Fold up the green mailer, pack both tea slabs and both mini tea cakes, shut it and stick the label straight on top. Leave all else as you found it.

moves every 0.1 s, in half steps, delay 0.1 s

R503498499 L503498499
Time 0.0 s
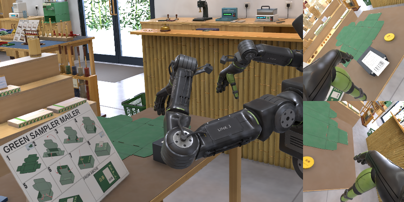C517 R574621649500600499453501588096t515488623i521606624m504606625r487607622l472604602e658591647 L513615573500600501546501411096t515512623i521394624m504394625r487393622l472396602e512607488

R503492499 L503492499
R503478499e498480499 L503478499e500482500
R503462499e498464499 L503460499e500466500
R503450499e498456499 L503450499e500454500
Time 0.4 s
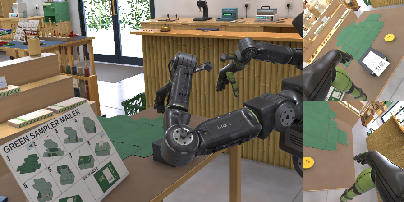C517 R574618649500600499453501588096t515488623i521606624m504606625r487607622l472604602e657590647 L513611573500600501546501411096t515512623i521394624m504394625r487393622l472396602e512605487

R503452499e498458499 L503452499e500456500
R503456499e498460499 L503456499e500462500
R503462499e498462499 L503460499e500466500
R503470499e500468500 L503470499e502474501
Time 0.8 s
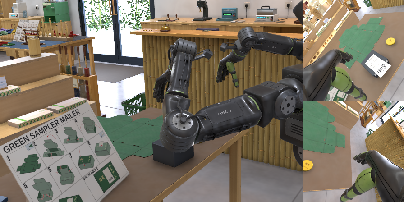C517 R574608649500600499453501588096t515488623i521606624m504606625r487607622l472604602e657580647 L513602573500600501546501411096t515512623i521394624m504394625r487393622l472396602e512595487

R503484499e499480502 L503484499e502488501
hold
hold
hold
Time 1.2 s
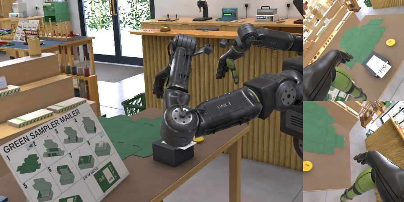C517 R574606649500600499453501588096t515488623i521606624m504606625r487607622l472604602e657575647 L513599573500600501546500411096t515512623i521394624m504394625r487393622l472396602e512592487

hold
hold
R502498496499500502500
R501500494495502504500
R499502490490502506500e500500500
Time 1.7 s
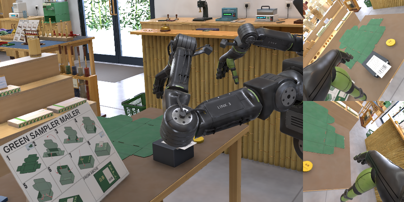C517 R573606648500600499453501588096t515488623i521606624m504606625r487607622l472604602e658576647 L513599573500600501546501411096t515512623i521394624m504394625r487393622l472396602e512592487

R495506484484504507500e500502500
R494508478479506509500e500502500
R492508473473508512500e502504501
R491508467468510517500e510502503
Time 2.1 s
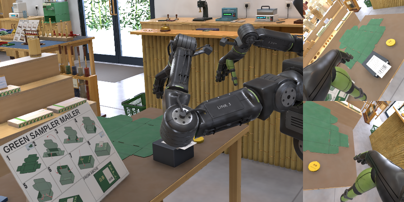C517 R572607645494599488455508589096t515488623i521606624m504606625r487607622l472604602e658576647 L513599573500600501546501411096t515512623i521394624m504394625r487393622l472396602e512592487

R487508461461514517500e510504503
R487504457456516517500e504510502
R486498451449520518500e510510503
R485492448442524518500e510508503
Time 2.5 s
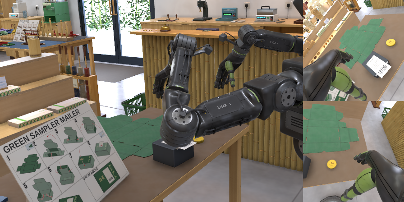C517 R568609635480590462462529588096t515488623i521606624m504606625r487607622l472604602e660578648 L513599573500600501546501411096t515512623i521394624m504394625r487393622l472396602e512592487

R483484447436528517500e510508503
R483474447430532514500e510512503
R484466450424534513500e514514503
R485456457419538510500e516516504
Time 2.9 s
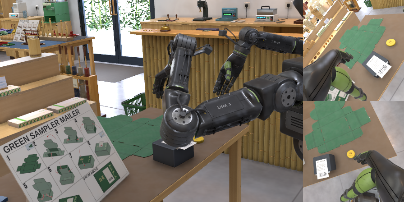C517 R563605622459560431474565572096t515488623i521606624m504606625r487607622l472604602e663580649 L513599573500600501546501411096t515512623i521394624m504394625r487393622l472396602e512592487

R485444464410540505500e518516505
R484434475405542502500e518512505
R485434490400542495500e519516503
R488426505396542490500e517518502
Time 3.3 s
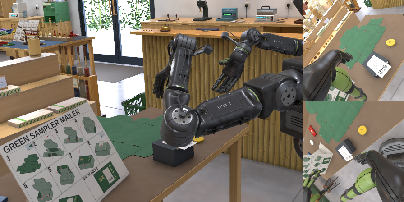C517 R557589614431501427488598513096t515488623i521606624m504606625r487607622l472604602e668584650 L513599573500600501546500411096t515512623i521394624m504394625r487393622l472396602e512592487

R489422519389542486500e521518503
R493428537383540484500e521516503
R495434554378536481500e520520502
R499442568375532479500e522520501
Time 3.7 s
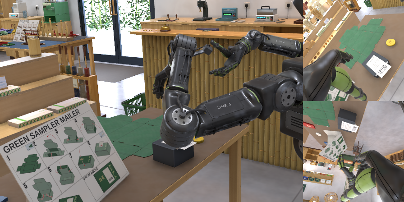C517 R554574620413467463492583445096t515488623i521606624m504606625r487607622l472604602e671586650 L513599573500600501546500411096t515512623i521394624m504394625r487393622l472396602e512592487

R502454579374528476500e522516501
R506466588369526476500e522516501
R511478588372522479500e521520500
R514484574394522489500e523518499
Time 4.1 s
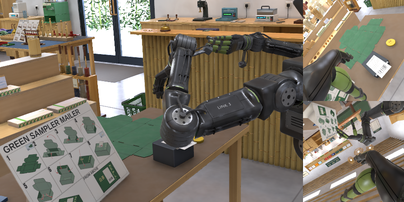C517 R553564639404476517482504402096t515488623i521606624m504606625r487607622l472604602e676589650 L513599573500600501546501411096t515512623i521394624m504394625r487393622l472396602e512592488

R513490542440528501500e519516499
R514502508486534501500e519514499
R517518486510534494500
R515550490503530481500e509526496
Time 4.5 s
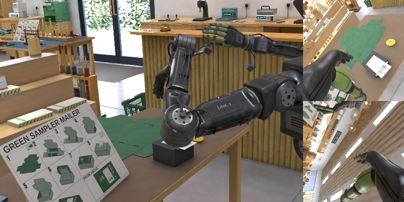C517 R556563651410495544462458418096t515488623i521606624m504606625r487607622l472604602e681592650 L513599573500600501546500411096t515512623i521394624m504394625r487393622l472396602e512592488

R504608518467528465500e504544493
R496676544418528455500
R503722545385532452500
R532712534387534456500e505578475
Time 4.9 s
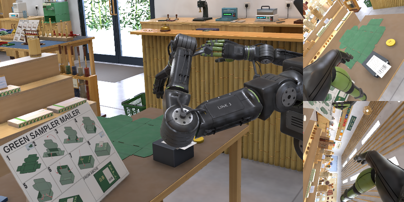C517 R557588654425530558435452441096t515488623i521606624m504606625r487607622l472604602e682602649 L513599573500600501546501411096t515512623i521394624m504394625r487393622l472396602e512592488

R573658529411530462500e536560476
R604588530441522470500e561538481 L505496498
R614548524461514476500e571524482
R609532514469508481500e570516481
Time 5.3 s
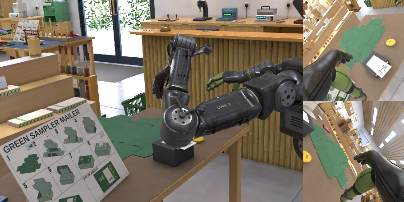C517 R575627661454584530412453497096t515488623i521606624m504606625r487607622l472604602e693617642 L513599573500600501546501411096t515512623i521394624m504394625r487393622l472396602e512592488

R599524507475502484500e563510480
R592518498476498485500e560506478
R584512492478498486500e555500480
R577506488482496488500e549498481
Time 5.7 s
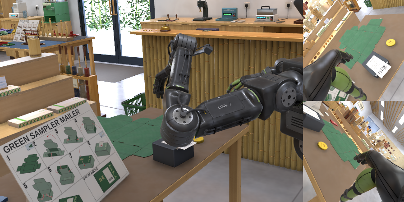C517 R594633662465592515407464506096t515488623i521606624m504606625r487607622l472604602e704618639 L513599573500600501546501411096t515512623i521394624m504394625r487393622l472396602e512592488

R570502484485494490500e544498483
R559500485489494491500e537496486
R550498484489494494500e530494487
R540496486491494495500e524494490
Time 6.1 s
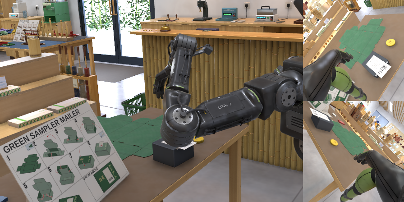C517 R611635657473596501404473506096t515488623i521606624m504606625r487607622l472604602e715618634 L513599573500600501546501411096t515512623i521394624m504394625r487393622l472396602e512592488

R532496488494494494500e518496492
R523498492495496497500
R515498494496498498500
hold
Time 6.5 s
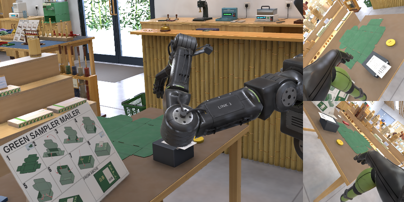C517 R617634655475597496403475504096t515488623i521606624m504606625r487607622l472604602e718617633 L513599573500600501546501411096t515512623i521394624m504394625r487393622l472396602e512592488

hold
hold
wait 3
R503496499
hold
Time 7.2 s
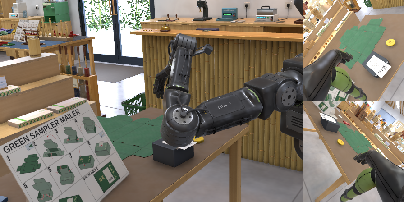C517 R617634655476597496403476503096t515488623i521606624m504606625r487607622l472604602e719617633 L513599573500600501546501411096t515512623i521394624m504394625r487393622l472396602e512592488

hold
hold
hold
B501496504
B503490509
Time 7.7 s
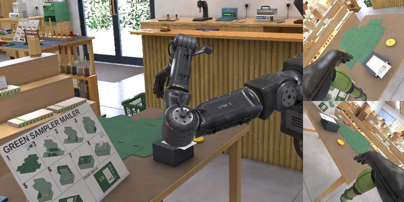C517 R617634655476597496403476503096t515488623i521606624m504606625r487607622l472604602e719616633 L513599573500600501546501411096t515512623i521394624m504394625r487393622l472396602e513592487

B505484515
B507477520
B509471525
B511466530
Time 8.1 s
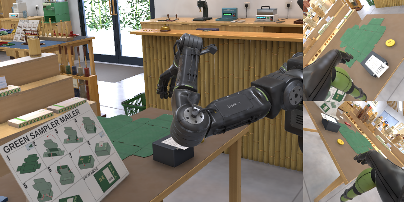C517 R618634660476597494403476497096t515488623i521606624m504606625r487607622l472604602e720616645 L518599572500600501551501414096t515512623i521394624m504394625r487393622l472396602e523591487

B512462534
B514457539
B516452543
B517447548
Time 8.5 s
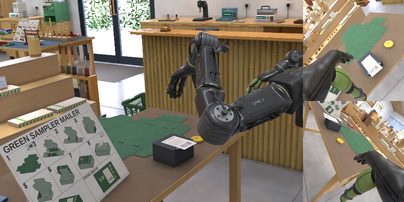C517 R617634670477597492404476488096t515488623i521606624m504606625r487607622l472604602e720616662 L527599572500600501560501420096t515512623i521394624m504394625r487393622l472396602e537591488

B518443551
B520440554
B521438556
B522435559
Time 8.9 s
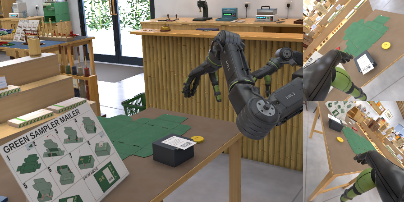C517 R614634685478597488407476473096t515488623i521606624m504606625r487607622l472604602e718616692 L541599574500600501572501430096t515512623i521394624m504394625r487393622l472396602e563591492

B523434560
B523433560
B524432562
B524432562
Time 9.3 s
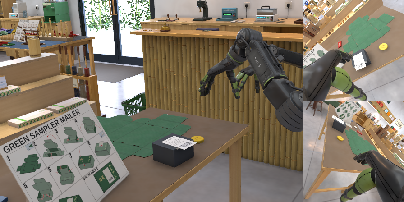C517 R607634702481597484414476456096t515488623i521606624m504606625r487607622l472604602e708616728 L556599579500600501583501445096t515512623i521394624m504394625r487393622l472396602e593592503

B523433561
B523434560
B522436558
B521437556
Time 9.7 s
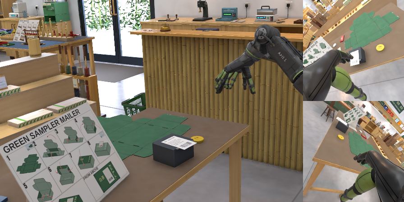C517 R598634717484597481423476440096t515488623i521606624m504606625r487607622l472604602e691616761 L570599588499600500592501461096t515512623i521394624m504394625r487393622l472396602e621592519

B520439555
B519444551
B518447548
B516450544
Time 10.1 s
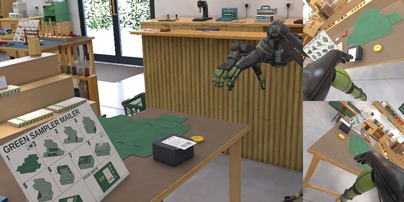C517 R587634729488597479434476429096t515488623i521606624m504606625r487607622l472604602e672616788 L581599597499600500597501477096t515512623i521394624m504394625r487393622l472396602e643592538

B514456540
B513460537
B511465531
B509470526
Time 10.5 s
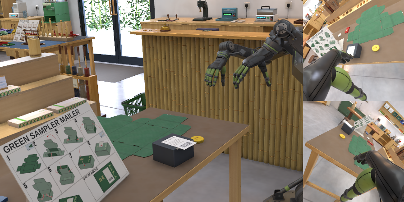C517 R578634737490597477443476421096t515488623i521606624m504606625r487607622l472604602e654616806 L588599604499600500599501489096t515512623i521394624m504394625r487393622l472396602e657592554

B508476521
B506482516
B503488511
B501495505
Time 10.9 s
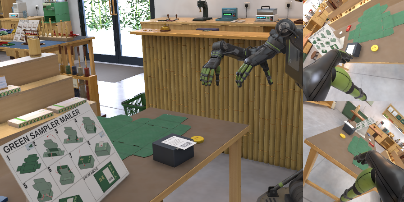C517 R573634740492597477448476418096t515488623i521606624m504606625r487607622l472604602e644616815 L591599609499600500600501495096t515512623i521394624m504394625r487393622l472396602e664592564

B501498502
B501496503
B502492506
B504487510
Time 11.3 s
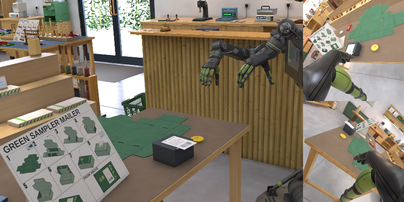C517 R572634739492597477449476417096t515488623i521606624m504606625r487607622l472604602e642616817 L592599608499600501600501496096t515512623i521394624m504394625r487393622l472396602e665592565

B506483513
B507479516
B508475518
B509471521
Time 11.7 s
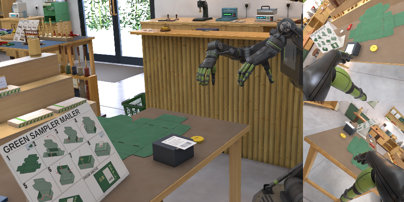C517 R568634743493597476453476415096t515488623i521606624m504606625r487607622l472604602e635616822 L593599613499600500600501500096t515512623i521394624m504394625r487393622l472396602e668591572

B510468524
B512464528
B513461530
B514459532
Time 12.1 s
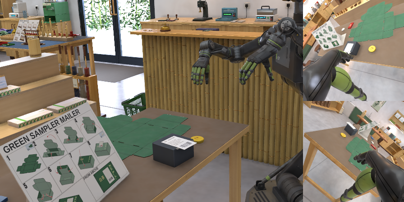C517 R561634749495597476459476412096t515488623i521606624m504606625r487607622l472604602e622616833 L596599621499600500600501508096t515512623i521394624m504394625r487393622l472396602e673592585

B515455535
B516451537
B517448539
B519446541
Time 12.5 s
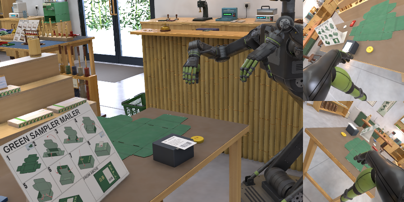C517 R548634757498597476471476407096t515488623i521606624m504606625r487607622l472604602e596616848 L598599634499600500598501520096t515512623i521394624m504394625r487393622l472396602e680592610

B520444544
B521441545
B521439547
B522437548
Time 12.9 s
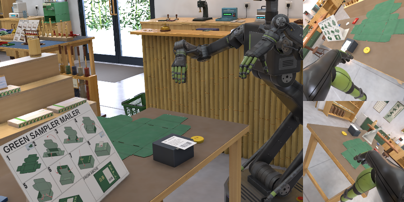C517 R534634762501597475482476405096t515488623i521606624m504606625r487607622l472604602e575616858 L599599647499600500595501532096t515512623i521394624m504394625r487393622l472396602e683592630

B523435550
B523434550
B524433552
B524432552
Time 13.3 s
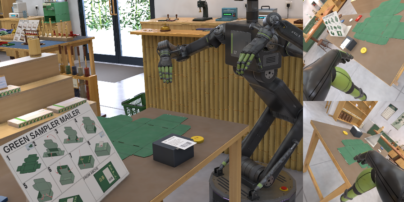C517 R516634768504597476497476403096t515488623i521606624m504606625r487607622l472604602e542616868 L598599663499600500589501546096t515512623i521394624m504394625r487393622l472396602e684592659

B524431553
B524431553
B525429554
B525430554
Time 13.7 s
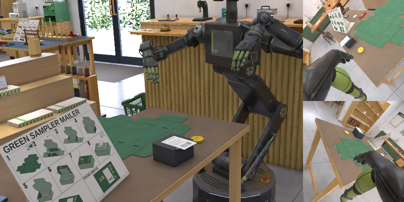C517 R496634770508597477513476404096t515488623i521606624m504606625r487607622l472604602e506616873 L594599680499600500580501560096t515512623i521394624m504394625r487393622l472396602e680592690

B525430555
B525430554
B525430553
B525431553
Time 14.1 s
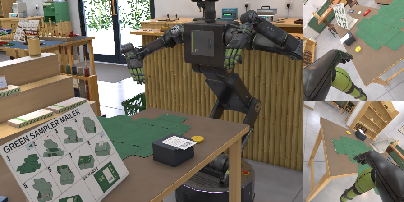C517 R476634769512597479528476407096t515488623i521606624m504606625r487607622l472604602e468616872 L588599697499600500569501572096t515512623i521394624m504394625r487393622l472396602e670592720

B524432553
B524433551
B523436549
B522437548
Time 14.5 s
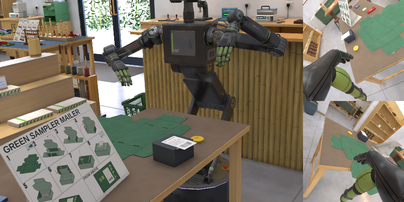C517 R454634764516597481545476414096t515488623i521606624m504606625r487607622l472604602e424616862 L577599713500600499555501584096t515512623i521394624m504394625r487393622l472396602e652592754

B521439547
B520441546
B520443544
B519445542
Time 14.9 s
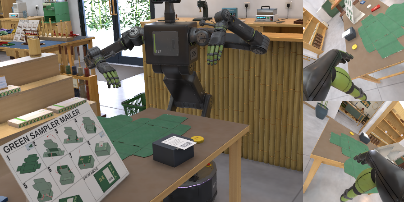C517 R441634758518597483555476420096t515488623i521606624m504606625r487607622l472604602e402616854 L569599723500600499544501590096t515512623i521394624m504394625r487393622l472396602e640592770

B518448539
B517450538
B515454535
B514457533
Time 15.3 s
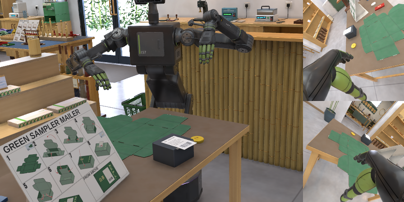C517 R427634751520597486564476427096t515488623i521606624m504606625r487607622l472604602e376616841 L558599731500600499533501594096t515512623i521394624m504394625r487393622l472396602e623592788

B514460531
B512463528
B511467525
B510470523
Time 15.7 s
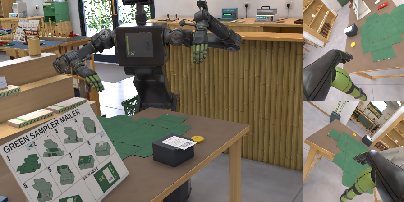C517 R418634744521597487571476434096t515488623i521606624m504606625r487607622l472604602e359616829 L551599737500600499524501597096t515512623i521394624m504394625r487393622l472396602e610592800

B508474520
B506478517
B506482514
B505486510
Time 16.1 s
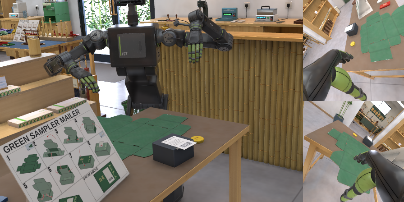C517 R413634740522597489574476438096t515488623i521606624m504606625r487607622l472604602e348616820 L545599740500600499518501598096t515512623i521394624m504394625r487393622l472396602e600592807

B503490507
B501494505
hold
hold
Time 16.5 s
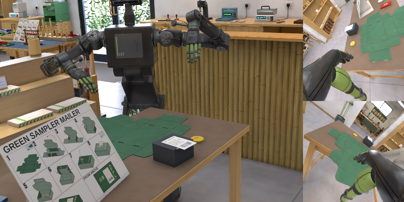C517 R411634738522597489576476439096t515488623i521606624m504606625r487607622l472604602e343616817 L544599741500600500516500599096t515512623i521394624m504394625r487393622l472396602e596592809

hold
hold
hold
hold
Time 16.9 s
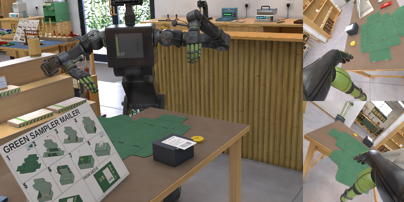C517 R411634738522597489576476439096t515488623i521606624m504606625r487607622l472604602e343616816 L544599742500600499516501599096t515512623i521394624m504394625r487393622l472396602e596592809

B501498502
B504494508
B508488516
B513481524
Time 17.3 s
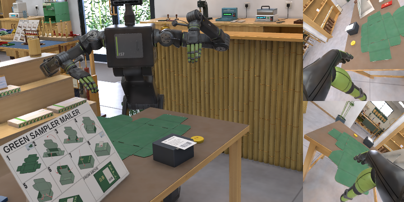C517 R412634737522597489577476441096t515488623i521606624m504606625r487607622l472604602e342616815 L544599742499600499515501599096t515512623i521394624m504394625r487393622l472396602e595592810

B517475532
B521470540
B524465547
B528461552
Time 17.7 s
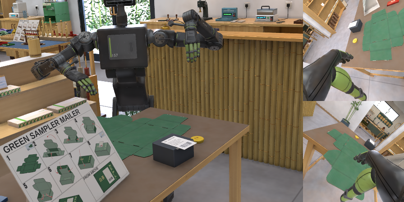C517 R410634723523597492584476451096t515488623i521606624m504606625r487607622l472604602e332616791 L541599745500600499502501600096t515512623i521394624m504394625r487393622l472396602e583591820

B531457558
B534453563
B537450568
B539448570
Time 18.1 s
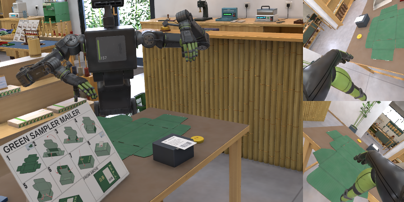C517 R412634706524597496591476465096t515488623i521606624m504606625r487607622l472604602e324616764 L538599749500600499486501599096t515512623i521394624m504394625r487393622l472396602e569592828

B540445574
B542443577
B543443578
B543443577
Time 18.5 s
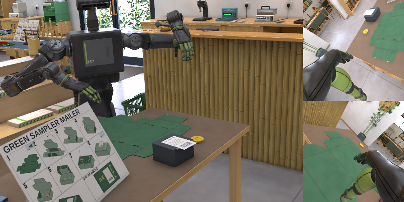C517 R419634682525597502596476487096t515488623i521606624m504606625r487607622l472604602e320617720 L531599752500600499463501593096t515512623i521394624m504394625r487393622l472396602e544592836

B542444576
B541445576
B540446574
B538448569
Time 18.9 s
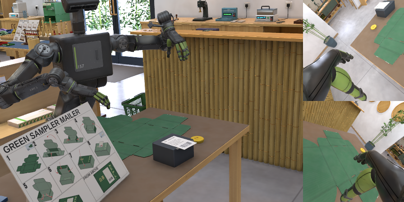C517 R431634659524597508597476509096t515488623i521606624m504606625r487607622l472604602e327616673 L524599754500600499443501582096t515512623i521394624m504394625r487393622l472396602e518592839

B535452564
B532456560
B529459555
B526463549
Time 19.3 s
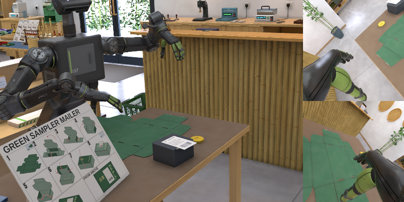C517 R446634643522597512593476528096t515488623i521606624m504606625r487607622l472604602e341616635 L518599754500600500428501569096t515512623i521394624m504394625r487393622l472396602e494592836

B522468542
B518473535
B515479529
B511485521
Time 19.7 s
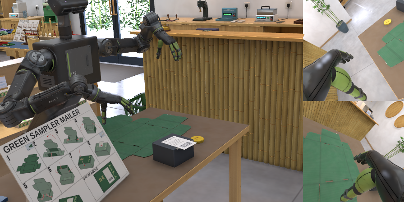C517 R457634634520597515588476540096t515488623i521606624m504606625r487607622l472604602e357616609 L514599753500600500419501559096t515512623i521394624m504394625r487393622l472396602e477592831

B506491512
hold
hold
hold
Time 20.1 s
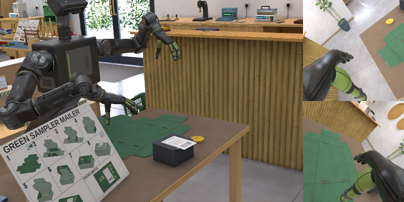C517 R459634633519597515587476542096t515488623i521606624m504606625r487607622l472604602e359616606 L514599754500600500418501557096t515512623i521394624m504394625r487393622l472396602e475592830

hold
hold
hold
hold
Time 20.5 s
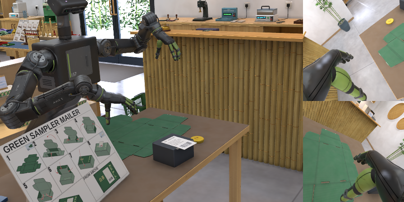C517 R459634633519597515588476542096t515488623i521606624m504606625r487607622l472604602e359616606 L514599754500600499418501557096t515512623i521394624m504394625r487393622l472396602e475592830

hold
Rt500506501i500494501m500493500r500493500l500495503 L489524450494524499500t500494501i500506501m500507500r500507500l500505503
Rt500512501i500488501m500488500r500488500l500491505 L479552402489546496500t500489501i500512501m500512500r500512500l500509505
Rt500513501i500486501m500488500r500488500 L474562385489554496500t500487501i500514501m500512500r500512500
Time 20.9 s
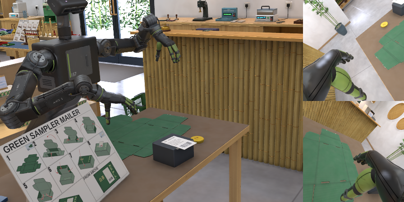C517 R459634633519597515588476542096t515491624i521602625m504603625r488603622l472602604e359616606 L512603747501600496426503567096t515509624i521398625m504397625r487397622l472398604e475591830

Rt500513500i500488500m500488500r500488500l501490504 L473560387488554498500t500487500i500512500m500512500r500512500l501510504e510376485
Rt500512500i500489500m500488500r500488500l501490503 L474560390486552497500t500488500i500511500m500512500r500512500l501510503e526368457
Rt500513500i500489500m500488500r500488500l501491502 L474562390484554496500t500488500i500511500m500512500r500512500l501509502e546392425
Rt500513500i500489500m500488500r500488500l500486501 L474562390483556498500t500487500i500511500m500512500r500512500l500514501e563436407
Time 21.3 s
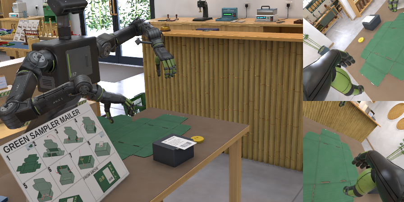C517 R459634633519597515588476542064t515507624i521586626m504587625r488587622l473589609e359617606 L507617722500599489458510590064t515493624i521414626m504413625r487413622l473411609e478566826

Rt500502500i500499500m500499500r500494500l500494500 L471564390483556498500t500497500i500501500m500501500r500506500l500506500e571474396
Rt501515498i500493499m500496499r500495500l500494500 L474560399483552498500t501485498i500507499m500504499r500505500l500506500e569510401
Rt500502500i500496500m500495500r500496500l500497500 L476556402483550498500t500498500i500504500m500505500r500504500l500503500e565550411
Rt500503500i500495500m500495500 L482538433488536498500t500497500i500505500m500505500l500503500e544554445
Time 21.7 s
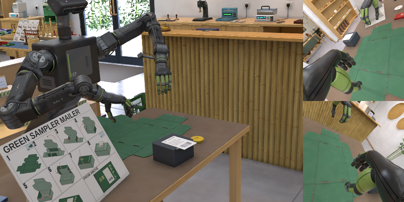C517 R459634633519597515588476542040t516522624i521576625m504578625r488577622l473578609e359617606 L501632696494598479501521598041t516479624i521424625m504422625r488423622l473422609e496560799

Rm500496500 L489516474i500501500m500501500
Rt501514498i500493499 L495500497t501485497i500508498m500502499
Rt499500500i500499500m500499500 Lt500498500i500502500m500501500
Ri500501500 Lt500502500i500499500m500502500
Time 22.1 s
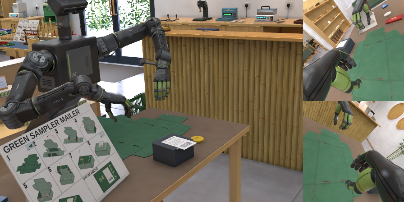C517 R459634633519597515588476542033t516525624i521572625m504575625r488575622l473577609e359616606 L500634692493597477508524597033t516474623i521429624m504424625r488425622l473423609e499564796

Rt499492501 Li500496501
hold
Rt500499500 L503496504
L509494512501498498500
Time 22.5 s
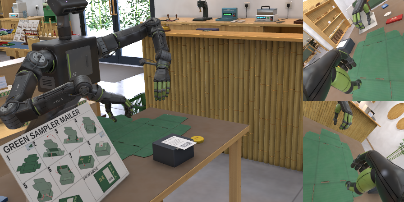C517 R459634633519597515588476542040t515519624i521574625m504575625r488575622l473577609e359616606 L500634692493597476507524597039t515480624i521426625m504426625r488425622l473423609e498564796

L517494523502496496500
L526492532503494495500
L531490542503492495500
L535490552504490493500e479494539
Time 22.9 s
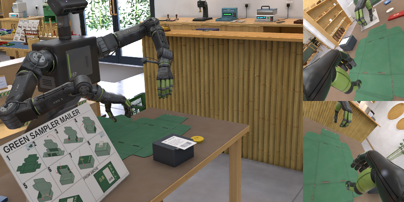C517 R459634633519597515588476542040t515519624i521574625m504575625r488575622l473577609e359616606 L506633699497598478504522597040t515480624i521426625m504426625r488425622l473423609e496564803

L539488558504488493500e474492543
L541488566506486494500e470502550
L540490572506486494500e466510554
L535492574505486496500e464514553
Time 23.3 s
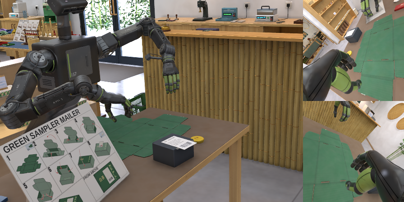C517 R459634633519597515588476542040t515519624i521574625m504575625r488575622l473577609e359616606 L514631712503598481496519598040t515480624i521426625m504426625r488425622l473423609e491564811

L528498573504486497500e463524555
L523502570500486500500e462536552
L514508562499488502500e461544549
L504514550498490504500e466556541
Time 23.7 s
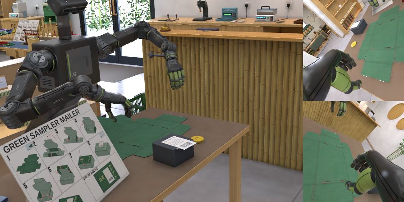C517 R459634633519597515588476542040t515519624i521574625m504575625r488575622l473577609e359617606 L521631729506598482485519597040t515480624i521426625m504426625r488425622l473423609e480573826

L496518537497492505500e471564527
L487524523496496507500e478574520
L481526505495500509500e484576509
L476528489495504509500e492578498
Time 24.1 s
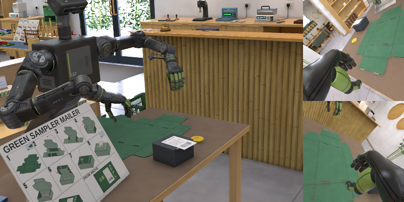C517 R459634633519597515588476542040t515519624i521574625m504575625r488575622l473577609e359616606 L520636735503598479480521596040t515480624i521426625m504426625r488425622l473423609e476585830

L473522471493508508500e500576488
L466522458492512507500e504582477
L465516448493516505500e511574467
L462510440494518503500
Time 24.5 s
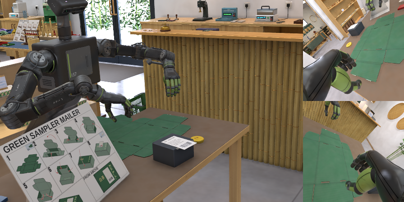C517 R459634633519597515588476542040t515519624i521574625m504575625r488575622l473577609e359617606 L512642726494596473487526596040t515480624i521426625m504426625r488425622l473423609e476606826

L461504435495520502500
L459500434496522500500
L461496438496520498500e525538447
L463492443496520498500e524526452
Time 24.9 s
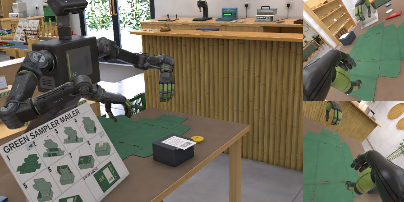C517 R459634633519597515588476542040t515519624i521574625m504575625r488575622l473577609e359617606 L505643713490595472500528596040t515480624i521426625m504426625r488425622l473423609e480616817

L465488448497518496500e523522454
L466488454497516496500e521520454
L471490461498514495500e517514461
L478490470500512496500e516508468
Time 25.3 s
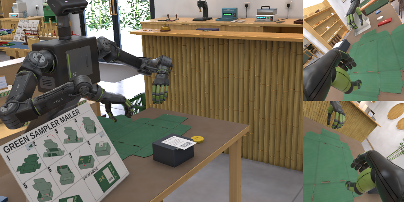C517 R459634633519597515588476542040t515519624i521574625m504575625r488575622l473577609e359617606 L497641702488595472514529595040t515480624i521426625m504426625r488425622l473423609e485621807

L484492480499510497500e511504476
L489494487
hold
hold
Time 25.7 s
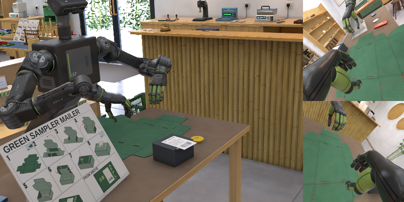C517 R459634633519597515588476542040t515519624i521574625m504575625r488575622l473577609e359616606 L495640698488595473520529594040t515480624i521426625m504426625r488425622l473423609e487622801

hold
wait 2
L497496501
L496496503
hold
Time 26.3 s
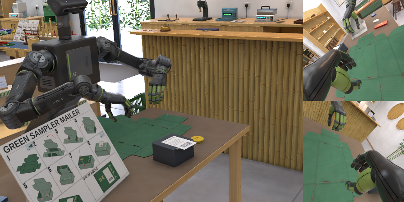C517 R459634633519597515588476542040t515519624i521574625m504575625r488575622l473577609e359616606 L494640698488595472520529594040t515480624i521426625m504426625r488425622l473423609e487622801

L499498502
hold
R489506503501496498500 L496504507498504499500
R454536509507476492500 L482526529492520502500
R419564515510456485500 L469548552486534504500
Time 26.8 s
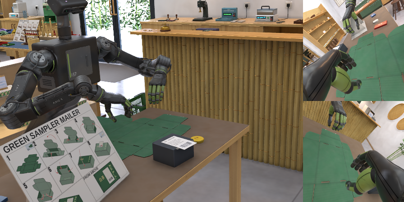C517 R458635633520597516587475543040t515520624i521574625m504575625r488575622l473577609e358617606 L494640698488595472521530593040t515480624i521426625m504426625r488425622l473423609e487622802

R404576516511450483500 L465558559485536506500
R413578513511454483500 L471560553488532505500
R440582506509468489500 L486562533492520502500
R469578499505484496500 L499558513
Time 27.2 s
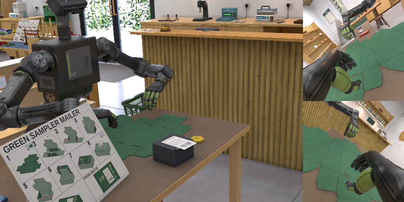C517 R440650637523592531564462566040t515520624i521574625m504575625r488575622l473577609e343620611 L487652710478592467541539582040t515480624i521426625m504426625r488425622l473423609e479625810

R489558499502494501500 L502546501
R497536501 L501532498
R499516502 L500514500
Rt500497501 Lt499502501
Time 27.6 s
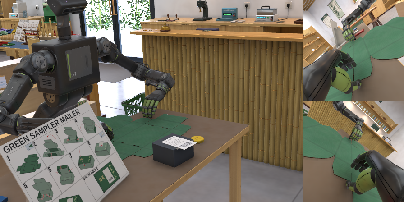C517 R436662636523591534559459570037t515523623i521574625m504575625r488575622l473577609e342624614 L487662711477591466544541580038t516478623i521426625m504426625r488425622l473423609e476629809

Rt500495501 L498508499t499504501
hold
R502510508t500493501 L496506495t499505501
R510504519t500492502 L487504486t499506501
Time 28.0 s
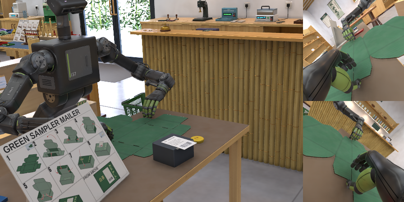C517 R436662636522592534559460570036t515523623i521574625m504575625r488575622l473577609e342624614 L487662711477592467544540580037t515478624i521426625m504426625r488425622l473423609e477629809

R516500529 L481500476t499506501
R517502528t500494501 L483502477t500505501
R512504520 L487502482
R506504515 L491502488
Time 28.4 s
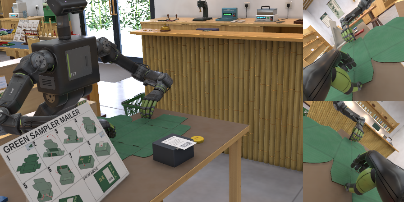C517 R439661640522592533559461570047t514513625i521574625m504575625r488575622l473577609e343625614 L485661708477592467544540581045t514486625i521426625m504426625r488425622l473423609e477630808

R504498509503502499500t501505500 L495496493t500496501
R505488507503510499500t502507500 L494486494t501493500
R506474506504518497500t502509500 L494474494t501492500
R509460509504522497500t502512500 L490460490t501489499
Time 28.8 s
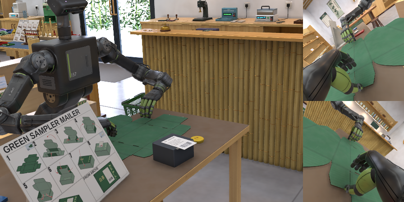C517 R440659641523592532563461567050t514510625i521574625m504575625r488575622l473577609e343625614 L484659707477592468544539581049t514490625i521426625m504426625r488425622l473423609e478630807

R513454518501524498500t503514500 L485454482t501486499
R520450529501524498500t503517499 L477452471t502484499
R521452532504522497500t504520499 L476452469t502481498
R508462511504524497500t506523498 L491460488t503477498
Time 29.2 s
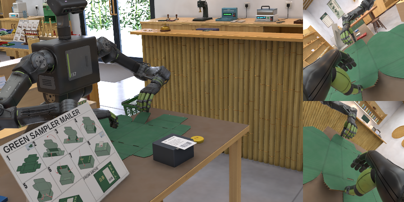C517 R443649644529592527573461556052t512507625i521574625m504575625r488575622l473577609e339620612 L481649703478592467544539581052t514493625i521426625m504426625r488425622l473423609e480628805

R503476479504524497500t507523497 L518476505t503477497
R538494443504524497500t503510498 L564496487t501492499
R576508416503524499500t499495501 L604510461t499505501
R596520405500522500500t497490502e580538496 L621518446t499510501
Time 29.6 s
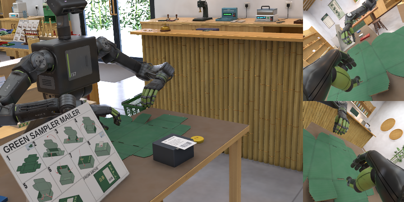C517 R449646637534591523582459541029t518530623i521574625m504575625r488575622l473577609e339618611 L490646700477591467544541580030t516471623i521426625m504426625r488425622l473423609e483628801

R596520405501524498500 L620518445t499509501
R588516407503532490500t499495500 L613516448
R576516412502538483500 L606518453
R557536431501528487500 L581536465501500498500
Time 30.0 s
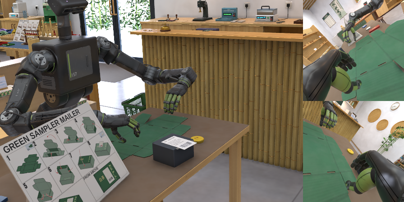C517 R470650615542589517587455522039t515520624i521574625m504575625r488575622l473577609e355626611 L517651688476591467543541580040t515480624i521426625m504426625r488425622l473423609e492628779

R538558452t500499500 L556558476500500500500
R520554477 L529556489
R507536495 L508536498
R498516504 L501516503
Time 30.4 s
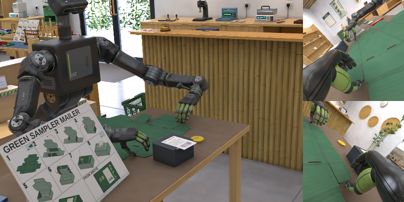C517 R478661606547587514586451515039t516521624i521574625m504575625r488575622l473577609e364633616 L527662684476591467543541580040t515480624i521426625m504426625r488425622l473423609e494625762

hold
R499506502
Rt501495501 Lt500503501
R502506505t500494501 L496504500
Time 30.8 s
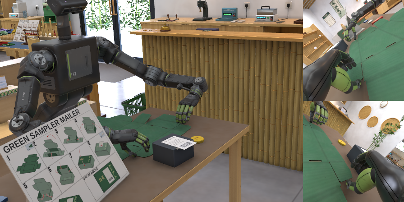C517 R478662606547587513586451515037t515523624i521574625m504575625r488575622l473577609e364633616 L527662684476591467544541580038t515479624i521426625m504426625r488425622l473423609e494624762

R509504516498498508500 L485502490t500504501
R519502529498498517500t500494501 L477500480
R517502528497498514500t501493501 L478500478500498500500
R512504525 L484502484
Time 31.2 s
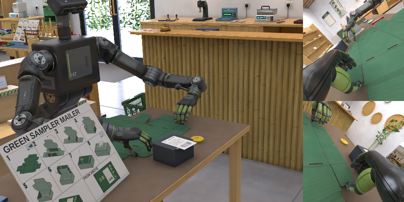C517 R480661609540591512590459516043t511517624i521574625m504575625r488575622l473577609e368631614 L525661681477592467543540581045t514486625i521426625m504426625r488425622l473423609e494626762

R505502519502500501500t505499501 L487502491
R502496513t508501501 L490498492t501493500e502498501
R501486510503508499500t511503501 L492488493t502491500
R501474510503516499500t512506501 L491476495t502488499
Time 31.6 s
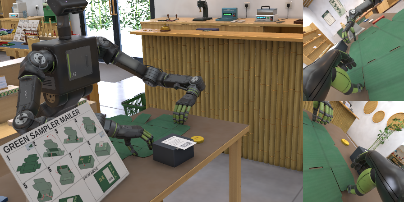C517 R481660610539592511590460516048t509511624i521574625m504575625r488575622l473577609e368630614 L524661680478592468543539581049t514490625i521426625m504426625r488425622l473423609e494625763

R506462515501514498500t512510500 L487460491t502485499
R510454524t513513500 L483452486t502483499
R517450535t514516499 L478450474t503480498
R524452543t515518499 L474454465t504478498
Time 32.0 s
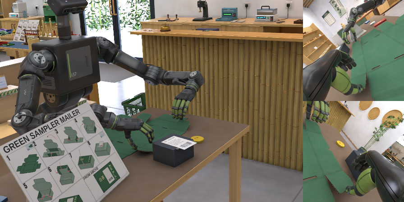C517 R483651612539592507591460509051t509509625i521574625m504575625r488575622l473577609e369628612 L522651677478592467543539581051t514492625i521426625m504426625r488425622l473423609e495623763

R512462525505500498500t516520498 L485462482t504476497
R496474500t516520498 L501474507t503476497
R491488488t507509499 L507486516t501492499
Rt494495501 L503490511t499507501
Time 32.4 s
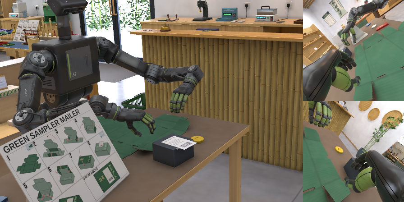C517 R484645614539592509591460509032t524528623i521574625m504575625r488575622l473577609e370626611 L521645676477591467543540581028t517469622i521426625m504426625r488425622l473423609e496622763

R496494503t491491501 Lt498512502
Rt492492501
Lt499506501
hold
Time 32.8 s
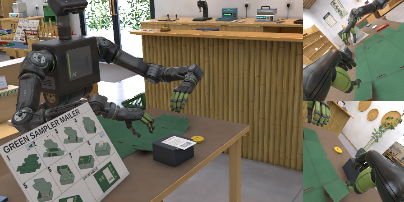C517 R483644614540591509591459508039t516521624i521574625m504575625r488575622l473577609e369626611 L521645677477591466543541581038t515479624i521426625m504426625r488425622l473423609e496622764

Rt499499500
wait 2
R492510489501514498500 L448510487515524485500t500496500i500501500r500503500l500503500
R486520476500522496500e475508504 L397524475533550470500t501487498i500506499m500503500
R483526472501510494500e475502500 L377530471538558464500t500494499i500503500m500501500
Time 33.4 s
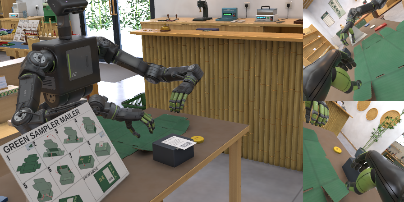C517 R483645613541591508591459505040t515519624i521574625m504575625r488575622l473577609e368627611 L517646676478593472550536579040t515480624i521426625m504426625r488425622l473424609e496621762

R482526474500494491500 L384534470535554467500t501485497i500508499m500505500
R483524477500486484500 L409554466523538479500t499506501i500499501m500501501
R483520477501486478500 L435570464513522489500m500501500
R490510485500492484500 L466560479m500499500
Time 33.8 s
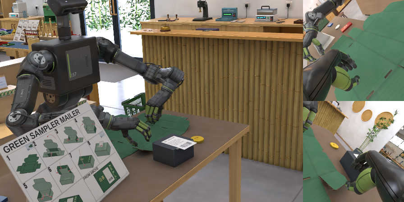C517 R479652606549586509586450506040t515519624i521574625m504575625r488575622l473577609e361628612 L492658668496600503582501557026t515471623i521431625m504429625r488428622l473426609e493621746

R496502498 L489536494501502498500
L500524504
R500498504500500500500 L502524505
L502526505i500499500
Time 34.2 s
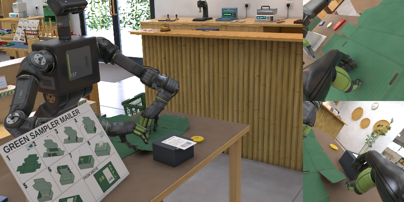C517 R478652605553584510584446508040t515519624i521574625m504575625r488575622l473577609e360629613 L489664666498600504584500554033t514478624i521430626m504429625r488428622l473426609e492623744

Lt501500500m500499501
Li500498500
Lm500498501
Lm499497502
hold
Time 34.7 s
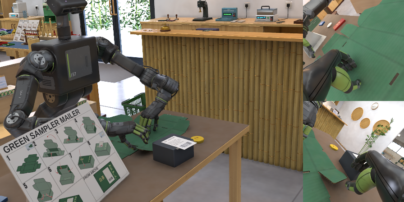C517 R478652605554584511584446508040t515519624i521574625m504575625r488575622l473577609e361629613 L489664666498600504584500554034t515478624i521430625m504430624r488428622l473426609e491623744

Lt501495500i500501500m500499501
R503498499 Lt501490499i500504500m500501501
Lt501487498i500505499m500502500
Lt501488498
Lt501490498
Lt500494499i499500500m500500501
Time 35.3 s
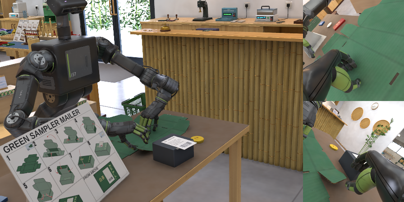C517 R478652605554584510584446508040t515519624i521574625m504575625r488575622l473577609e361629613 L489665666499600504584499554029t515476624i521433624m504430624r488428622l473426609e491623744

R501518503500490500500 Lt500498500i500497501
R502550505499472502500 Lt500499500m500499501
R508552514500470500500 Li500496501
R516524525501482498500 Lt500500501
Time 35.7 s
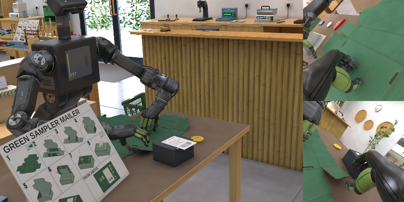C517 R478658605552584515583446516040t515519624i521574625m504575625r488575622l473577609e364632615 L490665666499600504584499554028t516476624i521434624m504431624r488428622l473426609e491623744

R520490529500500500500
R521462528499514502500 Lt500498500i500497501
R526446532497512505500
R535450549496496511500 Lt499500500i500497501
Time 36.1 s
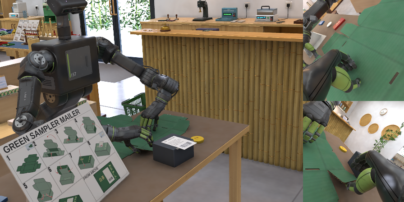C517 R483656611551584516583446517040t515519624i521574625m504575625r488575622l473577609e368631614 L490665666499600504584499554029t516475624i521434624m505431624r488428622l473426609e491623744

R543466563495484513500e553472486 Li500496501
R546482569492480507500t501501500
R545502568491490500500 Li500496501
R541524562494508499500 Lt500498501i500497501
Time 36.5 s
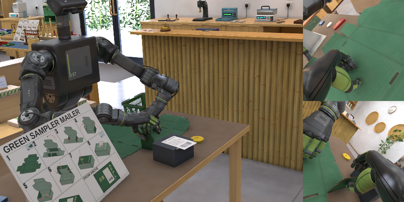C517 R490650623544588517584453527041t514518624i521574625m504575625r488575622l473577609e376627613 L490665666499600504584499554029t516476623i521434624m505431624r488428622l473426609e491622744

R535538549498518499500t502502500 Lt500498500
R524546536501518498500
R515542522501516498500
R507524508500510500500 Lt500500501i500497501
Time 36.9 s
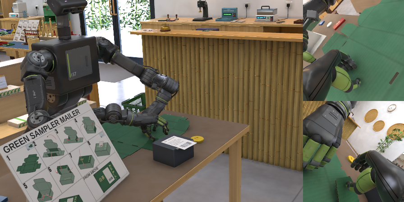C517 R498657633546588511586453520040t515520624i521574625m504575625r488575622l473577609e382632618 L490665666499600504584499554029t516475624i521434624m505431624r488428622l473426609e491622744

R499504502499496502500
R496480498499478502500t502497501 Li500496501
R490452485500472500500t502496501 Lt500501500
R481436473501476498500t501497501
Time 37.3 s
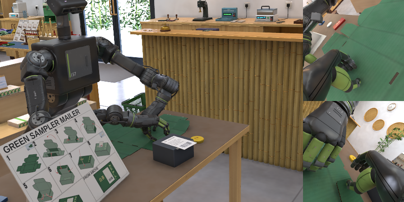C517 R498658635545589512585454523038t516522624i521574625m504575625r488575622l473577609e383631617 L490665666499600504584499555028t516475624i521434625m504430624r488428622l473426609e491622744

R470440458501486498500
R462452445500498500500t499499500
R458462436504516502500 Lt500499501
R461474435508534502500t499501499 Lt500498501i500497501
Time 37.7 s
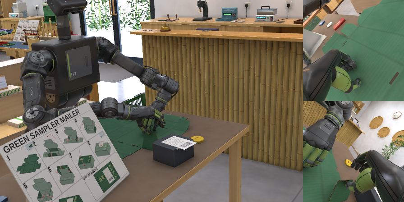C517 R492645626544588517582453532041t516519625i521574625m504575625r488575622l473577609e379624611 L490665666498600504584499554029t516476623i521434624m505431624r488428622l473426609e491623744

R444484460508528502500 Lt500498500
R410494505504500500500
R388500534500480500500e394474489 Lt499500500
R379504541500472500500 Li500496501e500504504
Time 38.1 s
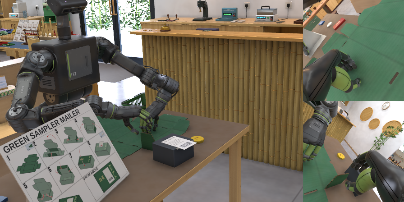C517 R478642618545588515586453518040t515520624i521574625m504575625r488575622l473577609e362621608 L490665666498600504584499554028t516475624i521434624m505431624r488428622l473426609e491622744

R383514543502472501500
R391532549502474501500 Lt500500501
R392546555500474500500
R393550553500476500500
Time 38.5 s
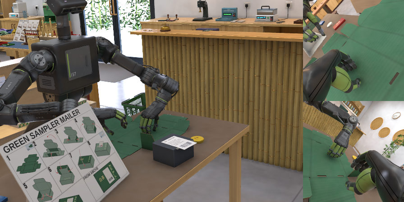C517 R452645628541588523581453534040t515520624i521574625m504575625r488575622l473577609e340614609 L490665666498600504584499555029t516476624i521434624m504431624r488428622l473426609e492622744

R417556543499476502500
R464566524501476503500
R500556516502480501500 Lt500501500
R517528523
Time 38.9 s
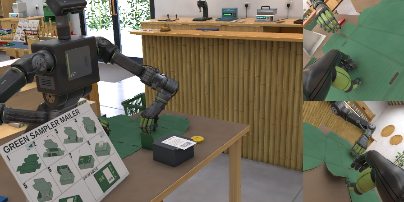C517 R435657637537588530574453548040t515520624i521574625m504575625r488575622l473577609e329612613 L490665666499600504584499555028t515475624i521434624m504431624r488428622l473426609e492622744

R521494528
R522462530e515488485
R526448535
R534450546500502500500 Lt500500501
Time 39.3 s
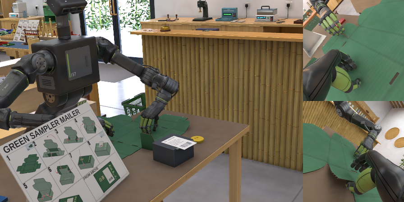C517 R439657643535588531572453551040t515519624i521574625m504575625r488575622l473577609e333616613 L489665666499600504584499555029t516476624i521434624m504431624r488428622l473426609e492622744

R539464554498508499500 Lt500499501
R539482554495514497500e528502490
R535496552493518496500e528508495
R533508548497522496500t500501501e524536511 Lt500501500
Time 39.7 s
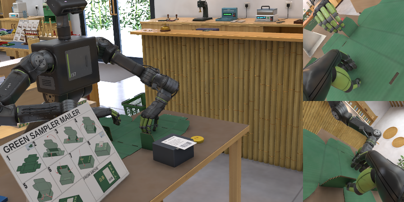C517 R446650653537589527574454548041t515518624i521574625m504575625r488575622l473577609e339616610 L490665666499600504584499555028t516475624i521434624m504431624r488428622l473426609e492622744

R530518542499526497500e515572536
R526524535500530500500e510598560
R526536528500536500500t501502500e504608584
R522546522500540500500t502502500e497604604
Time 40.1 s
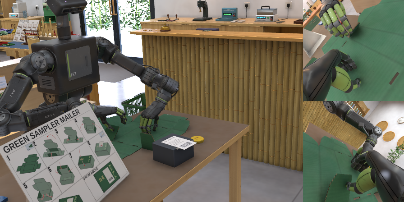C517 R453653662543588518581453534041t514518625i521574625m504575625r488575622l473577609e343630617 L489665666499600504584499555029t516476624i521434624m504431624r488428622l473426609e492622744

R514538512500530500500e495572584
R505520503499514502500 Lt500500501
R499502497498492504500t502499500
R498474492499474502500t503497500
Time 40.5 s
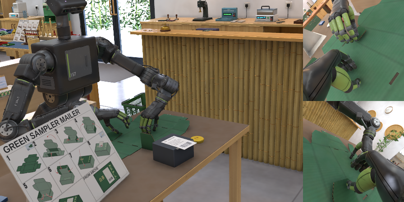C517 R455658665546588510586453518037t513523624i521574625m504575625r488575622l473577609e344643629 L489665666499600504584499555029t515476624i520434624m504431624r488428622l473426609e492622744

R490452481500466500500t502497500
R479444472500462500500t501497500
R471452461500464500500t500498500
R467462452500470500500t499499500e475414459 Lt499501500
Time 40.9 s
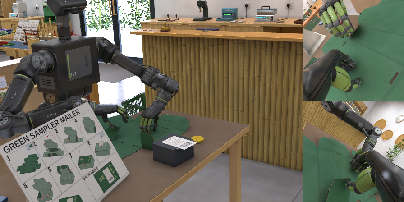C517 R453650662543588519580453537040t516520624i521574625m504575625r488575622l473577609e345627615 L490665666499600504584499555028t516475624i521433624m504431624r488428622l473426609e492622744

R466470449502474501500t499500500e471454486
R465476448504468505500e481478497
R467478452508462507500
R481484471507474504500
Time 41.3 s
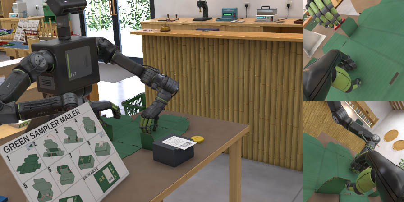C517 R444644652536589529570454554041t516519624i521574625m504575625r488575622l473577609e339614609 L489665666499600504584499555029t515476624i521434624m504431624r488428622l473426609e492622744

R495494493
R500498500
Lt500500501
R507498499499496502500r500497500l500497500 L499522506
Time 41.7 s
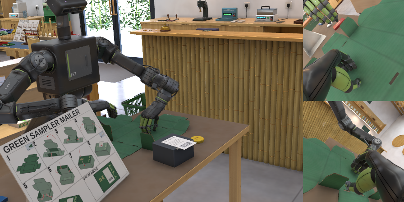C517 R442642648531588536564453561041t515519624i521574625m504575625r488575622l473577609e340614609 L489665666499600504584499555029t515476624i521434624m504431624r488428622l473426609e492622744

R542488494487482511500t500509499i500496500m500498500e581534494 L499508506t500501501i500495501m500497502l500499500
R578476486474466522500t500503500i500497500m500497500e659550494 L501494507t500503501i500493501m500496502r500498500l500498500
R601478494467460527500t500513498i500493499m500496499e702538507 L505474521495492509500t500505500i500493500m500495501r500497500l500497500
R610502520463462525500t500501500i500499500m500499500e702508523 L512454561480472519500i500496500
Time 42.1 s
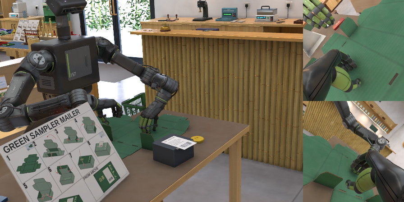C517 R450640646519593531558464573034t516524624i521572625m504573625r488572622l473574609e358621608 L489664666499600505584499555032t515477624i521430625m504430625r488428622l473425609e492622744

R613524544463466521500t499498500i500501500m500499500 L516444600469456526500
R604542551466470516500 L515442618467448530500
R583562544474476511500 L509450617467452530500
R549594532485488506500 L496470610472460526500
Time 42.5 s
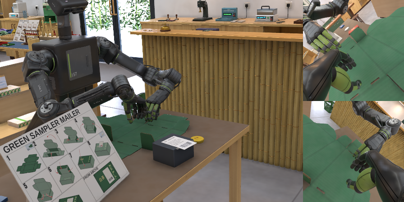C517 R473645651498600508540493591032t515524624i521571625m504571625r488572622l473574609e398619615 L492653683483597483563524574040t515481624i521426625m504426625r488425622l473423609e492627774

R522604522 L482492607478468520500
R504574509 L465516604484480512500
R496540503 L463524587492488507500e444472606
R496528500 L478516547e472478555
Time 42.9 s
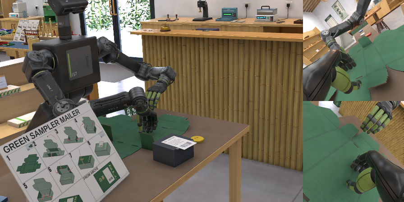C517 R481663657494600502535500594033t515523624i521571625m504571625r488572622l473574609e405624624 L487652709476589461539545580040t515481624i521426625m504426625r488425622l473423609e476625813

R496526498m500501501 L494504511499500502500
hold
R496526495t500502500
Rt501507500i500498500m500500501 L501500498
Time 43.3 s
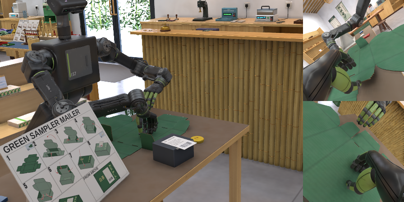C517 R481664657496600502535500594033t515522624i521571625m504570624r488572622l473574609e406624624 L486653712476588460537547580040t515481624i521426625m504426625r488425622l473423609e475625815

Rt501512498i500495499m500499500
Rt501514498i500494499
Rt501512498
Rt500509498i500499500 L502500496
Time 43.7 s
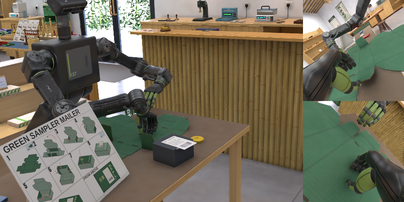C517 R481664656496600501535501594029t516524624i521566624m504570624r488572622l473574609e406624624 L486653712476588460537547580040t515481624i521426625m504426625r488425622l473423609e475625815

Rt500506499i500501501 L502502496
Rt499504500i500503501m500500501
Rt499503500
Rt499502500i500504501 L501498498
Rt499501500i500505501m500501501 L501500498
L499524497
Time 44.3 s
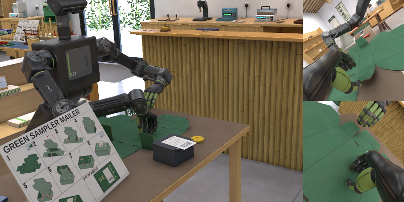C517 R481664656496600501535501594028t516524624i521565624m505569624r488572622l473574609e406624624 L486653712476588460537547580040t515481624i521426625m504426625r488425622l473423609e475625814

Rt499500500 L498554495
L493546484
Rt499501501 L484516475
L481482471
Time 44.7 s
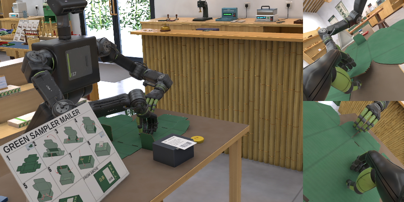C517 R481664657496600501535501594029t516523623i521565624m505569624r488572622l473574609e406624624 L485661710476588460537547580040t515481624i521426625m504426625r488425622l473423609e474630812

Rt499502500i500504501 L481456469500498500500
L477450460500490500500
Rt499501500i500503501 L471454450501478498500
L466470445500470496500
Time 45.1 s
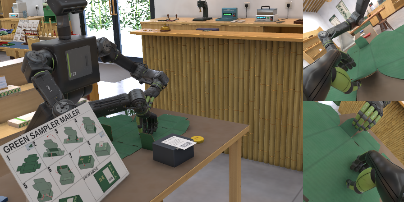C517 R481664657495600501535501594029t516524624i521567624m505569624r488572622l473574609e406624624 L481654704477588459535547581041t515482624i521426625m504426625r488425622l473423609e476629810

L469488449499466493500t501498500e507498495
L471500450497464494500
L471514450497462496500t501497500e460564469
L473528451498460499500e426596452
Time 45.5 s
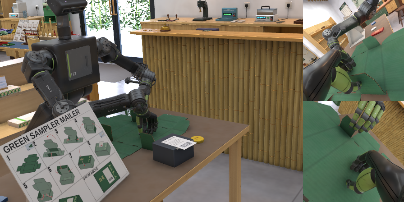C517 R481664657496600501535500594029t516523624i521567624m505569624r488572622l473574609e406624624 L474651692491589455517546587042t515483624i521426625m504426625r488425622l473423609e477630808

Ri500504501 L479538459500472500500t500496500
Rt499500501 L483548468500490500500
L490540481
L498520492500498500500
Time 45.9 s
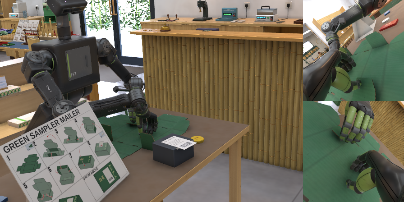C517 R481664657496600501535500594029t516524624i521567625m505569624r488572622l473574609e406624624 L468659683500588452501548588037t515477624i521426625m504426625r488425622l473423609e464646799

L504498502502494501500t501502501
L509474505502492501500t501504501
L514450517500508500500t501505501e526478510
L518442530500530500500e562440528
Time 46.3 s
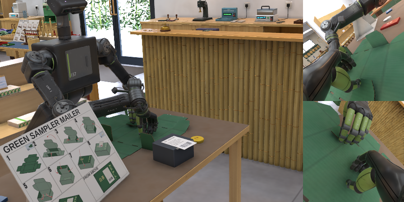C517 R481664657495600501535501594029t516524624i521567625m505569624r488572622l473574609e406624624 L469655684501588453498547588038t515479625i521426625m504426625r488425622l473423609e466645799

Rt499499500 L527448547500540500500t500502500e575414546
L538458560500540500500e560410554
Rm499502501 L539468562502540505500e538430539
L539472554501542510500
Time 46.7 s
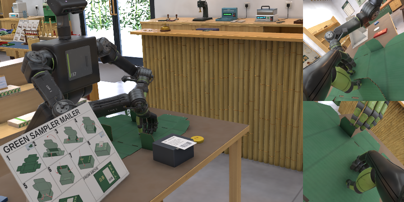C517 R481664657495600501535501594029t516523624i521567625m505569624r488572622l473574609e406624624 L475645695489589455522546586041t515481625i521426625m504426625r488425622l473423609e478628809

L566482521501532507500
L600494484500516504500
L616500464501508503500
L619504458502506501500
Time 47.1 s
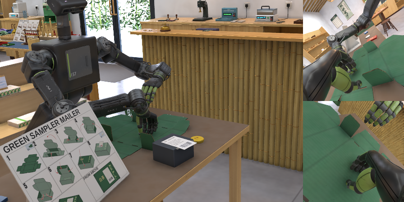C517 R481664657496600501535500594030t516523624i521567625m504569624r488572622l473574609e406624624 L489642699477588459535547581041t515481625i521426625m504426625r488425622l473423609e483627803

L615518454
L605534451
L598540451500500500500
L590540456
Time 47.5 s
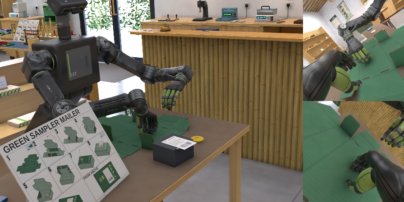C517 R481664657495600501535500594030t516523624i521567625m504569624r488572622l473574609e406624624 L514646689475588460537547580041t515481625i521426625m504426625r488425622l473423609e491628781

L572544465
L535558478
L505560487
Rt499500500 L488534484
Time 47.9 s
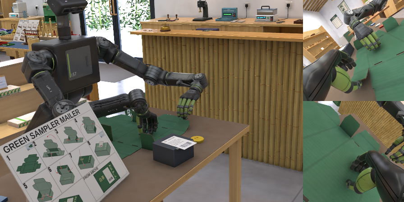C517 R481664657495600501535500594030t516523624i521567625m504569624r488572622l473574609e406624624 L529657682475588460537547580041t515481625i521426625m504426625r488425622l473423609e494624763

Rt499501500 L481500476
L481468473
L479450468501496498500e503494511
L474450456501484498500e501502519
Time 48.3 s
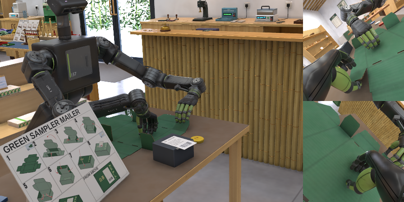C517 R481664657495600502535500594030t516523624i521567625m504569624r488572622l473574609e406624624 L525658677476588460537547580041t515482625i521426625m504426625r488425622l473423609e493626761

L466462445499472497500t500499499
L460480439498462495500
L460500437498454492500t500497499
L465520439498452495500
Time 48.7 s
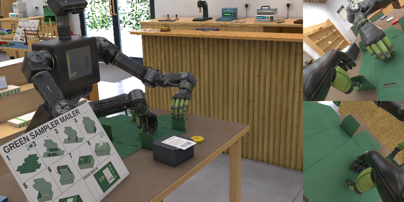C517 R481664657495600502535500594030t516523624i521567625m504569624r488572622l473574609e406624624 L519650666486589456522546586042t515483624i521426625m504426625r488425622l473423609e492629766

L470536447498454499500t500496500
L478546461498456499500
L487544474498462499500
L495530488500476500500
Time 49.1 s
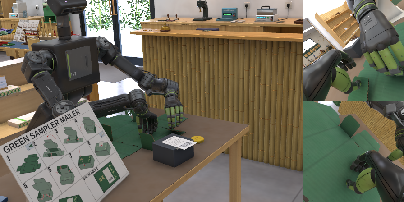C517 R481664657496600502535500594030t516524624i521567625m504569624r488572622l473574609e406624624 L513657654504589454494547588039t515480624i521426625m504426625r488425622l473423609e487636767

Rt499502500m500501501 L500516496
L501516498502498501500t501502501
Lt501503501
Lt501504501
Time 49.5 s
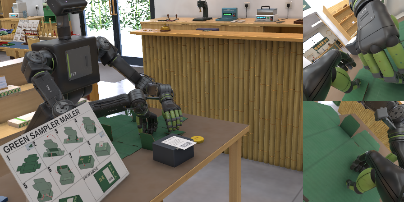C517 R481664657496600501535500594030t516523624i521567625m504569624r488572622l473574609e406624624 L512659653509588453484547587036t514477624i521426625m504426625r488425622l473423609e483639766

Lt501505501
Rt499501500m500502501 L500506500502506501500t501499501i500504500m500504500r500505500l500504500
R496528500 L502484505502522501500t501498501
R496532500 L506460515500534500500t501497500i500504500m500504500r500505500l500504500
R496534500t499502500 L515442527500540500500t500496500i500504500m500504500r500505500l500504500
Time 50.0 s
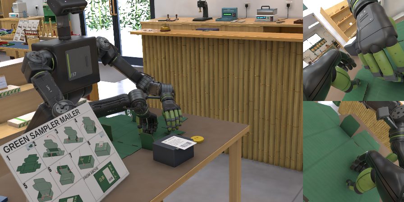C517 R481664657496600502535500594030t516523623i521567625m504569624r488572622l473574609e406624624 L512658653505589454491546588033t515476624i521428625m504429625r488428622l473426609e486636767

Rt499503500i500502500m500501501 L519452536512546500500t500496500i500504500m500504500r500505500l500504500
Rt499505500 L526480540539554496500i500504500m500504500r500505500l500505500
Rt499506500i500501500 L529504543563560494500t500496500i500504500m500504500r500505500l500505500
Rt500507499m500500501 L527510542573562492500t500496500i500504500m500504500r500505500l500505500
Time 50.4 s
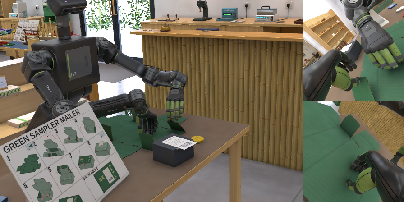C517 R481664657496600501535500594030t516523623i521567624m504569624r488572622l473574609e406624624 L515650661493594466521534591024t515472624i521433625m504433625r488434622l472431609e495624764

R494534499t499508499i500500501 L521508537563554494500t500496500i500504500m500504500r500505500l500505500
L512504520536530497500t500496500i500504500m500504500r500505500l500506500
Rt499507499 L504502509t500496500i500504500m500504500r500505500l500506500
Rt499506500i500501500m500501501 L503502504t500496500i500505500m500505500r500505500l500506500
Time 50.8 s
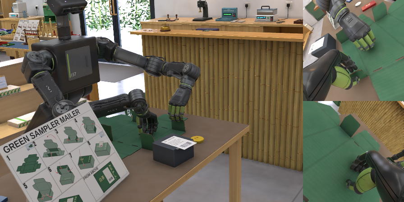C517 R481664657496600501535500594030t516524623i521567624m504569624r488572622l473574609e406624624 L519652669493599510554495584015t515468624i521438625m504438625r488440622l472437609e498608744

Rt499505500 L502504501t500496500i500505500m500505500r500505500l500506500
Rt499504500i500502500 Lt500496500i500505500m500505500r500505500l500506500
Rt499503500i500502501 L500504500t500496500i500505500m500505500r500504500
Rt499504500 L500504500t499500500i500505500m500505500r500501500
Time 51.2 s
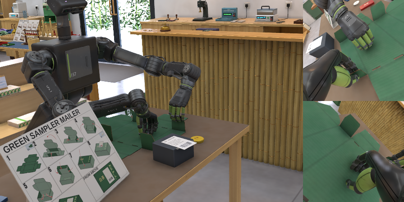C517 R481664657496600501535500594030t516524624i521567624m504569624r488572622l473574609e406624624 L520653670493599511555494584005t515463625i521444625m504444625r487446622l472445610e498608744

Rt499505500i500501501 L499504502497500496500t500498499i500503500m499500500r500501499l500502500
L493500508491500484500t501489496i500504498m500501499r500503499
Rt499504500 L485496515481502471500t502479492i500508496m500502498
Rt499503500i500502500 L475496520475502463500t503475490i499510495m501505497r501504498
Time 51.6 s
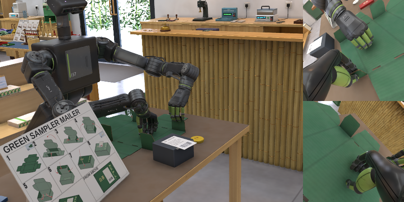C517 R481664656496600501535500594029t517524624i521567625m505569624r488572622l473574609e406624624 L519653670499600508554494584001t515462624i521448625m504446625r487447622l472448610e499610748

Rt499502500 L470496522470502458500t503477491i499511495r501505498
Rt499501500 L465502526465502451500t504478491m500506497r501506497
Rt499502500 L459510532462502445500i500512495
Rt499504500 L454518534466504449500
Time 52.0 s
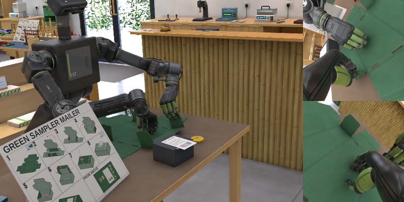C517 R481664657496600501535501594030t517523624i521567624m505569624r488572622l473574609e406624624 L513652675536592482554495584000t514460624i520447625m504446625r487447622l472448610e497619776

Rt499507499i499500500 L456524530477506462500
Rt499508499m500500501 L463532525485504473500
L466542525488502477500r501503499
L469550524490502481500
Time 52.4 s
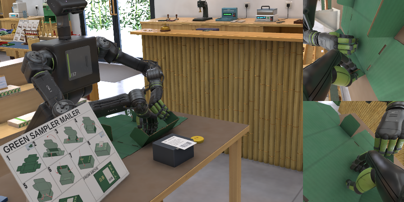C517 R481664657496600501535501594030t516523623i521567624m505569624r488572622l473574609e406624624 L506655680557575467556494583000t514460624i521447625m504447624r487448621l472448610e493623788

L475552520494502483500
L483542514495502488500
Lt506478490
hold
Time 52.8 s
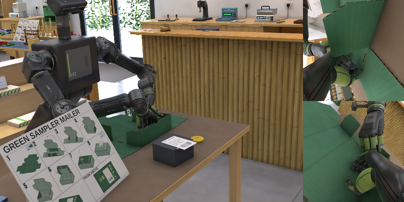C517 R481664657496600501535501594030t516524623i521567624m505569624r488572622l473574609e406624624 L501662683567563460557492582000t513460624i521447625m504448624r487448621l472448610e486629795

hold
Lt505484494i499509496m500503499r500502499
L495506504t501495499i500503499m500501500r500501500
L488484509t500501500i500499500m500499500r500499500l500499500
R494534499 L482462515505498507500t500503500i500496500m500497500r500496500l500496500
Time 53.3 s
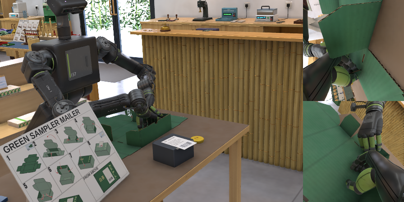C517 R481664657496600501535501594029t517524623i521567624m505569624r488572622l473574609e406624624 L500662684566563460557492582000t513462624i522447625m504447624r487448621l472448610e486629795

L489456512515500527500t501504500i500494500m500494500r500493500l500495500
L500464504527502549500t501517500i500481500m500482501r500483500l500478500
L506468501534502562500t502517500i500482500m500482501l500479500
L506466501536502568500
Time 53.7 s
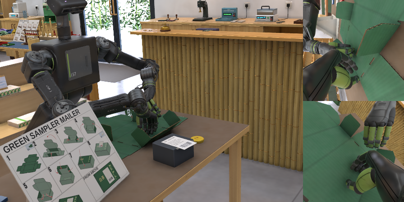C517 R481664657496600501535501594029t516524623i521567624m505569624r488572622l473574609e406624624 L497654687548582470559496581021t514471625i522435625m503436625r487437621l471435610e491622794

L504466500535504569500m500494500r500492500l501493499
L505466498533504569500
L507466499535502569500
L506470501534502567500r500498500
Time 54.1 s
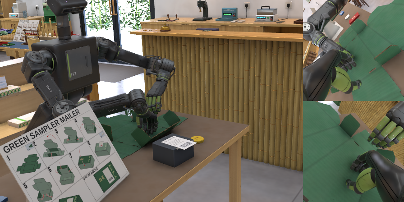C517 R481664657496600501535501594029t516524623i521567624m505569624r488572622l473574609e406624624 L496647688492600497559507580040t515480624i521426625m503426625r487426621l472423609e499614777

L512478511524502556500
L525488525513498543500
L546506553488490521500
L564524579463482496500
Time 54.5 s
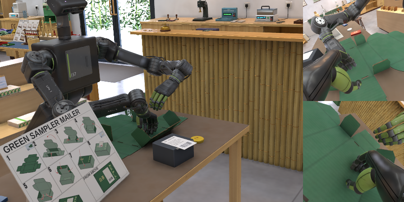C517 R481664656496600501535500594029t517524623i521567624m505570624r488572622l473574609e406624624 L501644694461592502554521582040t515480624i521426625m503426625r487425621l472423609e499615774

L573532595452476483500e465514634
L571534594453476481500e458506621
L558550578468484487500
L541572555487494495500
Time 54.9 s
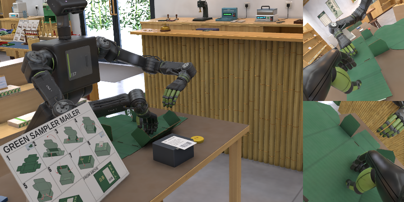C517 R481664657496600501535501594029t517523623i521567624m505569624r488572622l473574609e406624624 L515651712475592470545539581040t515481624i521426625m503426625r487425621l472423609e493617796

L522566526
L507544504
L499520497
Rt499507499 L499508497
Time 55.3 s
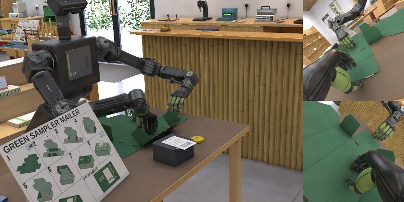C517 R481664657496600501535501594029t517524623i520567624m505569624r488572622l473574609e406624624 L519662717476591466544541580039t515479624i521426625m503426625r487425621l472423609e490621798

hold
Lt500503501
Lt500504501
L492504486
L482502474t500505501
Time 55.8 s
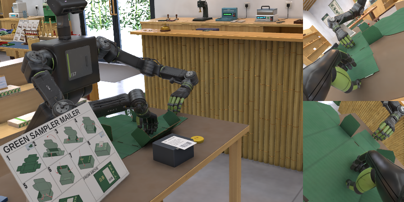C517 R481664657496600501535501594029t517523623i520567624m505569624r488572622l473574609e406624624 L519662717477591467544540580038t515479624i521426625m503426625r487425621l472423609e490621798

L481502473t500504501
L487504479
L489502483
L491498488t500496500
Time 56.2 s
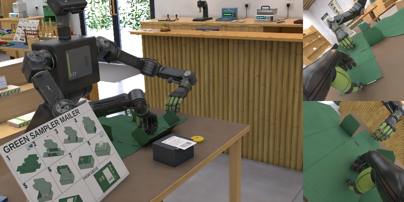C517 R481664657496600501535501594029t516523623i520566624m505569624r488572622l473574609e406624624 L517661714477592467544540580046t515487625i521426625m503426625r487425621l472423609e490621797

L494488490t501493499
L494474490t501491499
L490460485t502488499
L486452481t502486499
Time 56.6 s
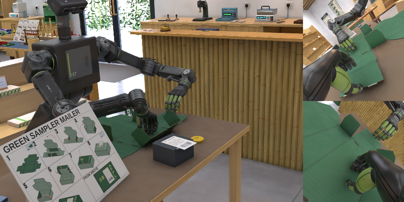C517 R481664657496600501535501594029t517523623i520566624m505569623r488572622l473574609e406624624 L516656712477592467544540580050t514491625i521426625m503426625r487425621l472423609e490620798

L479448468t502483499
L472450459t503481498e510486494
L483458477499500502500t503479498
L503474506t503478497
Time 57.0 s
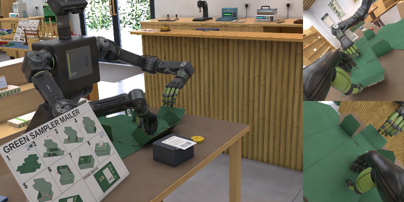C517 R481664657496600501535501594029t517523623i520566624m505569624r488572622l473574609e406624624 L513646708477592467545540580046t514487625i521426625m503426625r487425621l472423609e492617798

L529518539495500504500t501493499
Rt499509499i500499500 L546568562490500506500t499506501
L536588547490500506500t499510502
L514580517t499508501
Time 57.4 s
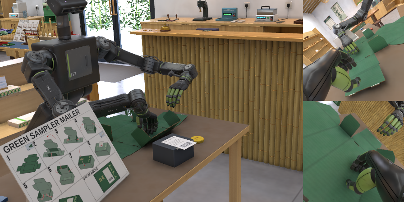C517 R481664657496600501535500594029t517524623i520567624m505569624r488572622l473574609e406624624 L519654717475589463543544578034t516475623i521426625m503426625r487425621l472423609e490618800

L501550498
Rt499508499i500500501 L498516495
hold
Lt499503501
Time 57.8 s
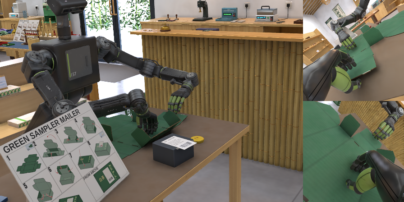C517 R481664657496600501535500594029t517523623i520566624m505569624r488572622l473574609e406624624 L520662718474589462543546578038t516478624i521426625m503426625r487425621l472423609e489622798

Rt499506500i500501501m499501501 Lt499504501
Rt499505500i500502501 L490504481
Rt499504500i500503501 L477502462t499505501
Rt499502500m500502501 L476494461e502500496
Ri501504501 L482484474
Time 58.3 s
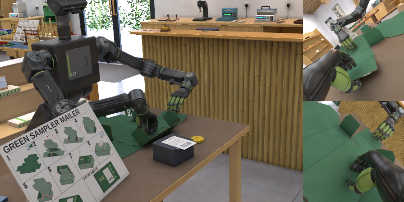C517 R481664657496600501535500594029t516523624i520566624m504569624r488572622l473574609e406624624 L518662715474589462543545578039t515480624i521426625m503426625r487425621l472423609e489623797

Rt499501500 L486466476t499502500
L482450470500500500500
L474440460t500498500
L466436454t500497500
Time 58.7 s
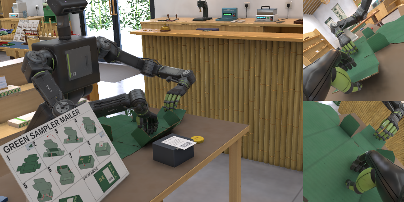C517 R481664657496600501535500594029t517523624i521566624m504568624r488572622l473574609e406624624 L514655709474589463543545578045t514485625i521426625m503426625r487425621l472423609e490621797

Ri500504501 L462434445t501496500
L458440440t501495499
Rt498502501 L456450435500500500500t501494499
L454460431t501494499e516494463
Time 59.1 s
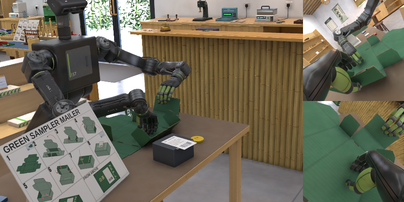C517 R481664657496600501535500594029t517523624i521566624m504568624r488572622l473574609e406624624 L505641698474589463543545578044t514485625i521426625m503426625r487425621l472423609e493619794

Rt499503500 L451476427t501495500e513498459
Rt499502500 L449488426t501496500
Rt498501500 L451502427
L455510432
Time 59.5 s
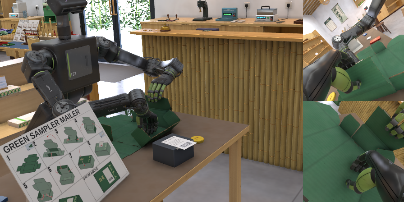C517 R481664657496600501535500594029t517523624i521567624m504569624r488572622l473574609e406624624 L493635681474589463544545578038t515479624i521426625m503426625r487425621l472423609e496620782

L481492471500498500500
L516464520t501499500
L544452561t501500500
Rt499502500 L559454583
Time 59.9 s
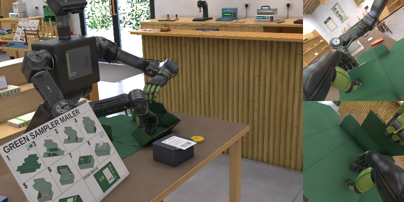C517 R481664656496600501535500594029t517524624i521567624m504569624r488572622l473574609e406624624 L491633677474589463543545578038t515479624i521426625m503426625r487425621l472423609e496619780

L563464588t500501500e499468559
L558476585503502499500t499501500e497470555
L501502560514504483500t499502500e495470550
L426534526529506459500e497474535
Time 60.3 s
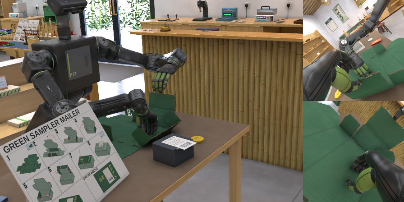C517 R481664657496600501535500594029t517523624i521567624m504569624r488572622l473574609e406624624 L503624695475589463543545578039t516479624i521426625m503426625r487425621l472423609e496613793

L388550509540506449500t500501500e505476512
Ri500503501 L384550507540506449500
L425532504525504463500
Rt499503500 L473510499
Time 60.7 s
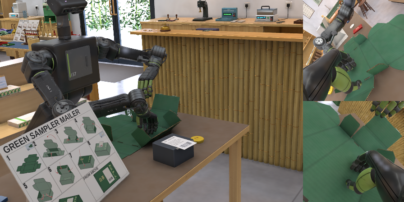C517 R481664657496600501535500594029t517523623i521567624m504569624r488572622l473574609e406624624 L484634701506599488556506582040t515481624i521426625m503426625r487425621l472423609e497608795

L498502499
hold
hold
hold
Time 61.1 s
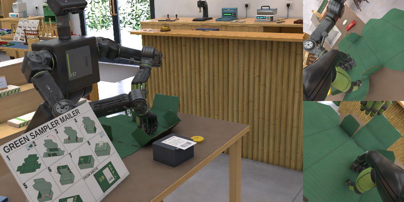C517 R481664657496600501535500594029t517523623i521567624m504569624r488572622l473574609e406624624 L480636701512599492557500582040t515481624i521426625m503426625r487425621l473423609e498608794

L484536500487500482500t500495500i500504500m501505500r500505500l500505500
L468566500476500464500
L471560502477500467500i500504500l500505500
R494536499 L488538500483500477500t500496500i500504500m500505500r500505500l500505500
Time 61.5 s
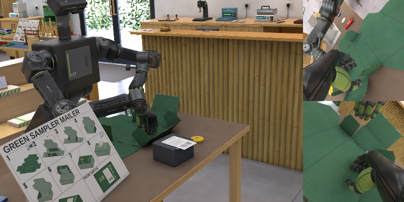C517 R481664657496600501535500594029t517523623i521567624m504569624r488572622l473574609e406624624 L477643701525595484557499582034t515478624i521429625m504429625r487429621l472427609e495611799

L497532501486500483500i500504500l500505500
L498530499488500484500t500497500i500504500m500505500r500505500l500505500
L501522498t500496500i500504500m500505500r500505500l500505500
L502512496i500504500m500505500r500505500l500505500
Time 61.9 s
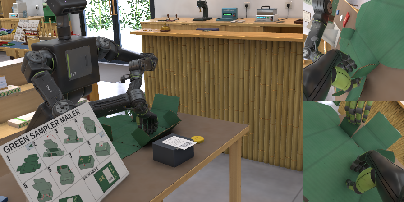C517 R481664657496600501535500594029t517523623i521567624m504569624r488572622l473574609e406624624 L476650701539588473557500582025t515474624i521433625m504434625r487434621l472432609e490614804

L504506497t500496500i500504500m500505500r500505500l500505500
L502506496t500496500i500504500m500505500r500505500l500505500
L502506496t500496500i500504500m500505500r500505500l500505500
L502506496t500496500i500504500m500505500r500505500l500505500
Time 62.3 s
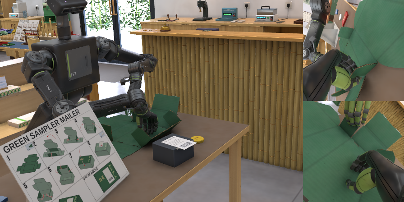C517 R481664657496600501535500594029t517523623i521567624m504569624r488572622l473574609e406624624 L476652701540587473557500582015t515470624i521438625m504441625r487440621l472439609e489615805

L504508497t500496500i500504500m500505500r500505500l500505500
L504508497t499496500i500504500m500505500r500505500l500505500
L504506497t499496500i500504500m500505500r500505500
L505504496502500501500t500496500i500505500
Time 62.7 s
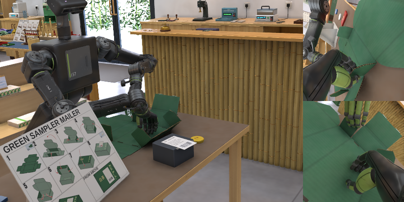C517 R481664657496600501535500594029t517523623i521567624m504569624r488572622l473574609e406624624 L476654701540587472557500582005t515465624i521443625m504447625r487446622l472445609e489616805

L512500491509500512500t501500500i500505500m499500500
L519496486519500527500t500498499i499502500m500501499r500503500l500503500
L530494478531500540500t500490496i499503498m500503498r500503500l500504500
L537494470537500548500t501480493i499507496m501506497
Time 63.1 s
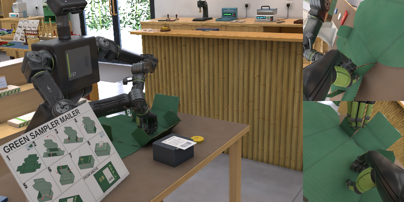C517 R481664657496600501535500594029t517523623i521567624m504569624r488572622l473574609e406624624 L478654700531593479557499582002t516464625i521447626m504448626r487450622l472447609e492615801

L540496465541504555500t501475490i499510495m501507497
L544502462541510555500t501477491m500508497
L542512461534516546500t500479491m500509496
L535522462525520537500i500511495
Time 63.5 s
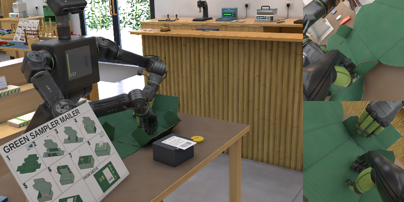C517 R481664657496600501535500594029t517523623i521567624m504569624r488572622l473574609e406624624 L485654694489599511561498579000t517460624i520447625m504448626r487452622l472451609e499615775

L528530465515524527500t499480491
L522538469505526516500
L515542476494526499500t498482492i498512495m501510494
L508542482485524485500
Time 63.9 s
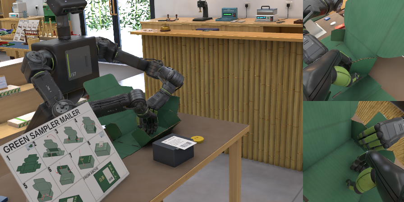C517 R481664657496600501535500594029t517523623i521567624m504569624r488572622l473574609e406624624 L489658688474594522573504568000t518459623i522446625m504447626r487452622l472451609e498617761

L505530491489516487500
L502518496t497483493m502512493r500501500
hold
hold
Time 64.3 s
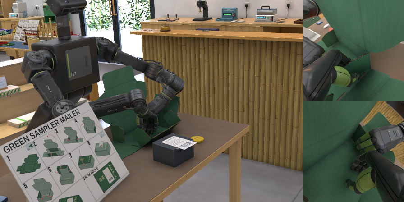C517 R481664657496600501535500594029t517524623i521567624m504569624r488572622l473574609e406624624 L490663686483597518581503559000t517459623i521446625m505447627r487452622l472451609e498618758

R494512499 L503514499
R493484496502502501500t498498501i500507501m500506502r500504500l500504501 L503518499
R492436477508510498500t499487501i501516501m500514501r500512500l500509501 L502518501
R490394460515520494500t499480501i500519501m500518501r500515500l500516499e474468460 L499518502t496482492
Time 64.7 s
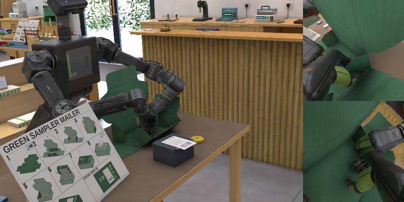C517 R481661656495600503536499593033t515524624i521571625m504573625r488574622l472576610e404623622 L490663685482597518581504558000t517459623i521447625m506447626r487453622l472451609e498618757

R482394463521536491500t500483500i500515500m500514500r500514500l501511499
R477420471530552491500 Lt501479491i499511496m498508496
R476460461548560488500l500503499 L501518503
R475496445563562480500
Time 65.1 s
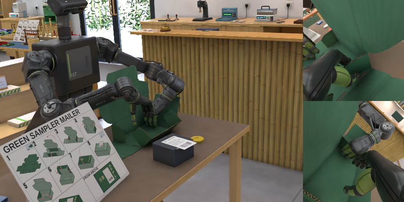C517 R478642649504598517558484580068t515506624i521588626m504589626r488589622l473589609e395621615 L490664685483597518581504558000t517459623i521447625m506447626r487453621l472451609e497618757

R477510435568564476500
R483506436564560476500
R493504459540536486500
R499504486514512496500
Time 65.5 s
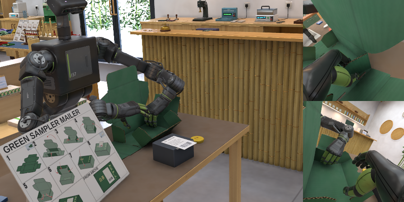C517 R475641638535578552578445530069t515505624i521589626m504589626r488590622l472592608e370635618 L490663685483597518581504558000t517459623i520447625m504447626r487453621l472451609e497618757

hold
hold
hold
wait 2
R500500500
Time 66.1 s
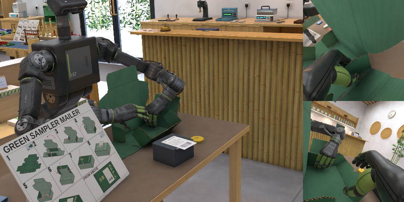C517 R474641636539574554579442522070t515505624i521589626m504589626r488590622l472592608e368637619 L490663685483597518581504558000t517459623i520447625m504447626r487453621l472451609e497618757

hold
R500500500
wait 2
Rt505502501i500504499m500501500
Rt529517500i501515497m500510500r500504500
Rt552543488i503534488m500532498r499519498l497506498
Rt551567469i505542479m500552485r497531493l493518490
Rt521577455i504534479m500546482r495546478l490524484
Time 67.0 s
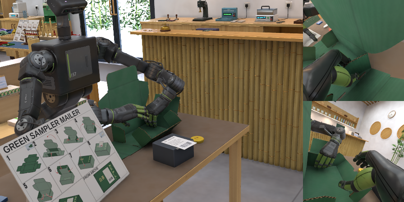C517 R474641636539574554579442522067t556529621i523613619m504610626r487602621l471595607e368637619 L490663685483597518581504558000t517459623i520447625m504447626r487453621l472451609e497618757

Rt492561460m500527484r496535479l490527478
Rt481536475i501509492m500511491
Rt487514491i501505495m500508492r499508493l497509491
Rt493505498i501504496l499502497
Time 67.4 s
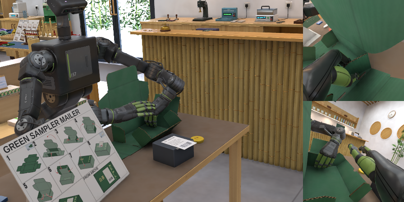C517 R474641636539574554579442522029t563599577i526639601m504647608r483642600l461620589e368637619 L490663685483597518581504558000t517459623i520447625m504447626r487453621l472451609e497618757

R507518499i501503497l500501499
R517550498502496501500
R524572497503492504500t501500500l500500499
R527578497504492505500
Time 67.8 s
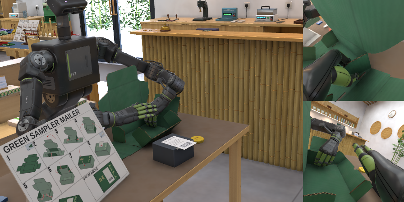C517 R476646636538574555579442523030t556603575i527644597m504653602r482645598l460623585e370639621 L490663685483597518581504558000t517459623i520447625m504447626r487453621l472451609e497618757

R515564497503490504500t499501500
R490544501501484503500t497501500
R473520503498480499500
R467506507496478498500t500500499
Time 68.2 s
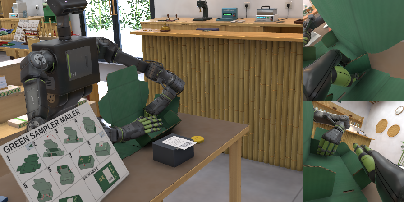C517 R478660636531574560578444528030t556604575i527644596m504653602r482645598l460622585e378641625 L490663685483597518581504558000t517459623i520447625m504447626r487453621l472451609e497618757

R463504509495476497500t501500500r500501499
R459506512492476493500
R457508511491478491500
R459510512491478488500r500499501l500499501
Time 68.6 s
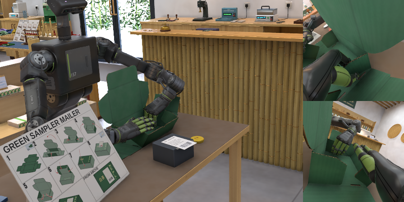C517 R469661638523576561567442546030t556604574i527644596m504653602r482646596l460623585e376640623 L490663685483597518581504558000t517459623i520447625m504447626r487453621l472451609e497618757

R464514515492482489500t501500500r500499500l500499501
R471516519493490492500r500501499e474504502
R477518521496498495500r500499500
R483518523498500499500t498501500r500499501
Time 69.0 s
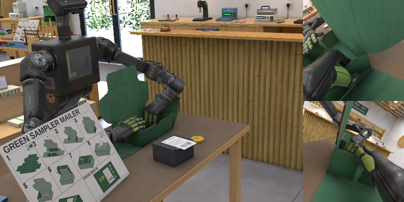C517 R462664641523578559557440556030t557603574i527644596m504653602r482646596l460622585e371641624 L490663685483597518581504558000t517459623i520447625m504447626r487453622l472451609e497618757

R488520521t499500500l500500501
R492526518
R495528513499500502500
hold
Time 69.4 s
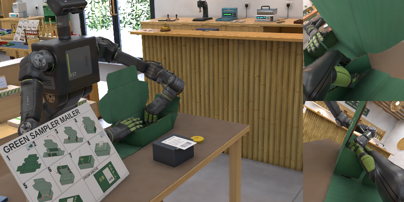C517 R460665643525577558556439556028t553605573i527644596m504653602r482645598l460625583e369642625 L490663685483597518581504558000t517459623i520447625m504447626r487453622l472451609e497618757

Rt504498502
Rl501497504
Rt503497503
Rt504497503l501497504
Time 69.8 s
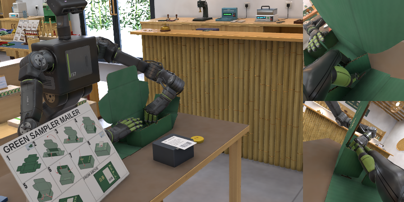C517 R460665644526578557556439557028t554605573i527644596m504653602r482645598l460624583e368642625 L490663685483597518581504558000t517459623i520447625m504447626r487453622l472451609e497618757

Rl500497504 L501512503t500489496i500505498m500504498
Rt505496503 L501500503t500501500i500501500m500501500
Rl500497504 L503482504t500502500i500498500m500498500r500498500l500498500
Rt503497503l500496504 L507458508t500504500i500496500m500496499r500496499l499495500
R492530510l500495505 L516428513494490494500t499510500i500489499m500490500r500485499l499486501
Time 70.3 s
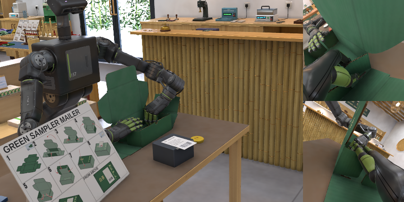C517 R461665643526578557555439557029t556604574i527644596m504653602r482645598l460624585e368642625 L491661686483597518581503559002t517462624i520445625m504446626r487452622l472450609e498616758

L527400517486474488500t499524501i500479500m500479500r499473500l500475500e521460562
Rl499498502 L534388530481470494500t499519501i500481500r500479501l500479500e518460579
Rt502497503l499499501 L537388545475476509500t499512500i501488500m500487499r501488500e510468581
Rl499500501 L543412563473486519500i501496500r501494500l501493499
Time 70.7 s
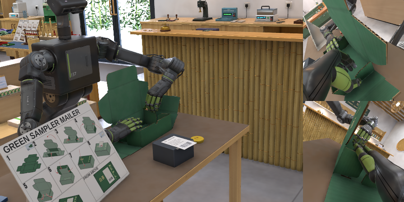C517 R461665644526578557556439557029t556604574i527644596m504653602r482645598l460621587e368642625 L497639691485599504570507571041t516482625i520425625m504426626r487427622l471426610e502609774

L557442579470492525500
Rl500499501 L563478592468496528500l501497500
Rt502497503 L568502600470498529500
L560534595474498527500
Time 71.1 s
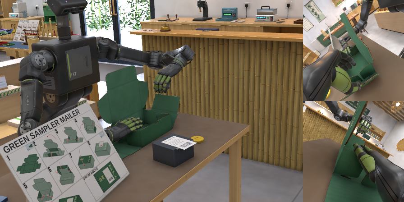C517 R461665644526578557556439557030t555604574i527644596m504653602r482645598l460624584e368642625 L507628705471594483563532571045t515483624i521423625m503423625r487423622l472421609e500609786

Rl500498502 L541574580479500521500
Rt503498503l499499500 L522576556486502513500
L508540523494500506500
hold
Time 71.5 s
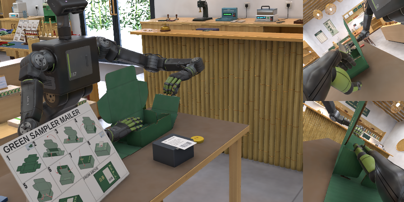C517 R461664644527578557555439557030t555604575i527644596m504653602r482645598l460622587e368642625 L516639722457585468556552564045t515483624i521423625m503423625r487423622l472421609e495615794

Rl500500499
Rt502498502l500500499
Rl500500499
Rl500500499 L496502495500502500500
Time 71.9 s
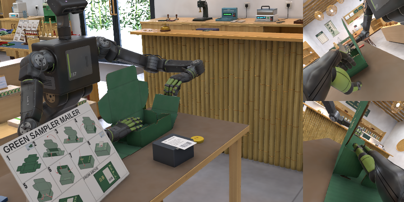C517 R461664644527578557555439557030t556603575i527644596m504653602r482645598l460622586e368642625 L516640723457584468555553564045t515483624i521423625m503423625r487423622l472421609e495615794

Rl499500498 L481514471502502501500e501506489
Rl499501497 L464522446504504505500e502514476
Rl499501496 L453514428506506506500e502516467
Rl499502496 L448498421506504506500e505514462
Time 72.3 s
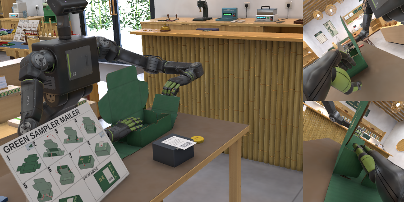C517 R461665644527578557555439557030t556603575i527644596m504653602r482645598l460623585e368642625 L512643717455584470556553564045t515483624i521423625m503423625r487423622l472421609e495617791

Rt502498502l499501497 L443480413508506507500e507510454
Rl499501496 L441472412508506507500m501500500e510506444
Rl500499499 L444488416508506507500e506510439
Rl500498501 L450510425511506506500e502512439
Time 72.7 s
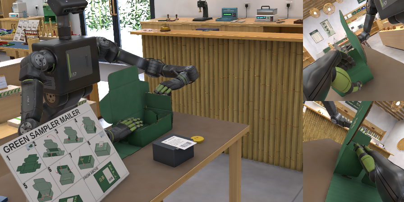C517 R461665644525578558556440557028t554605573i527644596m504653602r482645598l459626579e368642625 L500641699449583477556552564045t515483624i521423625m504424625r487423622l472421609e496619781

Rt504496504l500498503 L466532447514506503500
Rl500498504 L480542466515506502500r500495501
Rl500498504 L489530483509504500500
Rt505495504l500498504 L496512495r500496501
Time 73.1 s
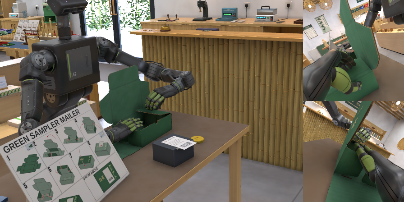C517 R461665644525578558556440557028t554605573i527644596m504653602r482645598l460625580e369642625 L492647687445583488557548567045t515483624i521423625m504424625r488423621l472421609e496621768

R493524505501500503500l500498504
Rt506495504 Lm499500500r499499500
Rt505495504l499497504 Lr500501500
Rt506495504 Lr500502500
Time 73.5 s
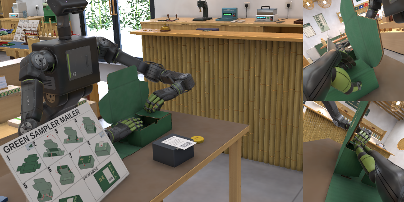C517 R461665644525578558556440557029t554604574i527644596m504653602r482645598l460625582e369642625 L492648686446583488558547567045t515483624i521423625m504423625r488420622l472421609e496622768

Rt504496504l499497504 L498502499505500498500t500495500i500505500m500499500r500505500l500504500
Rt507495504l499497504 L495508497519494495500r500501500
R493526505 L493514496533490491500l500504500
R493524505t503496504l500497504 L493518496538490489500t500502500i500504500l500505500
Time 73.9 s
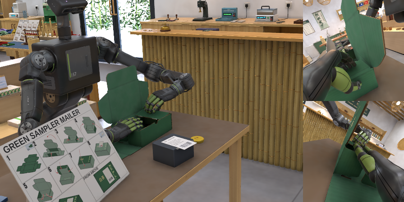C517 R461665644525578558556440557030t556603574i527644596m504653602r482645598l460623584e369642625 L492648686447585492557542570041t515480624i521427625m504422625r487422622l472424609e497621768

Rl500497504 L492518498538490489500i500504500l500505500
L496516500533494491500i500504500l500505500
L497514501527498492500i500504500l500499500
Rt503498502 L497514501524500493500i500504500l500499500
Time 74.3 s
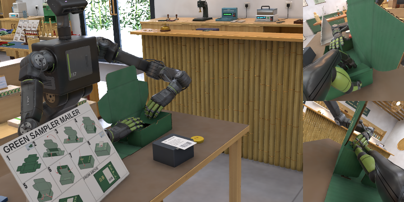C517 R461665644525578558556440557031t556603575i527644596m504653602r482645598l460622586e369642625 L491652687453588512554518582040t515482624i521431625m504422625r488421622l473428609e498617765

L499514502522502494500i500504500
Rl500498502 L501514503516502495500t500493499i500502499m500502500r500501499
Rt501498503 L500514504511500497500
L500514504508500498500t500493499i500502499m500502500r500501500
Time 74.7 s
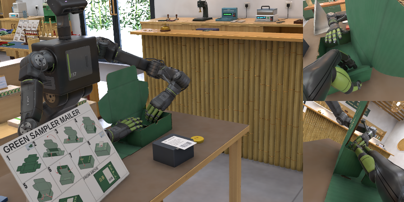C517 R460665644525578558556440557030t558603575i527644596m504653602r482645598l460622586e368642625 L491655687457587526555503583038t515481624i521435625m504422625r488422622l473427609e499615761

Rl500499502 L499516506505500498500t500496500m500502500
Rt503497502 L502516508502500501500i500503500e501500503
L504516509500500504500t500497500i499504500m500502500r500501500
Rt502498502l500498502 L505510507t500496500i499505500m500502500
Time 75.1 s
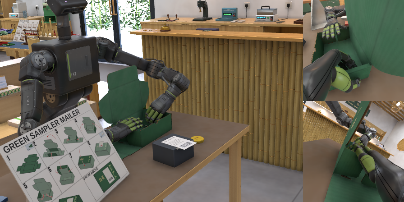C517 R461665644526578557556440557030t556603575i527644596m504653602r482645598l460624584e368642625 L491658689457586530555499583029t515474623i521434625m504425625r488423622l473427609e499615761

Rl500497504 Lt500495499i499506499m500503500r500502500
Rl500497503 L503502504t500494499i500507499m500503500
Rt500499502 L503500504t500494498i500507498m500504499r500502500
Rt501498502l500498502 L503498506t501494498i500508498r500502500
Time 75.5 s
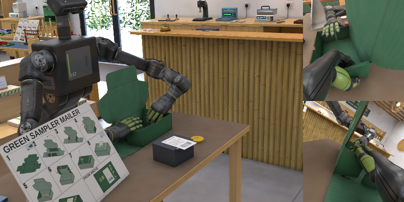C517 R460664644526578557555440557031t557603575i527644596m504653602r482645598l460623585e368642625 L491659689457585529555500583021t515469623i521437625m504428625r488425622l473427609e499616761

Rl500498502 Lt501493498i500508498m500503499
Rt502498502 L503498504505500498500t501493499m500502500r500502500
Rt502498502 L501498503510498494500t501493499i499508498m500502500r500502499l500501500
L501496503511498492500t501492498i499509498m500503500r500503499
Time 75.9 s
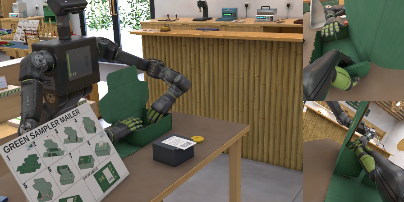C517 R460665644525578557556440557030t556604575i527644596m504653602r482645598l460623585e368642625 L492659690459585532556496583013t516464622i521441625m504432624r488427622l472427609e499615760

L502496501510498494500t501490497i499509497m500504500
Rt502498502 Lt501490497i500510497l500501500
Lt501489496i500512496m500504499r500501500
L500498500500500500500t501488496i500513496l500501500
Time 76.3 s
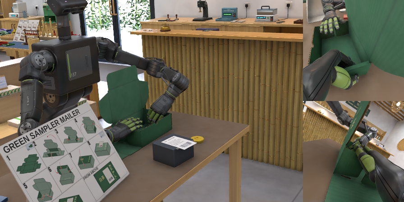C517 R460665644525578557556440557029t555604574i527644596m504653602r482645598l460623585e368642625 L492659690462585537555489583009t516462622i521442625m504435624r488429621l472428609e500614759

Lt501486495i499514495m500503499r500501500l500501500
L499498502499500502500t502485495i499515495m500503500r500501500
L499498502494500506500t502483494i498516494r500502500l500502500
L499498502488500509500t502482493i498517494m500503500
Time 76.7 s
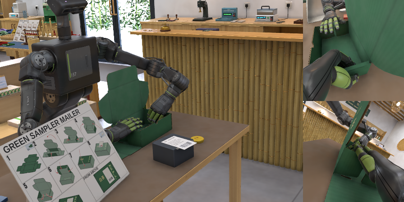C517 R460665644525578557556440557029t556604574i527644596m504653602r482645598l460623585e368642625 L492659690462585536555489583006t516462622i521443626m504439623r488430621l472429609e500614759

L499498502487500511500t502480491i498518492m500503499r500502500
L499498502488500509500t503478490i500519492m500503499r500502500l501502500
L501496503t503477490i500520492m500503499
L501494503t503475489r500502500
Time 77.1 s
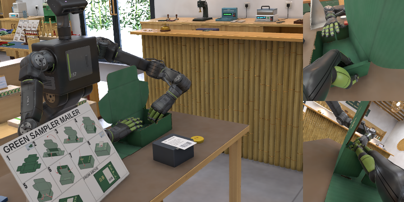C517 R460665644525578557556440557029t556604574i527644596m504653602r482645598l460623585e368642625 L492659690457585529556500583005t515462623i521444626m504442623r488433621l472431609e499616761

R494524506l500498503 L501494503508498498500t502474488i495521491m500503499r500502500l500502500
L502496501513498493500t503473487i498523490m500504499r500502500
Rl500498503 L502496501515498490500t503473487i497525489r500502500
Rl499498503 L501498503516498493500t503472486i495525488m500505498r500503500l500502500
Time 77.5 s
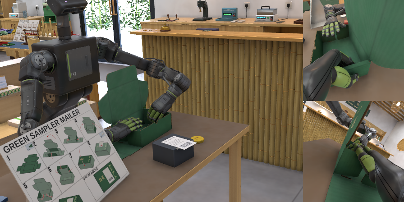C517 R460665644526578557555440557029t555604574i527644596m504653602r482645598l461624585e368642625 L492658690459585532555496583004t516461623i524443627m504441623r488435621l473433609e499615761

Rl499499502 L501498503509500496500t503471485i497526487m501506497
Rl499497503
Rl499497504 Lt505469484i497527487m501507498r500503499l500502500
Rl499498502 Lt505468483i498528487
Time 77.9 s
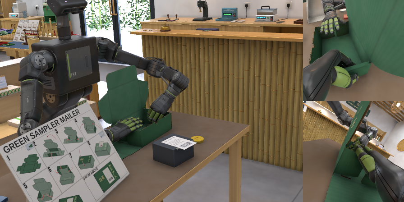C517 R460665644526578557555439557029t555604574i527644596m504653602r482645598l460623585e368642625 L492658690462585537555488583004t515461623i521443626m505441623r488438621l473435609e500614759

Rl499497503 L503500504503500499500t506467482i498528486l500502500
L502504505505502503500t505467481i497529485m500508497r500502500l500502499
L499508506507502508500t506466480i497530485l500502499
L499510506509500509500
L498514508509500509500
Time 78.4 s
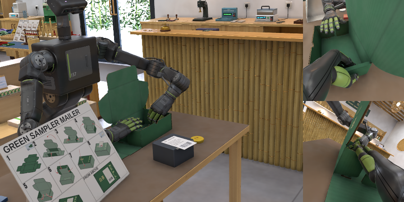C517 R460665644526578557555440557029t555604574i527644596m504653602r482645598l460622586e368642625 L492658690459583539555488583004t515461623i522443627m504441624r488440620l473438609e499614758

Rl500498502 L497518510509500512500
L495522509513500514500
L494528511515500518500t506464479i498527487m500507497r500503499
Rl500498503 L496532511517498519500
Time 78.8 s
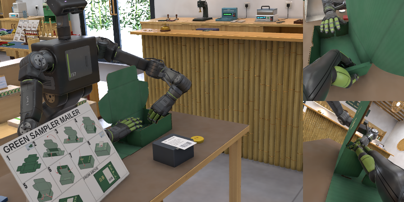C517 R460665644525578557556440557029t555604574i527644596m504653602r482645598l460622586e369642625 L492658690457581540556489582004t515462623i521444626m504442623r488441620l473439608e499614755

Rt503497502
Rl500498502
Rl500498502 L496532511517498519500
Rt504497502
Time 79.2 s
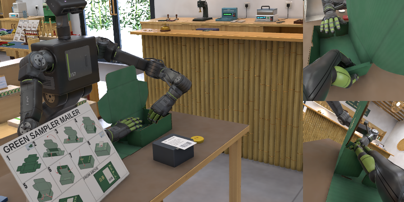C517 R460665644525578558556440557029t555604574i527644596m504653602r482645598l460622586e369642625 L492658690457581540556489582004t515462623i520444627m504442623r488441620l473439608e499614755

Rt505497502
Rt506497502l500499501 Lt505467482i499525488m501506498r500502500
L496534511519498520500t504471485i499522490m500504498r500501500
Rt502497503 L496534511520498522500t504475488i499520491m500503499l500500501
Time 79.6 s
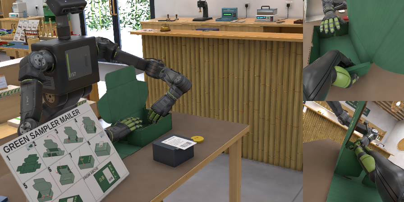C517 R460665644525578558556440557030t558604573i527644596m504653602r482645598l460622585e369642625 L492658690457581540557489582004t515462623i520444627m504442623r487441620l473439608e499614755

Rt500498503l500499502 L496536511521498523500t503477490i499519492m500502499
L495536513523498524500t503479491i498517493
Rt501497504 L495536513t503480491i496516493l500501500
Rl500498502 Lt503481492i497516494m500501500
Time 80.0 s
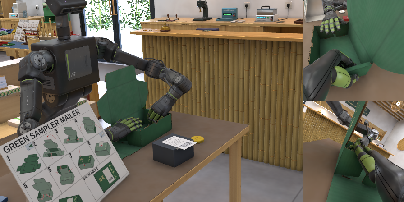C517 R460665644525578558556440557030t556604575i527644596m504653602r482645598l460624584e369642625 L491658690456580540556490582005t515463623i524445626m504442623r487441620l473439609e499614754

Rl500499501 Li497515494l500501500
Rl500499501 Lt503482493
Rt503497502l501498503 Lt502484494i498514495m500501500r500500501
L495538513523498524500t502486495i498512495m501500500
L495538513524498527500t502488496m500499500
Rt505497502l500498502 L495540513t502489496i499511496r500501500
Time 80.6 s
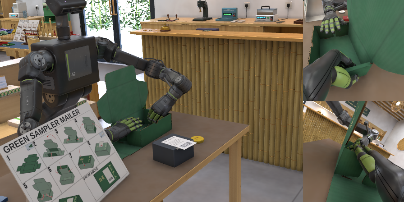C517 R460664644525578558556440557030t555603574i527644596m504653602r482645598l460624584e369642625 L491658690456580540556490582006t514463624i521444627m504442624r487441621l473440609e499614754

Rt506497502l500497503 L497542514525500525500t502490496i499510496
Rt505497502l500498502 Lt502490497
Rt502498502l500498502 Lt502491497
Rt498499503l500498502 Li499509497
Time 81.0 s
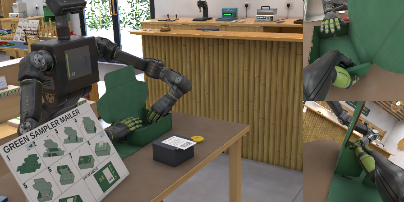C517 R460665644525578558556440557030t558603574i527644596m504653602r482645598l460622586e369642625 L491658690455580541556490582007t514464623i522444626m504441624r487442621l473440609e499614754

Rt499498503 Lm500499500
Rt499498503 L495538513t501494498i499506498
Rt498498503 L497532514521498521500t500498499i500502499m500500501
Rt500498503 L498526512516498513500t500501500i500499500m500499500r500499500l500499500e496506491
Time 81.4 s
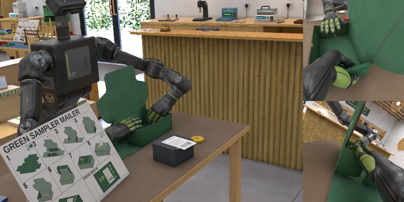C517 R460665644525578558556440557030t554604574i527644596m504653602r482645598l460622586e369642625 L491658690456580541556489582007t514464624i521444626m504440624r487442621l473440609e499614754

L499518511511498509500t500504500i500497500m500497500r500496500l500496500e499500497
Rt497500504 L501510510507498504500t500506500i500494499m500494499r500494500l500493500
Rt502498503 L502502508503500499500t500513501i500483500m500489501r500491500l500488500
Rt499499503 L502496505499498497500t501510501i499482498m500492501r500489500
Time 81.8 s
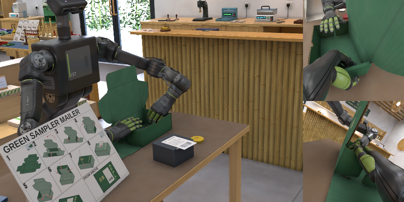C517 R460665644525578558556440557029t552605575i527644596m504653602r482645598l461622586e368642625 L492659690460582540556488582016t514469624i522439626m504436624r487437621l473435609e500613757

Rt499498502 L500494504i499490499m500495501r500493500
Rt499499502 L499498502501498503500i499500499m500498501
Rt499499502l499498502 Ll500499500
Rt499499502
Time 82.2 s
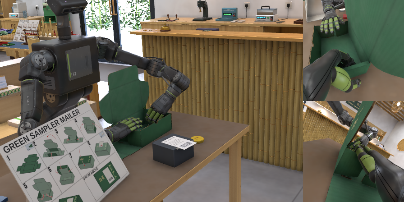C517 R460665644526578557555440557028t550605575i527644596m504653602r482645598l461622585e368642625 L492658691461583539555488583035t515477624i521427625m504429625r487428621l473427609e500613759

hold
Rl499498503
Rt500499502 L499500502
Rl499498502
Rt500500501l499498502 L499500502
Rt501500501
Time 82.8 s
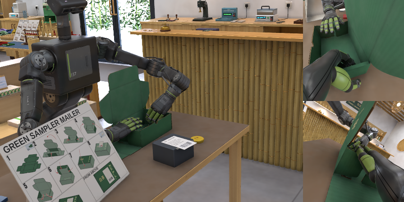C517 R460665644526578557555439557028t548605575i527644596m504653602r482645598l460623585e368642625 L492658691460583539555488583034t515478625i521428625m504429626r487428621l473426609e500613759

Rl499499502
Rt502498501
Rt503498501
Rt503498500 L502488501
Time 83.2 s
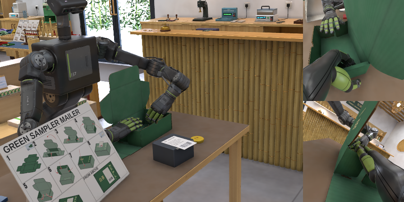C517 R460665644526578557555439558028t550606575i527644596m504653602r482645598l460625583e368642625 L492658691460583539555488583034t515478625i521428625m504429626r487428621l473426609e500613759

Rt504498500l499495505 L505466498500500500500
Rt504498500 L515438485484508491500
Rt503499501 L524416470461522480500
R493512505l499498502 L509426450449532472500
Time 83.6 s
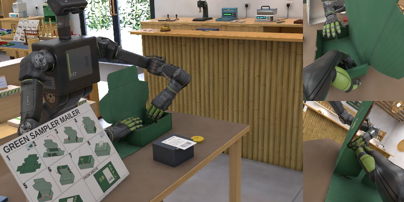C517 R461665644526578557555440558028t552605573i527644596m504653602r482645598l460622586e368642625 L494649688466588533559492581034t515478625i521428625m504429626r487428621l473426609e502608759

R494496503 L481458430451536464500
R490474492t499499502l500499501 L468504430461530467500e497498476
R484454475 L470548447476520478500e490518481
R472432455497506501500l501501499 L475582466488510489500
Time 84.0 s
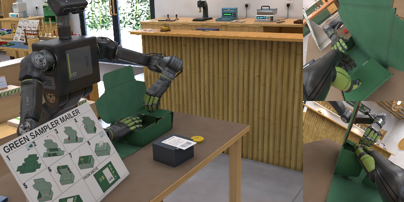C517 R459661643524578558557441557029t553604575i527644596m504653602r482645598l459620587e366640623 L493643673493600507575500566033t516476624i521428625m504429626r487428621l473426609e501607754

R461416435485516498500t502500499l501502498 L482614479t499505501
R458410424478522499500t503500499 L490618492t498512503
R510512510504496502500t503500499 L504500500497500501500t497520506m500499500r500499500l500499500
Lt497524506
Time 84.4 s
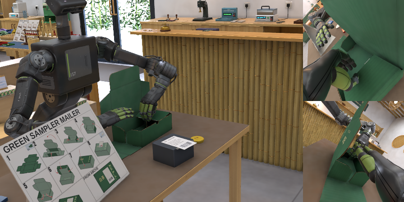C517 R451646630530583547562446557029t554604575i527644596m504653602r482645598l460622586e357633617 L490649668498600503577500563019t517462619i521428625m504429626r487428621l473426609e500610751

R519526529506494501500 Lt497522504
L502510508502498501500t498516502
Lt497515501
L501508507
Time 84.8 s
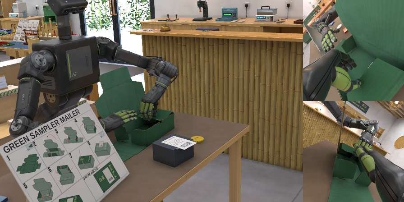C517 R455653636526580554559443557029t555604574i527644597m504653602r482644598l460622586e362637620 L490648667498600502578500563038t515481625i521428625m504428626r487427621l473425609e500610751

L502506505t499506500
L503506506t499503500
Lt499501500
Lt499500500
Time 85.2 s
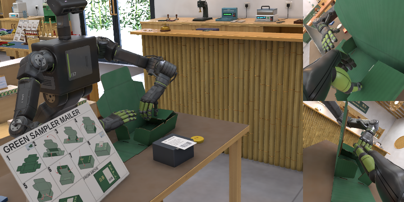C517 R455652636526580554559443557029t555604574i527644597m504653602r482644598l460622586e362637620 L490647667498600502577500563043t514486625i521428625m504428626r487427621l473425609e500609751

Lt499499500
Lt500499500
Lt500498500
Lt500497500
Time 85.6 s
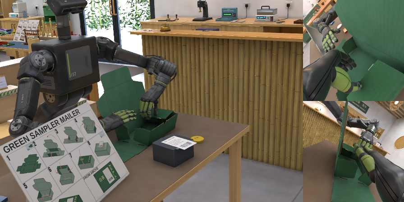C517 R455653636526580554559443557029t555604574i527644597m504653602r482644598l460622586e362637620 L490646667499600502577499563041t514484625i521428625m504428626r487427621l473425609e500609751

Lt500496500
R516508509501500498500 Lt500495500
R533520518500500496500
R544524524 Lt500494499
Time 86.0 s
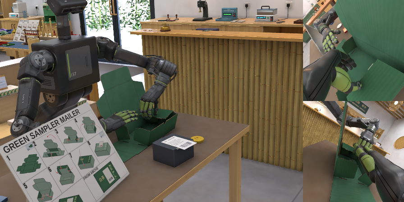C517 R458655638528580554558441557029t555604574i527644597m504653602r482644598l460622586e365639621 L490646667499600502577499563040t515483625i521428625m504428626r487427621l473425609e500609751

R545524522500500496500 Lt500493499
R533530518500492496500 Lt500493499
R520534513501484498500 Lt500493500
R510526508501486498500 Lt500492500
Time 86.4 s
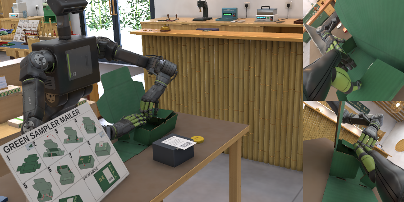C517 R466662641526579556553440560029t555604574i527644597m504653602r482644598l460622586e375641624 L491646668499600502577499563038t515481624i521428625m504428626r487427621l473425609e500609751

R504518502
R500516500500498500500 Lt500491499
R497518501499498502500t500499500
R497520501t501499501 Lt501492499
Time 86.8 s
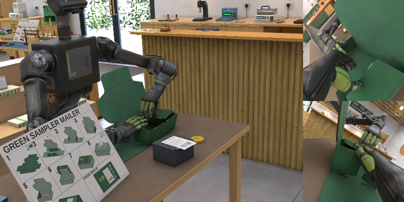C517 R467663641526578557550439561029t555605573i527644597m504653602r482644598l461623584e377641625 L491646668500600502577499563036t514479624i521428625m504428626r487427621l473425609e500609751

Rl499499501
Rt501498503 Lt502495500
Rt503497503
R497518505l498499502 L500514504500500504500t502499500i500497500m500497500r500497500l500497500
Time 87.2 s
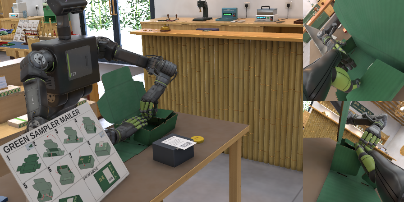C517 R467664641526578557550439562028t552606573i527644597m504653602r482644598l461624584e378641625 L491647668499600502577499563033t514476624i521428625m504428626r487427621l473425609e500609751

R499520506t504497503l498498502 L508504518499498518500t502503500i500495500m500495499r500495500l500495500
R499522511l498497503 L519490536499496534500t502505500
R502524517t504497503 L527478551496492544500t503507501m500498500
R505526523l498498503 L530470562491486545500t502509501
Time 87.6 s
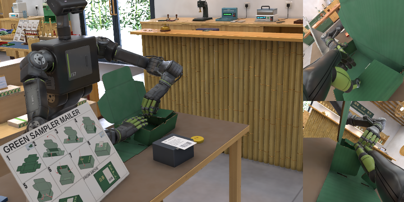C517 R467664642526578557549439562028t553605574i527644597m504653602r482644598l461623584e378641625 L492645672484599501576512564038t515476624i521424625m504423625r487423621l472421609e500610753

R506528526t505496503l498497503 L531466576483484543500t501508501
R507530524l498497504 L530468585479484539500
R506534522t505496503 L534476596478484531500t499502500e489518603
R501534519t506495503 L534488599480484523500t499499500e484510603
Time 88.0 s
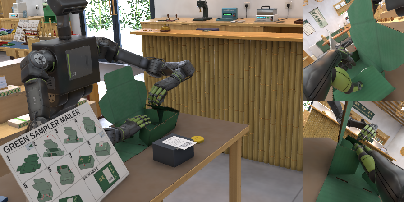C517 R471664647526578557549439562029t554605574i527644597m504653602r482644598l460624584e380642627 L499637691455587481558544568047t516485625i521423625m504423625r487423621l473421609e499616775

R499534513l498496504 L537514594487488516500e480510582
R499532511t505496504l499495506 L536540584493496508500e482510554
R497524505t505497503l499495505 L524536552498500504500t499499500e490506526
Rt500501499l500499501 L507514520
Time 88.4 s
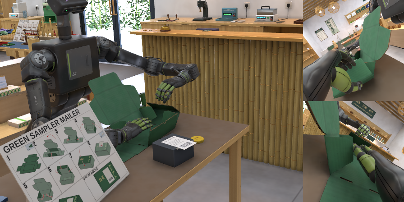C517 R471669650524579556550440562033t559601577i527644597m504653602r482644598l459620589e381643629 L506642708450582472551553568046t516484625i521423625m504423625r487423621l473421609e495618788

R497498501t497503497l501501499 L498500504
Rl501501499 L497496501500500500500
Rl501502497 L497498501
hold
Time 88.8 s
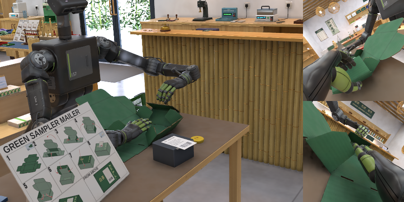C517 R471669650524578557551440561030t556603575i527644597m504653602r482644598l460621588e381643629 L506642708450582472551553568045t515483625i521423625m504423625r487423621l473421609e495618789

R497498501
Rl500501499
hold
hold
R500466491476486514500t499500500 L478466461525498488500t500494500i500505500m500505500r500505500l500504500
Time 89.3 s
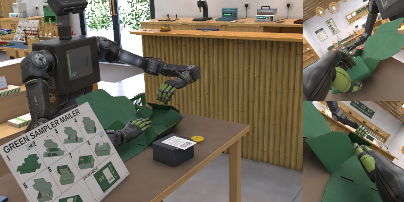C517 R471669650524578557551440561030t556604574i527644597m504653602r482644598l460623585e380643629 L506642708450582472551553568045t515483625i521423625m504423625r487423621l473421609e495618789

R505438482452472528500 L458438422547496478500
R508450477443474537500 L448450400550496475500m500505500r500505500l500504500
R510482482442482543500 L444478394546496480500t500497499i500501500m500501500r500503500l500504500
R516494491442486543500t501500500 L444506398537496486500t500493499i500503500m500502500e515474394
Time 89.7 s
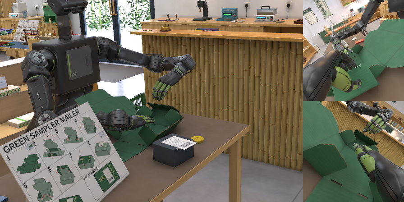C517 R472661646501594534548470582030t555604574i527644597m504653602r482644598l460623585e390632621 L500634695461592495554527579035t515478625i521428625m504428625r487427621l472424609e500611778

R520496497444488540500 L447528406530496491500t500498500i500501500m500501500l500502500
R511506501466492525500 L462562436522498494500t500495499i500503499m500502499
R503516504 L479586468515500497500t500503500i501500500m501500500
R497524501498500499500e501502503 L504574514507500499500m500499500
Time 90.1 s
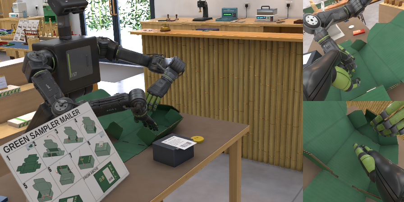C517 R474662643473596497543515589030t556604574i527644597m504653602r482644598l460623585e406621622 L490641676467593517554503584029t515474624i521430625m504430625r487429621l472427609e501609757

R497524501 L522544551i500499501m500499501
R498514504 L531520572501498498500
L525506575501496498500
Rm499498503 L500496566
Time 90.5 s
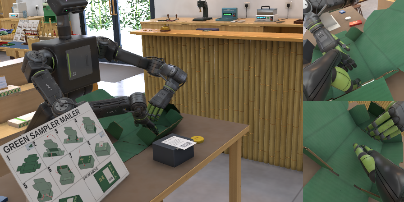C517 R474666643474596497543515589031t556604574i527644597m505655600r483646596l460623585e406621622 L493653684468592521554499584032t515476624i521429626m504429626r487429621l472427609e500613762

L472492555500500500500e500496562
Rm499497504 L457492540
Rr499498502 L459494528
L475498516
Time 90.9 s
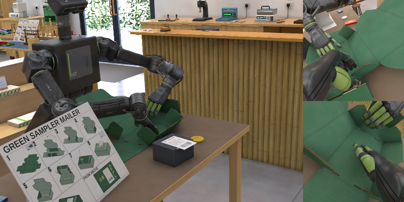C517 R474666643474597498543514589031t556604574i527644597m505655600r483646596l460623585e405622622 L488652697468593521553499585032t515476624i521430626m504429626r487429621l472427609e500613778

Rm499496504r499498503 L491498504
L497498501
hold
Lt500496501i500506500m500506500r500505500l500505500
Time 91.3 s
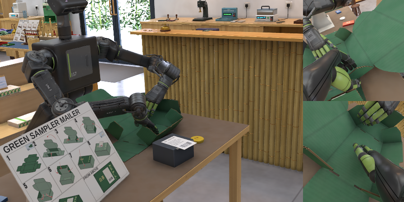C517 R474666643474597498543514589030t556604574i527644597m505655600r483646597l460623585e406622622 L486652698468592521553499585032t515476624i521430626m504429626r487429621l472427609e500613779

R496508500m498496504
R496512500m498496505r499497502 L500498500t500496500i500506499m500506499r500505500l500505500
R497514501 L499498497t500494500i500506500m500506500r500505500l500505500
R497516501r499498502 Li500505500m500506500r500505500l500505500
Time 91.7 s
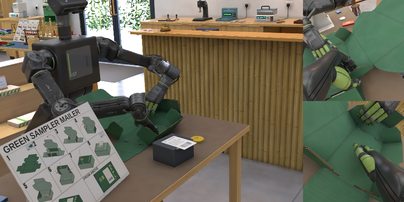C517 R474667643475597498543513589031t556604574i527644597m505655600r483646596l460623585e405622622 L486652698468592521553499585022t515472625i521436625m504435625r487434621l472432609e500613778

Rm498495506r499497503 L501498498501502498500t500496500i500504500m500505500r500505500l500506500
Rm497494506r498498503 L500496500t500495500i500506500m500506500r500505500l500506500
Rm497494507r498497504 Lt500495500i500505500m500506500r500505500l500506500
Rm497493507 L500498500t500495500i500505500m500506500r500505500l500506500
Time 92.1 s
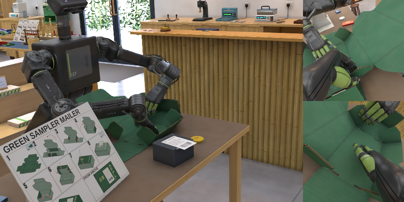C517 R475667643476597499543511590031t556604574i527644597m506655600r483646596l460623585e405622622 L486652698469592522554498584010t515467625i521442626m504442626r487441622l472440609e500613778

Rm496493507 L501498498t500495500i500506500m500506500r500505500l501506500
Rm496493508r497497504 L499496497t500494500i500505500r500505500
Lt500498499i500502499m500501499r500507500l500505500
Rm496493508r497496504 L501498498498502499500t501490496i500505498m500503498r500507500l500505500
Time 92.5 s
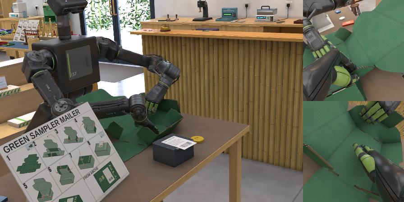C517 R475667644476597499543511590030t556604574i527644597m505654600r483646597l460623585e405622622 L486651698469592522554498584001t515463625i521447626m504448626r487446622l473446610e500613777

Rr497494506 L508502493t502481492i499509496m500505497
L517506486500504500500t503475489i499512495m501507497r501504498
R496514500m496492508r497498502 L521514479499512502500r502506497
Rr497497502 L521522475496520503500t502476490i499512495m501507496
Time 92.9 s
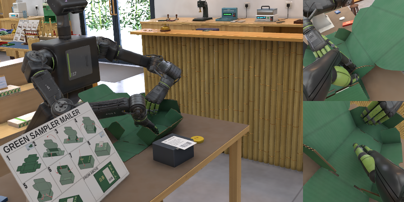C517 R475667644477597499543511590030t556604574i527644597m505654602r482644598l460623585e405622622 L489652696469593522556499583000t516461624i521448625m504448626r487450623l472451610e500613772

L519530474493524501500
L516536475491526500500t500478491r501505497
Rr498496504 L512540479488524493500
Rm496492508 L506540485488522489500
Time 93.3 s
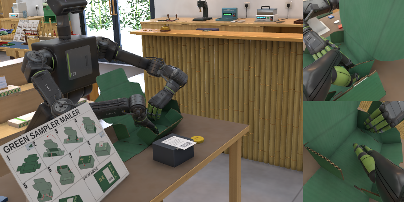C517 R475667644476597500543511590030t556604574i527644597m505654601r482645597l460623585e405622622 L493657690471593522569504572000t517460624i520448625m505448626r488450623l472451609e500614763

L501530494491514491500
Lm500508496r500503499
hold
hold
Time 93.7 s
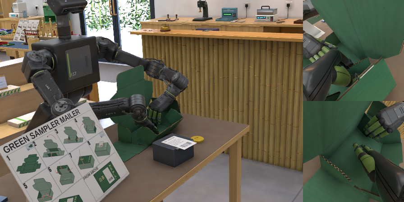C517 R475667644477597500543511590030t556604574i527644597m504654601r482644597l460623585e405622622 L494661688479596519576504564000t517460624i520448625m505448626r488452621l472451610e499615760

R496492498 L499516502
R492468498496504507500m496492509r498496505 L499518502
R479440497522528494500r500497504 L499520502t501478490r501502499
R470422497549550477500m501501499r501503498 L497522501
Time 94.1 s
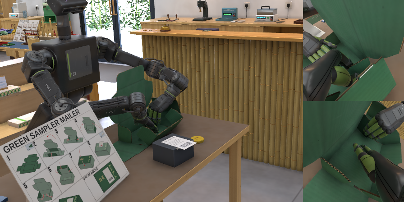C517 R474664644475597499544512589027t556604574i527644597m501648607r480641601l460623585e405621621 L494661688479596519576505564000t517460624i520448626m504448626r487453621l472451610e499615760

R483436489561556468500m503506494r502504496
R510456482561552465500m504506493
R519466478557552463500m502505495
R520476477553550463500
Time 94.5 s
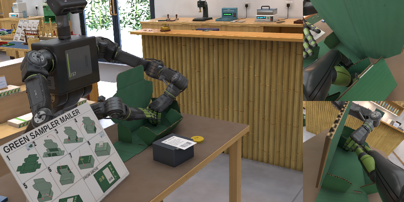C517 R472650643504590543571467562029t556604574i527644597m503651604r482644598l460623585e385631618 L494661688479596518576504564000t518459623i520448626m504447626r488454620l472451610e499616760

R535522478534534480500e481542535
R551568482515516497500e530518528
R530564491505498503500
R494540499502484501500
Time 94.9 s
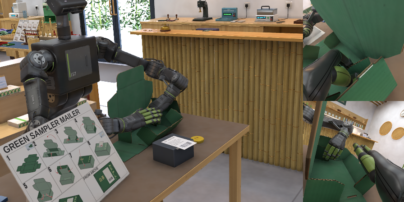C517 R481654639530574560576443531030t556604574i527644597m504654602r482645598l460623585e381640625 L494661688479596518576504564000t518459623i521447626m504447626r488454620l472451610e499616760

R472518501498478499500
R466508504496478498500
R467506509494488494500
R470510513491494491500
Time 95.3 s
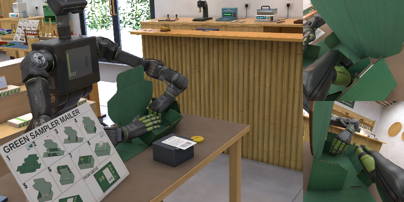C517 R477660640521574564571443542030t556604574i527644597m504654602r482645598l460623585e384639625 L494661688479596518576505564000t518459623i521447626m504447626r488454620l472451610e499616760

R469512510490490490500
R469516506491482488500
R469516506492478489500
R473516508495478493500
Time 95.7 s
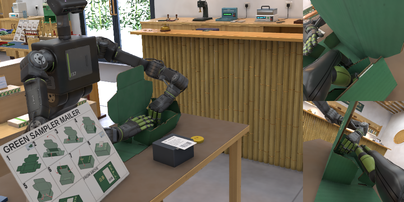C517 R469662642523577560560441554030t556604574i527644597m504654602r482645598l460623584e379641625 L494661688479596518576505564000t518459623i521447626m504447626r488454620l472451610e499616760

R479518513497486496500
R486518517l500499501
R491520516
R495524513l500499502
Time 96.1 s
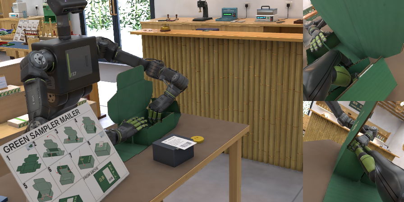C517 R465665644521577560552440560030t556604574i527644597m504654602r482645598l460624584e378642626 L494661688479596518576504564000t518459623i521447626m504447626r488454620l472451610e499616760

hold
R497522510l500498503
Rl500496506
hold
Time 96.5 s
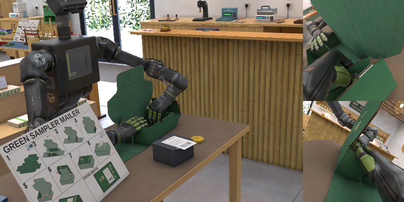C517 R465665645522577560552439560029t555604574i527644597m504654602r482645598l460626582e378642627 L494661688479596518576504564000t518459623i521447626m504447626r488454620l472451610e499616760

R495524509501500507500l501495506 Lt500483494i500510496m500506497
R496526507498500504500l501494507 Lt500494498i500503499m500502499
R499528506499498502500l501494507 L501516503t500501500i500499500m500499500r500499500l500499500
R499528506500498504500l500497503 L500504504t500503500i500497500m500497500r500496500l500496500
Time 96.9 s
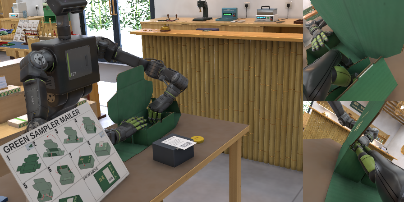C517 R466665644525578558550439561029t555604574i527644597m504654602r482645598l460622586e377642627 L494662688479596518576504564000t518460624i521447626m504447626r488454620l472451610e499616760

R496528507t500499501 L500484504t500505500i500495500m500495500r500494500l500495500
L503460506t498518500i500478500m500483499r499477502l500478500
Rt500499502l500499500 L509440512498496499500t498521500i499476498m500482499r498467501l500475500
Rt499499502l500499500 L521420521491482491500t498516500i500483499r500475500l500481500e518464551
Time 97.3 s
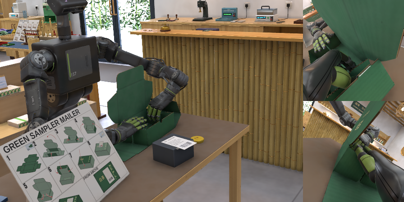C517 R466665644525578557549439562029t554605573i527644597m504654602r482645598l460622587e377642627 L495656689479596519576504565021t517471624i521434626m504436626r488440621l472438610e499614761

Rl500499499 L527404529483470489500t498508500m500491500r500488499l501489499e516460582
Rt501499503l499499499 L532414545471474511500r501499500
Rt500499503l499499499 L533438560460484535500i500501500
Rt500499503l499499498 L539488574452492549500
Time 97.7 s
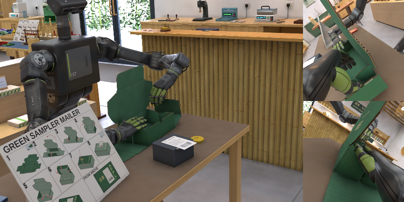C517 R466665644525578557549439562029t554605574i527644597m504654602r482645598l460622587e377642627 L501638696475597498563518576045t515483624i521422625m504424625r488422621l473422609e502608776

Rt501499503l499500497 L537530578452498549500r500501500
Rt501498503l500500497 L524532552469500531500
Rt501498503l500503496 L508514518t501501501
Rl500501499
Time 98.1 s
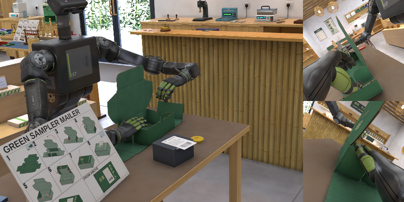C517 R466665644523578558550439561029t556605573i527644597m504654602r482645598l459623583e378642627 L506640708451583472552553567045t515483624i521423625m504423625r488423621l473421609e496616789

Rt500498504 L498502499502500501500
L498498499
R496524507l500499502 L495486493
R495524509501502503500 L493472487
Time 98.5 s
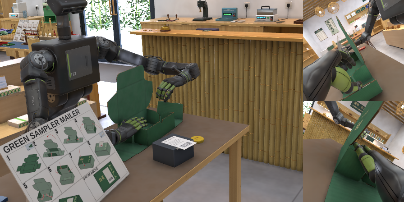C517 R466665644523578559550439561029t557605572i527644597m504654602r482645598l460623582e378642627 L506639708451583473551553568045t515483625i521423625m504423625r488423621l473421609e496616789

R493524508t500497505l501499502 L493466487
R493522508500500504500t502496505l501499502 L494472490
Rt502496506l501499502 L496484495
Rt502496505l500499503
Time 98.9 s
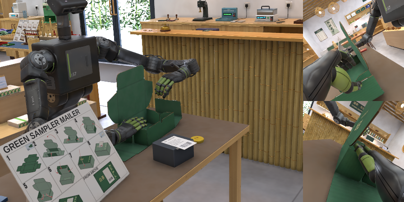C517 R465665645522578559551439561029t555604574i527644597m504654602r482645598l461624583e377642627 L505633705451583473551553567046t515484625i521423625m504423625r488423621l473421609e497615788

R494524506
Rt502496504
Rl499496504
Rt503497502
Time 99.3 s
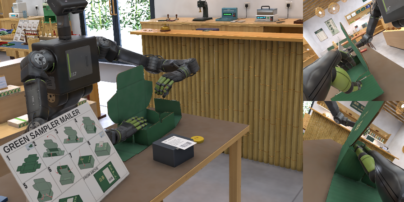C517 R466665645522578559551439561030t554603576i527644597m504654602r482645598l461625583e377642627 L505633706451583473551553567046t515484625i521423625m504423625r488423621l473421609e497615788

L497498496
Rt505497502
Rt505497502l499498502
hold
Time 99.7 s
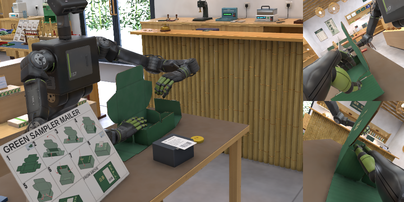C517 R466665645522578559551440561030t555604575i527644597m504654602r482645598l460622585e377642627 L505633705451583473551553567046t515484625i521423625m504423625r488423621l473421609e497615788

Rt502498502
Rl499499501
Rt501498502 L510506519e500492512
L529518555e496490528
Rt501498503l500499502 L537542566500498500500e490502526
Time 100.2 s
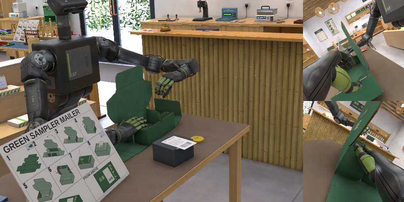C517 R465665645522578559551440561030t555604574i527644597m504654602r482645598l460622585e377642627 L505634707451583473552553567046t515484625i521423625m504423625r488423621l473421609e497614789

L527574549e489514512
Rl500498503 L505568512
Rt503497503 L481526469502502501500
Rt504497503 L464490437505504503500
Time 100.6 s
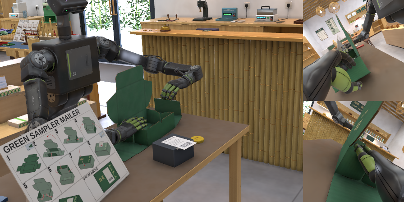C517 R466665645522578558551440561029t554604574i527644597m504654602r482645598l460623585e377642627 L510647716451582472551553568046t515484625i521423625m504423625r488423621l473421609e495617790

Rl500498502 L457480426508504502500
L455486425508504502500
R495526504 L457496426508504502500
Rt504496503l499498502 L461508430510504503500
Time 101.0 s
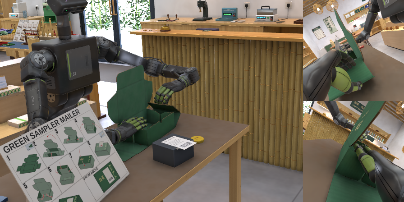C517 R465665645522578559551440561030t555604574i527644597m504654602r482645598l460623585e377642627 L502644702448583478552551569046t515484625i521423625m504423625r488423621l473421609e496619783

L467520443511504501500e504506452
Rt503497503 L473526458509504500500t496498499e501504464
L478528474
R495526502 L481528485t490489499
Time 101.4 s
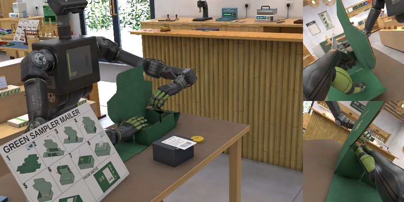C517 R466665646522578559551440561030t555604575i527644597m504654602r482645598l460622585e378642627 L498644692448584486554545571054t523492624i521423625m504423625r488423621l473421609e498618774

Rt503497502 Lt489485500
Rt503497502 L484526491494500506500t488482500
Lt487480499
Rt503497503 Lt485478499
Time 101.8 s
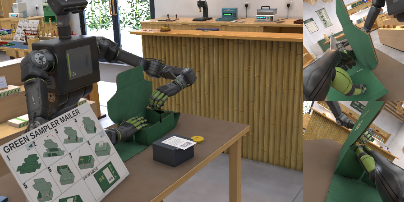C517 R466665645522578558551440561029t554604574i527644597m504654602r482645598l460622585e378642627 L497644691448585488554543572057t524495624i521423625m504423625r488423621l473421609e498617773

Rt505497503 Lt484476498
L485526490t483476498
Rl500498503 Lt483486498
Rt502497503 Lt483492498
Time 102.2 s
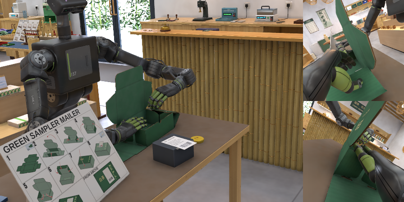C517 R465665645522578558551440561030t558603574i527644597m504654602r482645598l460622585e377642627 L496645691448584487554544571036t519474623i521423625m504423625r488423621l473421609e498618773

Rt501498503l501498502 Lt483498499
Rt500498503l500498502 Lt483502499
Rt499499502 Lt483506500
Rt499498503l500499502 L494520490t490500501i500504500m500505500r500504500l500505500
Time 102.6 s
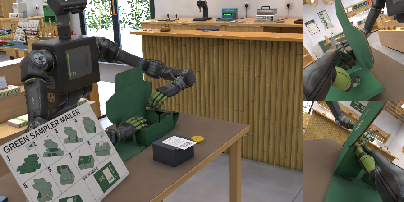C517 R465665645523578558551439561031t558603574i527644597m504654602r482645598l460622586e377642627 L496645691447584486554546571032t517469622i521423625m504423625r488423621l473421609e497619773

R496526500t500498503l500499502 L498512499497498501500t496502502i500511500m500512500r500512500l500512500
R496526498t500498503 L501502510499494502500t498502502i500511500
R494526499l500498502 L501500510503496499500t499502501i500506500m500505500r500505500l500505500
R494526499l499497503 L502500505505498496500t500502501i500504500m500503500r500503500l500502500
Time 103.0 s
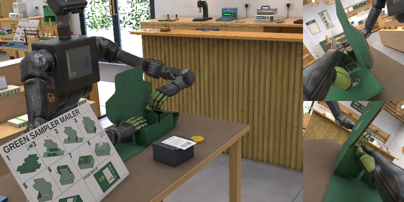C517 R465665644523578558550439561030t555603575i527644597m504654602r482645598l461625584e377642626 L496645692447584485552545573021t515469624i521433625m504434625r488434621l473432609e497619776

R494526499t500499502 L504502502508500493500t501497500i500501500
R492528498 L502500501510500494500t501489497i500505499m500504499
Rl498498502 L500500500510500494500t502480493i500509497m500506498
Rt501499501 L502500501508500493500t499504500i500500501m500499500
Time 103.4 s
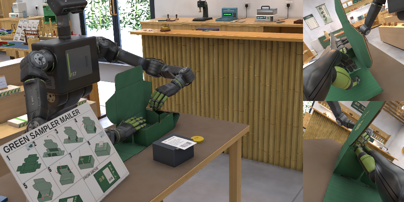C517 R465665644524578558550439562030t554604575i527644597m504654602r482645598l462623586e377642626 L496645693451586490553539575016t516467624i521436625m504436625r488435621l473433609e498617776

Rt502498501l497498501 L503500499506500494500t499510503m500498501
L501500498i500495502
Rt501499501 Lt499508502
Rt504498501
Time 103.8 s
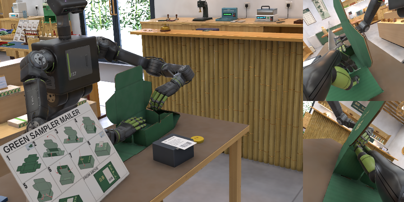C517 R465665644524578558550439562030t554604575i527644597m504654602r482645598l461623586e377642626 L497645693454589494555534576018t515468624i521436626m504436625r488435621l473433609e499616776

Lt500504501
Rt501499501l497498500
Rl497498500 Lt500501500
Rl497499499
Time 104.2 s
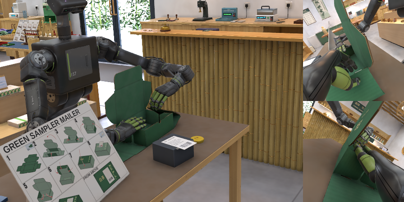C517 R465665644524578558549439562030t556604574i527644597m504654602r482645598l460623586e377642626 L497645693454589494555534576022t515473625i521436626m504436625r488435621l473433609e499616776

Rt499499502l498499498 L501496503496498503500t500506499i500494500m500493500r500493500l500494500
Rt499499502l498500498 L505480516477496508500t500514499i500487500m500487500r500488500l500488500
R496526503506502510500t498499502l498500497 L512474536457494515500r500488500
R501524503t498499503l499500498 L530502558452494521500t500506500i500493500r500493500
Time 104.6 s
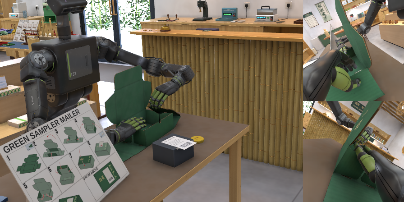C517 R465665644523578558551439561029t554605573i527644597m504654602r482645598l459623583e377642626 L497642696451585482552545573039t515481624i521427626m504427625r488427622l472425609e496619783

R502522501t499499503 L540534568455494523500e472534537
Rt499498504l500499501 L533550552463496521500t500498500
R500522500l500499502 L519550527471498516500
R497524501501500503500t497499504 L503540504483500511500t500499500m500501500
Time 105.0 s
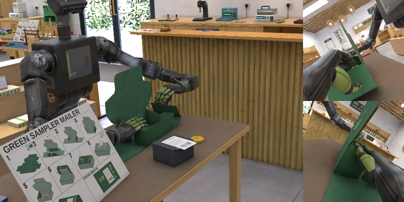C517 R465665644522578559551440561029t555604573i527644597m504654602r482645598l459624581e377642626 L504647706442570458541570558047t515484624i521423626m504423625r488423622l473421609e492624788

Rt498498504l500498503 L495526493494500506500
R495524502501500503500l500498503 L495514493499500502500
Rt497499504l500498504
Rt499498504l501498504
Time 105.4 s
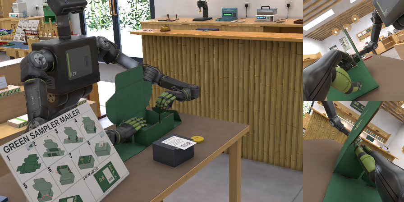C517 R465665644523578558551439561029t554604574i527644597m504654602r482645598l459624582e377642626 L503653706438562452537577552046t515483624i521423626m504422626r488423622l473421609e490628784

Rt498498504
Rt497498504 Lm500502499
Rl499498503
Rl499497503 L500494496t500509500i500490500m500492499r500490500l500490500
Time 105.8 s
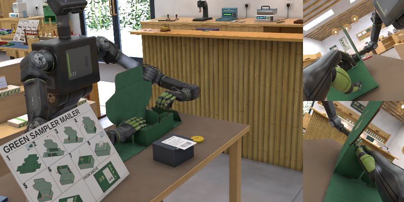C517 R465665644523578558550439561029t552605574i527644597m504654602r482645598l461623584e377642626 L503653706438563452537577552046t515483624i521423626m504422625r488423622l473421609e490628784

Rl499497504 L496482491502498496500t500521500i500478499m500481500r500480500l500481497
R495524502 L493472487503496495500t500526499i500475499m500470499r500476500l500478493
R494524503t500499503 L496474491504494493500t500521498m500478500r500482500l500486494
R494526503 L497480496503494490500m500489500l500492496
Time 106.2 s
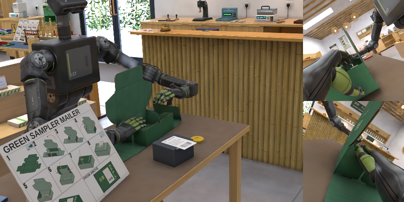C517 R465665644523578558550439562029t551605575i527644597m504654602r482645598l461622586e377642626 L503649705442566452539574555096t515508624i521398625m504395625r488398622l472399604e490627788

Rt499499503 L497488501503492490500i500497499r500495500
Rl499499502 L499496502503492490500
Rt499498502l499499502 L499504502502494492500
L498510499499494493500i500499500
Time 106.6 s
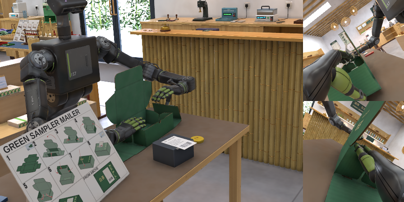C517 R464665644523578558550439562029t552605575i527644597m504654602r482645598l460623585e376642626 L503648705449571451541570558096t515512623i521395624m504393625r488393622l472396602e489626792

R496526503t499499502l499498502 L497514496e498498508
L497514496
Rt502498502
Rt500499502l499497503
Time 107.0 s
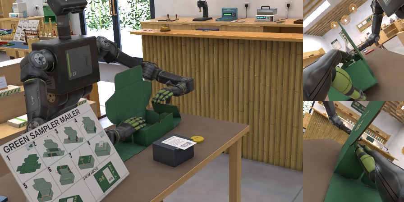C517 R465665644524578558550439562029t551605575i527644597m504654602r482645598l460623585e376642626 L502651705452571449542570558096t515512623i521394624m504393625r488393622l472396602e489626794

Rl499498502
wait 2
Rt500499501l498499500
hold
Rl499499500
Rt500500501l499499500
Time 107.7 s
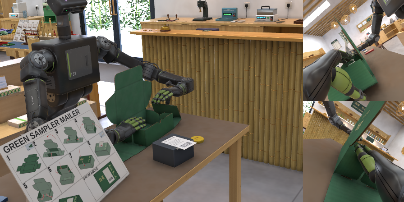C517 R465665644524578558549439562029t551605575i527644597m504654602r482645598l460622586e376642626 L502651705452571449542570558096t515512623i521394624m504393625r488393622l472396602e489626794

Rl499499499
Rl499500498
Rt498500501l499500498
Rt499499501l499500498
Rt500499502l499500497
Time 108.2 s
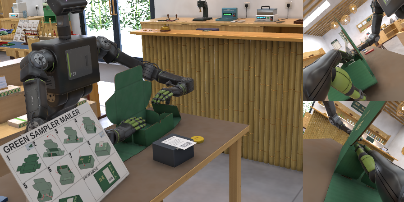C517 R465665644524578558549439562028t551606574i527644597m504654602r482645598l460624585e376642626 L502650705452571449542570558096t515512623i521394624m504393625r488393622l472396602e489626794

Rt499499502l499501496
Rt498499502l499501496
Rt499498503l500501497
Rt498498504
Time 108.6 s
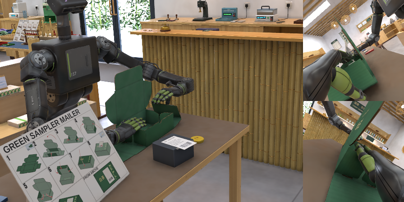C517 R464666644522578559551439561027t550606572i527644597m504654602r482645598l459625580e376642626 L502651705452571449542570558096t515512623i521394624m504393625r488393622l472396602e489626794

hold
Rt498499505l500499502 L497504496
Rl500499503 L496514491
Rt497498505l501498503 L493518484
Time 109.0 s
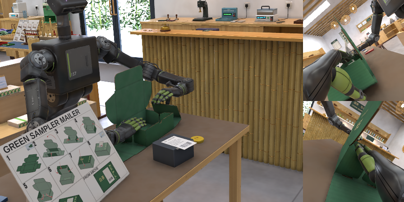C517 R464665644522578559551439561028t552606573i527644597m504654602r482645598l459625579e377642626 L502651705452571449542570558096t515512623i521394624m504393625r488393622l472396602e488626793

Rt498497505l501498503 L488508477501502503500
Rl501498503 L486492472502504505500
Rt500497505l501499503 L485472469502506505500
Rt501497504l500498503 L482460470504506505500
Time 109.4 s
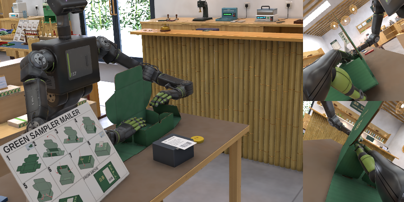C517 R464665644522578559551439561028t551605574i527644597m504654602r482645598l460624582e377642626 L499652700449570451541570558096t515513623i521394624m504393625r488393622l472396602e488628790

Rl500498503 L480456466511508501500
L482464467513508501500t500499501
Rt500498504l500498503 L490480481
Rt500498504l499498503 L498496495503500499500t500498501
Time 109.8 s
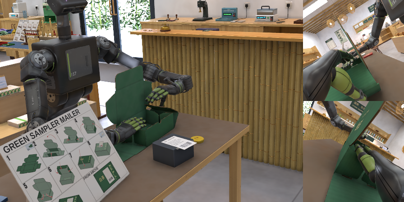C517 R465665644522578559551439561029t551605575i527644597m504654602r482645598l461624583e377642626 L495644694445573459543567560096t515514622i521394624m504393625r488393622l472396602e492625785

Rt499498503l499498504 Lt500497501
L500498500
hold
Rt498499502l499497504 L496498491504502500500t500499500i500513501m500510500r500509500l500507504
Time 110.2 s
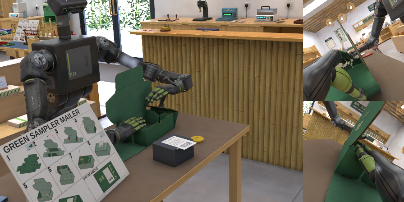C517 R465665644523578558550439561029t549605575i527644597m504654602r482645598l461624584e377642626 L495644694445573459543567561096t515512623i521394624m504393625r488393622l472396602e492625785

Rt499500502l499496505 L487494474515504497500t501500500i500516501m500512500r500512500l500509505
Rl499495505 L477492460524508493500t500501500i500514500m500512500l500509504
Rl499494506 L474498456528508490500i500511500m500512500r500511500l500510504e524474456
Rt501499501l499496504 L481506464524506493500t500498501i500513500m500512500r500511500l500508503
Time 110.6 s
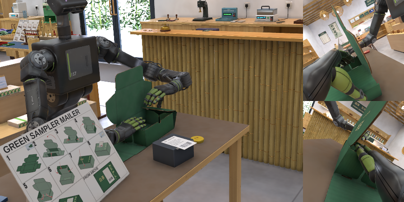C517 R464665644524578558550439562028t550605575i527644597m504654602r482645598l460622587e376642626 L492643688446579471548557567092t516515622i521411625m504406625r488405622l472406607e494623780

Rt501498502l499499501 L492506482515504497500i500511500m500512500r500511500l500510502
Rt502498502l499500500 L499506497t499496501i500505500m500511500r500511500l500506500
Rl499500500 L503506504502500501500i500502500m500505500r500505500
Rt501498502l499500500 L504508505502500501500t498496501m500500499r500507500l500505500
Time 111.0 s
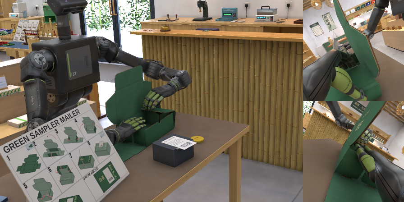C517 R465665644523578558550439562028t551605574i527644597m504654602r482645598l460622586e376642626 L491644686447583481551549571078t516514622i521422625m504420625r488419622l472416609e497620774

Rt501498502 L503506504t499491503i500504500m500500499r500506500l500507500
Rt501498502 L503506504503502499500t499487504i500506500m500504500r500502500l500504500
Rt501499502 L503506504t500486504i500508499m500505500r500502499l500507500
Rt500499502 L501506503503500499500t500488503i500506499r500502499
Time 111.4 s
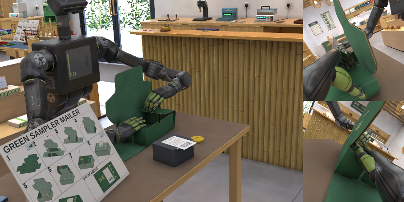C517 R465665644523578558550439562028t550605574i527644597m504654602r482645598l460623585e376642626 L492646687447583483551547572068t515507625i521427625m504422625r488423622l472422609e497620775

Rl500498502 L503506504t500489502i500505499m500503500r500502499l500505500
L503506504503500499500t500489502i500504500m500503500l500503500
L501506503t500490501i500503500r500501500
L501504503502502501500t500491500i500503499m500503499
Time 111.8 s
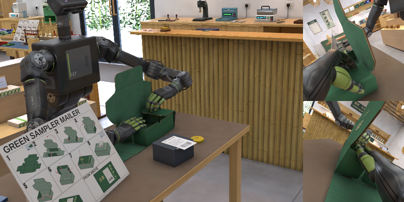C517 R464665644523578558550439561028t549606574i527644597m504654602r482645598l460623585e376642626 L492647689448584484552546572052t515497627i521433624m504426625r488424621l472428609e497620775

Rt500498503 Lt500492500i500503499m500503499l500501500
Lm500504499r500501500l500502500
Lt501494500i500502500r500502500
Lt501493500i500502500l501502500
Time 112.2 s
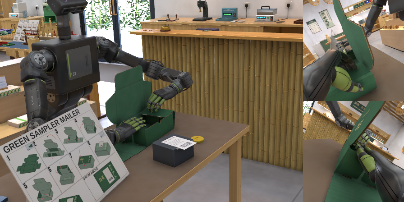C517 R464665644523578558550439561028t549606574i527644597m504654602r482645598l460623585e376642626 L493648689447584485552546572045t515492627i521436624m504429624r488425621l472430609e497620775

L497502496505498498500t501492500i500503500m500502500
Rt500499503 L497506489518496496500t501490500m500503500r500502500l500502500
Rt499499503l499498502 L495510484530494496500t501490499i500503499
L494512483532492495500t501489499i500503499m500504499r500502500l500502500
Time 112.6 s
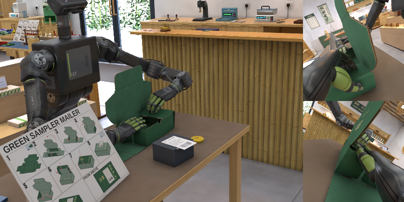C517 R464665644523578558550439561028t550606574i527644597m504654602r482645598l460623585e376642626 L492649688449586494551536578040t515490626i521440623m504431624r488428621l472432609e498618772

Rt500498503 L493514484532494492500t500488498i500504499m500504499r500502500
Rl499498503 L494516490529498493500t500485498i500505499m500505499r500502500l500503500
Rl499499502 L496516495523500495500t501475495i499514498m500515499r500502500l500510500
Rt499498503 L496518498523500495500i499513498r500503500l500512500
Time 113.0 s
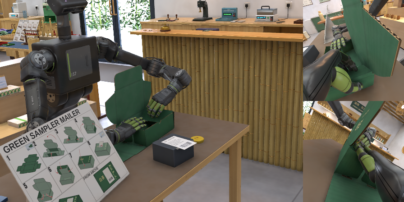C517 R465665644523578558550439561028t551606574i527644597m504654602r482645598l460623585e376642626 L492651687453588509550518585034t516487625i521444622m504433624r488429621l472434609e499615768

Rl499498502 L496524503523500495500t501478495i499511498r500502500l500503499
Rl500497503 L500528509521500495500t501483497i500505498m500509498l500505499
Rt499499503 L500528512520500497500t500490499i500501500m500506499r500501500l500504499
Rt499499503 L499514506514500499500t499494499i500508499m500505500l500501500
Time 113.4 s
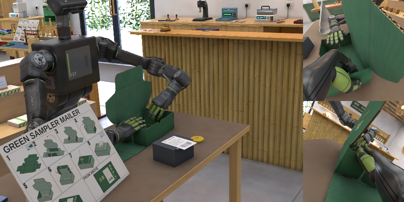C517 R464665644523578558550439561028t549605574i527644597m504654602r482645598l460623585e376642626 L492654688455587521550505586014t517477623i520451622m504445623r488431621l472441609e500614765

L499512506512500500500m500505500l500501500
L502510505t500492499i499512497m500507500r500501500l500501500
Rt499499502 L502508505504500497500t500490498i499511495m500506499l500501500
L502508508t500489498i498511495m500506499r500501500
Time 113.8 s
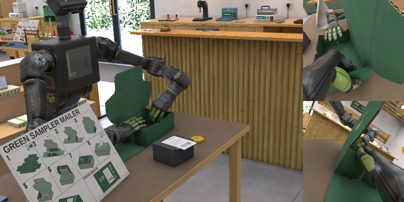C517 R464665644523578558550439561028t550606574i527644597m504654602r482645598l460623585e376642626 L492656689456586526550499586006t516474623i522455624m504452624r488433621l472443609e500613763

L503512511t500486497m501506499r500501500l500501500
L505518516501500503500t500485497i494512494m501506499r500502500e500500512
L505522519502500505500t500484496i494513493
Lt500482495i495510496r500502500l500501500
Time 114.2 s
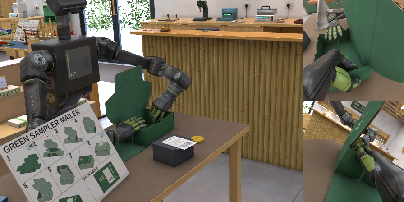C517 R464665644523578558550439561028t550606574i527644597m504654602r482645598l460623585e376642626 L492656689455585526550500587004t517472623i524454624m505453625r488434621l473443609e500613763

Lt500482494i496512494r500502500
L505520516t500481494i498513494m500507496
Rt500498503 L505518516t500481494i498515493m500508496r500502500l500501500
L503516515t500480494r500502499
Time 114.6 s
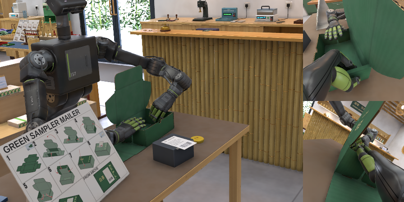C517 R464665644523578558550439561028t550606574i527644597m504654602r482645598l460623585e376642626 L493656689454585526550501586004t517469623i521451625m504451626r488437621l473444609e500613764

L503516515504500497500t501480493i498517492m501510495r500502499
Rl499499502 L503516515509500496500
Rt499499503 L503516515513500493500t501478492i497519491r500501500l500501500
L503516515514500492500
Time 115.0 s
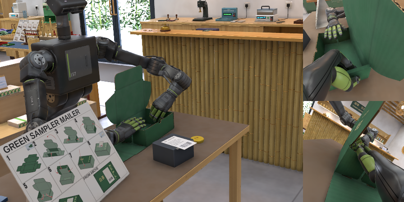C517 R464665644523578558550439561028t549606574i527644597m504654602r482645598l460624584e376642626 L493656690456585528550497587004t517469623i521451625m506450626r488438620l473445609e500612763

Rl500498502 L505516516513500493500t501476490i497520490m498511494r500501500
Rt500498502l500497503 L506514515509500496500
Rt501498502l500497504 Lt502474489m500512494r500501500l500501500
Rt501498502
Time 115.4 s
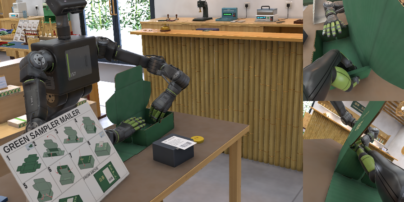C517 R464665643524578558549439562028t549605575i527644597m504654602r482645598l460624585e376642626 L492656690458585533550491586004t516470623i522452625m502451626r487439620l473446609e501611762

Rt502498502l499497503 Lt503472488i496521489r500502500
Rl499498502 L507516516504500500500i496520490l500501500
Rt501499502 L506520515507500504500t502477491i497518491m503511494
Rl499498501 L504526514510500508500t501481493i497516492m503510495
Rt501499502 L502528513509500509500t501484495i498514494m503509496l500501500
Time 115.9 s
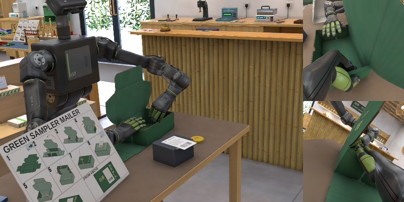C517 R464665644523578558550439561028t550606574i527644597m504654602r482645598l460623585e376642626 L492656690456583535550491586004t516470623i521452625m502451625r487440621l473447609e501611760

L500532512509500509500t501485495i498513494m503507497
L498536512510500510500t500486496i499512495
L498534512510502510500t500487496
Rl500500501 L495534513510500510500t499487497i499510496
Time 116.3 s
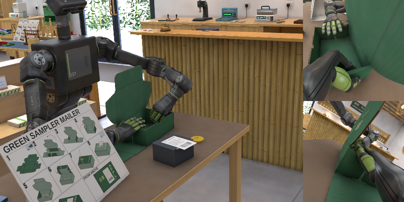C517 R464665644523578559550439561028t551606574i527644597m504654602r482645598l460622585e377642626 L492658690451579538551491586004t517472623i520453624m505452625r487441620l473448609e500612757

Rt500498503 L495538513511500513500
hold
Rl500497503 Lt500486496m499504498
Rt501498503l500497504
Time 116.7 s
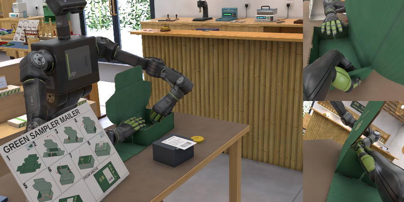C517 R464665644523578558550439561028t549606574i527644597m504654602r482645598l460624584e377642626 L492658689450578539552490585005t517474623i519455624m505454624r487441620l473448609e499613755

Lt500486497
Rl500497503 L498536515511498513500t499487497i500507497
L498536515514498517500m501503499r500499501
Rt501498503 L498536515513498521500t499488497
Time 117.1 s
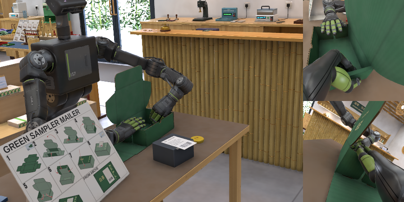C517 R464665644523578558550439561028t550606574i527644597m504654602r482645598l460623585e377642626 L492658689451578539552490585005t517474623i519455624m504454624r487441620l472448609e499613755

L500536516516498525500i501506497
Rl500499501 L500538516516498525500r500501500
Rt502497503
Rt503497503 L500538516517496523500
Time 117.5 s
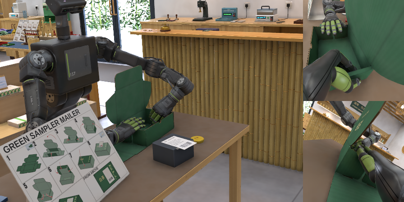C517 R464665644523578559551439561028t549606574i527644597m504654602r482645598l460621586e377642626 L492658689449576540553491584005t516475623i521455624m504454624r487440621l473448609e499613753

Rl500500502
Rt503498503
Rt502498503l499499502 L500534516513496521500t500493499i499503499m500502500
Rl499498502 L501528514510496515500t500499500i500501500m500501500
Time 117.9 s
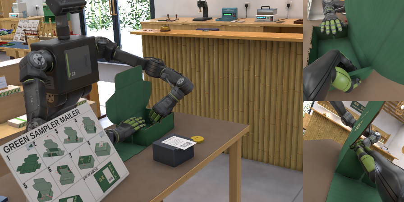C517 R464665644523578559550439561029t551605575i527644597m504654602r482645598l460624584e377642626 L492658689450576541553490584005t517475623i521455624m504454624r487441621l473448609e499613753

Rt502497502l499498502 L499520513504494509500t500502500i500498500m500498500r500498500l500498500
Rt504497502 L499512513498494504500t499504500i501496500m500496500r500496500l500496500
Rl500497503 L500504512496496500500t499507500i501488500m500485502r500492500l500490500
L501494510493496496500t499505500i502480500m500482500r500495500l500487500
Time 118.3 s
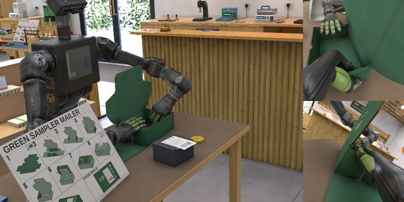C517 R464665644523578558550439561029t552605574i527644597m504654602r482645598l460623584e376642626 L492659689453580537552491585011t517477624i521453624m504451625r487438621l472446609e500613757

Rt502498502l499497503 L500490509489496494500t499498501i500479498m500486500
L494494511493496496500t499493500i499482497l500493500e504494530
Rt501498502l498498502 L491498513497498501500t499491501i498495501
Rt501498502 L492500514497500501500t499494500i499502502
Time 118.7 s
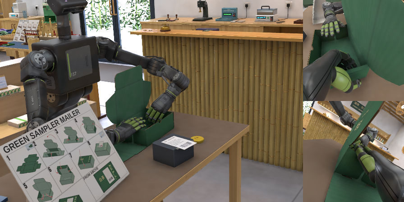C517 R465665644523578558550439561029t552605574i527644597m504654602r482645598l461622586e377642626 L491657692456584532550494586029t515475624i521429623m504434625r487434621l472433609e500612764

Rt500498502 L491502511i500506502r500501500
L496500507
Rt501499503 Li500502500
Rt504498503
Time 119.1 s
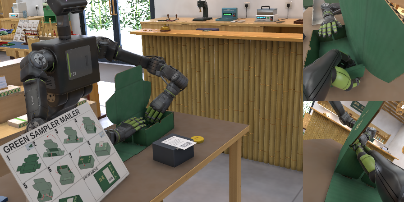C517 R465665644523578558550439561028t550605574i527644597m504654602r482645598l461622586e377642626 L490658693456584531550494586023t515472624i521435625m504434625r487433621l472432609e500613767

Rt501499503 Lm500501500r501501500
Rt498499502
Rt499499502 Lr501502500
Rt500498502 Lt500495500i500504500r500501500l500505500
Rt499499502l499499502 Lr499500500
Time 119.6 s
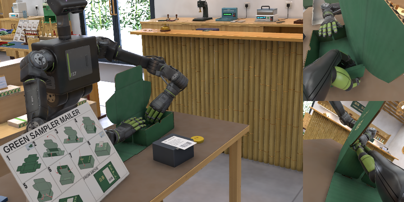C517 R464665644523578558550439562028t550606574i527644597m504654602r482645598l460622586e376642626 L490658693456584531550494586023t515472624i521435625m504434626r488434622l472432609e500613767

Li500504500l501505500
Rt499499503l499499502 Lt500496500i500505500l501500500
Lt500496500i500499500
Rl499496505 Lt500496500i500499500
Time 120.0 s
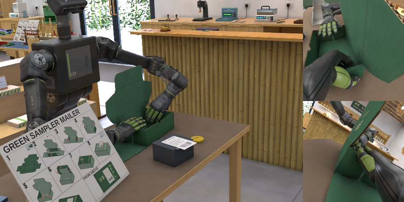C517 R465665644524578558550439562028t550606574i527644597m504654602r482645598l460624584e376642626 L490658693456584531550494586015t515467624i521439626m504435625r487434622l472436609e500613766

Lt500496499i500504499m500502500r501501500l500501500
Rt500498502l499495505 Lt502481493i499515496m500506498r501503499
Rt501498502l500495505 Lt504467483i499522492m500510496r501505499l500503499
Rt500499502l500496504 Lt505462478i499523490m500511495r500505498
Rt500499502l499499501 Lt505464479i498521490r500504499l500502500
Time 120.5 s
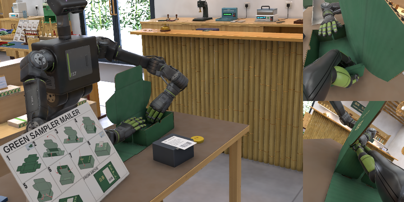C517 R465665644524578558550439562028t549606574i527644597m504654602r482645598l460621587e376642627 L490658694456584531550494586005t515461623i521443625m504440624r488436621l472437609e500613767

Rl499500500 Lt505465480i500522490r500503499
Rl499500500 L499498493
Lr500502500l500502500
Rl500499501 Li501522490
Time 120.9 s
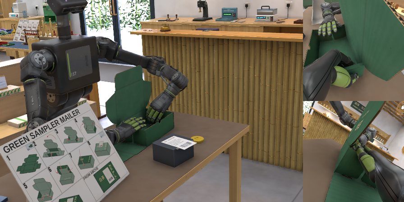C517 R465665644523578558550439562028t550606574i527644597m504654602r482645598l460623585e376642627 L490658694457584531550494586004t515460623i518443625m504441623r488440620l472439609e500613767

hold
Lm501507497r500503499l501502500
hold
L496496495
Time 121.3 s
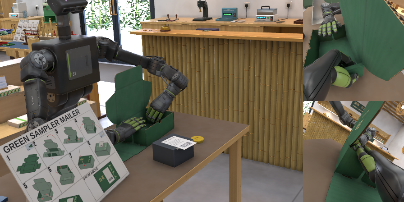C517 R464665644523578558550439561028t550606574i527644597m504654602r482645598l460623585e376642627 L490658694457584531550494586004t515461623i522443625m504441623r488440620l473440609e500613767

L497494496
L497494496501500498500l499502499
Rl499498502 L497496496506500497500
L497498496507498495500
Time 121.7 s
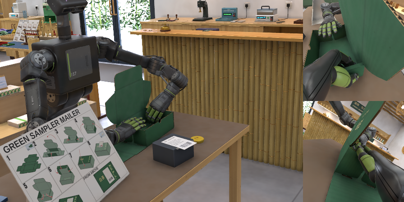C517 R464665644523578558550439561028t550606574i527644597m504654602r482645598l460623585e376642626 L490657694458585532550493586004t515460623i522443625m504441623r488440620l473441609e501612767

Rt499499503l499498503
Rl499498503 L499498497503500499500
hold
Rt500498503l499498503
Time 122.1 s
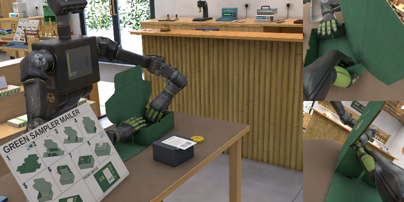C517 R464665644523578558550439562028t551606574i527644597m504654602r482645598l460624584e376642626 L490657694459584535550489586004t515461623i522443625m504441623r488440620l472441609e501611766

Rt501497503 L498502499501500503500t504469484i498518492m500505498
Rt502497503l499499502 L497506501504500509500t503473487i498516493m500504499l500501500
Rl500497504 L497510501508500511500t503476489i497514494m500503499r500502500
Rt502498502l500497504 L496514503509500512500t502477490r500501500
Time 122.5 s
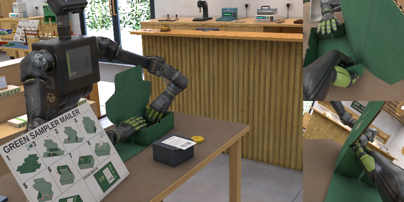C517 R465665644524578558550439562029t551605575i527644597m504654602r482645598l460624584e376642626 L490658694456582536551490586004t515461623i523443625m504441624r488441620l473441609e501612765

Rt501498502l499497503 L496518503510500515500t503478490i498513495m500502499
Rt500499502 L496524503513498518500t503479491i500512495
Rl499496504 L497528505514498519500
L496536507517498523500i499510496
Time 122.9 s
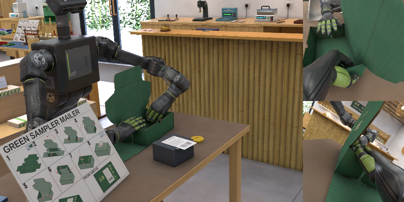C517 R464665644524578558550439562029t550605575i527644597m504654602r482645598l460623585e377642626 L490658694452579538552491585005t514463624i521444625m504442623r488441620l472442609e500613762

Rt501499501l500498502 L496538507519496527500t503479491
L495540509
hold
Rl501498501
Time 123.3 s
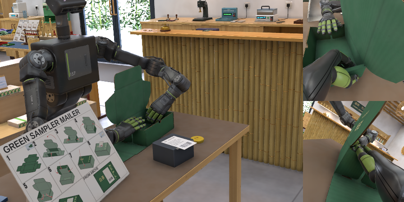C517 R464665644524578558550439562029t549605575i527644597m504654602r482645598l460622586e377642627 L489658693452579538552491585005t514463624i520444625m504442623r488441620l472442609e500613761

Rt501500500l500498500
Rl500499500 L497536510520498522500t505470486i500514494m500503499r500501500l500501500
Rl500499499 L499532511520498518500t506462479i499519491m500506498r500502500
Rt502498502l500500498 L500528512519496515500t506462478
Rl500501498 L502522513517496511500t506461478i497521490m500507497r500503499l500501500
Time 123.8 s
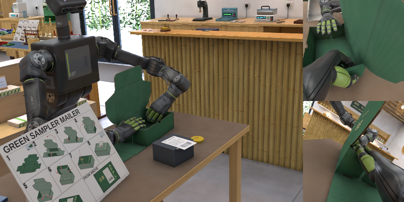C517 R464665644523578558550439561027t549607573i527644597m504654602r482645598l460622585e377642627 L490658693453580538552490585004t515462624i523444625m504442623r488441620l472442609e500613761

Rl499502497 L503516515516498509500i492519491l500502500
Rt501498504l500499501 L506512515512498507500
Rl500498503 L508510514511498504500i497522490m501508497r501504499
hold
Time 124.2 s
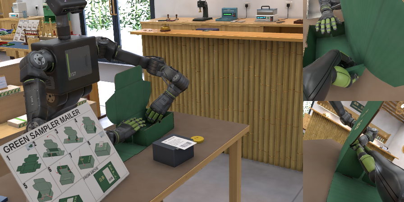C517 R464666644522578559551439561027t550607572i527644597m504654602r482645598l460624582e377642626 L490658694455580540551487585004t515461623i525444625m503442624r487440621l472441609e500612762

Rt499498504l499498503
Rt500497505
Rl499498503
Rt500497505l498501500 L507512513507496504500
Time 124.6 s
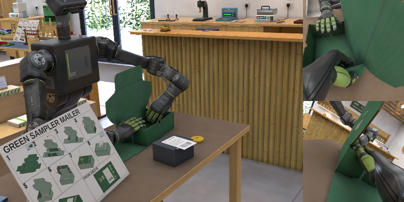C517 R464665644523578559551439561028t551606574i527644597m504654602r482645598l460623584e376642626 L490658694455580541551486585004t514460623i522443625m504441624r488440621l472441610e500612762

Rl499500500
Rt500497504l499499502
L506514515508498507500
Rt502496504 L506518515510496510500i497523489m501510496l501504499
Rt502497504l499497504 L504522514513496514500
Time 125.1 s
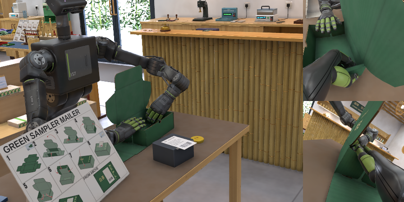C517 R464665644523578559550439561028t550605575i527644597m504654602r482645598l460624584e377642626 L490658694455579541552486584004t514460623i522443626m504441624r488440621l472441610e500612762

Rt502498503l500496504 L504528514516496516500
Rt501498503l499497503 L503532515519496520500
Rt501499502l500497504 L503538515521496523500
Rl500498502 L502540517522496526500
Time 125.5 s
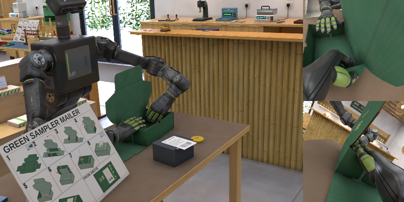C517 R464665644523578559551439561029t549605575i527644597m504654602r482645598l459623585e377642626 L490658694453578542553486584004t514461623i523443625m505442624r488441621l472442609e500612760

Rt502498501
Rt501499501
L502540517
Rt501500500
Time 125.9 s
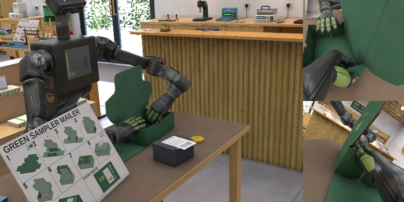C517 R464665644524578558549439562029t550605576i527644597m504654602r482645598l460622586e377642626 L490658694454578541553487584004t514461624i523444625m505442624r488441621l472442609e500612760

Lt505467482i497519491m500506497
Rl500499501 L502540517t504474488i497514494m500504498r500503499
L504542518524496527500t503480491i498512495m499503499r500502499l500502500
Rt501499500l500499500 L503542520t503483493i499510496m500502499r500501500
Rl500499500 Lt503485495i499509497m500501500
Rl500499500 Lt502487496i499508497
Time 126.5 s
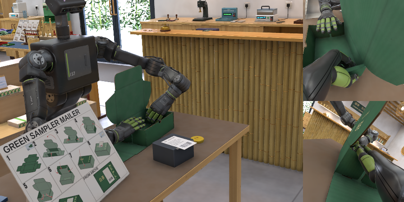C517 R464665644525578558549439562028t549606575i527644597m504654602r482645598l460623586e377642627 L490658694453578541553487584005t514462624i522443625m504441624r487441621l472442610e500613760

Rt502499501l500499500 Lt502488496i499507497m500501500
Rt502500501l499499499 Lt502489496m500501500
Rt501500501l499500498 Li499507498
Rt511496500l500500501 Lt502490497i499506498
Rt505496498 Lm500501500
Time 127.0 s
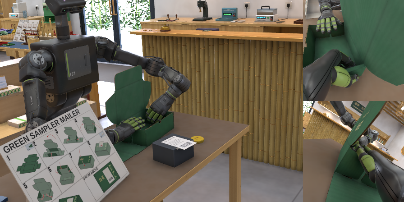C517 R464665644524578558549439562028t551606574i527644597m504654602r482645598l460623585e377642627 L490658694453578541553487584006t514462624i521443625m504441624r487440622l472442610e500613759

Rt504495499
Rt504494500 Lt502490497
Rt504491500 Lt502491497
Rt510490502
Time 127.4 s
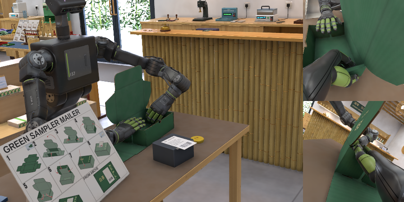C517 R464665644523578558550439561031t551603571i527644597m504654602r482645598l461624584e377642627 L490658694453578541553487584006t514462624i521442625m504441625r487440622l472442610e500613760

hold
hold
hold
hold
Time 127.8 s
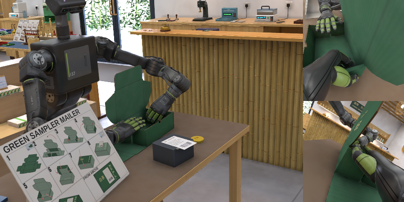C517 R464665644523578559551439561036t555597570i527644597m504654602r482645598l461624584e377642626 L490658694453578541553487584006t514462624i521442625m504441625r487440622l472442610e500613760

hold
hold
hold
L504538518521494521500t501496499i500503499m500500499r500501500l500501500
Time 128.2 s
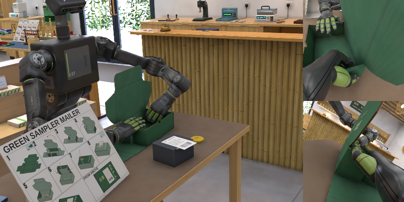C517 R464665644522578559551439561037t556597571i527644597m504654602r482645598l461624584e377642626 L490658694453578541553487584006t514463624i521443625m504441625r487440622l472442610e500613760

L503532515519494515500t500501500i500499500m500499500r500499500l500499500
L504526514516496513500t500502500i500497500m500497500r500497500l500498500e497504494
L502520513511496509500t500504500i500495500m500495501r500495500l500496500
Rt533482498 L501512510509496505500t500507500i500494500m500494501r500494500l500491500
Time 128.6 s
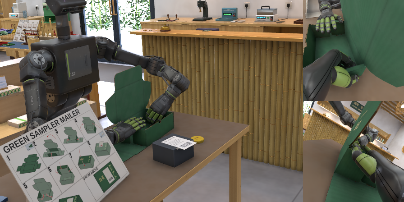C517 R464665644522578559551439561037t557597570i527644597m504654602r482645598l461624584e377642626 L490658694455580541552486584010t514464624i521440625m504439625r487438622l472440610e500612761

Rt532482497 L501506507506496506500l500492499
Rt530481497 L502506505503496506500t501504500i500498500m499500500r500499500
Rt525475497 Lm500502500r500501500l500499499
Rt524474498 Lm500502500l500501500
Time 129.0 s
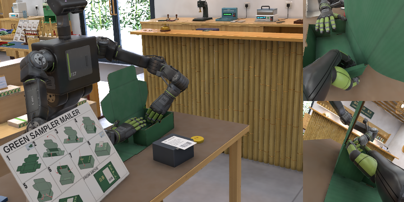C517 R465665644522578559551440561046t579588566i527644597m504654602r482645598l463625583e377642626 L490658694456580541551485584021t515470624i521435625m504435625r487434622l472432609e501611762

Rt524473499 L502506505504496505500
hold
Lr500501500
Lr500502500
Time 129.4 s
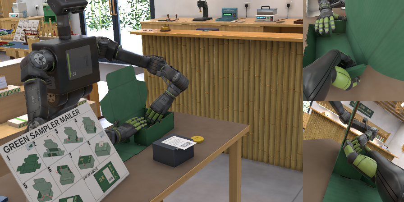C517 R466665644522578558552440561051t581583564i527644597m504654602r482645598l463625583e377642626 L490658694456580541551485585021t515471624i521435625m504435626r487434622l472433609e501611762

hold
Lm500501499r500502499
hold
hold
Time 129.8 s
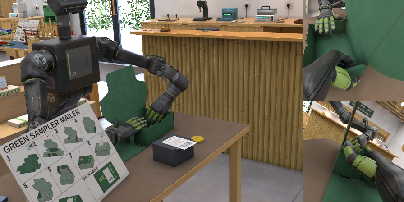C517 R466665644522578558553440561051t582582564i527644597m504654602r482645598l463625583e377642626 L490658694456580541551485585020t515471624i521435625m504435625r487435622l472433609e501611762

hold
Lm500501500
Lr500502500
hold
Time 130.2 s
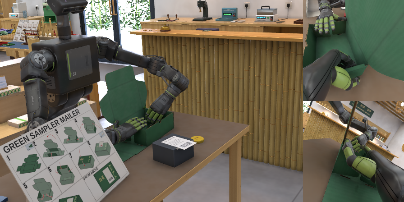C517 R466665644522578558553440561051t583583564i527644597m504654602r482645598l463625583e377642626 L490658694456580541551485585020t515471624i521435625m504435625r487435622l472433609e501611762

Rt494507513l497498502 Lm500502500
Rt470520514 Lr501502499
Rt466518515l496497503 Lm500501500
Rt472510512l496496504
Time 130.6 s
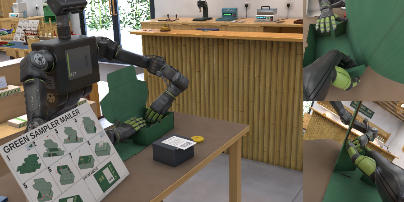C517 R464665643522578559551440561038t571596572i527644597m504654602r482645598l461625582e377642626 L490658694456580541551485585020t515471624i521435625m504436625r488435621l472433609e501611762

Rt489501506
Rt496498505
hold
Rt498497505l500497504 Lm500500499r499501500
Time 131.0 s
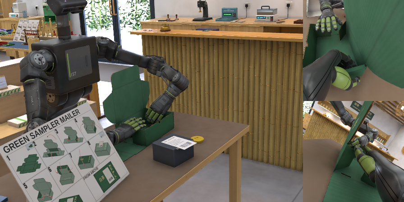C517 R464666644524577559550438561031t550603578i527644597m504654602r482645598l458624583e376642627 L490658694456580541551485585020t515471624i521435625m504436625r488435621l472433609e501611762

Rt498498505
Rt499498504l501497504
Rt499499503l501496505 L501508507
Rt501498501l501496505 Lt500495500i500505500m500504501r500501500l500505500
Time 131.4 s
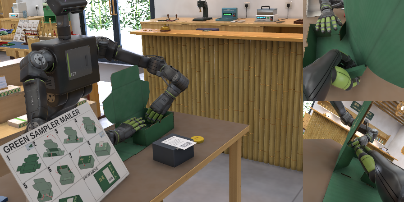C517 R464665644524577559550438561031t549603579i527644597m504654602r482645598l459624584e376642627 L490658694456580541551485585020t515471624i521435625m504436625r487435622l472433609e501611762

Rt502498500l501496505 Lr501500500
Rt503498500 Li500505500m500501500l500505500
Rt499500500l501496505 Lt500496500i500506500m500498500l500505500
R502498501500500500500t499501501 L502500501500500500500t500496500i500506500l501500500
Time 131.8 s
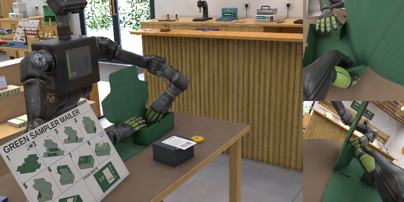C517 R465665644524578558549438561031t552602578i527644597m504654602r482645598l460623585e376642627 L490658694456580541551485585012t515466624i521441626m504437625r488435622l472438609e501611762

Rt498501500 Lt500496500i500501500l501500500
Rt498502499 Lt500498499i499503499m500501500l501501500
R498504504t501501498l500497503 L498500504t500496498i499504498m500502499l500501500
R496504503t502501498l500498502
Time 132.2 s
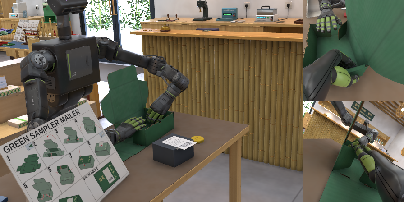C517 R465665643525578558548438562030t549604578i527644597m504654602r482645598l461620588e377642627 L490658693456580541551485585011t515465625i521442626m504436626r488435622l473439609e501611762

Lt500493498i500506498m500503499l500501500
Rt502500498 Lt502477491i499513495m500506498r500503499l500502500
Rt502500498l499500500 Lt505464482i499521491m501510496r500505499l500502499
R496516503501502507500t502500498 L500504504503498504500t506460477i498523489m501510496l500503499
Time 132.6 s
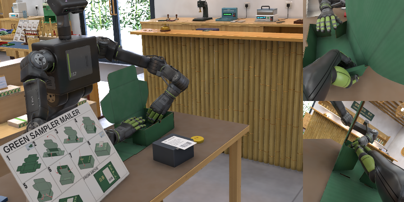C517 R465665643525577558548438562029t551605575i527644597m504654602r482645598l461619589e376642627 L490658694456580541551485585006t515463624i521444625m504441624r488437621l472440609e501611762

R493530505502502513500l499501499 L500508509503496506500t506461478i500523489r500504499
R493532505504502514500l500501499 L500510509504496505500t507462478r500503499l501502500
Rt500500501l499500500 L500510509504496505500r500503499
R494530506t499500501
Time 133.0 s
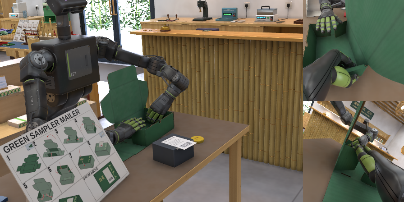C517 R464666643524578558550439561028t552605573i527644597m504654602r482645598l461625582e376642627 L490658694456580541551485585004t515462623i521444625m505442624r488440621l472441609e501611762

hold
Rl498496504 L499510506
R495528504t499499502l498496505
Rt500498502l498495505
Rl499495506
Rt500498503l499495505 L500508509
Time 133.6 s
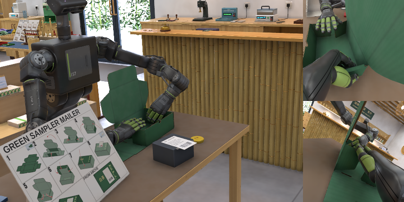C517 R464666643524578558550439561028t551606573i527644597m504654602r482645598l460626581e376643627 L490658694456580541551485585004t515462623i521444625m505442624r488440620l472441609e501611762

Rt501498503l499497504 L500506509
L500506509507496504500
Rt501498504l499497504 L500506509513496501500
Rl499495506 L500506509512496500500r500503499l501503499
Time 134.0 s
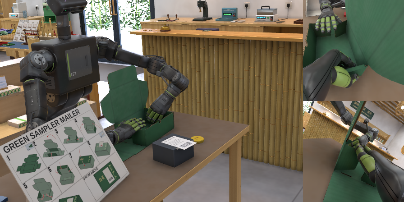C517 R464666643524578558550439561028t551606573i527644597m504654602r482645598l460625582e376643627 L490658694457579542551483584004t514461623i521444625m505442624r488440621l472441609e501611762

Rt500498504 L500506509508496502500
Rl499495507 L501506510
Rl499494507
Rt500498503l499493508
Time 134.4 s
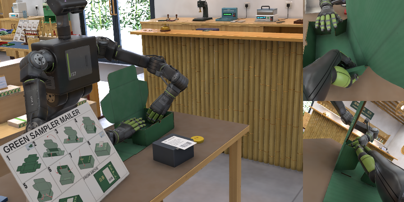C517 R464665643524578558550439561029t551605574i527644597m504654602r482645598l460625583e376642627 L490658694457579544550480584004t514461623i521444625m505441624r488439621l472440609e501611761

Rl499494507
Rl499494506
R493520508511500522500l499494506
R490508510518500533500 Lt508463479
R487500511521502537500
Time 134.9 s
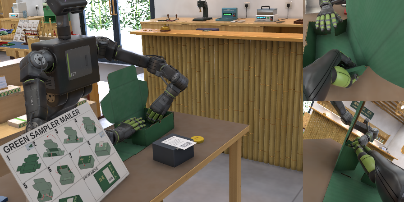C517 R464664644520577560553440560030t551604576i527644597m504654602r482645598l460621587e377642626 L490658694457579544550480584004t514461623i521444625m505441624r488439621l472440609e501611761

R488494509520502538500t503501499l499496504
R490490510523500538500t504501498
R491488511522500535500l499497503
R492494510515500527500t502500499
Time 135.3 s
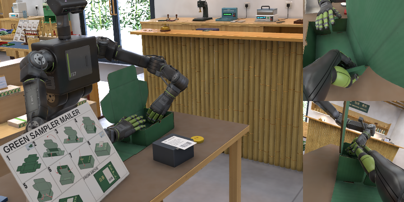C517 R461660645505572569565445553030t555604575i527644597m504654602r482645598l461620588e377640625 L490658694457579544550480584004t515461623i521444625m505441624r488439621l473440609e501611761

Rt499501499l499499502
Rt501500499l498499501
Rt501500500l498499501
Rl499496504
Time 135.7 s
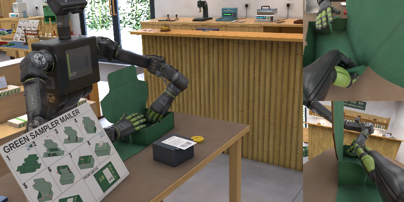C517 R460658646501570571568447551029t555604574i527644597m504654602r482645598l460622587e378640624 L490658694457579544550480584004t515462623i521444625m505441624r488439621l473440609e501610761

Rt500500501l498500500
Rt501500500
Rl498501498 L500508509t508465481i499521490m499508496l499503499
R500508504t499500500l498499500 L500512509509498509500t507469485i499518492m499507497
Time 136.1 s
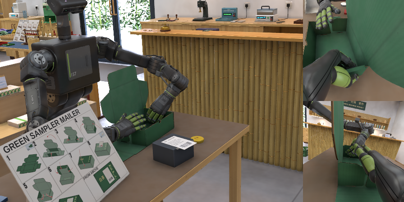C517 R460658646501570571568447551030t557603575i527644597m504654602r482645598l460622587e378640624 L490658694457579544550480584004t515462623i521444625m505441624r488440621l473440609e501610761

R501504503l499499500 L499516511511498513500t507472487i500517493m500506498r500503499
Rl499499499 L499522511515496515500t507474488i500516493m500504498
Rl499500498 L496526511517496519500t504475489i497515494r500501500l501502500
R502508505l499500497 L495532513517496523500t503475489i497514494
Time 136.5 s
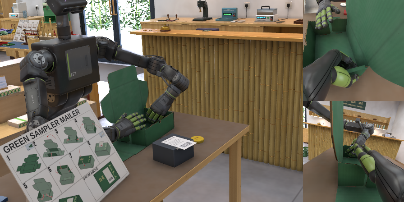C517 R460658646500570571568448551030t556604575i527644597m504654602r482645598l460621588e378640624 L490658694456577545551480584005t515463624i523445625m504442624r488440620l472441609e501611760

L495536513519496527500t504476490i499513495m501503499
Rl499500497 L495538513t504477490
Rl499502497
Rl499504495 L496538516
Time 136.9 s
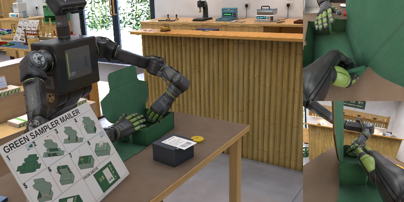C517 R460659646499570572569448551030t556604575i527644597m504654602r482645598l459621585e378640624 L490658694455577545551481584005t513463624i521445625m504442624r488440621l473441609e500611759

Rl500501500 Lt504477491i499512495
Lt504480492i499511495m500502499
Rl500498503 L496538516522496526500t503483494i499509497m500501500l500501500
Rl500498503 L496540516523496529500t503485495i499508497
Lt503487495i499507497m500500501r500500501
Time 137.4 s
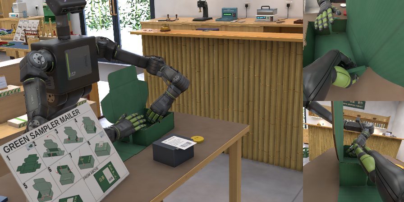C517 R460659646499569572569448550030t556604575i527644597m504654602r482645598l460624583e378640624 L490658694455577545551481584005t514463624i521445625m504442624r488440621l473441609e500611759

L496542516523498529500t503488496i500506498
Rl500499502 L496542516525498530500t503489497m500499500
Rl500500501 Lr500501500
Rl500499501 Lt502490497i499505498
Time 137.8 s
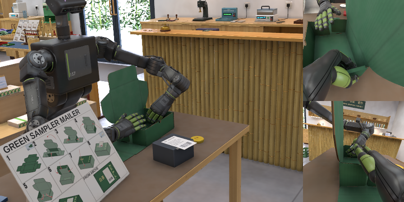C517 R460658646499569572569448550030t556604575i527644597m504654602r482645598l460623584e379640624 L490658694454576545552481584007t514464624i521445626m504441625r488440622l473442609e500611758

Rl500498502
Lt502492498i499504499
Rl500498502 Lt501497499i500501500
Lt500501500i501499500m500499500r500499500l500499500
Rl500498502 Lt500503500i501497500m500497500r500496500l500497500
Rl500498502 Lt500504500i501495500m500494500r500494500
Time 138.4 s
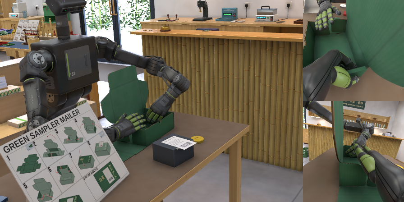C517 R460658646499569572569448550030t556604575i527644597m504654602r482645598l460621586e379640624 L490658693454576546552481583010t513467625i521444626m504440624r488440622l473441609e500611758

Lt501507500i500490500m500493501r500494500l500492500
Rl500499502 Lt502506500m500496501r500496500l500492500
Lt502503500
Rl500500501
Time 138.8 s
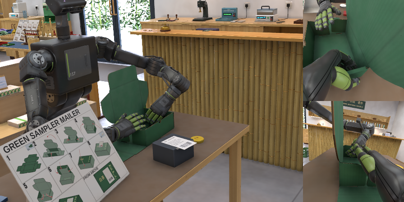C517 R460658646500569572569448550030t556604575i527644597m504654602r482645598l461621587e379640624 L489658693454576546552481583024t514473625i521435626m504434625r487434622l473433609e500611757

R504504500503500504500l500501499
hold
R504506502l499501499
hold
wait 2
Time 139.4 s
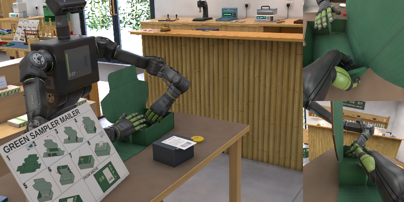C517 R460658646500569572569448550030t556604575i527644597m504654602r482645598l460624584e379640624 L489658693454576547552481583024t515473625i521434626m504434625r487433622l473432609e500611757

Rl499498502 L498536520518494521500t500499500i500501500m500501500r500501500l500501500
L501530519515494515500
L502522517511496513500
Rl498500500 L500516516508494511500
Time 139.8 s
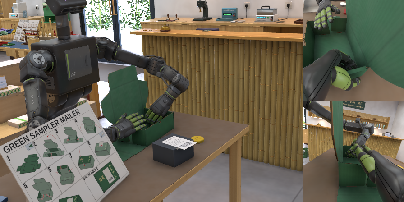C517 R460658646500569572569448550030t556604575i527644597m504654602r482645598l461623585e379640624 L490658693456577546552479583023t515472625i521434626m504435625r488434622l473432609e500611758

Rl498499500 L501508514505494507500
Rl498499500 L502504513504494505500
Rl499498502 L501502510503494506500
L499502506
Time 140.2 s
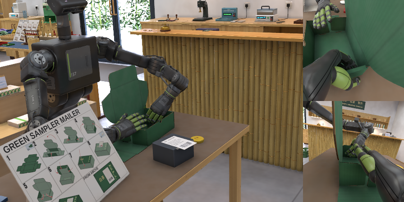C517 R461658646500569572569448550030t556604575i527644597m504654602r482645598l460623584e378640624 L490658694458578546550478584023t515472625i521434626m504435625r488434622l473432609e501611761

Rl499499501
Rl499498502
hold
Rl500498502 Lt500505500i500495500m500494500r500494500l500494500
R498498504l500498502 L500500504t500506500i500494500
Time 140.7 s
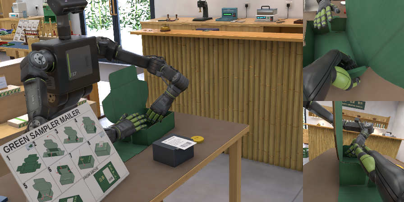C517 R461658646499569572569448550030t556604575i527644597m504654602r482645598l460623585e378640624 L490658694456578546550479584023t515472625i521434626m504435625r488434622l473432609e501611761

R498494504l500498503 L501494503
R499492502l500498503 L501490503501498503500
R499490502l500499502 L501488503
Rl499500500
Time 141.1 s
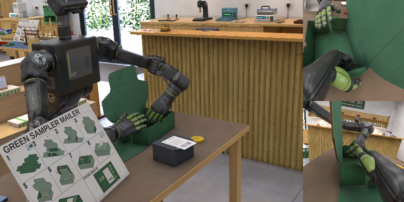C517 R461657646499569573570448550030t556604575i527644597m504654602r482645598l460621587e378640624 L490657694455577546550479584034t515478625i521429626m504429625r487428622l472427609e501611761

R497498501
Rl499500500
Rl500500499
Rl500500499
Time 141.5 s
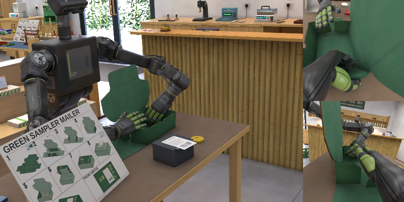C517 R461657646499569573569448550030t556604575i527644597m504654602r482645598l459622586e378640624 L491656695455577546550479584035t515478625i521429626m504429625r487427622l473427609e501610761

Rl501501499 Lr500502500
Rl501500500 L499498502
L498498504
Rl500500501
hold
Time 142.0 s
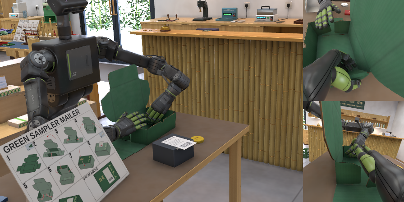C517 R461657646499569573570449550030t556604575i527644597m504654602r482645598l461622586e378640624 L491656695455577546550479584035t515478625i521429626m504429625r487428622l473427609e501610761

Rl499500500 L499498502r500502499
hold
Rl500497503
Rl499501498
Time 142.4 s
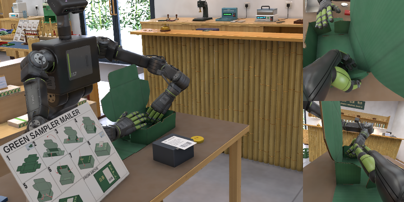C517 R461656646499569573569448550030t556604575i527644597m504654602r482645598l461622586e378640624 L490656695455577546550479584035t515478625i521429626m504429625r487428621l473427609e501610761

hold
Lt500496500i500503500m500502500r500501500l500502500
R498506508l498502496 Lt500494500i500506500m500505500r500499500l500505500
R498510512l498502496 L499496502t500494500
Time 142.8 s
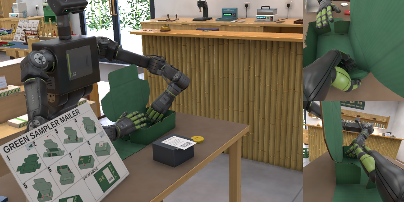C517 R461656646499569572569448550030t556604575i527644597m504654602r482645598l461622587e378640624 L491656695455577546550479584033t515477625i521430626m504430625r487428621l472427609e501610761

R498516517l498502496 L500498504496502500500t500499500i500506500m500505500l500500499e502492508
R498518517l498501496 L501500507488504500500t500500499i500506500m500505500l500499500e501498514
R498516512 L502502508488504500500i500506500m500501500
Rl498498499 L505504507490502501500i500506500
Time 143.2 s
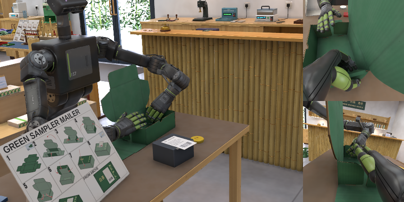C517 R460659649500569572569448550030t556604575i527644597m504654602r482645598l461624583e377641625 L491656696456579542552484584024t515476624i521439626m504434626r487427621l472428609e501610763

R499508502l498498500 L503506506492502502500i500506500m500500499
Rl498499500 L503504506494502503500t501493499i499504498m500503499
R499506502l498500501 L505504507494502503500t502482496i499509496m500506498r500502500l500501500
L504506509492502502500t503473492i499514494m500508498r500503500
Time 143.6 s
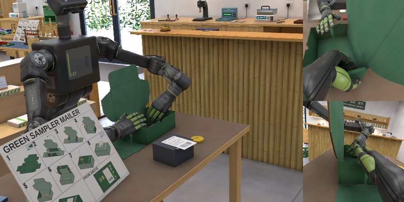C517 R460659649500569572569448550030t556604575i527644597m504654602r482645598l460624581e377641625 L492657696455581538553490584020t515473624i521441626m504436625r487427621l472428609e501611764

L502504508495500502500t502477492i499514495m500507498l500502500
Rl498498503 Lt501479492i499516494m500507498r500503499
Rl498498503 Li498517494m500507498r500503499l500502500
Rl498497504 Li498517493m500508497
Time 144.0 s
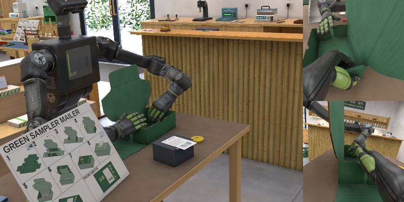C517 R461659649500569572569447550030t556604575i527644597m504654602r482645598l460625581e377641625 L492658697454581536553493584010t516465623i522442625m504439624r487431621l472430609e501612766

L499500502504500497500t501480492i498517493l500502500
Rl498497504 L499502502507500495500
L499502502507500495500
Rl498497504 Lr500501500l500502500
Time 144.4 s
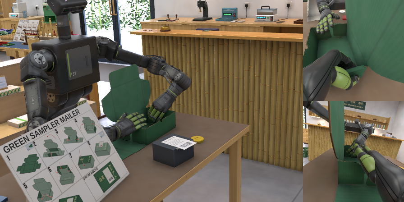C517 R461658649500570572568447551030t556604575i527644597m504654602r482645598l460624583e377641625 L492657697456581538553489584009t516465623i520443625m503440624r487433620l472432609e501611765

hold
hold
R495512509l499497504 L501502503496500503500t502476490i500519492m501508497r500502500l500503499
R492514514 L501502503492500507500t503469484i500523489m501510495r500503500
R493514512 L499502502488500509500t503468484i499524489
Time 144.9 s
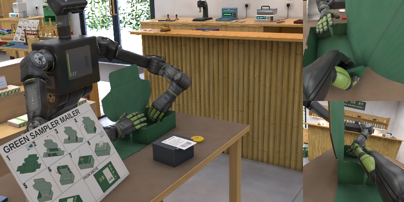C517 R461658649501570572568447551030t556604575i527644597m504654602r482645598l460624584e377641625 L492657697455581538554490584009t516465623i520443625m504440624r487434620l472434609e501612765

L499500502486500508500t503466483i499525488m501511495r500503500l500501500
L499498502i499525488r501503500
L499498502499498502500
L499498502505498498500m500510496r500503500l500501500
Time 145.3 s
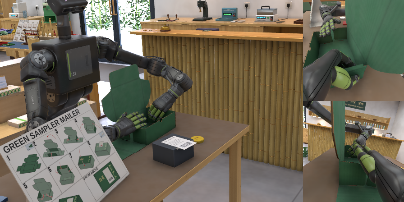C517 R461659650501570572568447551030t556604575i527644597m504654602r482645598l460623585e377642626 L492657697452582532554500584007t516464623i520444625m505442624r488438620l472436609e500613767

Rl499497503 L499498502510498494500
L499498502514498492500
L500498500514500492500r500503499l500501500
hold
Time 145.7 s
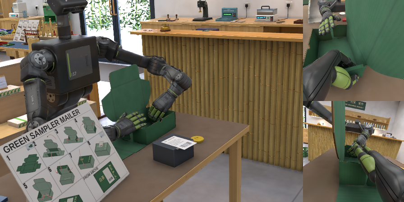C517 R460659650501570572568447551030t556604575i527644597m504654602r482645598l460622586e376642626 L492657698456581538554490584004t515463622i520445625m504443624r488440620l472437609e501611765

Lt503472486i499523489
Lt501478490i499520491m500506497r500501500
Lt502474487i499522489m500508496l501501500
R495508504 Lt503468483i498524487m501509495r500502500
R496494503 Lr500503499
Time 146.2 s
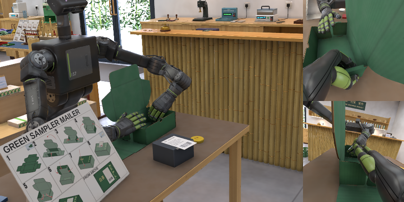C517 R460659650501570572568447551030t556604575i527644597m504654602r482645598l460622586e376642626 L492657697456581539553488584005t515463622i521445625m504443624r488441620l473438609e501611765

R501476498498498508500 Lt504466482i498527487m501512495
R514448483471486507500l499499501 Lt503469484i498525488m500510496
R527422467443474505500l500501499 Lt502476490i498521491m500508498r500501500
R531414460429468504500l501502498 Li499520491
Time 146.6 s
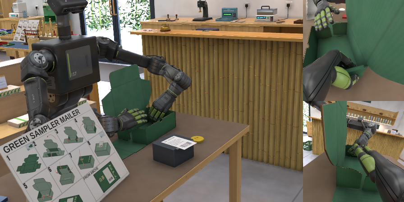C517 R462652647493580560566458563030t556604575i527644597m504654602r482645598l459621587e380638622 L493657697456581539553488584004t515464623i521446626m504444624r487442620l473439609e501611765

R530420462431468505500
R517450477457482504500 Li498519491m500507497
R504480493
R496496498498500499500 L497498501
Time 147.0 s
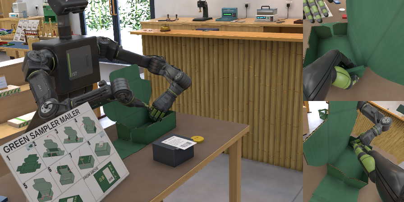C517 R467639639483596522554490584030t556604575i527644597m504654602r482645598l460622586e395619614 L493657698456581539554488584004t515464623i521446626m504444625r487442621l473439609e501611765

hold
R499500502
Rt510493504i499495506m500498502
Rt523469519i497489512m500487511r501494506l501499501
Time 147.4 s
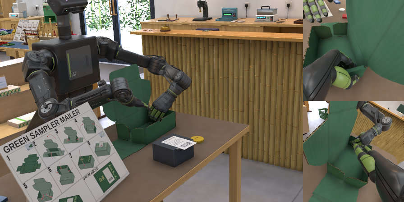C517 R467639639483596522554490584030t556603575i527644597m504654602r482645598l460622586e395619614 L493657698456581539553488584004t516464623i522446626m504444625r487442621l473439609e501611766

Rt515439538i495474522m500472519r503486512l504495506
Rt482415546i495472520m500465519r504477517l508488512
Rt441413532m500473511r504469518l510486513
Rt444439513i499487506m500483505r503479512l507490509
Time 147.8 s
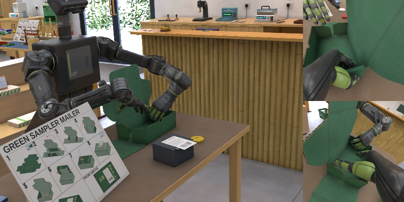C517 R467640639483596522554490584080t552520624i521613621m504618624r486622615l467612596e395619614 L493657698456581539553488584004t516464623i522446626m504444625r487442621l473439609e501611766

Rt464470500i500493503m500489502r501485506l503496503
Rt489488497m500492501l502496503
R496500503t496505500i500495501m500490500r500492500l502494504
R491508516494498503500i500495501e497498496
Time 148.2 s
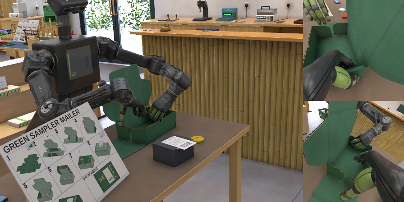C517 R467640639483596522554490584096t517489624i521605624m504607625r487607621l471605602e395619614 L493657698456581539553488584004t516464623i522446626m504444625r487442621l473439609e501611766

R485516528485496506500i500493501m500495500r500495500
R482518533483496506500t499505500i500494500m500495500r500494500l500496502
R483520532484498507500t499505500m500495500r500494500l500496502
R488518521491498504500t499505500i500496500m500495500r500494500
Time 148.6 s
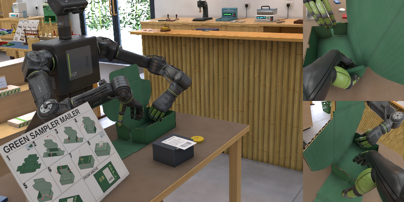C517 R464644644479597512552501586084t515499624i521596626m504599625r487599621l472599605e394620614 L493657698456581539553488584004t516464623i522446626m504444625r487442621l473439609e501611766

R495516509t500505500i500495500m500495500r500494500l500498501
R498516504500500500500t500505500i500495500m500495500r500494500l500498501
R499516502t500505500i500496500m500495500r500494500l500497501
R499516502t500504500i500495500m500495500r500494500l500497501
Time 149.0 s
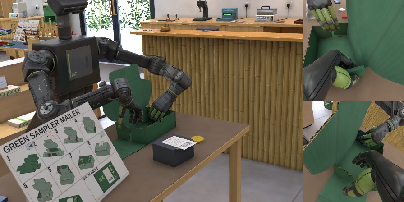C517 R463648646477597509551504586072t515505624i521591625m504593625r487591621l472596607e394621615 L493657698456581539553488584004t516465623i522447626m504444625r487442621l473439609e501611766

R498514504t500504500i500495500m500495500r500494500l500497501
R498514504t500504500i500495500m500495500r500494500l500490502
R498514504t500504500i500495500m500495500r500495500l500490502
R498516504t500504500i500495500m500495500r500495500l500492501
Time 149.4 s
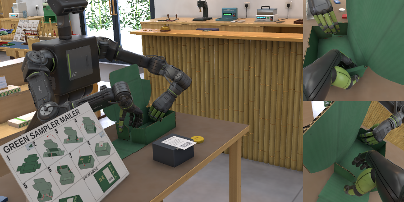C517 R463652647477597509551504586060t515510624i521584625m504586625r487583621l472586609e393623616 L493657698456581539553488584004t516464623i522447626m504444625r487442621l473439609e501611766

R499516502t500504500i500495500m500495500r500495500l500495500
R497516501t500504500i500495500m500495500r500495500l500495500
R496514503t500504500i500495500m500495500r500495500l500495500
R497510501t500504500i500495500m500495500r500495500l500495500
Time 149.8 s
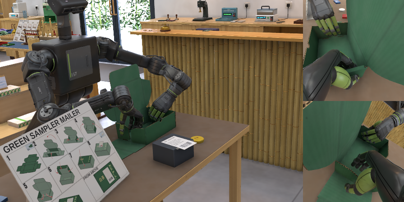C517 R463656647477597509551504586049t515515624i521578625m504580625r488577621l472579609e392625616 L493657698456581539553488584004t516465623i522447626m504444625r487442621l473439609e501611766

R499504502t500504500i500495500m500495500r500495500l500495500
R499502502t500504500i500495500m500495500r500495500l500495500
R499502502t500504500i500495500m500495500r500496500l500495500
R497502501t500504500i500495500m500495500r500496500l500495500
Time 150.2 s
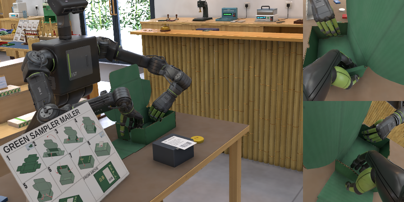C517 R463657647478597509551504586040t515519624i521573625m504575625r488572621l472574609e392625616 L493657698456581539553488584004t516464623i522446626m504444625r487442621l473439609e501611766

R497502501t500504500i500495500m500495500r500496500l500495500 Lt501475490i497520491r501502500
R498502499t500505500i500495500m500495500r500496500l501495500
R499502502t500505500i500495500m500495500r500496500l501495500
R499502502t500505500i500495500m500495500r500496500l500495500
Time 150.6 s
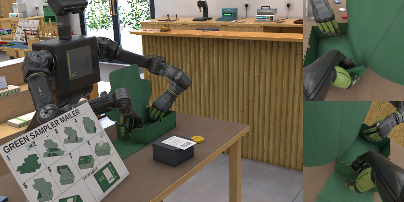C517 R463658647478597509551504586029t515523625i521566626m504568625r488567621l472568609e392626617 L493657698456581539553488584004t515465624i522447626m504444625r488443621l473439609e501611766

R497502501t500505500i500494500m500495500r500496500l500495500
R497502501t500505500i500494500m500495500r500496500l500495500
R497502501t500505500i500494500m500495500r500496500l500495500
R499502502t500505500i500494500m500495500r500496500l500495500
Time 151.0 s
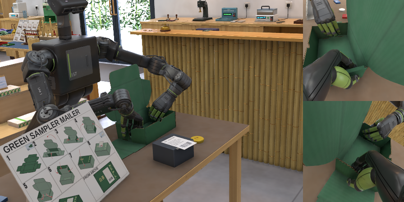C517 R463659647478597509551504586017t515529625i521560626m504562625r488562621l472561609e392626617 L493657698456581539553488584004t515465624i522447626m504444625r488443621l473439609e501611765

R500502500t500505500i500494500m500495500r500496500l500495500
R498502499t500505500i500494500m500495500r500496500l500495500
R497502501t500505500i500495500m500495500r500496500l500495500
Rt500506500m500495500r500496500
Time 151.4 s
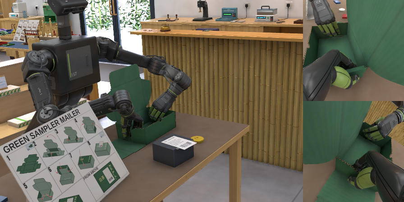C517 R463659647478597509551504586005t515535625i521553626m504556625r488557621l472555609e392626617 L493657698456581539553488584004t515465624i522447626m504444625r488443621l473439609e501611765

R499502502t500501500m500495500r500495500
R500504500501500503500t501516494i499489496m500497498r500492500l501496500
R500508500503500506500t504530485i498481491m500495496r500493500
R501508498503500506500t506541476i497475487m500492494
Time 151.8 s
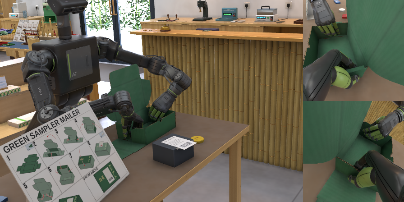C517 R463660647475596510551504586000t516539624i521552626m504552624r487549622l472550610e393626618 L493657698456581539553488584004t515465624i522447626m504444625r488443621l473439609e501611765

R501510498503500506500t505538478
R499512497503500506500i496473486m501490495
R499512497503500506500
R499512497
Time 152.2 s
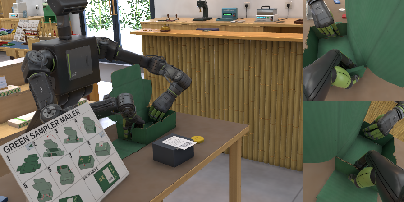C517 R464661647471595514551503586000t516541623i522552626m505552624r488547621l473549609e395626619 L493657698456581539553488584004t515465624i522447626m504445625r488443621l473439609e501611765

hold
hold
hold
R496508498t503532482i497476488m500491495 L497502501503500504500t502478491i498518491m501505497r500502499
R496510498t503529485i497477489m500492496 L496508503505500507500t501480493i498517492
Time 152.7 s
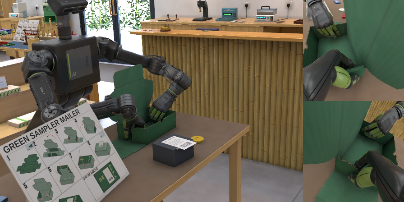C517 R464662647471595514551503586000t516541623i522552626m505552624r488547621l473549609e395626619 L493657698456581539553488584004t515465624i522447626m504445625r488443621l473439609e501612765

Rt502527487i497479490 L496512503509500509500t501481493m500504498r500501500
Rt502525488i498479491m500493497 L496516503509500509500t502478491
R498508499t502524489i498480491 L495520504509500512500t503476490
L494526506511498513500t504474489i503515494m500505498r500501500
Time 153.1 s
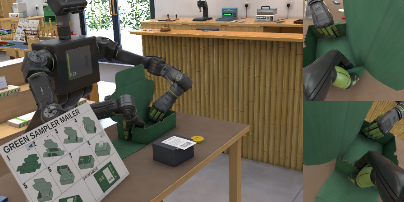C517 R464662647471595514551503586000t516540624i521552626m505552625r488547621l473549609e396626619 L492657698453578542554489583005t514466624i517447625m504445624r488443621l473439609e500612762

Rt502524490m500494497 L494530506514498517500t504475490
Rt502523490 L494534506514498519500
L493534508517498519500t503476490r500502499
Ri499482492 L493534508517498519500e492512477
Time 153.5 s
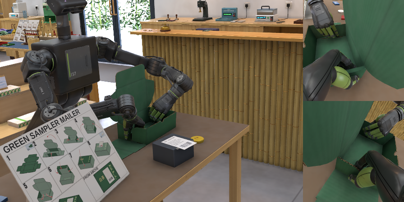C517 R464662647471595514551503586000t515539624i520551626m504552624r488547621l473549609e396626619 L492657698452577542555489583005t515466624i520448626m504446624r488444621l474439609e500612762

hold
Rm500495497
Rt502518493i500486494m500496498 L493532508517498519500
R499506497t501506498i500495498m500499499 L494526506513498514500i499513494m501504498r500501500
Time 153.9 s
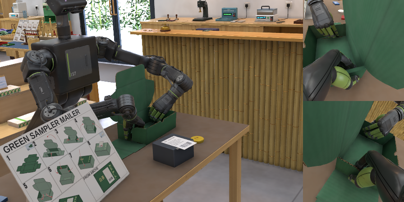C517 R464662647471595513551503586000t515539624i520552626m504552624r488547621l473549609e396626619 L492657697452577542555489583005t515466624i520448626m504446624r488444620l474439609e501611762

R499504497501500503500t500499500i500501500m500501500r500501500l500501500 L496518507508498507500t503476491
R496494503509504509500t500497500i499503500m500503500r500504500l500504500 L497510505504498502500
R494484506519510515500t500495500i500505500m500505500r500506500l500505500 L498504504501498498500i501514494
R494480506526508519500t500492500i499515501m500508501r500515501l500511500 L498502504500498500500
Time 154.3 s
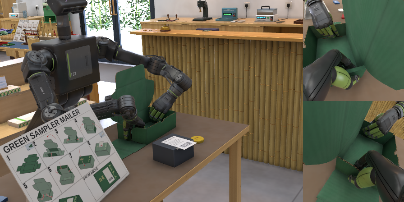C517 R464662647468593516552503585001t515537624i520553626m504553624r488548621l473550609e396626619 L492657698455579541554488583005t515466624i519447625m505445624r488444621l473439609e501611764

R493480505530504521500t500494500i500509499r500511500l500510500
R494480503530502521500t500498500i500504499r500508500l500507500
R494484503526500519500t500501500i501498499l500505500
R494498503517500511500
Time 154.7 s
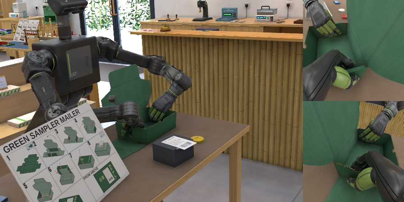C517 R462657648456582537556493582017t515530624i520563625m504561625r488561622l473561609e400626621 L492657698455580540554489583004t516465624i522447626m505445624r488444621l473439609e501611765

R494512503
R491514504i500499500
R488514505
R487514507
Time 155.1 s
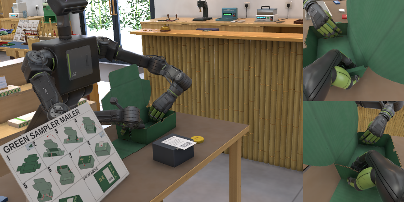C517 R461657649453577542556490582015t515532624i521562625m504561625r487562622l473564609e401627622 L492657698455580540554489583004t516465624i522447626m505445624r488444621l473439609e501611765

R490514506
R491512504
hold
R495510502
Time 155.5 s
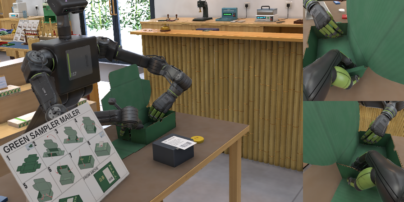C517 R460658650454578542556490582014t515532624i521561625m504561625r487562622l473564609e399628622 L492657698455580540554489583004t516465624i522447626m505445624r488444621l473439609e501611765

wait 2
Rt500504500i500495500m500495500r500495500l500495500
hold
Rt500504500i500494500m500494500r500495500l500495500
Rt500504500i500494500m500494500r500495500l500495500 Lt503477491i498515493r500503499
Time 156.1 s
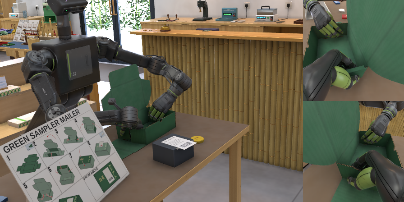C517 R460658650454579541556490582007t515535624i521557626m504557626r487558622l472560609e399628622 L492657698455580540554489583004t516465624i522447626m505445624r488444621l473439609e501611765

Rt500504500i500494500m500494500r500495500l500495500
Rt500505500r500495500l501495500
Rt500501499i500498499m501499499r500493500l501494500
Rt501510496i500495497m501498498r500494500l501494500
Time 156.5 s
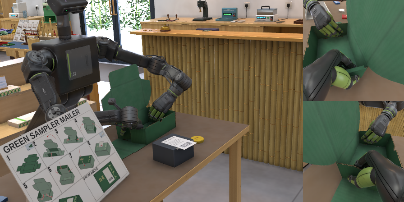C517 R460658650454579541556490582000t515537625i521552626m503552626r487553622l472555609e399628622 L492657698455580540554489583004t515465624i520447625m505445624r488444621l473439609e501611765

Rt502518493i499491496m501496497
Rt503524490i499489495m500494497r501496498
Rr501496498
R497512501503500504500
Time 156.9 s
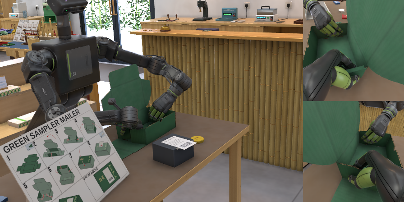C517 R460659650454579541556490582000t515538624i521551625m504550624r487549622l472549610e399628622 L492657698455580540554489583004t515465624i520447625m505445624r488444621l473439609e501611764

R497516501499500502500t502522491
R500520500497502501500
R500520500500502500500
R498520499501500503500
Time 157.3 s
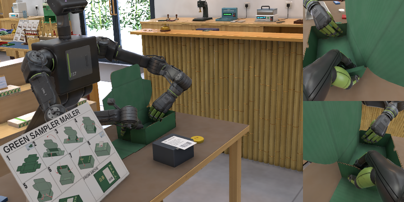C517 R460659650456581540556490582000t516538624i521551625m504550625r487549623l472549609e398628622 L492657698455580540554489583004t515465624i520447625m505445624r488444621l473439609e501611764

Lt505477491
hold
R497516501502502505500
hold
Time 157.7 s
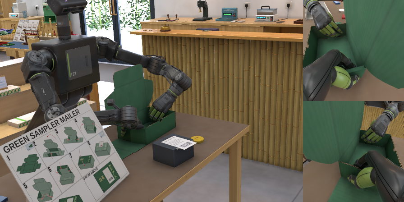C517 R461660649457582539555489583000t516538624i521551625m504551625r487550623l473549609e398628622 L492657698455580540554489583004t516465624i520447625m505445624r488444621l473439609e501611764

hold
R498516499 L496508503504498505500
R501516498 L496514503509498509500t504478492i499514494
L495518504509500512500
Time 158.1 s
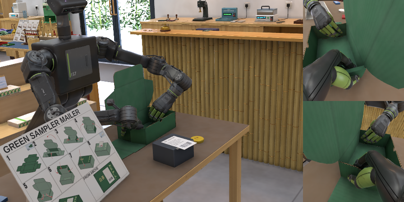C517 R461660649458582539555489583000t516538624i521551625m504551625r487550623l473549609e398628622 L492657698454579540554489584005t516465624i520447625m505445624r488444621l473439609e501611764

L494524506511500513500
L494528506514498517500t502479492i501513495m500504498
L493532508515498518500
L493534508515498518500
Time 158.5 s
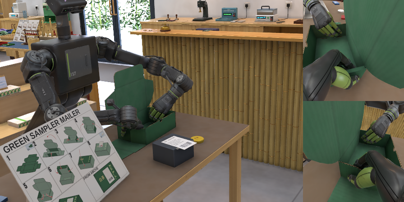C517 R461660649458582539555489583000t516538624i521551625m504551625r487550623l473549609e399628622 L492657698452577543555489583005t515466624i518447625m504445624r488445621l473439609e500612761

Lr500501500
hold
hold
R501514498t500511496i499494498m501497499r501497499 L495526509511496513500t501489497i500506498m500502500
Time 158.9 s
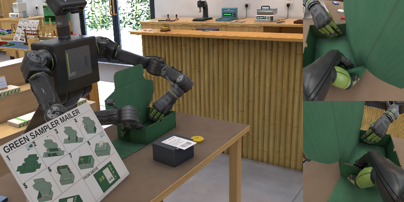C517 R461660649458582539555489583000t516538624i521551625m504551625r487550623l473549609e399628622 L492658697452577543555489582005t515466624i519447626m504446624r488445621l474439609e500612761

R501510498t499500500i500499500m500499500r500499500 L496520507507496508500t499500500i499500500m500501500r500500499
R501504498t500498500i500502500m500502500r500502500l500502500 L497514505504498505500t500502500i500498500m500498500r500498500l500498500
R499496497t500496500i500504500m499504500r500505500l499504500 L497508505503498499500t500504500i500496500m500495500r500495500l500495500
R501478494t500490500i500514501m499517502r500515499l500513500 L498500504499498497500t500509500i500484500m500490500r500488500l500490500
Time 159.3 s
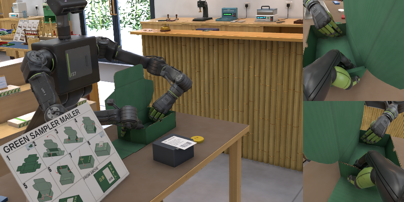C517 R461660649457582539556490582000t516536624i522552625m504551625r487550623l473549609e398628622 L492658697454579541555488583008t515468624i519446626m504445625r487444621l473439609e501612763

R505458491501500503500t499480500i500523500m500518500r500523500l499522501 L498490504497498496500t500513500i501482500m500485501r500487500l500489500
R516436488489498487500t499486500i500518500m501513499r501518500l500520500 L502472501497498496500t500507500i501485499r500489500
R524426481477496471500m501510499r501510499l500511500 L507452495495502497500t500502500i502494499e508474498
R510436469475508466500r500504499l501508499 L528430479476516489500i501499500l499499500e510466485
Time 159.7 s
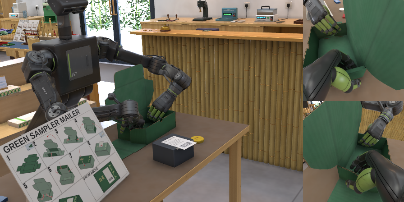C517 R464649646462586534554491583037t515519624i522573625m504569625r487572623l472571610e400622618 L493655697458582538553488584035t515479624i520428625m504430625r487430621l473427609e502609766

R487456457482522467500e433490460 L543422460455528478500e512462479
R463480443480536475500 L516440438449536467500
R446494436479546479500 L485470428453536460500i500501500
R441508433493554471500 L470516438466526470500
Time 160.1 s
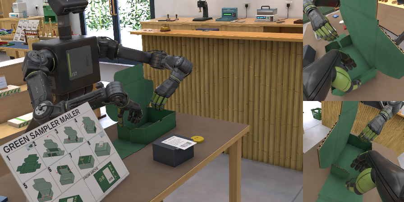C517 R463642637485596524565492575040t515519624i522574625m504574625r487575622l473576609e386621612 L500642688477595520567500574035t515478624i521428625m504429625r487428621l472426609e503603763

R442516436510556457500 L472552455480516482500
R435526453512530458500e345512515 L477584467489508491500
R424538472508498465500 L481602476
R431544485504482477500 L489584487
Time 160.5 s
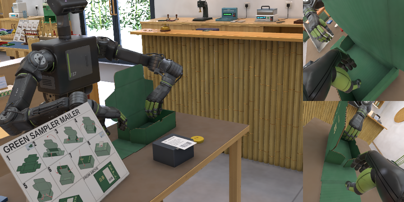C517 R448646623521594525581468550040t515519624i522574625m504574625r487575622l473577609e347624612 L494655675496600505577500563034t515478624i521429625m504429625r487428621l472426609e500612757

R443548487502482488500 L496548498
R456548485503488495500 L501526503
R462548486 L500524504
R477532492 L500524504
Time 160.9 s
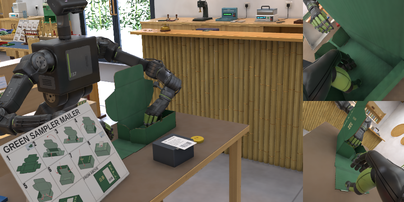C517 R438655620527591530572460557040t515519624i522574625m504574625r487575622l473577609e341626616 L494664674496600504577501563034t515478624i521429625m505429625r487428621l472426609e499615756

Lm499499501
R503502499 L502524505t499500500m499498501
Lt500496500i500502500m499499501
Lt500491499i500504499m500500501
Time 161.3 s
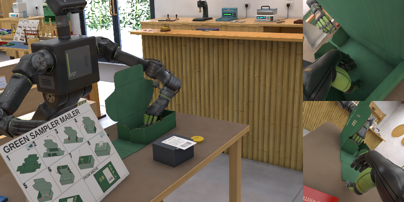C517 R435659619527591530571460557040t515519624i522574625m504574625r487575622l473577609e339627617 L493664674497600504577500563035t515479624i521429625m504430624r487428621l472426609e498615756

Lt501487498i500506499m500502500
R504500502
R506500501 Lt500489498i500502500m500502500
Lt500492499i500499500
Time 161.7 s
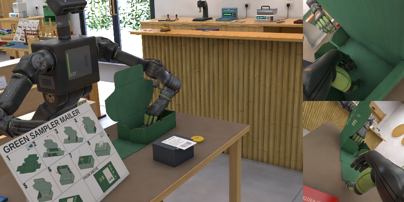C517 R435660619527591530571460557040t515519624i522574625m504574625r487575622l473577609e339627617 L494664674497600504577500563031t516478624i521434624m504430624r487428621l472426609e498615756

Lt499494500i500497501m500501501
Lt499496500m500500501
Lt499497500i500497500
R504504502500492500500 Li500497500
R504514509500474500500 L500526504t499498500
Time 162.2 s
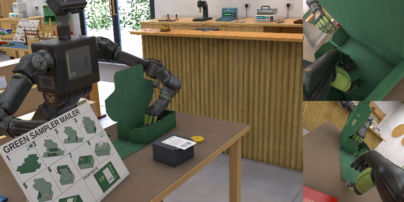C517 R435660619527591530571460557040t515519624i522574625m504574625r487575622l473577609e340627617 L494664674497600504577500564031t516478624i521433625m505430624r487428621l472426609e498615756

R505520512500466500500 L500528504t499497500
R505512507500478500500 L499530506t499494499i500501500
hold
Rt498498501 L500532504t499493499
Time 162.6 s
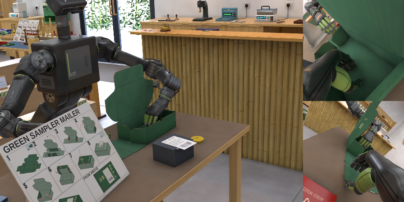C517 R435662621522591535560460569038t516521624i522574625m504574625r487575622l473577609e347629616 L494664674497600504577500564032t516478624i521431625m505431624r487428621l472426609e498615755

Lt499491499i500502500m499500501
Rt498497501 Lt499490499
hold
R508508507t498496501
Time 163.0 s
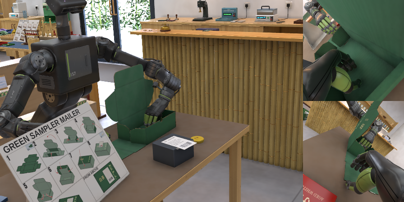C517 R435662621521591534559460570038t515521624i522574625m504574625r487575622l473577609e347629616 L494664674497600504577500564032t516478624i521432625m504431624r487428621l472426609e498615755

R515504518 Lt499492499i500501500
R520504525 Lt499494499m500499501
R519504524 Lt499495500i501500500
R514506519 Li500499500
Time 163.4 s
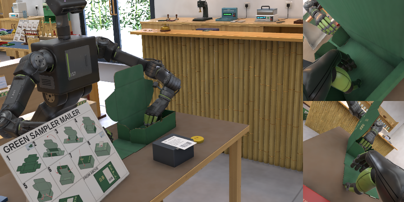C517 R437661624521592534560461570045t515514625i522574625m504574625r487575622l473577609e348630616 L494664674497600504577500564032t516479624i521432625m504431624r487428621l472426609e498615755

R511504513t500506500 Lt499494500
R509496509t500509499 Li500500501
R509482509t500512499 Lt499493499
R510468510t500514499
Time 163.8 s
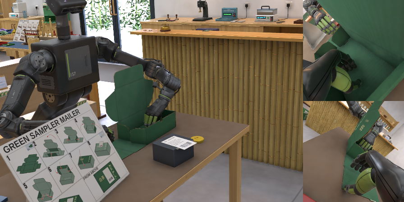C517 R438660625520592534560461570050t514509625i522574625m504574625r487575622l473577609e349630616 L494664674497600504577500564032t516479624i521432625m504432624r487428621l472426609e498615755

R515458515t500517498 L501532507t499495500i500499500
R521452523t500519498 Lt499496500i500498500m500498501
R529448534t501522497
R527454533t500524497 Lt499497500
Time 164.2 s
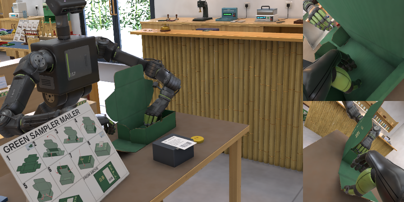C517 R440650628520592534560461570052t515508625i522574625m504574625r487575622l473577609e349628614 L494664673497600504577500564032t516479624i521432625m504432624r487428621l472426609e498615755

R510466510t500526496e502488492
R488498475506496497500t500522496 Lt499496500
R468546439508484493500t500501500 Lt499495500i500500501
R462584436510478494500t500490503 Lt499493499i500502500m500500501
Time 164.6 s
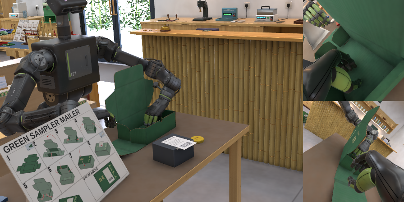C517 R438649624521590537555458572026t515533621i522574625m504574625r487575622l473577609e351626613 L494664674497600503577500564032t517478624i521431625m504431624r487428621l472426609e498615755

R480586466506486497500t500487503
R496564491t500491502 Lt499494500i500501500
R502532501 Lt499495500i500499500m500499501
Rt500498500
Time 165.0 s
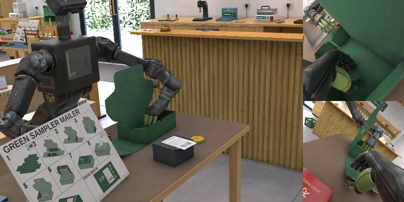C517 R435662620520589542550454574037t515522624i522574625m504574625r487575622l473577609e353630615 L494664674497600503577500564032t517478624i521432625m504431624r487428621l472426609e498615756

Rt500497500 Lt499496500m500498501
Rt500496501 Lt499497500
R509504509499502502500t500495501
R520504525499512502500
R528500536502518501500t499495501 Lt499495500m500499501
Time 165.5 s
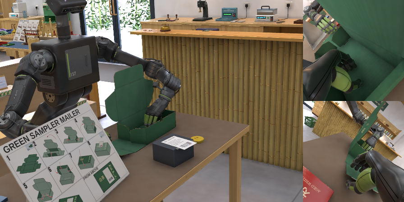C517 R436661620520589540550455574038t516521624i522574625m504574625r487575622l473577609e353630615 L494664674497600504577500564032t517478624i521431625m504431624r487428621l472426609e498615755

R523490529
R521476521 Li500501500
R528460520
R540446522500504500500t500502499 Li499500500
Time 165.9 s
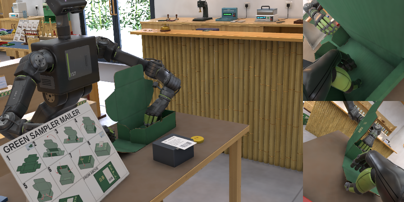C517 R440659626522589539556455570044t515515625i522574625m504574625r487575622l473577609e352631616 L494664674497600504577500564032t517478624i521431625m504431624r487428621l472426609e498615755

R553436527500514500500t500503499
R562434532500520500500t500503499e520490488
R564436542500522500500t500503500 Li500499500e498506504
R562444548500516500500t499505500 Lt499496500
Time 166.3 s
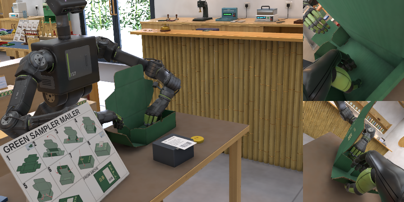C517 R452645633526589536564456563044t515515624i522574625m504574625r487575622l473577609e358629614 L494664674498600504577499564032t517478624i520432625m504431624r487428621l472426609e499614755

R562454557501498498500t499506500
R564468563501488498500t499506499 Lt499495499
R563482567t499505499 Lt499494499i500500501
R560494570500496500500t499504499 Li500501500
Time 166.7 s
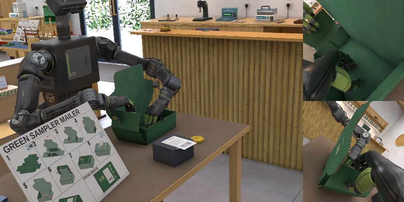C517 R464636644526589536563455563041t515518625i522574625m504574625r487575622l473577609e369629614 L494664674498600504577499564032t517478624i521431625m505431624r487428621l472426609e499614755

R555506567 Lt499491499i500502500m499500501
R538504546
R505480503t500505500
R474458456t501504500 Lt499492499
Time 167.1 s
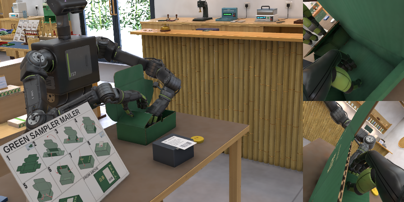C517 R474636657525589537562456565040t514519624i522574625m504574625r487575622l473577609e381631617 L494664674497600503577500564032t517478624i521431625m504431624r487428621l472426609e499614756

R452452425t501502500 Lt499493500i500501500
R441458412501504498500 Lt499494500m500499501
R436468410501514498500t501500500
R427494414503516499500t500498501 Lt499496500
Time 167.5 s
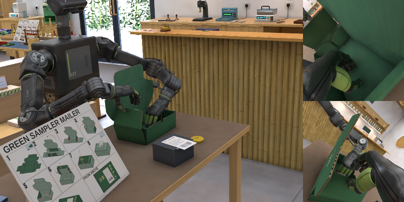C517 R465626643527589536563455564037t515522624i522574625m504574625r487575622l473577609e373626612 L494664674497600504577500564032t517478624i521431625m504431624r487428621l472426609e499614756

R413534418507506499500t500497501 Li500499500
R408566419512498500500 Lt498497500
R417580411514496499500t500499500 Lm500498501
R439568420513496498500
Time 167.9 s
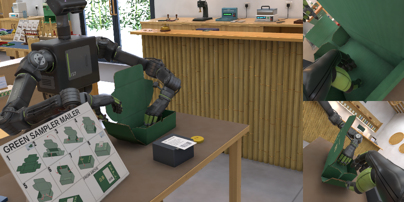C517 R447631625530587539566451557039t515520625i522574625m504574625r487575622l473577609e353625612 L494664674497600504577500564032t517478624i521431625m504431624r487428621l472426609e499614756

R471536457
R495512488 Lt499496500
Li500500501m500498501
Lt499495499m500499501
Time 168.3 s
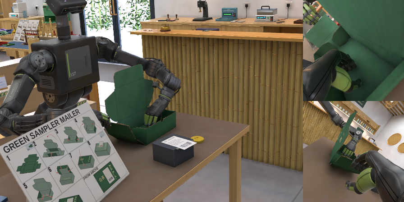C517 R439640615531584544564447555040t515520625i522574625m504574625r487575622l473577609e348626613 L494664674498600504577500564032t517478624i521431625m504431624r487428621l472426609e499614756

hold
Lt498496500
R504502500 Lt498496500i500499500m500498501
Lt498497500
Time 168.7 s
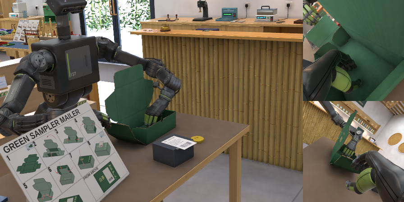C517 R439640615530584544565448556040t515520625i522574625m504574625r487575622l473577609e349627613 L494664673497600503577500564032t517478624i521432625m504432624r487428621l472426609e499614756

Li500498500
hold
Lt499495500i500499500
R504500502t500497500i499503500m500503500r500503500l500502500 Lt499492499i500501500m500499501
R518510521502498501500e509504500
R540522547504494505500i500502500m500502500 Lt499491499
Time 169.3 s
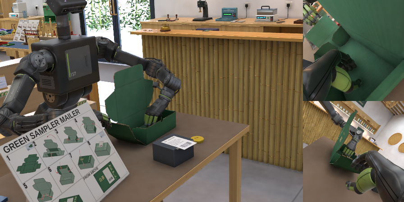C517 R439641615530584544565448556041t515519625i521575625m504575625r487575622l473577609e349627613 L494664673497600504577500564032t517478624i521431625m504431624r487428621l472426609e499614756

R553518566506494506500 Lt499492499
R559504576506496506500
R561486584506502506500
R561474588508510507500 Lt499493499
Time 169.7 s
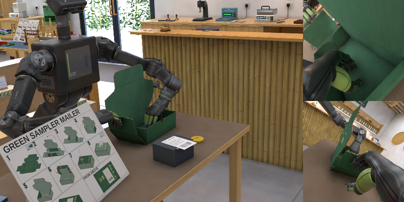C517 R448644628526583549564448556045t515517625i521577625m504577625r487578622l473579609e356631615 L494664673497600504577500564032t517478624i521431625m504431624r487428621l472426609e499614756

R559484583509500509500
R559508571508482511500
R550530550504472514500
R534544530501472514500
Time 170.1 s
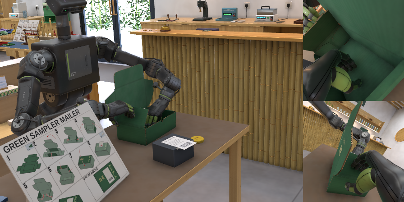C517 R461641646518582554566449555044t515517625i521576625m504575625r487578622l473579609e369634617 L494664674497600503577500564032t517478624i521432625m504431624r487428621l472426609e499614756

R518536517499480511500
R506516506
Lt499492499
Rt500502500
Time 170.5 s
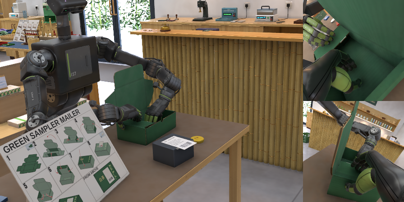C517 R465647650505583556561454564046t515515625i521577625m504577625r487578622l473579609e380634619 L494664674497600503577500564032t517478624i521431625m504431624r487428621l472426609e499614756

R502504501501500503500i500496500m500496500l500497500
R506510501495492513500i500495500m500495500l500496500
R510516503487482527500t500501500i500495500m500495500l500496500
R511518504482478533500i500495500m500501500l499496500
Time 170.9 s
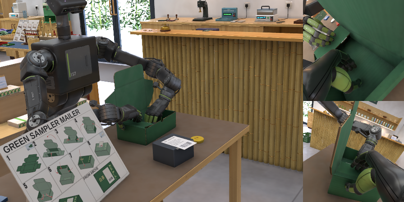C517 R465649650497585553561459568043t516515625i521573625m504574625r487578622l473576609e386631618 L494664674497600503577500564032t517478624i521431625m504431624r487428621l472426609e499614756

R511520504481478535500i500495500m500502500l499496500
R507518504484484530500i500495500l500495500
R504514502485494524500i500495500l500499500
R500514500485498519500i500495500l500501500
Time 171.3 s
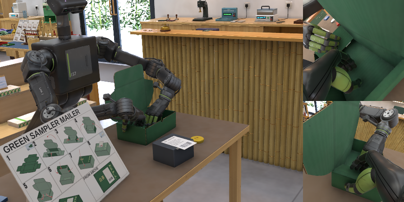C517 R466652651472587541557481580041t516515625i521568625m504575625r487578622l473572609e396626619 L494664674497600503577500564032t517478624i521431625m504431624r487428621l472426609e499614756

R498514499485498519500i500495500 Lt499491499i500502500
R498512499488500514500t500505499i500498499m500499499r500499500l499500500
R498512499492500510500t500509499i500497499m500498500
R496514498496500507500t500509499i500497499m500497500
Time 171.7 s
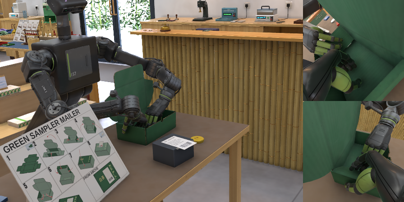C517 R465655650460586532558497581037t515517625i521563625m504575625r487578622l473573609e400623620 L494664674497600503577501564032t517477624i521431625m504431624r487428621l472426609e499614756

R495516497497500505500r500499500l500499500
R493518496498500504500t500507499i499496499m500497499r500498500e495500497 Lt499493500
R492520493504500502500t500507499i499495499m500497499e493502496
R495516493t500507499i499494499l500499500 Lt498494500i500501500
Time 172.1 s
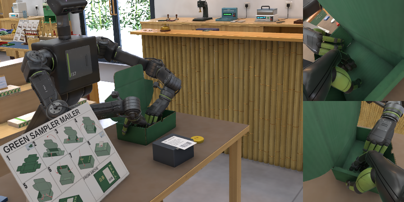C517 R464658650456585530558502582027t516524624i521561624m504572625r487576622l472572609e401623620 L494664674497600503577500564032t517477624i521431625m504431624r487428621l472426609e499614756

Rt500507499i500494499m500497500r500498500 Lt498495500
R499504497t499507499i500491498m500497500 Lt498496500i501500500m500499501
R497502496t499508498i500490497m500497500r500498499l500499500 Lt498497500i500499500
R497500496t500510498i499489497m500497500r500498499 Lt498498500
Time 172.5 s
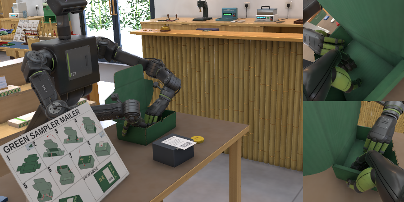C517 R464659649456584531558501581023t516527624i521560625m504569624r487574622l472571609e400623620 L494664674497600503577500564031t517477624i521431625m504431624r487428621l472426609e499614756

R496500495t500511498i499488497r500498500
R497500496496500503500t500512497i499487496l500499500
R497502496492500507500t500512497i499485495m500498499r500499500 Lt498497500
R497502496489498508500t501513496r500498500l500499500 Lt498496500i500500501
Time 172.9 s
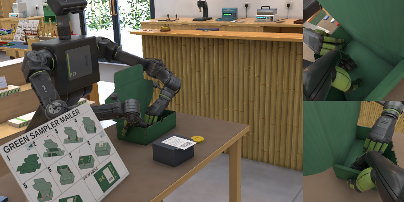C517 R464659649455584529558503581020t515528624i521561626m504566625r487572622l472570609e401623619 L494664674497600503577500564032t517477624i521431625m504431624r487428621l472426609e499614756

R497502496489498508500t501514496i499484494m500497499r500497500l500499500
R496502495493500505500t502515495
R497502494496500503500t502516495i499483494r500497500l500499500 Lt498497500
Rt503518494i498483493m500496499r500497499l500499500 Lt498498500i500499500
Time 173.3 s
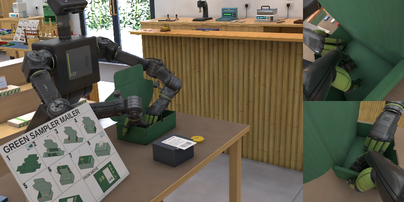C517 R464658649451584525558510581020t515528624i522560626m504566624r487570622l473569609e402622619 L494664674497600503577501564031t517477624i521431625m504431624r487428621l472426609e499614756

Rt503519494i498482493
Rt503520493r500497499l500499500 Lt498499500
R497502494504500497500t503521492i499481492m500495498l500498500 Lm500499501
R495502493508500493500t504522492
R497502494511500492500t504523492i499480492
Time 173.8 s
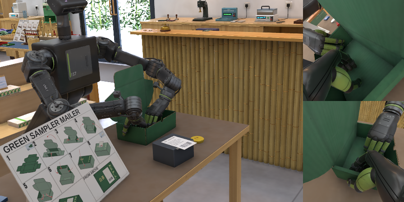C517 R464658649452584526558507581020t515528624i520560625m504565624r487568621l472568609e402622620 L494664674497600503577501564032t517477624i521431625m504431624r487428621l472426609e499614756

R497502494511500492500t504524491i500479491r501497500l500498500 Lt498497500
R497500494508500493500
R497496494504500497500t504526490i499477490m501495498l500498500 Li500499500
R496494495496500503500t503528489i496474489m501493498r500497499l500498500
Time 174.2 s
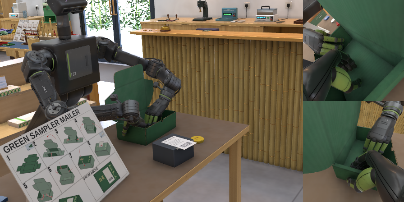C517 R463659649456584532558499581016t516531623i524559625m504563623r488566621l473566609e400624619 L494664674497600503577500564032t517477624i521431625m504431624r487428621l472426609e499614756

R496494498489500508500t502528489r500496499l500498500 Lt498496500
R498494499485498510500t503529488i496474489m500494499l500498500 Lt498495500i500501500m500499501
R499496497485498510500t504530487i497474488m500495499l500498500
R501496498492500507500t505530487i498474488m500495500r500498500l500498500 Lt498494500
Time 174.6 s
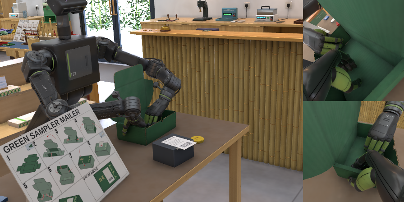C517 R463659648451584523558511581005t515535622i521553625m505557622r488562620l472563609e401622619 L494664674497600503577500564031t517477624i521431625m504431624r487428621l472426609e499614756

Rt505530486i498475488m500495499r500498500l500498500 Lt498495500
Rt506532485i497473487m500494498r500498500l500498500
Rt506534483i497472486m500493497r500498500l500498499 Lt498496500i500499500
Rt507536482i497471485r500498500l500498499 Lt498497500
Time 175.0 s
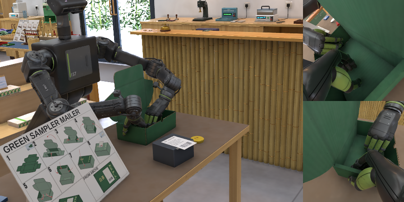C517 R463658648450584523558513581004t515535623i521553626m504555623r488560620l472561609e402621619 L494664674497600504577500564031t517477624i521431625m504431624r487428621l472426609e499614756

hold
Rt506533484i497475488m500495498r500498500
R498502499502498505500t506529487i497477489m500496498 Lt498496500i499500500
R497508501506498510500t505527489i498478490m500497499
R496510503506500510500t505525489i497479490l500500501
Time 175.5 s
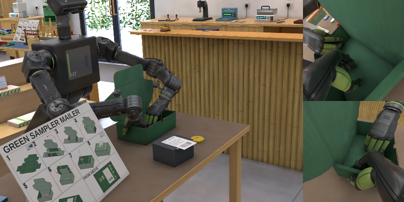C517 R463658648449583524558513581004t515535623i522553626m504555623r488558620l472560608e403621619 L494664674497600504577500564032t517477624i521431625m504431624r487428621l472426609e499614756

R495514502506500510500t505525490 Lt498495500i500501500
R495520502507498513500t505524491i498479490m500498499
R492524502509500516500l500499500
R490528501510500519500t503525490i498484493l500498500 Lt498496500
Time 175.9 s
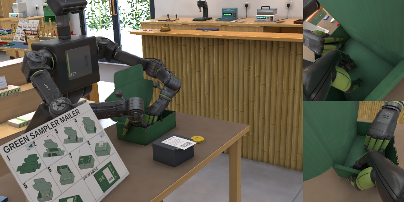C517 R463658648446580525557512581005t515533624i522552626m504555623r488557620l473560609e405621621 L494664674497600503577500564031t517477624i520431625m504431624r487428621l472426609e499614755

R490530501512500520500m500499500 Lt499497500i500499501
Lt499498500
R492530502510502519500l500499500
Rl500499500 Lt499499500i501498500m500498501
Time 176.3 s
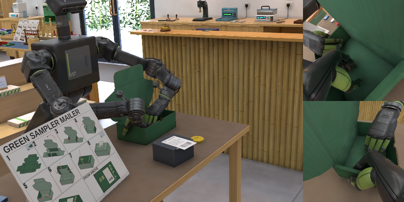C517 R463658648445579526556512582005t513534624i517552626m504555623r488557620l473558609e405621621 L494664674497600503577500564031t516477624i520432625m504431624r487428621l472426609e499614755

hold
R493530501509502516500t502515495i503489496 L499526506i501497500r500499501
R493524501505502512500t500503500i501498500m500499500 L499512506t499503500i500494500m500494501r500496501l500496501
R493518501503502506500t500498500i499502500m500502500r500502500l500503500 L500484504t499507501i500490501m500490502r500493500l501494500
R494512499501502503500t499496500i497504500m500504500r500504500l500505500 L500438504t499510500i500489500m500489501r500492500l501494500
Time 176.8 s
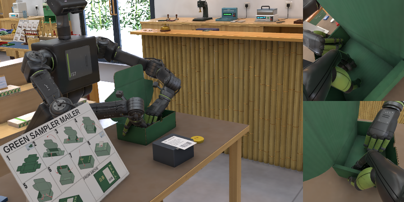C517 R463659648446580525557512582006t514532624i518553626m504555623r488557620l473557609e405621621 L494664674497600504577500564034t516478624i521428625m504429624r487426622l472424609e499614756

R494504499498500499500t500493499i498510499m500509500r500509500l499510500 L503398504500498500500i500493500m500492500l500494500
R494498499497500496500t500480499i499526498m500519501r500520501l500518500 L509390505500494500500t500504500m500497500
R497486501497502496500t501472500i501539496m500531502r500527502l499526500 L527414513500482500500m500499500
R501466498t501470501i501533500m500534502r500533501l499527498 L566452525499462502500
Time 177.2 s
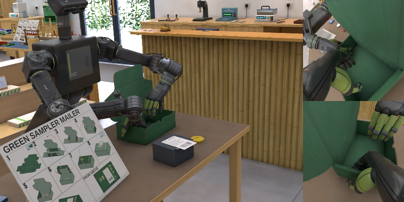C517 R463659648450584523557512581034t514520624i516568625m504569624r488572621l472572610e402622619 L496645675496600504575500567053t515487624i521419625m504419625r487419622l472417609e502607757

R510442494500494491500t501481500i501524500r500522500l500519497 L595486534499446502500e508484555
R528412483499478465500i502510501l501509497e517456486 L608498539499438502500e507488557
R518400464497474452500i504504500l501506497 L606496536497438501500e502490549
R470416438494492462500l500504498 L606496536498438499500
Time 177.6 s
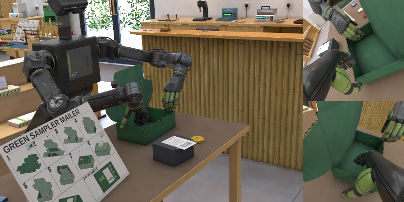C517 R468644644464592517551504586087t515496624i518598625m504598626r488599622l472595607e403616617 L517641682493600501541502591053t515487624i521419625m504419625r487419622l472417609e504603768

R425442420491512479500 L585496529500450500500
R409448413493520484500 L542496514500474500500
R406460423492520486500 L510496503501492498500
R396488445492518489500
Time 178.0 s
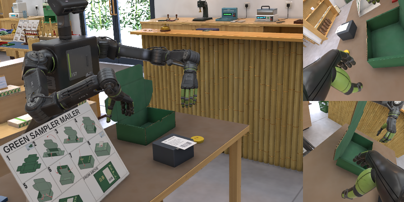C517 R453631627482598513558500582088t515496624i521599625m504598626r488599622l473596606e386612607 L532640687493600498513503599053t515487624i521419625m504419625r487419622l472417609e504601774

R385514464494516490500
R377530475494514490500e334478499 L497500501
R378534481494512490500
R395530483494512490500
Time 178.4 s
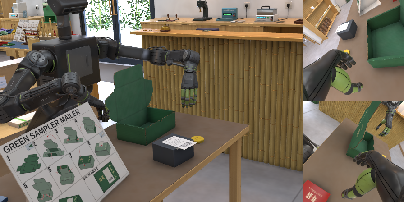C517 R428634619492599509567499574088t515495624i521599625m504598626r488599622l473596606e353609604 L532640687493600499513502599053t515487624i521419625m504419625r487419622l472417609e504601774

R408526485495510493500
R426540489496508495500
R452576492496506498500
R474582497498504499500
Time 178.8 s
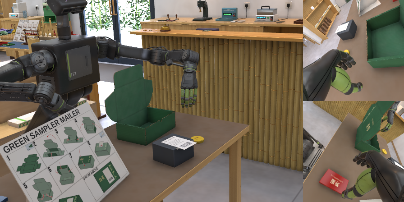C517 R410643616498600506572498570088t515495624i521599625m504598626r488599622l473596606e325589609 L532640687494600499513502599053t515487624i521419625m504419625r487419622l472417609e504601774

R489544499
R496508500
hold
hold
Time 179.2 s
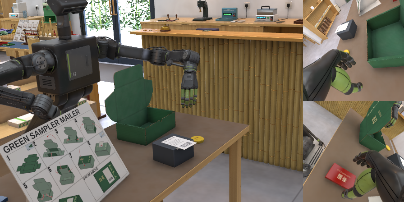C517 R408652616498600506572497569088t515495624i521599625m504598626r488599622l473596606e324586610 L532641687494600499513502599053t515487624i521419625m504419625r487419622l472417609e504601774

hold
hold
R498496504
hold
R496496503
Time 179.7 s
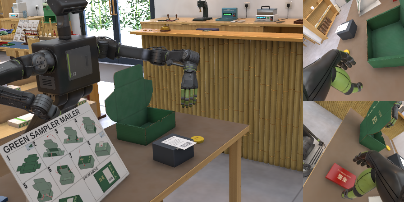C517 R408652616498600506572497569088t515495624i521599625m504598626r488599622l473596606e324585610 L532641687494600499513502599053t515487624i521419625m504419625r487419622l472417609e504601774

hold
hold
R498504504t500502500i500498500r500499500l499500500
R493534508t500506500i500494500m500496499r500495500l500497502
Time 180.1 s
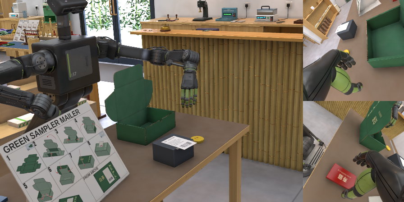C517 R408652616498600506573497569088t515495624i521599625m504598626r488599622l473596606e324585610 L532641687494600499513502599053t515487624i521419625m504419625r487419622l472417609e504601774

R491564513t500506500
R492558510t500505500i500495500m500495500r500495500
R495536504i500499500m500499500r500496500
R499516502t500507500i500496500m500498500
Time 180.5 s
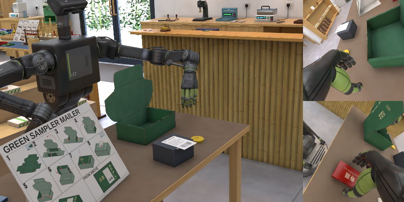C517 R407662618498600506572497569077t515502624i521593625m504594625r488594622l473593608e324589610 L532641687494600499513502599053t515487624i521419625m504419625r487419622l472417609e504601774

Rt500501500i500499500m500497500l500499501
hold
Rl499500500
Rt500506500i500495500m500495500r500495500l500496501
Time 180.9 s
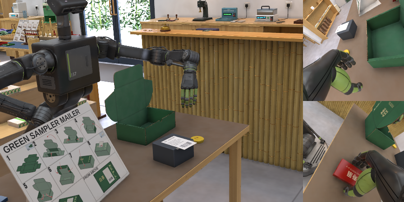C517 R406664618498600506573497569072t515504624i521590625m504591625r488591622l473592608e324590610 L532641687494600499513502599053t515487624i521419625m504419625r487419622l472417609e504601774

Rt500506500m500495500l500495501
R499500502t500506500i500495500m500495500r500495500l500496500
Rt500505500i500495500m500495500r500495500l499500499
Rt500505500i500495500m500495500r499495500l499502498
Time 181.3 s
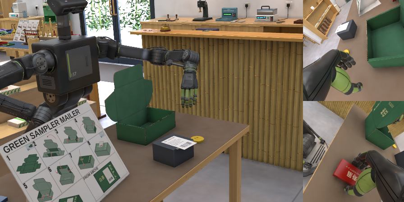C517 R407664618498600506573497569062t515509624i521585625m504586625r488586622l474583611e324590610 L532641687494600499513502599053t515487624i521419625m504419625r487419622l472417609e504601774

Ri500495500m500495500r499495500l499503498
Rt500505500i500495500m500495500r500495500
Rt500505500i500495500m500495500r500495500l499498499
Ri500495500m500495500r500495500l500495500
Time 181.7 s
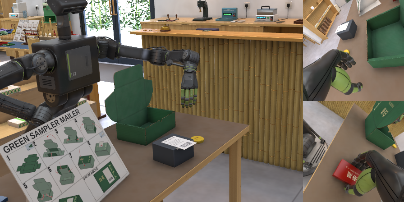C517 R406664618498600506573498569054t515511624i521580625m504580625r487581622l473585609e324590610 L532641687494600499513502599053t515487624i521419625m504419625r487419622l472417609e504601774

Rt500502500i500499500m500501500r500495500l500491500
Rt500507500i500498500m500500499r500499500l500494500
Rt500512499i500496499m500499499r500499500
Rt500515499i500495500m500497500
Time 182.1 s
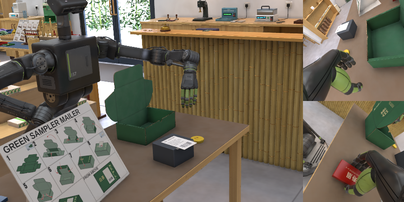C517 R407664618498600506572498569053t515511624i521578625m504579625r487577622l473577609e324590610 L532641687494600499513502599053t515487624i521419625m504419625r487419622l472417609e504601774

Rt500514499
Rt500514499i500493500m500496500l500498500
Ri500493499
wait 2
R498486504
R500466504
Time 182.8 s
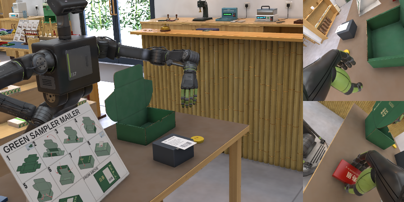C517 R406664618498600506573498569051t515512624i521578625m504578625r487578622l473575609e324590610 L532641687494600499513502599053t515487624i521419625m504419625r487419622l472417609e504601774

R507426504
R513392505
R528392511500496500500
R547416514500492500500
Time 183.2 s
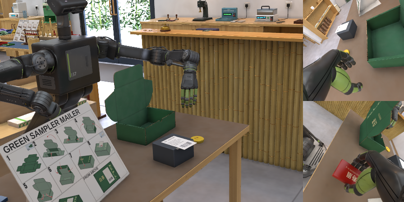C517 R410644619498600505572498570050t515513625i521578625m504578625r487578622l473575609e324584610 L532640687494600499513502599053t515487624i521419625m504419625r487419622l472417609e504601774

R569456515502490501500e573622479
R589484517501488503500e611622477
R603494520501484503500e634596481
R613494523501482503500
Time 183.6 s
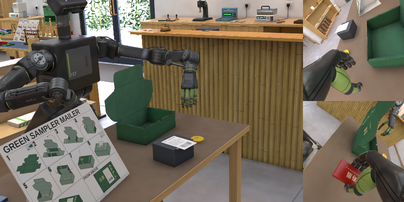C517 R425639621497600506566498575050t515513625i521578625m504578625r487578622l473575609e338604606 L532641686494600499513502599053t515487624i521419625m504419625r487419622l472417609e504601774

R619494529499480502500e652538495
R619494536499478502500e648516504
R611494548499478502500
R599494569499476502500
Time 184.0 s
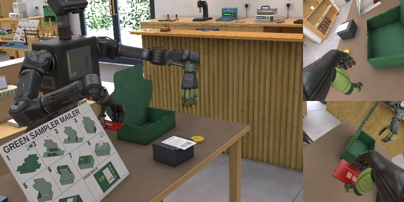C517 R451638627493600506554499584050t515513625i521578625m504578625r487578622l473575609e370614605 L532641687494600499513502599053t515487624i521419625m504419625r487419622l472417609e504601774

R590494582499474502500
R587494587499472502500
R578504594499474497500
R558524601500476491500
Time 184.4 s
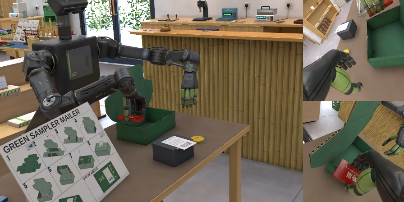C517 R471637645490599504535500594050t515513625i521578625m504578625r487578622l473575609e398613613 L532641687494600499513502599053t515487624i521419625m504419625r487419622l472417609e504601774

R534546583502482488500
R511564543502490492500
R497572510
R495574497
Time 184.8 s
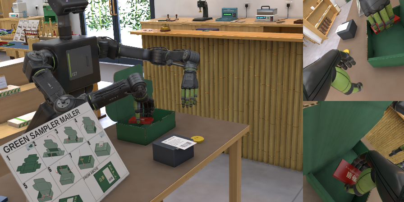C517 R479649659495600503524498597050t515513625i521578625m504578625r487578622l473575609e408618622 L532641687493600499513502599053t515487624i521419625m504419625r487419622l472417609e504601774

R495566497
R496550500
R497528501
hold
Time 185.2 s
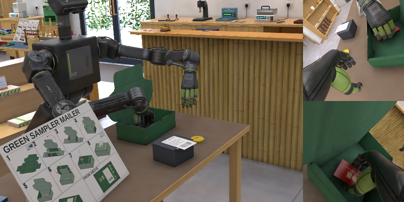C517 R478662659495600504524497597050t515513625i521578625m504578625r487578622l473575609e405624624 L532641687493600499513502599053t515487624i521419625m504419625r487419622l472417609e504601774

hold
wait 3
R496498498
hold
hold
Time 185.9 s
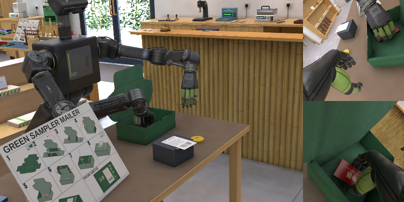C517 R478663659495600504525497597050t515513625i521578625m504578625r487578622l473575609e405625624 L532641687493600499513502599053t515487624i521419625m504419625r487419622l472417609e504601774

hold
R497496501t499508499i500496499m500498499
R497494501t500501500i500499500m500499500r500499500
R498488499t500498500i500502500m500502500r500502500l500502500
R498478499t500496500i500504500m500504500r500505500l500505500
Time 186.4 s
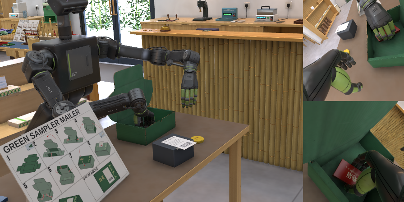C517 R478662659495600504525497597052t515511624i521579625m504578625r487578622l473575609e405625624 L532641687493600499513502599053t515487624i521419625m504419625r487419622l472417609e504601774

R501450498t500492500i500510500m500511500r500510500l500512500
R505424496i500509500m500509500r500510500l500514500
R505412496t500496500i500506500
R501416489499502502500
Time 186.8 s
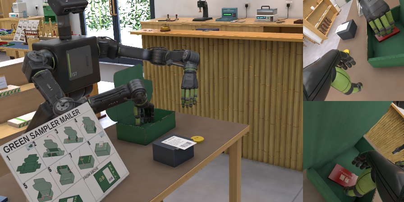C517 R479650658496600504525497597069t515504625i521588625m504588625r487588622l472589609e407621622 L532641687493600499513502599053t515487624i521419625m504419625r487419622l472417609e504601774

R486434451499514506500t500501500l500501500
R463456413500530509500
R439472400501546507500
R422482406501556503500
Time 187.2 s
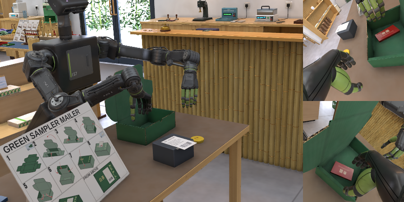C517 R474638645492600504540500592069t515505625i521589625m504589625r487590622l472590609e404615617 L532641687493600499513502599053t515487624i521419625m504419625r487419622l472417609e504601774

R413486413500560500500
R410488418498562499500
R404492426498556499500
R398496437498548499500
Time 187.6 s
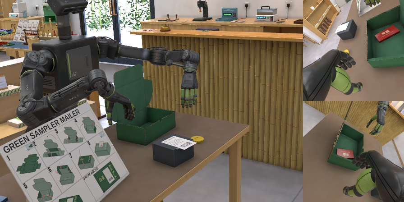C517 R455635626495600507576500564069t515505625i521589625m504589625r487590622l473590609e377616606 L532640687493600499513502599053t515487624i521419625m504419625r487419622l472417609e504601774

R393496441498544499500
R394496444498540499500e354440504
R402498446500536500500e363416511
R409498450500532500500
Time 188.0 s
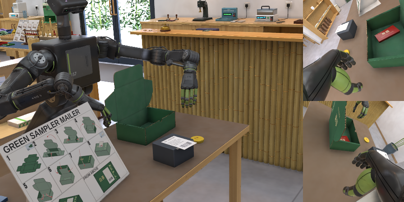C517 R432635613498600507593500536069t515505625i521589625m504589625r487590622l473590609e344608605 L532640687493600499513502599053t515487624i521419625m504419625r487419622l472417609e504601774

R417498452498528499500
R422500450496524498500e429338534
R424500447496522498500e455360539
R416500437496526498500
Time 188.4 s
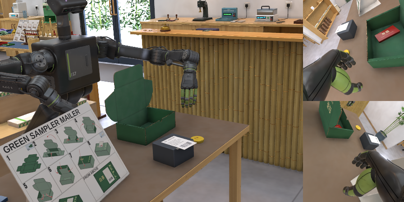C517 R413635601500600506599499515069t515505625i521589625m504589625r487590622l473590609e319570613 L532640687494600499513502599053t515487624i521419625m504419625r487419622l472417609e504601774

R406502430498528499500
R414504416498524499500
R429506406500520500500
R437508399500516500500
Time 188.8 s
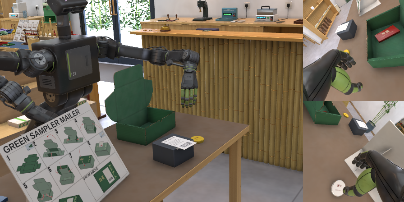C517 R397636585503600505600498497069t515505625i521589625m504589625r487590622l473590609e314561620 L532640687494600499513502599053t515487624i521419625m504419625r487419622l472417609e504601774

R442508399500516500500
R441508401500516500500
R441506408499516502500
R461502442499510502500
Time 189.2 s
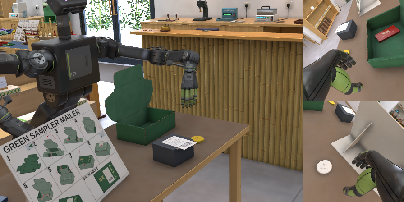C517 R382639560504600505599497484069t515505625i521589625m504589625r487590622l473590609e315569617 L532641687494600499513502599053t515487624i521419625m504419625r487419622l472417609e504601774

R486500481
hold
hold
hold
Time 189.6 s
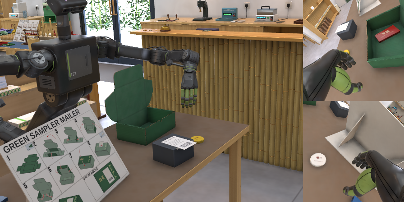C517 R380639557503600505598498482069t515505625i521589625m504589625r487590622l473590609e316570616 L532641687494600499513502599053t515487624i521419625m504419625r487419622l472417609e504601774

hold
R501496503
R503496504
hold
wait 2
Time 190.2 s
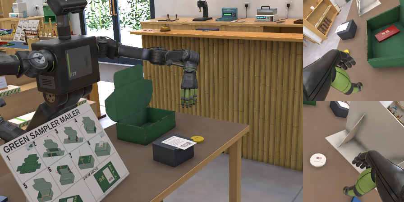C517 R381639557503600505598498482069t515505625i521589625m504589625r487590622l473590609e316570616 L532641687494600499513502599053t515487624i521419625m504419625r487419622l472417609e504601774

B503499497
B513495488
B526490475
B538485463
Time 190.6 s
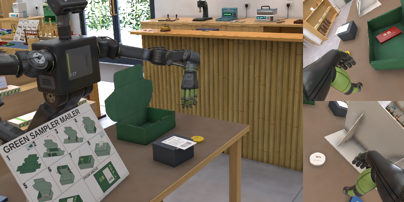C517 R377638554504600504598497479069t515505625i521589625m504589625r487590622l473590609e315570614 L533640678494600498517503599053t515487624i521419625m504419625r487419622l472417609e509601765

B544482458
B543482459
B536485465
L495492509498500499500 B524490476
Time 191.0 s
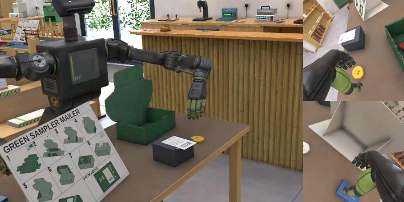C517 R368640539504600505595498468069t515505625i521589625m504589625r487590622l473590609e313571608 L537641644493600500527502596053t515487624i521419625m504419625r487419622l472417609e520601740

B510496490
hold
hold
hold
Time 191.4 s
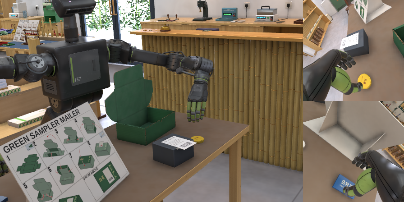C517 R364638537504600504594497465069t515505625i521589625m504589625r487590622l473590609e311569607 L536640638494600500530502595053t515487624i521419625m504419625r487419622l472417609e524601729

hold
hold
hold
hold
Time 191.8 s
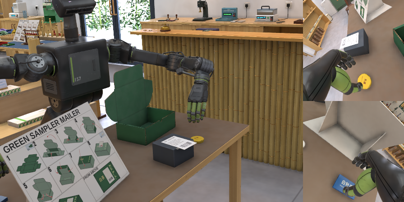C517 R365639536504600505594498465069t515505625i521589625m504589625r487590622l473590609e311571606 L536641637493600500530502595053t515487624i521419625m504419625r487419622l472417609e524601728

hold
hold
R479508472500508500500t500494500i500506500m500506500r500506500l500506498 L504520500t500506500i500494500m500494500r500494500l500495500
R463524447500514500500t500491500i500510500m500510500r500509500l500508497 L508542498498502499500t500518500i500482500m500482500r500483500l501487497
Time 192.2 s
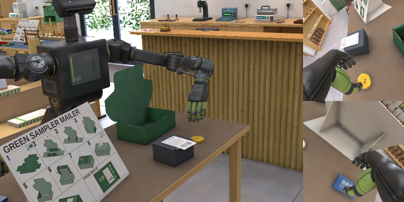C517 R364639536504600504594498465069t515505625i521589625m504589625r487590622l473590609e311570606 L537641637494600500530502595053t515487624i521419625m504419625r487419622l472416609e524601729

R471554461l500508497 L505554498t500517500i500484500
R490574490i500504500 L502550501i500489500r500489499l500491497
R498550504m500501500 L501532503l499496498
R500512504 Lr500498500
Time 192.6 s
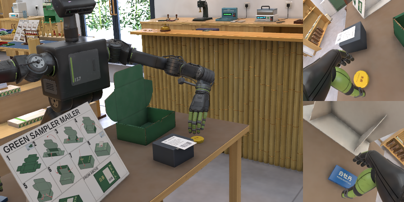C517 R359652529504600505591498460088t515496625i521598625m504599625r487598622l473598606e314578602 L538652637494600500531502595088t515505625i521402625m504402625r487402622l473403606e523606728

Ll500498499
hold
L499498502
hold
R504518502t500504500i500496500m500495500r500496500l500495502 L499516502t500495500i500505500m500505500r500504500l500504502
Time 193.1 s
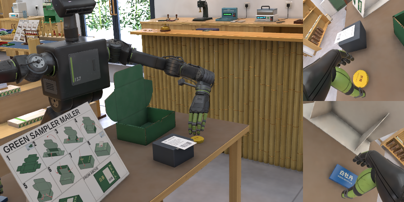C517 R359652529504600504591498460088t515496625i521598626m504598625r487598622l473597606e315579601 L538652637494600499531503595089t515505624i521401625m504401625r487401622l473403606e523607728

R509552500 L500550500
R509562500t500504500i500496500m500495500 L501564498i500505500m500505500r500504500
R504548500t500504500i500496500m500496500r500496500l499501500 L501550498t500496500i500504500m500504500r500505500
R500522500i500499500m500499500 L501524503t500496500i500502500m500501500
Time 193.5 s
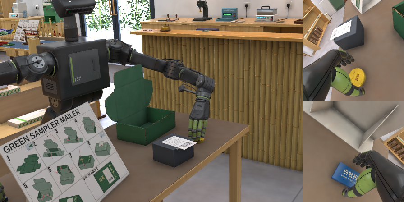C517 R361661529504600504591498460079t515500625i521594626m504594625r487595622l473590609e317583599 L538661636494600500531502595079t515500625i521407625m504406625r487405622l473407608e521610726

R498506504i500498500m500498500 L500508504t500498500i500502500m500502500
Rt500504500 L500500504t500496500i500502500
Rt500508500i500496500m500497500 Lt500492500i500505500m500503500
Rt501513500i500494500m500496499 Lt501500500i500499500m500501500
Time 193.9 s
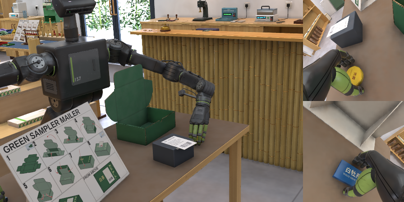C517 R361664529504600504591498459074t515503625i521592626m504591625r487592622l472593608e317585599 L538665636494600499531502595073t515497625i521409625m504409625r487408622l473408608e520612726

Rt500510500m500496500r500494500l500494501 Lt500496500i500505500m500505500r500505500l500505501
R504496502t500511500i500494500m500495500r500491500l500492501 L499498502t500496500m500505500
Rt500510499i500493500m500494500r500490500l500491501 L501496503m500505500r500505500l500505501
Rt501510499i500493500m500494500r500493500l500494500 Lt500496500i500505500m500505500r500505500l499501499
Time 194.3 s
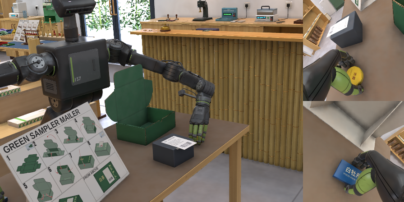C517 R360664529504600504591498459059t515512625i521585626m504587625r487587622l473587609e317585599 L538665636494600500531502595065t515493624i521414625m504413625r487412622l473413610e520612726

Rt501509499i500493500m500494500r500493500l500494500 Lt500496500i500505500m500505500r500505500l499498499
Rt500509499i500492499m500494500r500498499l500495500 Lt500496500i500505500m500505500r500505500l499497498
Rt500510498l500496500 Lt500496500i500505500m500505500r500505500l499497498
Rt499512498r501499499 Lt500496500i500505500m500502500r500505500l499497498
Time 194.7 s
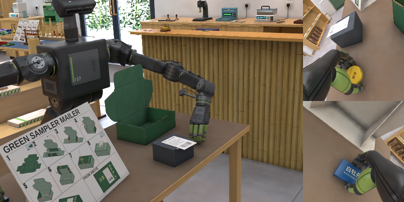C517 R361664529504600504591498460051t516515624i521581626m504581625r487580622l473579609e317585599 L538664636494600499531502595055t515489624i521420625m504418625r487418622l474418611e520612726

Lt500501500i500505500m500499500r500505500l499492498
Lt500498500i500501500m500501500r500506500
Rr500499500 Lt500493499i500502499m500503499
Lt501487499i500504499m500504499
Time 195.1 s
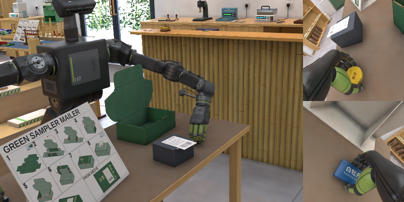C517 R361664529504600504591498460051t515515624i521581625m504581625r488581621l473577609e317585599 L538664636494600499531502595053t515489625i521423626m504419625r487424622l473412610e520612726

Lt501486498i500506499
Lt500487499i500507500m500505500r500502499
L501498503r500503499
hold
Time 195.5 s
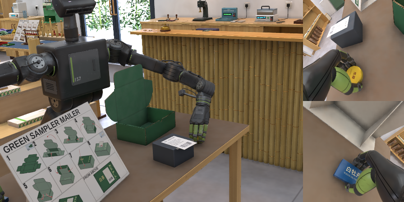C517 R361664529504600504591498459051t515515624i521581625m504581625r488581621l473577609e317585599 L538664636494600499531502595050t516487624i521423625m504420625r487425622l472410609e520612726

Lm500505499r501502500
hold
R499494502
R499482502
R500464504
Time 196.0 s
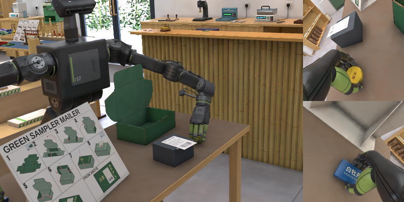C517 R361664529504600504591498460051t515515624i521581625m504581625r487581621l473577609e317585599 L538664636494600499531502595050t516487624i521424626m504421626r488426622l472410609e520612726

R505424507
R509390512
R521392528500496500500
R539418545500490500500
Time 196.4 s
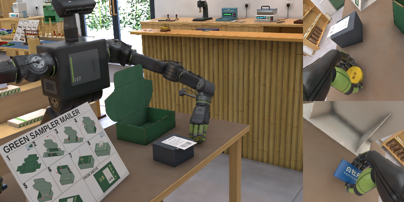C517 R362650530504600504591498460051t515515624i521581625m504581625r487581621l473577609e314577602 L538664636494600499531502595050t516487624i521424626m504421626r488426622l472410609e520612726

R561454568500482500500
R576484586500474500500
R585496595502472501500
R586496596502472501500
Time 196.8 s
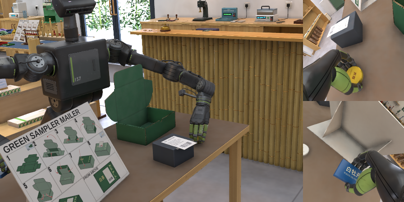C517 R374639544503600504596498472051t515515624i521581625m504581625r487581621l473577609e311570606 L538664636494600499531502595050t516487624i521424626m504421626r488426622l472410609e520612726

R585496598501472498500
R585498598501472498500
R586498596502472501500
R588496597502470501500t501512499m500496499 Lt499487499m501504499
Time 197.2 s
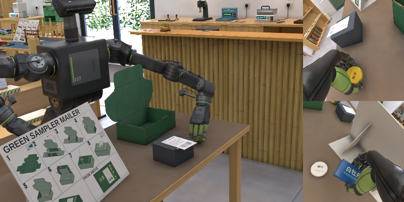C517 R395639567501600505600499496051t515515624i521581625m504581625r487581621l473577609e312572604 L538664636494600499531502595050t516487624i521424626m504421626r488426622l472410609e520612726

R585496598503472499500
R585496598503472499500
R585496598500472500500
R585496598500472500500
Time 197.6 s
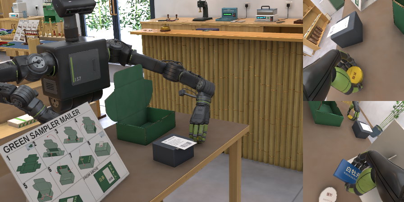C517 R412638586499600507599500515051t515515624i521581625m504581625r487581621l473577609e317582599 L538664636494600499531502595050t515487625i522424626m504421625r488426622l472410609e520612726

R587498599502472501500
R586498596502470501500
R591496596502462501500
R594496591502454501500
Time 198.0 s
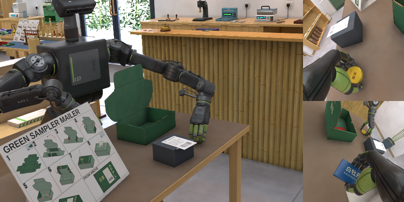C517 R430638606497600507593500536051t516515624i521581625m504581625r487581621l473577609e337605589 L538664636494600499531502595050t515487625i522424626m504421625r488426622l472410609e520612726

R596496587502448501500
R597496585502444501500
R598496586502442501500
R598496586500442500500
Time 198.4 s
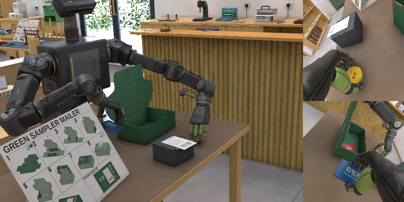C517 R451638625493600506573501569051t516515624i521581625m504581625r487581621l473577609e372617586 L538664636494600499531502595050t515487625i522424626m504421625r488426622l472410609e521612726

R597494585501444498500
R591498587503446499500
R573516595501458494500
R549536598502472488500
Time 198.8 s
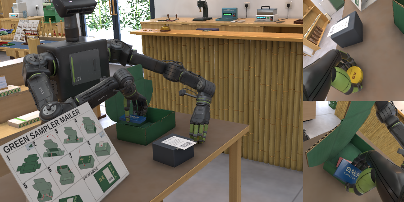C517 R475638646490599504533500594051t516515624i521581625m504581625r487581621l473577609e411616599 L538664637494600499531503595050t515487625i522424626m504420625r488426622l472410609e521612726

R521550562501486489500e522524530
R502558522
R495562502
R494558499
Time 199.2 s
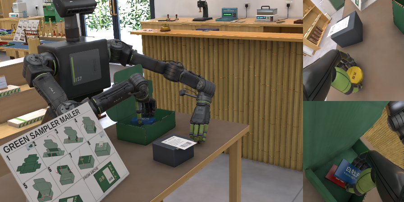C517 R480649657495600503524498597051t516515624i521581625m504581625r487581621l473577609e414620603 L538664637494600499531503595050t515487625i522424626m504420625r488426622l472410609e521612726

R496546500
R496534500
R496516498
hold
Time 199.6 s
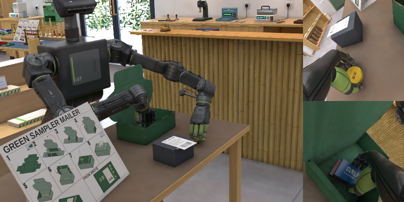C517 R479659657495600504524497597051t516515624i521581625m504581625r487581621l473577609e411625605 L538664637494600499531503595050t515487625i522424626m504420625r488426622l472410609e521612726

hold
hold
Lt501487498
hold
R496498498
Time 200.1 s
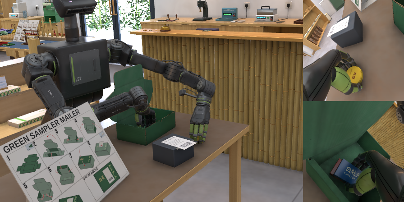C517 R479660657496600504524497597051t516515624i521581625m504581625r487581621l473577609e411626605 L538664637494600499531503595050t515487624i522424626m504420625r488426622l472410609e521612726

hold
hold
hold
R497496501t500506499i500497500m500498499r499500500 L497484501
R497494501t499500500i500499500m500499500r500499500 L496466503e507480504
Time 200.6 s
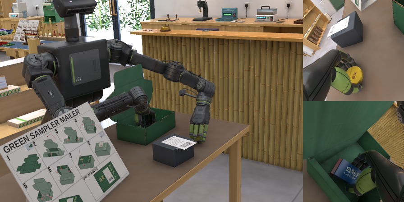C517 R479660657496600504524497597051t516515624i521581625m504581625r487581621l473577609e410626605 L538664637494600499531503595050t516487624i522424626m504420625r488426622l472410609e521612726

R497488501t500498500i500502500m500502500r500502500l500502500 L490436510
R498474499t500496500i500504500m500504500r501505500l500505500 L482412520
R504428497t500489500i500511500m500511500r500511500l500512500 L478404527
R504388489499504502500t500481500i500516500m500517500r500515500l500520496 L475406529500502500500
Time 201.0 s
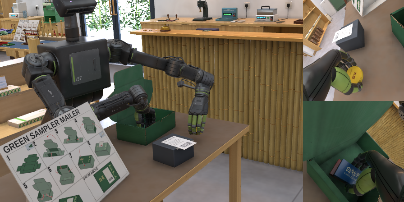C517 R479656657495600504524497597057t515512624i521584625m504584625r488584621l473581609e412622604 L536650639494600499531503595050t516487624i522424626m504420625r488426622l472410609e524604733

R486402447499516506500t500485500m500513500r500513500 L460436547502512501500
R458442406499528511500 L445474566504520502500e502488554
R428462399501528507500i500501500 L436492574504526502500e498492561
R406468414501522503500 L433496575504528502500e494496561
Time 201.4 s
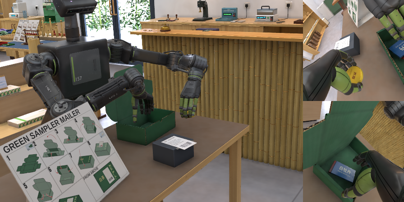C517 R476639646492600504536500593088t515495624i521598625m504598625r488598622l473598605e408616597 L528639649494600500538502592050t516487624i522424626m504420625r488426622l472410609e524601741

R394470423500518500500 L432496577504530502500e492492560
R393472429499516497500 L434496578503530504500
R392472427499516497500 L435498581503528504500
R390474426500516500500e369472480 L434500578504528502500
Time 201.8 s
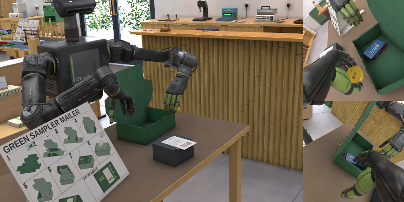C517 R455632628493600505549499587088t515495624i521598625m504598625r488599622l473599605e383614586 L514638666493600503557501582050t516487624i522424626m504420625r488426622l472410609e523599755

R390482426500516500500 L434502566504528502500
R392494427500516500500 L435506544501528503500
R392514427500516500500 L434518500496524500500
R393528425501514498500 L437534461492518498500
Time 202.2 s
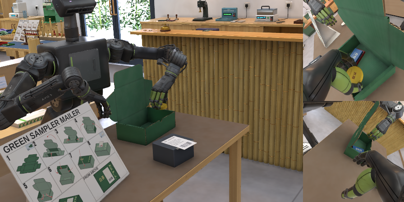C517 R431628612495600505560499580088t515495624i521598625m504598625r488599622l473599605e353608585 L499639680494600506573501568050t516487624i522424626m504420625r488426622l472410609e520598764

R393534425501514498500 L459552463493512501500
R392536427498516499500 L484568487
R393534429498516499500 L497576501
R401538436498514499500 L498572504
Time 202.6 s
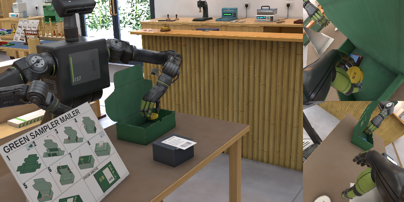C517 R405636594498600506570497571088t515495624i521598625m504598625r488599622l473599605e320587597 L491652674495600503579503561050t516487624i522424626m504420625r488426622l472410609e520606758

R432566453498510499500 L500556504
R465588476497506501500 L501536503
R485564490 L500518500
R496520498
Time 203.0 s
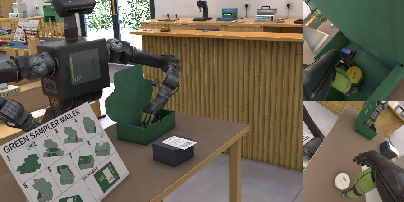C517 R392649585499600506575497567088t515495624i521598625m504598625r488599622l473599605e317580599 L490662674494600502579503561050t516487624i522424626m504421625r488426622l472409609e518609759

hold
hold
Lt499487499i499506499
hold
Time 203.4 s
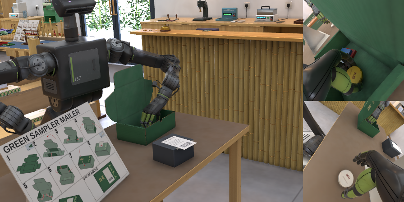C517 R392652585498600506575498566088t515495624i521598625m504598625r488599622l473599605e317581599 L490663674494600501579504561050t516487624i522424626m504421625r488426622l473408608e518609759

R502498501
R504498500
hold
hold
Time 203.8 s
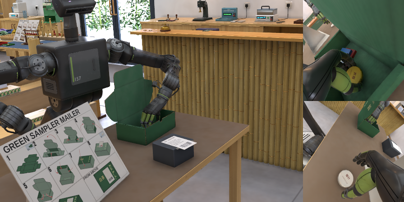C517 R392652585498600505575498567088t515495624i521598625m504598625r488599622l473599605e317581599 L490663674495600501579504561050t516487624i521424626m504421625r488426622l473408608e518609759

hold
R501536503t500505500i500495500m500495500r500495500l500496502 Lt500493500i499503500m500502500r500501500l500501500
R503568504 L501502503t500499500i500501500m500501500r500499500l500499500
R504560502t500505500m500495500r500495500l500496502 L501494503t500502500i500498500m500498500r500498500l500498499
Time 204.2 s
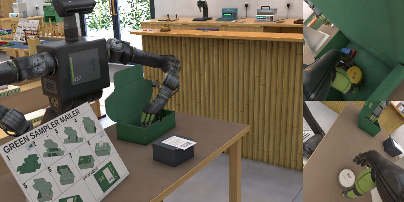C517 R392658585498600506575498567083t515498625i521595626m504596625r488597622l473597606e317583599 L490663674495600501579504561051t516488625i521424626m504420626r488426622l473408608e518609759

R502536501m500499500r500496500l500497501 L502482501t500504500i500496500m500496500r500495500l500497499
R501516503t500505500i500498500m500498500 L504454500t500509500i500486500m500490500r500486500l499491496e509480496
Rt500502500m500498500 L506426501t500507500i500488500m500492500r500487500l499493497e512470495
Rt500505500i500498500 L506414501t500503500i500492500m500495500l499498499e512468495
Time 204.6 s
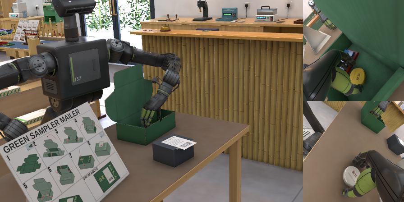C517 R393664585498600505575498566077t515500624i521592625m504593625r488592622l473593608e319589598 L491656674495600502579503561065t516494625i521415626m504414626r488417622l473404606e519607759

Rt500510500i500496500m500496500 L511416504503498499500l500504502
Rt500515500i500494500m500495500 L539434533506484501500i500501500l500506502
Ri500494500 L568452567510468503500t499499500
Rt500508500i500498500m500498500 L577452584506454501500l500502501
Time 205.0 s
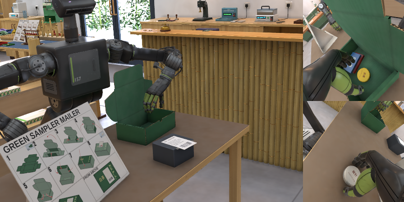C517 R393664585498600505575498566064t515508624i521586625m504588625r488592622l473593608e319589598 L499639681493600505571501570069t515495625i521411626m504411626r488411622l473409608e519597767

Rt500502500i500501500 L572442585503442499500
R501502503t500498500i500503500m500501500 L555434574500436496500
Rt500497500m500502500 L541428562502432492500
Ri500502500 L528422548507426492500
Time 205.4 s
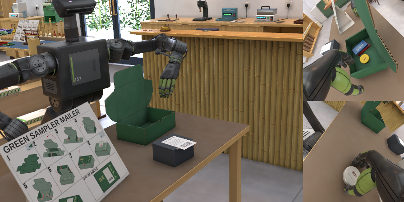C517 R393664585498600505575498567065t515509624i521588625m504589625r488592622l473593608e319589598 L512624698495600503530499595069t515495625i521412626m504411626r488411622l473409609e506582789

Rt500497500 L518426533507430492500
Rt500493500i500503500m500501500l500498501 L509454516505456496500
Rt501492500 L503484504
Rt501492500l500499501
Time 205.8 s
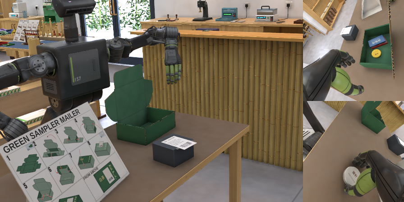C517 R393664586498600505575498567068t515507624i521590626m504590625r488592622l473593608e319589598 L515614702496600504497495600069t515495625i521412626m504411626r488411622l473409609e500576795

Rt501493500l500501500 L501500498
hold
R500500500500500500500t500496500
Rt500498500
Rt500501500m500501501
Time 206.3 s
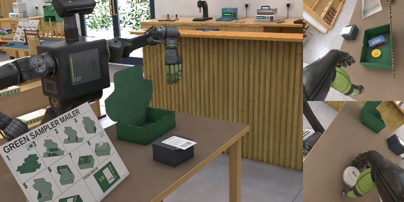C517 R393664585498600505575498567077t515499624i521591626m504590625r488592622l473593608e319589598 L515614702496600505497495600069t515495625i521412626m504411626r488411622l473409609e500577795

Rt500503500
Rt500504500
hold
R498500499m501501500
R496502498 L502500496
R496502498502500501500
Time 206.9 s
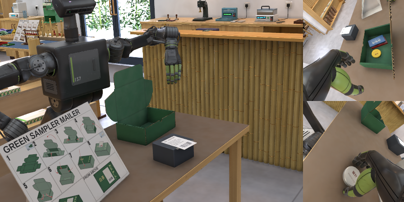C517 R393664585498600505575498566073t515503624i521591626m504591625r488592622l473593608e319589598 L515614702496600505497495600069t515495625i521412626m504411626r488411622l473409609e500577795

hold
Rt500499500
hold
Rm499500500
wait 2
Rt500498500m500499500 L499500497
hold
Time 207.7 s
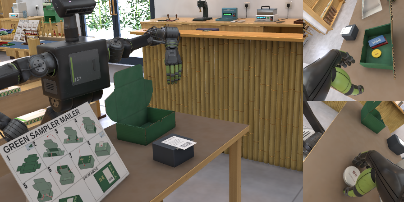C517 R393664585498600506575498567073t515504624i521591626m504591625r488592622l473593608e319589598 L515614702496600505497495600069t515495625i521412626m504411626r488411622l473409609e500577795

Rm500499500
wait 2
R500500500t500504500i500496500m500495500r500495500l500492501
R500498500
Rt500505500i500496500m500495500r500495500l500493501
R500498500t500505500i500496500m500495500r500495500l500495500
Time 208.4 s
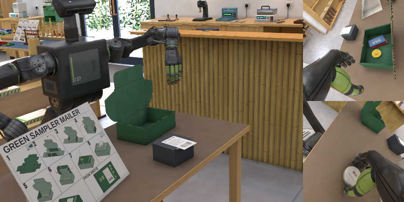C517 R393664585498600506575498566068t515505624i521588625m504588625r488588622l473586609e319589598 L515614701496600505497495600069t515495625i521412626m504411626r488411622l473409609e501577794

Rt500505500i500495500m500495500r500495500l500494500
Rt500505500m500495500r500495500
Rt500505500i500495500m500495500r500495500l500495500
Rt500504500i500495500m500495500r500495500l500495500
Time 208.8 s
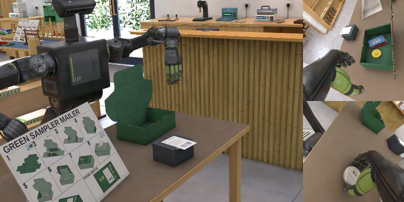C517 R393664585498600506575498566056t515511624i521583625m504582625r488582622l473579609e319589598 L515614701496600505497495600069t515495625i521412626m504411626r488411622l473409609e501577794

Rt500499500i500495500m500500499r500495500l500495500
Ri500495500m500501500r500495500l500495500
Ri500498500r500495500l500495500
Rt500507500m500498500r500498500l500502500
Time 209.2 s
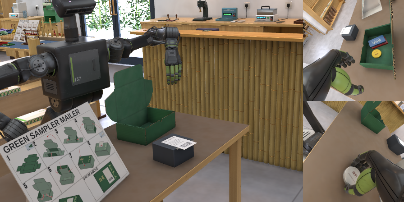C517 R393664585498600506575498566055t515510624i521578626m504581625r488575622l473573609e319589598 L515614701496600505497495600069t515495625i521412626m504411626r488411622l473409609e501577794

Rt501512499i500497499m500496499
Rt501515499i500495499m500495499
Ri500494499
Rt500513499i500492500m500495500r500498500l500499500
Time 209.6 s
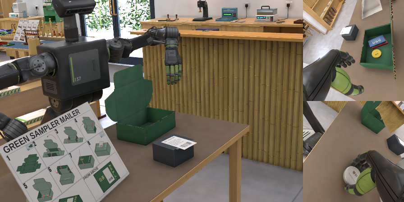C517 R393664585498600506575498566052t515513624i521578625m504581625r488574622l473575609e319589598 L515614701496600505497495600069t515495625i521412626m504411626r488411622l473409609e501577794

hold
R500496500i500492499m500494499
R500484500r500498499
R502466501
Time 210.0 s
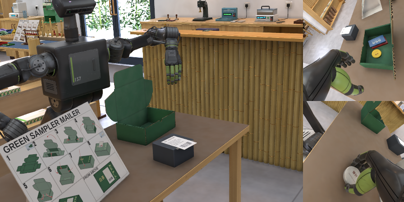C517 R393664585498600506575498566051t515513624i521577626m504580625r488574622l473574609e318588598 L515614701496600505497495600069t515495625i521412626m504411626r488411622l473409609e501577794

R505426503
R511394509
R527396522500498500500
R546420537501496498500
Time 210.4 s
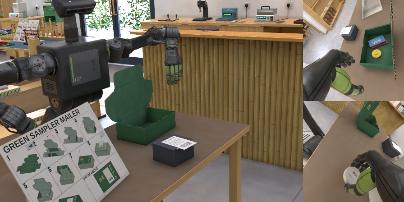C517 R394646586498600505575498567051t515512625i521577625m504580625r488573621l473574609e317581599 L515614701496600505497495600069t515495625i521412626m504411626r488411622l473409609e501577794

R573456554502492501500
R592486569502490501500
R604498576502490501500
R603498578502490501500
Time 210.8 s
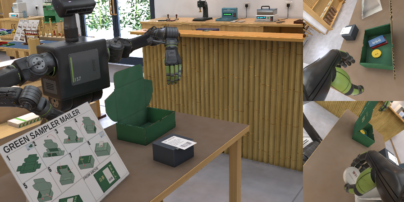C517 R408638597497600505571498571051t515512625i521577625m504580625r488573621l473574609e324595595 L515614702496600505497495600069t515495625i521412626m504411626r488411622l473409609e501577794

R604496580502490501500
R602496579500490500500
R602498577500490500500e628544484
R599498578500490500500
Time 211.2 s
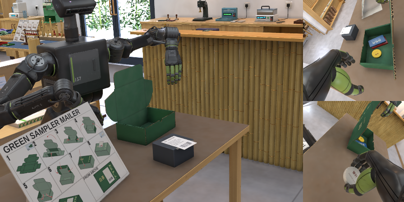C517 R431638614496600506565498576051t515512625i521577625m504580625r488573621l473574609e350614588 L515614701496600505497495600069t515495625i521412626m504411626r488411622l473409609e501577794

R601496578500490500500 L498498499
R601496578500490500500
R599498578500490500500
R595498580502488501500
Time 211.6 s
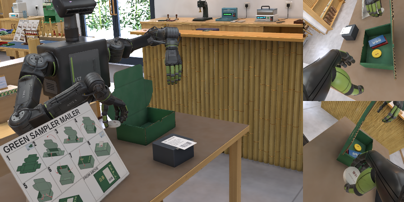C517 R453638631494600505559499581051t515512625i521577625m504580625r488573621l473574609e379620588 L515615701496600505497495600069t515495625i521412626m504411626r488411622l473409609e501577794

R590496584502480501500
R585496590502472501500
R583496594502470501500
R579498592501470503500
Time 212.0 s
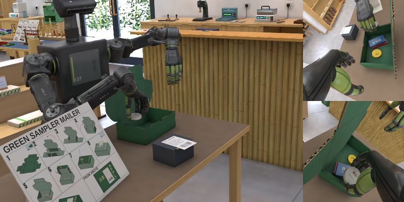C517 R474637650491600505546500589051t515512625i521577625m504580625r488573621l473574609e407619598 L515615701496600505497495600069t515495625i521412626m504411626r488411622l473409609e501577794

R567514599507470508500e596476578
R549534598511476513500e577468568
R524550559509488509500e541476534
R505558516504496500500e505488498 L496498498501500498500
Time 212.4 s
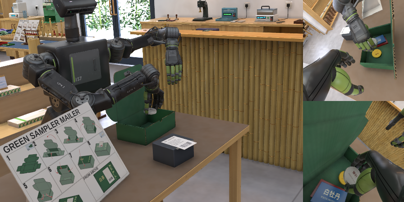C517 R489641672483598506526499597051t515512625i521577625m504580625r488573621l473574609e429612614 L515615702496600505497495600069t515495625i521412626m504411626r488411622l473409609e501577794

R496562498e493494487
R496560495e494494490
R496552498e498496495
R497540501e501498498
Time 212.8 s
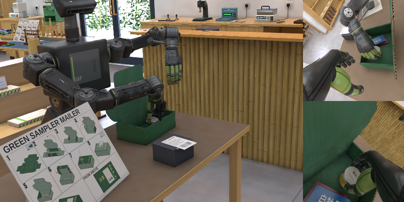C517 R490654674482598507524497597051t515512625i521577625m504580625r488573621l473574609e429610613 L515614701497600505497495600069t515495625i521412626m504411626r488411622l473409609e501577794

R498520499e500498500
L497496501
R496500498i499494499r500500501
hold
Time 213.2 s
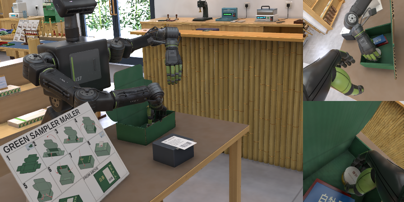C517 R490660674482598508524497597051t515512625i521577625m504579625r488573621l473574609e429610612 L515614701496600505497495600069t515495625i521412626m504411626r488411622l473409609e501577794

hold
Rt500510499i499495500m501497500r500499500
R498496499t500503500i500498500m500499500
R498488499t500499500i500501500m500501500r500501500l500501500
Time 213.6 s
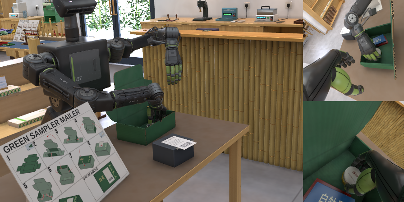C517 R490660674482598508524497597051t515512625i521577625m504580625r488573622l473574609e429610612 L515615701496600505497495600069t515495625i521412626m504411626r488411622l473409609e501577794

R498474499t500497500i500503500m500503500r500503500l500504500
R504426497t500495500i500505500m500505500r500506500l500506500e513446489
R505386487498504499500t500492500i500511500m500509500r500514500l500515499
R483402447495516493500t500494500i500509500m500506500r500513500
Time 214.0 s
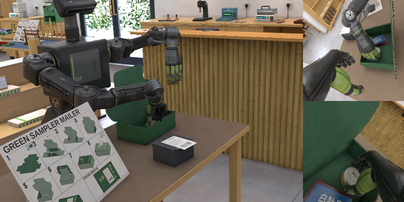C517 R491649673482598507525497597059t515508625i521582626m504584625r487578622l473579609e430600609 L515615701496600505497495600069t515495625i521412626m504411626r488411622l473409609e501577794

R460444407491532488500t500497500i500505500
R449460385493550492500
R446460383499562497500t500501500
R447460386502566501500
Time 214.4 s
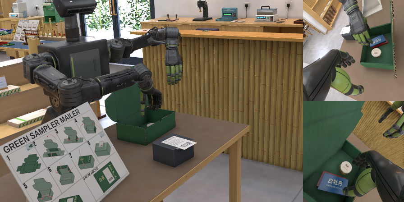C517 R485637656490599505546500589070t515504625i521589626m504589625r487589622l473590608e416595594 L515615701496600505497495600069t515495625i521412626m504411626r488411622l473409609e501577794

R446458395501568503500e384464445
R432448412495570504500e385448457 Le499500502
R417436427489572503500e386436467
R409438438487566502500
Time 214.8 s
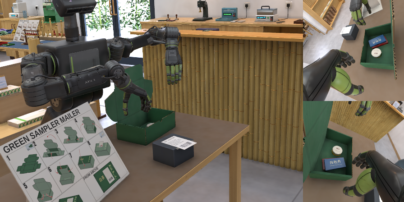C517 R472627633493599509585501553069t515505625i521589626m504589625r487589622l473590608e389587581 L515614701496600505497495600069t515495625i521412626m504411626r488411622l473409609e501577794

R403438440489562503500
R399446442492552507500
R394452444493542508500
R391454444493538508500
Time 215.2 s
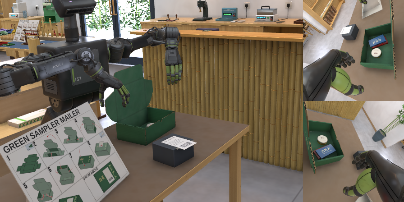C517 R451615620494600504599506509069t515505625i521589626m504589625r487589622l473590608e364577579 L515614701496600505497495600069t515495625i521412626m504411626r488411622l473409609e501577794

R400458449495534509500
R437472470497522505500
R480490491500506504500
hold
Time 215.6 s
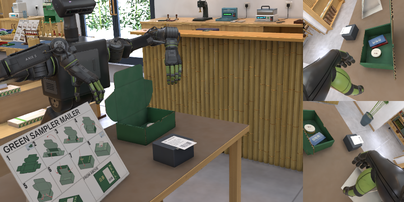C517 R432607610491600502598509484069t515505625i521589626m504589625r487589622l473590608e344575583 L515614701497600505497495600069t515495625i521412626m504411626r488411622l473409609e501577794

R503500499
hold
hold
R496500500
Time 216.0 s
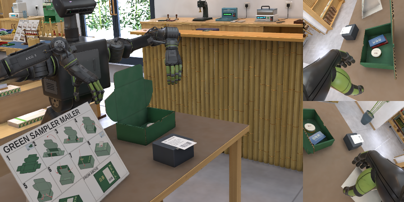C517 R432607609489599502598511484069t515505625i521589626m504589625r487589622l473590608e345575583 L515614701496600505497495600069t515495625i521412626m504411626r488411622l473409609e501577794

hold
hold
R498498499
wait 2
B496502505
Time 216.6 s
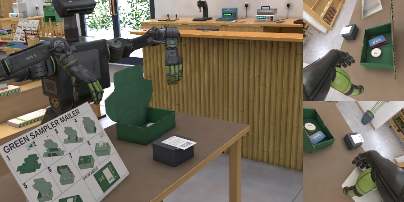C517 R431607609489599502598511485069t515505625i521589626m504589625r487589622l473590608e344575583 L515614701496600505497495600069t515495625i521412626m504411626r488411622l473409609e501577794

B485507519
B471513537
B461517550
B457519555
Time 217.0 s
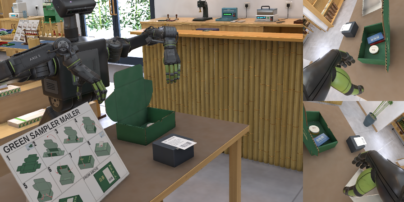C517 R435607616489599502599511490069t515505625i521589626m504589625r487589622l473590608e349575587 L513615712496600506492494599069t515495625i521412626m504411626r488411622l473409609e493577806

B460518550
B471513536
B486506518
hold
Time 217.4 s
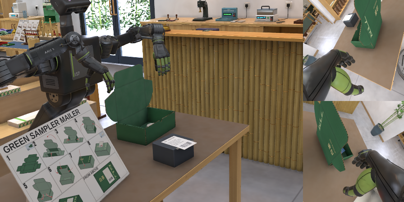C517 R438606643489599499599511505069t515505625i521589626m504589625r487589622l473590608e360575598 L501614751496600503476496597069t515495625i521412626m504411626r488411622l473409609e469578837

hold
hold
hold
hold
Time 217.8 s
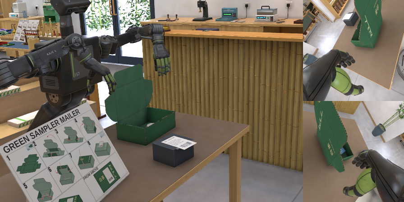C517 R440607640489599500599511505069t515505625i521589626m504589625r487589622l473590608e360575597 L503615747495600505476494597069t515495625i521412626m504411626r488411622l473409609e469577836

hold
hold
hold
hold
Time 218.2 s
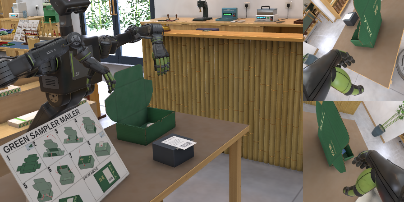C517 R439607641489599499599511505069t515505625i521589626m504589625r487589622l473590608e360575597 L502614749496600504476495597069t515495625i521412626m504411626r488411622l473409609e469577836

R531520515508514502500t500503500i500498500m500496500r500497500l500496501 L475488450503500499500t500498500i500501500m500503500r500503500l500503501
R557536529515524502500t500511500i500489500m500488500r500489500l500485501 L450476401506498497500t500489500i500509500m500512500r500512500l500512501
R544528520511518501500m500488500r500489500 L446474383507498495500
Rt500510500i500489500m500488500r500488500l500488500 L450476379506494497500t500490500i500509500m500512500r500512500l500509499
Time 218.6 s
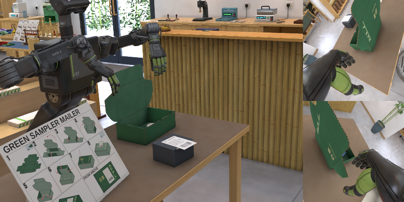C517 R445610645488599506599512497062t515508625i521585626m504584625r487585622l473585609e367576597 L497612738496600507476493597063t515492625i521414626m504415626r488415622l473413610e480584828

Rt500510500i500493500m500495500r500495500l499496500 L470494376503474506500t500491500i500511500m500506500r500505500l500507499e600528348
Rt500508500i500494500m500495500r500495500l500497500 L494512387499458513500t500492500i500506500m500506500r500505500l500503500e565520369
Rt500503500i500495500m500496500r500496500l500499500 L502512430498470508500t500497500i500506500m500504500r500504500l500504500e532512422
Ri500498500m500499500 L501504478498488504500i500503499m500502499
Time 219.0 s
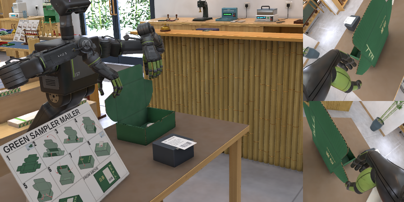C517 R447612645488599508599512494036t515522625i521573626m504573625r487574622l473573609e369576597 L491612710489599509458488590036t515478625i521427626m504427626r488426622l473425609e503592794

Rt500505499i500495499m500498500 Lt500495499i500505499m500503499
R500498504t500502500i500499500m500499500 Lt500498500i500501500m500501500
Rm500499500
Lt500501500i500499500
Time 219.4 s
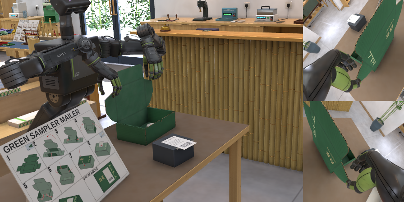C517 R447612645488599508599512494031t515524624i521569625m504571625r487571622l473573609e369576597 L491612709488599508456488589030t515476624i521431625m504430625r488429622l473427609e503592794

R497510505497502496500t500505500i500494500m500495500r500494500l500495500 L494510499497498496500t500495500i500506500m500505500r500505500l499505500
R496532516493506492500 L484532496494494490500
R496546516493506492500t500506500i500494500m500495500r500494500l500495500 L481546497494494490500t500495500m500505500r500506500l500505500
R500546509t500505500i500494500m500495500r500494500l500495500 L492546498t500495500i500506500m500505500r500506500l500505500
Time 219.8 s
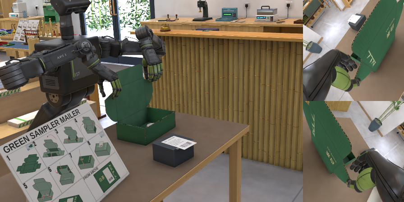C517 R447615646491599506599509492024t515527625i521566626m504567625r487567622l473570609e369577597 L490616708491599506454491588025t515473625i521434626m504433625r488433622l472431609e503594795

R503534499498498499500t500504500i500494500m500495500r500494500l500495500 L502532496500502500500t500495500i500506500m500505500r499505500l500505500
R506514497500494500500t500505500i500494500m500495500r500494500l500495500 L505514496499506502500i500506500m500505500r500506500l500505500
R506500497502490501500t500505500i500493500m500495500r500494500l500495500 L503502495499510502500t500495500i500507500m500505500r500506500l500505500
R506498497502490501500t500500499i500494500m500495500r500494500l500495500 L505498496501512503500t500495500m500505500r500506500l500505500
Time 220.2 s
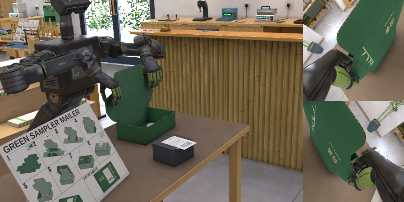C517 R448623647493600504599507493013t515532625i521559626m504561625r487560622l473564609e370580596 L489623707493600504455493589013t515468625i521441626m504439625r487439622l472436609e501597797

R506498497503490499500t500499500i500493500m500495500r500494499l500495500 L505498496501512503500t500495500i500501499m500505500r500506500l500505500
R506498497502490501500m500495500r500494499l500495500 L505498496501510503500t500500499m500505500r500506500l500505500
R508498498501472498500i500498499m500495500l500495500 L504498493498526499500t500500499m500505500l500505500
R512496502499442493500t500509498i500494498m500498499r500494500l500491500 L502496488493558496500t500490497i499507498m500502499r500504499l500506500
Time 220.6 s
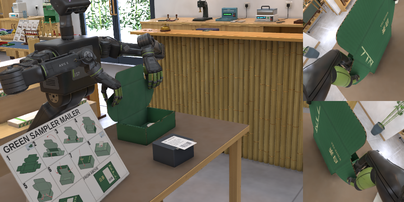C517 R450623646492600505600508500008t516531625i521553626m504555625r487553621l473558609e369581596 L491623706491599506462491592006t515465625i521442626m504445626r488446622l472442609e502598796

R514496503497424489500t502526490i499487494m500496497l500493500e497506501 L502496485491578495500t502473490i499515495m500504497e499506502
R518496505498418487500t504540480i498479490m501493495e513506501 L502496480489584494500t505459480i499522491m500507495e504510484
R524496511499416490500t505543477i498476488m501492495 L498496474490584497500t505457476i499524489m500508495
R531498515501414494500t504539479i497474487 L498498467496586500500t505463478i499525487
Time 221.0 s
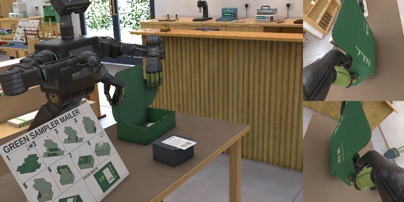C517 R454622646496600501587502549001t516535624i521552626m504550623r487547621l472550609e370583596 L492623703498600503512498599000t516460624i520444626m504450623r488450621l472448609e502599795

R539502521503416499500t506536481i497473486m500494497 L496500457500586504500t505465479i501527487m501507496r500501500l500501500
R544504529506418506500i497473486m500492496r501495497 L490502449501584510500
R541508525512438511500t507536480i497475487r502493497 L494506453506564515500t504465480m501508496
R534512505515472518500i497478488r502492496 L508510468512528520500t504464479i498524488m500510495
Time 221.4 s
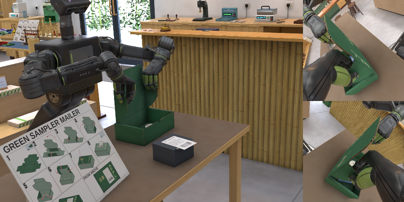C517 R462623650496600503540499592000t514537623i521549625m505549622r487549622l473549609e389587599 L492623693495600503569501572000t516459623i521446625m505449623r488451621l472449609e505602775

R526516489516498525500t508539479i498480490r503490495e553506520 L518514480516502525500i498521489r501507497
R525518484515508527500 L523516483520492525500
R527524481513512530500 L528524483523488524500
R527532476514516537500t509539478i498481490 L530532482527484526500i499520490m501511494r502508496
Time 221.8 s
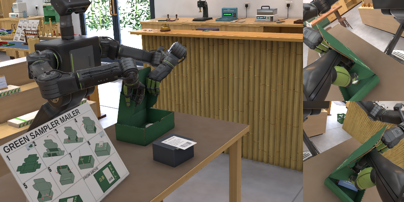C517 R468626649479597515531492595000t513536624i521547624m506549622r488550623l473549609e402589603 L495626688478597514575507565000t514460624i521448625m504449624r487449622l472449609e505603762

R526540473513520539500 L534538484533480527500
R523542474512522541500 L533542486536478527500
R514532483508518532500 L524534490526482519500
R504514493503508515500t510539478i498482490m499491495 L509518496512490507500
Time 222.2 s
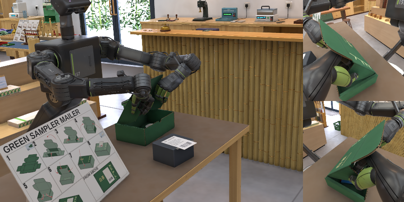C517 R474634643453583532547493588000t513536623i521547625m506549623r488550623l473549609e414595611 L503634685453582531563507577000t514460624i520448625m502449624r487450622l472449609e503604748

hold
R498498504
Rt511539479i498482491m503492496r501489494
hold
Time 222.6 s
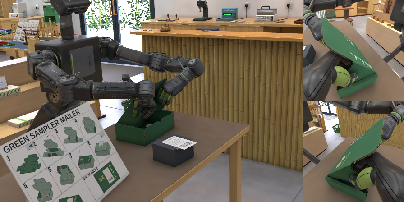C517 R474635643451580533549494587000t513536623i521547624m502549623r488550623l473549609e415595612 L503635685451581532561506579000t514460623i520448625m502449624r487450622l472449609e503604747

R499498502t506521492i499491496m501496498r501495497
R497498496496502498500t499500500i499500500m498499500r502500500
R498498495t499498500i500504501m497502500r501502500l500502500 Li499520490m503511493r502508496
R498498492496500498500t500496500i500504500m498504500r501505500l500504500
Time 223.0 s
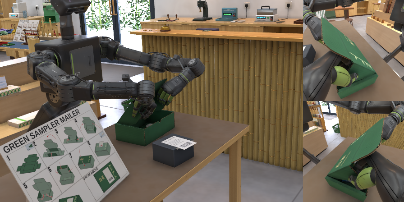C517 R474635642451581533549494587000t513535624i521548625m504549623r487550623l473549609e415595612 L504635685451581532561506579000t514460623i520448625m502449624r487450622l472449609e503604747

R500494491496500498500t501492499i500514500m499509499r500518501l500513500
R505488491495502497500t501479499i501532498m498519501r500527501l500525500
R515474485491504495500t502466498i500538500m499532502r498533499l501527502
R531456474485508490500t501474500i500525500m501524503r499523498l500525500
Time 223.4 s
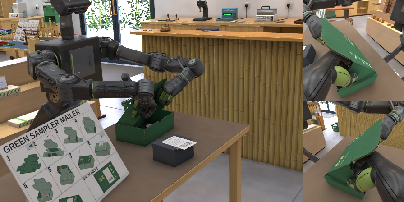C517 R476634640454583531550495587031t514520624i521568625m501563623r487571624l472568610e415593612 L504635685451581532561506579000t515460624i521447625m502449623r488451622l472449609e503604747

R515450451476524489500t501490500i500513500m502518501r501512498l500517498e481454480
R474460419467546493500t500502501m503509500r501505499l500510497e415454444 Lt505464480m503512493
R443462421467558493500r501502500e376460431
R439446462472558489500t500502500i500501500e365462446
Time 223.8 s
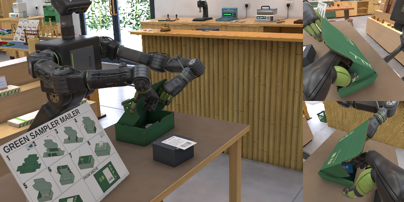C517 R478626629463590524565506576069t515502624i521587625m503586625r487588622l473587610e408585606 L504635685451581532561506579000t515460623i521447625m503449623r488451622l472449609e503604747

R445434500476556485500l499503499e378458464
R457428524476560482500e393458479 L499502506i498520490m499511494
R472428542476564482500
R503440568476562485500
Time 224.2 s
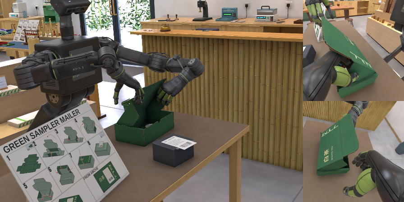C517 R467613625483597517592509537069t515505624i521588625m504589625r487589622l473589609e380576597 L503635685451581532561506579000t516460624i521447625m506449623r488451621l472449609e503604747

R532454591479562488500
R547464609482560490500
R550476612486558492500e613432544
R551494615490552492500e627436563
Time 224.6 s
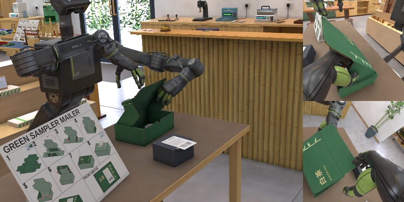C517 R472603642498600504600502491069t515504624i521588625m504589625r488589622l473589609e386564600 L503635685451581532561506579000t516460624i521447625m507449624r488451621l472449609e502603747

R550508617495546493500e634452581 Lm498512492r501507496
R551514615498542495500e630468592
R550516608498540495500e618476604
R540520568499526497500
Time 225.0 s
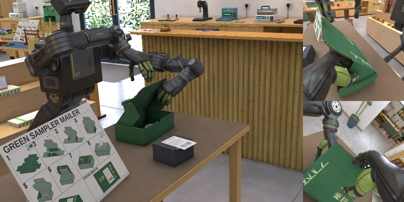C517 R483604667503600498590496456069t515504624i521588625m504589625r488589622l473589609e414553617 L503635685451581532561506579000t516460624i521447625m506449623r488451621l472449609e502604747

R530522516501510498500
R515516490
R502506492
hold
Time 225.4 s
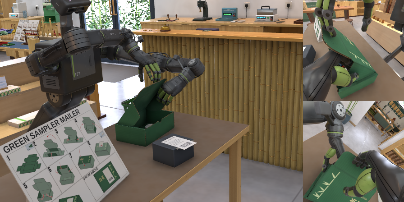C517 R491608675504600497584495445069t515504624i521588625m504589625r488589622l473589609e424553626 L503635685451581532561506579000t516460624i521447625m506449623r488452621l472449609e502604747

hold
hold
R498498499 L499502502t503470485i499517492m499511493
L498502499502496496500t501487495i500507497m499505497r500503499
L499502497500494496500t500501500i501499500m500499500r500499500l500499500
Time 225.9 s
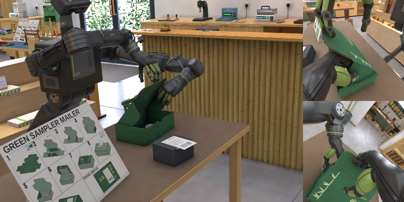C517 R491608674504600497584495446069t515504624i521588625m504589625r488589622l473589609e424554626 L503635685451581532561506579000t516460624i520447625m506449623r488452621l472449609e502604747

L502500496500494496500t500502500i502497500m500497500r500497500l500497500
L508496493500494496500t499504500i500495500m501495500r500495500l499495500
L520490488499494493500t499510500i500488500m500489501r500487500l500486500
L536480476499492486500t499511500m499490502r500490500l500488500
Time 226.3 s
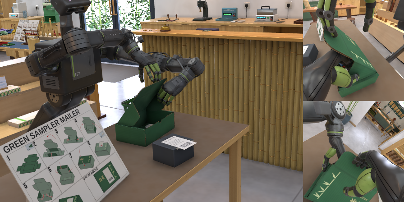C517 R491608674504600497584495446069t515504624i521588625m504589625r488589622l473589609e424554626 L505635684451582530558505581003t516463624i520445625m506446623r488449621l472447609e503603747

L552478476495486479500t499507500i500493500m498492501r500491500
L563494514489464483500i500498500m499496501r500494500l500495500e515492559
L569512561481440489500
L554520564484430509500t500499500m500499500
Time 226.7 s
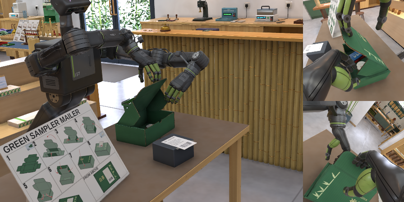C517 R491608674505600498584495445069t515504624i521588625m504589625r488589622l473589609e424553626 L516632681458588520546503589023t515472624i521434625m505436625r488437621l472434609e504599749

L532518538489432533500m499500500
L516520513492436548500
Rm500501500 L508520502492438552500
L504520502492438555500e472546567
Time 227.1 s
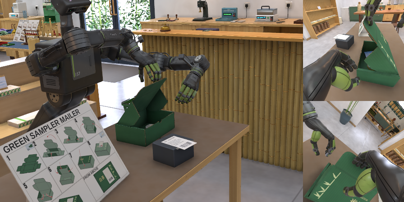C517 R491608675504600497584495446069t515504624i521588625m504588625r488589622l473589609e424553626 L524636689440578485495515599022t515472624i521434625m504435625r488435621l472433609e503609773

L503520504492438555500e467542571
L502520505492438555500e463540571
L497520501491440554500e460536567
L475522466493456537500
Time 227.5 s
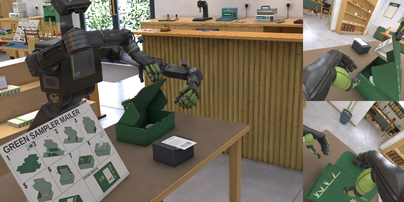C517 R491608674504600497584495445069t515504624i521588625m504589625r488589622l473589609e424554626 L525640688428548449446508584022t515471624i521434625m504435625r488435621l472433609e496619788

L447524423498478512500
L430528400499490502500
L429532401500490500500
L451522436e503508470
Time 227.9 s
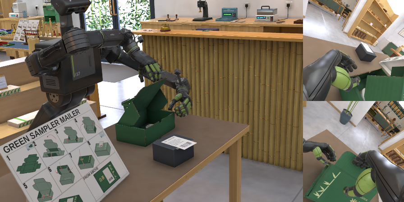C517 R491608674504600497584495446069t515504624i521588625m504589625r488589622l473589609e424554626 L516645674435534432428500569022t515471624i521434625m504435625r488435621l472433609e492626788

L479506479
L497500501
L499498502
hold
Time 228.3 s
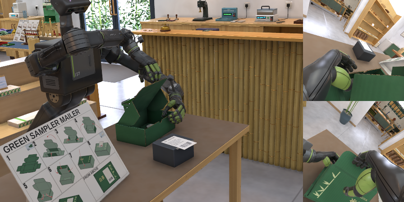C517 R491608674504600497584495445069t515504624i521588625m504589625r488589622l473589609e424554626 L510649666437534430426500567022t515471624i521434625m504435625r488435621l472433609e493627785

hold
Rm500500501
L496498498
hold
hold
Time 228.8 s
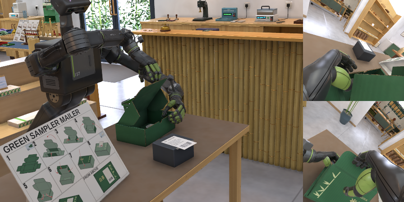C517 R491608674504600497584495446069t515505624i521588625m504588626r488589622l473589609e424554626 L510649666437534430426500567022t515471624i521434625m504435625r488435621l472433609e493627784

Rm499501500
hold
L497500496t500496500i500504500m500504500r500504500l500505500
Rm500501499 L499506490
L501508487i500504500m500505500r500504500l500506500
L498504492t500497500i500504500m500505500r500504500l500506500
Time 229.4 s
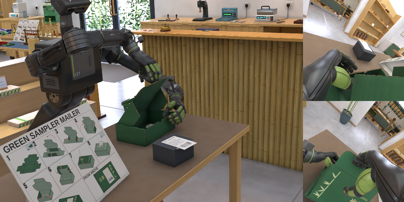C517 R491608674504600497584495446069t515505624i521588625m503589625r488589622l473589609e424554626 L511650665437534430426500567015t515468624i521438625m504438625r488438621l472437609e493627783

Lt500497500i500504500m500505500r500504500l500506500
Lt500497500i500504500m500505500r500504500l500506500
R505502491 L496498503t500497500i500504500m500505500r500504500l500506500
R521516470 Lt500497500i500504500m500505500r500504500
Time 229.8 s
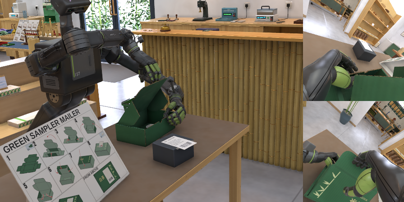C517 R491608674504600497584495446069t515505624i521588625m504589625r488589622l473589609e424554626 L510650664437534430426500567007t515465624i521442625m504444625r488442621l472444609e493628782

R533530457 Lt500497500i500505500m500505500r500504500
R532534463501502503500i500501500 Lt500496500i501500500m500500499r500505500
R525536475503500504500 L496498498t500496500
R518542485504500505500i500502500 Lt501493498i500505499m501503499r500506500l500503500
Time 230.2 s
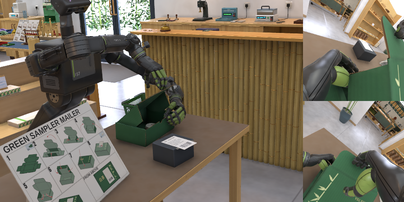C517 R498614667503600498584496445069t515505624i521588625m504589625r488589622l473589609e425558624 L511650664437534430426500567002t515462624i521445626m504447625r488448622l472447609e492628783

R509548491505500507500e511524501 Lt502484493i499511496m501507498
R499552497504500509500i500500501 Lt503475488i498516494m501509497
R492554502504500509500m500500501 Lt503474487i499515493
R484552509505500507500i500499500 Lt503474488m500507497l500501500
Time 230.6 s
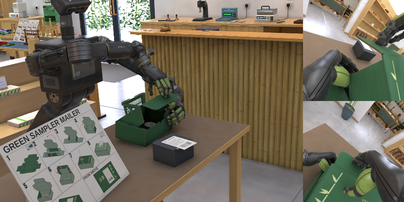C517 R500624666499600501584501445070t515505624i521590626m504588624r488589622l473589609e426563624 L510651664436533430426500567000t516461624i520446625m504449625r487452622l472450609e492628782

R476546514m500500502 Li499515494r501504498
R471536516502500501500 Li497513495
R470532518498500499500m501498501
R472524517497500496500t500503500i500498500
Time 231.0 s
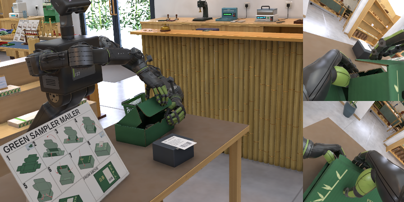C517 R496632668497600502584503445074t515502624i521591625m504591626r488590622l473590609e427568623 L510650664437533430426501567000t515461624i520448625m504449625r487452622l472451609e492628782

R476518514497500496500t500504501i500497500m501496500
R484512509i500496500
Rt501504501m500495499
hold
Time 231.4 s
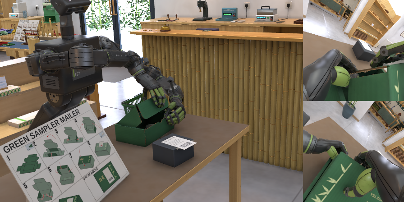C517 R493634670499600501583501445072t515504624i521590625m505591626r487590622l473590609e427569623 L510650664437534430426500567000t515461624i519448625m504449625r487452622l472451609e492628782

Ri499496501m500495500r500499500
Rt501504501i499496501m500495500
Ri499495501
Ri500498500m500497499r500498500l500501500
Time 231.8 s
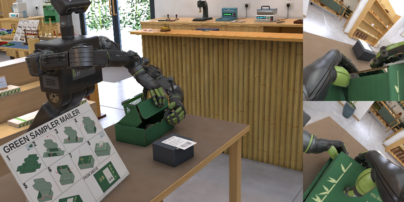C517 R493634670499600501583501445071t515504624i521590626m504590626r488590622l473590609e427569623 L510650664437534430426500567000t515461624i519448625m504449625r487452622l472451609e492628782

Rt501507500i500497500m500498499r500495500l500497500 L499496502
Rt501508500r500496500
Rr500499500
hold
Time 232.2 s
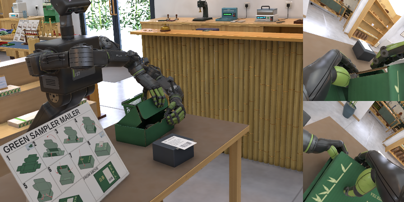C517 R493634670499600501584502445069t515505624i521589626m504590625r487588622l473587609e427569623 L510650665437534430426500567000t515461624i519448625m504449625r487451622l472451609e492628783

Lt502478490i501511495r501504498
Rm500498500 Lt501490497i501505499m500503499r500502499
L499496502t500501500i499499500m500499500r500499500l500499500
Rt501505500 L503494504t500503500i499497500m500497500r500497500l500497500
Rt501504500i500498500m500499500 L505492507t500504500i499494500m500495500r500495500l500495500
Rt501504500 L522482530503504499500t501513500i500485500m500483500r500480501l499479501
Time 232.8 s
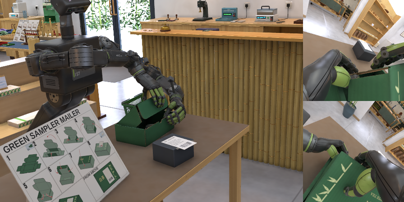C517 R493634670499600501584501445070t514505624i521589625m504590625r487589622l473587609e427569623 L511650665437533430426500567005t514465624i520445625m503446625r487449622l472448609e492628783

Rt501503500i500499500r500500499 L541470557501508498500t501518499i500484500m500486499r500477501l499481500
Rt501503501m500500501 L554462576501514498500t502519499i501488500m501486500r500483500l500486500
R496506500500500500500t501502501i500499500 L552464579501518498500t500507500r500494499l501493499
R504512493506500510500i500499500m500499500r500499501e502504501 L542462564508516490500t500499501i501498500l501495499
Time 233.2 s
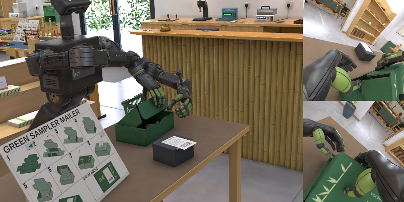C517 R493634670499600501584501445072t514504624i521590625m504591626r487589621l473587609e427569623 L520644678432534436432500573037t515483624i520430626m504431625r487428623l472430610e493625787

R516522484513498521500t501504500i500497500m500497499e504510502 L527460542515514481500t500495501
R518528485518498526500t501509500i499495500 L520460529521512475500t500496500
R514528487519500527500i499496500m500498500 L520460529522512473500
R508526490516500525500t499511500r500501500 L519460529520512472500
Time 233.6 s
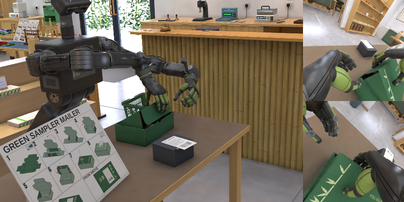C517 R496639668482598511582521447073t515502624i521590625m504590625r487589622l473587609e428571623 L527636688432551448439501579035t515479625i521429626m504429625r487428622l472426609e497616790

R507526492515500522500 L519462529520512472500e519450503
R503520495508500514500t499511501i500498501 L512474520514508483500
R499510497503500504500
hold
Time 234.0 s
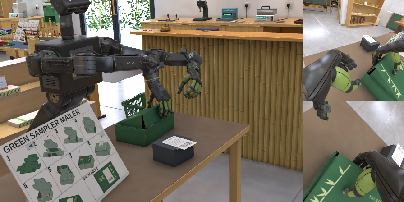C517 R498642667470593520579536450072t515502624i520588625m504589625r487590622l473587609e430576625 L531630694438567459445500584035t515478624i521429626m504429625r487428622l472426609e501607792

hold
Rt499511500i501499500
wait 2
L497498496
Rt499510500
hold
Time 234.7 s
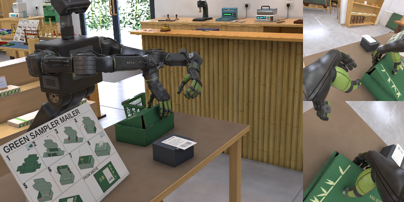C517 R497642667470593520579536450071t515502624i521588625m504589625r487590622l473587609e430576625 L531630694438567459445500584035t515478624i521429626m504429625r487428622l472426609e501607791

hold
R500508496491498488500t499506500
R504512493482496474500t500501500i501500500
R504512493479496468500t500498500i500503500m500503500r500502500l500502500
R499512497478498465500i499503500
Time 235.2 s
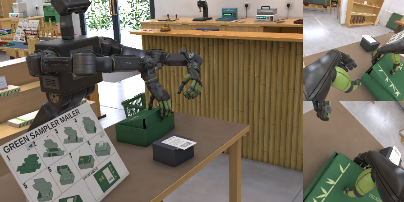C517 R499644666482598511583522448070t515503624i521588626m504588625r487590622l473587609e429576624 L531630694438567459445500584035t515478624i521429626m504429625r487428622l472426609e501607791

R496512500480500466500
R494510503481500471500e500498500
R494508503488500480500
R494508503493498487500
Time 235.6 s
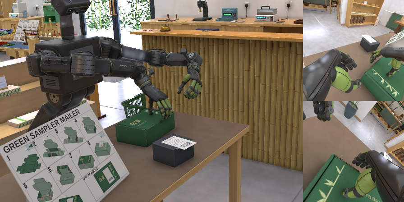C517 R500646665502600499585498447076t516499624i520590626m504591625r487592622l473589609e429575623 L531630694438567459445500584035t515478624i521429626m504429625r487428622l472426609e501607791

R496512500495498493500
R496512500496500495500
R496498500
R489480494t500502501
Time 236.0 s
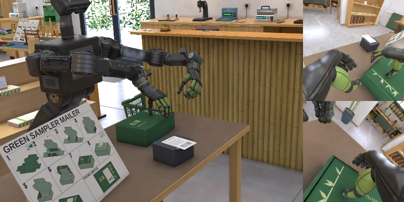C517 R500645666507600496585492448077t515499624i520590626m504591625r487592622l473589609e429575623 L531630694438567459445500584035t515478624i521429626m504429625r487428622l472426609e501607791

R467456464499502497500
R444444428502504501500t500501500l500505499e432460442
R451454395510512508500t500501500i501501500e418468437 L493494501501500498500
R470468376516520516500e424486447 L496496500
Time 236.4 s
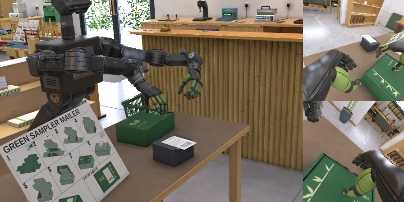C517 R494638658506600496584493446075t515501625i520590626m504591625r487592622l473590609e421570616 L531630694437566459445500584035t515478624i521429626m504429625r487428622l472426609e501607791

R483476369519524520500t500501500e437494461 L500500500
R487478371519524520500e449494472
R484480372519524520500
R480478370519522520500
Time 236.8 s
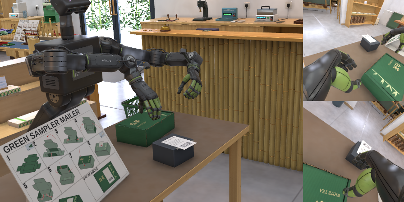C517 R488632627491599512572514432074t515502624i521591626m504591625r487592622l473593608e404568606 L531630694438567459445500584035t515478624i521429626m504429625r487428622l472426609e501606791

R480478370518522521500
R482480380517522519500
R488488427510514510500
R494496478503504504500
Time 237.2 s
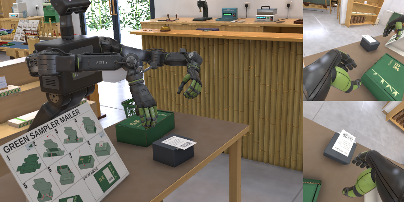C517 R485628603481595526558532425074t515502624i521591626m504591625r487592622l473593608e402570605 L531630694438567459445500584035t515478624i521429626m504429625r487428622l472426609e501606792

hold
hold
hold
R498498499
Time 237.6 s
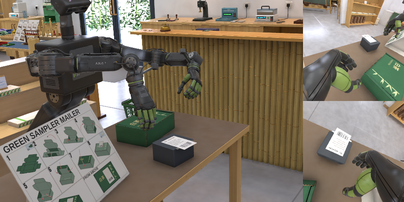C517 R484628600480594528556534425074t515502624i521591626m504591625r487592622l473593608e402570605 L531630694438567459445500584035t515478624i521429626m504429625r487428622l472426609e501606792

B501499504
B506495515
B512489530
B518484544
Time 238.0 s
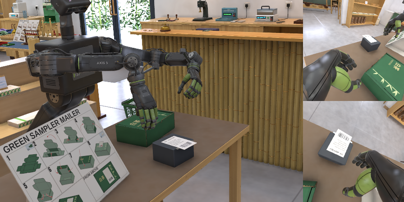C517 R487628601480594527558534426074t515502624i521591626m504591625r487592622l473593608e405570604 L532630695439567458444500583035t515478624i521429626m504429625r487428622l472426609e500606792

B524480556
B528477564
B529476568
B529476570
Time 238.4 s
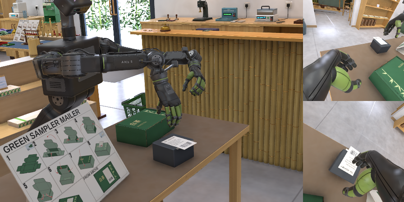C517 R514628606475594523570534438074t515502624i521591626m504591625r487592622l473593608e438570594 L541630708447567448429500571035t515478624i521429626m504429625r487428622l472426609e489606798

B527478566
B525480559
B520483548
B514487535
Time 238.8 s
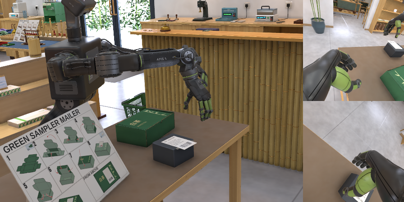C517 R538628617471594518580534451074t515502624i521591626m504591625r487592622l473593608e460570591 L546630721457567439418500557035t515478624i521429626m504429625r487428622l472426609e481606801

B508493520
hold
hold
hold
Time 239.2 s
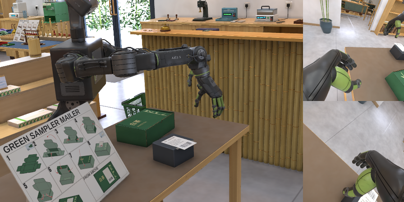C517 R547628622470594516583534457074t515502624i521591626m504591625r487592622l473593608e471570591 L548630727462567436414500551035t515478624i521429626m504429625r487428622l472426609e477606802

hold
hold
hold
hold
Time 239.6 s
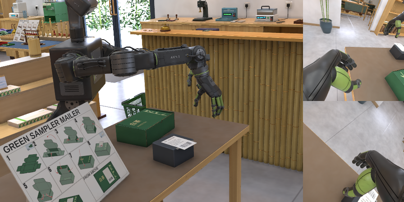C517 R546628623470594516583534457074t515502624i521591626m504591625r487592622l473593608e471570591 L547630727462567436414500551035t515478624i521429626m504429625r487428622l472426609e478606802

hold
hold
hold
R474502456501508503500t500511500i500490500m500489500r500490500l500485502 L475496484506526485500t500510500i500489500m500489500r500489500l500490500
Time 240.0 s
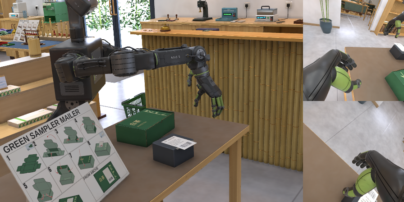C517 R546628623470594516583534457074t515502624i521591626m504591625r487592622l473593608e471570591 L547630727462567436414500551035t515478624i521429626m504429625r487428622l472426609e478606802

R451506411504518505500t500512500i500489500m500488500r500489500l500484502 L451496468514550471500t500522500i500477500m500477500r500477500l500479498
R441506392506522506500t500511500i500490500m500488500r500489500l500486501 L440492460517558466500t500526500i500474500m500477501r501477500l500477496
R441506392504522505500t500510500i500489500m500488500r500488500l500497500e440508446 L439492462517560466500m500482500r500482499
R441506396503520506500t500509500i500495500m500495500r500495500l500497500e441504454 L440496464517560466500
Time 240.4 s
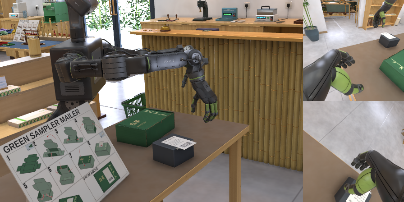C517 R538629608469593522577538449052t515513625i521581626m504580625r487581622l473578610e462572581 L539630722458579454434508574073t515497625i521408626m504409626r487409622l472406607e480606799

R447510402504520509500t500503500i500494500m500495500r500494500l500497500e453510465 L443496466516558468500m500496499l500498499
R471532420514514517500t500503500i500496500m500497500r500497500e490518490 L444498469515556469500r500499500
R497552439522508526500t500502499i500496499m500498499 L447498471514552471500
R508542465518504521500t500501500i500498500m500499500 L447498471515554469500
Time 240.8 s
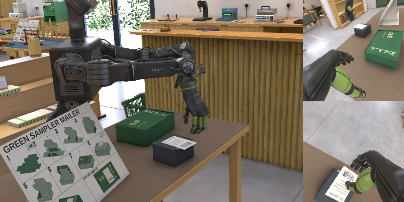C517 R528633587466588532566547441038t515520625i521573626m504573625r487573622l473575610e452574574 L526630715466593483475509597090t515506624i521401626m504401626r487400622l472400605e485604795

R503516490t500506499i500496499m500498500 L442498468516556468500
Rt499500500i500501500m500500501 L436496467516558468500
Rt500501500i500501500 L433496468516558468500e526482466
L454496479513542477500
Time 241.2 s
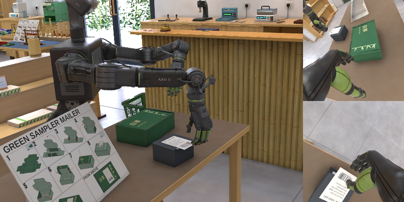C517 R529639582458582539560558444031t515524624i521569625m504571625r487572622l473574610e457577577 L515631709487599505518497598090t515506624i521401626m504401625r487400622l472400605e489602789

L483498493
R501498503 L497500501500502500500
hold
hold
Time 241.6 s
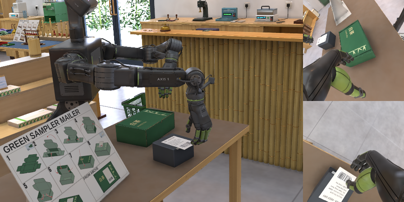C517 R529639582458582539560557444034t515523624i521571625m504572626r487572622l473574610e457577577 L510631706499599512536489593090t515506624i521401626m504400625r487400622l472400605e492600785

hold
hold
R495494504 L498498504
hold
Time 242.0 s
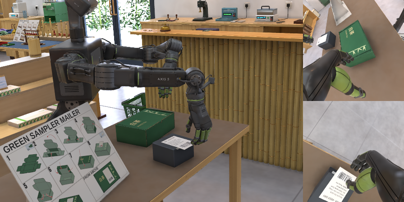C517 R529638582458582539560557444034t515523624i521571625m504572626r487572622l473574610e457577577 L509631706499599512536489593090t515506624i521401626m504400625r487400622l472400605e492600785

R498496504
L498498504
hold
R497508501503500504500t500504500i500495500m500494499r500494500l500496500
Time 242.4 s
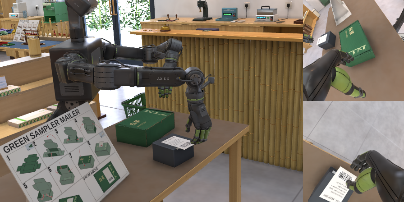C517 R528638583458582539560557444034t515523624i521571625m504572626r487572622l473574610e457577577 L509630706499599512536489593090t515506624i521401626m504400625r487400622l472400605e492600786

R497540496513500514500
R494562494519500520500t500504500i500495500r500494500l500496500
R487548507515500515500t500504500i500495500m500495500r500494500l500495500
R481520517507500508500i500495500r500494500
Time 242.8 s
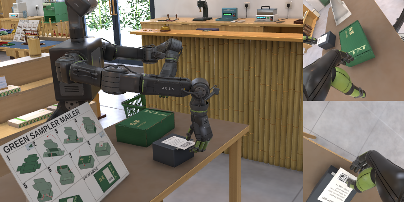C517 R527647582450573547553568450024t515527624i521566625m504566625r487566622l473570610e462582581 L510631706499599512536489593090t515506624i521401626m504400625r487400622l472400605e492600786

R479504518503500504500t500503500i500495500m499496500r500494500l500495500
R483498514t500504500i500495500m499495500r500494500l500495500
R492496507i500495500r500494500l500494500
R498496504t500504500i500495500m500495500r500494499l500494500
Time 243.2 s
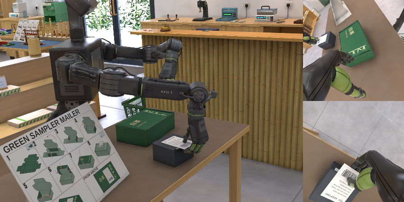C517 R524649585448571548552571452013t515532624i521559626m504559625r487557622l473563610e461584579 L509630706499599512536489593090t515506624i521401626m504400625r487400622l472400605e492600786

Rt500504500i500494500m500495500r500494499l500494500
Rt499504500i500494500m500495500l500494500
Rt499504500i500494500m500495500l500494500
Rt500502500i500497499m500499500r500497500l500493500
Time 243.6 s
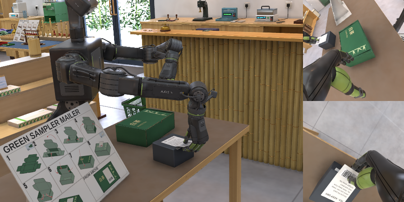C517 R524649585448571548552571452005t515535624i521554626m504554625r487552621l473557610e461584579 L510631706499599512536489593090t515506624i521401626m504400625r487400622l472400605e492600786

Rt502518493i499489495m501497498
Rt504533484i498483491m501493496
Rt506540477i498481490m501491495
Rt505538478
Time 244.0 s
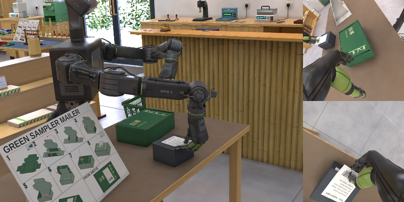C517 R524648585448571548551571452000t516538623i523550624m504550623r487549621l473551610e461584579 L509630706499599512536489593090t515506624i521401626m504400625r487400622l472400605e492600786

Rt505537478i496481490m500492496r500498500l500499500
Rt505536479
R498498499m501491495
R497488501
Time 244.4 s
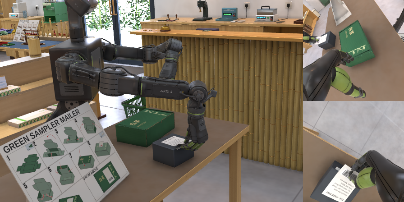C517 R524648586448570549551571452000t515540623i521550624m503550624r487548621l473550610e461584580 L509630706499599512536489593090t515506624i521401626m504400625r487400622l472400605e492600786

R495474502
R492454507i498479490m500490495l500499499e486474492
R485440515
R480438519
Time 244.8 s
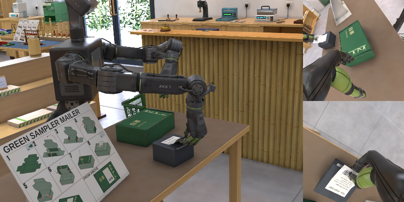C517 R522640587448571548552571451000t515541622i521550625m505551624r487547621l473549609e458579577 L510630706499599512536489593090t515506624i521401626m504400625r487400622l472400605e492600786

R478444520t506536480m500488494
R477448521
R478446520
R486438513
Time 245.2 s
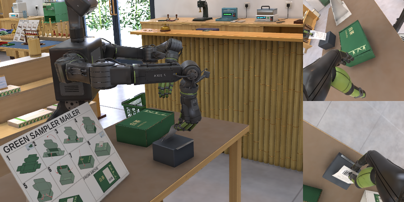C517 R518630591449571548552570451000t515541623i521550625m509551624r487547621l473549609e454576575 L509630706499599512536489593090t515506624i521401626m504400625r487400622l472400605e492600786

R493440508i498478488m497487492
R497464505
hold
hold
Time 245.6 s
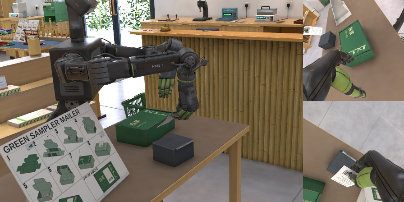C517 R517620592449571548552570451000t515541623i521550625m502550624r487547621l473549609e452572574 L509630706499599512536489593090t515506624i521401626m504400625r487400622l472400605e492600786

Ri498478489m503489494
hold
hold
R498498504
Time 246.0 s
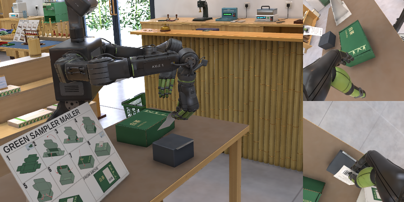C517 R517621592448571548552571451000t515541623i521550625m502550624r487547621l473549609e453572574 L509630706499599512536489593090t515506624i521401626m504400625r487400622l472400605e492600786

hold
hold
R472498551500494500500e484494491 L488502500499504497500t500502500i500498500m500498500r500497500l500498499
R445498600500490500500i498478488m503488493e470492484 L479504497499508497500t500505499i500495499m500495500r500495500l500497498
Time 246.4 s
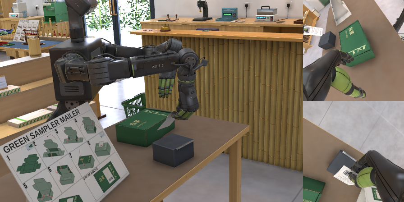C517 R517621593448571548552571452000t515541623i521550625m502550624r487547621l473549609e453572574 L509631706499599512536489593090t515506624i521401626m504400625r487400622l472400605e492600786

R432498618500490500500e474496485 L474506497499510497500
R433498616500490500500e486500492 L475506495499510497500
R433498616502490501500e496498498 L478506495499508497500
R435498617502488501500t505536479i498479489m499487491e507496504 L476506494501510498500
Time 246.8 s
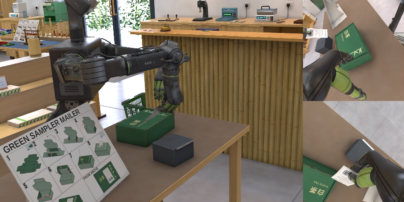C517 R502621618444571543556570456000t515541623i521550625m506550624r487547621l473549609e447571571 L504632705502599512542489590096t515510623i521396625m504396625r487395622l472397603e491601786

R435498617500488500500e520490513 L475506495501510498500
R435500617500490500500e530484521 L477506496499510497500
R440502617502490501500 L477506496499508497500
R451506617502490501500 L475506495499508497500
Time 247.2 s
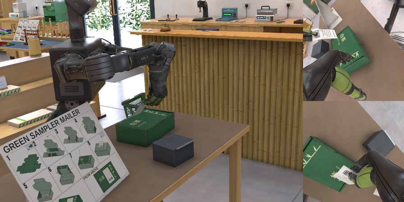C517 R488621642441571538559570461000t515541623i520550625m506550624r487547621l473549609e451569574 L500634703505599512549488586096t515511623i521396625m504396625r487395622l472397603e491602785

R489524615 L476508494500510496500
R524536605 L478506495499510497500
R525526566 L486502497
R510508524 L493500501500502500500
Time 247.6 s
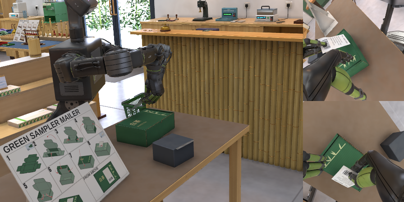C517 R487627665439571536560571463000t515541623i520550625m506550624r487547621l473549609e466568586 L495636702507599511554487583096t515511623i521396625m504396625r487395622l472397603e492604784

R499500502 L496498500
R496498498
hold
hold
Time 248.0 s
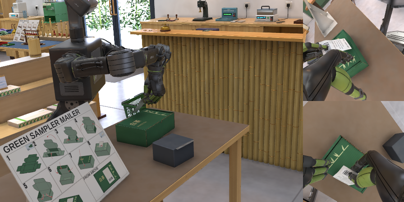C517 R487628666439571537560571463000t515541623i520550625m506550624r487547621l473549609e468569589 L494636702508599511554486583096t515511623i521396625m504396625r487395622l472397603e492604784

R500498500t506535480m500486491 L502498501
R501498498
L500498500
hold
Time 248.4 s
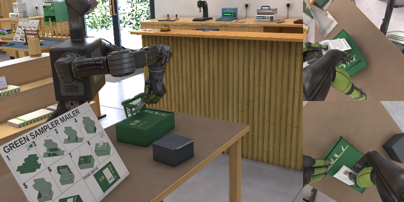C517 R488627666439571537560571463000t515541623i520550625m504550624r487547621l473549609e468569588 L495636702507599511554487583096t515511623i521396625m504396625r487395622l472397603e492604784

hold
hold
R498508495507506495500 L495500497
R497518489515512490500 L492502493
R499520490 L493502492
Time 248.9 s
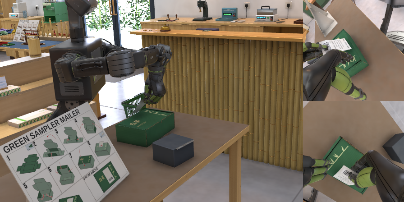C517 R488629666442571541561571464000t515541623i520550625m503550624r487547621l473549609e465571585 L495636702507599511554487583096t515511623i521396625m504396625r487395622l472397603e492604783

R501516494504502497500 L493500492
R510522494e500504500 L494502494
R516528491e502508501 L493502496
R516528493 L491502495
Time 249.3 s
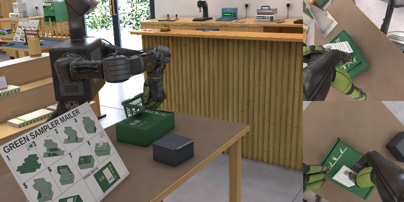C517 R489633664445570545561571465000t515541623i520550625m503550624r487547621l473549609e464573584 L494637700508599511554486583096t515511623i521396625m504396625r487395622l472397603e492605782

R511524492 L492500493
R502514496 L496500495
hold
hold
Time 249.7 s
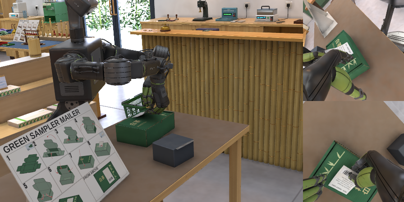C517 R492639663445570545561571465000t515541623i520550625m503550624r487547621l473549609e465575584 L493637699507599511554486583096t515511623i521396625m504396625r487395622l472397603e492605781

hold
Rt505535480
L497498501
hold
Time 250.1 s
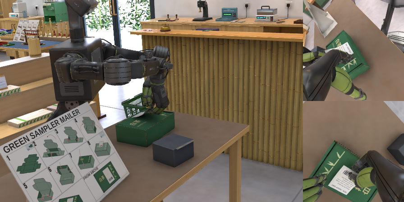C517 R492639663445570545562571465000t515541623i520550625m503550624r487547621l473549609e465575584 L493637699507599511554487583096t515511623i521396625m504396625r487395622l472397603e492605781

hold
R497502501 L477504471
R499508502 L456510444501498498500
R497510501 L455514436
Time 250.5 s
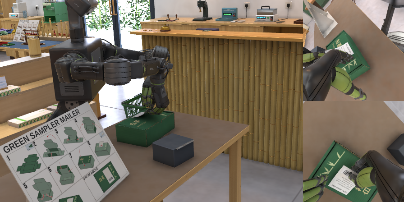C517 R492639663445570545562571465000t515541623i520550625m503550624r487547621l473549609e465575583 L491638696507599511554487583096t515511623i521396625m504396625r487395622l472397603e493606779

R497510501 L465516444
L478518465
R499500502 L490518485
L496516498
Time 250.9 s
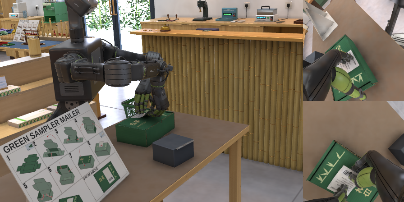C517 R492641663445570545561571465000t515541623i520550625m503550624r487547621l473549609e465577584 L483642684508599512554485583096t515511623i521396625m504396625r487395622l472397603e496609768

L498516504
Rt505534481i498480490m502485490 L498520504500500500500
L498522504
L500522504m499496501
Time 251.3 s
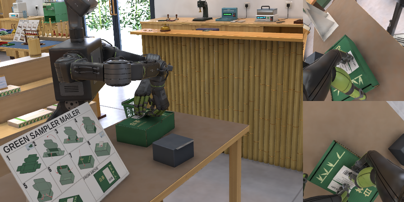C517 R492641663445570545562571465000t515541623i521550625m504550624r487547621l473549609e465577584 L483643684507599509554488584096t515511623i521396625m505398624r487395622l472397603e495610769

Lm499495502
hold
Ri497481491 Lm498493502
Lm498493502
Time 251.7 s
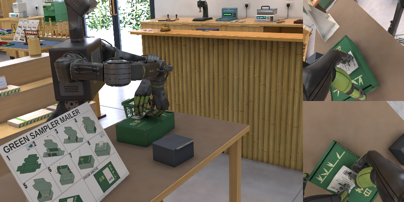C517 R492641663445570545562571465000t515541623i522550625m504550624r487547621l473549609e465577584 L483644683506600507554490584096t515511623i521396625m505399624r487395622l472397603e495611770

Lm498492502
Ri498480490 Lm498491502
hold
Rt502522490i499487494m501490494 Lm497490502
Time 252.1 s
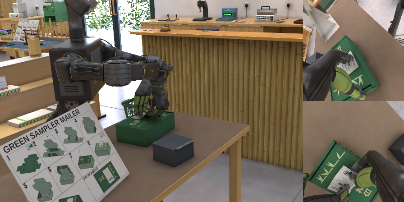C517 R492641663445570545562571465000t515541623i521550625m504550624r487547621l473549609e465577584 L483644683506600507554491584096t515511623i521396625m505399625r487395622l472397603e495611770

Rt500504499i500498499m500498499
Rt500498500i500502500m499502500r500502500l500502500 Lm497490501
Rt500497500i500504500m499504500r500504500l500504500 Lm497489500
Rt500493500i500511500m500508500r500512500l499508500
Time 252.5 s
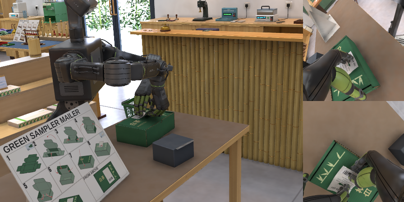C517 R492641663445570545562571465000t515539624i521550625m504551624r487547621l473549609e465577584 L483643684506600507554491584096t515511623i521396625m504398626r487395622l472397603e494611770

Rt500486500i500519500m500512500r500517501l499516501 Lm498489500
Rt500490500i500520499m500512501r500512500l499513501 Lm498489500
Rt500495501i499516499m500509501r500509500 Lm498488499
Rm500505501l501506500
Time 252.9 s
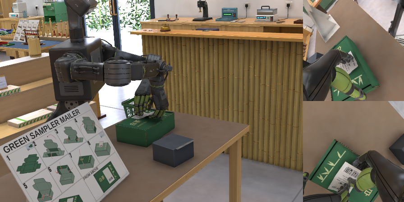C517 R491641664444570545561571465021t515528624i521565625m504564624r487563622l472563610e465577584 L483643684506600506554491584096t515511623i521396625m504397626r487395622l472397603e494611770

Ri500507500
Ri501497501m500502500
R506496494i501493501 Lm498488499
R507494492i500492501 L499524502
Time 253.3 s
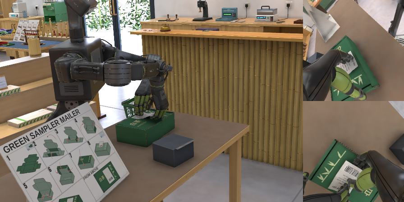C517 R491641664444570545561571465028t515528625i521574624m504568626r487567621l473569609e465577584 L483643684506600506554491584096t515511623i521396625m504396625r487395622l472397603e494611770

R509494491m500501500
R515494490m500500499 L497524501
R519494486m500498500
R526492482 L497524501m499490500
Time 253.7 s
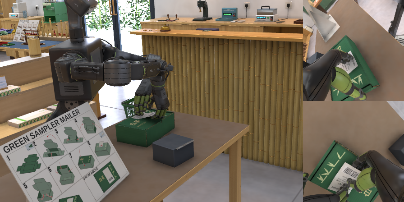C517 R492641663444570545561571465024t515528625i521565625m504569625r487567621l473569609e465577584 L483644684506600506554492584096t515511623i521396625m503394625r487395622l472397603e494611771

R527492481m500498500 Lm499491500
R523494483 Lm499491500
R510496490
hold
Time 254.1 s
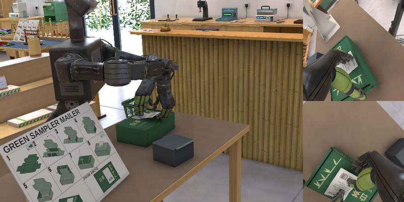C517 R499639659445570545562571465024t515528625i521566625m504567625r487567621l473569609e465577584 L483644684506600506554492584096t515511623i521396625m504394625r487395622l472397603e494611771

Lm499492500
hold
Lm499492501
hold
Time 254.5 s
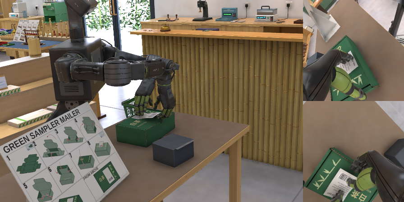C517 R498639659445570545562571465024t515528625i521566625m504566625r487567621l473569609e465577584 L483644684506600506554492584096t515511623i521396625m504394625r487395622l472397603e494611771

R499500497 Lm499493501
R497500496
R497500496 Lm500493501
hold
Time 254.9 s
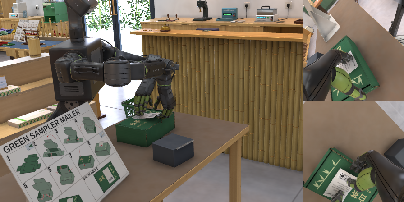C517 R498639659445570545562571465024t515528625i521566625m504566625r487567621l473569609e465577584 L483644684506600506554492584096t515511623i521396625m504394625r487395622l472397603e494611771

hold
hold
R494472458t500491500i500509500m500509500r500509500l500509500 L502500501514502496500
R490446415498500499500t500487500i500513500m500513500r500512500l500512500 L509478496m499494501
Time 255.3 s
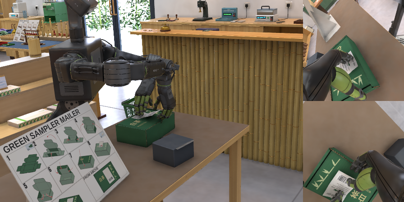C517 R498639658445570545562571465024t515528625i521566625m504566625r487567621l473569609e465577583 L483644684506600506554492584096t515511623i521396625m504395625r487395622l472397603e494611771

R494442396492498493500r500511500l500511500e435472453 L520480481
R503452396484496487500r500506500 L529494477m500505499
R510458400480496482500 L520514488m501507499
R511460401478498481500 L510520499
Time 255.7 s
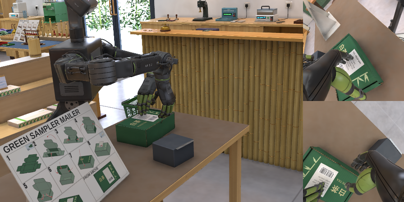C517 R499628634449577538567563461049t515515625i521579626m504579625r487579621l473581610e449571572 L488642680507599511554487583096t515511623i521396625m504392626r487395622l472397603e497609765

R510458400478496481500 L506500501
R507462408479496484500 L511480497
R504478443487498491500 L523482488
R502492483 L530500482
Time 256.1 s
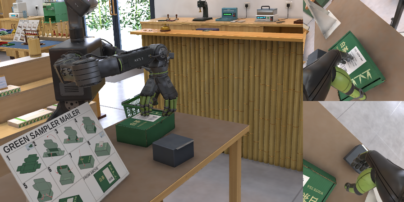C517 R501621613460588525575548454049t515515625i521579625m504579625r487580622l473582610e439571568 L491641679508599511554486583096t515511623i521396625m505395625r487395622l472397603e498607763

L523516488
L508520498
L503498499
R496498503 L505478498
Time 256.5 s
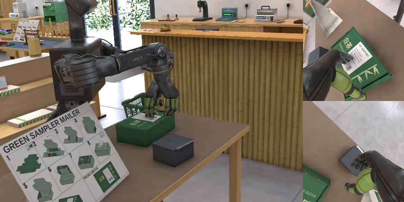C517 R502620612460588525575547454049t515515625i521579625m504579625r487580622l473582610e440571568 L495643676507599511554487583096t515511623i521396625m505396625r487395622l472397603e498608761

L518482487500502500500m499500500
L530500482e506488476
L523518488
L506524497
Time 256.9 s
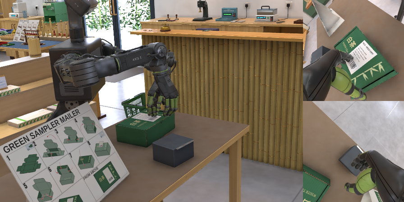C517 R502621612460588525575547454049t515515625i521579625m504579625r487580622l473582610e439571568 L500642673507599512555486583096t515511623i521396625m504396625r487395622l472397603e499606757

L499516502
L499504506
L500484504m500499501
L501460510
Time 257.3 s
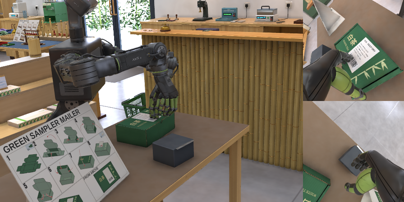C517 R502620613460588525575547454049t515515625i521579625m504579625r487580622l473582610e440571568 L501644673507599510555487583096t515511623i521396625m504396625r487395622l472397603e499607757

L517444548
L533442589
L542442610
L540446602
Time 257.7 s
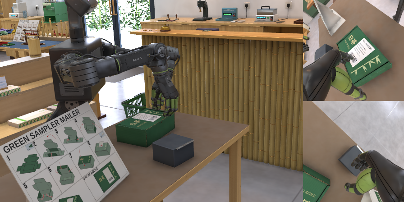C517 R502621612460588525575547454049t515515625i521579625m504579625r487580622l473582610e440571568 L505634683508599511555486583096t515511623i521396625m504395625r487395622l472397603e499602764

L523464561
L507486520
hold
hold
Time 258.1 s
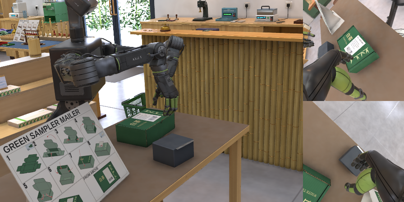C517 R502620613460588525575547454049t515515625i521579625m504579625r487580622l473582610e439571568 L510626697508599511555487583096t515511623i521396625m504395625r487395622l472397603e497599774

hold
hold
R497496505
R498496508 L495500504
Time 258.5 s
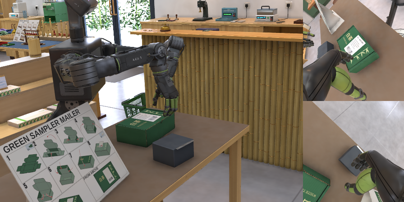C517 R502621612460588525575547454049t515515625i521579625m504579625r487580622l473582610e439571568 L511626696508599511555486583096t515511623i521396625m504395625r487395622l472397603e497599774

hold
hold
L499498502
hold
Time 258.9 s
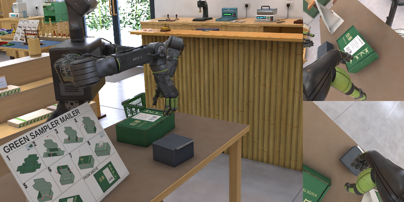C517 R502620613460588525575547454049t515515625i521579625m504579625r487580622l473582610e440571568 L510627697508599511555486583096t515511623i521396625m504395625r487395622l472397603e497599774

hold
hold
hold
hold
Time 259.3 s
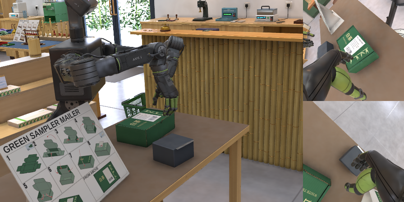C517 R502620613460588525575547454049t515515625i521579625m504579625r487580622l473582610e440571568 L510627697508599511555486583096t515511623i521396625m504395625r487395622l472397603e497599774

hold
hold
hold
hold
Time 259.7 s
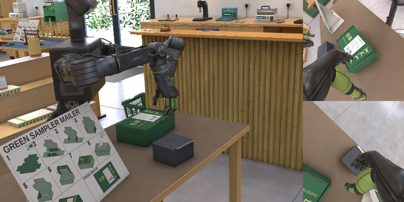C517 R502620613460588525575547454049t515515625i521579625m504579625r487580622l473582610e440571568 L510627697508599511555486583096t515511623i521396625m504395625r487395622l472397603e497599774

done
